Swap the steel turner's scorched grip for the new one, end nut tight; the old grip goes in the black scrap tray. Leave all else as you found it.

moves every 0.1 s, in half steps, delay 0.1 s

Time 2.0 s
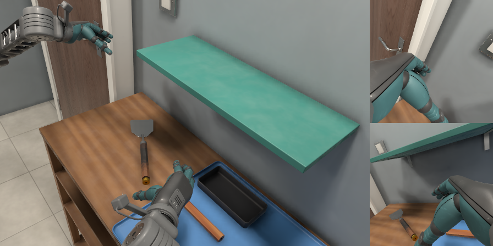C539 R496635363463559572576474560096t515488623i521606624m504606625r487607622e430669283 L446607475581556514519496402096t515512623i521394624m504394625r487393622e344627480

hold
R500494500 L500494500
R500482500e500482500 L500482500e500482500
R500464500e500464500 L500464500e500464500
R500452500e503456499 L500452500e502454501
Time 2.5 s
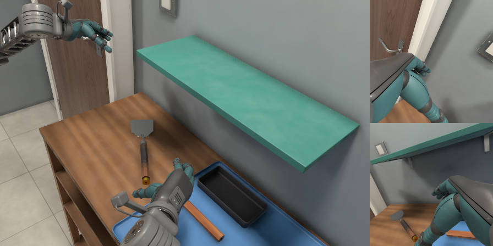C539 R495630363463559572576474560096t515488623i521606624m504606625r487607622e431666283 L446602475581556514519496402096t515512623i521394624m504394625r487393622e345623480

R500452500e507458499 L500450500e504456500
R500454500e504460500 L500454500e504460500
R500460500e500460500 L500462500e500462500
R500466500e496460500 L500468500e496462498
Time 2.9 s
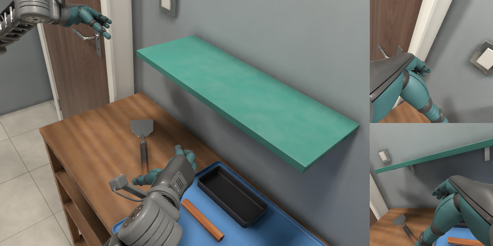C539 R496620363463559572576474560096t515488623i521606624m504606625r487607622e432657283 L446592475581556514519496402096t515512623i521394624m504394625r487393622e345614480

R500478500e488464501 L500478500e492466498
L500490500
hold
hold
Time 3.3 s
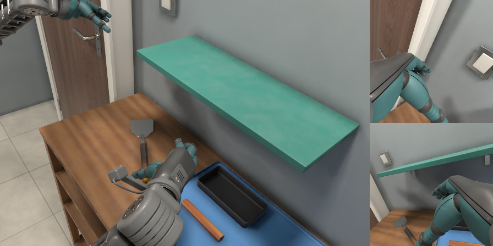C539 R495618363463559572576474560096t515488623i521606624m504606625r487607622e430652283 L446589475581556514519496402096t515512623i521394624m504394625r487393622e344609480

hold
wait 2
Li501500500r500505501
Lm501500500r500528499
Li502500500m502500500r501560478
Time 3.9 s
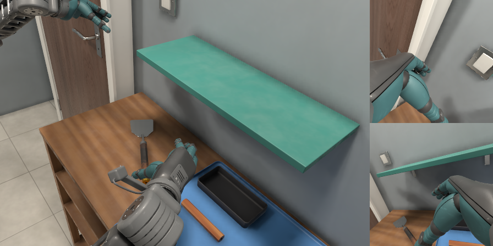C539 R496617363463559572576474560096t515488623i521606624m504606625r487607622e430652283 L446589475581556514519496402096t515512623i522395624m504394625r487396622e344609480

Lr502559452
Lr504535447
Lr502509470
Lr500501491
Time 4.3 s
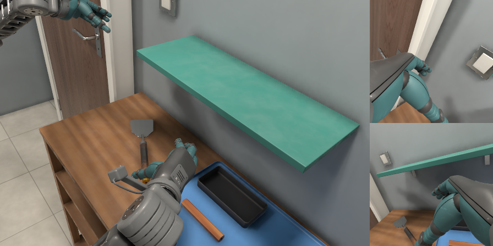C539 R496617363463559572576474560096t515488623i521606624m504606625r487607622e431652283 L446589475581556514519496402096t515512623i523394624m506394625r490460573e344609480

Lr500499496
Lr500499496
Ri501500500r500495501
Rm501500500r500472499
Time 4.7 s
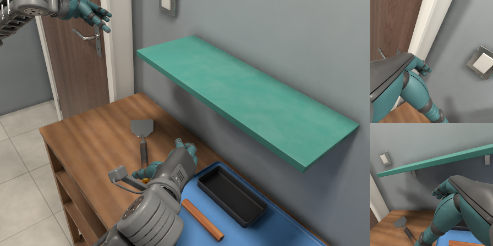C539 R496617363463559572576474560096t515488623i521606624m504606625r487607622e431652283 L446589475581556514519496402096t515512623i523394624m506394625r490460567e344609480

Ri502500500m502500500r501440477
Rr502441452
Rr505466451
Rr502492467
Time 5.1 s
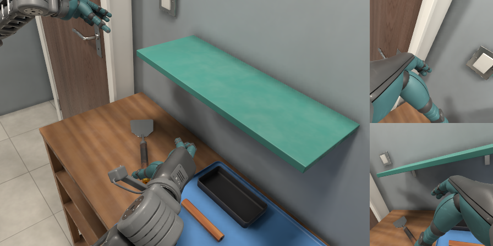C539 R496617363463559572576474560096t515488623i523605624m506606625r490542588e431652283 L446589475581556514519496402096t515512623i523394624m506394625r490460566e344609480

hold
Rr500500495
R502504501498500499500t500509501i501488501m500491500r500500498 L501504498499502502500t500491501i501512501m500509500
R504514505494502495500t500512501i501485501m500488500 L505512496500508504500t500488501i501515501m500512500
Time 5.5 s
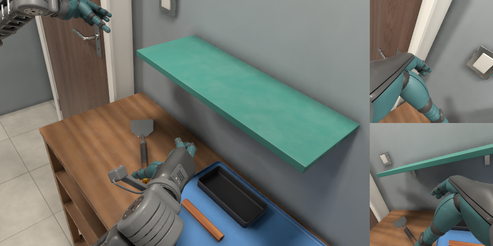C539 R496617363463559572576474560096t515488623i523605624m506606625r490540567e431652283 L446589475581556514519496402096t515512623i523395624m506394625r490460566e344609480

R512532508485504486500t500513501i500487500m500488500 L512524490502516510500t500487501i500513500m500512500
R519554516476504477500t500512500i500489500m500488500 L518544482503528517500t500488500i500511500m500512500
R526572520468506470500t500513500i500488500m500488500 L526560475503540521500t500487500i500512500m500512500
R528582523464508466500t500512500i500488500m500488500 L533574470506552528500t500488500i500512500m500512500
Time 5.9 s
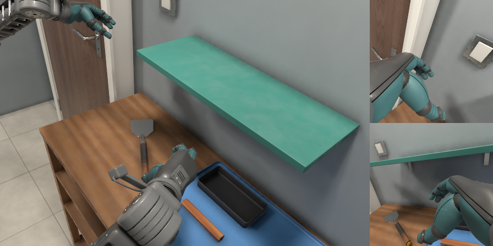C539 R499627365473572564574473561069t515504624i524587625m506590625r490540566e431651280 L449597471577564502504498400069t515496624i524413625m506410625r490460566e341611480

R529586526461508462500t500511500i500495500m501489500 L536582465509556531500t500490500i500505500m500510500e483498503
R529586526464508461500t500504500i500496500m501495500 L536582465512554529500t500496500i500503500m500505500
R528582525465508462500t500503500m500496500 L536580465514554525500t500497500m500503500
R527580523466508465500i500498500 L534580464516554526500t500495499i500505499m500504499r500500499
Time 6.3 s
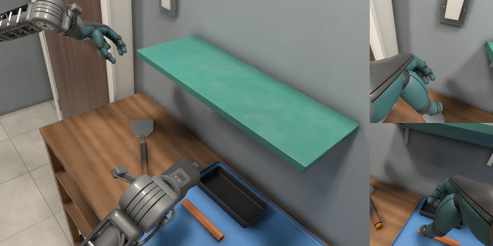C539 R507646370500591542570471565048t515515624i524578625m507579625r490540566e430651279 L456615463557580480464502407049t515485624i524422625m506421625r490460566e340611480

R524572519471508469500t501513498i499493499m500492498r500500498 L534578464519552523500t500499500i500501500m500501500r500501500
R517552515481506477500t500503500i500498500m500498500r500500499e486510520 L537578463521552520500r500501500
R509530509489502486500t500499500i500501500m500501500e487508516 L536580460522554518500
R505512503494502495500r500500501e495502509 L534578459523554516500i500499500
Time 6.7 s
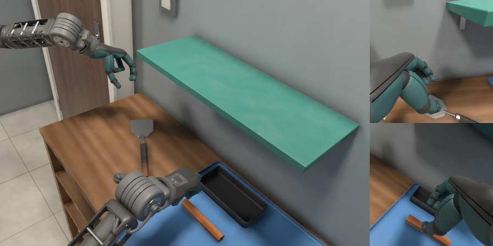C539 R512660373520595524567469568037t515522624i523573625m506574625r490540565e428652282 L463633455533591475430506429046t515484624i524423625m506423625r490460566e346613478

Re499500502 L534578459527552514500r500499500
R500500500500500500500 L534580459529550510500
L534582459526548506500
L533584456522544505500
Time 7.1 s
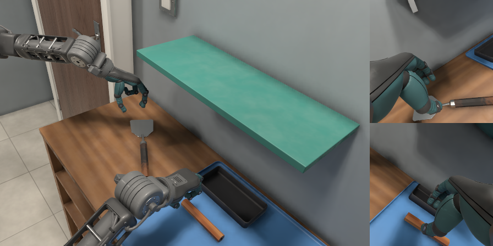C539 R512661373522595522567469568044t515517624i524576625m506577625r490540566e428652283 L470650446516598484408509462046t515484624i524423625m506422625r490460566e355616476

L533584458519534503500
L528574463511518501500e533520479
L522560471504508500500
L514540482
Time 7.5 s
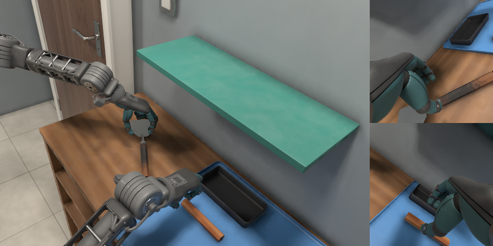C539 R512661373521595522567469568044t515517624i524576625m506577625r490540566e428652283 L476667438511599493402510484046t515484624i524423625m506422625r490459566e362620471

L507524490
L505508496
L501502498
hold
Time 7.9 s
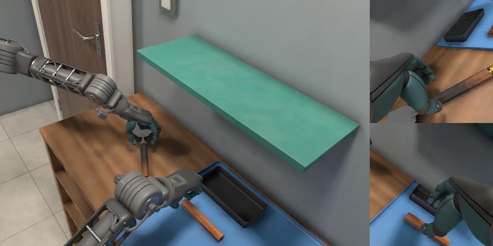C539 R512661373521595522567469568044t515517624i524576625m506577625r490540566e428652283 L478672436511599493402510484046t515484624i524423625m506422625r490459566e364622469

hold
L499506502t500495500i500505500m500505500
L499512502
L500522500501502498500t500495500i500505500m501505500
L500530500t500497500i500501500m500502500
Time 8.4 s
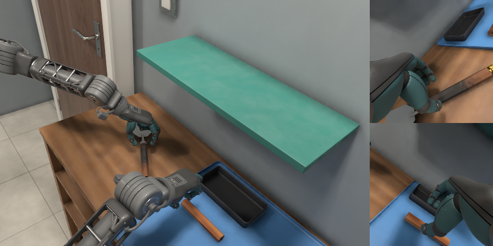C539 R512661373521595522567469568044t515517624i524576625m506577625r490540566e428652283 L478673436512599493402510484038t515480624i524427625m506427625r490459566e363623469

L500534500t501487497i499506499m500506498r500500498
L500532500t500495499i500503500m500503499r500500499
L498524499t501487497i499508499m500507498r500500498
L498516499501502498500t499506501i500497500m500497501r500500501
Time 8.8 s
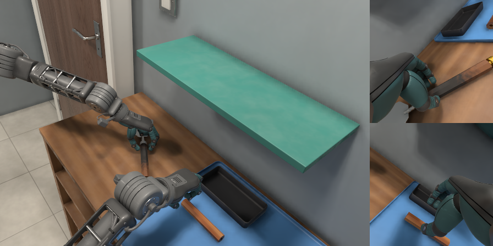C539 R512661373521595522567469568044t515517624i524576625m506577625r490540566e428652283 L478680436512599493402511485025t516472623i523431625m506431624r490459565e363625467

Lm500497501
Lt499510502i501495501
Lt500504501
Lt500496500i500504500m500504500
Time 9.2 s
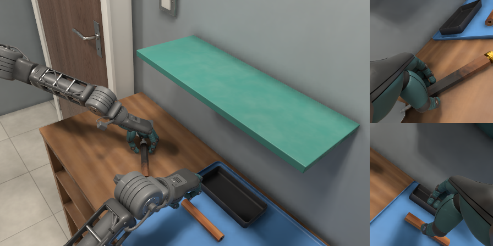C539 R512661373521595522567469568044t515517624i524576625m506577625r490540566e428652283 L478682436513599493402512486034t515478624i524428625m506429625r490459566e362626467

L500500500t500494500i500506500
Lm500504500
Lt500496500i500505500m500504500
Lt500496500i500505500m500504500
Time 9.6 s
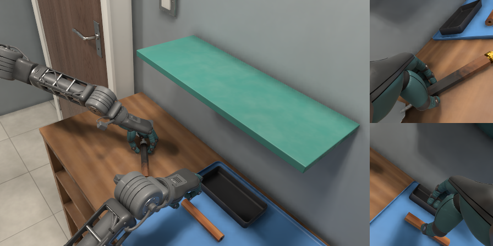C539 R512661373521595522567469568044t515517624i524576625m506577625r490540566e428652283 L478682436513599493402512486024t515473624i524434626m506433625r490459566e362626467

Lt500496500i500505500m500504500
Lt500501500i500501500m500502500
Lt501489497i499506498m500504498r500500499
Lt502477492i498511496m500509496r500500497
Lt504469487i497515494m499513494
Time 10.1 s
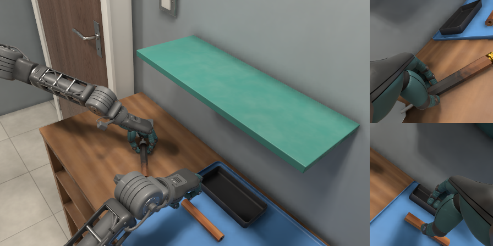C539 R512661373521595522567469568044t515517624i524576625m506577625r490540566e428652283 L478682436513599493402512486018t515470624i524437625m506437625r490459565e362626467

Lr500500497
Lt504471488i498516494m499514494r500500497
hold
Lr500500497
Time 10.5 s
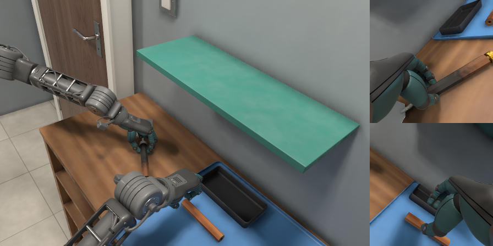C539 R512661373521595522567469568044t515517624i524576625m506577625r490540566e428652283 L478682436513599493402512486017t515469624i524437625m506437625r490459561e362626467

hold
Lr500499497
L500498500
L500494500
L500482500r500499498
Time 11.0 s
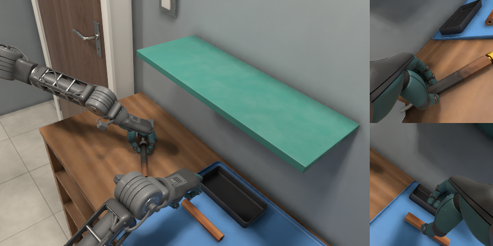C539 R512661373521595522567469568044t515517624i524576625m506577625r490540566e428652283 L478682436513599493402512486017t515469624i524437625m506437625r490458557e362625467

L500470500500498500500
L494458499500496500500
L486448497499494502500e492482516
R499498502502500501500 L480444499496494500500e484480519
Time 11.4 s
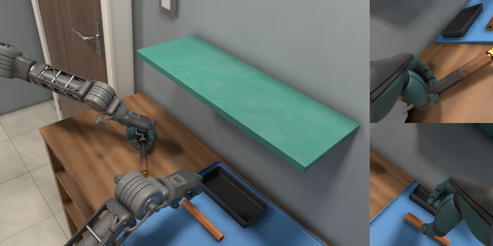C539 R512661373521595522567469568044t515517624i524576625m506577625r490540566e428652283 L477675436513599493402512484017t515469624i524437625m506437625r490458556e361623469

R496494507504498505500 L476442499487492498500e475484519
R487484516507496513500 L473444500475492496500
R476472526512492524500 L473446500462494494500
R468462536519490532500 L474450502457494492500
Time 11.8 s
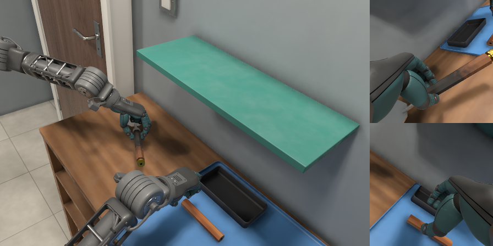C539 R510659376514595526567471568044t515517624i524576625m506577625r490540566e431653284 L471663435515597481403511477017t515469624i524437625m506437625r490458556e354620473

R466458541521490538500 L476456503455494491500
R462456544522488540500 L477460502453496492500
R459454549524488541500 L479460503452496489500
R458452551526488542500 L479460503454496488500
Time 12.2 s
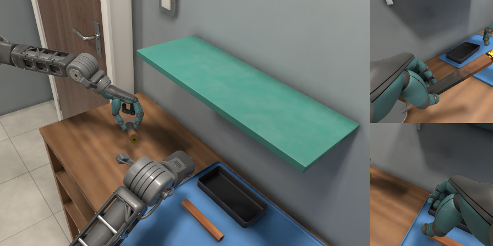C539 R501649385485590541569479570044t515517624i524576625m506577625r490540566e436654292 L466652434523583450405508470017t515469624i524437625m506437625r490458556e343618475

R457454550525486544500 L477464502454496488500
R458456548526486542500 L477466502453496487500
R460458547524488541500e511504535 L475466501450498488500
R458458546524488541500e511500526 L476468499450500488500
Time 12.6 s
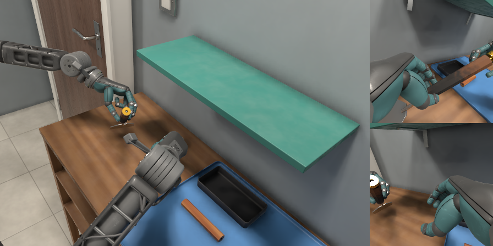C539 R490638397454571554567488573044t515517624i524576625m506577625r490540566e439655301 L462644434531559425406505465017t515469624i524437625m506437625r490458556e333618475

R458456548524488541500e513498518 L479474498451500486500
R456456552526488542500e513498514 L479480496453502487500
R456458552526488542500e515498510 L478488495453502487500
R454458551525488544500e503500520 L478494495455502486500
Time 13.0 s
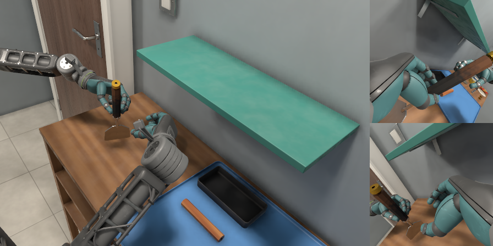C539 R480628408430542558562495578044t515517624i524576625m506577625r490540566e442655304 L457637433535525410407502465017t515469624i524437625m506437625r490458556e326628468

R454456551525486544500e504500518 L480502494457504487500
R455458549524488541500e511498510 L484506496463502488500
R462464544522490536500e503500511 L490506497475500492500
R468472536517492529500e499500515 L495504497488500496500
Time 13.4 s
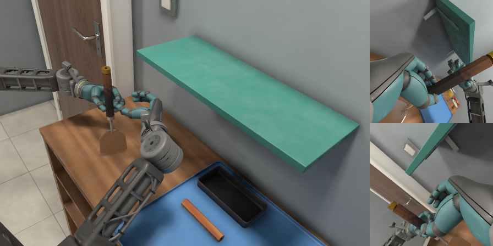C539 R469617418417507555555499583044t515517624i524576625m506577625r490540566e444655308 L453637432535495406406500465017t514469624i524437625m506437625r490458556e324638456

R477480527511494522500e499500511 L497500501496502498500
R487488516507498513500e500500504
hold
hold
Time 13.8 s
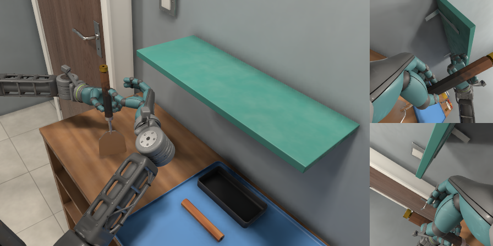C539 R465613423415492552553500585044t515517624i524576625m506577625r490540566e444655309 L452637432534492406406500466017t514469624i524437625m506437625r490458556e324639456

hold
hold
hold
hold
R493500505500498500500t500505500i500495500m500495500 L500500500
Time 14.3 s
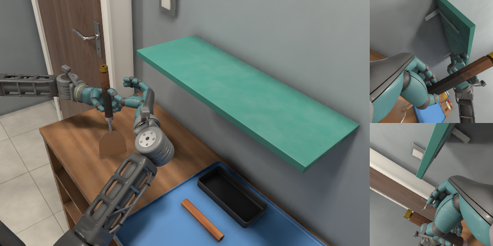C539 R465613423415492552553500585044t515517624i524576625m506577625r490540566e444655309 L452637432534492406406500466017t514469624i524437625m506437625r490458556e324639456

R484500510
R476498517498496499500
R469498520498496499500t500508499i500497499m500497499r500500499e514496503
R469500522499494497500t500499500i500500501m500499500r500499500e525492495
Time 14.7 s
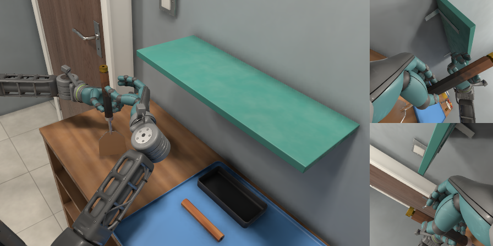C539 R460613426414492550550501586033t515523624i524571625m506572625r490540566e444654310 L452637432534492406406500466017t514469624i524437625m506437625r490458556e324639456

R469500520499496497500t501509498i500495499m500495499r500500499e520494501
R475500519498496499500t500497501i500501501m500500501r500500501e507498508
R479498514498498499500i500501500
hold
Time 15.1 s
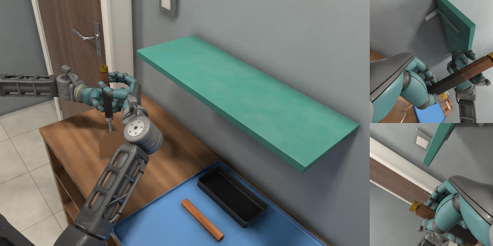C539 R454613430412494548548501588031t515524624i524570626m506570625r490540566e447654311 L452637432534492406406500466017t514469624i524437625m506437625r490458556e324639456

hold
Lt505472489m499515493r500499500
Rt500506500i500495500m500495500
hold
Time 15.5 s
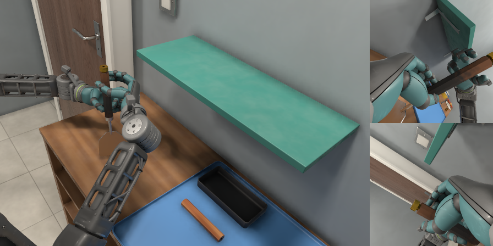C539 R454613430412494548548501588032t515523625i524570626m506570626r490540566e447654311 L452637432534492406406500466017t515469624i524437625m505437625r490457556e324639456

Rt500506500i500494500m500494500
Rt500506500i500494500m500494500
Rt500505500i500494500m500494500
Rt500501499i500499499m500498499
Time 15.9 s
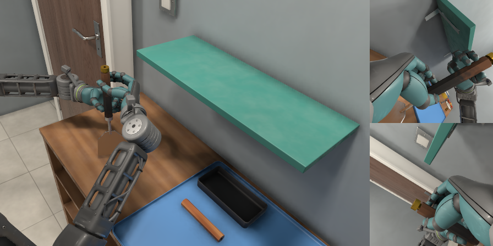C539 R454613430412494548548501588020t515529625i524564626m506564626r490540566e447654311 L452637432534492406406500466017t515469624i524437625m505437625r490457556e324639456

Rt501513496i499495498m500494497r500500498
Rt502525491i498490496m499490495r500500497
Rt503532487i498485495m499485493
Ri498485495r500500497
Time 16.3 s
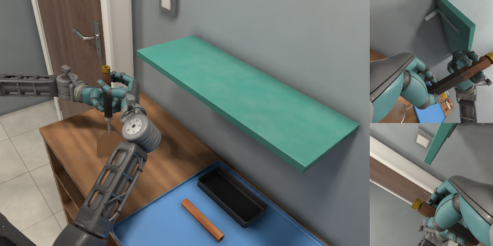C539 R454613430412494548548501588000t516545620i523557623m506555622r490540564e447654311 L452637432534492406406500466017t518470624i524437625m505440623r490457556e324639456

Rt501512495i499489496r500500497 Lt500470488i497517494m501511495
Rt501511495m500495498
Rt501512495i498490497r500500497
Rt501514493m500495498 Lt498470488m499510496
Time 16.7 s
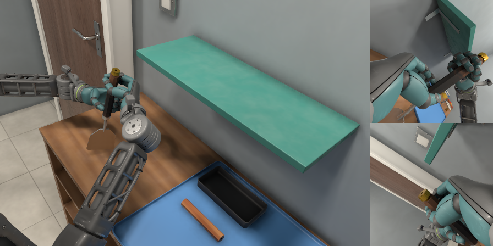C539 R454613430412494548548501588000t517547620i523555623m506551621r490540561e447654311 L452637432534492406406500466017t519470624i523436625m507440623r490457556e324639456

Rt501515493i498490497m500495498r500501497
Rt501508497i499494498m500497499r500500499
Rt501500500i500500499m500501500r500500502
Rt500498500i500502500m500503500
Rt500496500i501504500m500505500 Lt497471488
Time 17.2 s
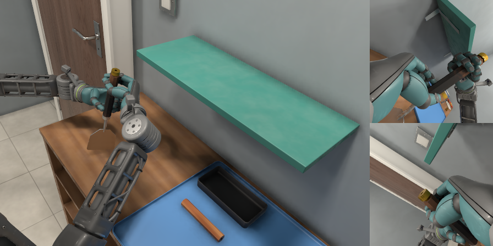C539 R454613430412494548548501588000t517546620i523557624m506552621r490540560e447654311 L452637432534492406406500466017t518470624i523436625m506439624r490457556e324639456

Rt499486502i501511501m500512502r500500502
Rt498476503i501517501m500517503r500500503
Rt498473503i500512501m500518503r500500504
Rt499477501i499507501m500511502
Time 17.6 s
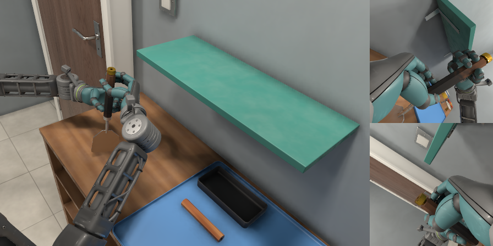C539 R454613430412494548548501588026t516528623i524570625m506566624r490540563e447654311 L452637432534492406406500466017t514469624i523437625m506437625r490457556e324639456

R500500500500498500500t500492501r500500502 Lm500514494
Rt500502501 Lt507472489i499514495m499516493
Rt500507501r500500501
hold
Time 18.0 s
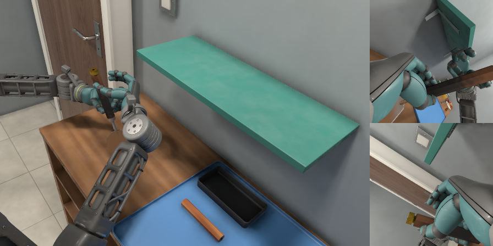C539 R454613430412494547547501588044t515516624i523574625m506574625r490540565e447654311 L452637432534492406406500466016t509469623i524439625m507435625r490457556e324639456

hold
Lt508472489
hold
hold
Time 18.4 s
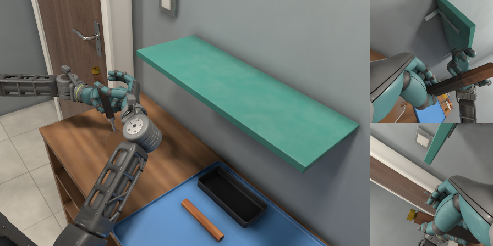C539 R454613430412494547547501588040t515519625i523574625m506574625r490540566e447654311 L452637432534492406406500466017t511469623i524439625m506436625r490457556e324639456

L501500498497500496500
L501500498496502491500
R500500500 L498502499496502487500t508471489
L499504502493502483500
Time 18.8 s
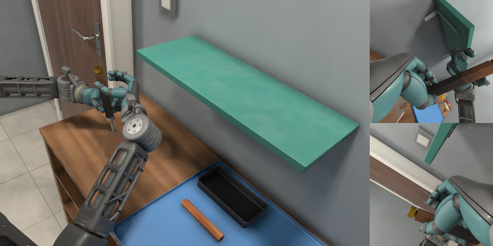C539 R454613430412494547547501588040t515519625i523574625m506574625r490540566e447654311 L452637432533488406406504467017t512469624i524438625m506436625r490457556e325642452

L499504502491502482500
L500502500494502481500
L498502499495504484500
L500500500495502488500t505470488i497515494m500513494
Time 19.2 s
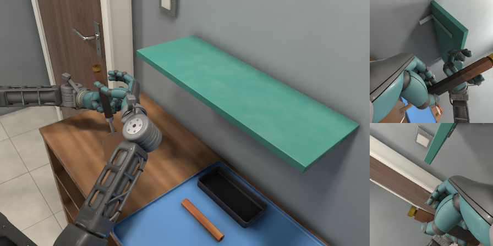C539 R454613430412494547547501588040t515519625i523574625m506574625r490540566e447654311 L452637432529480406407515468017t515470624i524438625m506438625r490457556e329647445

L500500500496502494500
hold
L500498500501500498500
hold
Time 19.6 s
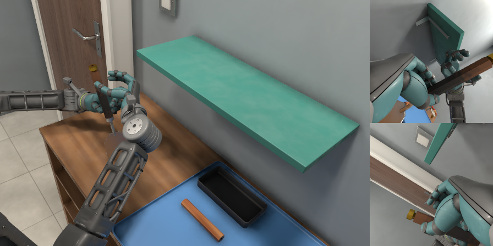C539 R454613430412494547547501588040t515519625i523574625m506574625r490540566e447654311 L451637432527477407407518469017t515470624i524438625m507438624r490457556e331648444

hold
L500500500
hold
L500500500499500502500
L500498500500500504500
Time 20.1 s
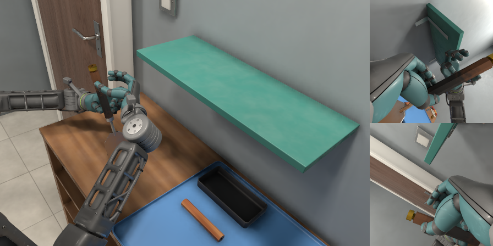C539 R454613430412494547547501588040t515519625i523574625m506574625r490540566e447654311 L451637432527477407407518468017t515470624i524438625m507438624r490457556e330648444

L500498500503500508500
L500498500504500513500
L499498502503500520500
L499496502503500520500
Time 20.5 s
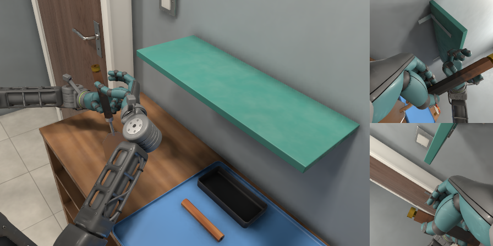C539 R454613430412494547547501588040t515519625i523574625m506574625r490540566e447654311 L452637432529482406405510469017t515470624i524438625m507438624r490457556e328645448

L499496502504498518500
L500498500503498515500
L500498500502500510500
L500498500500500504500
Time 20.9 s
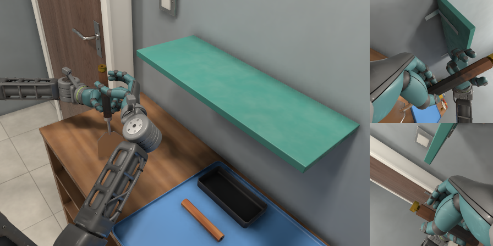C539 R454613430412494547547501588040t515519625i523574625m506574625r490540566e447654311 L451637432531487406405500468017t515470624i524438625m507438624r490457556e325640454

hold
hold
hold
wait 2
R499500502t500503500i500497500m500497500
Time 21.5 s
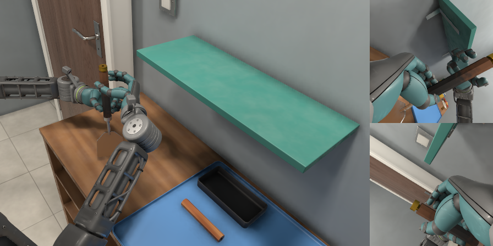C539 R454613430412494547547501588040t515519625i523574625m506574625r490540566e447654311 L451637432532487406405499468017t515470624i524438625m507438624r490457556e325640454

R498500504t500507499m500498500r500500499
R498500504t500505500i500495500m500496500r500499500
Rt500505500i500495500m500496500
Rt500503500i500495500m500496500r500500501
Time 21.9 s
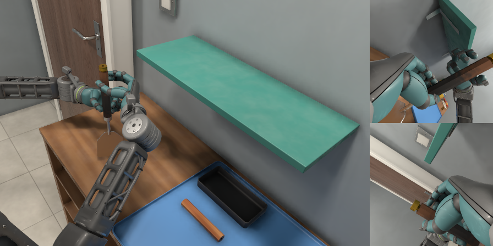C539 R454613431412494547547501588030t515525624i523569625m506570625r490540566e447654312 L451637432532487406405499468017t515470624i524438625m507438624r490457556e325640454

Rt500504500i500495500m500496500
Rt500504500i500495500m500496500
Rt500504500i500495500m500496500
Rt500499500i500499500m500496500 Lt506469487
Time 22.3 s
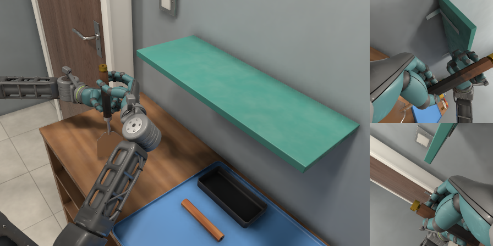C539 R454613431412494547547501588021t515528625i524564626m506565625r490540566e447654312 L451637432532487406405499468017t515470624i524438625m507438624r490457556e325640454

Rm500496500
Rt500503499i500497499m501500500
Rt501517496i499491498m500496498r500500498
Rt503528491i498486496m500491496r500500497
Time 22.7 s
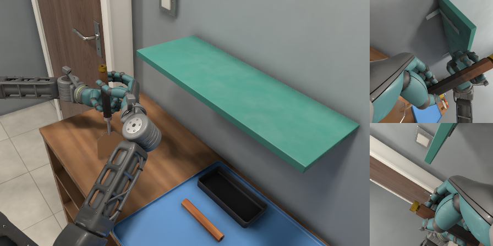C539 R454613431412494547547501588020t515529624i524563626m506563625r490540566e447654312 L451637432532487406405499468017t515470624i524438625m507438624r490457556e325640454

Rt503532487i498483494m499486494
Rr500500497
Ri497482493r500500497
Rm499486494
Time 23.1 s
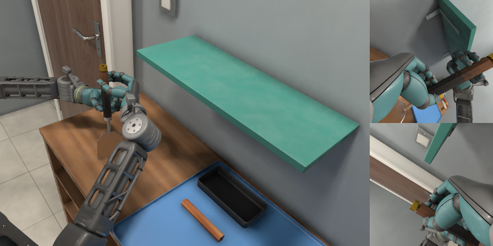C539 R454613431412494547547501588017t516531624i524563626m506563625r490540562e447654312 L452637432532487406405499468017t515470624i524438625m507438624r490457556e325640454

Rr500500497
hold
Lt504476492i498511497m499510496
Rr500501497 Lt501492498i499504499m500503499
Lt500501500i500499500m500499500
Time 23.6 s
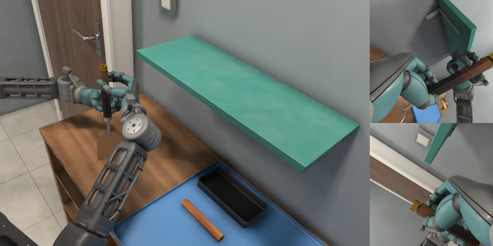C539 R454613431412494547547501588017t515531624i523563626m506563625r490540559e447654312 L451637432532487406405499468017t515470624i524438625m507438625r490457556e325640454

Lt500503500i500497500m500497500
Rr500501499 Lt501504500i500495500m500495500
Lt501509500i500489500m500489500r500502504
Lt500508500i500492500m500492500r500503506
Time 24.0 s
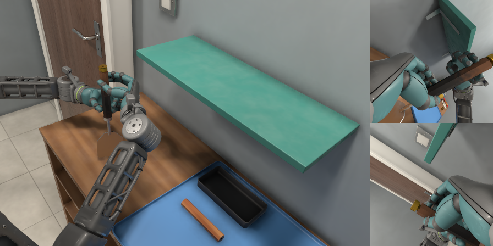C539 R454613431412494547547501588017t514531624i523563626m506563625r490542557e447654312 L452637432532487406405499468026t515474624i524434625m507433625r490457556e325640454

Lt500505500r500502507
Lt500501500r500501506
Lr500500504
Lt500499500r500500503
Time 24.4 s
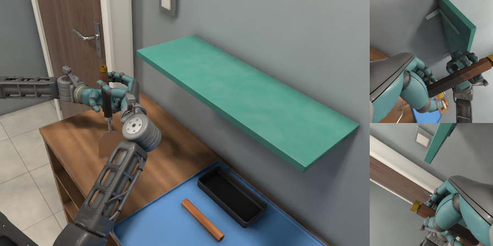C539 R454613431412494547547501588017t514531624i523563626m506563625r490542556e447654312 L451637432532487406405499468039t515480624i524427625m507427625r490460564e325640454

hold
hold
L501500503
L499500506
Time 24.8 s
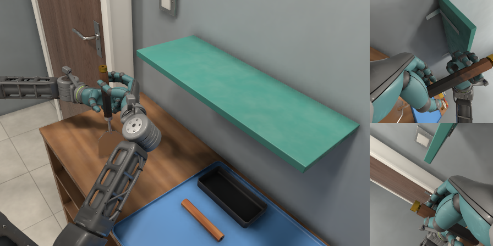C539 R454613431412494547547501588017t514531624i523563626m506563625r490542556e447654312 L452637432532487406405499468038t515480624i524427625m507427625r490459566e325640454

L495500518502500501500t500492499i500504500m499503500r500500499
Rt505530488r500501499 L492500529504500502500t500498500i500502500r500501500
L491486536513500505500t501489498i499506499m499505499r500500499e491468536
L494468538527500509500t500502500i500500499m500500501r500500501
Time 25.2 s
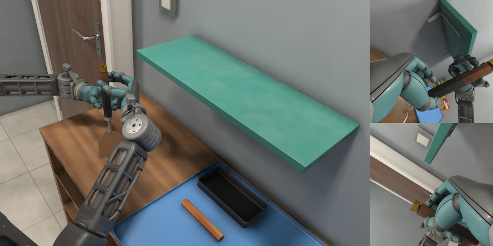C539 R454613431412494547547501588017t514531624i523563626m506563625r490543556e447654312 L450636438532492406405499468030t515475624i524430625m506430625r490460566e323637457

L501444534546502515500i500499500
L508424529561502517500
L510412525567504518500
L512414520569510519500
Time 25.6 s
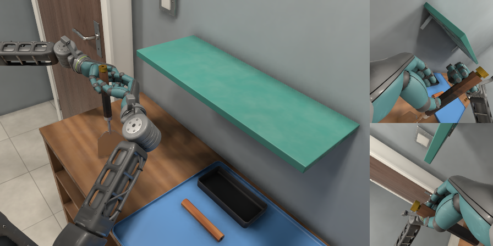C539 R454613431412494547547501588017t514531624i523563626m506563625r490543555e447654312 L451623444529534411405500470033t515477624i524429625m506429626r490460566e324616475

L513422514567524514500
L516428508563540509500
L517436502556552504500
L513442496555560499500
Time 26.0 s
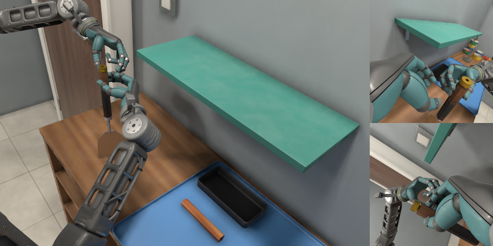C539 R454613431412494547547501588017t514531624i523563626m506563625r490543555e447654312 L453609447504574433400502497033t515477624i524429625m506429626r490460566e341603483

L510450489553564493500
L510452485548566489500e585454501
L507458481547566483500
L504460479544564475500
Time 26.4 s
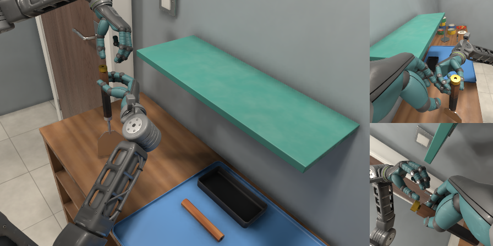C539 R454613431412494547547501588017t514531624i523563626m506563625r490543555e447653312 L454599445487594468411503545033t515477624i524429625m506429626r490460566e359594483

L500466478537564472500
L497470479530564473500
Rt506530488m500485493 L498476477521570477500
L496480473513576484500
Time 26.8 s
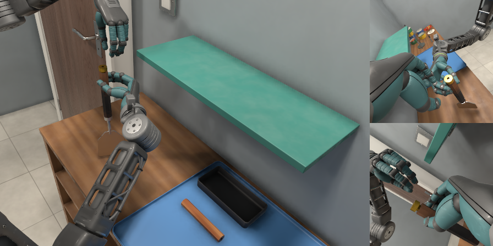C539 R454613431412494547547501588017t514531624i523563626m506563625r490543555e447654312 L454593441498600495444503583033t515477624i524429625m506429626r490460566e369590481

L494488472505580489500
L492494471502582496500e557484475
L492502471500580500500e548468480
L491506473500572500500e536452487
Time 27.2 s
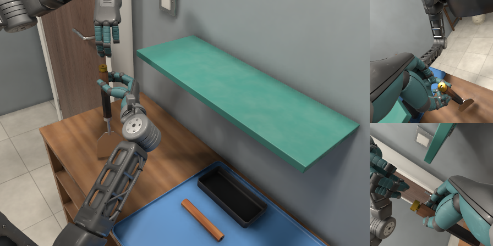C539 R454613431412494547547501588017t516531624i523563626m507563625r490543555e447654312 L453592435501600498502502600033t515477624i524429625m506429626r490460566e380586476

L494506481500552500500e520458492
L495504488500532500500e511466497
L498504495499516502500
hold
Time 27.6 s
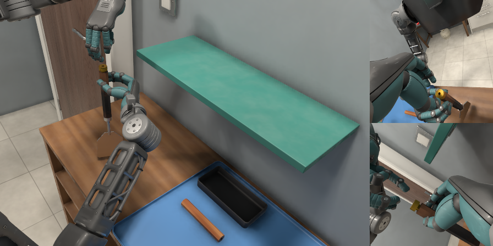C539 R454613431412494547547501588017t516531624i523563626m507563625r490543555e447655312 L452593432500600497530503595033t515477624i524429625m506429626r490460566e383579475

L500498500
hold
hold
R500506500504500502500
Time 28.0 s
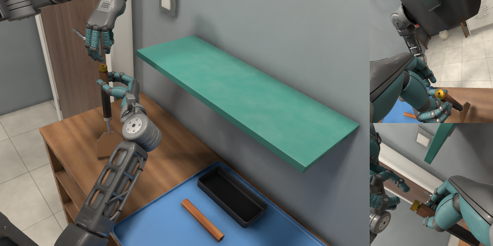C539 R454613431412494547547501588017t516531624i523563626m507563625r490543555e447654312 L451593432500600497530503595033t515477624i524429625m506429626r490460566e384579475

R500514500508500502500
R500516500508500502500
R499514502506500501500
R501512503
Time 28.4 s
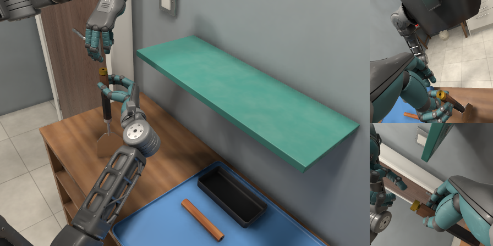C539 R454616431412491547547497588017t516531624i523563626m507562625r490543555e444656312 L451593432500600497530503595033t515477624i524429625m506429626r490460566e383579475

R502510501
R500510500
R500510500
R500512500
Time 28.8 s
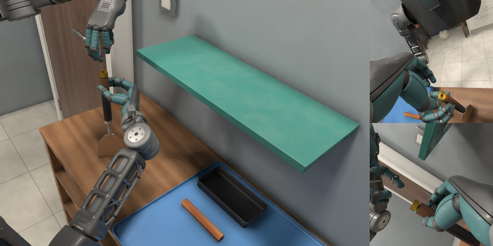C539 R454618431412490547547496588017t517530624i523563626m507562625r490543555e443656312 L452593432500600497530503595033t515477624i524429625m506429626r490460566e383579475

R500514500
Rt502530488
hold
hold
Rt499530488
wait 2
L499510497501500498500
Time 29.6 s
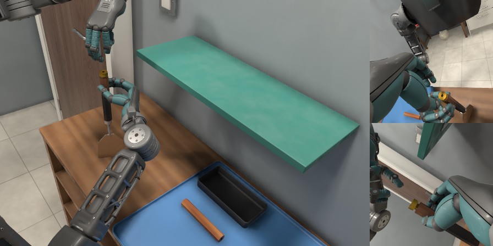C539 R454618431412490547547496588017t518530624i523563626m507562625r490543555e443656312 L452593432500600497530503595033t515477624i524429625m506429626r490460566e383579475

R500512500 L498520495503500499500
L497534492
Rt498530488 L497542492503498499500
L498546495
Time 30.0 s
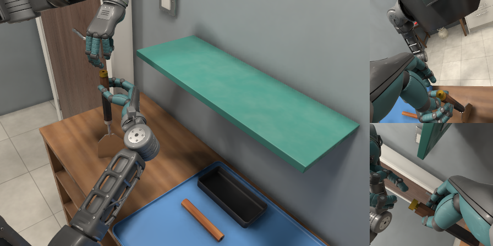C539 R454618431412490547547496588017t518530624i523563626m507562625r490543555e442656312 L451600431501600499529501596033t515477624i524429625m506429626r490460566e382583476

L499542497
R501510498 L499532497
L498518499
Rt497530488i498483494 L500508500
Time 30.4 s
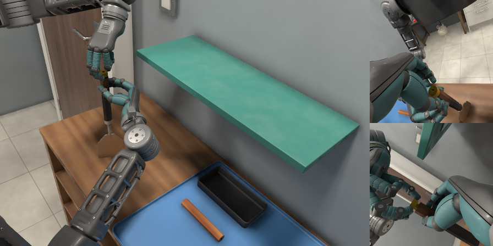C539 R454618431412490547547496588017t518530624i523563626m507562625r490543555e443656312 L451606431501600499529500596033t515477624i524429625m506429626r490460566e381586476

hold
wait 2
L498500499t500489500i500511500m500512499
L498500499499502502500
Rt496529488 Lt500499500i500501500m500502499
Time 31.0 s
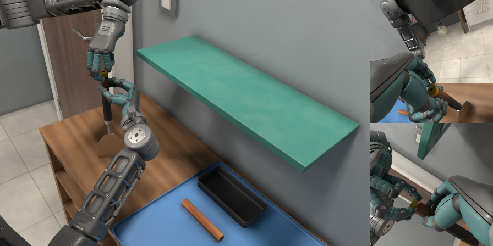C539 R454618431412490547547496588017t518530624i524563626m507562625r490543555e443656312 L451607431501600499529500596023t515473624i524434626m506435626r490460566e381586476

Lt501494498i499501499m500502499r500500498
L498502499t501486496i499504498m500505498r500500497
Lt502480494i499510497m500510497r500500497
Lr500500497
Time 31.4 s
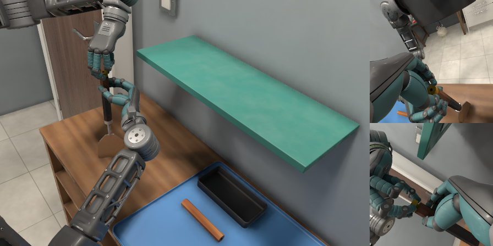C539 R454618431412490547547496588017t518530624i524563626m507562625r490543555e443656312 L451607431500600499529501596016t515468624i523438624m506438625r490460564e381587476

Lt502482494m499509496r500500497
L498500499500496500500r500500497
Rt495530488m498487494 L498500499500474500500r500500497
L498500499500452500500m500508497r500499497
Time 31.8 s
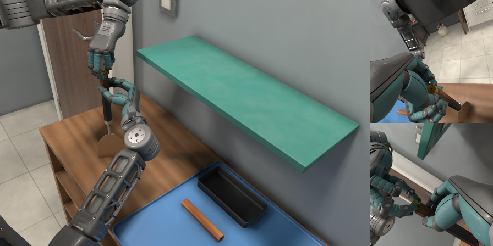C539 R454618431412490547547496588017t517530624i524563626m507562625r490543555e443656312 L451607431500600499522501598014t515468623i524439624m506439624r490460560e379587477

R498512499 L498500499500442500500
L498500499498440499500t503483494r500499497
L498500499498440499500
L498500499499440502500
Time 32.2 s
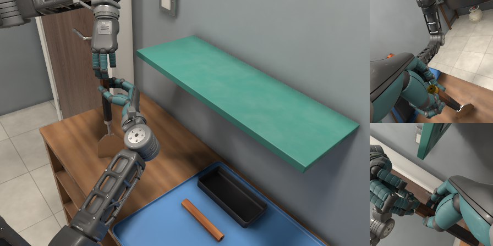C539 R454618431412490547547496588017t516530624i524563626m505562625r490543555e443656312 L451607431501600499478501597014t515467623i524439624m506438625r490458557e369588481

L498500499499440502500r500499499
L500500500500440500500
L500500500500440500500
L498500499500438500500
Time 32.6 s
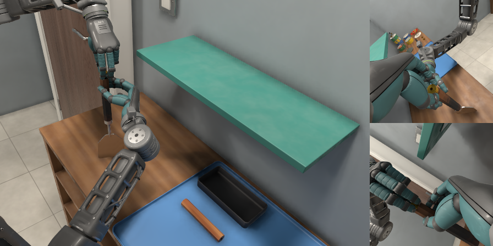C539 R454618431412490547547496588017t516530624i524563626m505562625r490543555e443656312 L451607431500600499437501578014t516467623i524438624m506439625r490457556e360587484

L499500497499430502500
L499500497499424502500
L500500500500420500500
Rt495529488 L500500500500420500500
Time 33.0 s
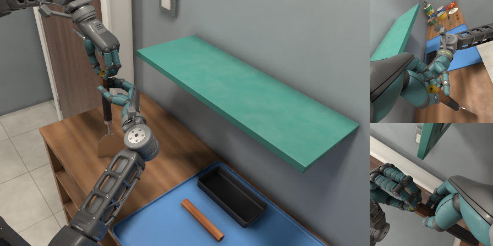C539 R454618431412490547547496588017t516530624i524563626m505562625r490543555e443656312 L451607431500600499406500533014t516467623i524438624m506439625r490457556e355584486

L501500498497420501500
L501498498497418501500
L501500498500418500500
L501498498500418500500
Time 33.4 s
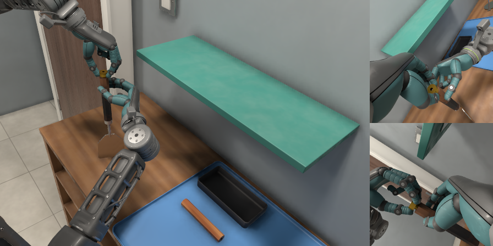C539 R454618431412490547547496588017t515531624i524563626m505562625r490543555e443656312 L451607431500600498404500474014t516468623i524438624m506439625r490457556e361580485

L501498498499418502500
L500498500499424502500
L501500498502452501500
hold
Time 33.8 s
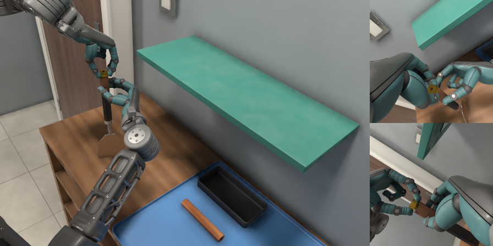C539 R454618431412490547547496588017t515531624i524563626m505562625r490543555e443656312 L451607431501600499428500430014t516468623i524438624m506439625r490457556e373578481

hold
L500498500499500502500
L500498500
Lt500487496i499505498m500506497
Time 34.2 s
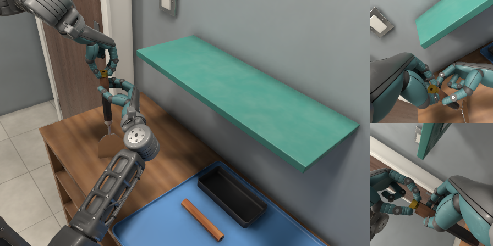C539 R454618431412490547547496588017t515531624i524563626m505562625r490543555e443656312 L451607431500600499429499429014t516468623i524438624m506439625r490457556e373578480

Lt500496499i500502500m500502499
Lt500501500i500499500m500499500
Lt500503500i500497500m500497500
Lt500504500i500495500m500495500
Lt500506500i500493500m500493500r500502504
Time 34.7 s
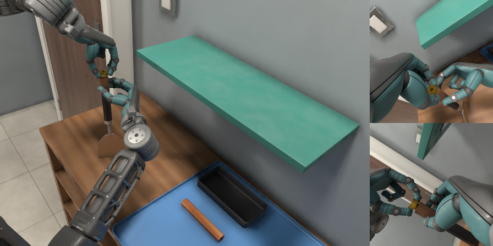C539 R454618431412490547547496588017t515531624i524563626m505562625r490543555e443656312 L451607431500600499429499429021t516471624i524436624m506436624r490457556e373578480

Li500495501r500501505
Lm500497501r500501505
Lr500501506
Rt498529488i497482493 Lr500501505
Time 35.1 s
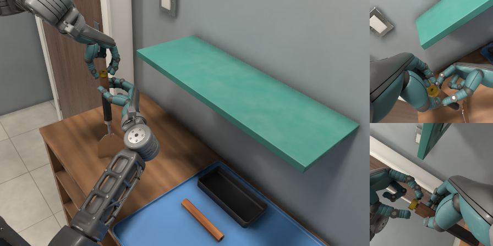C539 R454618431412490547547496588017t515531624i524563626m505562625r490543555e443656312 L451607431500600499429499429030t516476624i524430625m506430625r490459562e373578480

hold
Lr500500502
hold
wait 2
L497502496497522496500t500501501i500499500m500499500
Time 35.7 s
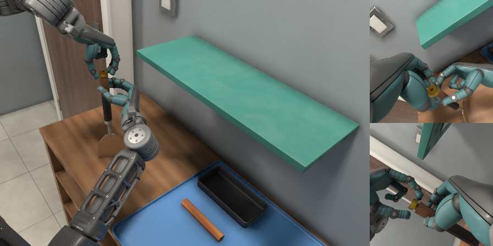C539 R454618431412490547547496588017t515531624i524563626m505562625r490543555e443656312 L451607431500600499429499429031t515476624i524431625m506430625r490460566e373578480

L496502495494546495500
L492502498496570495500e424516526
L493502501499590497500e416516524
L496500503502596496500
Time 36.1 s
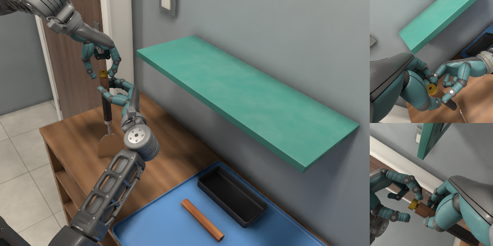C539 R454618431412490547547496588017t515531624i524563626m505562625r490543555e443656312 L450607430502600496404500471033t515477625i524430625m506430626r490460566e359581485

L498502504502596496500
L501502503500596496500
L501500503500596496500
L501502503500596496500
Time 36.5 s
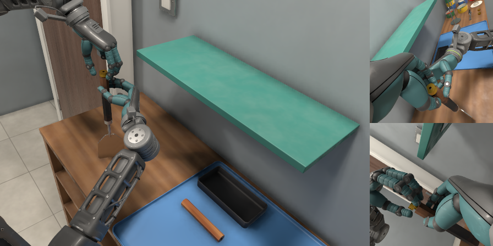C539 R454618431412490547547496588017t515531624i524563626m505562625r490543555e443656312 L450607431502600496409503542033t515477625i524430625m506430626r490460566e353586486

L501502503503596495500
L502502501503598495500
L502502501502600496500
L503500499502602496500e580500476
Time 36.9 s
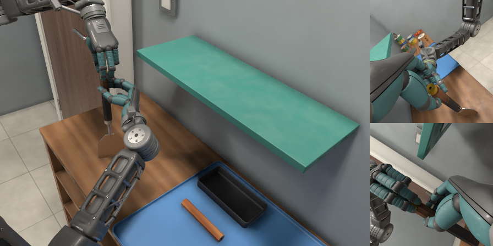C539 R454618431412490547547496588017t515531624i524563626m505562625r490543555e443656312 L451607432502600496460505592033t515477625i524430625m506429626r490460566e363591483

L505500496502600496500t500498500i500502500m500502500
L503500495502586496500t500494499m500502499
L499502493502566496500t500498500m500502500
L498502495503538499500
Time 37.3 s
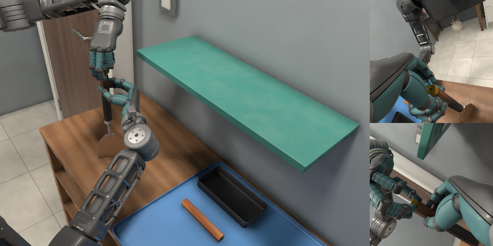C539 R454618431412490547547496588017t515531624i524563626m505562625r490543555e443656312 L451607431502600495523505597027t515473624i524431625m506431625r490460566e379590477

L499500497503514499500
hold
hold
L499502502t500497500i500503500m500503500
Ri497481492m501487494 L499502502500494500500t500494500i500505500m500505500
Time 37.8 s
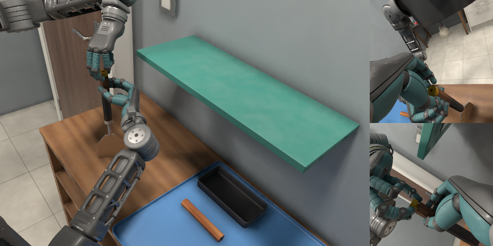C539 R454618431412490547547496588017t515531624i524563626m505562625r490543555e443656312 L451607431503600496529503596028t515475625i524432625m506432625r490460566e380589476

L500502504499474502500i500505500m500505500
L500500504499450502500t500494500i500505500m500506500e458502521
L497500505498420504500t500498500i500501500m500501500
L495502506497398505500t500495498i499503499m500503498r500500499
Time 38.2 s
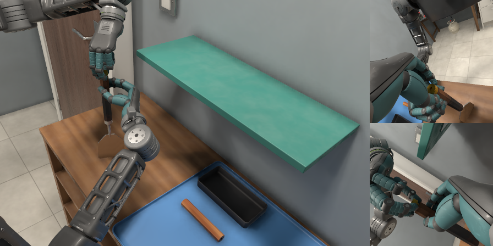C539 R454619431412490547547496588017t515530624i523563625m507562625r490543555e443656312 L451607432502600496503504600017t515469625i524436626m506437626r490460566e372590480

L494502504495388504500t501491496i499505498m500505497r500500497e402494533
L494500499496388503500t501490496i499506498m500507497
R501510498 L495498497498396504500r500500497
R501512498 L496498495498404504500t501492498r500500497
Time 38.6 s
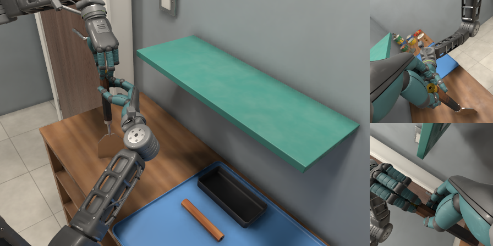C539 R454619431412490547547496588017t515531624i523563625m507563625r490543555e443656312 L450607432502600496429504571015t515466623i524437625m506435626r490460563e354587486

L497498496497406501500
Rt499529489i498481493 L498498495497406501500r500500497
L496498494498406504500m499508497r500499497
L499498493497402505500
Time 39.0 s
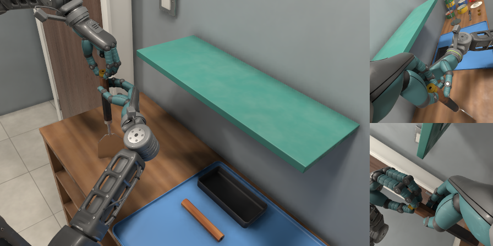C539 R453619431412490547547496588017t515530624i524563625m507562625r490543555e442656312 L450607431502600495400503508015t515466624i524437625m507435626r490460560e353583486

L501498494498398504500
R503510499500502500500 L503498495498392504500r500499498
Re493502496 L505498496497388505500e606464464
R501510498 L505498498499400506500e589434462
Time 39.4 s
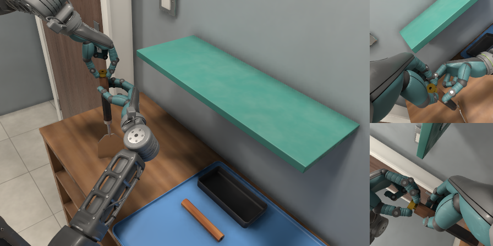C539 R454619431412489547548496588017t515530625i525562625m507562625r490543555e442656312 L450607430503600494423499436015t515466624i524437625m506436625r490458557e371578481

L504498502500424504500t502492498i499504499m500506498r500499499e557418468
L499496502502472501500t501496499i500502499m500502499e509420487
R500512500 L496496498503524499500t500499500i500499500m500499500r500500501e473450504
L495498497501568498500t500502499i500497500m500496500r500501501
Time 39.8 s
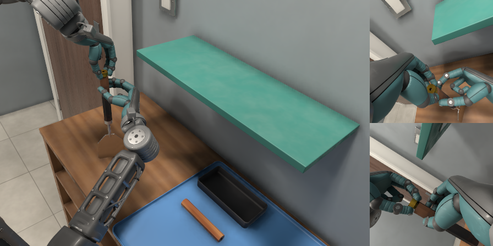C539 R454619431412489547548496588017t515530625i525562625m507562625r490543555e442656312 L451607430503600495453497412015t515467624i524437625m506436625r490457556e375563478

L492500498502598496500t499504500i500495500m500495500
L493502501503608495500t499509500i500493500m500492500r500501503
Rt499530488m498488495 L495502502503606495500i500493500m500494500r500501505
L498502504502600496500t500506500i500496500m500498500r500501506
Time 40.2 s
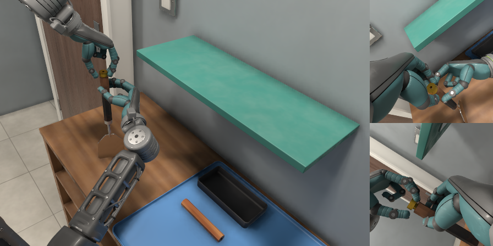C539 R454619431412489547548496588017t516530625i525562625m507562625r490543555e442656312 L450607430502600496407500463028t515473624i524431625m506429625r490459558e356570485

L499500506502594496500i500499500r500501505
L499500506500590496500i500501500r500501504
L500502504500588496500
L503502504500588496500
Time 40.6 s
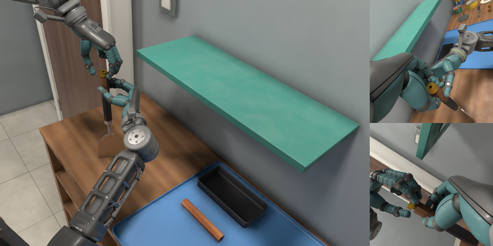C539 R454619431412489547548496588017t516530625i525562626m506562625r490543555e442656312 L450607431502600496405503532033t515477624i524429625m506429625r490460565e349576487

L504502502503592495500e539552493
L504502502503600495500
L504502500502608496500t500494500i500506500m501507500
L504500497503612495500t500489500i500511500m501512500
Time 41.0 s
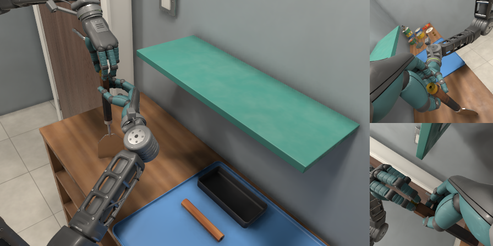C539 R454619431412489547548496588017t516530625i525562626m506562625r490543555e442656312 L451607432502600495450505586033t515477624i524429625m506429625r490460566e361585484

L503502495503610495500i500511500
R498512499 L502502492504590497500t501499500i499500500m500500499
L501500494504558497500t501498499i499499499m499499498r500499498
L498500499502506501500t501493497i499500498m499500498r500500497
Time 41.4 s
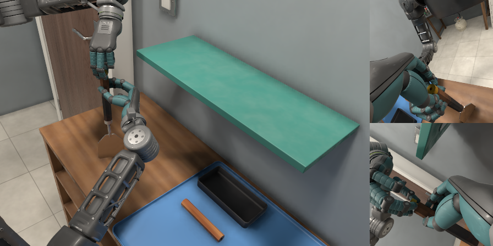C539 R454619431412489547548496588017t516530625i525562626m506562625r490543555e442656312 L451607431502600495520504598018t515470624i524437625m507437625r490460565e378586478

L497500505499458502500t500493498r500500497
L495502506498418504500t500494498i500504499m500504499r500500497e427496533
L494500504498396504500t500497500i500503500m500503500r500500497
L495500502498390504500t501497500
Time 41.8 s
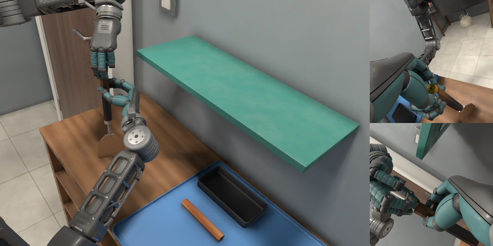C539 R454619431412489547548496588017t516530625i525563626m506562625r490543555e442657312 L451607432502600496481505598015t515467623i524436624m506436624r490460562e365586483

L494500499498392504500t502495499i499504499m500505499r500499497
L495500497496400503500t502494498i499505499
L496500495496406503500m500506498r500499497e450470510
L496500495496410503500r500499498
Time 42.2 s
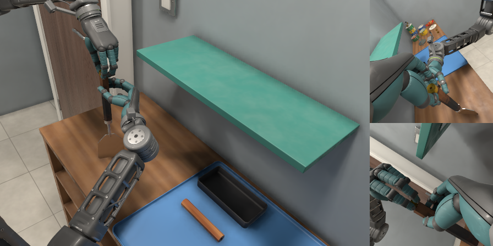C539 R454619431412489547548496588017t516530625i525563626m506562625r490543555e442656312 L450607432502600496418504557015t515466623i524437625m506436625r490459558e351581487

L496500494498412504500r500499498
L496500494498410504500t502494499r500499499e521486499
L499500493498404504500r500499499
L500500491498398504500
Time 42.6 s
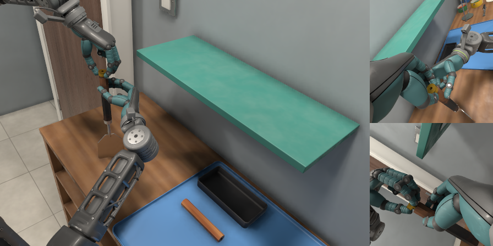C539 R453619431412489547548496588017t516530625i525563626m506562625r490543555e442657312 L450607431502600495400502494015t515467623i524437625m506437625r490458556e355577486

L501500494497394505500
L503500495497388505500e600460468
L504500497500398504500t502494498e587428461
L504500500501420503500e559414463
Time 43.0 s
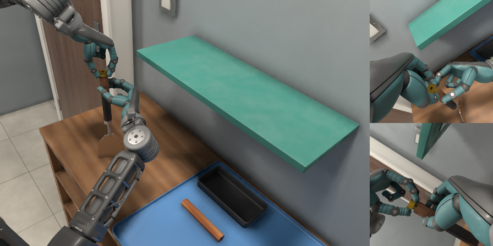C539 R454619431412489547548496588017t516530625i525562626m506562625r490543555e442656312 L451607430502600494434497425015t515467624i524437625m506437625r490457556e373568480

Lt501497499i499502499m500502499e523418472
L498498499502512501500t500499500i500499500m500499500e480442494
L495498497501560498500t500501500i500497500m500497500
R498510499 L492500498502594496500t500503500i500495500m500495500
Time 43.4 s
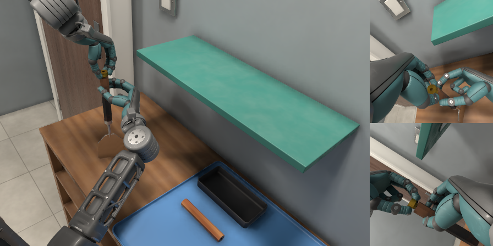C539 R454619431412489547548496588017t516530625i525562626m506562625r490543555e442656312 L451607430502600495445498416017t515468624i523437625m506437625r490457556e370557479

L492502498502606496500t500508500i500493500m500493500r500501502
L495502502503604495500i500493500m500492500r500502506
L497502505503600495500i500496501m500495501r500503507
L497500505502594496500i500499500m500499500r500502506
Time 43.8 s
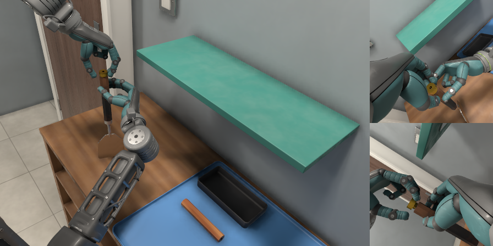C539 R454619431412489547548496588017t516530625i525562626m506562625r490543555e442656312 L450607430502600496403501478032t515475624i524429625m506429625r490459559e352566486

L500502504502588496500t500501500i500501500m500501500r500500505
L502502505500586496500
L503502504502586496500
L501502503502586496500r500500501e531552500
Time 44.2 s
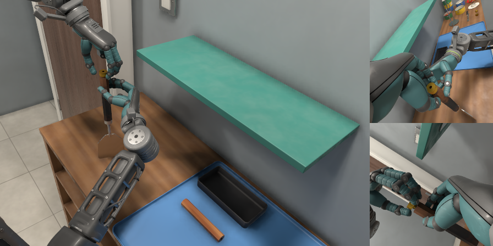C539 R454619431412489547548496588017t516530625i525562626m506562625r490543555e442656312 L450607432502600495410504543033t515476624i524429625m506429625r490459565e349573487

L502502501502594496500e558574492
L504502502502604496500
L504502500503610495500
L505500496503614495500t500499500i500501500m500501500
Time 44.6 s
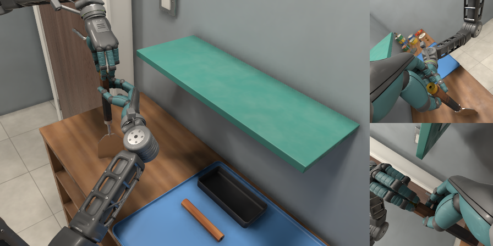C539 R454619431412489547548496588017t516530625i525562626m506562625r490543555e442657312 L451607432502600495461505592033t515477624i524429625m506429625r490460566e364584484

L502502492504598497500t500498500
L500500491504574497500t500500501
L498500495504546497500t500499500
R497512501 Lt499500500
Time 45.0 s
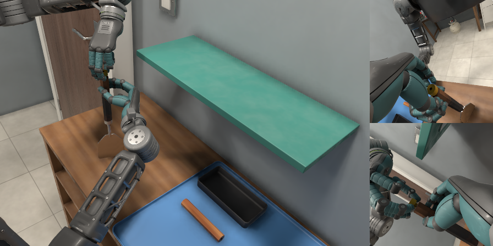C539 R454619431412489547548496588017t516530625i525562626m506562625r490543555e442657312 L451607431503600495525504597031t515476624i524430625m506430625r490460566e379585477

Lt500497499i500501500
R500512500 Lt500493499i500503500m500503500r500500498
Ri496480492 Lt501489498i500505499m500505499r500500497
Lt500502500i500500501m500500501r500500499
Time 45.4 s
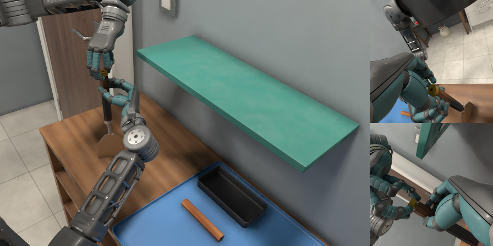C539 R454619431412489547548496588017t516530625i525562626m506562625r490543555e442657312 L451607431503600496529503596025t515471624i524432625m506431625r490460565e379585477

Lt500505501i500499501m500499501r500500502
Lt500506502
Lt500503501
L499502497
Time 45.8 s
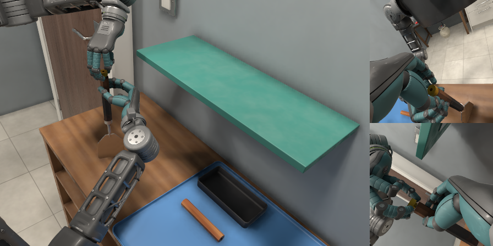C539 R454619431412489547548496588017t516530625i525562626m506562625r490543555e442657312 L451607431503600496528503596029t515476625i524432626m506431626r490460566e379585477

Lt500499500
hold
L498500499t500493500i500507500m500505500
L497498501501502503500
L499498502503494504500t500494500i500507500m500506500
L500498504501472503500t500500499i500504499m500506499
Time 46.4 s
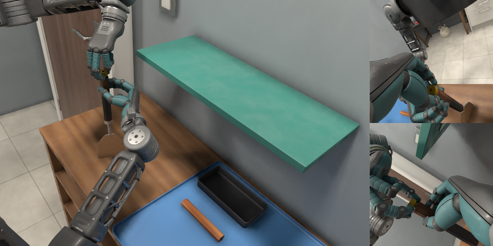C539 R454619431412489547548496588017t516530625i525562626m506562625r490543555e442657312 L451607431502600496529503596019t515471625i524437626m506435626r490460566e379585477

L499500506499444502500t500495499i500503499m500501499r500500499
L496502507499414502500t501491497i499505498m500502498r500500497e422498534
L495500504499394502500t501488497i499507498m500504498
L495498502499390502500m500506498r500500497
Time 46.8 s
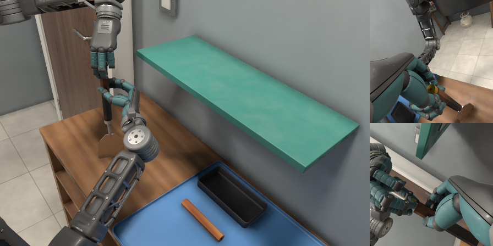C539 R454619431412489547548496588017t516530625i525563626m506562625r490543555e442658312 L451607432501600497480503598015t515467624i524438626m506436625r490459564e365585483

L496498500499394502500t501492498i498508498r500500497
L496498498497400501500
L495498497497404501500i498508497m500507497r500500497
L496498495499406502500r500500497e475466505
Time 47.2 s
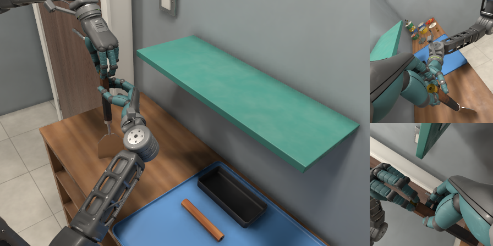C539 R454619432412489547548496588017t516530625i525563626m506562625r490543555e442658312 L450607432501600497417503556014t514466624i524438626m506436625r490459561e351580487

L497498496499406502500
L498498495499406502500t502492498r500499497
L500498496499402502500
L501498494498396504500
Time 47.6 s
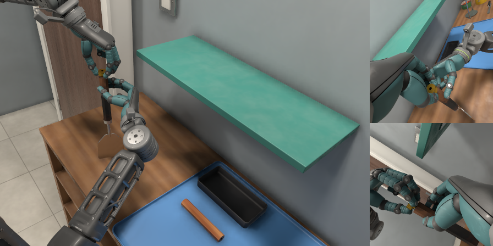C539 R453619432412489547548496588017t516530625i525562626m506562625r490543555e442657312 L450607431501600497401501489014t514466624i524438625m506436625r490459558e356574486

L503498495498390504500t503492498r500499499
L505498496501388503500e602462462
L503498499501404503500e583438457
L502496501501428503500t502492498i499506499m500505499r500499499e551420461
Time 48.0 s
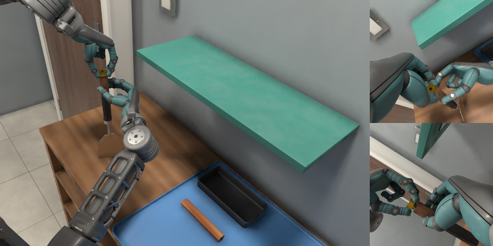C539 R454619431412489547548496588017t516530625i525562626m506562625r490543555e442657312 L451607430502600496438498421014t515467624i524439625m506437625r490458556e374566479

L499496502502476501500t500497499i500502499m500502499r500499500e507422477
L496496498503528499500t499500500i500499500m500499500r500501500e468454502
L493498496501572498500t499502500i500497500m500496500r500501501
L492500498501600498500t499504500i500496500m500495500
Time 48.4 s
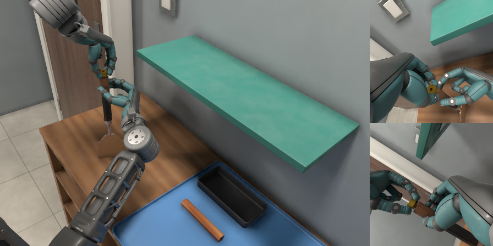C539 R454619431412489547548496588017t516530625i525562626m506562625r490543555e442657312 L451606430502600497441499419017t515468624i525437626m506436625r490458556e369557479

L493502501501608498500t500510499i499492499m500491500r500501504
L495502502502606496500t500508500i499492499m500492500r500501505
L498500504502598496500m500496500r500501505
L499500506499592497500i500499500m500501500r500501506
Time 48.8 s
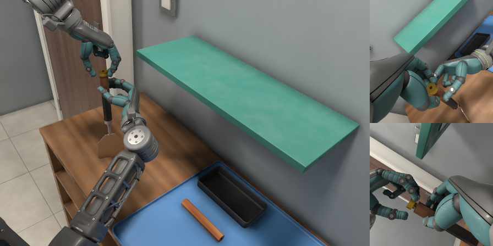C539 R454619431412489547548496588017t516530625i525562626m506562625r490543555e442657312 L450606431501600497401501484034t515477624i524428625m506427625r490459560e352566485

L499502506499588497500
L500502504500586496500i500502500
L503502504502584496500
Re496500498 L504502502501588498500r500500501e542564497
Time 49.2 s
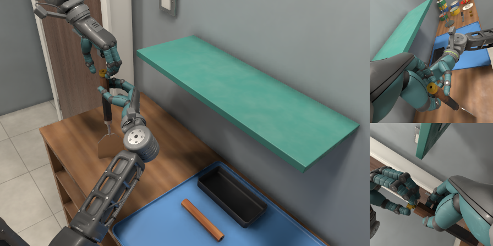C539 R454619431412489547548496588017t516530625i525562626m506562625r490543555e442657312 L450606432501600497412503547034t515478624i524429625m506429625r490460565e350573487

L504502502501600498500e569582488
Ri495479491m500489495 L504504502501610498500t500493500i500506501m500506501
L504502497502616496500t500488500i500511501m500511501
L503500495502612496500t500492500i500508500m500508500
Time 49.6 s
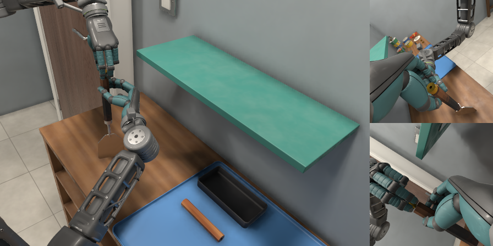C539 R454619431412489547548496588017t516530625i524562626m507562625r490543555e442657312 L451606432501600497469504595028t515474625i524432626m506431626r490460566e367586482

L502500492502590496500t501497499i500500499m500500499r500500499
L501500494501558498500t501496498i499499498m500499498r500500497e549488478
L498500499502506501500t501493497i499501499m500500498
L498500504502456501500r500500497
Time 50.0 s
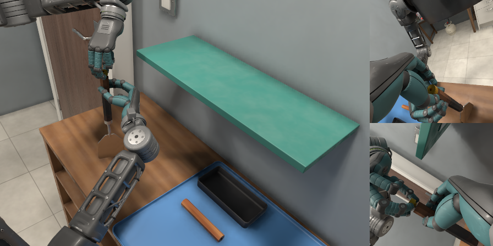C539 R454619431412489547548496588017t517530625i523562625m508562625r490543555e442657312 L451606431502600496524504597018t516468624i523436625m506435625r490460564e378585478

L495500506501418503500i500503499m500504499r500500497
R498510499 L495502506498396504500t500497500m500503500
L495500502498390504500m500504500r500500497e406484531
L496500500499392502500t501496499i499504499m499505498r500499497
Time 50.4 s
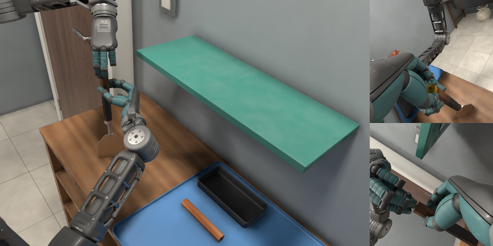C539 R454619431412489547548496588017t517530625i523562625m508562625r490543555e442657312 L450606432501600497462503592016t515466623i524436624m507434625r490460561e361584485

L496500498499398502500t501495498m499506498
L496500495497404501500i499505499r500499497
L497500496497406501500r500499498
R501512498t497530488i498480492 L497500496499408502500
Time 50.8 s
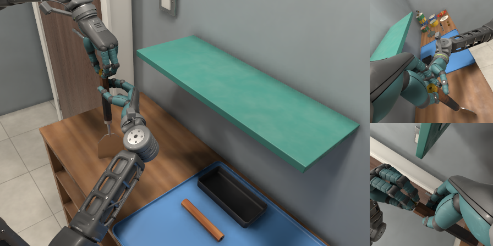C539 R454619431412489547548496588017t517530625i523562625m508562625r490543555e442658312 L450606431501600497409502542015t515465623i524436625m506435625r490459557e351579487

L498498495499406502500t501495499r500499499
L498498495499402502500r500499499
L501500494500398504500
L503500495500392504500
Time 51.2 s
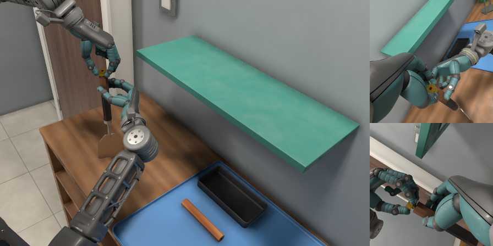C539 R453619431412489547548496588017t517530625i525562625m508562625r490543555e442658312 L450607431501600496404500473015t515466623i524436625m506435625r490457556e359573485

L504500497501386503500e605464461
R501510498 L504498500501400503500e587440457
L504500502501426503500i499504499e557424459
R500512500 L501498503502472501500t500497499i500501499m500502499e509424478
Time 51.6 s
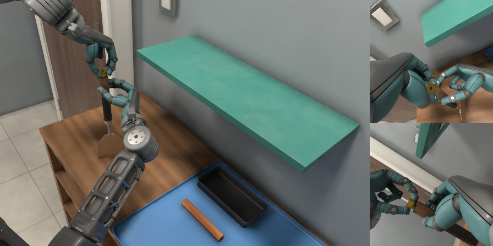C539 R454619431412489547548496588017t517530625i525562625m508562625r490543555e442657312 L451606430502600496449497414015t515467623i523437625m506436625r490457556e376561477

L496498498503522499500t500499500i500499500m500499500e470452502
L493500496501568498500t500501499i500496500m500496500
L492500498501598498500t500504500i500495501m500494501
L493500501501608498500t500508500i500494500m500493500r500501503
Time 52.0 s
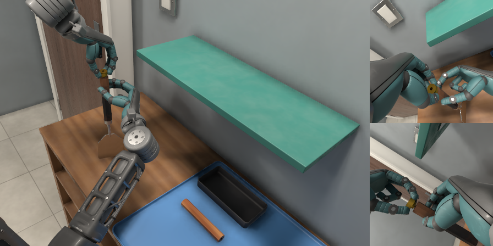C539 R454620431412489547548496588017t517530625i525562625m508562625r490543555e442657312 L450606430501600497428499430019t515468623i523434625m506434624r490457556e365559481

L496500503502606496500t500508501i500494500m500496500r500501505
L498502504500600496500i500497500r500501506
L499502506500592496500t500503501i500500501r500501506
L499500506501588498500m501500501r500501505
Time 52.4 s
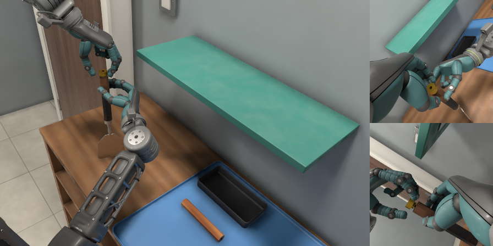C539 R454620431412489547548496588017t517530625i525562625m508562625r490543555e442657312 L449606431501600497400501499032t515476624i524428625m506429625r490458561e350568486

L500500504501586498500t500501500i500501500
L503500504500586496500r500501502
L504502502500588496500e538562499
L504502502501598498500e566582489
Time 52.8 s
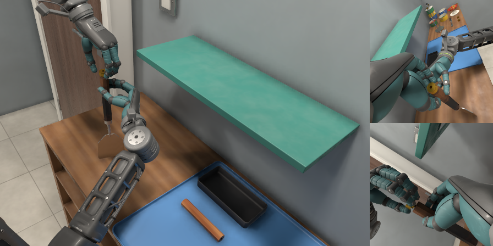C539 R454620431412489547548496588017t517530625i525562625m508562625r490543555e442657312 L450606432502600497420503560033t515477624i523429625m507429626r490460566e352577486

L504504502501608498500
L505502498502614496500
L505502496502612496500m500501499e598496467
L502500492502594496500t500496500i500502500m500503499
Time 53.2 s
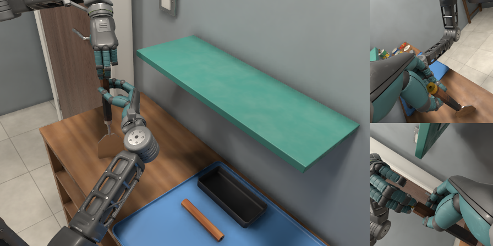C539 R454620431412489547548496588017t517530625i525562625m508562625r490543555e442657312 L451606432502600496488504599033t515477624i524429625m507429626r490460566e372585481

L499498493504568497500t500498500m500503500
L498500495503536499500t500497500i500501500m500502500
Lt500501500m500499500
Lt500496500i500502500m500501500
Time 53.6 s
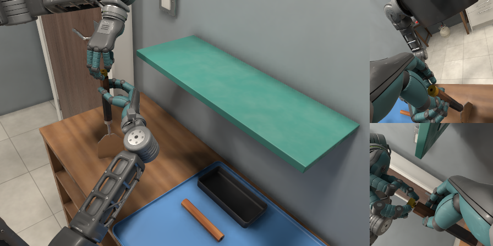C539 R454620431412489547548496588017t517530625i525562625m508562625r490543555e442657312 L451606431502600496530503595028t515474624i523431625m507432625r490460566e380584477

Lt499500500i500501500m499500500
hold
Lt500496500i500504500m500505500
Lt500496500
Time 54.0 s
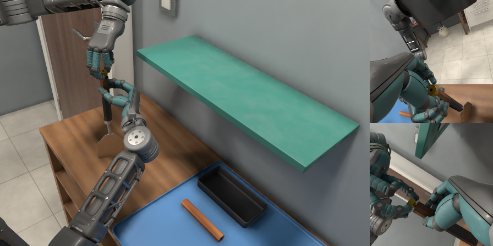C539 R454620431412489547548496588017t517530625i525562625m508562625r490543555e442657312 L451606431502600497529503596026t515473624i524432625m506433625r490460566e380584477

L500502500500494500500t500496500i500504500
L501502503499474502500t500501500i500504500m500505500e476496512
L499500506499450502500i500504500
L496500507499422502500t501500500i500501500m500501500
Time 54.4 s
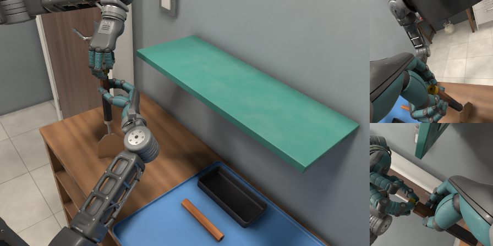C539 R454620431412489547548496588017t517530625i525562625m508562625r490543555e442657312 L451606432501600497510503599019t515471624i524437626m506437626r490460566e375584480

L495502506499398502500t501495499i500501499m500502498r500500499e406498535
L494500504498388504500t501490498i499503499m500504498r500500497e400482532
Re502502496 L494500499496388503500t501489497i499505498m500507497
L496498498497396501500r500500497
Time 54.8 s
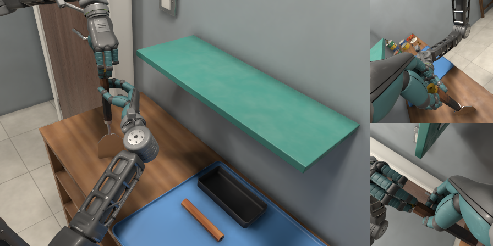C539 R454620432412489547548496588017t516530625i525562626m508562625r490543555e442658312 L450606432501600497437503577015t516466623i524437625m507436626r490460563e356580486

L496498495497406501500t500493498r500500497
L497498496499410502500m499507497e471462503
R501512498 L497498496499410502500t500494498r500500497
L497498496499410502500r500499497e512454495
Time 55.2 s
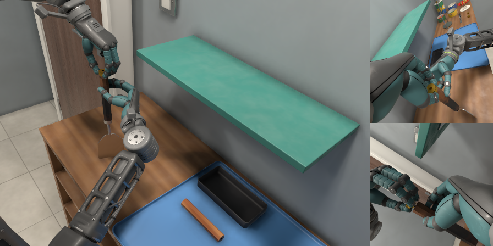C539 R454620432412489547548496588017t516530625i525562626m508562625r490543555e442657312 L450606431501600497402502519015t516466623i524437625m506436625r490460560e350573487

L498498495499406502500
Rt499530488 L499498493498402504500
L501498494498396504500r500499498e582460475
L505498496498390504500
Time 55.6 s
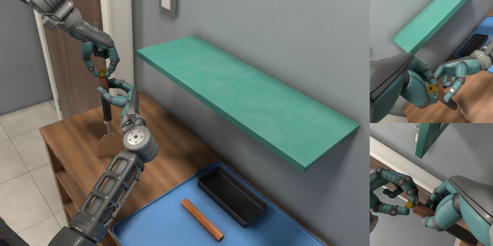C539 R454620431412489547548496588017t517530625i525562626m508562625r490543555e442657312 L450607430501600495414499449015t515466623i524437625m506436625r490459558e361564483

L505498498501396503500e595462459
L504498500501418503500t501493498r500499499e568448458
L501498503501456503500t500496499i500502500m500503499e532446469
L497496501502508501500t500499500i500499500m500500501r500500501
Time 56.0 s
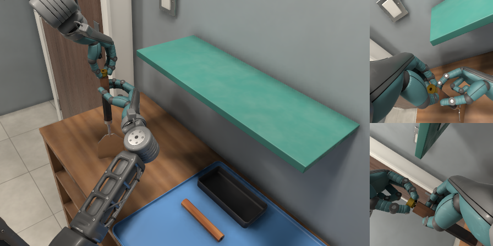C539 R454620431412489547548496588017t517530625i525562626m508562625r490543555e442657312 L451607431502600496456497410015t515468624i524438625m506437625r490458556e375555476

L495498497503554499500t500501500i500497500m500497500r500501501
L493500496502590496500t500503500i500495500m500495500e421522536
L492500498502606496500t500507500i500494500m500493499r500501502e403532540
L492500503502604496500t500507500i500494500m500495500r500501505e408534531
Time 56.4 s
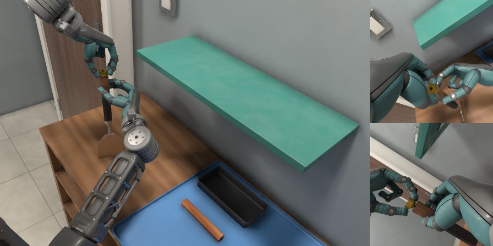C539 R454620431412489547548496588017t517530625i525562626m508562625r490543555e442657312 L450606430501600497414499449024t515471624i524433625m506431625r490459557e361558482

L496502503502598496500t500506500i500497500r500501506e424530522
L500502504500592496500r500501506
L500502504499586497500r500500504
L500502504501582498500t500501501r500500503
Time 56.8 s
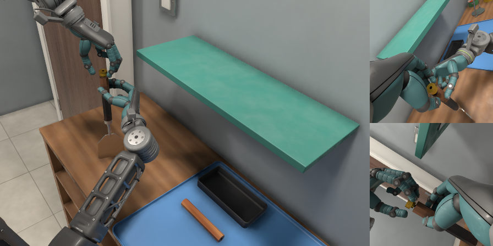C539 R454620431412489547548496588017t517530625i525562626m508562625r490543555e442657312 L450606431501600497401502516032t515476624i524430625m506429625r490460564e348565486

L503502504501582498500
L504500502501582498500e525558504
Re500500500 L502502501502590496500e551588497
L501504503502602496500e572588487
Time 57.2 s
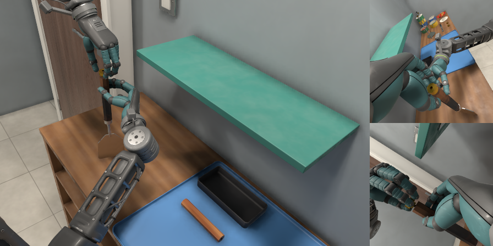C539 R454620431412489547548496588017t517530625i525562626m508562625r490543555e442657312 L450606432501600497430503571033t515477625i524430625m506429625r490460566e354578486

L504502502502612496500t500489500i500509501m500511500
L505500498502616496500i500510501m500512500
L505500494502606496500t500494500i500507500m500507500
L502502492503582499500t500499499m500501499
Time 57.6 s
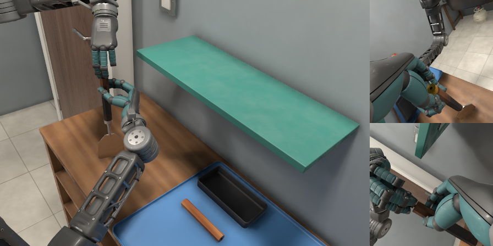C539 R454620432412489547548496588017t517530625i525562626m508562625r490543555e442657312 L451606432502600496505504600016t515469625i524437626m506438626r490460566e373586480

L498502495503542499500t500496498i499503498m500501498r500500499
L497500501502492501500t501490497i499504499m500503499r500500497e490490506
L497500505501444503500i499503499m500503499
L496500507499408502500t501493498r500500497
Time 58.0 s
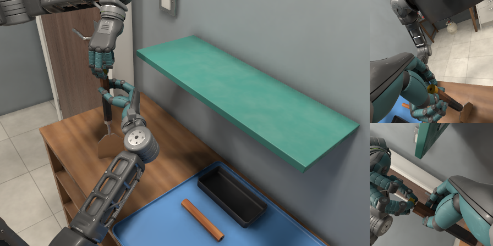C539 R454620431412489547548496588017t517530625i525562626m508562625r490543555e442657312 L451606432501600497505503600015t515467624i524437625m506437625r490460564e374585480

L495500504499392502500t501493498i499504499m500505498r500500497
L495500502498388504500t501493498i499505499m500506498e405484528
L496500498496390503500t501492498i499507498m500507497r500500497e415458522
L495500497497398501500r500499497
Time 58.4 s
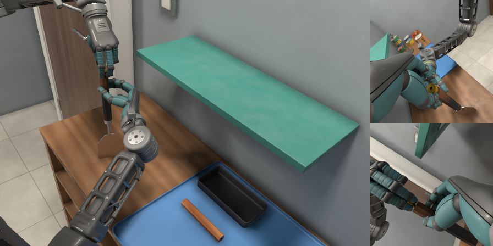C539 R454620432412489547548496588017t517530625i525563626m508562625r490543555e442657312 L450606432501600497431503572014t515466624i524437626m506437625r490460560e355580486

L495498497497406501500i499506498
L496498494497410501500r500499498
L496498494499410502500t502492498r500499498e501460498
L498498495499410502500
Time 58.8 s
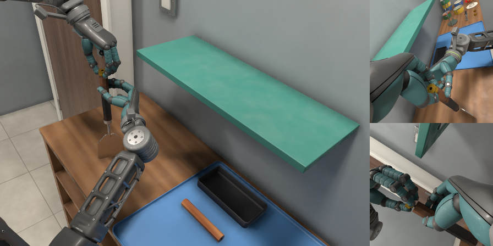C539 R453620431412489547548496588017t517530625i525562626m508562625r490543555e442657312 L450606431501600497401502513014t514466624i524437625m506437625r490458557e350573487

L499498493499406502500e546460490
L499498493498400504500r500499499
L503498495498392504500e589456471
L505498496499388502500
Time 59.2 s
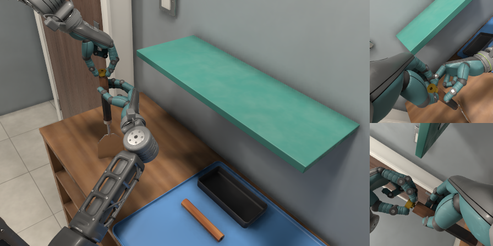C539 R454620431412489547548496588017t517530625i525562626m508562625r490543555e442657312 L450606431501600496418498443014t515466624i524437625m506437625r490457556e364565483

L505498498501404503500e585462460
L504498500501430503500t501493498i499505499m500506498e555446463
L500498500502476501500t500497499i500502499m500502499e514454482
L496498498501526498500t500500499i500499500m500499500
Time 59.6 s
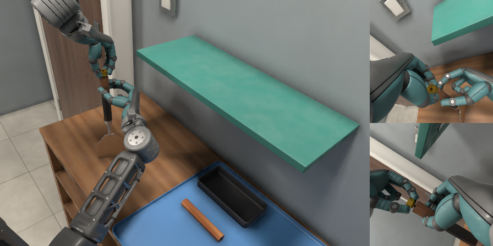C539 R454620431412489547548496588017t517530625i525562626m508562625r490543555e442657312 L451606431501600496455497411015t515468624i524438625m506438625r490457556e376556476

L495498497501570498500t500502500i500496500m500496500
L492500498502600496500t500504500i500495500m500495500e408528540
L493500501502606496500t500509500i500492500m500491500r500501504e402534538
L495500502502602496500m500492500r500503506e415530526
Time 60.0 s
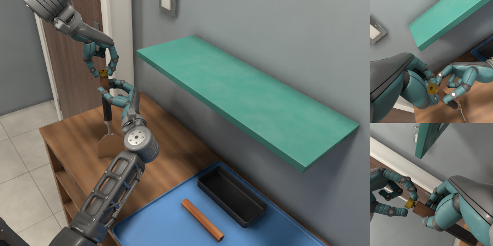C539 R454620431412489547548496588017t517530625i525562626m508562625r490543555e442657312 L450606431501600497410500456025t515472624i524432625m506432625r490457556e359561483

L498500504500596496500t500505500i500497500m500496500r500502508
L500502504499590497500m500501500e448528514
L500502504499586497500r500500504
L500502504499586497500
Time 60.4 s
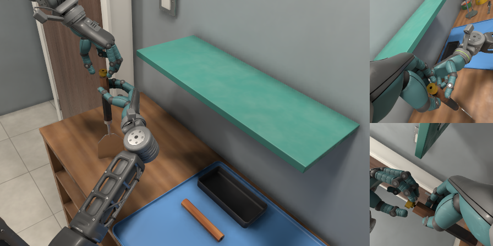C539 R454620431412489547548496588017t517530625i525562626m508562625r490543555e442657312 L450606431501600497403502523033t515477624i524428625m506429625r490460564e348567486

L503502504502586496500e516552504
L504502502502588496500r500500501e542578501
L504504502501598498500e565586491
L504504502502610496500
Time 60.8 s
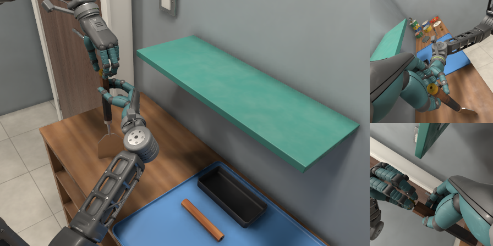C539 R454620431412489547548496588017t517530625i525562626m508562625r490543555e442657312 L450606432501600496439504579033t515477624i524429625m506429625r490460566e356581486

L503502499502616496500
L505500496502612496500t500501500
L504500493502592496500t501496500i499502500m500501500r500500499
L500500491504566497500t500498500i500503500m500502500r500501500
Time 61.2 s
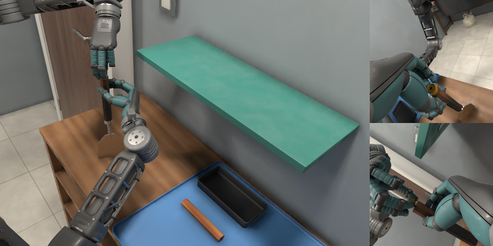C539 R454620431412489547548496588017t517530625i525562626m508562625r490543555e442657312 L451606432502600495513505599033t515477624i524429625m506429625r490460566e376586479

L498500495503536499500t501497500i500502500m500501500r500500499e530490486
Lt500500501i500502500m500501500r500500501
Lt500497500r500499500
Rt500530488 Lt500501500i499500500m500499500r500500501
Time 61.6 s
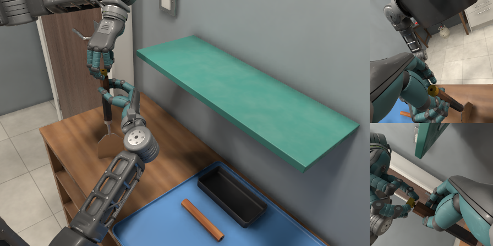C539 R454620431412489547548496588017t517530625i525562626m508562625r490543555e442657312 L451606431502600496529503596027t515474624i524432625m506431625r490460566e379584477

Lt500495500i500505500m500505501
L498500499m500510501
L497500501498496499500i500505500
L498500504498476499500i500505500
L499500506499452502500t500497499i500501500m500501499r500500499
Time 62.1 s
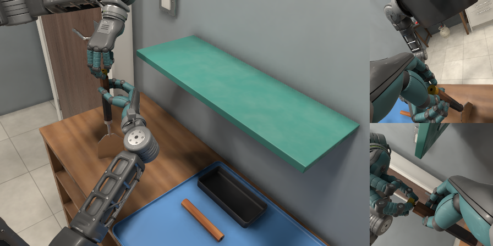C539 R454620431412489547548496588017t517530625i525562626m508562625r490543555e442657312 L451606431502600495525504597018t515471625i524437625m506438626r490460566e377585478

L496502507498420504500t501493498i500502499m500503498r500500497e428500531
L495502506498396504500t501491497i499503498m500504497e406496535
L494500504498388504500t501492497i499505498m500506497r500500497e401488531
L496500500498388504500m500507497r500500497e412470523
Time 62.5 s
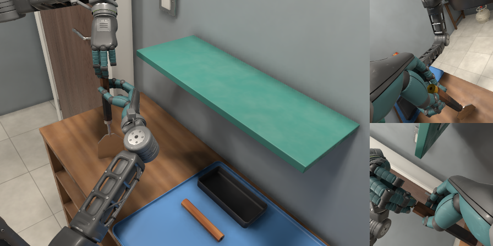C539 R454620432412489547548496588017t517530625i525563626m508562625r490543555e442657312 L450606432502600496463504593015t515466623i524437625m506436626r490460564e360584485

L495498497496396503500r500500497
R500512496 L495498497496406503500t500494499r500500497e449460508
L496498495496410503500r500500497
L497498496496410503500
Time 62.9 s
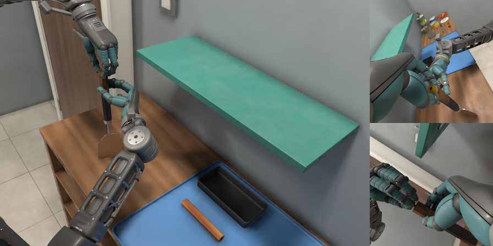C539 R453620432412489547548496588017t518530625i525563626m508562625r490543555e442658312 L450606432502600496410503543015t515466623i524437625m507436626r490460560e349576487

L498498495498410504500t501494498r500499497e510458498
L498498495498406504500
L498498495498402504500
L501498494498396504500r500499499e582460476
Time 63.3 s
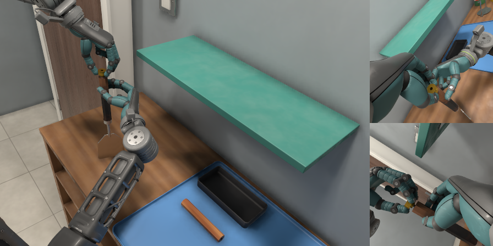C539 R453620431412489547548496588017t518530625i525562626m508562625r490543555e442657312 L450606431502600495403501476015t515467623i524437625m507437626r490459557e356568485

L505498496500390504500
R503512499 L505498498500396504500e597462460
L504498500500418504500t501493498r500499499e570450459
L502498501501456503500t501496499i500502500m500504499r500499500e532448472
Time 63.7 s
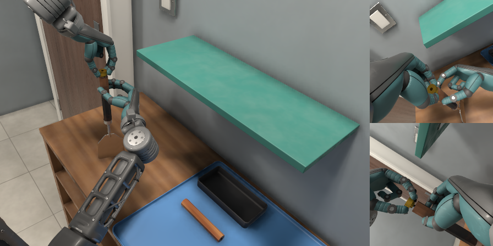C539 R454620431412489547548496588017t518530625i525562626m508562625r490543555e442657312 L451606431503600495446497416015t515467623i524438625m507437625r490458556e374559478

L498498499503506499500t500499500i500499500m500499500r500501500
L495498497502554496500t500501500i500497500m500497500r500501501e451502522
L492500498502590496500t500503500i500495500m500495500
L491500500502606496500t500507500i500493500m500492500r500500502
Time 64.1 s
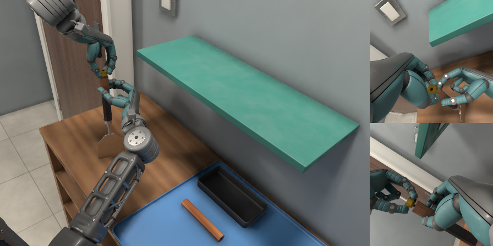C539 R454620431412489547548496588017t518530625i525562626m508562625r490543555e442657312 L451606430503600496433499426018t515469624i524435625m507435626r490458556e365558481

L495502502502604496500t500507500i500493500m500493500r500501505e408536531
Rt498530488m498489496 L498502504502598496500i500496500m500496499r500501505e423522519
L498502504502592496500t500503500i500499500m500500499r500501506
L498500504500586496500m500501500r500501505
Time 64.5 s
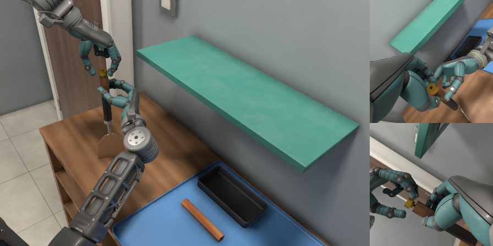C539 R454620431412489547548496588017t518530625i525562626m507562625r490543555e442657312 L450606431502600496400501492032t515476624i524428625m507428625r490459561e349565486

L500502504500584496500r500500504
L503502504502584496500
L503502504502584496500e529556501
Re501502498 L504502502502592496500e556590495
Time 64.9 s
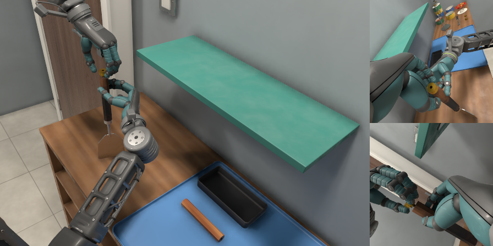C539 R454620431413489547548496588017t518530625i525562626m507562625r490543555e442658312 L450606432502600496415504552033t515477624i524429625m507429625r490460566e350574487

L502502501502604496500e580590485
L503502499503614495500t500490500i500511500m500511500
L504502497503616495500
L503500495505604496500t500493501i500508500m500504500
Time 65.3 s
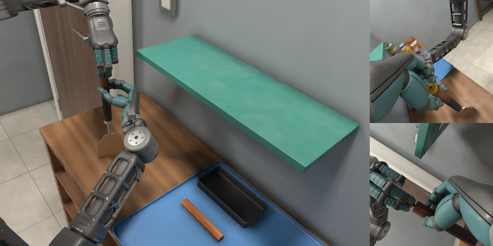C539 R454620431412489547548496588017t518530625i525563626m507562625r490543555e442657312 L451606432503600495477505597024t515473624i524434625m507434626r490460566e369587482

L502500492504580497500t500502500i499497500m499498499r500500499e572490469
Lt500499498i499498499m499499498r500500497
Rt497530487m499489495 L499502502502486501500t500497498
L496502507501440503500t501490498i499506499m500507499r500500497
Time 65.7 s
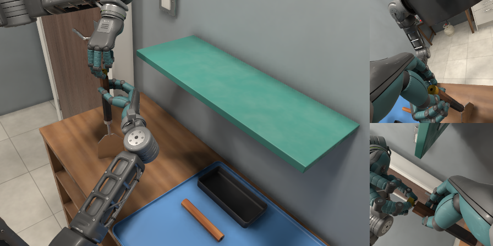C539 R454620431412489547548496588017t518530625i525562626m507562625r490543555e442657312 L451606431503600495521504598020t515470623i523435625m506435625r490459564e376586479

L495502506498406504500t501491498m500506499r500500497e417498534
L494500504497392505500m500506499e404490534
L495500502495390504500m500506498r500500497
L495500497496394503500r500500497
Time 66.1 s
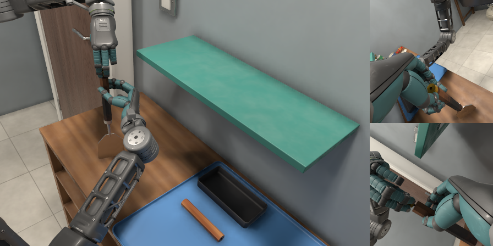C539 R454620432412489547548496588017t517531624i525563626m507563625r490543555e442657312 L450606433502600496455504589015t515466623i523436626m506436625r490459561e358585485

Rt496529488 L496500495498400504500i500506498
L496500495498406504500t501495499r500499497
L496500495497408501500e478468504
L496500494497408501500i499505499
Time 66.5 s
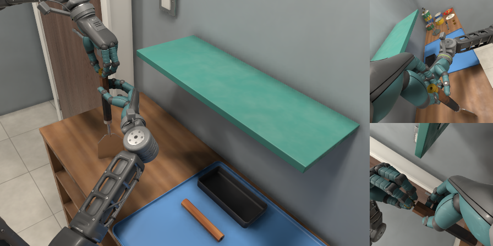C539 R454620432412489547548496588017t517531625i525563626m507562625r490543555e442657312 L450606432502600496407503536015t515466623i524437625m506436625r490459557e350579487

L496500494498408504500r500499499
L499500493497402505500t501494498r499498499
L502500492498396504500
L503500495498390504500
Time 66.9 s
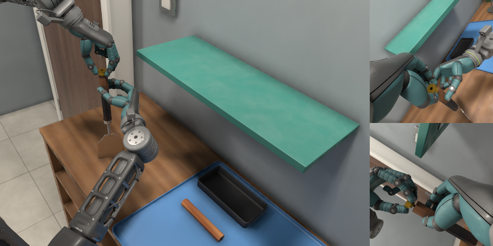C539 R453620431412489547548496588017t517531625i525563626m506562625r490543555e442657312 L450606431502600495406500466015t515466623i524437625m506436625r490457556e360573485

L505500496498390504500e600458461
L504500497498408504500t502493498e576436460
L502498501501436503500t501495499i499503499m500504499e545422465
L499498502502486501500t501498500i500501500m500501500e499430484
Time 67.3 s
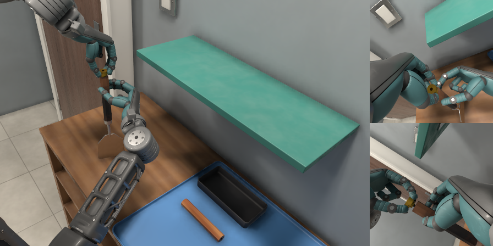C539 R454620431412489547548496588017t517531625i525563626m506562625r490543555e442657312 L451606431503600495451497413015t515467623i524438625m506438625r489457555e376561477

L496498498501538498500t500501500i500498500m500498500e461464507
L493500496501578498500t500502499i500496500m500496500
L492500498502602496500t499504500i500494500m500494500
L493502501503608495500t499507500i500493500m500493500r500502504
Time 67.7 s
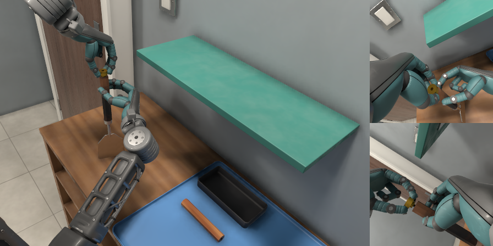C539 R454620431412489547548496588017t517530625i525563626m506562625r490543555e442657312 L450606430502600495425498434020t515469623i524434625m506434625r489457555e362560482

L495502504503604495500t500506501m500494500r500501505
L498502504502596496500i500498500m500497500r501501505
L500500504502590496500t500503501r501501506
L500502504502586496500m500501500
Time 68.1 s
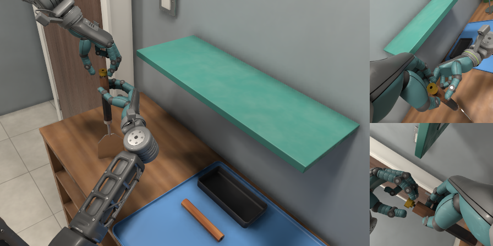C539 R454620431412489547548496588017t517531625i525563626m506562625r490543555e442657312 L449606431502600496400502504033t515476624i524429626m506428625r490458561e349569486

L500502504500586496500t500501500r500501504
L503502504502586496500e520546501
L504502502502590496500e550572494
L504502502502602496500e573576485
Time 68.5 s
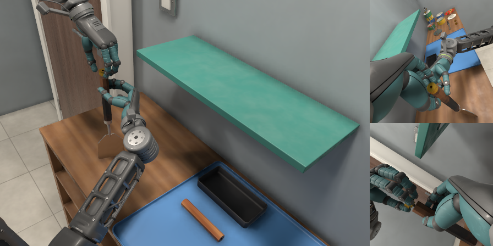C539 R454620431413489547548496588017t517531625i525563626m506562625r490543555e442657312 L450606432502600496423504563033t515477624i524429626m506429625r490459565e353580486

L504502500503612495500
L504502497503616495500e598508471
L503502495505608496500t500498500i500501500
L502498492504584497500t501494499i499503499m500502499r500500499e574484470
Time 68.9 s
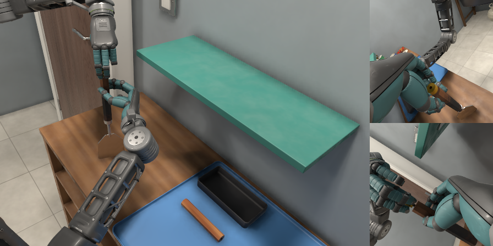C539 R454620431412489547548496588017t517531625i525563626m506562625r490543555e442658312 L451606432503600495494505600033t515477624i524429626m506429625r490459565e372586481

L500498491503558499500t500499500i500501500m501500500r500500501
L497500496503528499500t500496499i500503500m500502500r500501500
R500510500 L498502499t500501500i500499500m500499500r500500501
Lt500496500i500502500m500502500r500500499
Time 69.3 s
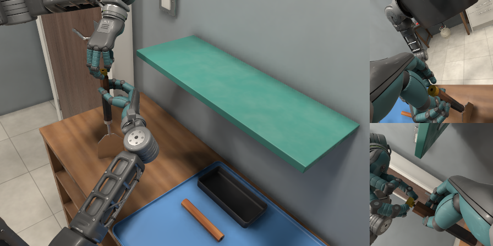C539 R454620431412489547548496588017t517531625i525563626m506562625r490543555e442657312 L451606431503600495529504596027t515474624i524432625m506430625r490460566e379584478

Lt500501500i500501500m500500501r500500501
Lt500500501m500501500
L499504497498500499500t500497500i500505500m500510500r500500501
L502506496498490499500m500505500
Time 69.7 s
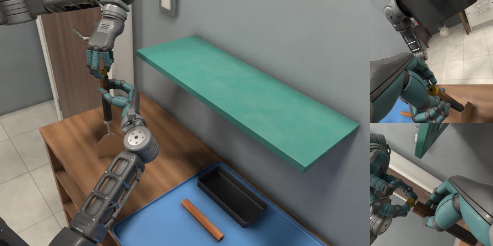C539 R454620431412489547548496588017t517531625i525563626m506562625r490543555e442657312 L451606431503600495529504596025t515473624i524434625m506433625r490460566e379584478

L502506501497468501500t500495500i500505500m500505500
R498512499 L498502504498442504500t500501500
L495502506497412505500t500497499m500502499r500500499e420500533
L495502504497394505500t501494498i499503499m500504499r500500497e404492534
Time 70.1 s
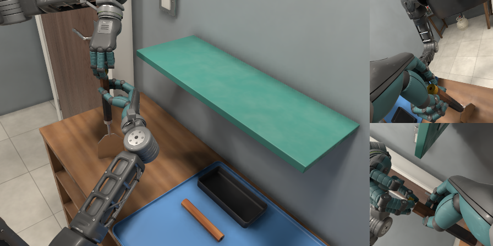C539 R454620431412489547548496588017t517531624i525563626m506562625r490543555e442657312 L451607431503600495487505599018t515471624i524437626m506437625r490460566e368585482

L495500502495388504500t501492498
Rt496529488i495479491 L495498497496392503500t501492498i499504498m499505498r500500497e413466521
L495498497496400503500m499505498r500500497
L496498495495408504500r500500497
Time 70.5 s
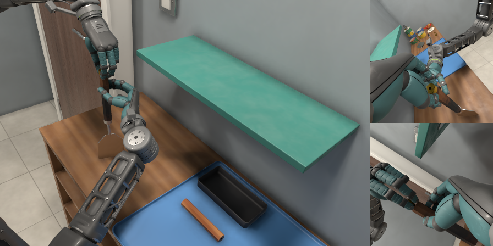C539 R454620431412489547548496588017t516531624i523563626m506563625r490543555e442657312 L450607432503600495420505560015t515467623i524438625m506437625r490460562e351579487

L496498494495412504500m500506498r500500497
L498498495498412504500r500500497e498458499
L498498495498410504500e522450493
R503512499 L499498493497406505500m500506497r500499497
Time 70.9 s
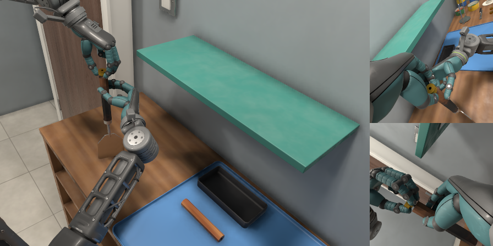C539 R453620431412489547548496588017t516530625i523563625m506562625r490543555e442657312 L450607431503600494400503498015t514467623i523438625m506437626r490460559e350571486

L499498493497402505500
L501498494499394506500m500507497e590458474
L505498496499388506500r500499499
L505498498499402506500e595468459
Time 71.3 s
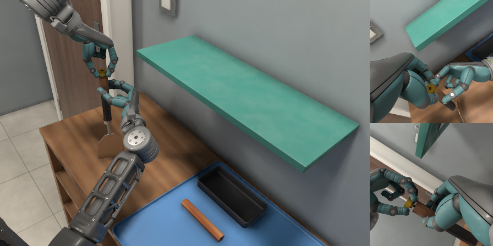C539 R454620431412489547548496588017t516530625i523562625m506562625r490543555e442657312 L451607430504600494431498428015t515467623i524438625m506437625r490458557e368564481

L504500502499426506500t501495498r500499499e564458463
L500500500501472503500t500497499i500501500m500502499e521462481
L496498498503522499500t499500500i500499500m500499500r500501501
Rt495529488i498480492 L493500496504568497500t499502500i500497500m500496500r500501501
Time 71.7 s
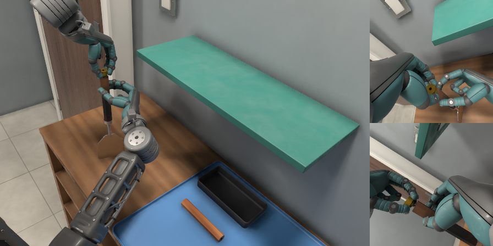C539 R454620431412489547548496588017t516530625i523562625m506562625r490543555e442657312 L451607430504600494449497414016t515468623i524437625m506437625r490458556e373558478

L493500496505598496500t500504500i500495500m500495500e410526540
L493502501503606495500t500507500i500493500m500493500r500501503e404532534
L494502504503602495500t500506501i500493501m500494500r500501505e410530526
L498500504503596495500t500505501i500497501r500501506
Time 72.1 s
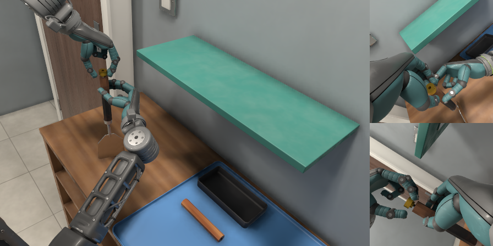C539 R454620431412489547548496588017t515530624i524562625m506562625r490543555e442657312 L450607430503600495404501472029t515474624i524430625m506429625r490459559e354564485

L500500504503590495500m500499500r500501506e450524510
L500502504502584496500m500501500r500500504
L500502504502582496500r500500503
L500502504502582496500e510542503
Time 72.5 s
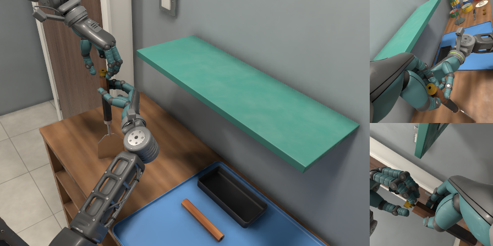C539 R454620431412489547548496588017t515530624i524562625m506562625r490543555e442657312 L450607431503600495407504535033t515477624i524430626m506428625r490460565e348570486

L503502504503582495500e530568502
L504502502503590495500e560592492
Re496498500 L504502502503602495500t500499500i500502500m500501500e579578482
L504502500503610495500t500489500i500506500m500512500
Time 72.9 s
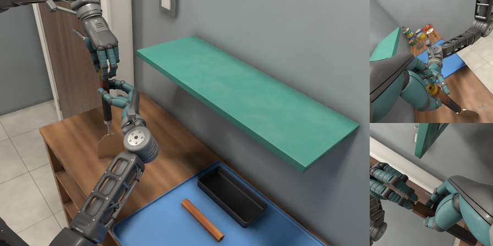C539 R454620431412489547548496588017t515530624i524562625m506562625r490543555e442658312 L451607432503600494450506586032t515477624i524430626m506429625r490460566e359586485

L504500497505614496500i500506500
L503502495505602496500t500495500i500506500m500505500
L502500492505578496500t500499500i500506500m500500499
L500500496503532499500t500496499i500502499m500502499
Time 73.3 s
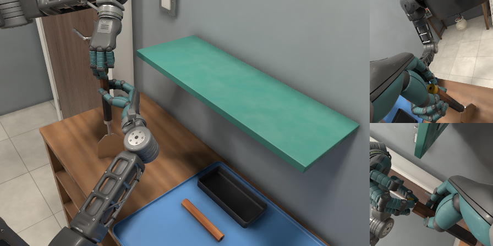C539 R454620431412489547548496588017t514530624i524562625m506562625r490543555e442657312 L451607431504600494520505598018t515470625i524437626m506437625r490460566e377588478

Rt498529488 L499500502501482503500t501491497i499503498m500505498r500500498e485494508
L497500505500436504500r500500497
L495500506498404504500t501494498m500503499
L494500504497390505500t502494498i500504499m500503499r500500497e401490535
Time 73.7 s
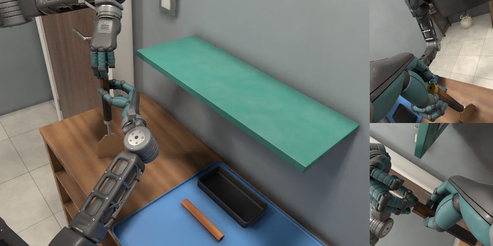C539 R454620431412489547548496588017t515530624i524562625m506562625r490543555e442657312 L451607432503600495482506598015t514468624i523437625m506438625r490460563e368588482

L493500501497390505500t503493498m500505498r500500497
L496500498495396504500t503491498i499505499m500507497
L496500495496404503500m499508497r500500497
L496498495496408503500
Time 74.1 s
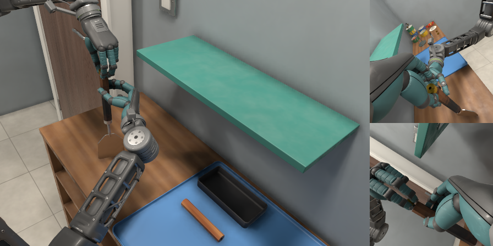C539 R454620431412489547548496588017t515530624i524562625m506562625r490543555e442657312 L450607431503600495419505558015t513467624i524439625m507436626r490460560e352583486

L497498496498410504500i499503499m499509496r500499497
L499498497498410504500m500511496
Rt499529489m499488495 L500498496498406504500m500510496r500499498
R502512496 L498498495497400505500
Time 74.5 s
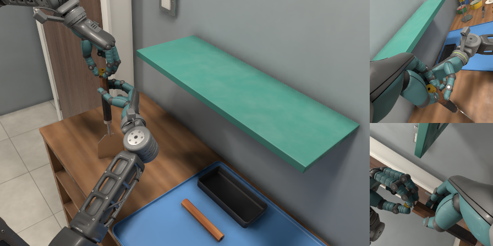C539 R453620432412489547548496588017t515530624i524562625m506562625r490543555e442657312 L450607430502600494400502494013t515466624i523440624m506435626r490459557e353578486

L500498496497396505500
L504498497498390504500t500494498i500499500r500499499
L505498498498388504500t500495498e598448462
L504498502500406504500r500498499e575418459
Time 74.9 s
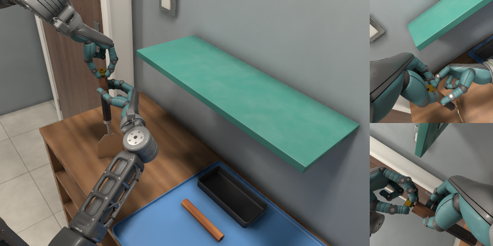C539 R453620431412489547548496588017t515530625i524562625m506562625r490543555e442657312 L451607430503600493434497425012t516465623i523440624m506435626r490458556e371571481

L502498505500436504500t500497499i500501500m500508497r500499500e541410465
L498496504502486501500t500498500m500502499r500501500e497426483
L495496497503536499500t501499500i500499500m500498500e462464508
L491498495504578497500t501501500i500497500m500496500
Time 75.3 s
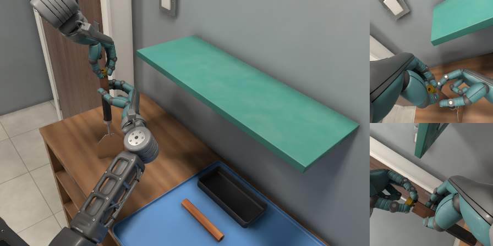C539 R454620431412489547548496588017t515530625i524562625m506562625r490543555e442657312 L451607430503600494445497416015t516467624i523439625m506434627r490458556e372557478

L492500498503604495500t500504500i500496500m500495500
L492500503504608493500t499510500i500492500m500494499r500501505
L494500504504604493500i500491500m500496499
Rt500530488m500488494 L498500504504598493500i500493500m500499499r500502506
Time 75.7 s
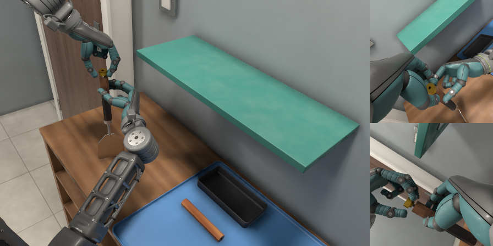C539 R454620431412489547548496588017t515530625i524562625m506562625r490543555e442657312 L450607430502600495403501477030t515474624i523430625m507428626r490459559e354565485

L500502504503592495500i500499501r500500506
L500502504503588495500t500501501r500500505
L502500505501586494500i500502500m500501500
L503500504503586495500e520550501
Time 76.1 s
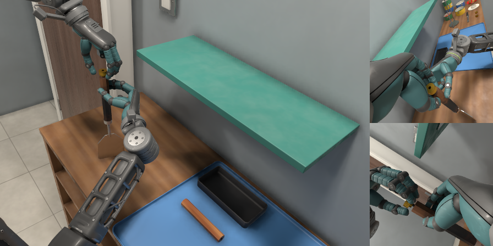C539 R454620431412489547548496588017t516530625i524562625m508562625r490543555e442657312 L450606431503600495410505542033t515477624i523429626m507429625r490460565e348573487

L503502504503590495500e548578493
Re498500499 L502504501502598496500
L503504499503606495500
L505500498505614494500
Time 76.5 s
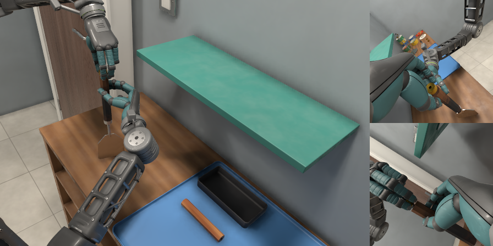C539 R454620431412489547548496588017t516530625i524562625m508562625r490543555e442657312 L451607432503600494461506592033t515477625i523429625m507429625r490460566e361586484

R498512499 L505498496504608493500t500498499
L502500492503588495500t500493499i500502500m500503499r500500499e576492469
R498510499 L499502493504560497500t500499500i500499500m500501500r500500501
L499500497503530499500t500496499i500501500m500502499r500500499
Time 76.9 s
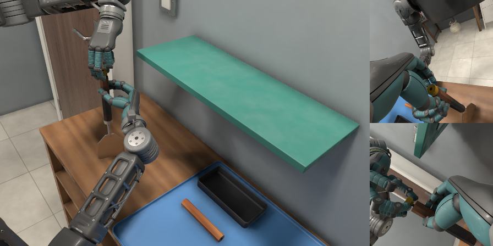C539 R454620431412489547548496588017t516530625i524562625m508562625r490543555e442657312 L451606431504600494525505597027t515473624i523430625m506431625r490460565e378586478

R500512500 Lt500501500i500499500m500499500r500500501
L498500499t500496499i500502500m500502500r500500499
Lt500493498i500504499m500503499r500500497
Lt501492498m500504499
L498500499502500501500t501489498i500505499m500504499r500500497
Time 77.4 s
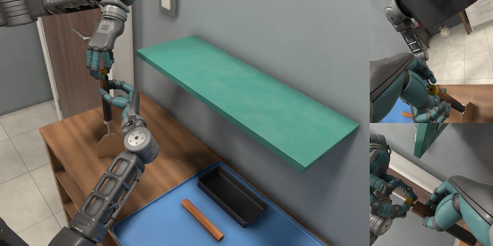C539 R454620431412489547548496588017t516530625i524562625m508562625r490543555e442657312 L451606431503600494529505596023t515470623i523432625m506433624r490460564e379585477

Lt501490498r500500497
L496500498502500501500t501490498i499503500m500503500
Rm498489496 Lt502490497i499503499m500504499r500500497
Lt502490497i500504499r500499497
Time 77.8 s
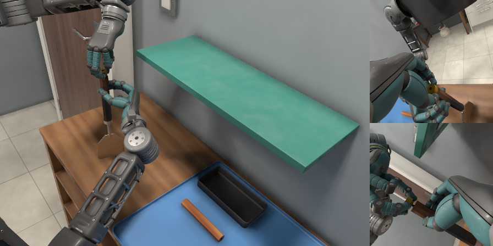C539 R454620431412489547548496588017t516529625i524562625m508562625r490543555e442657312 L451606431503600495529503596016t514467623i523436624m506436624r490460560e379585477

Lt502489497
Li500503500r500499498
L499498497m499503499r500499498
L499496497499488502500t502488497
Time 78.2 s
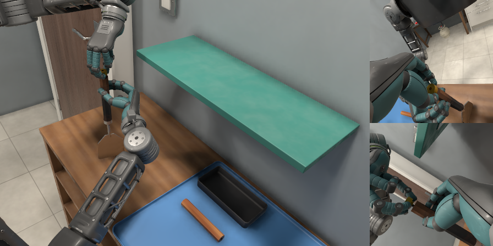C539 R454620431412489547548496588017t516530625i524562625m507562625r490543555e442657312 L451606431503600496529503596015t514467623i523437624m506437624r490458557e379585477

L497494496499456502500i499503499m500504499r500499499
L496494498498428504500i499504499
R497512501 L497496501498416504500t503487496
L498496499496414503500t505487496
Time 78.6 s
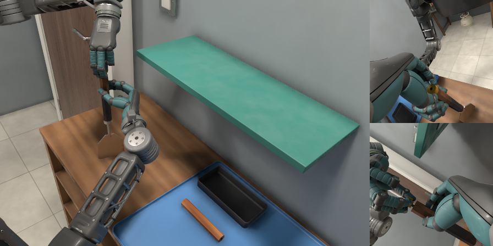C539 R454620431412489547548496588017t516530625i524562625m507562625r490543555e442657312 L451605431502600496484504599015t513467624i523436625m506438624r490457556e369586482

L499498497496412503500i500506499m500504499
R498510499 L497498496496412503500
L498494499496414503500
L499494497496414503500
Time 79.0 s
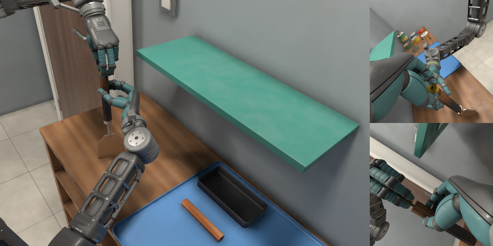C539 R454620431412489547548496588017t516530625i524562625m507562625r490543555e442657312 L451605431502600496428504569014t515466623i524436625m507438624r490457556e356583486

L499494497498414504500
R498512499 L499496497498414504500
L499496497497414501500
Ri497481493m499488494 L499496497497414501500
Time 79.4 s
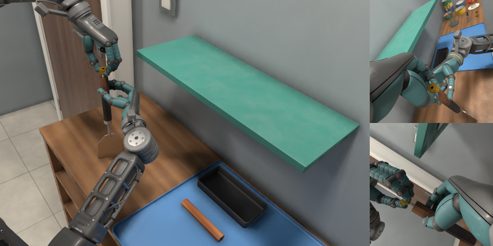C539 R454620431412489547548496588017t516530625i524562625m507562625r490543555e442657312 L451604431502600496401503512014t515466623i524436625m507438624r490457556e352578486

L499494497498414504500i498508498
L501492498498414504500
L501492498498414504500
L498496499498424504500
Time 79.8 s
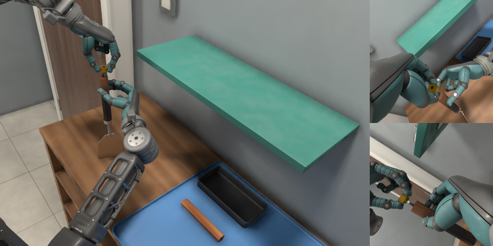C539 R454621431412489547548496588017t517530625i526562626m507562625r490543555e442657312 L451603431502600495413500450014t515466623i524436626m507438624r490457556e364572484

L498498499499456502500
hold
Lt501492498i499507498m500502500
R500512500 Lt501493498i499506498m500501500
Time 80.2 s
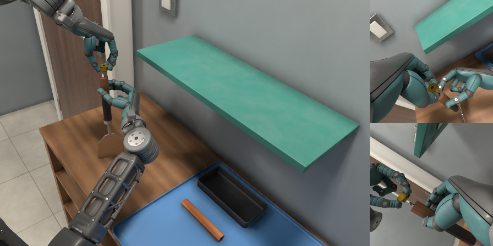C539 R454621431412489547548496588017t517530625i526562626m507562625r490543555e442657312 L451603431503600496425499434014t515466623i524436626m507438624r490457556e368571482

L500498500
R498508499e510498494 L500494500
R498506499e514496489 L496492507500502500500
L490496520500510500500
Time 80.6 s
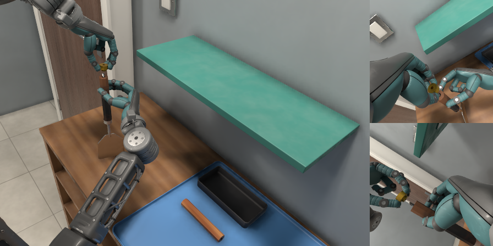C539 R454621431413489547548496588017t517530625i526562626m507562625r490543555e443657311 L451602432503600496424499435015t515467624i524436625m507438625r490457556e368571482

L484504532500520500500
L475524541502532501500e425516520
L472546542502540501500
L473570536502544501500
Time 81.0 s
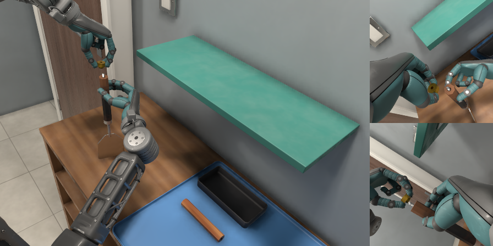C539 R454621431413489547548496588017t517530625i526562626m506561625r490543555e444657311 L446606440501600496412499453015t515467624i524436625m507438625r490457556e353574486

R501508498 L474586525502544501500t501491497i499507498m500502499
R502508496 L476590517502542501500t502489497m500503499
R502508496 L478590511502540501500t502488497i499508498
R502508496 L482596509502540501500
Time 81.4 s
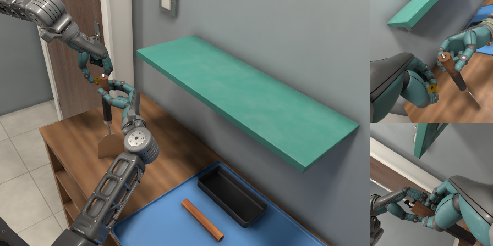C539 R454621431413489547548496588017t517530625i526562626m506561625r490543555e444657310 L441625444500600498401499483014t515466624i524436625m507438625r490457556e338584487

R502508496 L482600504500540500500i498509497m499504498e460526495
R502508496 L482598504501540498500
R502508496 L482594504503538499500
R502508496i495481492m499489495 L483600503502536501500
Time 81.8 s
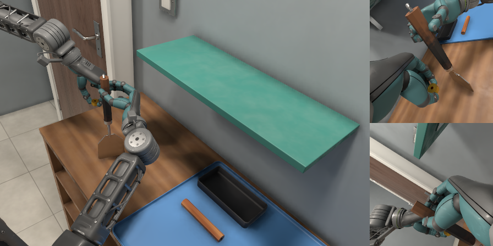C539 R454621430413489547548496588017t517529625i526562626m506561625r490543555e444657310 L437647445499600499401499513014t515466624i523436625m506439624r490457556e331590486

R503508495 L484602501500534500500
L483598503501526498500
R502510496 L483592503501518498500
R502510496 L486588502t502491497i499507498m501501500
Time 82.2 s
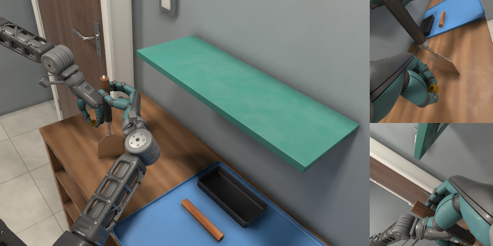C539 R455621430413489547548496588017t517530625i525562625m506562625r490543555e444657310 L434668446500600500405500532014t515466624i523436625m506439624r490457556e329597484

R502510496 L488578501500502500500t501492497e507522495
R502510496 L491554500
L495530502i499506498m500501500
hold
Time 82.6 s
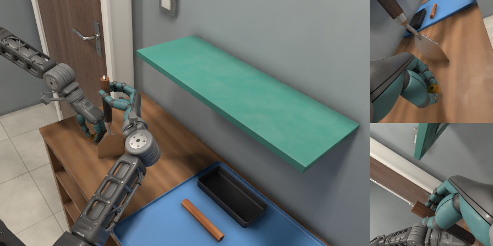C539 R455620429412489547548496588017t516530625i525562625m506562625r490543555e444657309 L432680446500600499406500533015t514467624i523436625m507438624r490457556e330600484

hold
L500500500
hold
hold
hold
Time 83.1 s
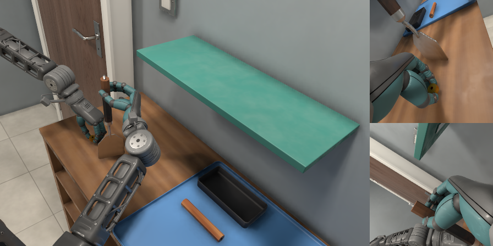C539 R455620429412489547548496588017t516530625i525562625m506562625r490543555e444657309 L432681447500600500406500533015t514466624i523436625m506438625r490457556e330601483

L500502500
L500508500502502501500
L502512501
L502512501
L500510500
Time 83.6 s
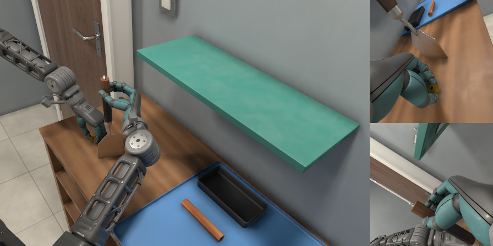C539 R455620429412489547548496588017t516529625i525562625m506562625r490543555e444657309 L433683447500600500406499534015t514466624i523436625m506438625r490457556e331601483

L498510499
R500500500500500500500 L498500499
Rt497531488 Lt503490497i499506498m500502499
hold
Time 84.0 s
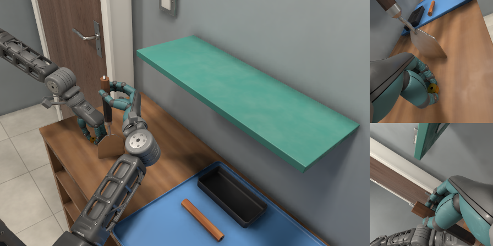C539 R455620429412489547548496588017t515530625i525561625m506562625r490543555e444657309 L432683447500600500406499534014t514467624i523436625m506438625r490457556e331602483

hold
Lt502490498
hold
Rt500531487i496481492 Lt501493499i499505499
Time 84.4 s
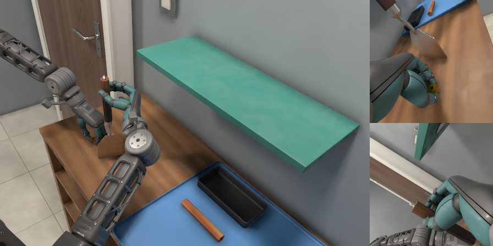C539 R455620429412489547548496588017t515529625i525561625m506562625r490543555e444657309 L432683447500600500406499534014t515466624i523436625m506438624r490457556e331602483

Lt500498499i500502500m500501500
Lt500502499i500499500m500499500
Lt500504500i500497500m500496500
Lt500506500i500494500m500493500
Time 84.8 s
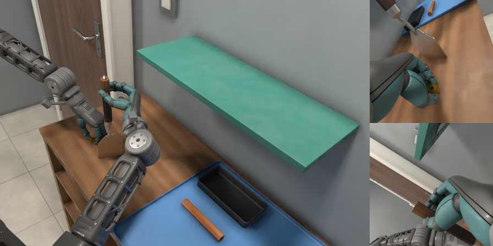C539 R455620429412489547548496588017t515529625i524561625m506562625r490543555e444657309 L432683447500600500406499534018t515469624i524435625m506437624r490457556e331602483

Lt500508500i500491500m500492500r500502505
Lt500507500i500491500r500503506
Li500492500r500502507
Lm500499501r500500505
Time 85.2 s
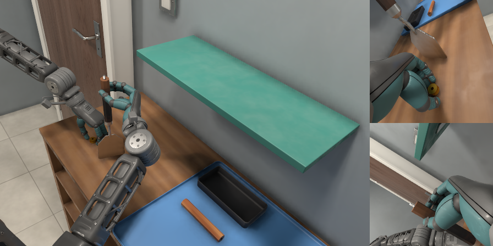C539 R455620429413489547548496588017t515529625i524561625m506562625r490543555e444657309 L432683447500600500406499534034t515477624i523425625m506429624r490460562e331602483

Li500497501r500500504
hold
Li500500501
hold
L500500500i500501500
L500494500
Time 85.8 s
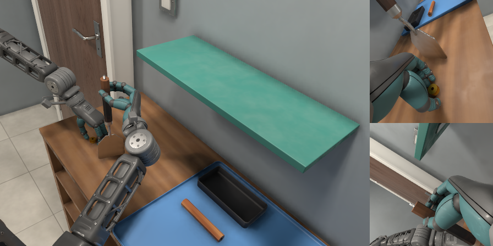C539 R455620429413489547548496588017t515529625i524561625m506562625r490543555e444657309 L433683447500600500406500534036t515477624i523423626m506429625r490460566e331601483

L498486499m500499500
L500474496502504496500t500501501i500504500
L500464491505508494500
L501460480513516488500
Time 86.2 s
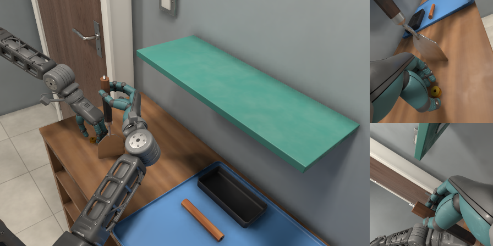C539 R455620429413489547548496588017t515529625i524561625m506562625r490543555e444657309 L432677446502600502407501537036t515478625i523427626m506428625r490460566e330600484

L501462471518524482500
L501468467523530478500
L502470465525534477500
L503472463525534477500
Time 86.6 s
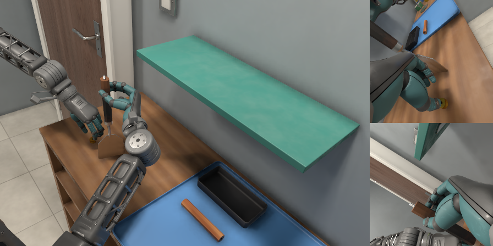C539 R455620429413489547548496588017t515529625i524561625m506562625r490543555e444657309 L433670440519597516418507556036t515478625i523428626m506428625r490460566e327598484

L505474464523532476500
L505474464523532478500
L508474466525534477500
Rt501531487 L514472464526536475500
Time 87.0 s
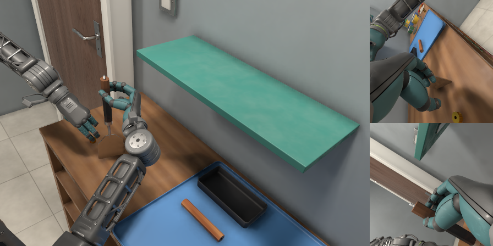C539 R455620429413489547548496588017t515529625i524561625m506562625r490543555e444657309 L436664432541587526436507576036t515478625i523428626m506428625r490460566e327599483

L516472463526536475500
L516474468523532478500
L514478473518526482500
L511486483514518487500
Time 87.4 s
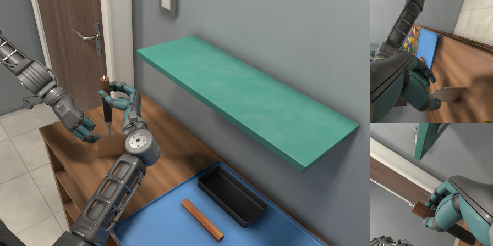C539 R455620429413489547548496588017t515529625i524561625m506562625r490543555e444657309 L440657425561574528457502590036t515478625i523428626m506428625r490460566e330598484

L507492490509510491500
L503496495
L501498498500502500500
L500500500
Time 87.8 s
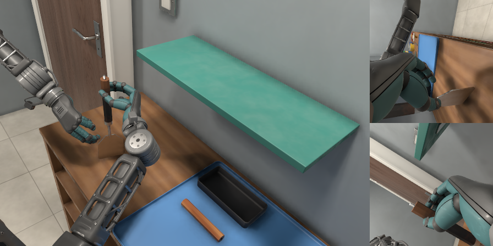C539 R455620429413489547548496588017t515529625i524561625m506562625r490543555e444657309 L441656424565571528461500592036t515478625i523428626m506428625r490460566e330598484

hold
Rt502534486i496480492m500487494 L500504500t500494500i500506500m500505500
Rt502535485i496479491m500486493 L504510505
R499504502t502536484 L511518510t500494500i500506500m500505500
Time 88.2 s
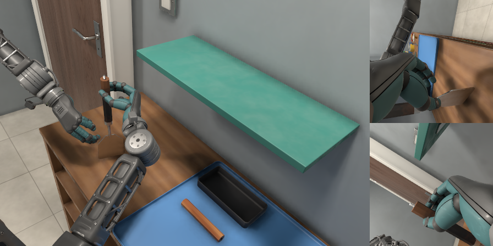C539 R455620429413489547548496588017t515530625i522562625m507562625r490543555e444657309 L441657424565571527461500592028t515474625i523432626m506432626r490460566e331598484

R495504504 L519528516t501495499i500503499m500502499
R495504506 L527534518t502484495i499508497m500507497r500499498
R495504506 L532536516t501493498i500504499m500504499r500499500
R495504506 L529532513t501487496i499507499m499507498r500499498
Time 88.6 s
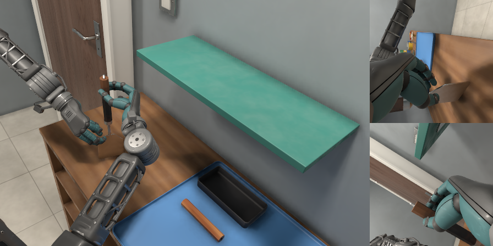C539 R454620430413489547548496588017t515530625i522562625m507561625r490543555e443657310 L447664428565571527461500592009t516462622i523439624m506438623r490459565e335601484

R495504506 L522526509t501484494i499509498m499508497r500500497
R495504506 L515520505t499509502i501496501m500497501r500501501
R495504504 L508510502500502500500t499515504m501494503
R496504503 Lt499517504i501491502m501493503
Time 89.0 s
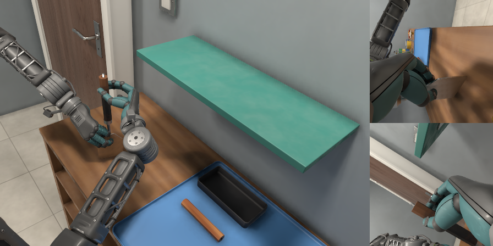C539 R453620432413489547548496588017t515530625i522562625m507561625r490543555e443657311 L450668430565571527462500592012t516465623i523438625m506438624r490460565e339602484

L500500500t499507502i500497501
Lt500501500
Lt500492500i500505500m500505500
Li500506500
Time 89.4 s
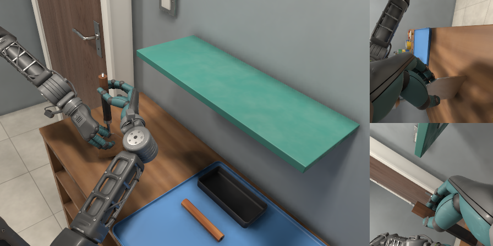C539 R453620432413489547548496588017t516530625i522562625m507561625r490543555e443657311 L450668430565571527462500592020t515471624i524436626m507436625r490460566e339602484

Li500506500m500505500
Lt500495500i500506500m500505500
Lt500495500i500506500m500505500
Lt500495500i500506500m500505500
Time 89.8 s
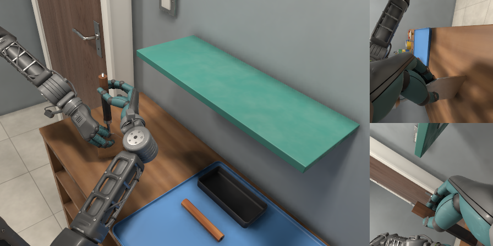C539 R453620432413489547548496588017t516530625i522562625m507561625r490543555e443657311 L450668430565571527462500592005t515463625i524444626m507443625r490460566e339602484

Lt500495500i500506500m500505500
Lt500495500i500501500m500505500
Lt501486494i498508496m499506496r500499499
Lt503473487i496515493m498511493r500500497
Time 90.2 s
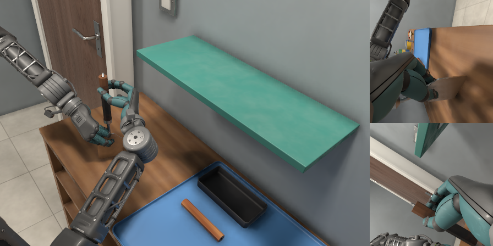C539 R453620432413489547548496588017t516530625i522562625m507561625r490543555e443657311 L450668429566571527462500592000t515460625i524446627m507446626r490460566e339602484

Lt505465480i495519490m498515490
Lr500500497
Li495520491m499516491r500500497
Lt504467482
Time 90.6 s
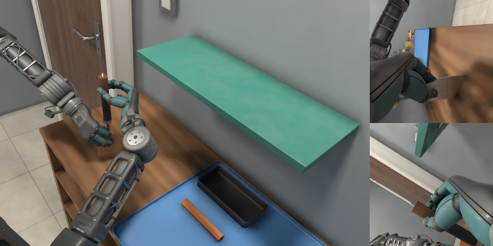C539 R453620432412489547548496588017t516530625i522562625m507561625r490543555e443657311 L451668430565571527462500592000t516458624i524447626m508447625r490460562e339602484

Li495520490r500500497
hold
Lr500499497
Ri499480492
L500498500
Lr500499499
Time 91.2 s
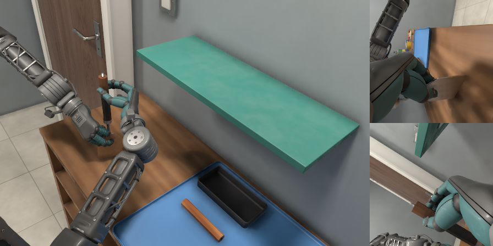C539 R453620432412489547548496588017t516530625i523562625m507561625r490543555e443657311 L451668430565571527462500592000t515458624i522447626m507447625r490459557e339602484

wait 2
Lt505465480i496521490m497517490r500499499
L500502500500498500500t505463478i496522489m497518489
hold
L498502499
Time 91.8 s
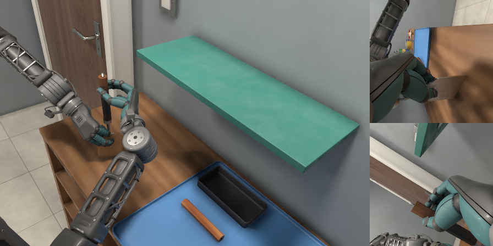C539 R453620432412489547548496588017t516530625i525561625m508561625r490543555e443657311 L451668430565571527461500592000t515458624i524447626m507447625r490457556e339603484

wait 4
L498502499
L498504499
hold
hold
R498498499t500532487i496482493m498488494
R498490499t499528489i496484494m498490495
R498470499500502500500t499526490i497485494m498491496
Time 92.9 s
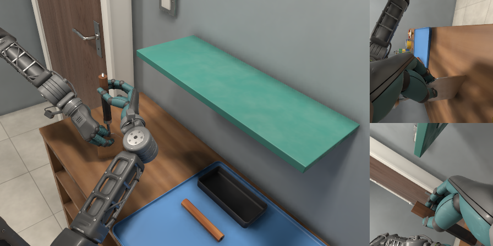C539 R453620432412489547548496588017t516529625i524561625m507561625r490543555e444657311 L451668430565570527461500592000t515458624i523447626m507447625r490457556e339603483

R498450499500504500500t500525491i498486495m499492496
R499436497501504498500t500523492
R499428497501506498500i498487496m500492497
R501424498t500522493m500493497
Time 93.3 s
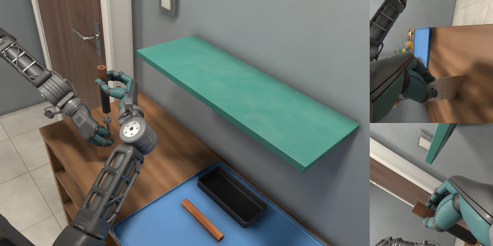C539 R453609431414490549550496586018t515529625i524562625m506562624r490543555e448655312 L451668430565570527461500592000t515458624i523447626m507447625r490457556e339603483

R500424500502502501500
R500424500t500521493
R498424499
R498424499i498488495
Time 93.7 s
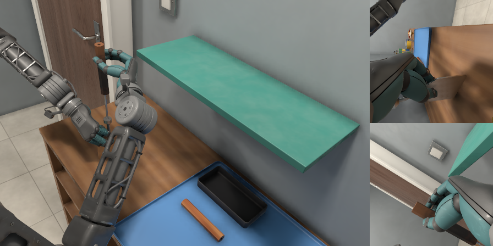C539 R453592431415489551552496586018t515529625i524561626m506562625r490543555e456652317 L450668430565570527461500592000t515458624i523447626m507447625r490457556e339603483

R500424500
R501440498
R501460498
R498482499
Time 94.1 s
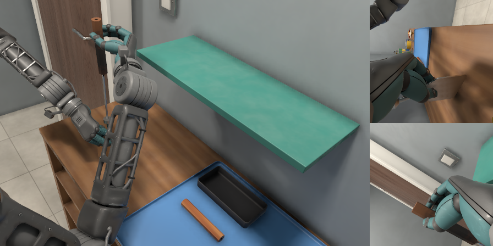C539 R453578431415489551552496585018t513529624i523561625m506563625r490543555e462648322 L451668430565571527461500592000t515458624i523447626m507447625r490457556e339603483

hold
Rt504520494i499489497
R500500500
R501500498
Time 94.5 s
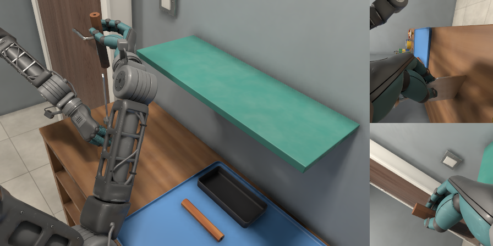C539 R453576431415489551552496585018t513529624i524561625m506563625r490543555e462648323 L451668430565571527461500592000t515458624i523447626m507447625r490457556e339603483

R506500492
R513502484
R525506472t504521493
R534516464
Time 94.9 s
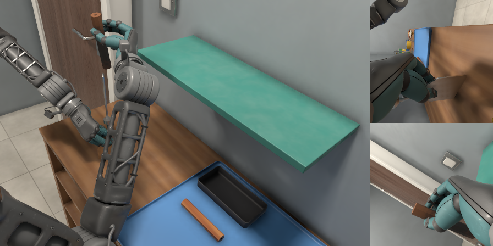C539 R455576429415489551552495585018t513529624i524561625m506563625r490543555e463648320 L451668430565571527461500592000t515458624i523447626m507447625r490457556e339603483

R540534457e486512457
R542554457e475516452
R546572458e467518450
R547584461e465516453
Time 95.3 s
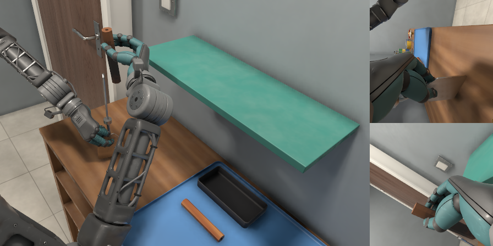C539 R464585420415489551552495585018t514529624i524561625m506563625r490543555e458651310 L451668430565571527461500592000t515458624i523447626m507447625r490457556e339603483

R549586465498500499500e468512461
R553584466496500495500t505521494e478508469
R557580471490504488500
R560576475483508480500
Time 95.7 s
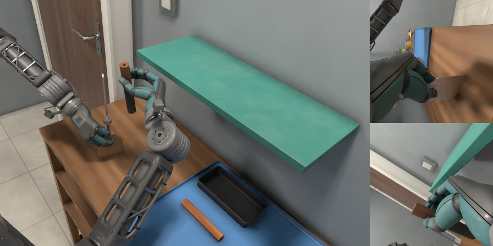C539 R476604412415492552552496585018t515529625i524561626m506563625r490543555e454652302 L451668430565571527461500592000t515458624i523447626m507447625r490457556e339603483

R561570477475510469500
R561564482468512461500
R559558485466514460500
R556556488466516460500
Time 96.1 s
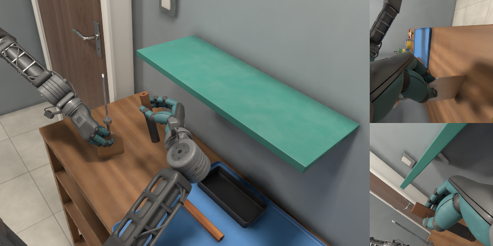C539 R489620408421523557559499581018t515529625i524561626m506563625r490543555e462647294 L451668430565571527461500592000t515458624i523447626m507447625r490457556e339603483

R557556489465516458500t504521493i497488495
R562554489465516458500
R564556490465516458500
R563558492464516457500
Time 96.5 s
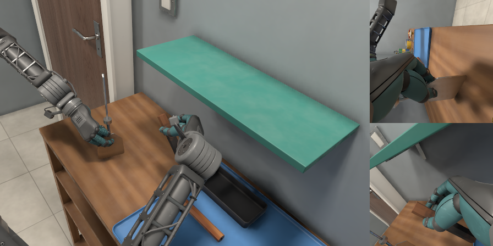C539 R504633405441559555568499573018t516529625i523562625m506562625r490543555e470640289 L451668430565571527461500592000t515458624i523447626m507447625r490457556e339603483

R562558493464516457500
R561558495464516457500
R561560495465516458500
R562560493465516458500
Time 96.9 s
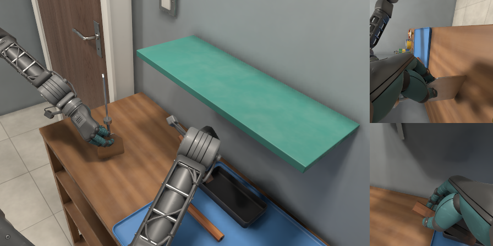C539 R519647403471587541576495565018t516529625i523562625m506562625r490543555e475635290 L451668430565571527461500592000t515458624i523447626m507447625r490457556e339603483

R564562494466514460500
R565564495471512465500
R565564495480510474500t502521493
R562560493487506482500
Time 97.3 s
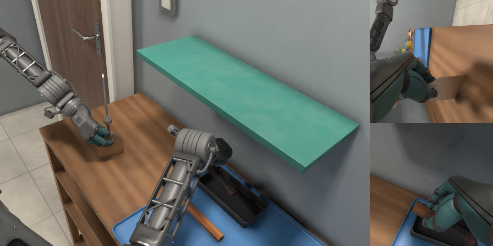C539 R534661401499598521580488559018t516529625i523562625m506562625r490543555e477635295 L451668430565571527461500592000t515458624i523447626m507447625r490457556e339603483

R547544495
R529528497
R513514497
R503504499500502500500
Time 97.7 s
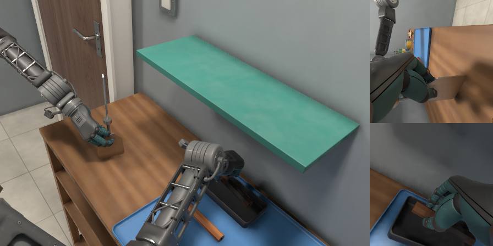C539 R543670399505599516580486558018t516529625i523562625m506562625r490543555e477636297 L451668430565571527461500592000t515458624i523447626m507447625r490457556e339603483

hold
hold
R500504500498498499500
R500512500499496497500
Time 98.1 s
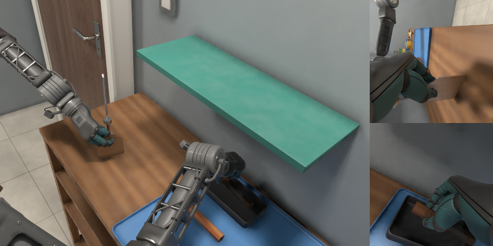C539 R544670399505599516580486558018t516529625i523562625m506562625r490543555e477636298 L451668430565571527461500592000t515458624i523447626m507447625r490457556e339603483

R500522500499494497500
R501532498498492499500t501521493i499488496
R501534498498490499500
R501534498497492496500
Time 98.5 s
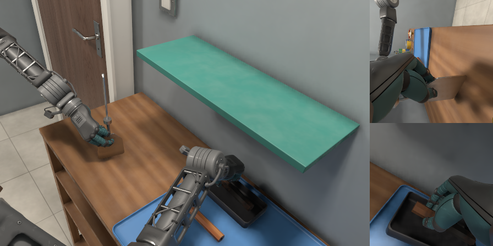C539 R544675399505599515577486562018t515529625i523562625m506562625r490543555e477636297 L451668430565571527461500592000t515458624i523447626m507447625r490457556e339603483

R500526500497494496500
R500516500498496499500t502516495i499491497m500494498
R500506500t501505499i500497499m500498499
Rt500499500i500501500m500501500 Lt505464479i494523488m498518490
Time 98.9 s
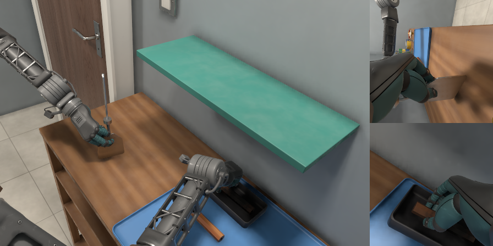C539 R544680399506599514574486565018t515529625i524562625m507563625r490543555e476637298 L451668430565571527461500592000t515458624i523447626m507447625r490457556e339603483

Rt500497500i500503500m500503500
Rt500495500i499505500m500505500
Rt500493500i500508500m500508500r500498504
Rt500493500i500506500m500505500r500499505
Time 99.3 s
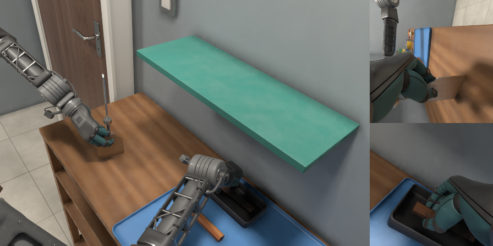C539 R544680399506599514574486565025t515527624i523566625m507567625r490543555e476637298 L451668429566570527461500592000t515458624i525447626m506447625r490457556e339603483

Rt500493500r500500507
Rr500499506
Rt499496500r500499505
Rr500498503
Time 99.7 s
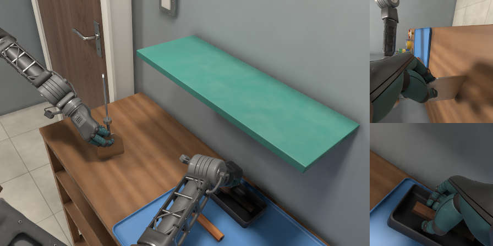C539 R544680399506599514574486565034t515522624i524571625m507570625r490541563e476637298 L451668429566570527461500592000t515458624i525447626m506447625r490457556e339603483

Rm499501501
Rm499502501
Rt500504500i500498500m500499500
R500496500t501511498i499495499m500495498r500501498
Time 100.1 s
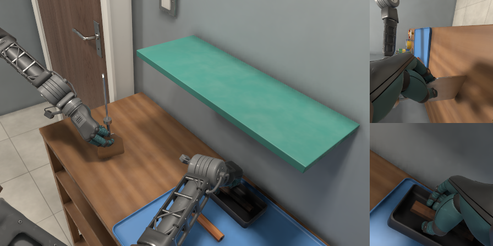C539 R544680399506599514574486565034t515522624i524571625m506571625r490540566e476637298 L451668430566570527461500592000t515458624i525447626m506447625r490457556e339603483

R498486499t501513498i499494499m500494498r500500497
R496470495t500506499i500498499m500498499r500500498
R489460486t499493501i500506501m500506501r500500501
R479464467502498501500t499486502i501510501m500510502r500500503
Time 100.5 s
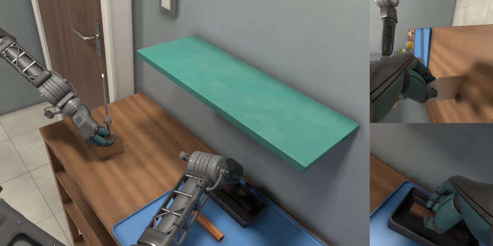C539 R543674398506599514574486565022t516530623i523568624m506567624r490540563e477635295 L451668430566570527461500592000t515458624i525447626m506447625r490457556e339603483

R464476448t499487501m500509501
R451490433i500505500
R444500424501500503500t500497500i500502500
R444506424
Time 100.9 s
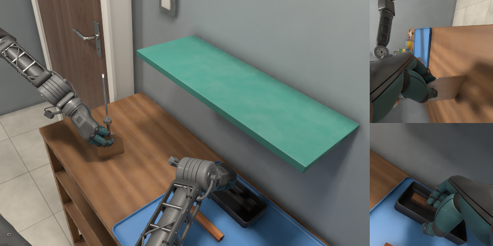C539 R533671384506599515574486566044t514518624i524576625m506576625r490540566e473632279 L451668430566570527461501592000t515458624i525447626m506447625r490457556e339603483

R450508430
R463506450502498501500
R475504469
R488502487
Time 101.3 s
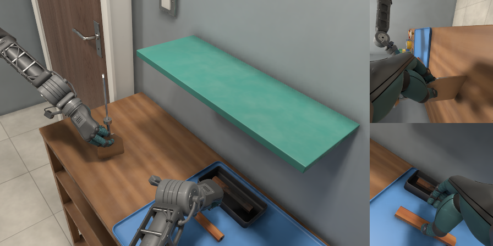C539 R525672373505599516573485566044t515517624i524576625m506576625r490540566e468626265 L451668429566570527461501592000t515458624i525447626m506447625r490457556e339603483

R497502496
hold
hold
R497508501t500505500i500495500m500495500
R497516501499502502500
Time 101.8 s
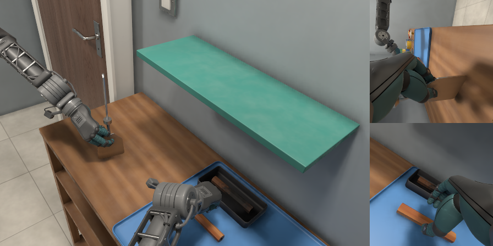C539 R525673373505599516573485566044t515518624i524576625m506576625r490540566e468626265 L451668429566570527461500592000t515458624i525447626m506447625r490457556e339603483

R497528501t500501500i500499500m500499500
R498536504500502500500t501504500i500499500m500499500r500500499
R498532504500502500500t500499500r501500500
R499522502t501505500i500496500m500497500r500500499
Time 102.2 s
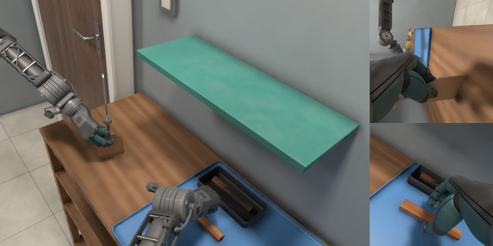C539 R524679373504599516574486565036t515522624i524573625m506573625r490540566e466630267 L451668429566570527461500592000t515458624i525447626m506447625r490457556e339603483

R500510500500502500500t501510498i499494499m500494499r500500497
Rt500503500i500499500m500499500r499500500 Lt506464479i493523487m498517490
Rt499497500i500502500m500501500
Rt499500501i501497501m500496501r500500502
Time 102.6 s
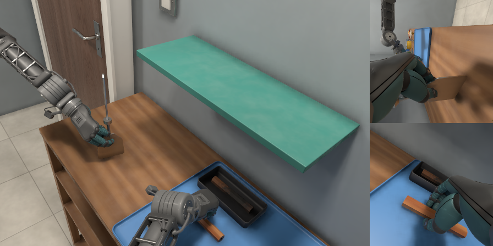C539 R524681373504599516575486565026t516528623i523569625m506569625r490540564e465630267 L451668429566570527461500592000t515459624i524447626m507447625r490457556e339603483

Ri500496500m500496500
Ri500495500m500495500
Rt500504500i500494500m500495500
Rt500504500
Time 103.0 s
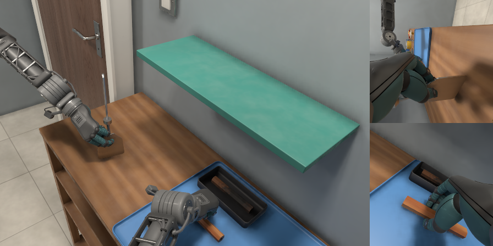C539 R524681373504599516575486565023t515528624i524566625m506565625r490540566e465630267 L451668430566570527461500592000t515459624i524447626m507447625r490457556e339603483

Rt500499500i500497500m501500500
Rt501505499i499498499m500499499
Rt501511497i499496498m500496498r500500497
Rt502516496i499494498m499494498
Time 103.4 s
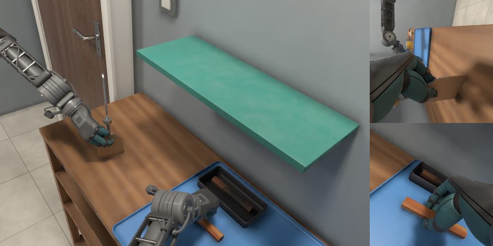C539 R524681373504599516575486565021t515528624i524563626m506564625r490540566e465630267 L451668430566570527461500592000t515459624i524447626m507447625r490457556e339603483

Rt501514496m500494498r500500497
Rt501514496i499493498m500493497r500500497
Ri499492498
Rr500500497
Rr500501497
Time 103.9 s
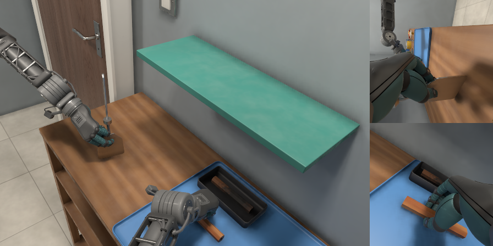C539 R524681373504599516575486565019t515530624i524563625m507563625r490540561e465630267 L451668430566570527461500592000t515459624i524447626m507447625r490457556e339603483

R500492500
R497482501m499493498r500501497
R495464504e514482494
R489450508503500504500e517478493
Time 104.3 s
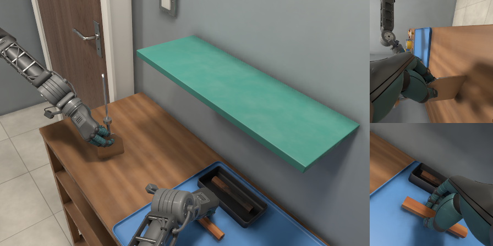C539 R524678374504599516575486565019t515530624i524563626m507563625r490541557e467629266 L451668430566570527461500592000t515459624i524447626m507447625r490457556e339603483

R478436518510498512500r500501499e516480495
R464432527516496522500e513484496 Le505492503
R459428533523494530500
R455426535530492538500
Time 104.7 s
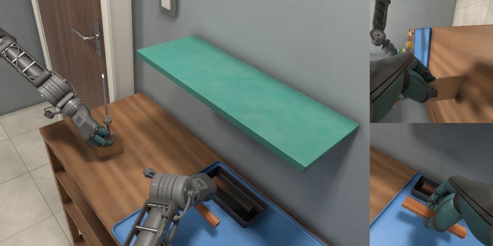C539 R518664379493597524575489565019t515530624i524563626m506563625r490542556e470625265 L451668430566570527461500592000t515459624i524447626m507447625r490457556e339602484

R453426535535490541500
R453428535536490543500
R452430536537492546500
R453430539537492546500
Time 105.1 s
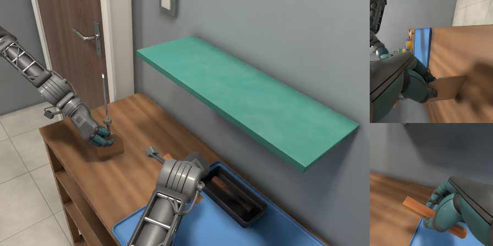C539 R506648387463581546573495568019t515530624i524563626m506563625r490542556e470625265 L451668429566570527461500592000t515459624i524447625m507447625r490457556e339602484

R451432538538492544500
R451430538538492544500
R451432538538490544500
R450432540538490544500
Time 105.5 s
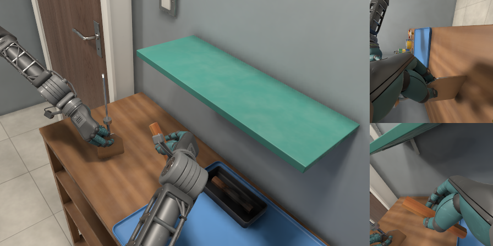C539 R495631396438548562570499572019t515530624i524563626m506563625r490542556e467633271 L451668429566570527461500592000t515459624i524447625m507447625r490457556e339602484

R450432542536492543500
R450432542535492542500
R448432541530492538500
R448430541525494531500
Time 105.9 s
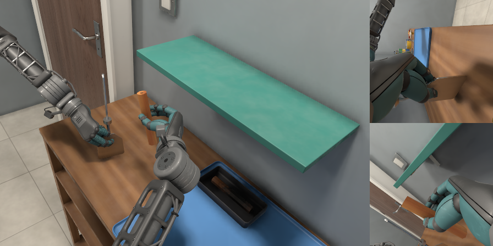C539 R483615405424509565565500576019t515530624i524563626m506563625r490542556e461643282 L451668429565570527461500592000t515459624i524447625m507447625r490457556e339602484

R448428541519496521500
R447428543510498512500
R445424542
R446424540e540486541
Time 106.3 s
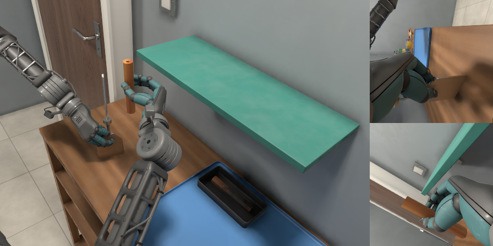C539 R471598415422491562563500578019t515530624i524563626m506563625r490542556e465644290 L450668430566570527461500592000t515459624i524447625m507447625r490457556e339602484

R449430539
R450436540
R456452538
R461470536
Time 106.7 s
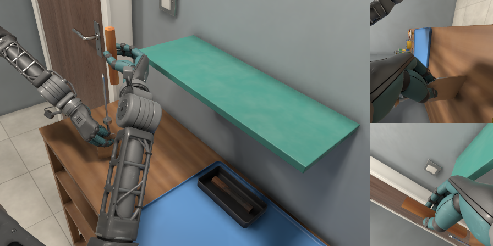C539 R460584423422491562563500578019t515530624i524563626m506563625r490542556e471642302 L451668430566570527461500592000t515459624i524447625m507447625r490457556e339602484

R468488533
R474496529
R483500520
R489502512
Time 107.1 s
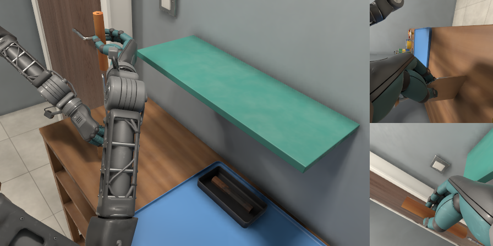C539 R454581430422491562563500578019t515530624i524563626m506563625r490542556e471643310 L450668430565570527461500592000t515459624i524447625m507447625r490457556e339602484

R495500506
hold
hold
hold
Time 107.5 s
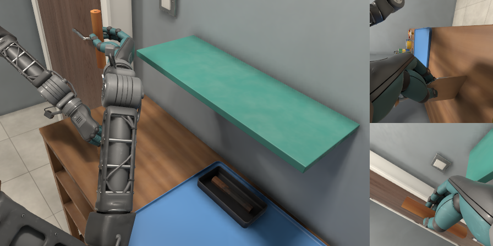C539 R453581432423491563563500578019t515530624i524563626m506563625r490542556e470643311 L450668429566570527461500592000t515459624i524447625m507447625r490457556e339602484

R501508494
R503516490
R503518490
R502516492
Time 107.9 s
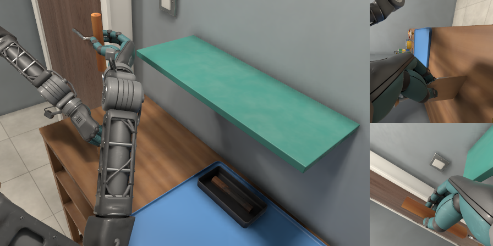C539 R453584430423491563563500578019t515530624i524563626m506563625r490542556e470644308 L451668429566570527461500592000t515459624i524447625m507447625r490457556e339602484

hold
hold
R500500500
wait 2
R500504500
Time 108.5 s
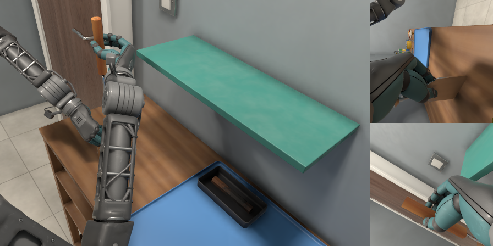C539 R453585430422491563563500578019t515530624i524563626m506563625r490542556e469644307 L450668429566570527461500592000t515459624i524447625m507447625r490457556e339602484

R500508500
R498510499
R500510500
R501508503498500504500
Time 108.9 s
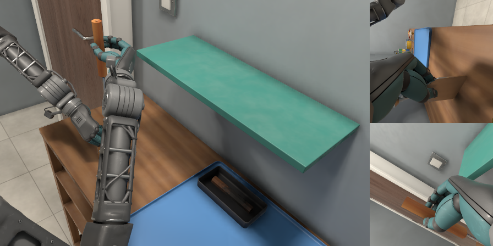C539 R453587430423491563563500578019t515530624i524563626m506563625r490542556e469644306 L450668429566570527461500592000t515459624i524447625m507447625r490457556e339602484

R504506506495500504500
R504506509494500504500
R504506506495500504500
R502510501
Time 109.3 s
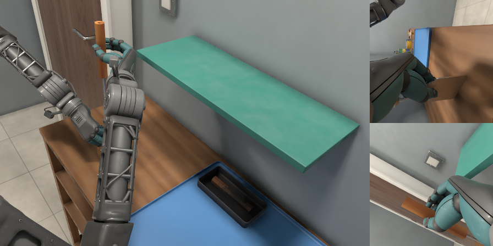C539 R454588431423491563563505578019t515530624i524563626m506563625r490542556e469644307 L450668430566570527461500592000t515459624i524447625m507447625r490457556e339602484

R500512500
R500512500
hold
hold
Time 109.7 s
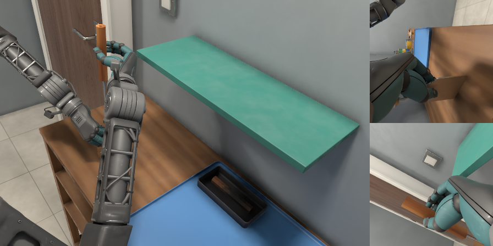C539 R455590431423491563563505578019t515530624i524563626m506563625r490542556e468645306 L450668430566570527461500592000t515459624i524447625m507447625r490457556e339602484

hold
R496508498502500496500
R494518495505500496500
R494534495505498496500
R496550495505498496500
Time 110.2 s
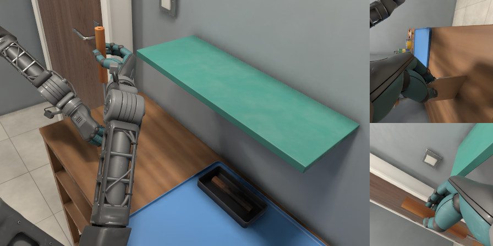C539 R454593430423491563563503578019t515530624i524563626m506563625r490542556e467645303 L450668430566571527461500592000t515459624i524447625m507447625r490457556e339602484

R496562498504500497500
R497570501
R498572504500494500500
R500572504500488500500
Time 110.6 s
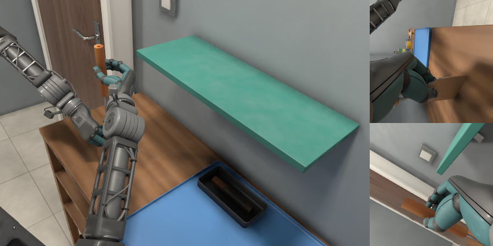C539 R453607430422491562562500578019t515530624i524563626m506563625r490542556e463647298 L450668430565571527461500592000t515459624i524447625m507447625r490457556e339602484

R500570504500486500500
R498568504501484498500
R499554502501486498500
R499538502501490498500
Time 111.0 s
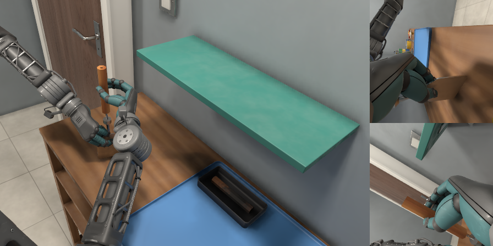C539 R453622431415491553553500585019t515530624i524563626m506563625r490542556e458650300 L450668430565571527461500592000t515459624i524447625m507447625r490457556e339602484

R499520502
hold
R498500499498500499500
hold
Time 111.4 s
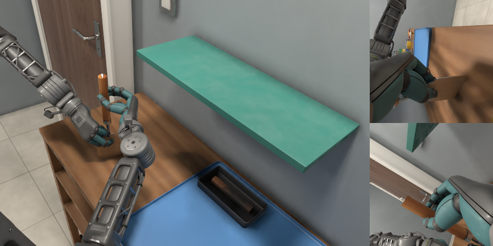C539 R453626431414492550550499586019t515530624i524563626m506563625r490542556e457651301 L450668430565571527461500592000t515459624i524447625m507447625r490457556e339602484

hold
R500500500t500510497i499494498m500495498r500501500
Rt500503499i500498499m500498499r500501500
Rt500499500i500501500m500501500r500499500
Rt500497500i500504500m500503500r500499500
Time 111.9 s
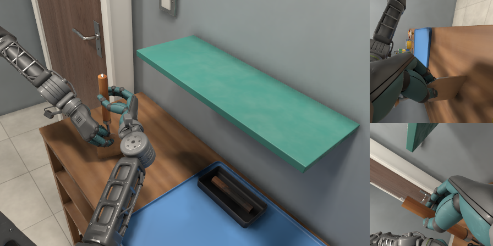C539 R453625431414492550550500586021t515528624i524564625m506564625r490543556e458650301 L450668430565571527461500592000t515459624i524447625m507447625r490457556e339602484

Rt500495500i500505500m500505500
Rt500495500i500506500m500506500r500499504
Rt500498500i500503500m500504500r500499505
Rm500501500r500500507
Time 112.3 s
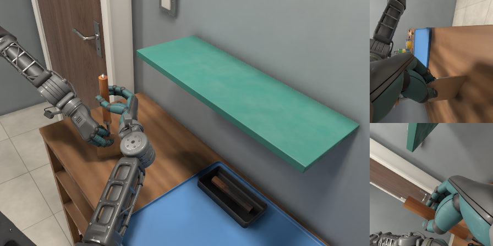C539 R453625431414492550550500586031t515524624i524570625m506570625r490541559e458650301 L450668430565571527461500592000t515459624i524447625m507447625r490457556e339602484

Rr500499506
R500494500500496500500r500499505
R499486502500492500500
R501474503500486500500
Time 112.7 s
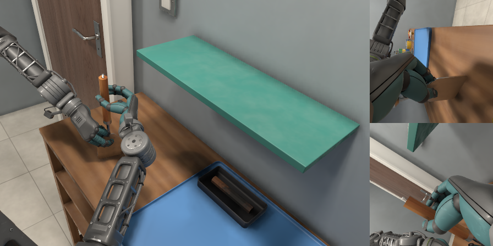C539 R453624431412492548548500588030t515524624i524570625m506569625r490540566e459650302 L450668429565570527461500592000t515459624i524447625m507447625r490457556e339602484

R500466504500482500500
R500470504500486500500
R499482502500490500500
R498492499
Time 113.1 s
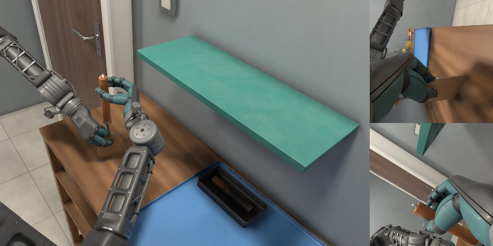C539 R453618431408492538538500592030t515524624i524570625m506569625r490540566e463648306 L450668429565571527461500592000t515459624i524447625m507447625r490457556e339602484

R500496500500498500500
hold
Rt500505500i500495500m500495500
hold
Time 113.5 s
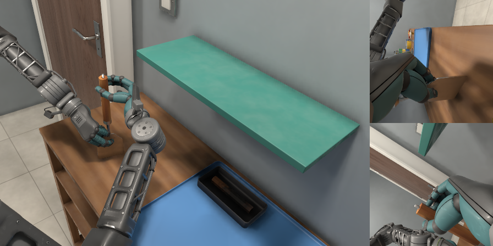C539 R453618431408492537537500593029t515525624i524569625m506568625r490540566e464648307 L450668429565571527461500592000t515459624i524447625m507447625r490457556e339602484

Ri500495500m500495500 Lt507464479m498518489
Rt500504500i500495500m500495500
Rt500499500i500495500m500494500
Rt500501500i500499500m500499500
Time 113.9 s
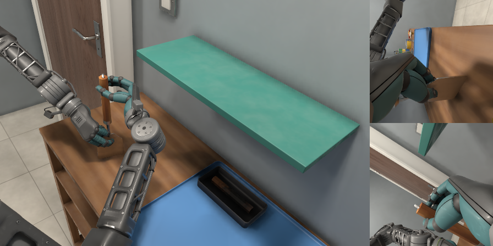C539 R453618431408492537538500593021t515528625i524563626m506563626r490540566e463648307 L450668430565571527461500592000t515459624i524447625m506447625r490457556e339602484

Rt501513496i499495498m500495497r500500499
Rt503526491i498491496m499491495r500500497
Rt504532487i498486495m499486493
Ri498486495r500500497
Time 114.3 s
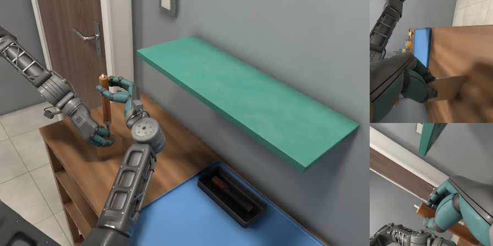C539 R453618431408492537537500593006t516538622i523559624m506558623r490540563e463648307 L451668430566570527461500592000t514459624i524448625m506447625r490457556e339602484

Rt502520492i498487495m500490495r500500497
Rt500512496i498488496m500495499r500500497 L496506500
Rt500513495
R500502500t500514494m499495498r500501497
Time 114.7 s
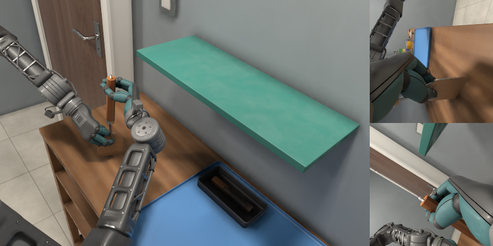C539 R453618431408492537538500593000t516544620i523554623m506550621r490541560e464648307 L451668430566570527461500592000t514459624i524448625m506447625r490457556e340602484

R500506500t500516493i498489496m499494498
R500510500r500501497
R500512500i498488496
Rt500517493m500495497r500501498
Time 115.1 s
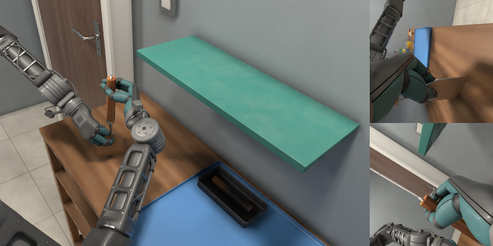C539 R453618431408492537538500593000t517544621i524554624m505548621r490542557e463648307 L451668430566570527461500592000t514459624i524448625m506447625r490457556e340602484

Rt499517493i497487495
Rm500495497
Rt498517493
Rm501494497
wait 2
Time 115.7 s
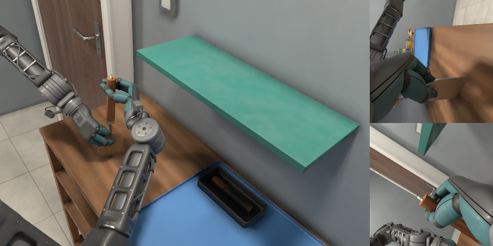C539 R453618431408492537538500593000t517544621i524555624m507548621r490543556e463648307 L451668430566570527461500592000t514459624i524448625m506447625r490457556e340602484

R501506498t498513495i497490496m499496497
R500502500t499505498i499496499m499498499
Rt500499500i500501500m500501500
R498502499t500497500i501503500m500503500
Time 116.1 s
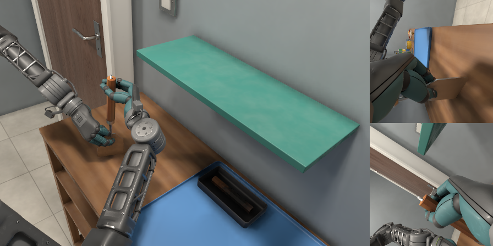C539 R453618431408492537538500593000t518542622i524556624m506548621r490543556e463648307 L451668430566570527461500592000t514459624i524448625m506447625r490457556e340602484

Rt499496500i500505500m500505500
Rt498481501i500517500m502520502r500499504
Rt497476502i500516501m500526503r500499505
Rt498475501m499520503r500499505
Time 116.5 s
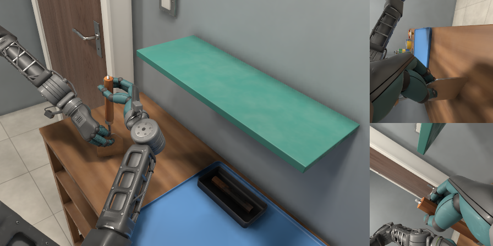C539 R453619431408492538538500593027t516526623i524570625m508566623r490542559e463648306 L450668429565571527461500592000t515459624i524448625m506447625r490457556e340602484

Rt499490501m499508502r500499505
Rt500501500r500499505
Rr500499504
Rt500504500i499501500
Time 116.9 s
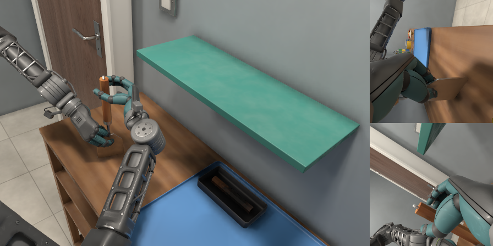C539 R453618431408492537538500593041t515518624i524574625m507574625r490541565e463648307 L450668429565571527461500592000t515459624i524448625m506447625r490457556e339602484

hold
hold
R503500499500494500500t500502500i500498500m500498500
R504500500502488501500t501512498i500494499m499494498r500500498
R507500499504482502500t500505500i500498500m499497499r500499500
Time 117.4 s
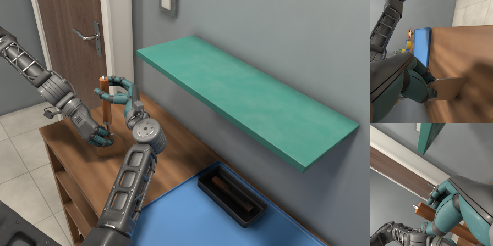C539 R453618431406492533534500594035t515522624i523572625m507572625r490540565e464648308 L450668429565571527461500592000t515459624i524448625m506447625r490457556e339602484

R507500499505476503500t501515497i499493499m499492498r500500498
R508498497505472503500t499494501i500502500m500502501r500500501
R508498497505474503500
R505500498504478500500t499489502i501504501
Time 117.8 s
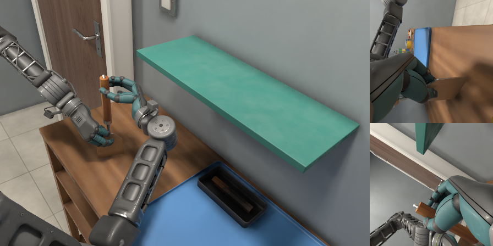C539 R455618430402489515515496599031t515524624i523571625m506570625r490540565e466646316 L450668430565571527461500592000t515459624i524448625m506447625r490457556e339602484

R503500499503484499500t500496501r500500501
R501500498502492501500
Rt500501500
R500500500
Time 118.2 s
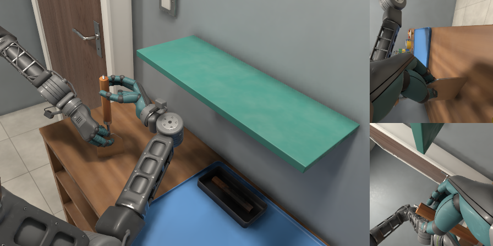C539 R455618429401488507508495600037t515520625i524572625m506572625r490540566e466646320 L450668430565571527461500592000t515459624i524448625m506447625r490457556e339602484

Rt500501500
hold
hold
R499500497500508500500t500504500i500498500m500499500
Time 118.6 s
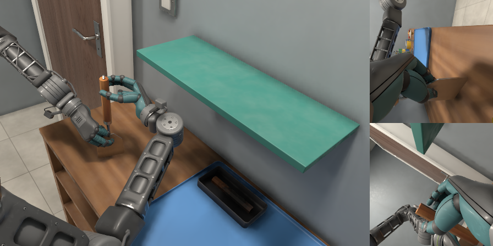C539 R455618429401488507508495600036t515521625i524572625m506572625r490540566e466645320 L450668430565571527461500592000t515459624i524448625m506447625r490457556e339602484

R500500496500514500500t501512498i499494499m500495499r500500498
R498502495499512502500t500505500i500495500m500496500r500501500
R498500499t500504500i500495500m500496500r500500501
Rt499501501i500497501m500497501r500500501
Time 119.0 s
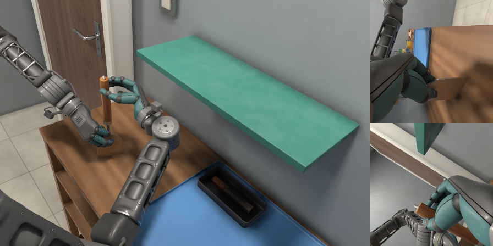C539 R455618429402488515516495599024t515528624i524567625m506568625r490541566e465647316 L450668429565571527461500592000t515459624i524448625m506447625r490457556e339602484

Rt500503500i500495500m500496500
Rt500504500i500494500m500496500
Rt500499500i500499500m500495500
Rt501509498i499495499m500497499r500500499
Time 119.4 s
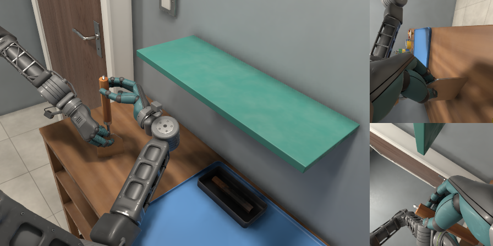C539 R455618429402488515516495599021t515529625i524564626m506564625r490540566e465647316 L450668429565571527461500592000t515459624i524448625m506447625r490457556e339602484

Rt502521493i498490496m500493496r500500497
Rt503532487i498485494m500488494
Ri498484494r500500497
Rm499486494r500500497
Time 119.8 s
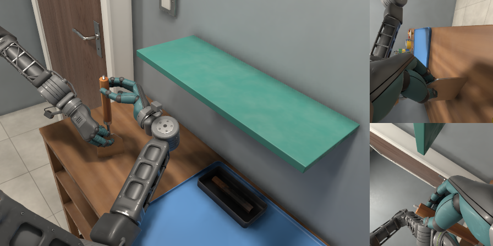C539 R455618429402488515516495599017t515531624i524563625m507564625r490540563e465647316 L450668430565571527461500592000t515459624i524448625m506447625r490457556e339602484

hold
Rr500500497
Rr500500497
hold
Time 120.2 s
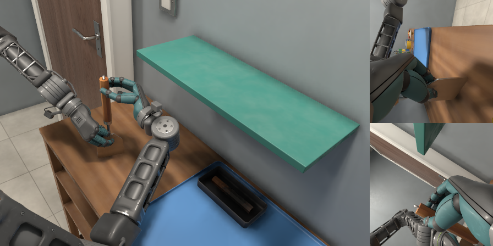C539 R455618429402488515516495599017t515531624i524563625m506564625r490540559e465647316 L450668430565571527461500592000t515459624i524448625m506447625r490457556e339602484

R500500500500506500500t504529488r500501497
R499500497500514500500
R500500496497524501500
R501500494499528502500r500501499
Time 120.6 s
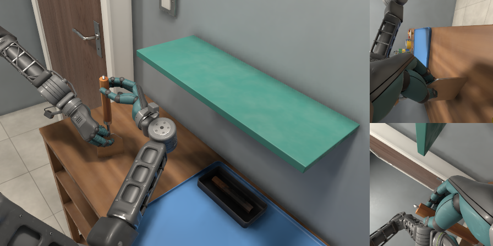C539 R455618429404488525525496597017t515531624i524563625m506564625r490541557e463648312 L450668430565571527461500592000t515459624i524448625m506447625r490457556e339602484

R498500495499524502500
R497500496499518502500
R498500499500510500500
R500500500
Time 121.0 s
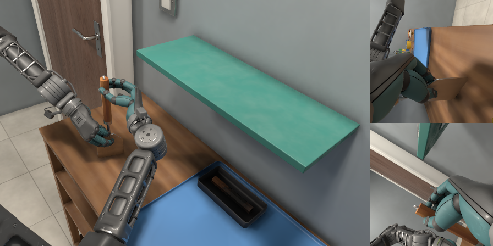C539 R455618429408487538538496592017t515531624i524563625m506564625r490542556e460650306 L450668430565571527461500592000t515459624i524448625m506447625r490457556e339602484

hold
R500500500
hold
R500504500
R500508500
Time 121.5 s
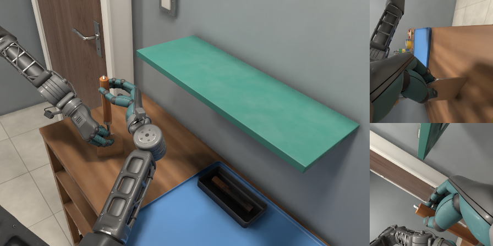C539 R455618429408487538538496592017t515531624i524563625m506564625r490542556e460650306 L450668430565571527461500592000t515459624i524448625m506447625r490457556e339602484

R500512500
R500514500
hold
hold
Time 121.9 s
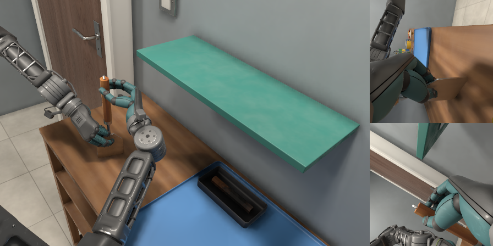C539 R455619429408487538538496592017t518531624i525563625m506564625r490543556e459650306 L450668430565571527461500592000t515459624i524448625m506447625r490457556e339602484

Rt500529487i497483494r500501500
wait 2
R499506497 Lt503480492i497512495m500510495
Lt499500500i500501500m500501500
R500504500t499529488 L496498500t500502500i500498500m500498500
L492494498t500504500i500496500m500496500
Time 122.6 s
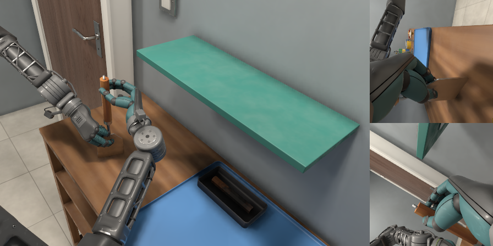C539 R455619429408487538538496592017t517531624i525563625m506564625r490543556e459650306 L450668429565571527461500592000t514461624i524447626m506445625r490457556e339602484

R500506500 L485484495t501510500i500489500m499490500r500501502
L478474491t501519499i499480499m500481499r500501505
L472470488t500515500i499484500m500485500r500502507
L471468487t500509500m501492500r500502506
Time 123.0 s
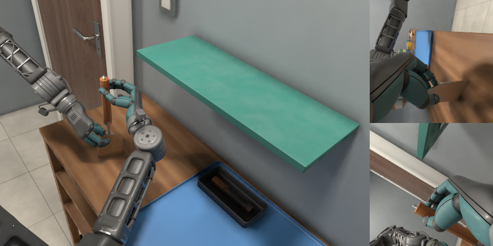C539 R455619429408487538538496592017t517531624i524563625m506564625r490543556e459650306 L446663428565571527461500592032t515476624i524429625m506429625r490459560e335600484

L471472492499498502500i500498500r500501505
L471478496495492506500
L474490507487484512500r500500502
R497506501 L477504515482476518500
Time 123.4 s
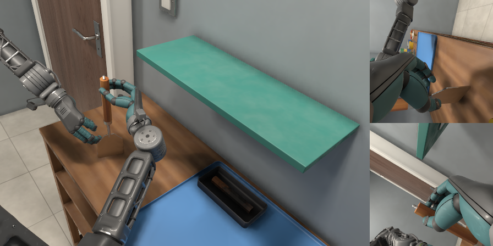C539 R455619429408487538538496592017t517531624i525563625m506564625r490543556e459650306 L439659427560575528456502590037t515479624i524427625m506428625r490460565e329597484

R498506504498500499500 L481514524478470520500
R498506504t498529488m500487495 L484520528476468521500
R497506505496500498500 L486522531475466523500
R495506506 L488522532477466524500
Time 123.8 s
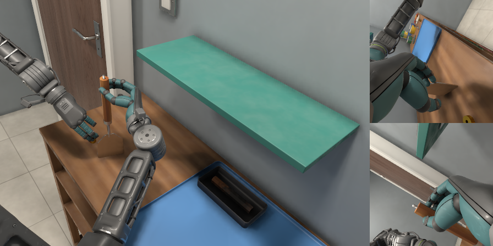C539 R454619430408488538539497592017t517531624i525563625m507564625r490543556e460650306 L435663433540588525435508576037t515479624i524427625m506428625r490460566e326598484

R495506504496500498500 L493524532477466524500
R495506504496500498500 L494526530475466523500
R497506505496500498500 L495526531475466523500
R496506507496500498500 L497526532477468524500
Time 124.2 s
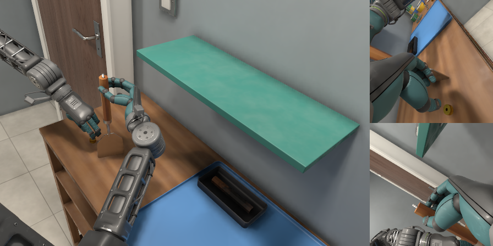C539 R454619431408489538539498592017t517531624i525563625m507564625r490543556e461649307 L433669440518597515417507555037t515479624i524427625m506428625r490460566e326598484

R495506506496500498500 L500524531477470522500
R495506504 L500522527478472520500
R496506503498500499500 L500516518484478514500
R497506501498500499500 L499510511491486509500
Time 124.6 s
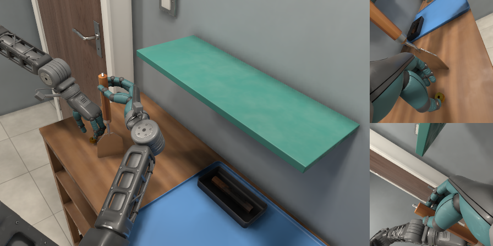C539 R453619432408490539539499592017t517531624i525563625m507564625r490543556e462649307 L432674445502600502407501536037t515479624i524427625m506428625r490460566e328599484

hold
L499502502
L500500500500500500500
hold
L500502500
L498506499t500495499i500501500m500502500
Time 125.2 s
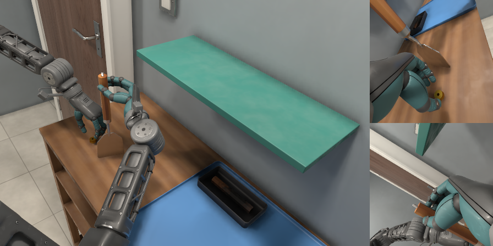C539 R453619432408491539539500592017t517531624i525563625m507564625r490543556e462649307 L432674446500600500406500534037t515479624i524427625m506428625r490460566e329599484

L498510499t500498500i500502500
L498518499t500496500
L498524499t500500501
L499526497t500497500i500501500m500502500
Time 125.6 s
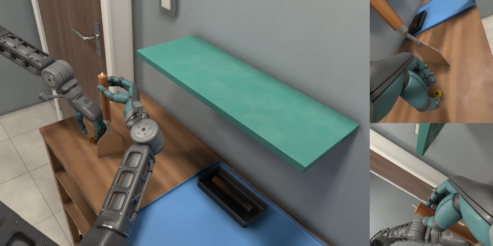C539 R453619432408491539539500592017t517531624i525563625m507564625r490543556e462649307 L432677446500600500406500534031t515476624i524429625m506430625r490460566e329600483

Rt497529488m499487494 L501522498t500501500m500500501
L500518500
L500512500m500499500
L498506499
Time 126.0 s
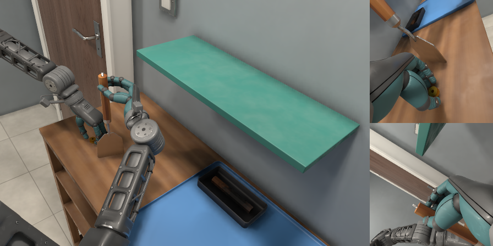C539 R453619432408491539539500592017t516531624i525563625m507564625r490543556e462649307 L432682446500600500406500534031t515476624i524430625m506430626r490460566e330602483

hold
hold
Lt500494500i500505500m500506500
Lt500498500i500501500m500501500
Lt500494499i500502500m500503499r500500499
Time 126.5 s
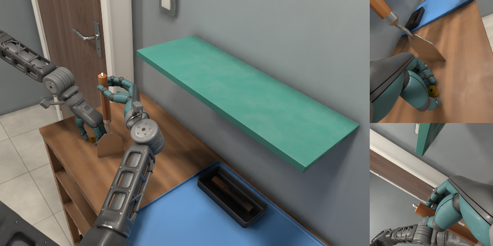C539 R453619432408491539539500592017t516531624i525563625m507564625r490543556e462649307 L432682446500600500406500534027t515474624i524432625m506432625r490460566e330602483

Lt500496500i500504500m500505500r500500501
Li500504500m500505500
Lt500497500i500504500m500504500r500500501
Lt500499500i500504500m500501500
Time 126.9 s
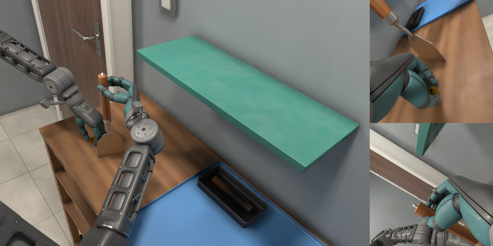C539 R453619432408491539539500592017t516531624i525563625m507564625r490543556e462649307 L432682446500600500406500534019t515470624i524436625m506436625r490460566e330602483

L500502500t500501500i500504500
Lt500498500i500500499m500502500r500500499
Lt500493498i500501499m500504498r500500498
Lt501490497i499502499m500505498r500500497
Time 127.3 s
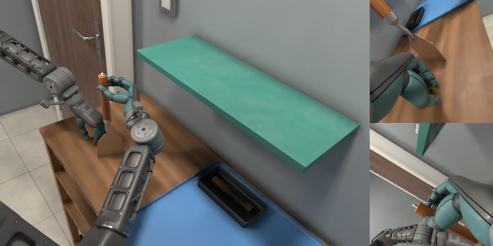C539 R453619432408491539539500592017t516531624i525563625m507564625r490543556e462649307 L432682446500600500406500534017t515470624i524439625m507437625r490460566e330602483

Lr500500497
Lt500492498m499506498r500500497
Lt500494499i500502500m499505499r500500497
Lr500500497
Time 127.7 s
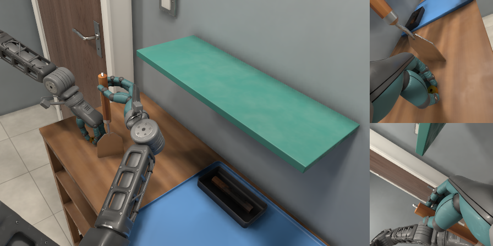C539 R453619432408491539539500592017t516531624i525563625m507564625r490543556e462649307 L432682446500600500406500534015t516468624i523439625m506437625r490460562e330602483

Lr500500497
Lr500499497
L498500499
L498494499e503490504
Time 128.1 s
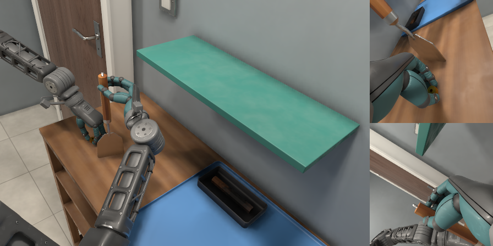C539 R453619432408491539539500592017t516531624i525563625m507564625r490543556e462649307 L432682446500600500406500534015t516468624i523439625m506437626r490459558e330602483

L500486500t499494498r500499499
L502472501500498500500
L503458499498496499500
L506438501498490499500r499499499
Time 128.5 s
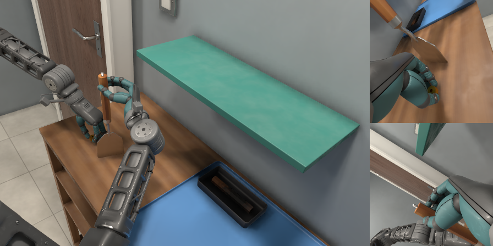C539 R453619432408491539539500592017t516531624i525563625m507564625r490543556e462649307 L432678446500600500405500533015t515468624i523439625m506437626r490458557e330599484

L511422505500486500500
L516412508499484502500
R500508500 L519406507499482502500
L520402506500480500500
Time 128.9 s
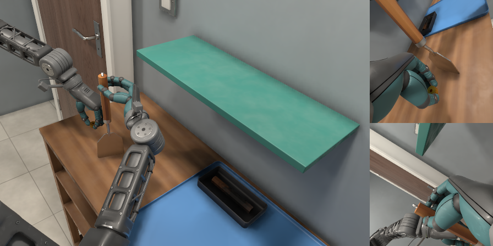C539 R453619432408491539539500592017t516531624i525563625m507564625r490543556e462649307 L435660447500600499403500522015t515468624i523439625m506437626r489457556e329594485

L518400505500480500500e512468506
L518402505500480500500e517466506
L521404504500480500500e521470506
L522406500500480500500e530468506
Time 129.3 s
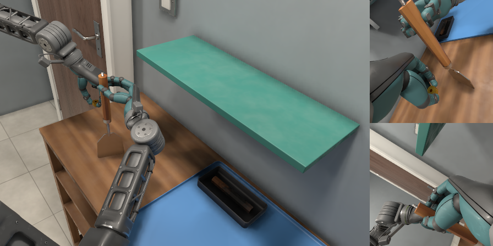C539 R453619432408491539539500592017t516531624i525563625m507564625r490543556e462649308 L439639448500600500400500507015t515468624i523439625m506437626r489457556e332587486

L524404497500478500500
L524404492500478500500
L527406487500476500500
L529412474500474500500
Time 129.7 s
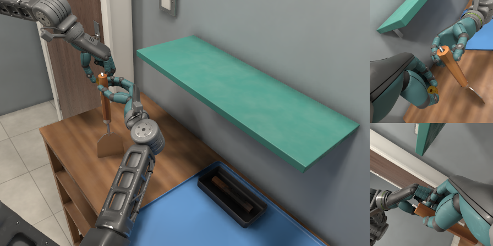C539 R453619432408491539539500592017t516531624i525563625m507564625r490543556e462649308 L444618447500600500400500491015t515468624i523439625m506437626r489457556e341580487

L527420460500474500500
L522438448500476500500
L517456444500478500500e566464489
L511476452500484500500t500493498i500502499m500505497e554470487
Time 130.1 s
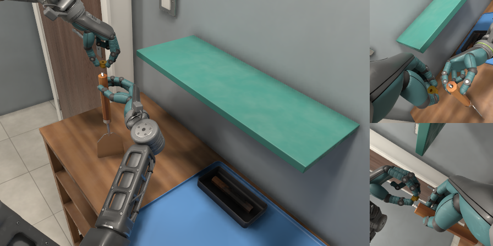C539 R453619432408491539539500592017t516531624i525563625m507564625r490543556e462649308 L450602438500600500404500472015t515468624i523439625m506437626r489457556e356573486

L507490465501490498500t500492498i500503499m500506497
L502500483t500493498i500502499
L499500493500498500500t499495499i499501500m500505499
hold
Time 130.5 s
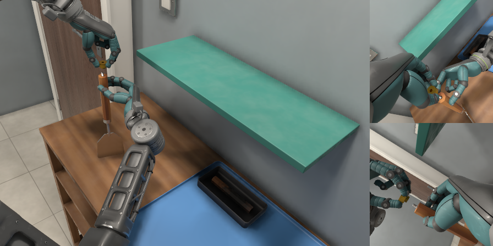C539 R453619432408490539539500592017t516531624i525563625m507564625r490543556e462649308 L451600432501600500406501466014t515468624i524440624m506437625r489457556e361571484

Lm500505498
hold
L498504499502500501500
L496508498504500500500
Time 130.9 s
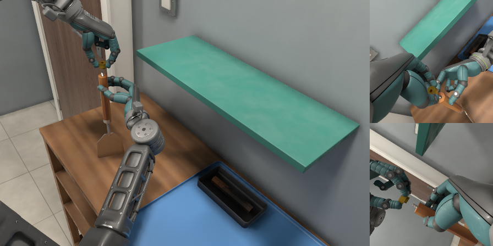C539 R453619432408491539539500592017t516531624i525563625m507564625r490543556e462649308 L451600432500600500406500465015t514469624i523440625m506438625r489457556e361571484

L496510498507500499500
L496510498507500499500
hold
hold
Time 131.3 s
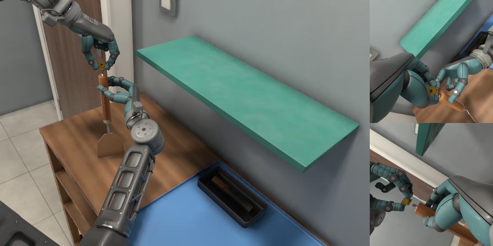C539 R453619432408491539539500592017t516531624i525563625m507564625r490543556e462649308 L450602432501600505406502465015t514469624i523440625m506438625r489457556e362571484

hold
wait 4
L500500496
L501500494
hold
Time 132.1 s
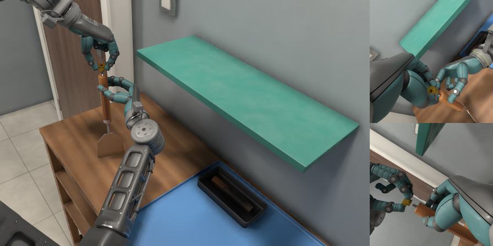C539 R453619432408491539539500592017t516531624i525563625m507564625r490543556e462649308 L450602431501600505406502465015t514469624i523440625m506438625r489457556e362570484

hold
hold
hold
L497504501
L496508503
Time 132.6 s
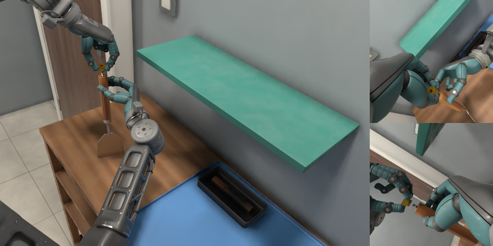C539 R453619432408491539539500592017t516531624i525563625m507564625r490543556e462649308 L450602431501600505406502465015t514469624i523440625m506438625r489457556e362571484

L497508501
L500506500
L501506498
L499506497
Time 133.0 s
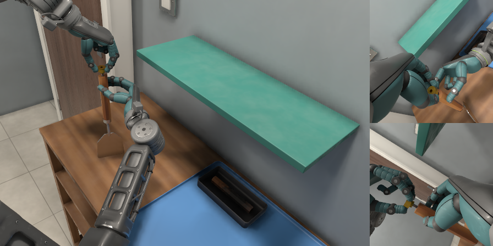C539 R453619432408491539539500592017t516531624i525563625m507564625r490543556e462649308 L450604432501600505406502465015t514469624i523440625m506438625r489457556e362571484

L498506499
L500506500
L500508500
hold
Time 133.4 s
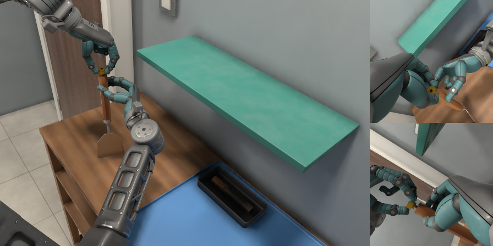C539 R453619432408491539539500592017t516531624i525563625m507564625r490543556e462649308 L450605431501600505406502465015t514469624i523440625m506438625r489457556e362572484

hold
L498502499t501494499i500501499m500504499
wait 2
L496504500495522502500
L493504501490546502500
L492504503492568503500t500494498i500503499m500505498
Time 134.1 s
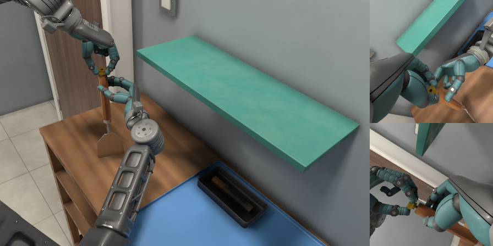C539 R453619432408491539539500592017t516531624i525563625m507563625r490543556e462649307 L450605431500600502403501476015t516468624i523439624m506437626r489457556e357574486

L492506503496584503500t499492498i500504499m500506498
L494506504499592502500
L495504504500594500500i499504499m500507497
L498506504498596499500
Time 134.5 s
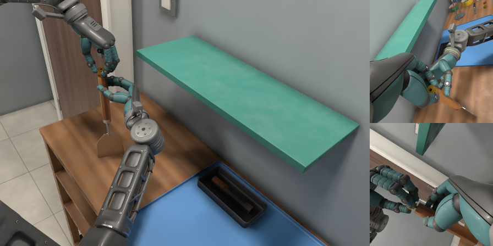C539 R453619432408491539539500592017t516531624i525563626m507564625r490543556e462649308 L449606432500600501407500537014t516467624i524439624m506437626r489457556e352580487

L500506504497598501500e538522492
Re503500499 L500504504499600502500
L500506504500600500500
L501504503500600500500e580512476
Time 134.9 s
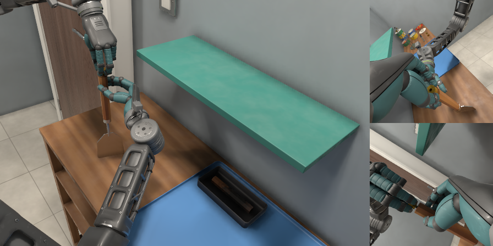C539 R453619433408490539539500592017t516532624i525564626m507564625r490543556e462649308 L449606433500600500455500589014t516467624i523440624m506437625r489457556e363585484

Rt498528489 L503504499499598502500
L502504496501582503500
L500504496502562501500t498493498i500503499m500505498e553496475
L501504498500518500500t499497499i500501500m500502500
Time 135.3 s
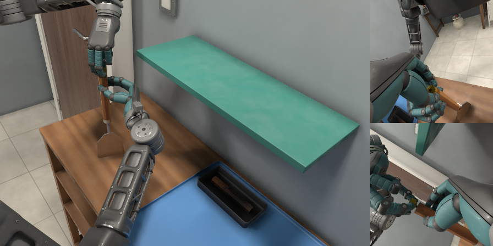C539 R453619432408491539539500592017t516531624i525563626m507564625r490543556e462649307 L450606433500600500518500598014t516468624i523440624m506438625r489457556e378585478

L504504502500470500500t500501500i500499500m500499500
L500504504502428501500t500502500i500496500m500497500e439500527
L496502507502400501500t500504500i500495500m500495500
L495500504500388500500t500508500i500491500m500492500r500501503
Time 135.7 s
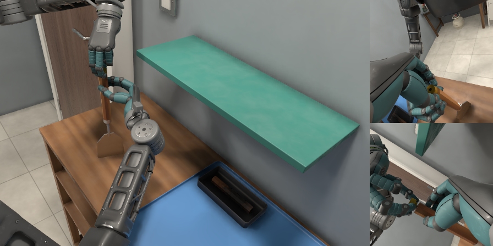C539 R453619432408491539539500592017t516531624i525563626m507564625r490543556e462648307 L450606433500600500488500599019t516470624i524437625m506435625r489457556e367585483

L496500500498388499500i500491501m500492500r500501505e411482524
L496498495499394497500i500492501m500496500r501501505
L496498495499402497500i500499501m500501500r501501505
L498498495498406499500m500502500r501501505
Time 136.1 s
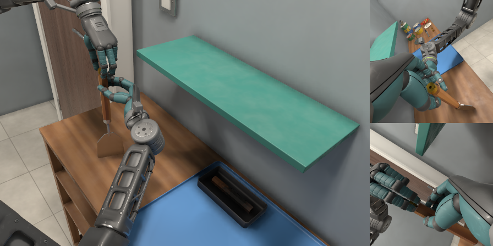C539 R453619432408491539539500592017t516531624i525563626m507564625r490543556e462648307 L449606433500600501420500560035t515477624i524427625m506427625r490459561e352580487

L498498495498408499500r500501504
L498498495500408500500
L501500494500404500500
L504500493500398500500
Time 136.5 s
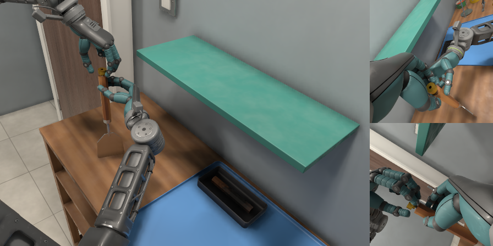C539 R453619432408491539539500592017t516531624i525563626m507564625r490543556e462648307 L448606432500600500400500495033t515477624i524429626m506429625r490460566e355575486

L503500495498392499500
L505500496500388500500e599458465
L507500499500398500500t500497500i500503500m500501500e583428460
L505498503502420501500t500493499i500505499m500503499r500500498e560414457
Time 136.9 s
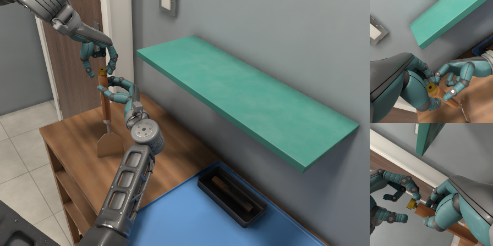C539 R453619432408490539539500592017t516531624i525563626m507564625r490543556e462649307 L449606431501600499434500425033t515477624i524429626m506429625r490460566e373566479

R498506499 L502498505502448501500t500498500i500502500m500501500r500500501e532432469
Lt500494499i500503499m500503500r500500499
L500500500499494502500t500502500i500499500m500501501r500500501
hold
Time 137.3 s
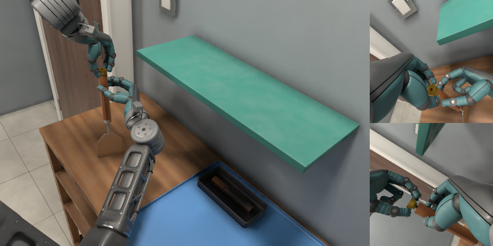C539 R453619432408490539539500592017t516531624i525563626m507564625r490543556e462649307 L450606432501600500461500408024t516472624i524433625m506431625r490460566e377557475

hold
Rt499529488 L498502499500502500500
R500510500
L500500500
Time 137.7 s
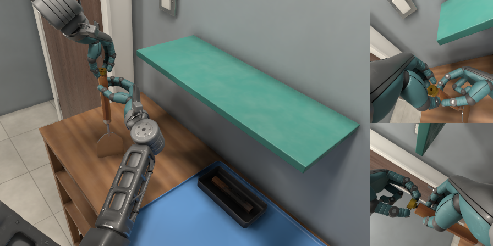C539 R453619432408491539539500592017t516531624i525563626m507564625r490543556e462649307 L450606432500600500461500408028t515475624i524432625m506432626r490460566e377557475

R498510499
hold
hold
hold
Lt500496500i500504500m500506500e499490497
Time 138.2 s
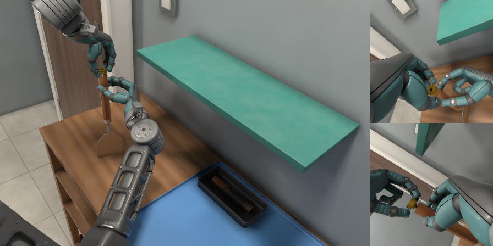C539 R453619432408490539539499592017t516531624i525563626m507564625r490543556e462649307 L450606432500600500461500408028t515475624i524432625m506432626r490460566e377557475

R499512497 L500498500500504500500e493478496
L498498499502524501500i500505500m500506499e475476505
L496500495500550500500t500497500i500505500m500505499
L492502494499580502500t500497500i500505500m500503500
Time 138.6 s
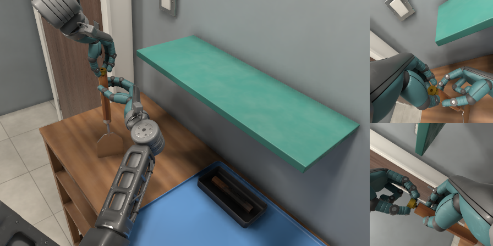C539 R453619432408490539539499592017t516531624i525563626m507564625r490543556e462649307 L450606432500600500449500414019t515471624i524436625m506437625r490460566e372554477

L492502498499602502500t500497500i500501500m500501500
L493502501500608500500t499496501
L495502502498604499500t500499500i499504499m500502499
L496502503497598501500t500495498i499507498m500504498r500500499
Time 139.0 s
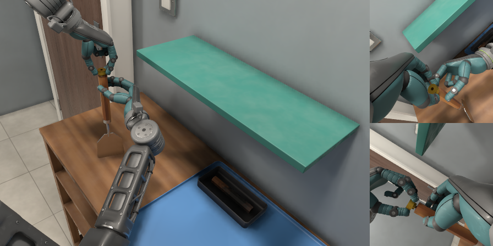C539 R453619432408490539539499592017t516531624i525563626m507563625r490543556e462649307 L449606432499600501405500470016t515468625i524436626m506438626r490460566e354563485

L498502504497592501500t501492497i499510498m500506498r500500497
L498502504500590500500t501491497i499510497m500506498
L499502502500588500500r500500497
L499502502499588502500i498509497r500500497e518518500
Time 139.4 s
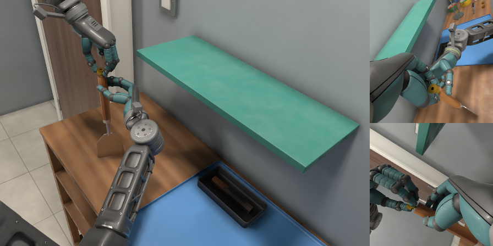C539 R453619432408490538539499592017t516531624i525563626m507564625r490543556e462649307 L449606433500600501407500538014t516467624i525437626m506440625r490460563e349571486

L501502503498594504500
L501504503498600504500m500504498r500500497
L502502501499606502500e578520484
L504502497499612502500r500499497
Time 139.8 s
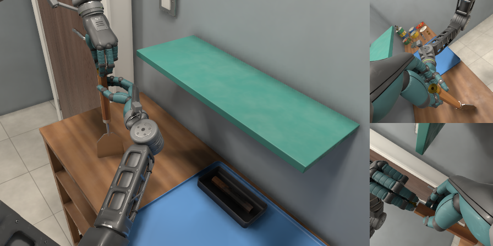C539 R453619433408490539539499592017t516532624i525564626m507564625r490543556e462649308 L450606434500600501455500589014t516467624i524437626m506440625r490460560e361575485

R502510496 L502502496498606504500
Rt500528488 L499502493498586504500t500493498m500503499r500499498
L496502494501548503500t500496499i499505499m500502500e541496481
R499512497e499498497 L496502498502496501500t500499500i500501500m500501500r500500501
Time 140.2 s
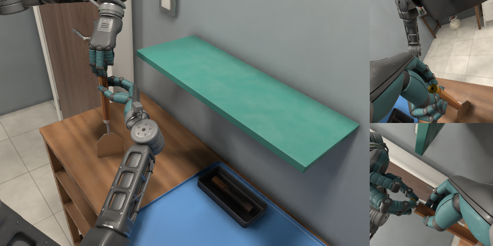C539 R453619432408490539539499592017t516532624i525564626m507564625r490543556e462650308 L451606433500600499522501598014t515468624i524438626m506441625r490459557e377577479

Re496494498 L497502505502450501500t501501500i500497500m500498500r500501501
L495502506502412501500t501503500i500495500m500496500
L494502504500392500500t501507500i500491500m500491500r500501502
L493500501499388497500t500507500m500491499r500500504
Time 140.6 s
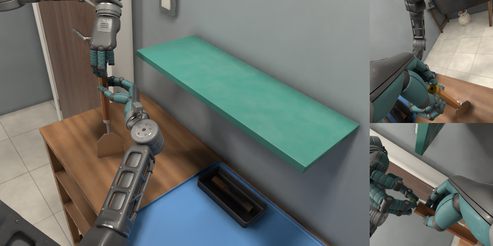C539 R453619433408490539539499592017t516532624i525564626m507564625r490543556e462649307 L450606434499600501479499598021t516471624i524434626m506436626r490459558e363575484

L495498497499392497500i500496500m500492499r500500505e416470515
L496498494499402497500m500497500r500500505
L496498494499412497500i499501499r500500504
L496498494498414499500t500501500m500502500
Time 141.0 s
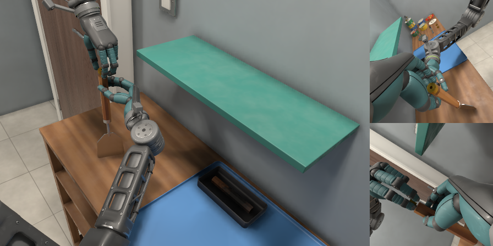C539 R453619432408490539539499592017t516532624i525564626m507564625r490543556e462649307 L449606433500600501417499556033t515476624i524428626m506428625r490460564e349568486

L498500495498414499500
L499500493500414500500m500501500
L499500493500408500500e546498494
L501500494500400500500e573508490
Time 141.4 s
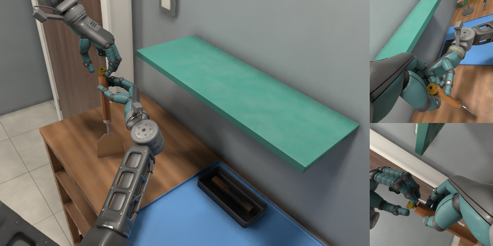C539 R453619432408490539539499592017t516532624i525564626m507564625r490543556e462649307 L449606432499600501400499494033t515477624i523429625m506429625r490460566e353564485

L504500493499394497500t500489500i500510500m500511500
L506498496501388498500
L506500501500398500500t500495500i500505500m500504500e593466458
L504500500502420501500t500501499i500497499m500499498e567448458
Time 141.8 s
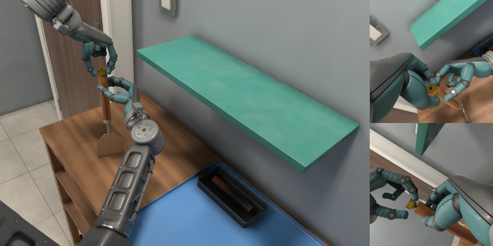C539 R453619432408490539539499592017t516532624i525564626m507564625r490543556e462649307 L450606432500600500434500425017t515469624i523437625m506436626r490460566e372560479

Lt500498498i500497499m500501497r500500497e524438470
L496500498500512500500t501490497i500504499m500506498
L495502497499560502500r500500497
L493502496499594502500t500494499r500500497
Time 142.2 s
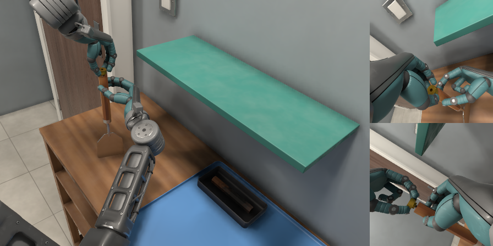C539 R453619432408490539539499592017t516532624i525564626m507564625r490543556e462649307 L450606432500600500445500417016t516467623i524437624m506436624r490460563e370554478

L492502498499606502500t499496499i499502500
L493502501499606502500t499495499i499503499r500500497
L495504504497602501500t499494498i499504499m500506498r500499497e426540523
L498504504498594499500
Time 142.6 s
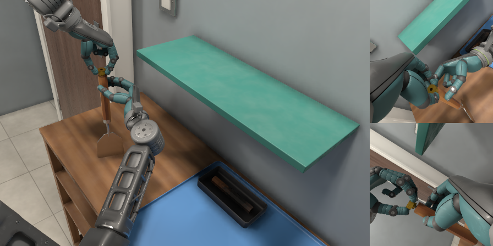C539 R453619432408490539539499592017t516532624i525564626m507564625r490543556e462649307 L449606432499600501402499479015t516467623i523437625m506436625r490459560e352563485

L498504504498588499500r500499498
L498504504499586502500r500499498
L498504504499586502500e508522502
L500504504499586502500t498494499r500499499
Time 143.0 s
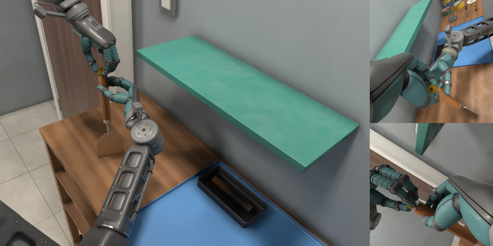C539 R453619433408490539539499592017t516532624i525564626m507564625r490543556e462649308 L449606433500600501410500543015t516467623i523437625m507437625r490458557e349569486

L501504503499592502500
L503504504498600504500e565528491
L504504500498608504500
L504504497499614502500
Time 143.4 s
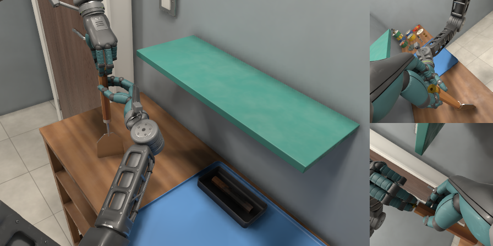C539 R453619433408490539539499592017t516532624i525564626m507564625r490543556e462649308 L450606434500600501460499592015t516467624i524437625m507437625r490457556e362574484

L503504495499600502500e588508468
L502504492499578502500
L500502496499534502500t499497499i500502499m500502499
L500504500501482503500t500500499i500499500m500499500
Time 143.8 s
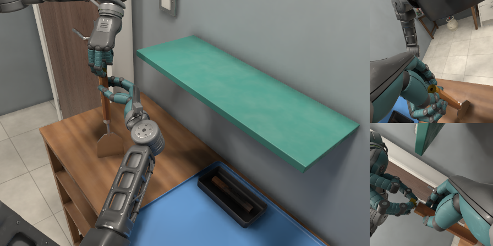C539 R453619432408490539539499592017t517532624i525564626m507564625r490543556e462649307 L450606433501600500524500597015t516467624i523437625m507437624r490457556e376576479

L498504504501436503500t500502500i500497500m500497500
L495502506500404500500t500504500i500495500m500495500e414492532
L494500504500392500500t500508500i500493500m500493500r500501503e404480530
L494500499500392500500t499507501i500493501m500493501r500501505
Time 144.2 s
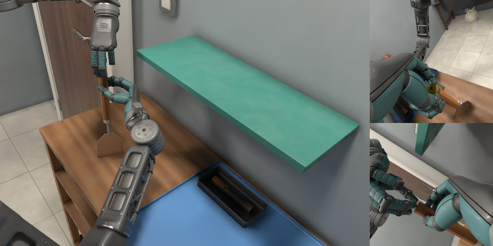C539 R453619432408491539539499592017t516532624i525564626m507564625r490543556e462648307 L450606434500600501471499596022t516470624i524433625m507433625r490457556e361573485

L496500495499398497500t499505501i500497501m500497501r500501505
R499512497 L496498494499406497500r500501505e444464505
L496498494498412499500t500501500i500502500r500501505
Rt498527488 L497498496498414499500r500501504
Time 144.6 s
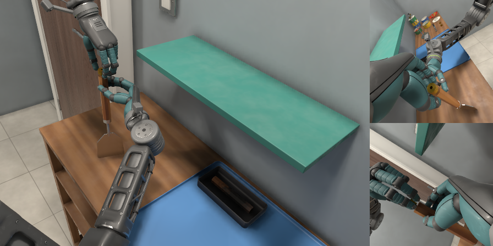C539 R453619432408490539539499592017t517532624i525564626m507564625r490543556e462649307 L449606433500600501414499551033t515477625i524428626m507429625r490459563e349567486

R499510497 L498500495498416499500
L499500493500414500500
L501500494500410500500
L501500494500404500500
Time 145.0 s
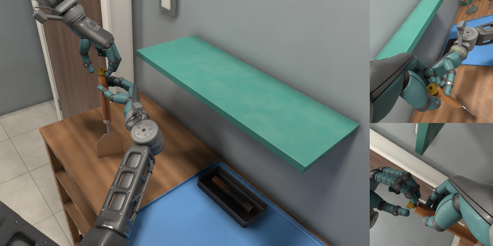C539 R453619432408490539539499592017t516532624i525564626m507564625r490543556e462649307 L449606432499600500401499490033t515477624i524429626m507429625r490460566e353560484

L503498495500398500500
L506498496501390498500t500499500i500502500m500502500e599460461
L506500501501400498500t500497499i500503499m500502499
L504502502500422500500t500492499i500505499m499504499r500500498e569476461
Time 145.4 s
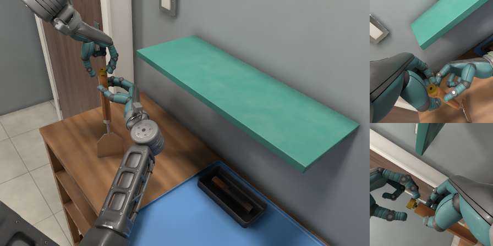C539 R453619432408490539539499592017t516532624i525564626m507564625r490543556e462649307 L450606432500600500436500424031t515477624i524430626m507430625r490460566e371553477

R498512499 L501502503499452502500t500498500i500502500m500501500r500500501e538472470
Lt500496500i500502500m500503500r500500499
L500500500502496501500t500503501i500498501m500500501r500500501
Li500498500
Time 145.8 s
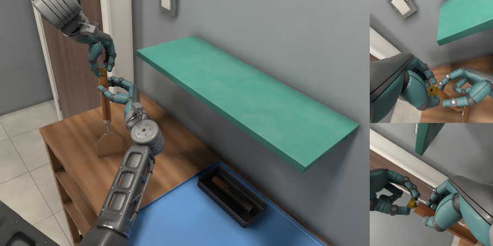C539 R453619432408490539539499592017t516532624i525564626m507564625r490543556e462649307 L450606432500600500461500408024t515472624i524434625m506433625r490460565e376549473

Lt500501500i500501500m500501500
Lt500495500i500505500m500505500
L498502499497500501500
L496502498497514501500i500505500m500505500
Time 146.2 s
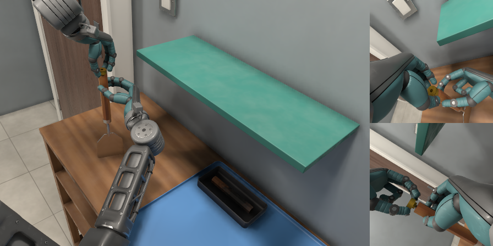C539 R453619432408490539539499592017t516532624i525564626m507564625r490543556e462649307 L450606432500600501461501408021t515471624i524435625m506435625r490460566e376549473

L496500495498538499500t499500500i500501500m500501500
L494500495500568500500t500496499i500502499m500502499
L493502496500596500500t500492498i499503499m500504498r500500497
L491502500500606500500t501490497i499505498m500505498e402538542
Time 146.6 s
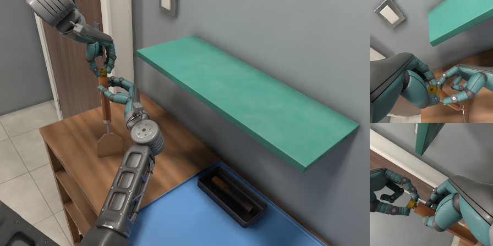C539 R453619432408490539539499592017t516532624i525564626m507564625r490543556e462649307 L450606432500600500430500429017t515469624i524437625m506437625r490460566e364554480

L492502503500602500500i499506498m500505498r500500497e409526530
L496502503498596499500t500492498i499508498m500506498r500500497
L499502502497590501500
L499502502497586501500r500500497
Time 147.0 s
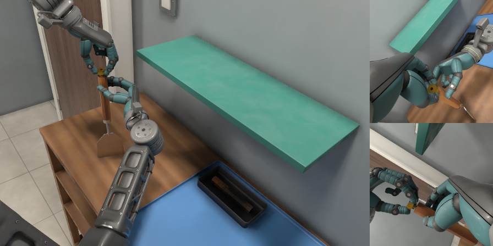C539 R453619432408490539539499592017t516532624i525564626m507564625r490543556e462649307 L449606433500600500400500496015t516467624i524437625m506438625r490460561e349561485

L498502504500584500500r500499497
L498502504500584500500
L499504502499584502500r500499497e528546503
L501504503498592504500
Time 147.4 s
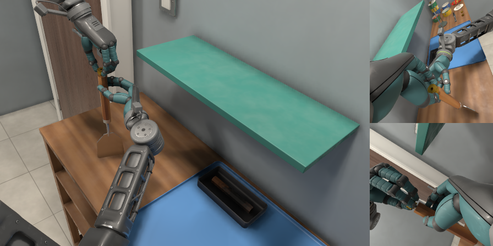C539 R453619433408490539539499592017t516532624i525564626m507564625r490543556e462649308 L449606433501600501417500555014t515467624i524437626m506438625r490459558e350569486

L501504503498600504500
L502504501499606502500r500499499
L504504497499612502500e597518473
L503502495499604502500
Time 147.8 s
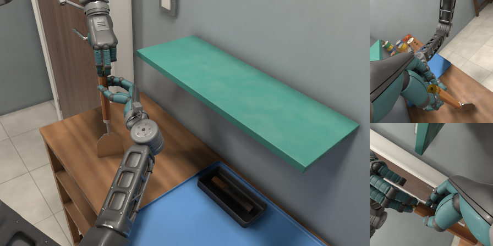C539 R453619433408490539539499592017t516532624i525564626m507564625r490543556e462649308 L450606434501600500477500597014t515467624i524437626m506438625r490458556e367576483

L500502491499582502500
L498502495501538503500t500496499i499504499m500503499
L498502499501486503500t500499500i500499500m500499500
L497504505501440503500t500501500i500497500m500497500e449494521
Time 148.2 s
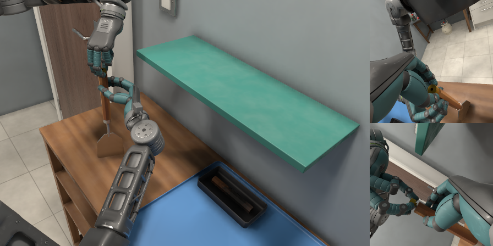C539 R453619432408490539539499592017t516532624i525564626m507564625r490543556e462649307 L450606433501600500521500598015t515468624i524438625m506438625r490457556e375577480

Re498500499 L495504506501408503500t500503500i500495500m500495500
L494500504500392500500t500508500i500492500m500492500r500501503
L494498499499390497500t500508500i500493500m500493500r500501505
L494500495498396499500r500502506
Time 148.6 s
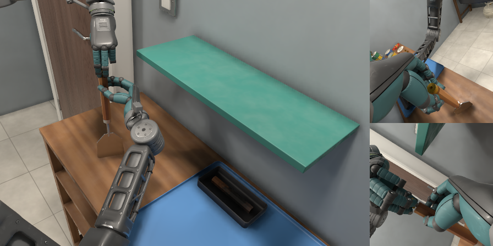C539 R453619432408490539539499592017t516532624i525564626m507564625r490543556e462649307 L450606434500600501454499589027t515473624i524430626m507431625r490458557e356573486

Rt499527490i497482493 L496498494498406499500i499500500m500499500r500501506
L498498495498412499500m500501500r500501505
L498498495500414500500t500501500e481460497
L496500494500414500500r500500502
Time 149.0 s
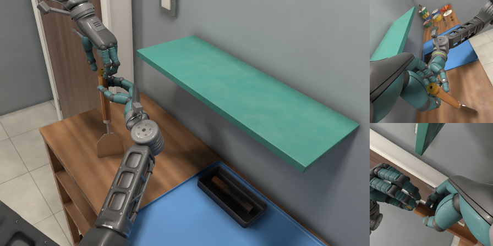C539 R453619432408490539539499592017t517531624i526563626m507564625r490543556e462649307 L449606433500600500408500538033t515477624i523429626m506428625r490460565e348566486

L498500495500414500500
L501500494500408500500e549506496
L502500492498400499500t500498500i500503500m500503500
L504500493498392499500t500491500i501509500m500509500
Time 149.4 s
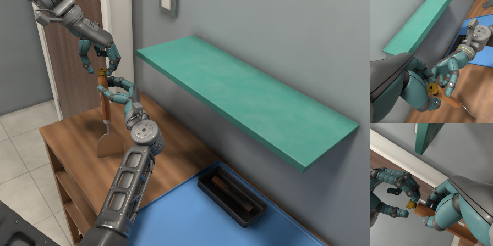C539 R453619432408490539539499592017t517531624i526563626m507564625r490543556e462649307 L449606432499600500404499472033t515477624i523429626m506429625r490460566e357564484

L505500498500386500500t500496499i500503499m500503499r500500499
L506500501502400501500t500496500i500506500m500506500r500501500e593468458
L504500502502426501500t500497501i500506500m500499500r500500501e562448458
L500500500502472501500t500498500i500504500m500499500r500500501e515442474
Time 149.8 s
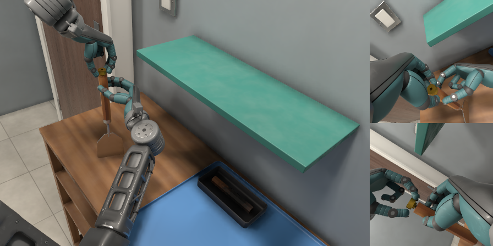C539 R453619432408490539539499592017t517531624i526563625m507564625r490543556e462649307 L450606432501600500449500414021t515471624i524436625m507435625r490460566e375555476

L496500498499522502500t500496500i500504500
L493502496499568502500t500497499i500502499m500503499
L492502498499598502500t500495499i499504499m500505499r500500497
L492502498500608500500t500495498i499505498
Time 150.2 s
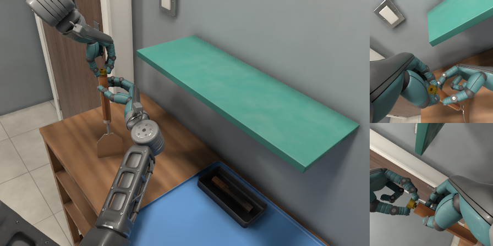C539 R453619432408490539539499592017t517531625i526563625m507563625r490543556e462649307 L450606432500600500429500430017t515468624i524438626m507435625r490460566e364556480

Rt498528488m498488495 L495502502500606500500t500494498i499506498m500504499r500500497
L496502503498600499500t500494498r500500497
L497502505498594499500t500493498i499507498m500504499r500500497e448534514
L497502505498588499500t500491498m499505499r500500497
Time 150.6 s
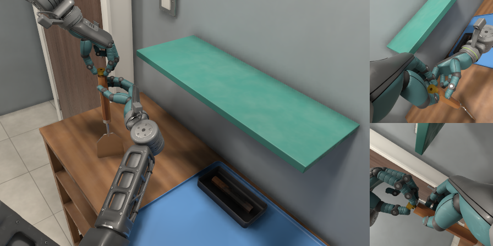C539 R453619432408490539539499592017t517531624i526563625m506564625r490543556e462649307 L449606432500600500400500499015t516467624i524439625m507436625r490460562e349564486

L500502504500586500500r500500497
L500502504499586502500i498508498m500505498e513526502
L500502504499588502500r500499497
L503504504497592501500e545524496
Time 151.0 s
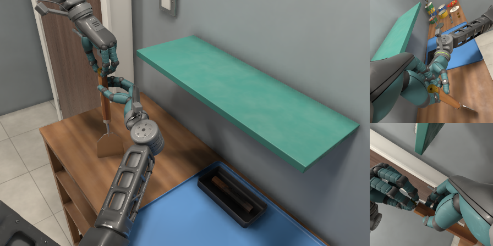C539 R453619433408490539539499592017t517532624i526564626m506564625r490543556e462649308 L449606433500600500419500559014t516466624i524438626m506436625r490460559e351570486

L503504504497598501500
L504502502500606500500r500499499
L504502497500612500500
L504502493499598502500e591508468
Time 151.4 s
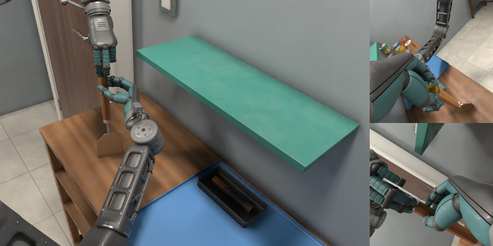C539 R453619433408490539539499592017t517532624i526564626m506564625r490543556e462649308 L450606434501600500481500598014t516467624i524438626m506437625r490458557e368575483

L502502492499576502500t499493498i499507498r500499499e571498471
L499502497500530500500t499496499i499503499m500502500
L499504502500478500500t500499500i500499500m500499500r500501500
L497504505501432503500t500502500i500497500m500497500r500501501
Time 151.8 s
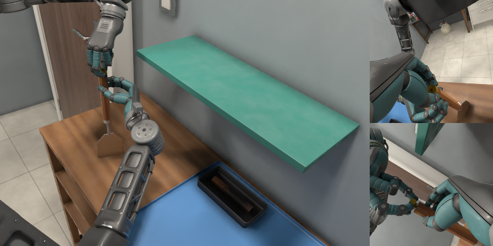C539 R453619432408491539539499592017t517532624i526564625m506564625r490543556e461648307 L450606433501600500520500598015t516468624i524439626m507437625r490457556e374575480

R498512499 L497502505499402502500t500504500i500495500m500495500e415492531
L496500503500392500500t500509500i500490500m500492500r500501503
L494500499501394498500i499491499m500493500r500501505e411476520
R499510497 L495500497499402497500t499505500m500497500r500501506
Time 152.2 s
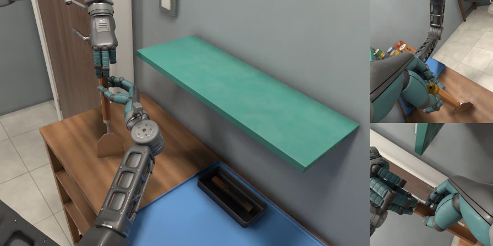C539 R453619432408490539539499592017t517532624i526564625m506564625r490543556e461648307 L450606434499600501451499587029t516474624i524430626m507430625r490459558e356572486

L496498495498408499500i500500499m500501500r500501506e446466504
L496498494498412499500i500502500
Rt497527489i495481493 L498498495498414499500r500500503
L498498495498414499500e502460492
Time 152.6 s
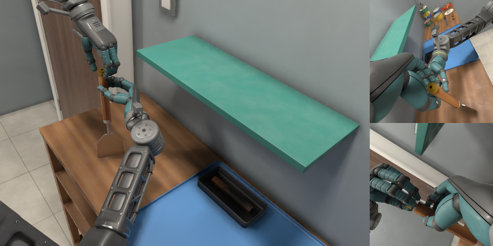C539 R453619432408490539539499592017t517532624i526564625m506564625r490543556e462649307 L449606433500600500407500537033t515477624i524428625m507429625r490460565e348565486

L498500495500414500500
L501500494500410500500e544472489
L502500492498406499500
L504498493500398500500
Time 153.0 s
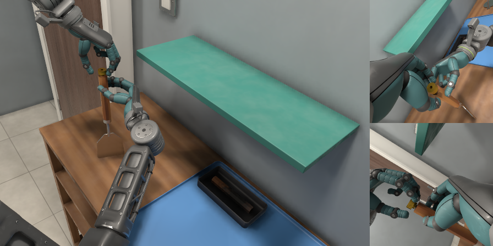C539 R453619432408490539539499592017t516532624i525564625m506564625r490543556e462649307 L449606432500600500404500472033t515477624i524429625m507429625r490460566e356558483

L505500498500390500500t500499500i500501500m500501500e600458459
L506500501500400500500t500497500
L504500502500422500500t501493499i500503500m500503500r500500498
L502502501501452503500t500498500i500501500m500501500r499500500
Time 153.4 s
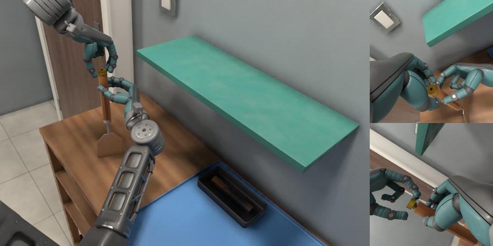C539 R453619432408490539539499592017t516532624i525564625m506564625r490543556e462649307 L450606432501600499448500415030t515475624i524430625m507430625r490460566e374552475

L500502500501480503500t500495499i500503499m500503499r500500499
Lt499502500i500501500m500500501r500500501
hold
Lt500502501i500499501m500500501r500500501
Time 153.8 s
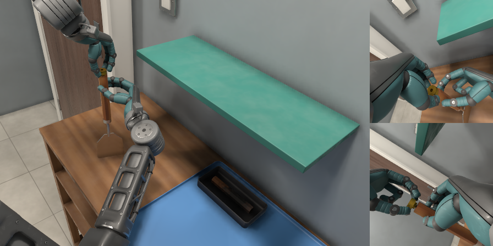C539 R453619432408490539539499592017t516532624i525564625m506564625r490543556e462649307 L450606432500600500461500408025t515472624i524432625m507432625r490460565e376552474

Lt500497501i500504501m500506500
Li500505500
L498500499500516500500t500495500i500506500m500506500e487496504
L496500495500540500500t500495500i500506500m500504500
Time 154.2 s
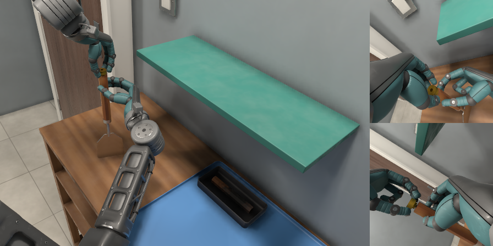C539 R453619432408490539539499592017t516532624i525564625m506564625r490543556e462649307 L450606432500600500460500408020t515471625i524436626m507437626r490460566e375551474

L493500496498568499500t500497499i500502499m500502499
L492502498497596501500t500494498i499503499m500504498r500500497e411528542
L492502498500606500500t500494498i499504498e403534540
Rt496528489 L493502501500602500500t500494498i499506498r500500497e411528529
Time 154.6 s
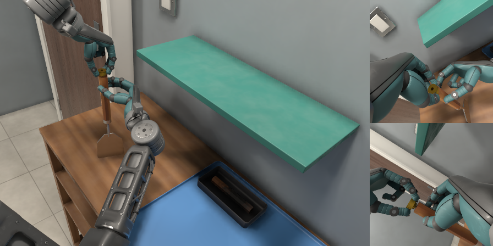C539 R453619432408491539539499592017t516531624i524563625m506564625r490543556e462649307 L449606432499600500417499445015t516468624i524436626m507438625r490460564e359556482

L496502503500598500500t500493498i499507498m499505498r500500497
L499502502498592499500t500492498i499508498
L499502502497588501500r500500497
L498502504497586501500r500499497
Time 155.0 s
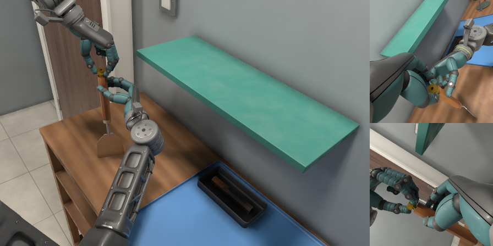C539 R453619432408490538539499592017t516531624i524563625m506563625r490543556e462649307 L449606433500600500401500513014t516467624i524436626m506439625r490460561e348563486

L499502502498586499500e511546505
L501502503500586500500r500499497
L501502503499592502500
L501502503499600502500
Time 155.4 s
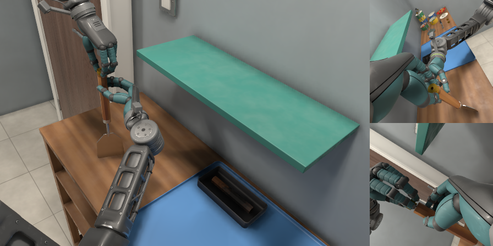C539 R453619432408490539539499592017t516531624i524564625m506564625r490543556e462649307 L449606434501600501428500570014t516467624i524436626m506439625r490459557e353572486

L502504501499608502500t499493498r500499499
L504504497501612503500
L502502492501600503500e593506467
L500502491499578502500t500494498e571500471
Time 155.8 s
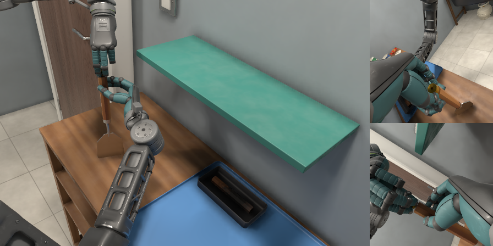C539 R453619433408490539539499592017t515532624i524564626m506564625r490543556e462649307 L450606434501600500500500600014t515467624i524437626m505439625r490458556e372577481

Re499500497 L497502496499534502500t500496499i499503499m500502499e530498486
L497502501502482501500t501499500i500499500m500499500
L495502504502436501500t501501500i500496500m500497500
L495502506500404500500t501503500i500494500m500495500e414494532
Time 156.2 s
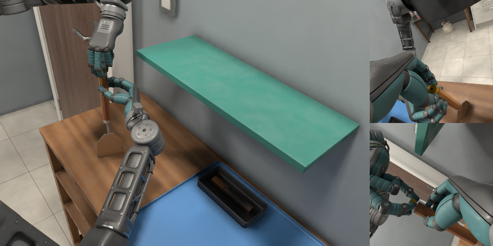C539 R453619432408490539539499592017t515532624i524564626m506564625r490543556e462649307 L450606433500600500511500599016t514468624i524436626m505438625r490457556e371577481

L494502504500390500500t501508500i500491500m500491500r500501503e401484531
L496498500500388500500t500508500m501492500r500501505
L496498495499394497500i500497500m501494500r500501505
L496498495499406497500i500501500m501499500r500501506e441464506
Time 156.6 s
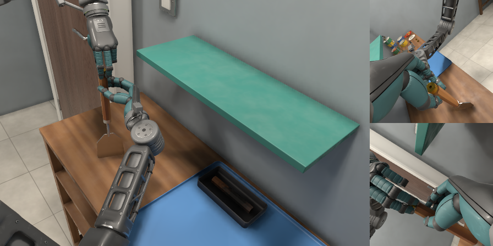C539 R453619432408490539539499592017t515531624i524564626m506564625r490543556e462649307 L449607434499600501436499577033t515476624i524427626m506428625r490459560e353572486

L496498495499414497500m500501500r500501505
L498498495498414499500m500502500
L499498493498414499500
L499500493500412500500r500500501e525480495
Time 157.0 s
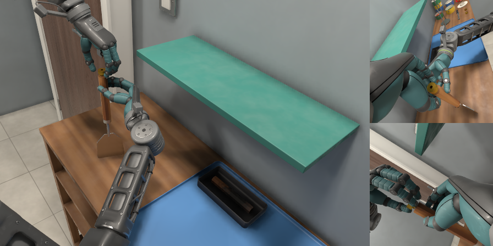C539 R453619432408490539539499592017t515532624i524564626m506564625r490543556e462649307 L449606433499600500402499522033t515477624i524429626m506429625r490460565e348565486

L499500493500406500500e556504492
L502500492498398499500t500497500i500505500m500504500
L505500494498392499500t500491500i500509500m500509500
L505500498500388500500t500496499i500503499m500502499r500500499
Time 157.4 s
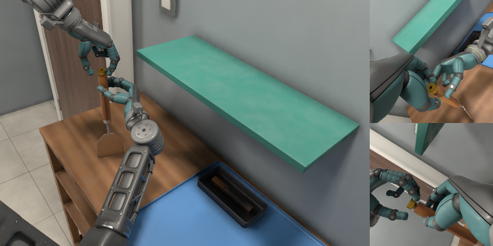C539 R453619432408490539539499592017t515531624i524564626m506564625r490543556e462649307 L449606432500600499412499452029t515476624i524431626m506431625r490460566e363563483

L506500501502404501500t500492498i499504498m500503498r500500497e591470459
L504500502502430501500t501492498i499503499m500503498e556446461
L500500500502478501500t501491498i499505499m500506499r500500497e512442477
L496500498502526501500r500500497
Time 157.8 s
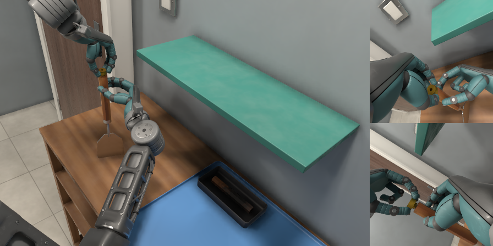C539 R453619432408490539539499592017t515532624i524564626m506564625r490543556e462649307 L450606432501600500455500410017t515468623i523437624m506436624r490460563e375553475

L493502496499570502500
L492502498499600502500t500493498i500504499r500500497
L493502501500608500500r500499497
L493502501500606500500t498494499
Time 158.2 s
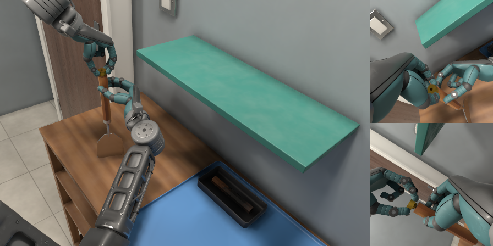C539 R453619432408490539539499592017t515531624i524564626m506564625r490543556e462649307 L449606432500600500415500448015t517467623i523437625m506437624r490459560e359559483

L496502503497600501500r500499497
L498502504497592501500r500499498
L498502504498588499500
L498504504498586499500i499505499r500499499
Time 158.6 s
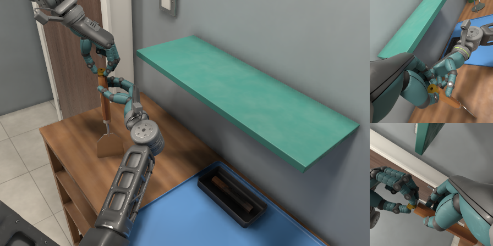C539 R453619432408490539539499592017t515531624i524564626m506564625r490543556e462649307 L449606433500600500401500517015t516467623i524437625m506436625r490458557e348567486

L500504504499586502500m500504499e511516501
L501504503499588502500
L501504503499596502500
L502504501499604502500
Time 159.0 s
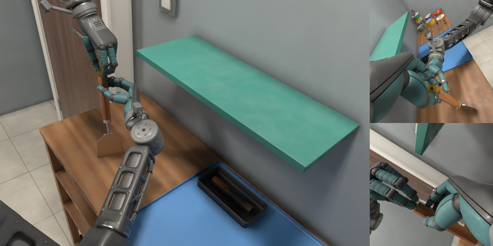C539 R453619433408490539539499592017t515532624i524564626m506564625r490543556e462649307 L449606434500600501432500573015t516466623i524436625m506437625r490457556e355572486

L503504499499610502500e587518479
L504504497497612501500
L501502494499596502500
L500502491499568502500t499496499i499505499m500503499
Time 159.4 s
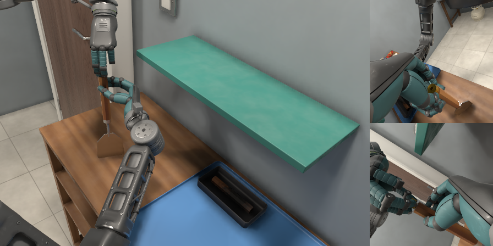C539 R453619433408490539539499592017t515532624i524564626m506564625r490543556e462649307 L450606434501600500505500600015t516467623i524437625m506437625r490457556e373576480

L499504497499518502500t500498500i500501500m500501500e520498492
L498504504500468500500t500500499i500498500m500498500
L495504506502424501500t500502500i500496500m500496500
R498512499t499528488m500488495 L495502504500398500500t500504500i500495500m500495500e408488531
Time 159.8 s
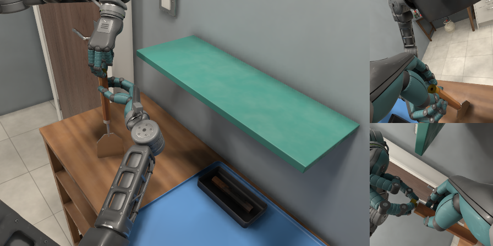C539 R453619432408490539539499592017t515532624i524564626m506564625r490543556e461648307 L450607433500600500505500600017t515468623i524436625m507435625r490457556e369576482

L495498502498390499500t500508501i500493500m500494500r500501504
L494498499498392499500i500494500r500501505
L496498495498400499500i500497500m500498500r500501505
L496500494498410499500t500503500i500501500r500501505e452460502
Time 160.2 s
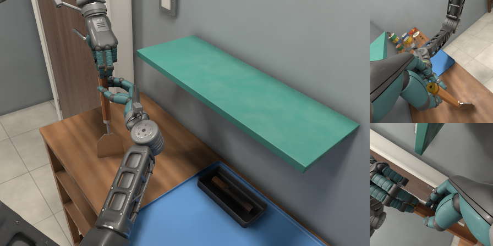C539 R453619432408490539539499592017t515532624i524564626m507564625r490543556e462649307 L449607434500600500432499573031t515475624i524428625m507429625r490458560e351571486

L496498494500414500500i500501500r500501505
L498498495500414500500i500501500r500501504
L499500493498414499500
L499500493498412499500e529478492
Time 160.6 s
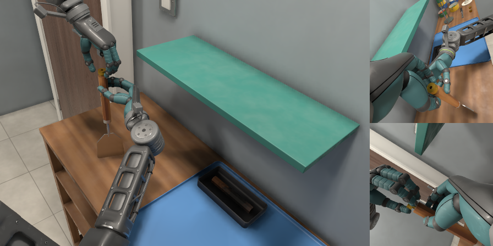C539 R453619432408490539539499592017t515532624i524564626m507564625r490543556e462649307 L449607433499600500402499517033t515477624i524429625m507429625r490460565e348563485

L501500494500408500500
L503498495501404498500
L505500496500396500500e588460468
L505500498500390500500t500498500i500503500m500502500
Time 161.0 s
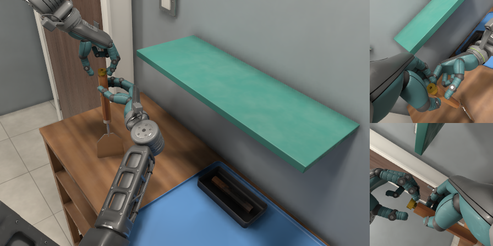C539 R453619432408490539539499592017t515532624i524564626m507564625r490543556e462649307 L449607432500600499413500450033t515477624i524429625m507429625r490460566e362556481

L506500501502406501500t500496500i500502500m500501500
L504500502502430501500t500498500i500502500m500502500e558470465
L501500503499460502500t500497500i500501500
Lt500501500
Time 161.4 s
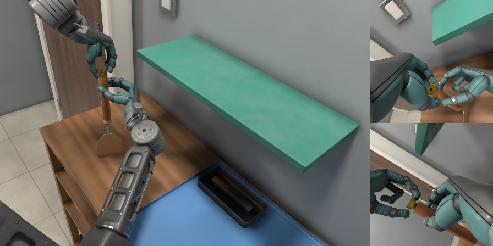C539 R453619432408490539539499592017t515532624i524564626m507564625r490543556e462649307 L450606432501600500459500409028t515474624i524431625m506431625r490460566e376551474

hold
hold
L499502497t500496500i500504500m500504500
L499502497502504501500t500495500
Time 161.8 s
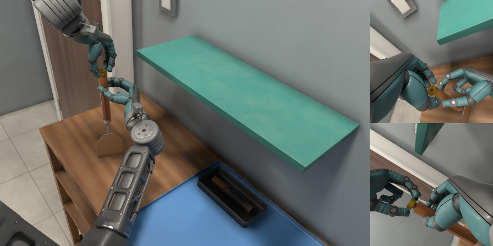C539 R453619432408490539539499592017t515532624i524564626m507564625r490543556e462649307 L450606432500600500461499408027t515474624i524433625m506432625r490460566e376551474

L497502496502524501500i500505500m500504500
L494500495500550500500t500496500i500505500m500504500e457506523
L492500498498580499500t500497500i500505500m500504500e423514537
L492502498500602500500t500497500i499500500m500499500e403530545
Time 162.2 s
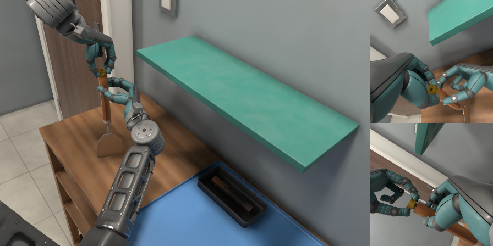C539 R453619432408491539539499592017t515531624i524564626m507564625r490543556e462649307 L450606432500600500431500428017t515469624i524437626m506437625r490460566e367552478

L491502500500606500500t499500500i499502499m500501500e405536537
L495502502499600502500t500496499i499505498m500502499r500500499e417530527
L496502503499594502500t500492497i499508498m500505498r500500497
R500510500498500499500 L498502504498588499500t501491497i499509498m500505498
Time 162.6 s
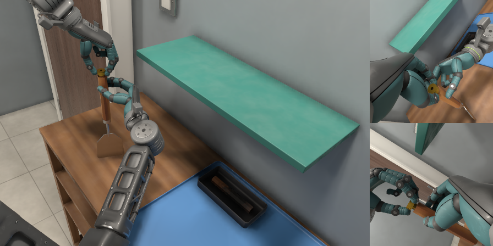C539 R453619432408490538539499592017t515531624i524563626m507564625r490543556e462649307 L449606432499600501400499494016t515467624i524436626m506437625r490460564e350559484

L498502504498584499500r500500497
L499502502499584502500r500500497
L501502503499586502500e520550506
Rt500528488i496481492 L501504503499588502500r500500497
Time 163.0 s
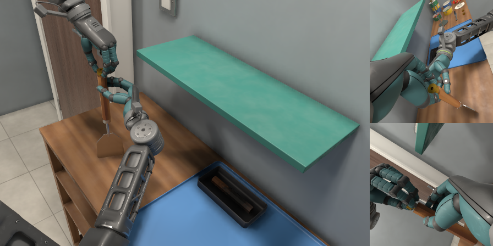C539 R453619432408491538539499592017t515531624i524564626m507564625r490543556e462649307 L449606433500600501416500554015t515467623i524436626m506438625r490460561e349568486

L501504503499594502500r500499497
R502512496 L502502501499602502500
L503504499499610502500e587520479
L503504495500612500500i499509497r500499498
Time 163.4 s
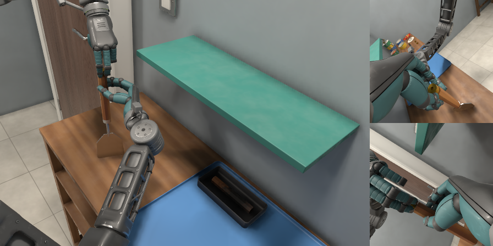C539 R453619433408490539539499592017t516532624i523564625m507564625r490543556e462649307 L450607434500600500476500597014t515467623i524436626m506438625r490459558e364575484

L501502494502594501500
L499502493502566501500t501494498i499507498m500503499
L499502497502516501500t500497499i499502500m500501500r500500501
L498502504502466501500t501500500i500498501m500498500r500501501e470496514
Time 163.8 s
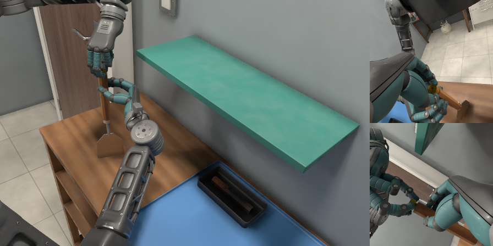C539 R453619432408491539539499592017t516531624i522563625m507564625r490543556e462649307 L450606433500600500522500598015t515468624i524437626m506439624r490458556e376577479

Re496496498 L495502506500424500500t500502500i500496500m500496500
L493502505500398500500t501504500i500494500m500495500e407488533
L494502504500390500500t500507500i499491499m500493500r500501504e400476528
R499512497 L496498500501390498500t500507500i500495499m500493500r500501506
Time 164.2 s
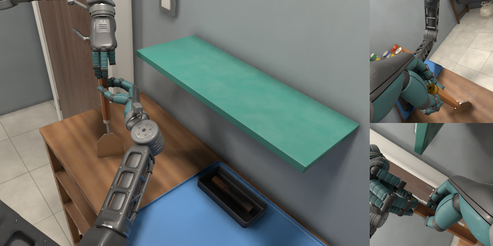C539 R453619432408491539539499592017t516532624i522564625m507564625r490543556e461648307 L449607434499600501457499590026t515472624i524431626m506432625r490459558e359574485

L496500495499398497500t500505501i500498500
Rt498528488i499481493 L496496494499408497500m500499500r500500505
L496498494499414497500i500501500e467460499
L498498495499414497500
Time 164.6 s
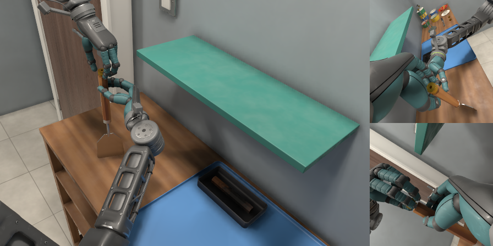C539 R453620432408491539539499592017t516531624i525563625m507564625r490543556e462649307 L449607433499600501408499540034t515477625i524429626m506428625r490460565e348567486

L498500495499414497500r500500501
L499500493500412500500e538504497
L500500491500404500500e570534495
R501510498 L504500493498396499500t500492500i500507500m500506501e589518485
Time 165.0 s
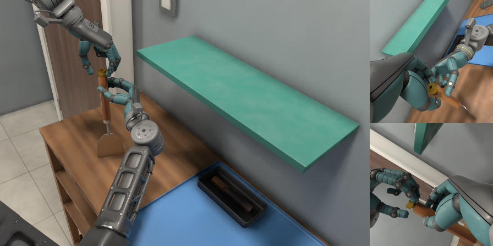C539 R453620432408491539539500592017t516531624i525563625m507564625r490543556e462649307 L448607432499600501403500474033t515477625i524429625m506428625r490460566e355566485

L505500496498390499500t500489500i500511500m500511501
L505500498500390500500t500495500m500511500e600458459
R498512499 L506500501502410501500t500495500i500499500m500501500e577434454
L501500503502442501500t500498499i499501499m500502498e541422458
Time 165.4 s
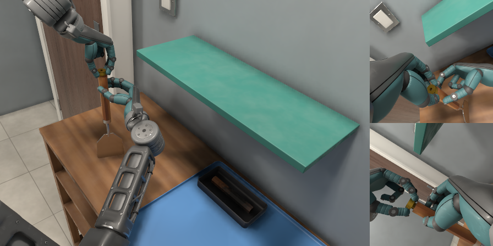C539 R453620432408491538539500592017t516531624i525563625m507563625r490543556e462649307 L450607432501600500447500415017t515469625i524438626m507436626r490460566e374559478

L497500501502492501500t501493498i499502499m500504498r500500498e497444483
L495500497499540502500t501489496i499506498m499506497r500500497e461484511
L493502496499582502500
L492502498499604502500i499506498m500505498r500500497
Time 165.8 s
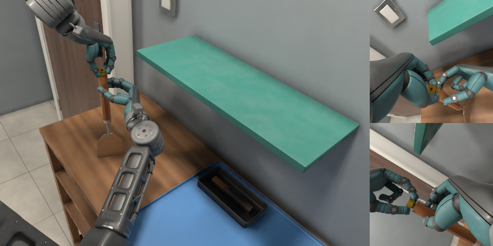C539 R453620432408491539539500592017t516531624i525563625m507563625r490543556e462649307 L449607432500600500430500429014t516466624i524437625m506437625r490460563e367554479

L493500501500606500500r500500497
L495500502500600500500t499492498
L496502503500596500500r500500497
L498502504497590501500
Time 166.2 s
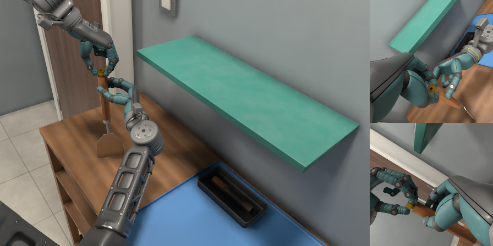C539 R453620432408491538539499592017t516531624i525563625m507563625r490543556e462649307 L449607432500600501400500496015t516466624i524437625m506437625r490460560e351563485

L499502506497586501500
L500502504499586502500r500499498
R502510496 L500502504499586502500e515518501
L501502503499590502500
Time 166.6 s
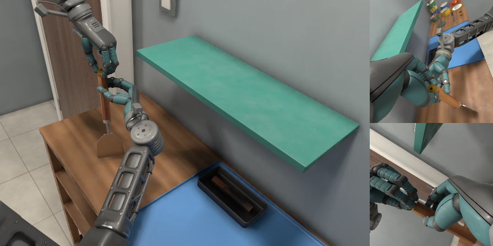C539 R453620433408491539539500592017t516531624i525563625m507564625r490543556e462649307 L449607433500600501418499557015t516466624i524437625m507437625r490459557e350569486

L503502504499594502500r500499499
R502512496 L503502504499600502500e569526488
Re496502498 L503502499499608502500
L504502497499610502500r500499499
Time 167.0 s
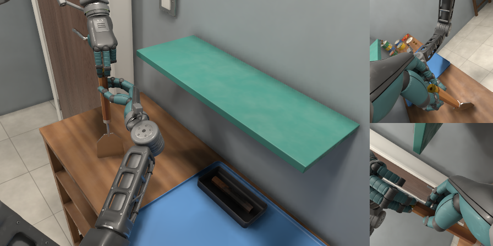C539 R453620433408490539539500592017t516532624i526564625m507564625r490543556e462650308 L450606434500600501477499597015t516466624i524437625m507437625r490458556e364574484

L504502493497592501500
L500502491499564502500t499494498i499505499m500504499
L499502497501514503500t500498500i500501500m500501500
L498502504500462500500t500501500i500498500m500498500r500501501
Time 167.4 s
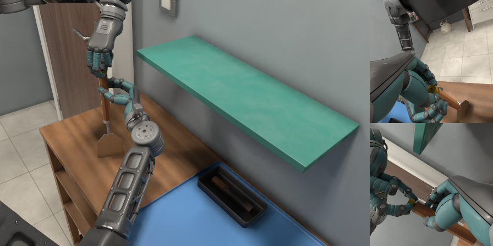C539 R453620432408491539539499592017t516531624i526563625m507564625r490543556e461649307 L450607433500600500522500598015t515468624i524438625m507437625r490457556e376575479

L496502507500420500500t500502500i500496500m500496500e429496529
L495502506500398500500t500504500i500494500m500495500e408486531
L495500502500392500500t500508500i500492500m500493500r500501504e404476525
L495500497499396497500t500507500i500492500m500493500r500501505
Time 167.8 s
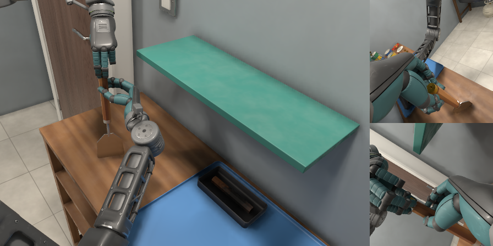C539 R453620432408491539539499592017t516531624i526563625m507564625r490543556e461649307 L449607434499600501455499589026t515472624i524431625m507431625r490458557e358573485

L496498495499404497500t500505500i500497500m500497500r500502506
L496498494498410499500i500501500m500501500r500501506
L496498494498414499500
L498498495498414499500t500501500e487458495
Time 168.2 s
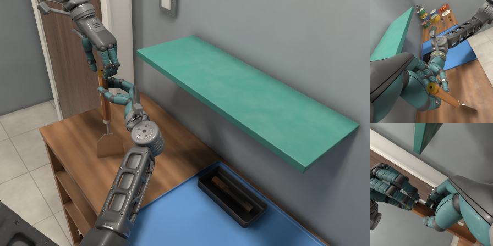C539 R453620432408491539539499592017t516531624i526563625m507564625r490543556e462649307 L449607433500600501408500540033t515477624i524429625m507429625r490460565e348567486

L498500495500414500500
L500500496500412500500e529472492
L501500494501408498500
L502498492501404498500
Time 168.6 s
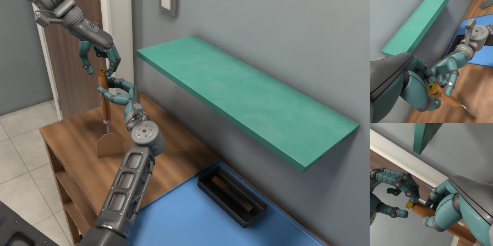C539 R453620432408491539539499592017t516531624i526563625m507564625r490543556e461649307 L448607432500600500403500476033t515477624i524429625m507429625r490460565e353559484

L505500496498396499500
L507500499498390499500t500498500i500503500m500502500e601462457
L506500501500406500500t500496500i500501500
L504500502502430501500t500498500i500502500
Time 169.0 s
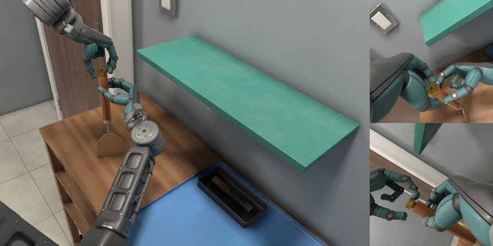C539 R453620432408491539539499592017t516531624i526563625m507564625r490543556e461649307 L450607432501600500446500416030t515476624i524431625m507431625r490460565e372552477

L501502503501462503500t500497500m500502500
Lt500501500m500501500
L498500499500498500500
Lt500501500
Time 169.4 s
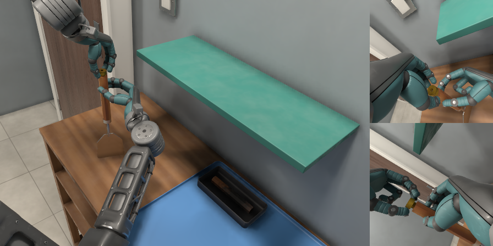C539 R453620432408491539539499592017t516531624i526563625m507564625r490543556e461649307 L450607433500600500461500408028t515475624i524432625m507432625r490460565e376552474

hold
Lt500496500i500503500m500504500
Lt500495500i500509500m500505500
L500502500i500504500
Lt500496500i500504500m500505500
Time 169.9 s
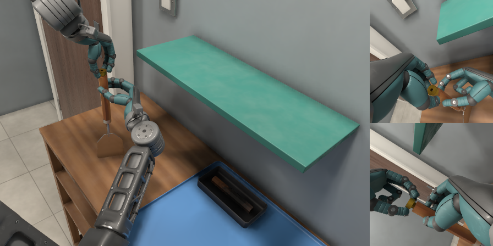C539 R453620432408491539539499592017t516531624i526563625m507564625r490543556e461649307 L450607432500600500461500408020t515471624i524437625m507436625r490460565e376552474

Lt500496500i500503500m500504500
Lt500497499i500501500m500501499
Lt501490497i499504499m499504498r500500498
Lt502483494i498507497m499507496r500500497
Lt502482493i498508497m499508496
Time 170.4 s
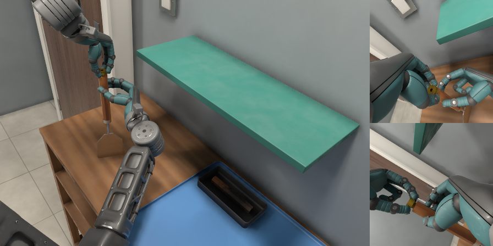C539 R453620432408491539539499592017t516532624i526564625m507564625r490543556e461649307 L450607432500600500461500408015t515468624i523439625m506438625r490460564e376552474

L500500500500502500500t501485495i499507498m500508497r500500497
Rt499528489 L500500500500530500500t500488497i499505499m500506498r500500497
L500500500499562502500
L498500499499578502500t500487496i499505498m500506498r500499497
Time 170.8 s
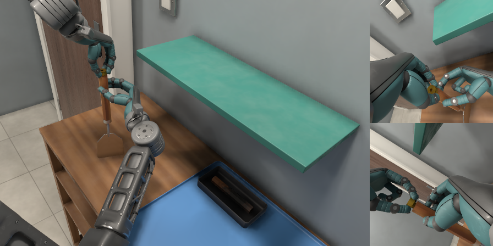C539 R453620432408491539539499592017t516531624i526564625m507564625r490543556e461649307 L450607432500600500441500419014t516469624i523440625m506439625r490460560e371554477

L498500499500580500500t500484495i499506498m500507498
L498500499500582500500t500482494i499507498m500508497r500499497
L500500500500582500500r500499498
L500500500498582499500i499508497
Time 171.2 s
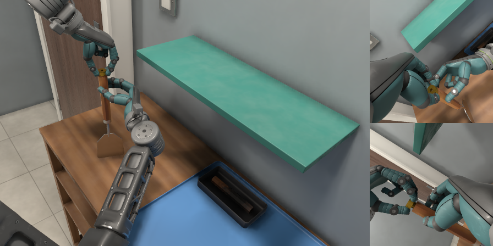C539 R453620432408491539539499592017t516531624i526563625m507564625r490543556e461649307 L450607432499600501406499467014t516468624i523440625m506439625r490459557e357560484

L500502500498582499500r500499499
L500502500500582500500
L500500500500582500500
L500500500498582499500
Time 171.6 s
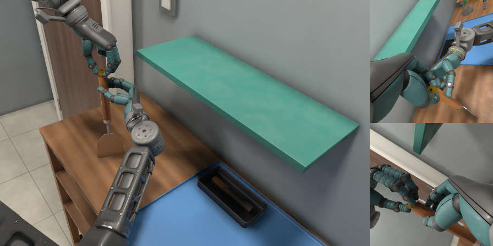C539 R453620432408491539539499592017t516531624i526563625m507564625r490543556e461649307 L450607432499600501404499527014t516468624i523441624m506439625r490458556e350567486

L500500500497582501500
L500502500499582502500
L501502498500582500500t499482494i499507498r500499499
L501502498498582499500
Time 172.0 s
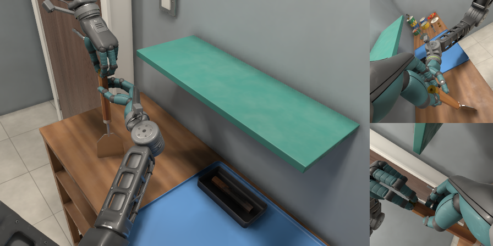C539 R453620432408491539539499592017t516531624i526563625m507564625r490543556e461649307 L450607433500600501436499577014t516468624i523440625m506439625r490457556e355574486

L501502498497582501500
L501502498499582502500
L501502498500582500500
L500502496500582500500
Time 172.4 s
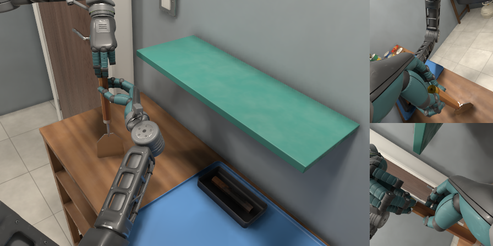C539 R453620432408491539539499592017t516531624i526563625m507564625r490543556e461649307 L450607433501600500491500600014t516468624i524440625m506439625r490457555e368579482

L500502496499578502500
L499500497499552502500
L499500497500522500500t498482494
hold
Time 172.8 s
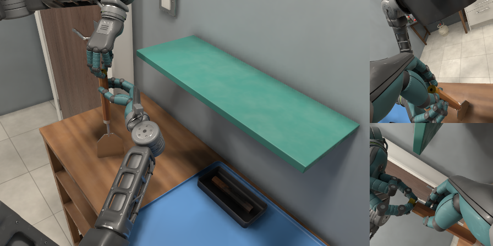C539 R453620432408491539539499592017t516531624i526563625m507564625r490543556e461649307 L450607432501600500529500596014t516468624i524440625m506439625r490457555e378580478

hold
Rt500528488i495481492 Lt499486495i499506498m500507497
Lt500494498i500502499m500503499
Lt500501500i500499500m500499500
Lt500503500i500497500m500497500
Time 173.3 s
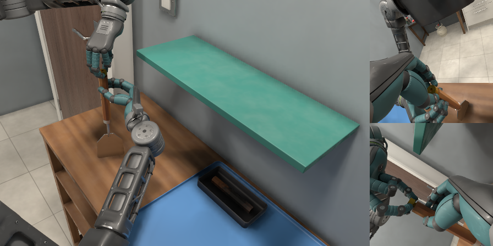C539 R453620432408491539539499592017t516531624i523563625m507563625r490543556e461649307 L450607432501600500529500596016t515469624i524439625m506438625r490457555e378579478

Lt500504500i500495500m500495500
Lt500508500i500490500m500491500r500502504
Li500492500m500493500r500501505
Lt500504500m500496500r500501505
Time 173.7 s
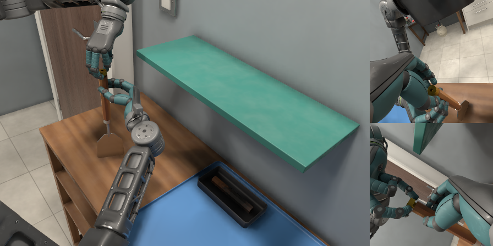C539 R453620432408491539539499592017t516531624i523563625m507563625r490543556e461649307 L450607432501600500529500596031t515477624i524431625m506430625r490458558e378579478

L500502500499498502500r500501506
L502502501501480503500r500501505
L501502503501458503500r500501504e467492517
L497500505500434500500r500501502
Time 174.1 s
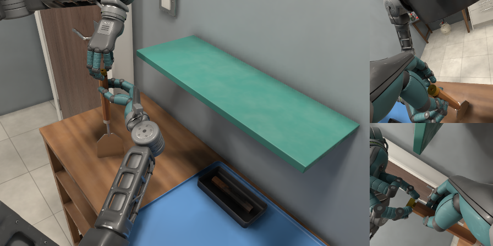C539 R453620432408491539539499592017t516531624i523563625m507563625r490543556e461649307 L450607433499600500514500599033t515478624i524429625m506429625r490459565e375579480

L495500504501412498500
Ri498482494m499488495 L495502502501402498500r500500501e414488528
L496500498500400500500
L496498498498402499500
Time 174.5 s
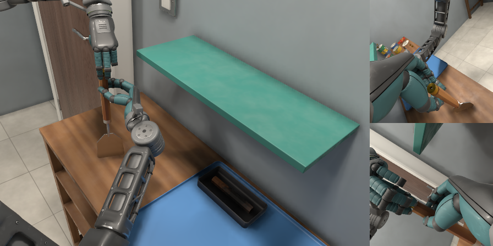C539 R453620432408491539539499592017t517531624i524564625m507564625r490543556e461649307 L450607433499600501447499585033t515478624i524429625m506429625r490460566e358576485

L496500495499406497500
L496500495500410500500
L498498495500412500500e479464501
L500500496500410500500
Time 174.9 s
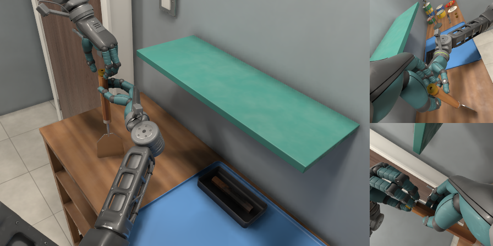C539 R453620432408491539539499592017t517531624i525563626m507564625r490543556e461649307 L449607433499600501405499532033t515478624i524429625m506429625r490460566e350570486

R498512499t498528489i496481493 L500500496500410500500
L500500496501408498500
L502498496501402498500
L505498496501406498500
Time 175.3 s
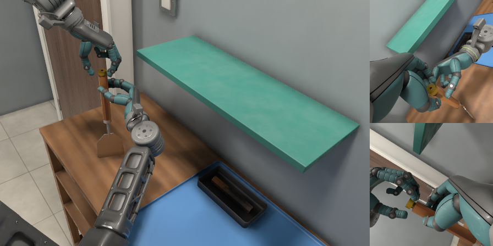C539 R453620433408490539539499592017t517531624i523563626m507564625r490543556e461649307 L449607432499600500407499464033t515478624i524429625m506429625r490460566e358564484

L505500498500424500500
L504502502500446500500
L502500501500472500500
hold
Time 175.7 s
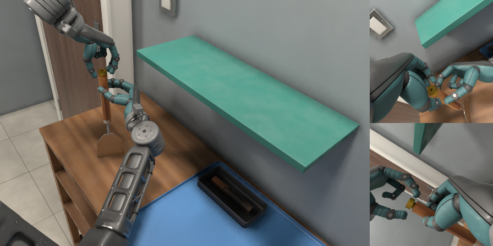C539 R453620432408490539539499592017t517531624i523563626m507564625r490543556e461649308 L450607432500600500429500429033t515478624i524429625m506429625r490460566e369561480

hold
L497502501500502500500t500498500i500501500m500502500
Lt500489500i500510500m500511500
L497502501
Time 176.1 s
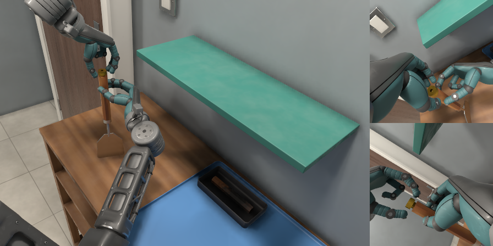C539 R453620433408490539539499592017t517531624i523563626m507564625r490543556e461649308 L450607433500600500429500429028t515475624i524431625m506432625r490460566e368561480

Lt500498500i500502500m500501500
Lt500496499i499500500m500501499r500500499
Lt501488497i499503499m500504498r500500497
Lt502481494i499508498m499509497
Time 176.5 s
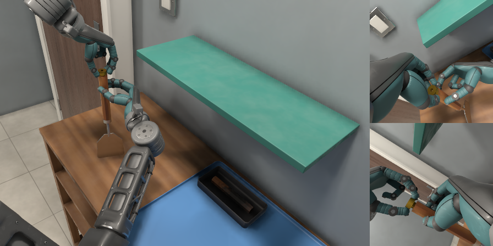C539 R453620433408490539539499592017t517531624i523563626m507564625r490543556e461649308 L450607433500600500429500429017t515469624i523437625m506437624r490459565e368561481

Rt497528488i498482493 Lr500500497
L500500500500506500500t501482494i499507498m500509497r500500497
L500500500500532500500
L500500500500560500500r500500497
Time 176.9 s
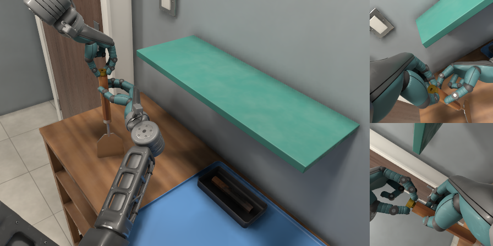C539 R453620432408491539539499592017t517531624i524563625m507564625r490543556e461649308 L450607432500600500422500437014t516468624i524439624m506439625r490459561e366562482

L500500500500574500500r500500497
L500502500499578502500t500482494
L500502500497578501500m499507497r500499497
L500502500498576499500
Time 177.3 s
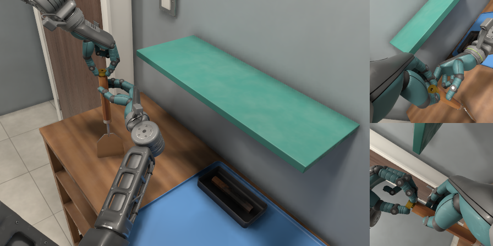C539 R453620432408491539539499592017t517531624i524563625m507563625r490543556e461649307 L450607433499600500401499488013t518468624i523439625m506440624r490459558e354568486

L498502499500576500500
L498502499500578500500t497482494i499507498r500499499
L500502500498578499500
L500502500500576500500
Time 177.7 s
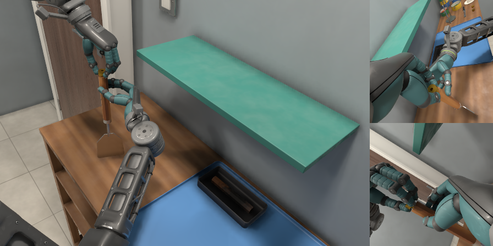C539 R453620432408491539539499592017t516531624i524563625m507563625r490543556e461649307 L450607433500600500410500544013t519467624i524438625m505441624r490458556e351574487

L499502497500578500500
L499502497500578500500t494484494i499509497m501505498r500499500
L499502497500578500500
Rt496529488i497484494 L497502496499578502500
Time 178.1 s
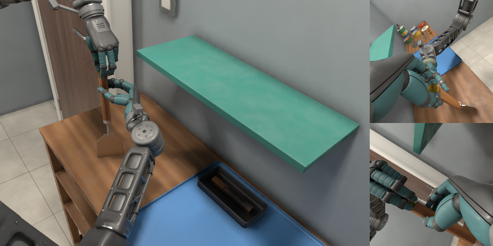C539 R453620432408491539539499592017t516530624i524562625m507562625r490543556e461649307 L450607433500600500448500585012t517466624i524436625m506442623r490457556e359579485

L497502496501578503500
L497502496502574501500t501483495i498513496m500502500
L496502498502548501500t505486496i498513496
L498502499500492500500t507489497m500503499
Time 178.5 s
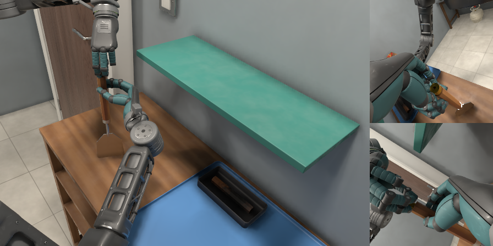C539 R453620432408491538538499592018t515530624i523563625m507563625r490543556e461649307 L451607433501600499494501600004t509461622i524438625m506445623r490457556e370582482

Lt508489497i497514496m500504499
hold
Lt509488496
Lt510486496i498514495m500503499
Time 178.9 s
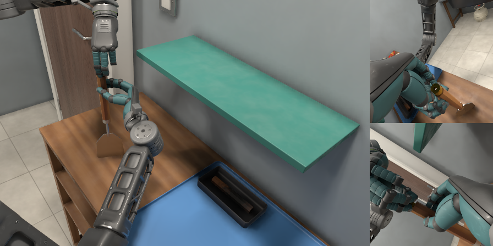C539 R453620433408491538539499592017t515530624i523563625m507563625r490543556e461649308 L451606433501600499484502599003t509461622i523439625m506448622r490457556e368582482

L498500499500500500500t510489497i499511497m500501500
hold
Li498511496
Lt509488496
Lt509489497i498511496
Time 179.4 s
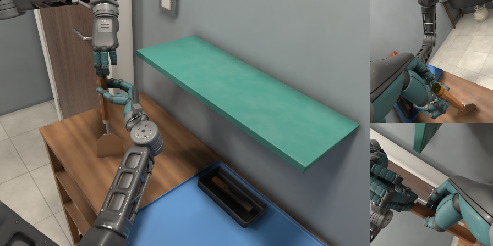C539 R453620433408491538539499592017t515530624i523563625m507563625r490543556e461649308 L451606432502600498484502599003t511462623i523439626m506448623r490457556e368582482

Rt499530488m498488494 Lt504495499i500505499
Lt500501500i501499500m500499500
Lt500502500i500497500m500497500
Lt501504500i500495500m500495500
Lt504513501i500488500m500485502r500501503
Lt506515501i500491500m500485502r500502506
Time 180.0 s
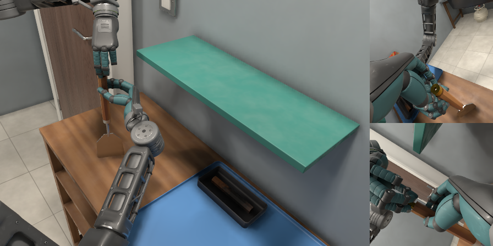C539 R453620432408491539539499592017t515531624i523563625m506563625r490543556e461649307 L451606432501600498484502599011t509466623i524435626m506445623r490457556e368582482

R499510497 L498502499t507514501i500496500m500488502r500503507
Lt503505500m500494501r500502506
Lt501499500r500501504
R496512498
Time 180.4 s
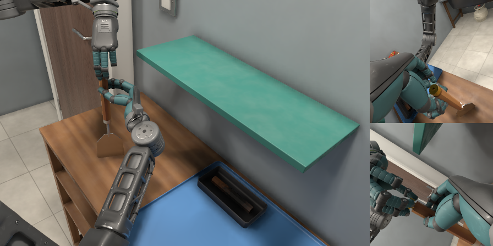C539 R453620432408491539539499592017t515531624i523563625m506563625r490543556e461649307 L451606433501600499484502599035t515480624i524429626m506430625r490460564e368582482

L493502501503486504500
L487504503504466505500r500500501
L487502503504444502500
L491502500500424500500e435482518
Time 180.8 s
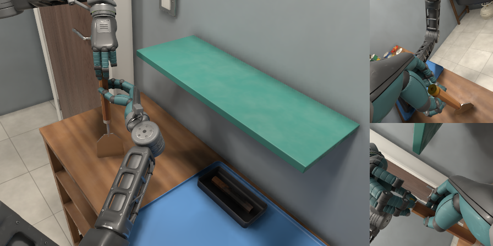C539 R453620432408491539539499592017t515531624i523563625m506563625r490543556e461649307 L450607433499600501467499594033t515477624i524429626m506430625r490460566e362581484

L496500498501426498500
L500498496501442498500
L503498495498466499500
R499510497 L500502496498486499500
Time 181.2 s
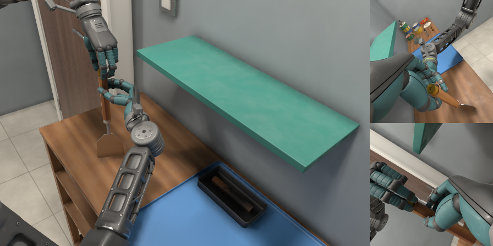C539 R453620432408491539539499592017t515531624i523563625m506563625r490543556e462650307 L449607433499600501427499569033t515477624i524429626m506430625r490460566e354578486

L498502499
hold
R498512499 Lt500498500i500504499m500502500
L501498498500502500500t500489500i500507499m500511500
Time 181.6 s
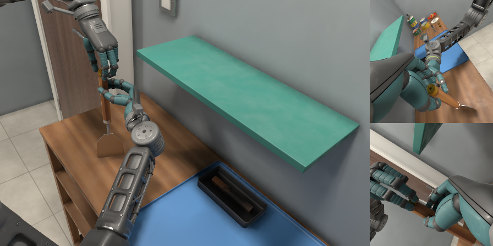C539 R453620432408491539539499592017t515531624i523563625m506563625r490543556e462650307 L449607433500600501425499566032t515477624i524430626m506430625r490460566e353578486

L504498497i500506500
L504498497t500494500i500504500m500505500
Lt500502500i500504500
Lt500499500i500501500m500502500
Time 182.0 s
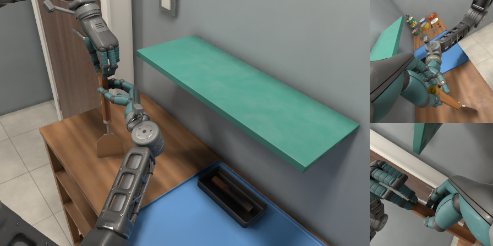C539 R453620432408490539539499592017t515531624i523563625m506563625r490543556e462650308 L450607432500600501426499567018t515470625i524436625m506437626r490460566e354578486

Lt500491497i499503499m500506498r500500499
Lt501483495i499506498m500509497r500500497
Lt502479493i499508497m499510495
Lr500500497
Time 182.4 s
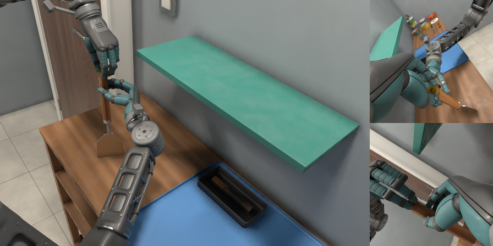C539 R453620432408490539539499592017t515531624i523563625m506563625r490543556e462650307 L450607432500600501426499567014t515468624i524439624m506439625r490460563e354578486

L500500500t501485495i499505498m499509496r500500497
Lt501487496i499504499m500507497
L499500502r500500497
Lr500499497
hold
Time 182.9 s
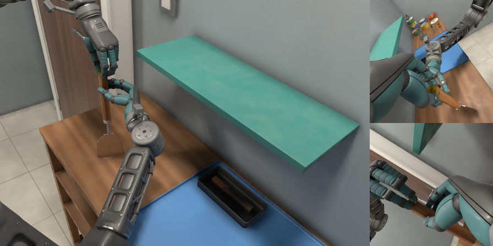C539 R453620432408490539539499592017t515531624i523563625m506563625r490543556e462650308 L450607433500600501426499567014t515468624i524439625m506439625r490460560e354578486

hold
L500500500500510500500r500499498
L500500500499536502500
L499502497499558502500
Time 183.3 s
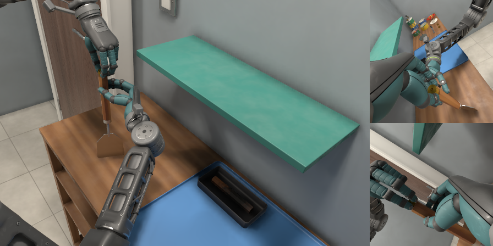C539 R453620433408490539539499592017t515531624i523563625m506563625r490543556e462650308 L450607433500600501430499571014t516468624i524438625m506439625r490458557e356579486

L499502497500568500500t499486496i499506498r500499499
L499500497500570500500t498488496
L499500497499570502500t496486496i499507498
L499502497499562502500t495484495i499508498m500507498
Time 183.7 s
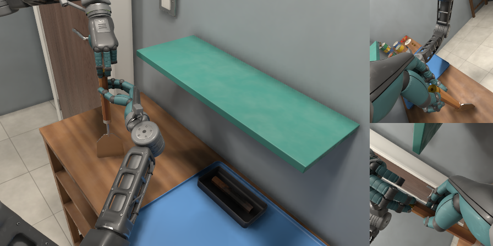C539 R453620432408490539539499592017t515531624i523563625m506563624r490543556e462650307 L450607433500600501473499596013t520467624i524438625m506441625r490457556e367583483

Ri498484494m500488495 L498502499500536500500t494482494i498509497m500507497
L496500498
Lm500505498
Li499511497
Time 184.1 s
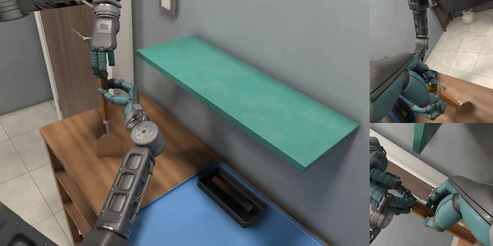C539 R453620432408490539539499592017t515530624i524563625m507563624r490543556e461650307 L450607433500600500495500600012t517467624i523437625m505443624r490457556e371583481

Ri498485495 Lt498488496i499507498m500503499
Lt499497499i500502499m500501499
Lt500502500i499498500m500499500
R501510498 Lt500503500i500496500m500496500
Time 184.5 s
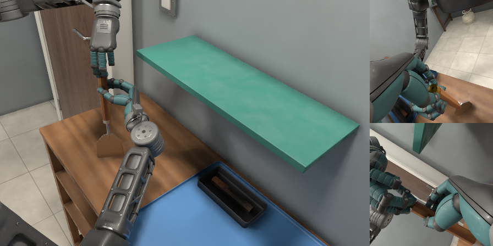C539 R453620432408491539539499592018t515531624i525563625m507563624r490543556e461650307 L450607433500600500495500600014t517468624i524437625m505442624r490457556e371583481

Lt499506500i500493500m500491500r500500501
L498502499t498508500i500493500m501488500r500501505
R498512499 Lt498506500i500497500
Lm501495501r500501505
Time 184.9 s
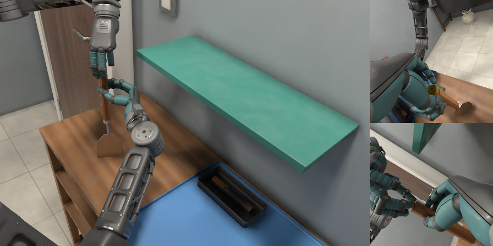C539 R453621432408491539539500592017t515531624i525563625m507563625r490543556e462650307 L450607433500600500495500600030t516475624i524429625m505432625r490458559e371583481

L500500500t499507500i500495500m501493500r500501505
L500494500i500494500m500495500r500501505
L499486497t500505500m500496500
L501478498500496500500
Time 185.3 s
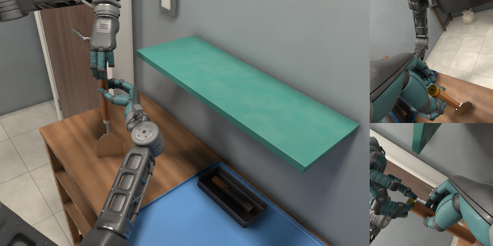C539 R453621432408490539539499592017t515531624i525563625m507563625r490543556e461650307 L450606433500600500495500600042t515482624i524425625m506424625r490459565e371583481

L502474501500490500500
L505474503500476500500e490478506
L510478507500460500500
L512490515500440500500
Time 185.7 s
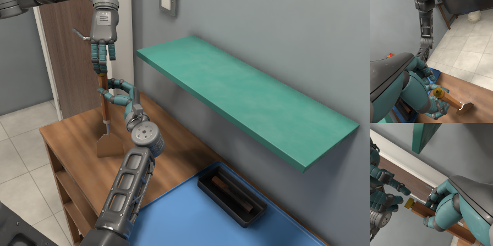C539 R453621432408491539539499592017t515531624i525563625m507563625r490543556e461650307 L451600433500600501482499598044t515483624i524424625m506424625r490459566e369579482

L513500522499426502500
Rt500530487 L511510528495422504500
L507516530488424510500e446492513
L502524530478430518500
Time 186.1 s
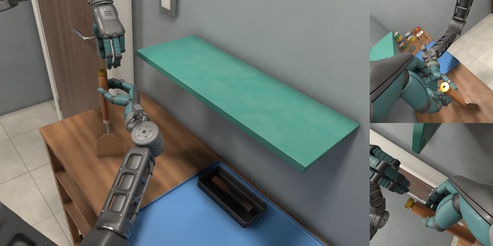C539 R453621432408490539539499592017t515531624i525563625m507563625r490543556e462650307 L454601438497600498434500575044t515483624i524424625m506424625r490459566e358577485

L499528533467434521500
R499510497 L495534531458438521500
L492540529452440520500
L488544528447440516500e437532504
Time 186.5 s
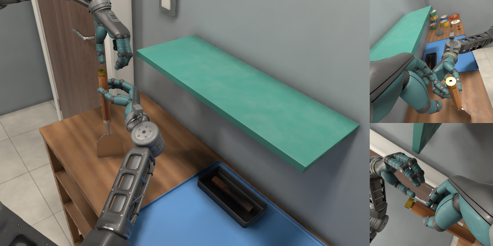C539 R453621432408491539539499592017t515531624i525563625m507563625r490543556e462651307 L454607444490594467406501534044t515483624i524424625m506424625r490459566e349583487

L486548524444440508500e421534500
L484552519444440500500e411538495
L483556511444446496500e415536490
R499512497 L483558503443458493500
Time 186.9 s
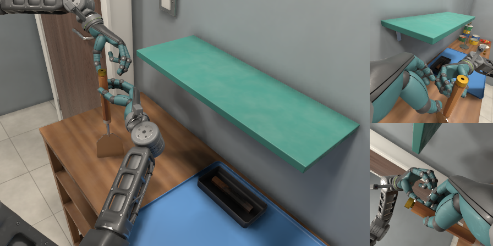C539 R453621432408491539539499592017t516531624i525563625m507563625r490543556e461650307 L451616448508571431401501489044t515483624i524424625m506424625r490459566e331590486

L483564498445472490500
L483570494445484485500
L484572492443492484500
L483570489444496483500e489590465
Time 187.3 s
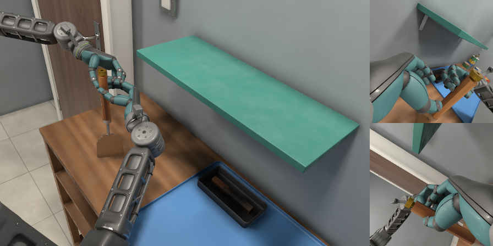C539 R453621432408491539539499592017t516531624i525563625m507563625r490543556e461650307 L449629447528536411404500471044t515483624i524424625m506424625r490459566e322605481

L485568486447498484500e497592458
L487558486454500485500e500594451
L490544488465500489500e501580453
L493528492479500494500e499552466
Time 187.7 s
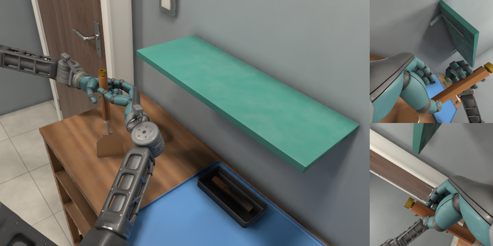C539 R453621432408491539539499592017t516531624i525563625m507563625r490543556e461650307 L446641445530498405405500470044t515483624i524424625m506424625r490459566e322624471

L495512497
R498510499 L498504499498500499500
hold
hold
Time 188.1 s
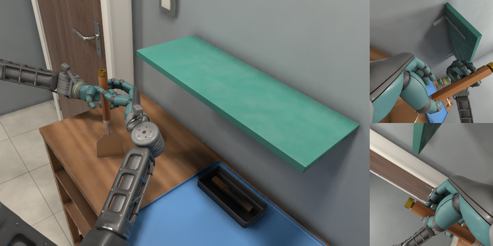C539 R453621432408491539539499592017t516531624i525563625m507563625r490543556e461650307 L446643444530491405405501469044t515483624i524424625m506424625r490459566e322627469

Rt501529488i497484494
hold
Lt500495500i500504500m500504500
R498510499 L501500494m500505500
L504498488i500504500e499510493
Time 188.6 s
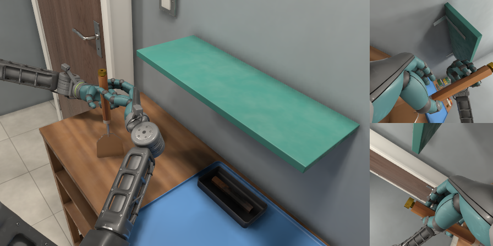C539 R453621432408491539539499592017t516531624i525563625m507563625r490543556e461650307 L446643444530491405405500469040t515481624i524426625m506426625r490459566e322627469

R498512499 L506496479500498500500t500493499i500503500m500503499e498518486
L510496471t500499500i500501500m500501500e497520483
L513496466500496500500t500491498i500504499m500504499r500500499e500522482
L513494466t500502500i500500501m500499500r500501500e501522480
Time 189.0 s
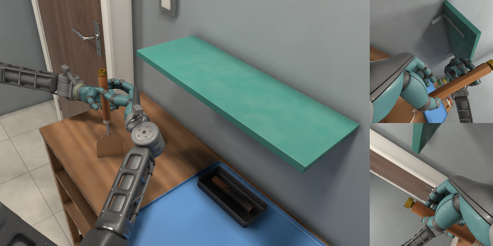C539 R453621432408491539539499592017t517531624i526563625m507563625r490543556e461650307 L448642440532491406405500468031t515476624i524429625m506430625r490459566e322631466

L509496473502498501500i500499501m500499501e502518483
L506496483r500500501
L503500490
hold
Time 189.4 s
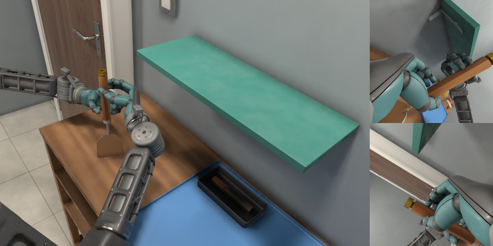C539 R453621432408491539539499592017t517531624i526563625m507563625r490543556e461650307 L450641435533492406406500467033t515477624i524429626m506429626r490460566e322634464

hold
Lt500496501i500507500m500505500
Lm500506500
Lt500496500i500508499
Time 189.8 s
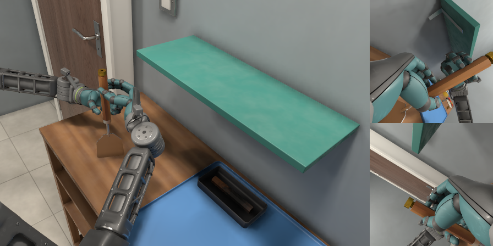C539 R453621432408491539539499592017t517531624i526563625m507563625r490543556e461650307 L450641434533492406406500467027t515475625i524434626m506433626r490460566e323634464

Lt500494500i500508500m500506500
Li500502500m500506500
Lt500496500i500501499m500503499
Lt500491497i499508497m500505497r500500499
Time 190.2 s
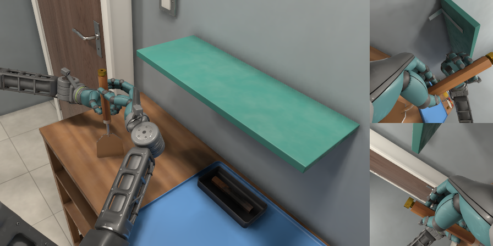C539 R453621432408491539539499592017t517531624i526563625m507563625r490543556e461650307 L450641435533492406406500467020t515472625i524436626m506436626r490460566e323634464

Lt502479493i498514496m500510495r500500497
Lt503470487i497519493m499516492
Li497518494m499515493r500500497
Lt503470488i497518493m499515493r500500497
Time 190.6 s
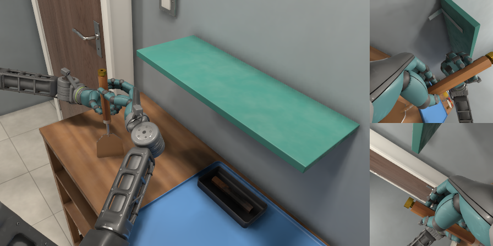C539 R453621432408491539539499592017t517531624i526563625m507563625r490543556e461650307 L450641434533492406406500467017t515470624i524438626m506437625r490460563e323634464

Lr500500497
Lr500500497
R499510497t499524491i496486496m499491497
R499508497t499510498i498495499m500496499 Lr500499497
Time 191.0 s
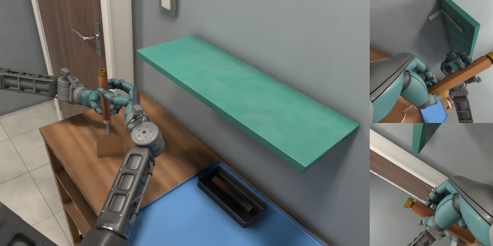C539 R453621432408491539539499592018t517531624i525564625m507563625r490543556e461650307 L450641434533492406406500467017t515470624i524438626m507437625r490460560e323634464

Rt500499500i500501500m500501500
R498506499t500497500i501503500m500503500
Rt500501499i501500499m500499499 Lr500499498
R506502496t500499500i500501500m500501500
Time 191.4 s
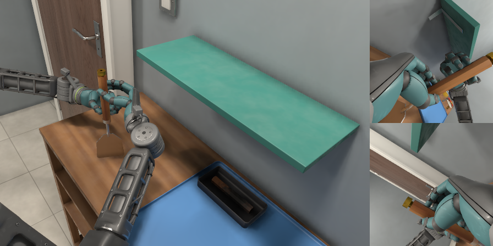C539 R453622432408491539539500592023t517528625i526566626m507566625r490543556e461650307 L450641434533492406406500467017t515470624i524438626m507437625r490458557e323634464

R514502494t500492500i500507500m500507500r500499501
R525502490t499484500i499513500m499515500r500499505
R535504484t498488500i499510500m499511500r500497506
R546506476t499494500r500498507
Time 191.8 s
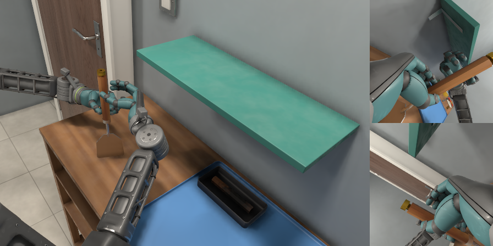C539 R458622430408491539539500592046t516516625i525576626m506577625r490541560e462649306 L450641434533492406406500467017t515470624i524438626m507437625r490458556e323634464

R550506467i499501500r500499505 L500500500e498510490
R550506456m500499500 L500494500
R547506443r500500502 L501486498503500499500
R546504431 L504478502511498501500e498492508
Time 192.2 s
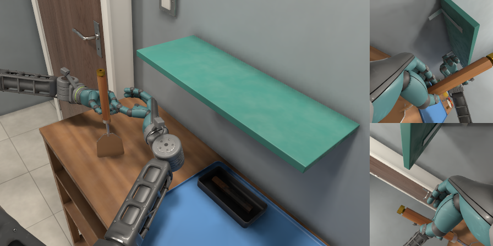C539 R469623420408491539539500592047t516516625i524577626m506577625r490540565e463648300 L450640434533493406406501467017t514470624i524438626m507437625r490458556e322634463

R546504423 L510476503520498506500e501484516
R545506420 L517482502529498508500
R544506423 L521490502538498513500
R544504423 L525500504545498514500t505470488i497517494r500499500
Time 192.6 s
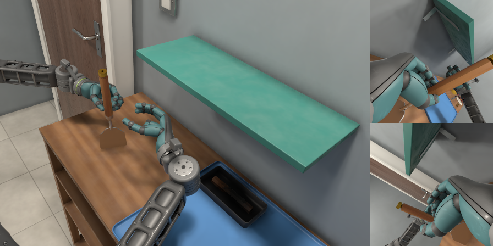C539 R479624403408491539539500592047t516516625i524577626m506577625r490540566e463646289 L453637434534515407406502466017t514470624i524438625m507437625r490458556e324627470

R544504422 L526510502549498514500
R543504425e500480455 L525518499549498514500
R538504434 L525522499546498515500
R527504451 L526530502548500516500
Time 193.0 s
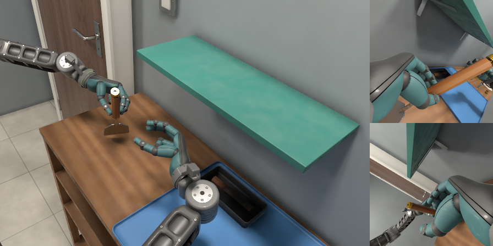C539 R488625387408491539539500592047t516516625i524577626m506577625r490540566e462642279 L458642434532550419406504465017t515470624i523438626m507437625r490457556e331612480

R518502469 L527534500551502515500
R508502484 L528538498552504513500
R503500495 L530540498552504513500
L528540498550504512500
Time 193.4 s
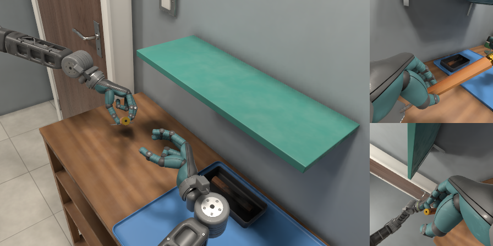C539 R490625383408491539539500592047t516516625i524577626m506577625r490540566e462641277 L464652435523579443405506470017t515470624i523438626m507437625r490457556e343609482

L528540498548504511500
L528544498549504509500
L529546497549504509500
L530552495543506508500e563510483
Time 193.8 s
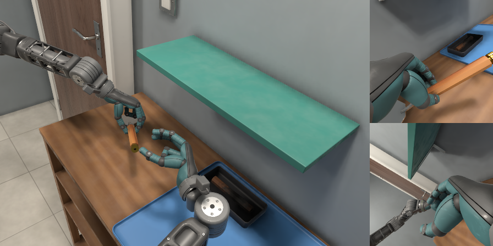C539 R490625383408491538539500592047t516516625i524577626m506577625r490540566e462641277 L470662436515596475403509476017t515470624i523438626m507438625r490457556e355612479

L531556496535508507500
L530556499523508503500
L526554502513508502500
L520542501t505470487m499514494
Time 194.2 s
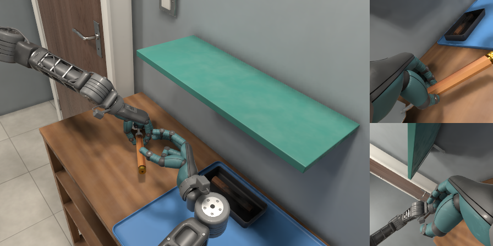C539 R490625383408491538539500592047t516516625i524577626m506577625r490540566e462641277 L476675436511599492402509483017t515470624i523438626m507438625r490457556e365615475

L513526500502504501500
L506514501
hold
hold
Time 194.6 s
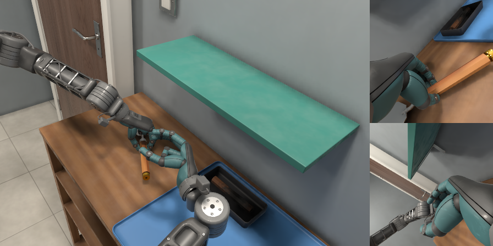C539 R490625383408491538539500592047t516516625i524577626m506577625r490540566e462641277 L478679436510599493402509485017t516470624i523438626m507438625r490457556e367617473

hold
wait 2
L502498501
hold
hold
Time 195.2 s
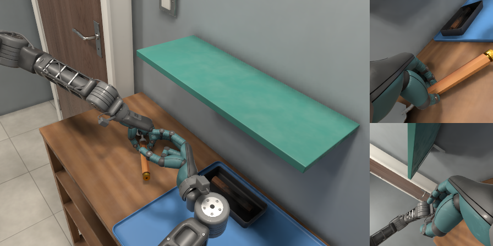C539 R490625383408491538539500592047t516516625i524577626m506577625r490540566e462641277 L478679436510599493402509485017t516470624i523438626m507438625r490457556e367617473

hold
L500500500503500499500
L500504500507500499500
L500508500508500502500
L500508500
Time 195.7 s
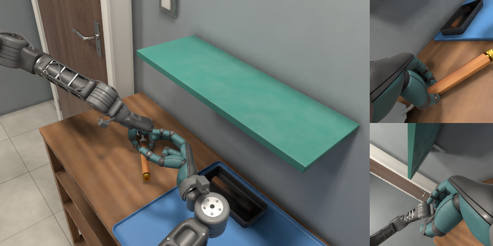C539 R490625383408491538539500592047t516516625i524577626m506577625r490540566e462641277 L478680436510599497402509485017t516470624i523438626m507438625r490457556e368617473

L502508501t503470488
L500510500
L500510500
L500508500
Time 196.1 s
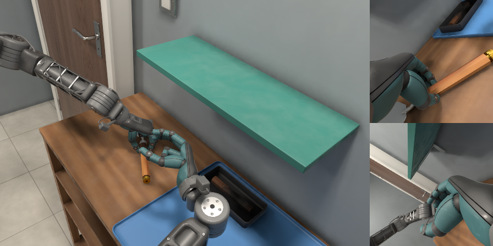C539 R490625383408491538539500592047t516516625i524577626m506577625r490540566e462641277 L478682436510599497402509485017t516470624i523438626m507438625r490457556e368618472

L500498500
hold
hold
hold
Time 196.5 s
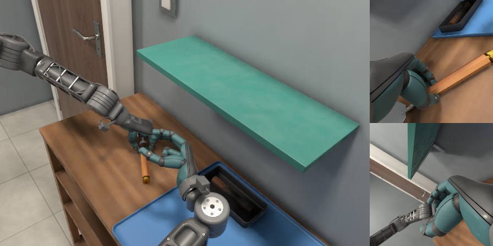C539 R490625383408491538539500592047t516516625i524577626m506577625r490540566e462641277 L478682436510599497402509485017t516470624i523438626m507438625r490457556e368618472

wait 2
L500500500t502474490i498515495m499513495
Lt501489497i500506498m499505498
Lt500501500i500499500m500499500
Lt500503500i500497500m500497500
Lt500504500i499495500m501495500
Lt500507500i500491500m500492500r500502504
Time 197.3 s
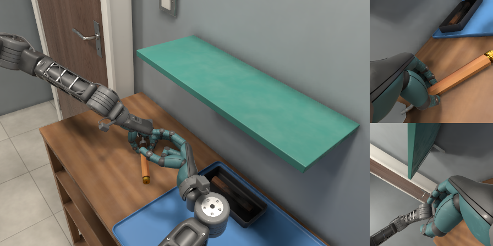C539 R490625383408491538539500592047t516516625i524577626m506577625r490540566e462641277 L478682436510599497402509485023t516473624i523434626m507434626r490457556e368618472

Lt500505500i500494500m500494500r500501505
Lr500501505
Lt499500500i500500499r500501505
Lr500501505
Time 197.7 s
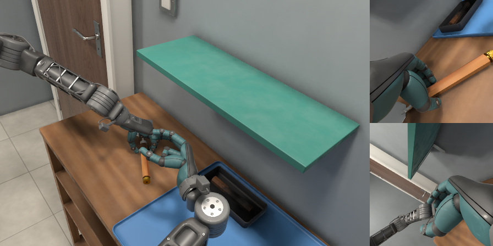C539 R490625383408491538539500592047t516516625i524577626m506577625r490540566e462641277 L478682436510599497402509485034t515478624i523429626m507429626r490459562e368618472

Lr500501504
hold
hold
L501494498t500507500i500494500m500494499
L500486500t500506500
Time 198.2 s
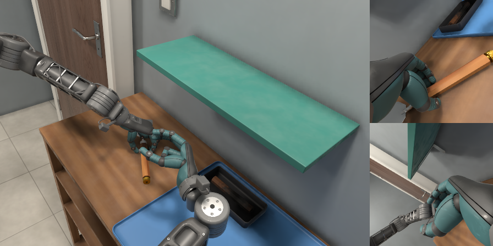C539 R490625383408491538539500592047t516516625i524577626m506577625r490540566e462641277 L478682436510599497402509485034t515477624i523429625m507428626r490460566e368618472

L498472499501500498500t500508500i500493500m500493500
L494460499502500496500t500504500
L481446497502500492500
L469438495503500486500
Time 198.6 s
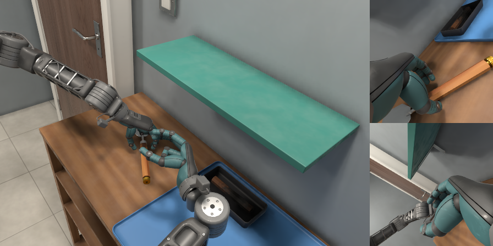C539 R490625383408491539539500592047t516516625i524577626m506577625r490540566e462641277 L477675436512599498402512485049t515485624i523421625m507421625r490460566e365616474

L454432490504500479500
L444428487506500476500e433490522
L444432487506500476500e435488518
L452442489505500478500
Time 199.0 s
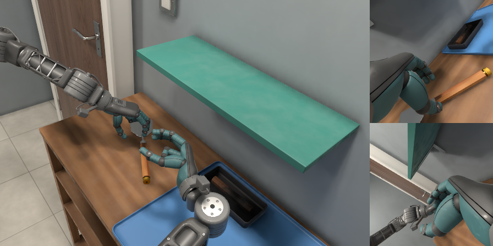C539 R490625383408491539539500592047t516516625i524577626m506577625r490540566e462641277 L467659434528596502405528486050t515485624i523421625m507421626r490460566e351614479

L466458492504500484500
L479474494503500490500
L491488495
L498496499
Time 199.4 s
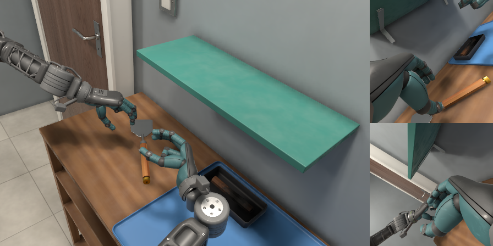C539 R490625383408491539539500592047t516516625i524577626m506577625r490540566e462641277 L461651432538592504409538487050t515485624i523421625m507421626r490460566e345614480

hold
hold
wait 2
L500502500
hold
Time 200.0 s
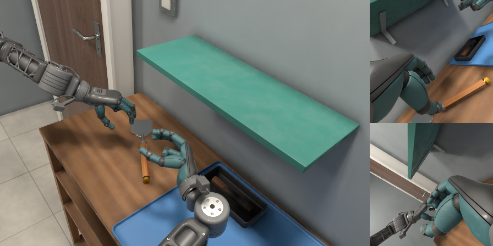C539 R490625383408491538539500592047t516516625i524577626m506577625r490540566e462641277 L461651432538593504408538487050t515485624i523421625m507421626r490460566e345614480

hold
hold
hold
hold
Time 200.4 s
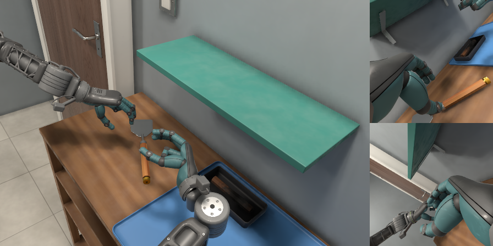C539 R490625383408491538539500592047t516516625i524577626m506577625r490540566e462641277 L461651432538593504408538487050t515485624i523421625m507421626r490460566e345614480

hold
hold
hold
hold
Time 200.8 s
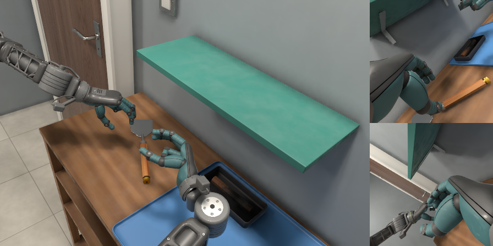C539 R490625383408491538539500592047t516516625i524577626m506577625r490540566e462641277 L461651432538593504408538487050t515485624i523421625m507421626r490460566e345614480

done
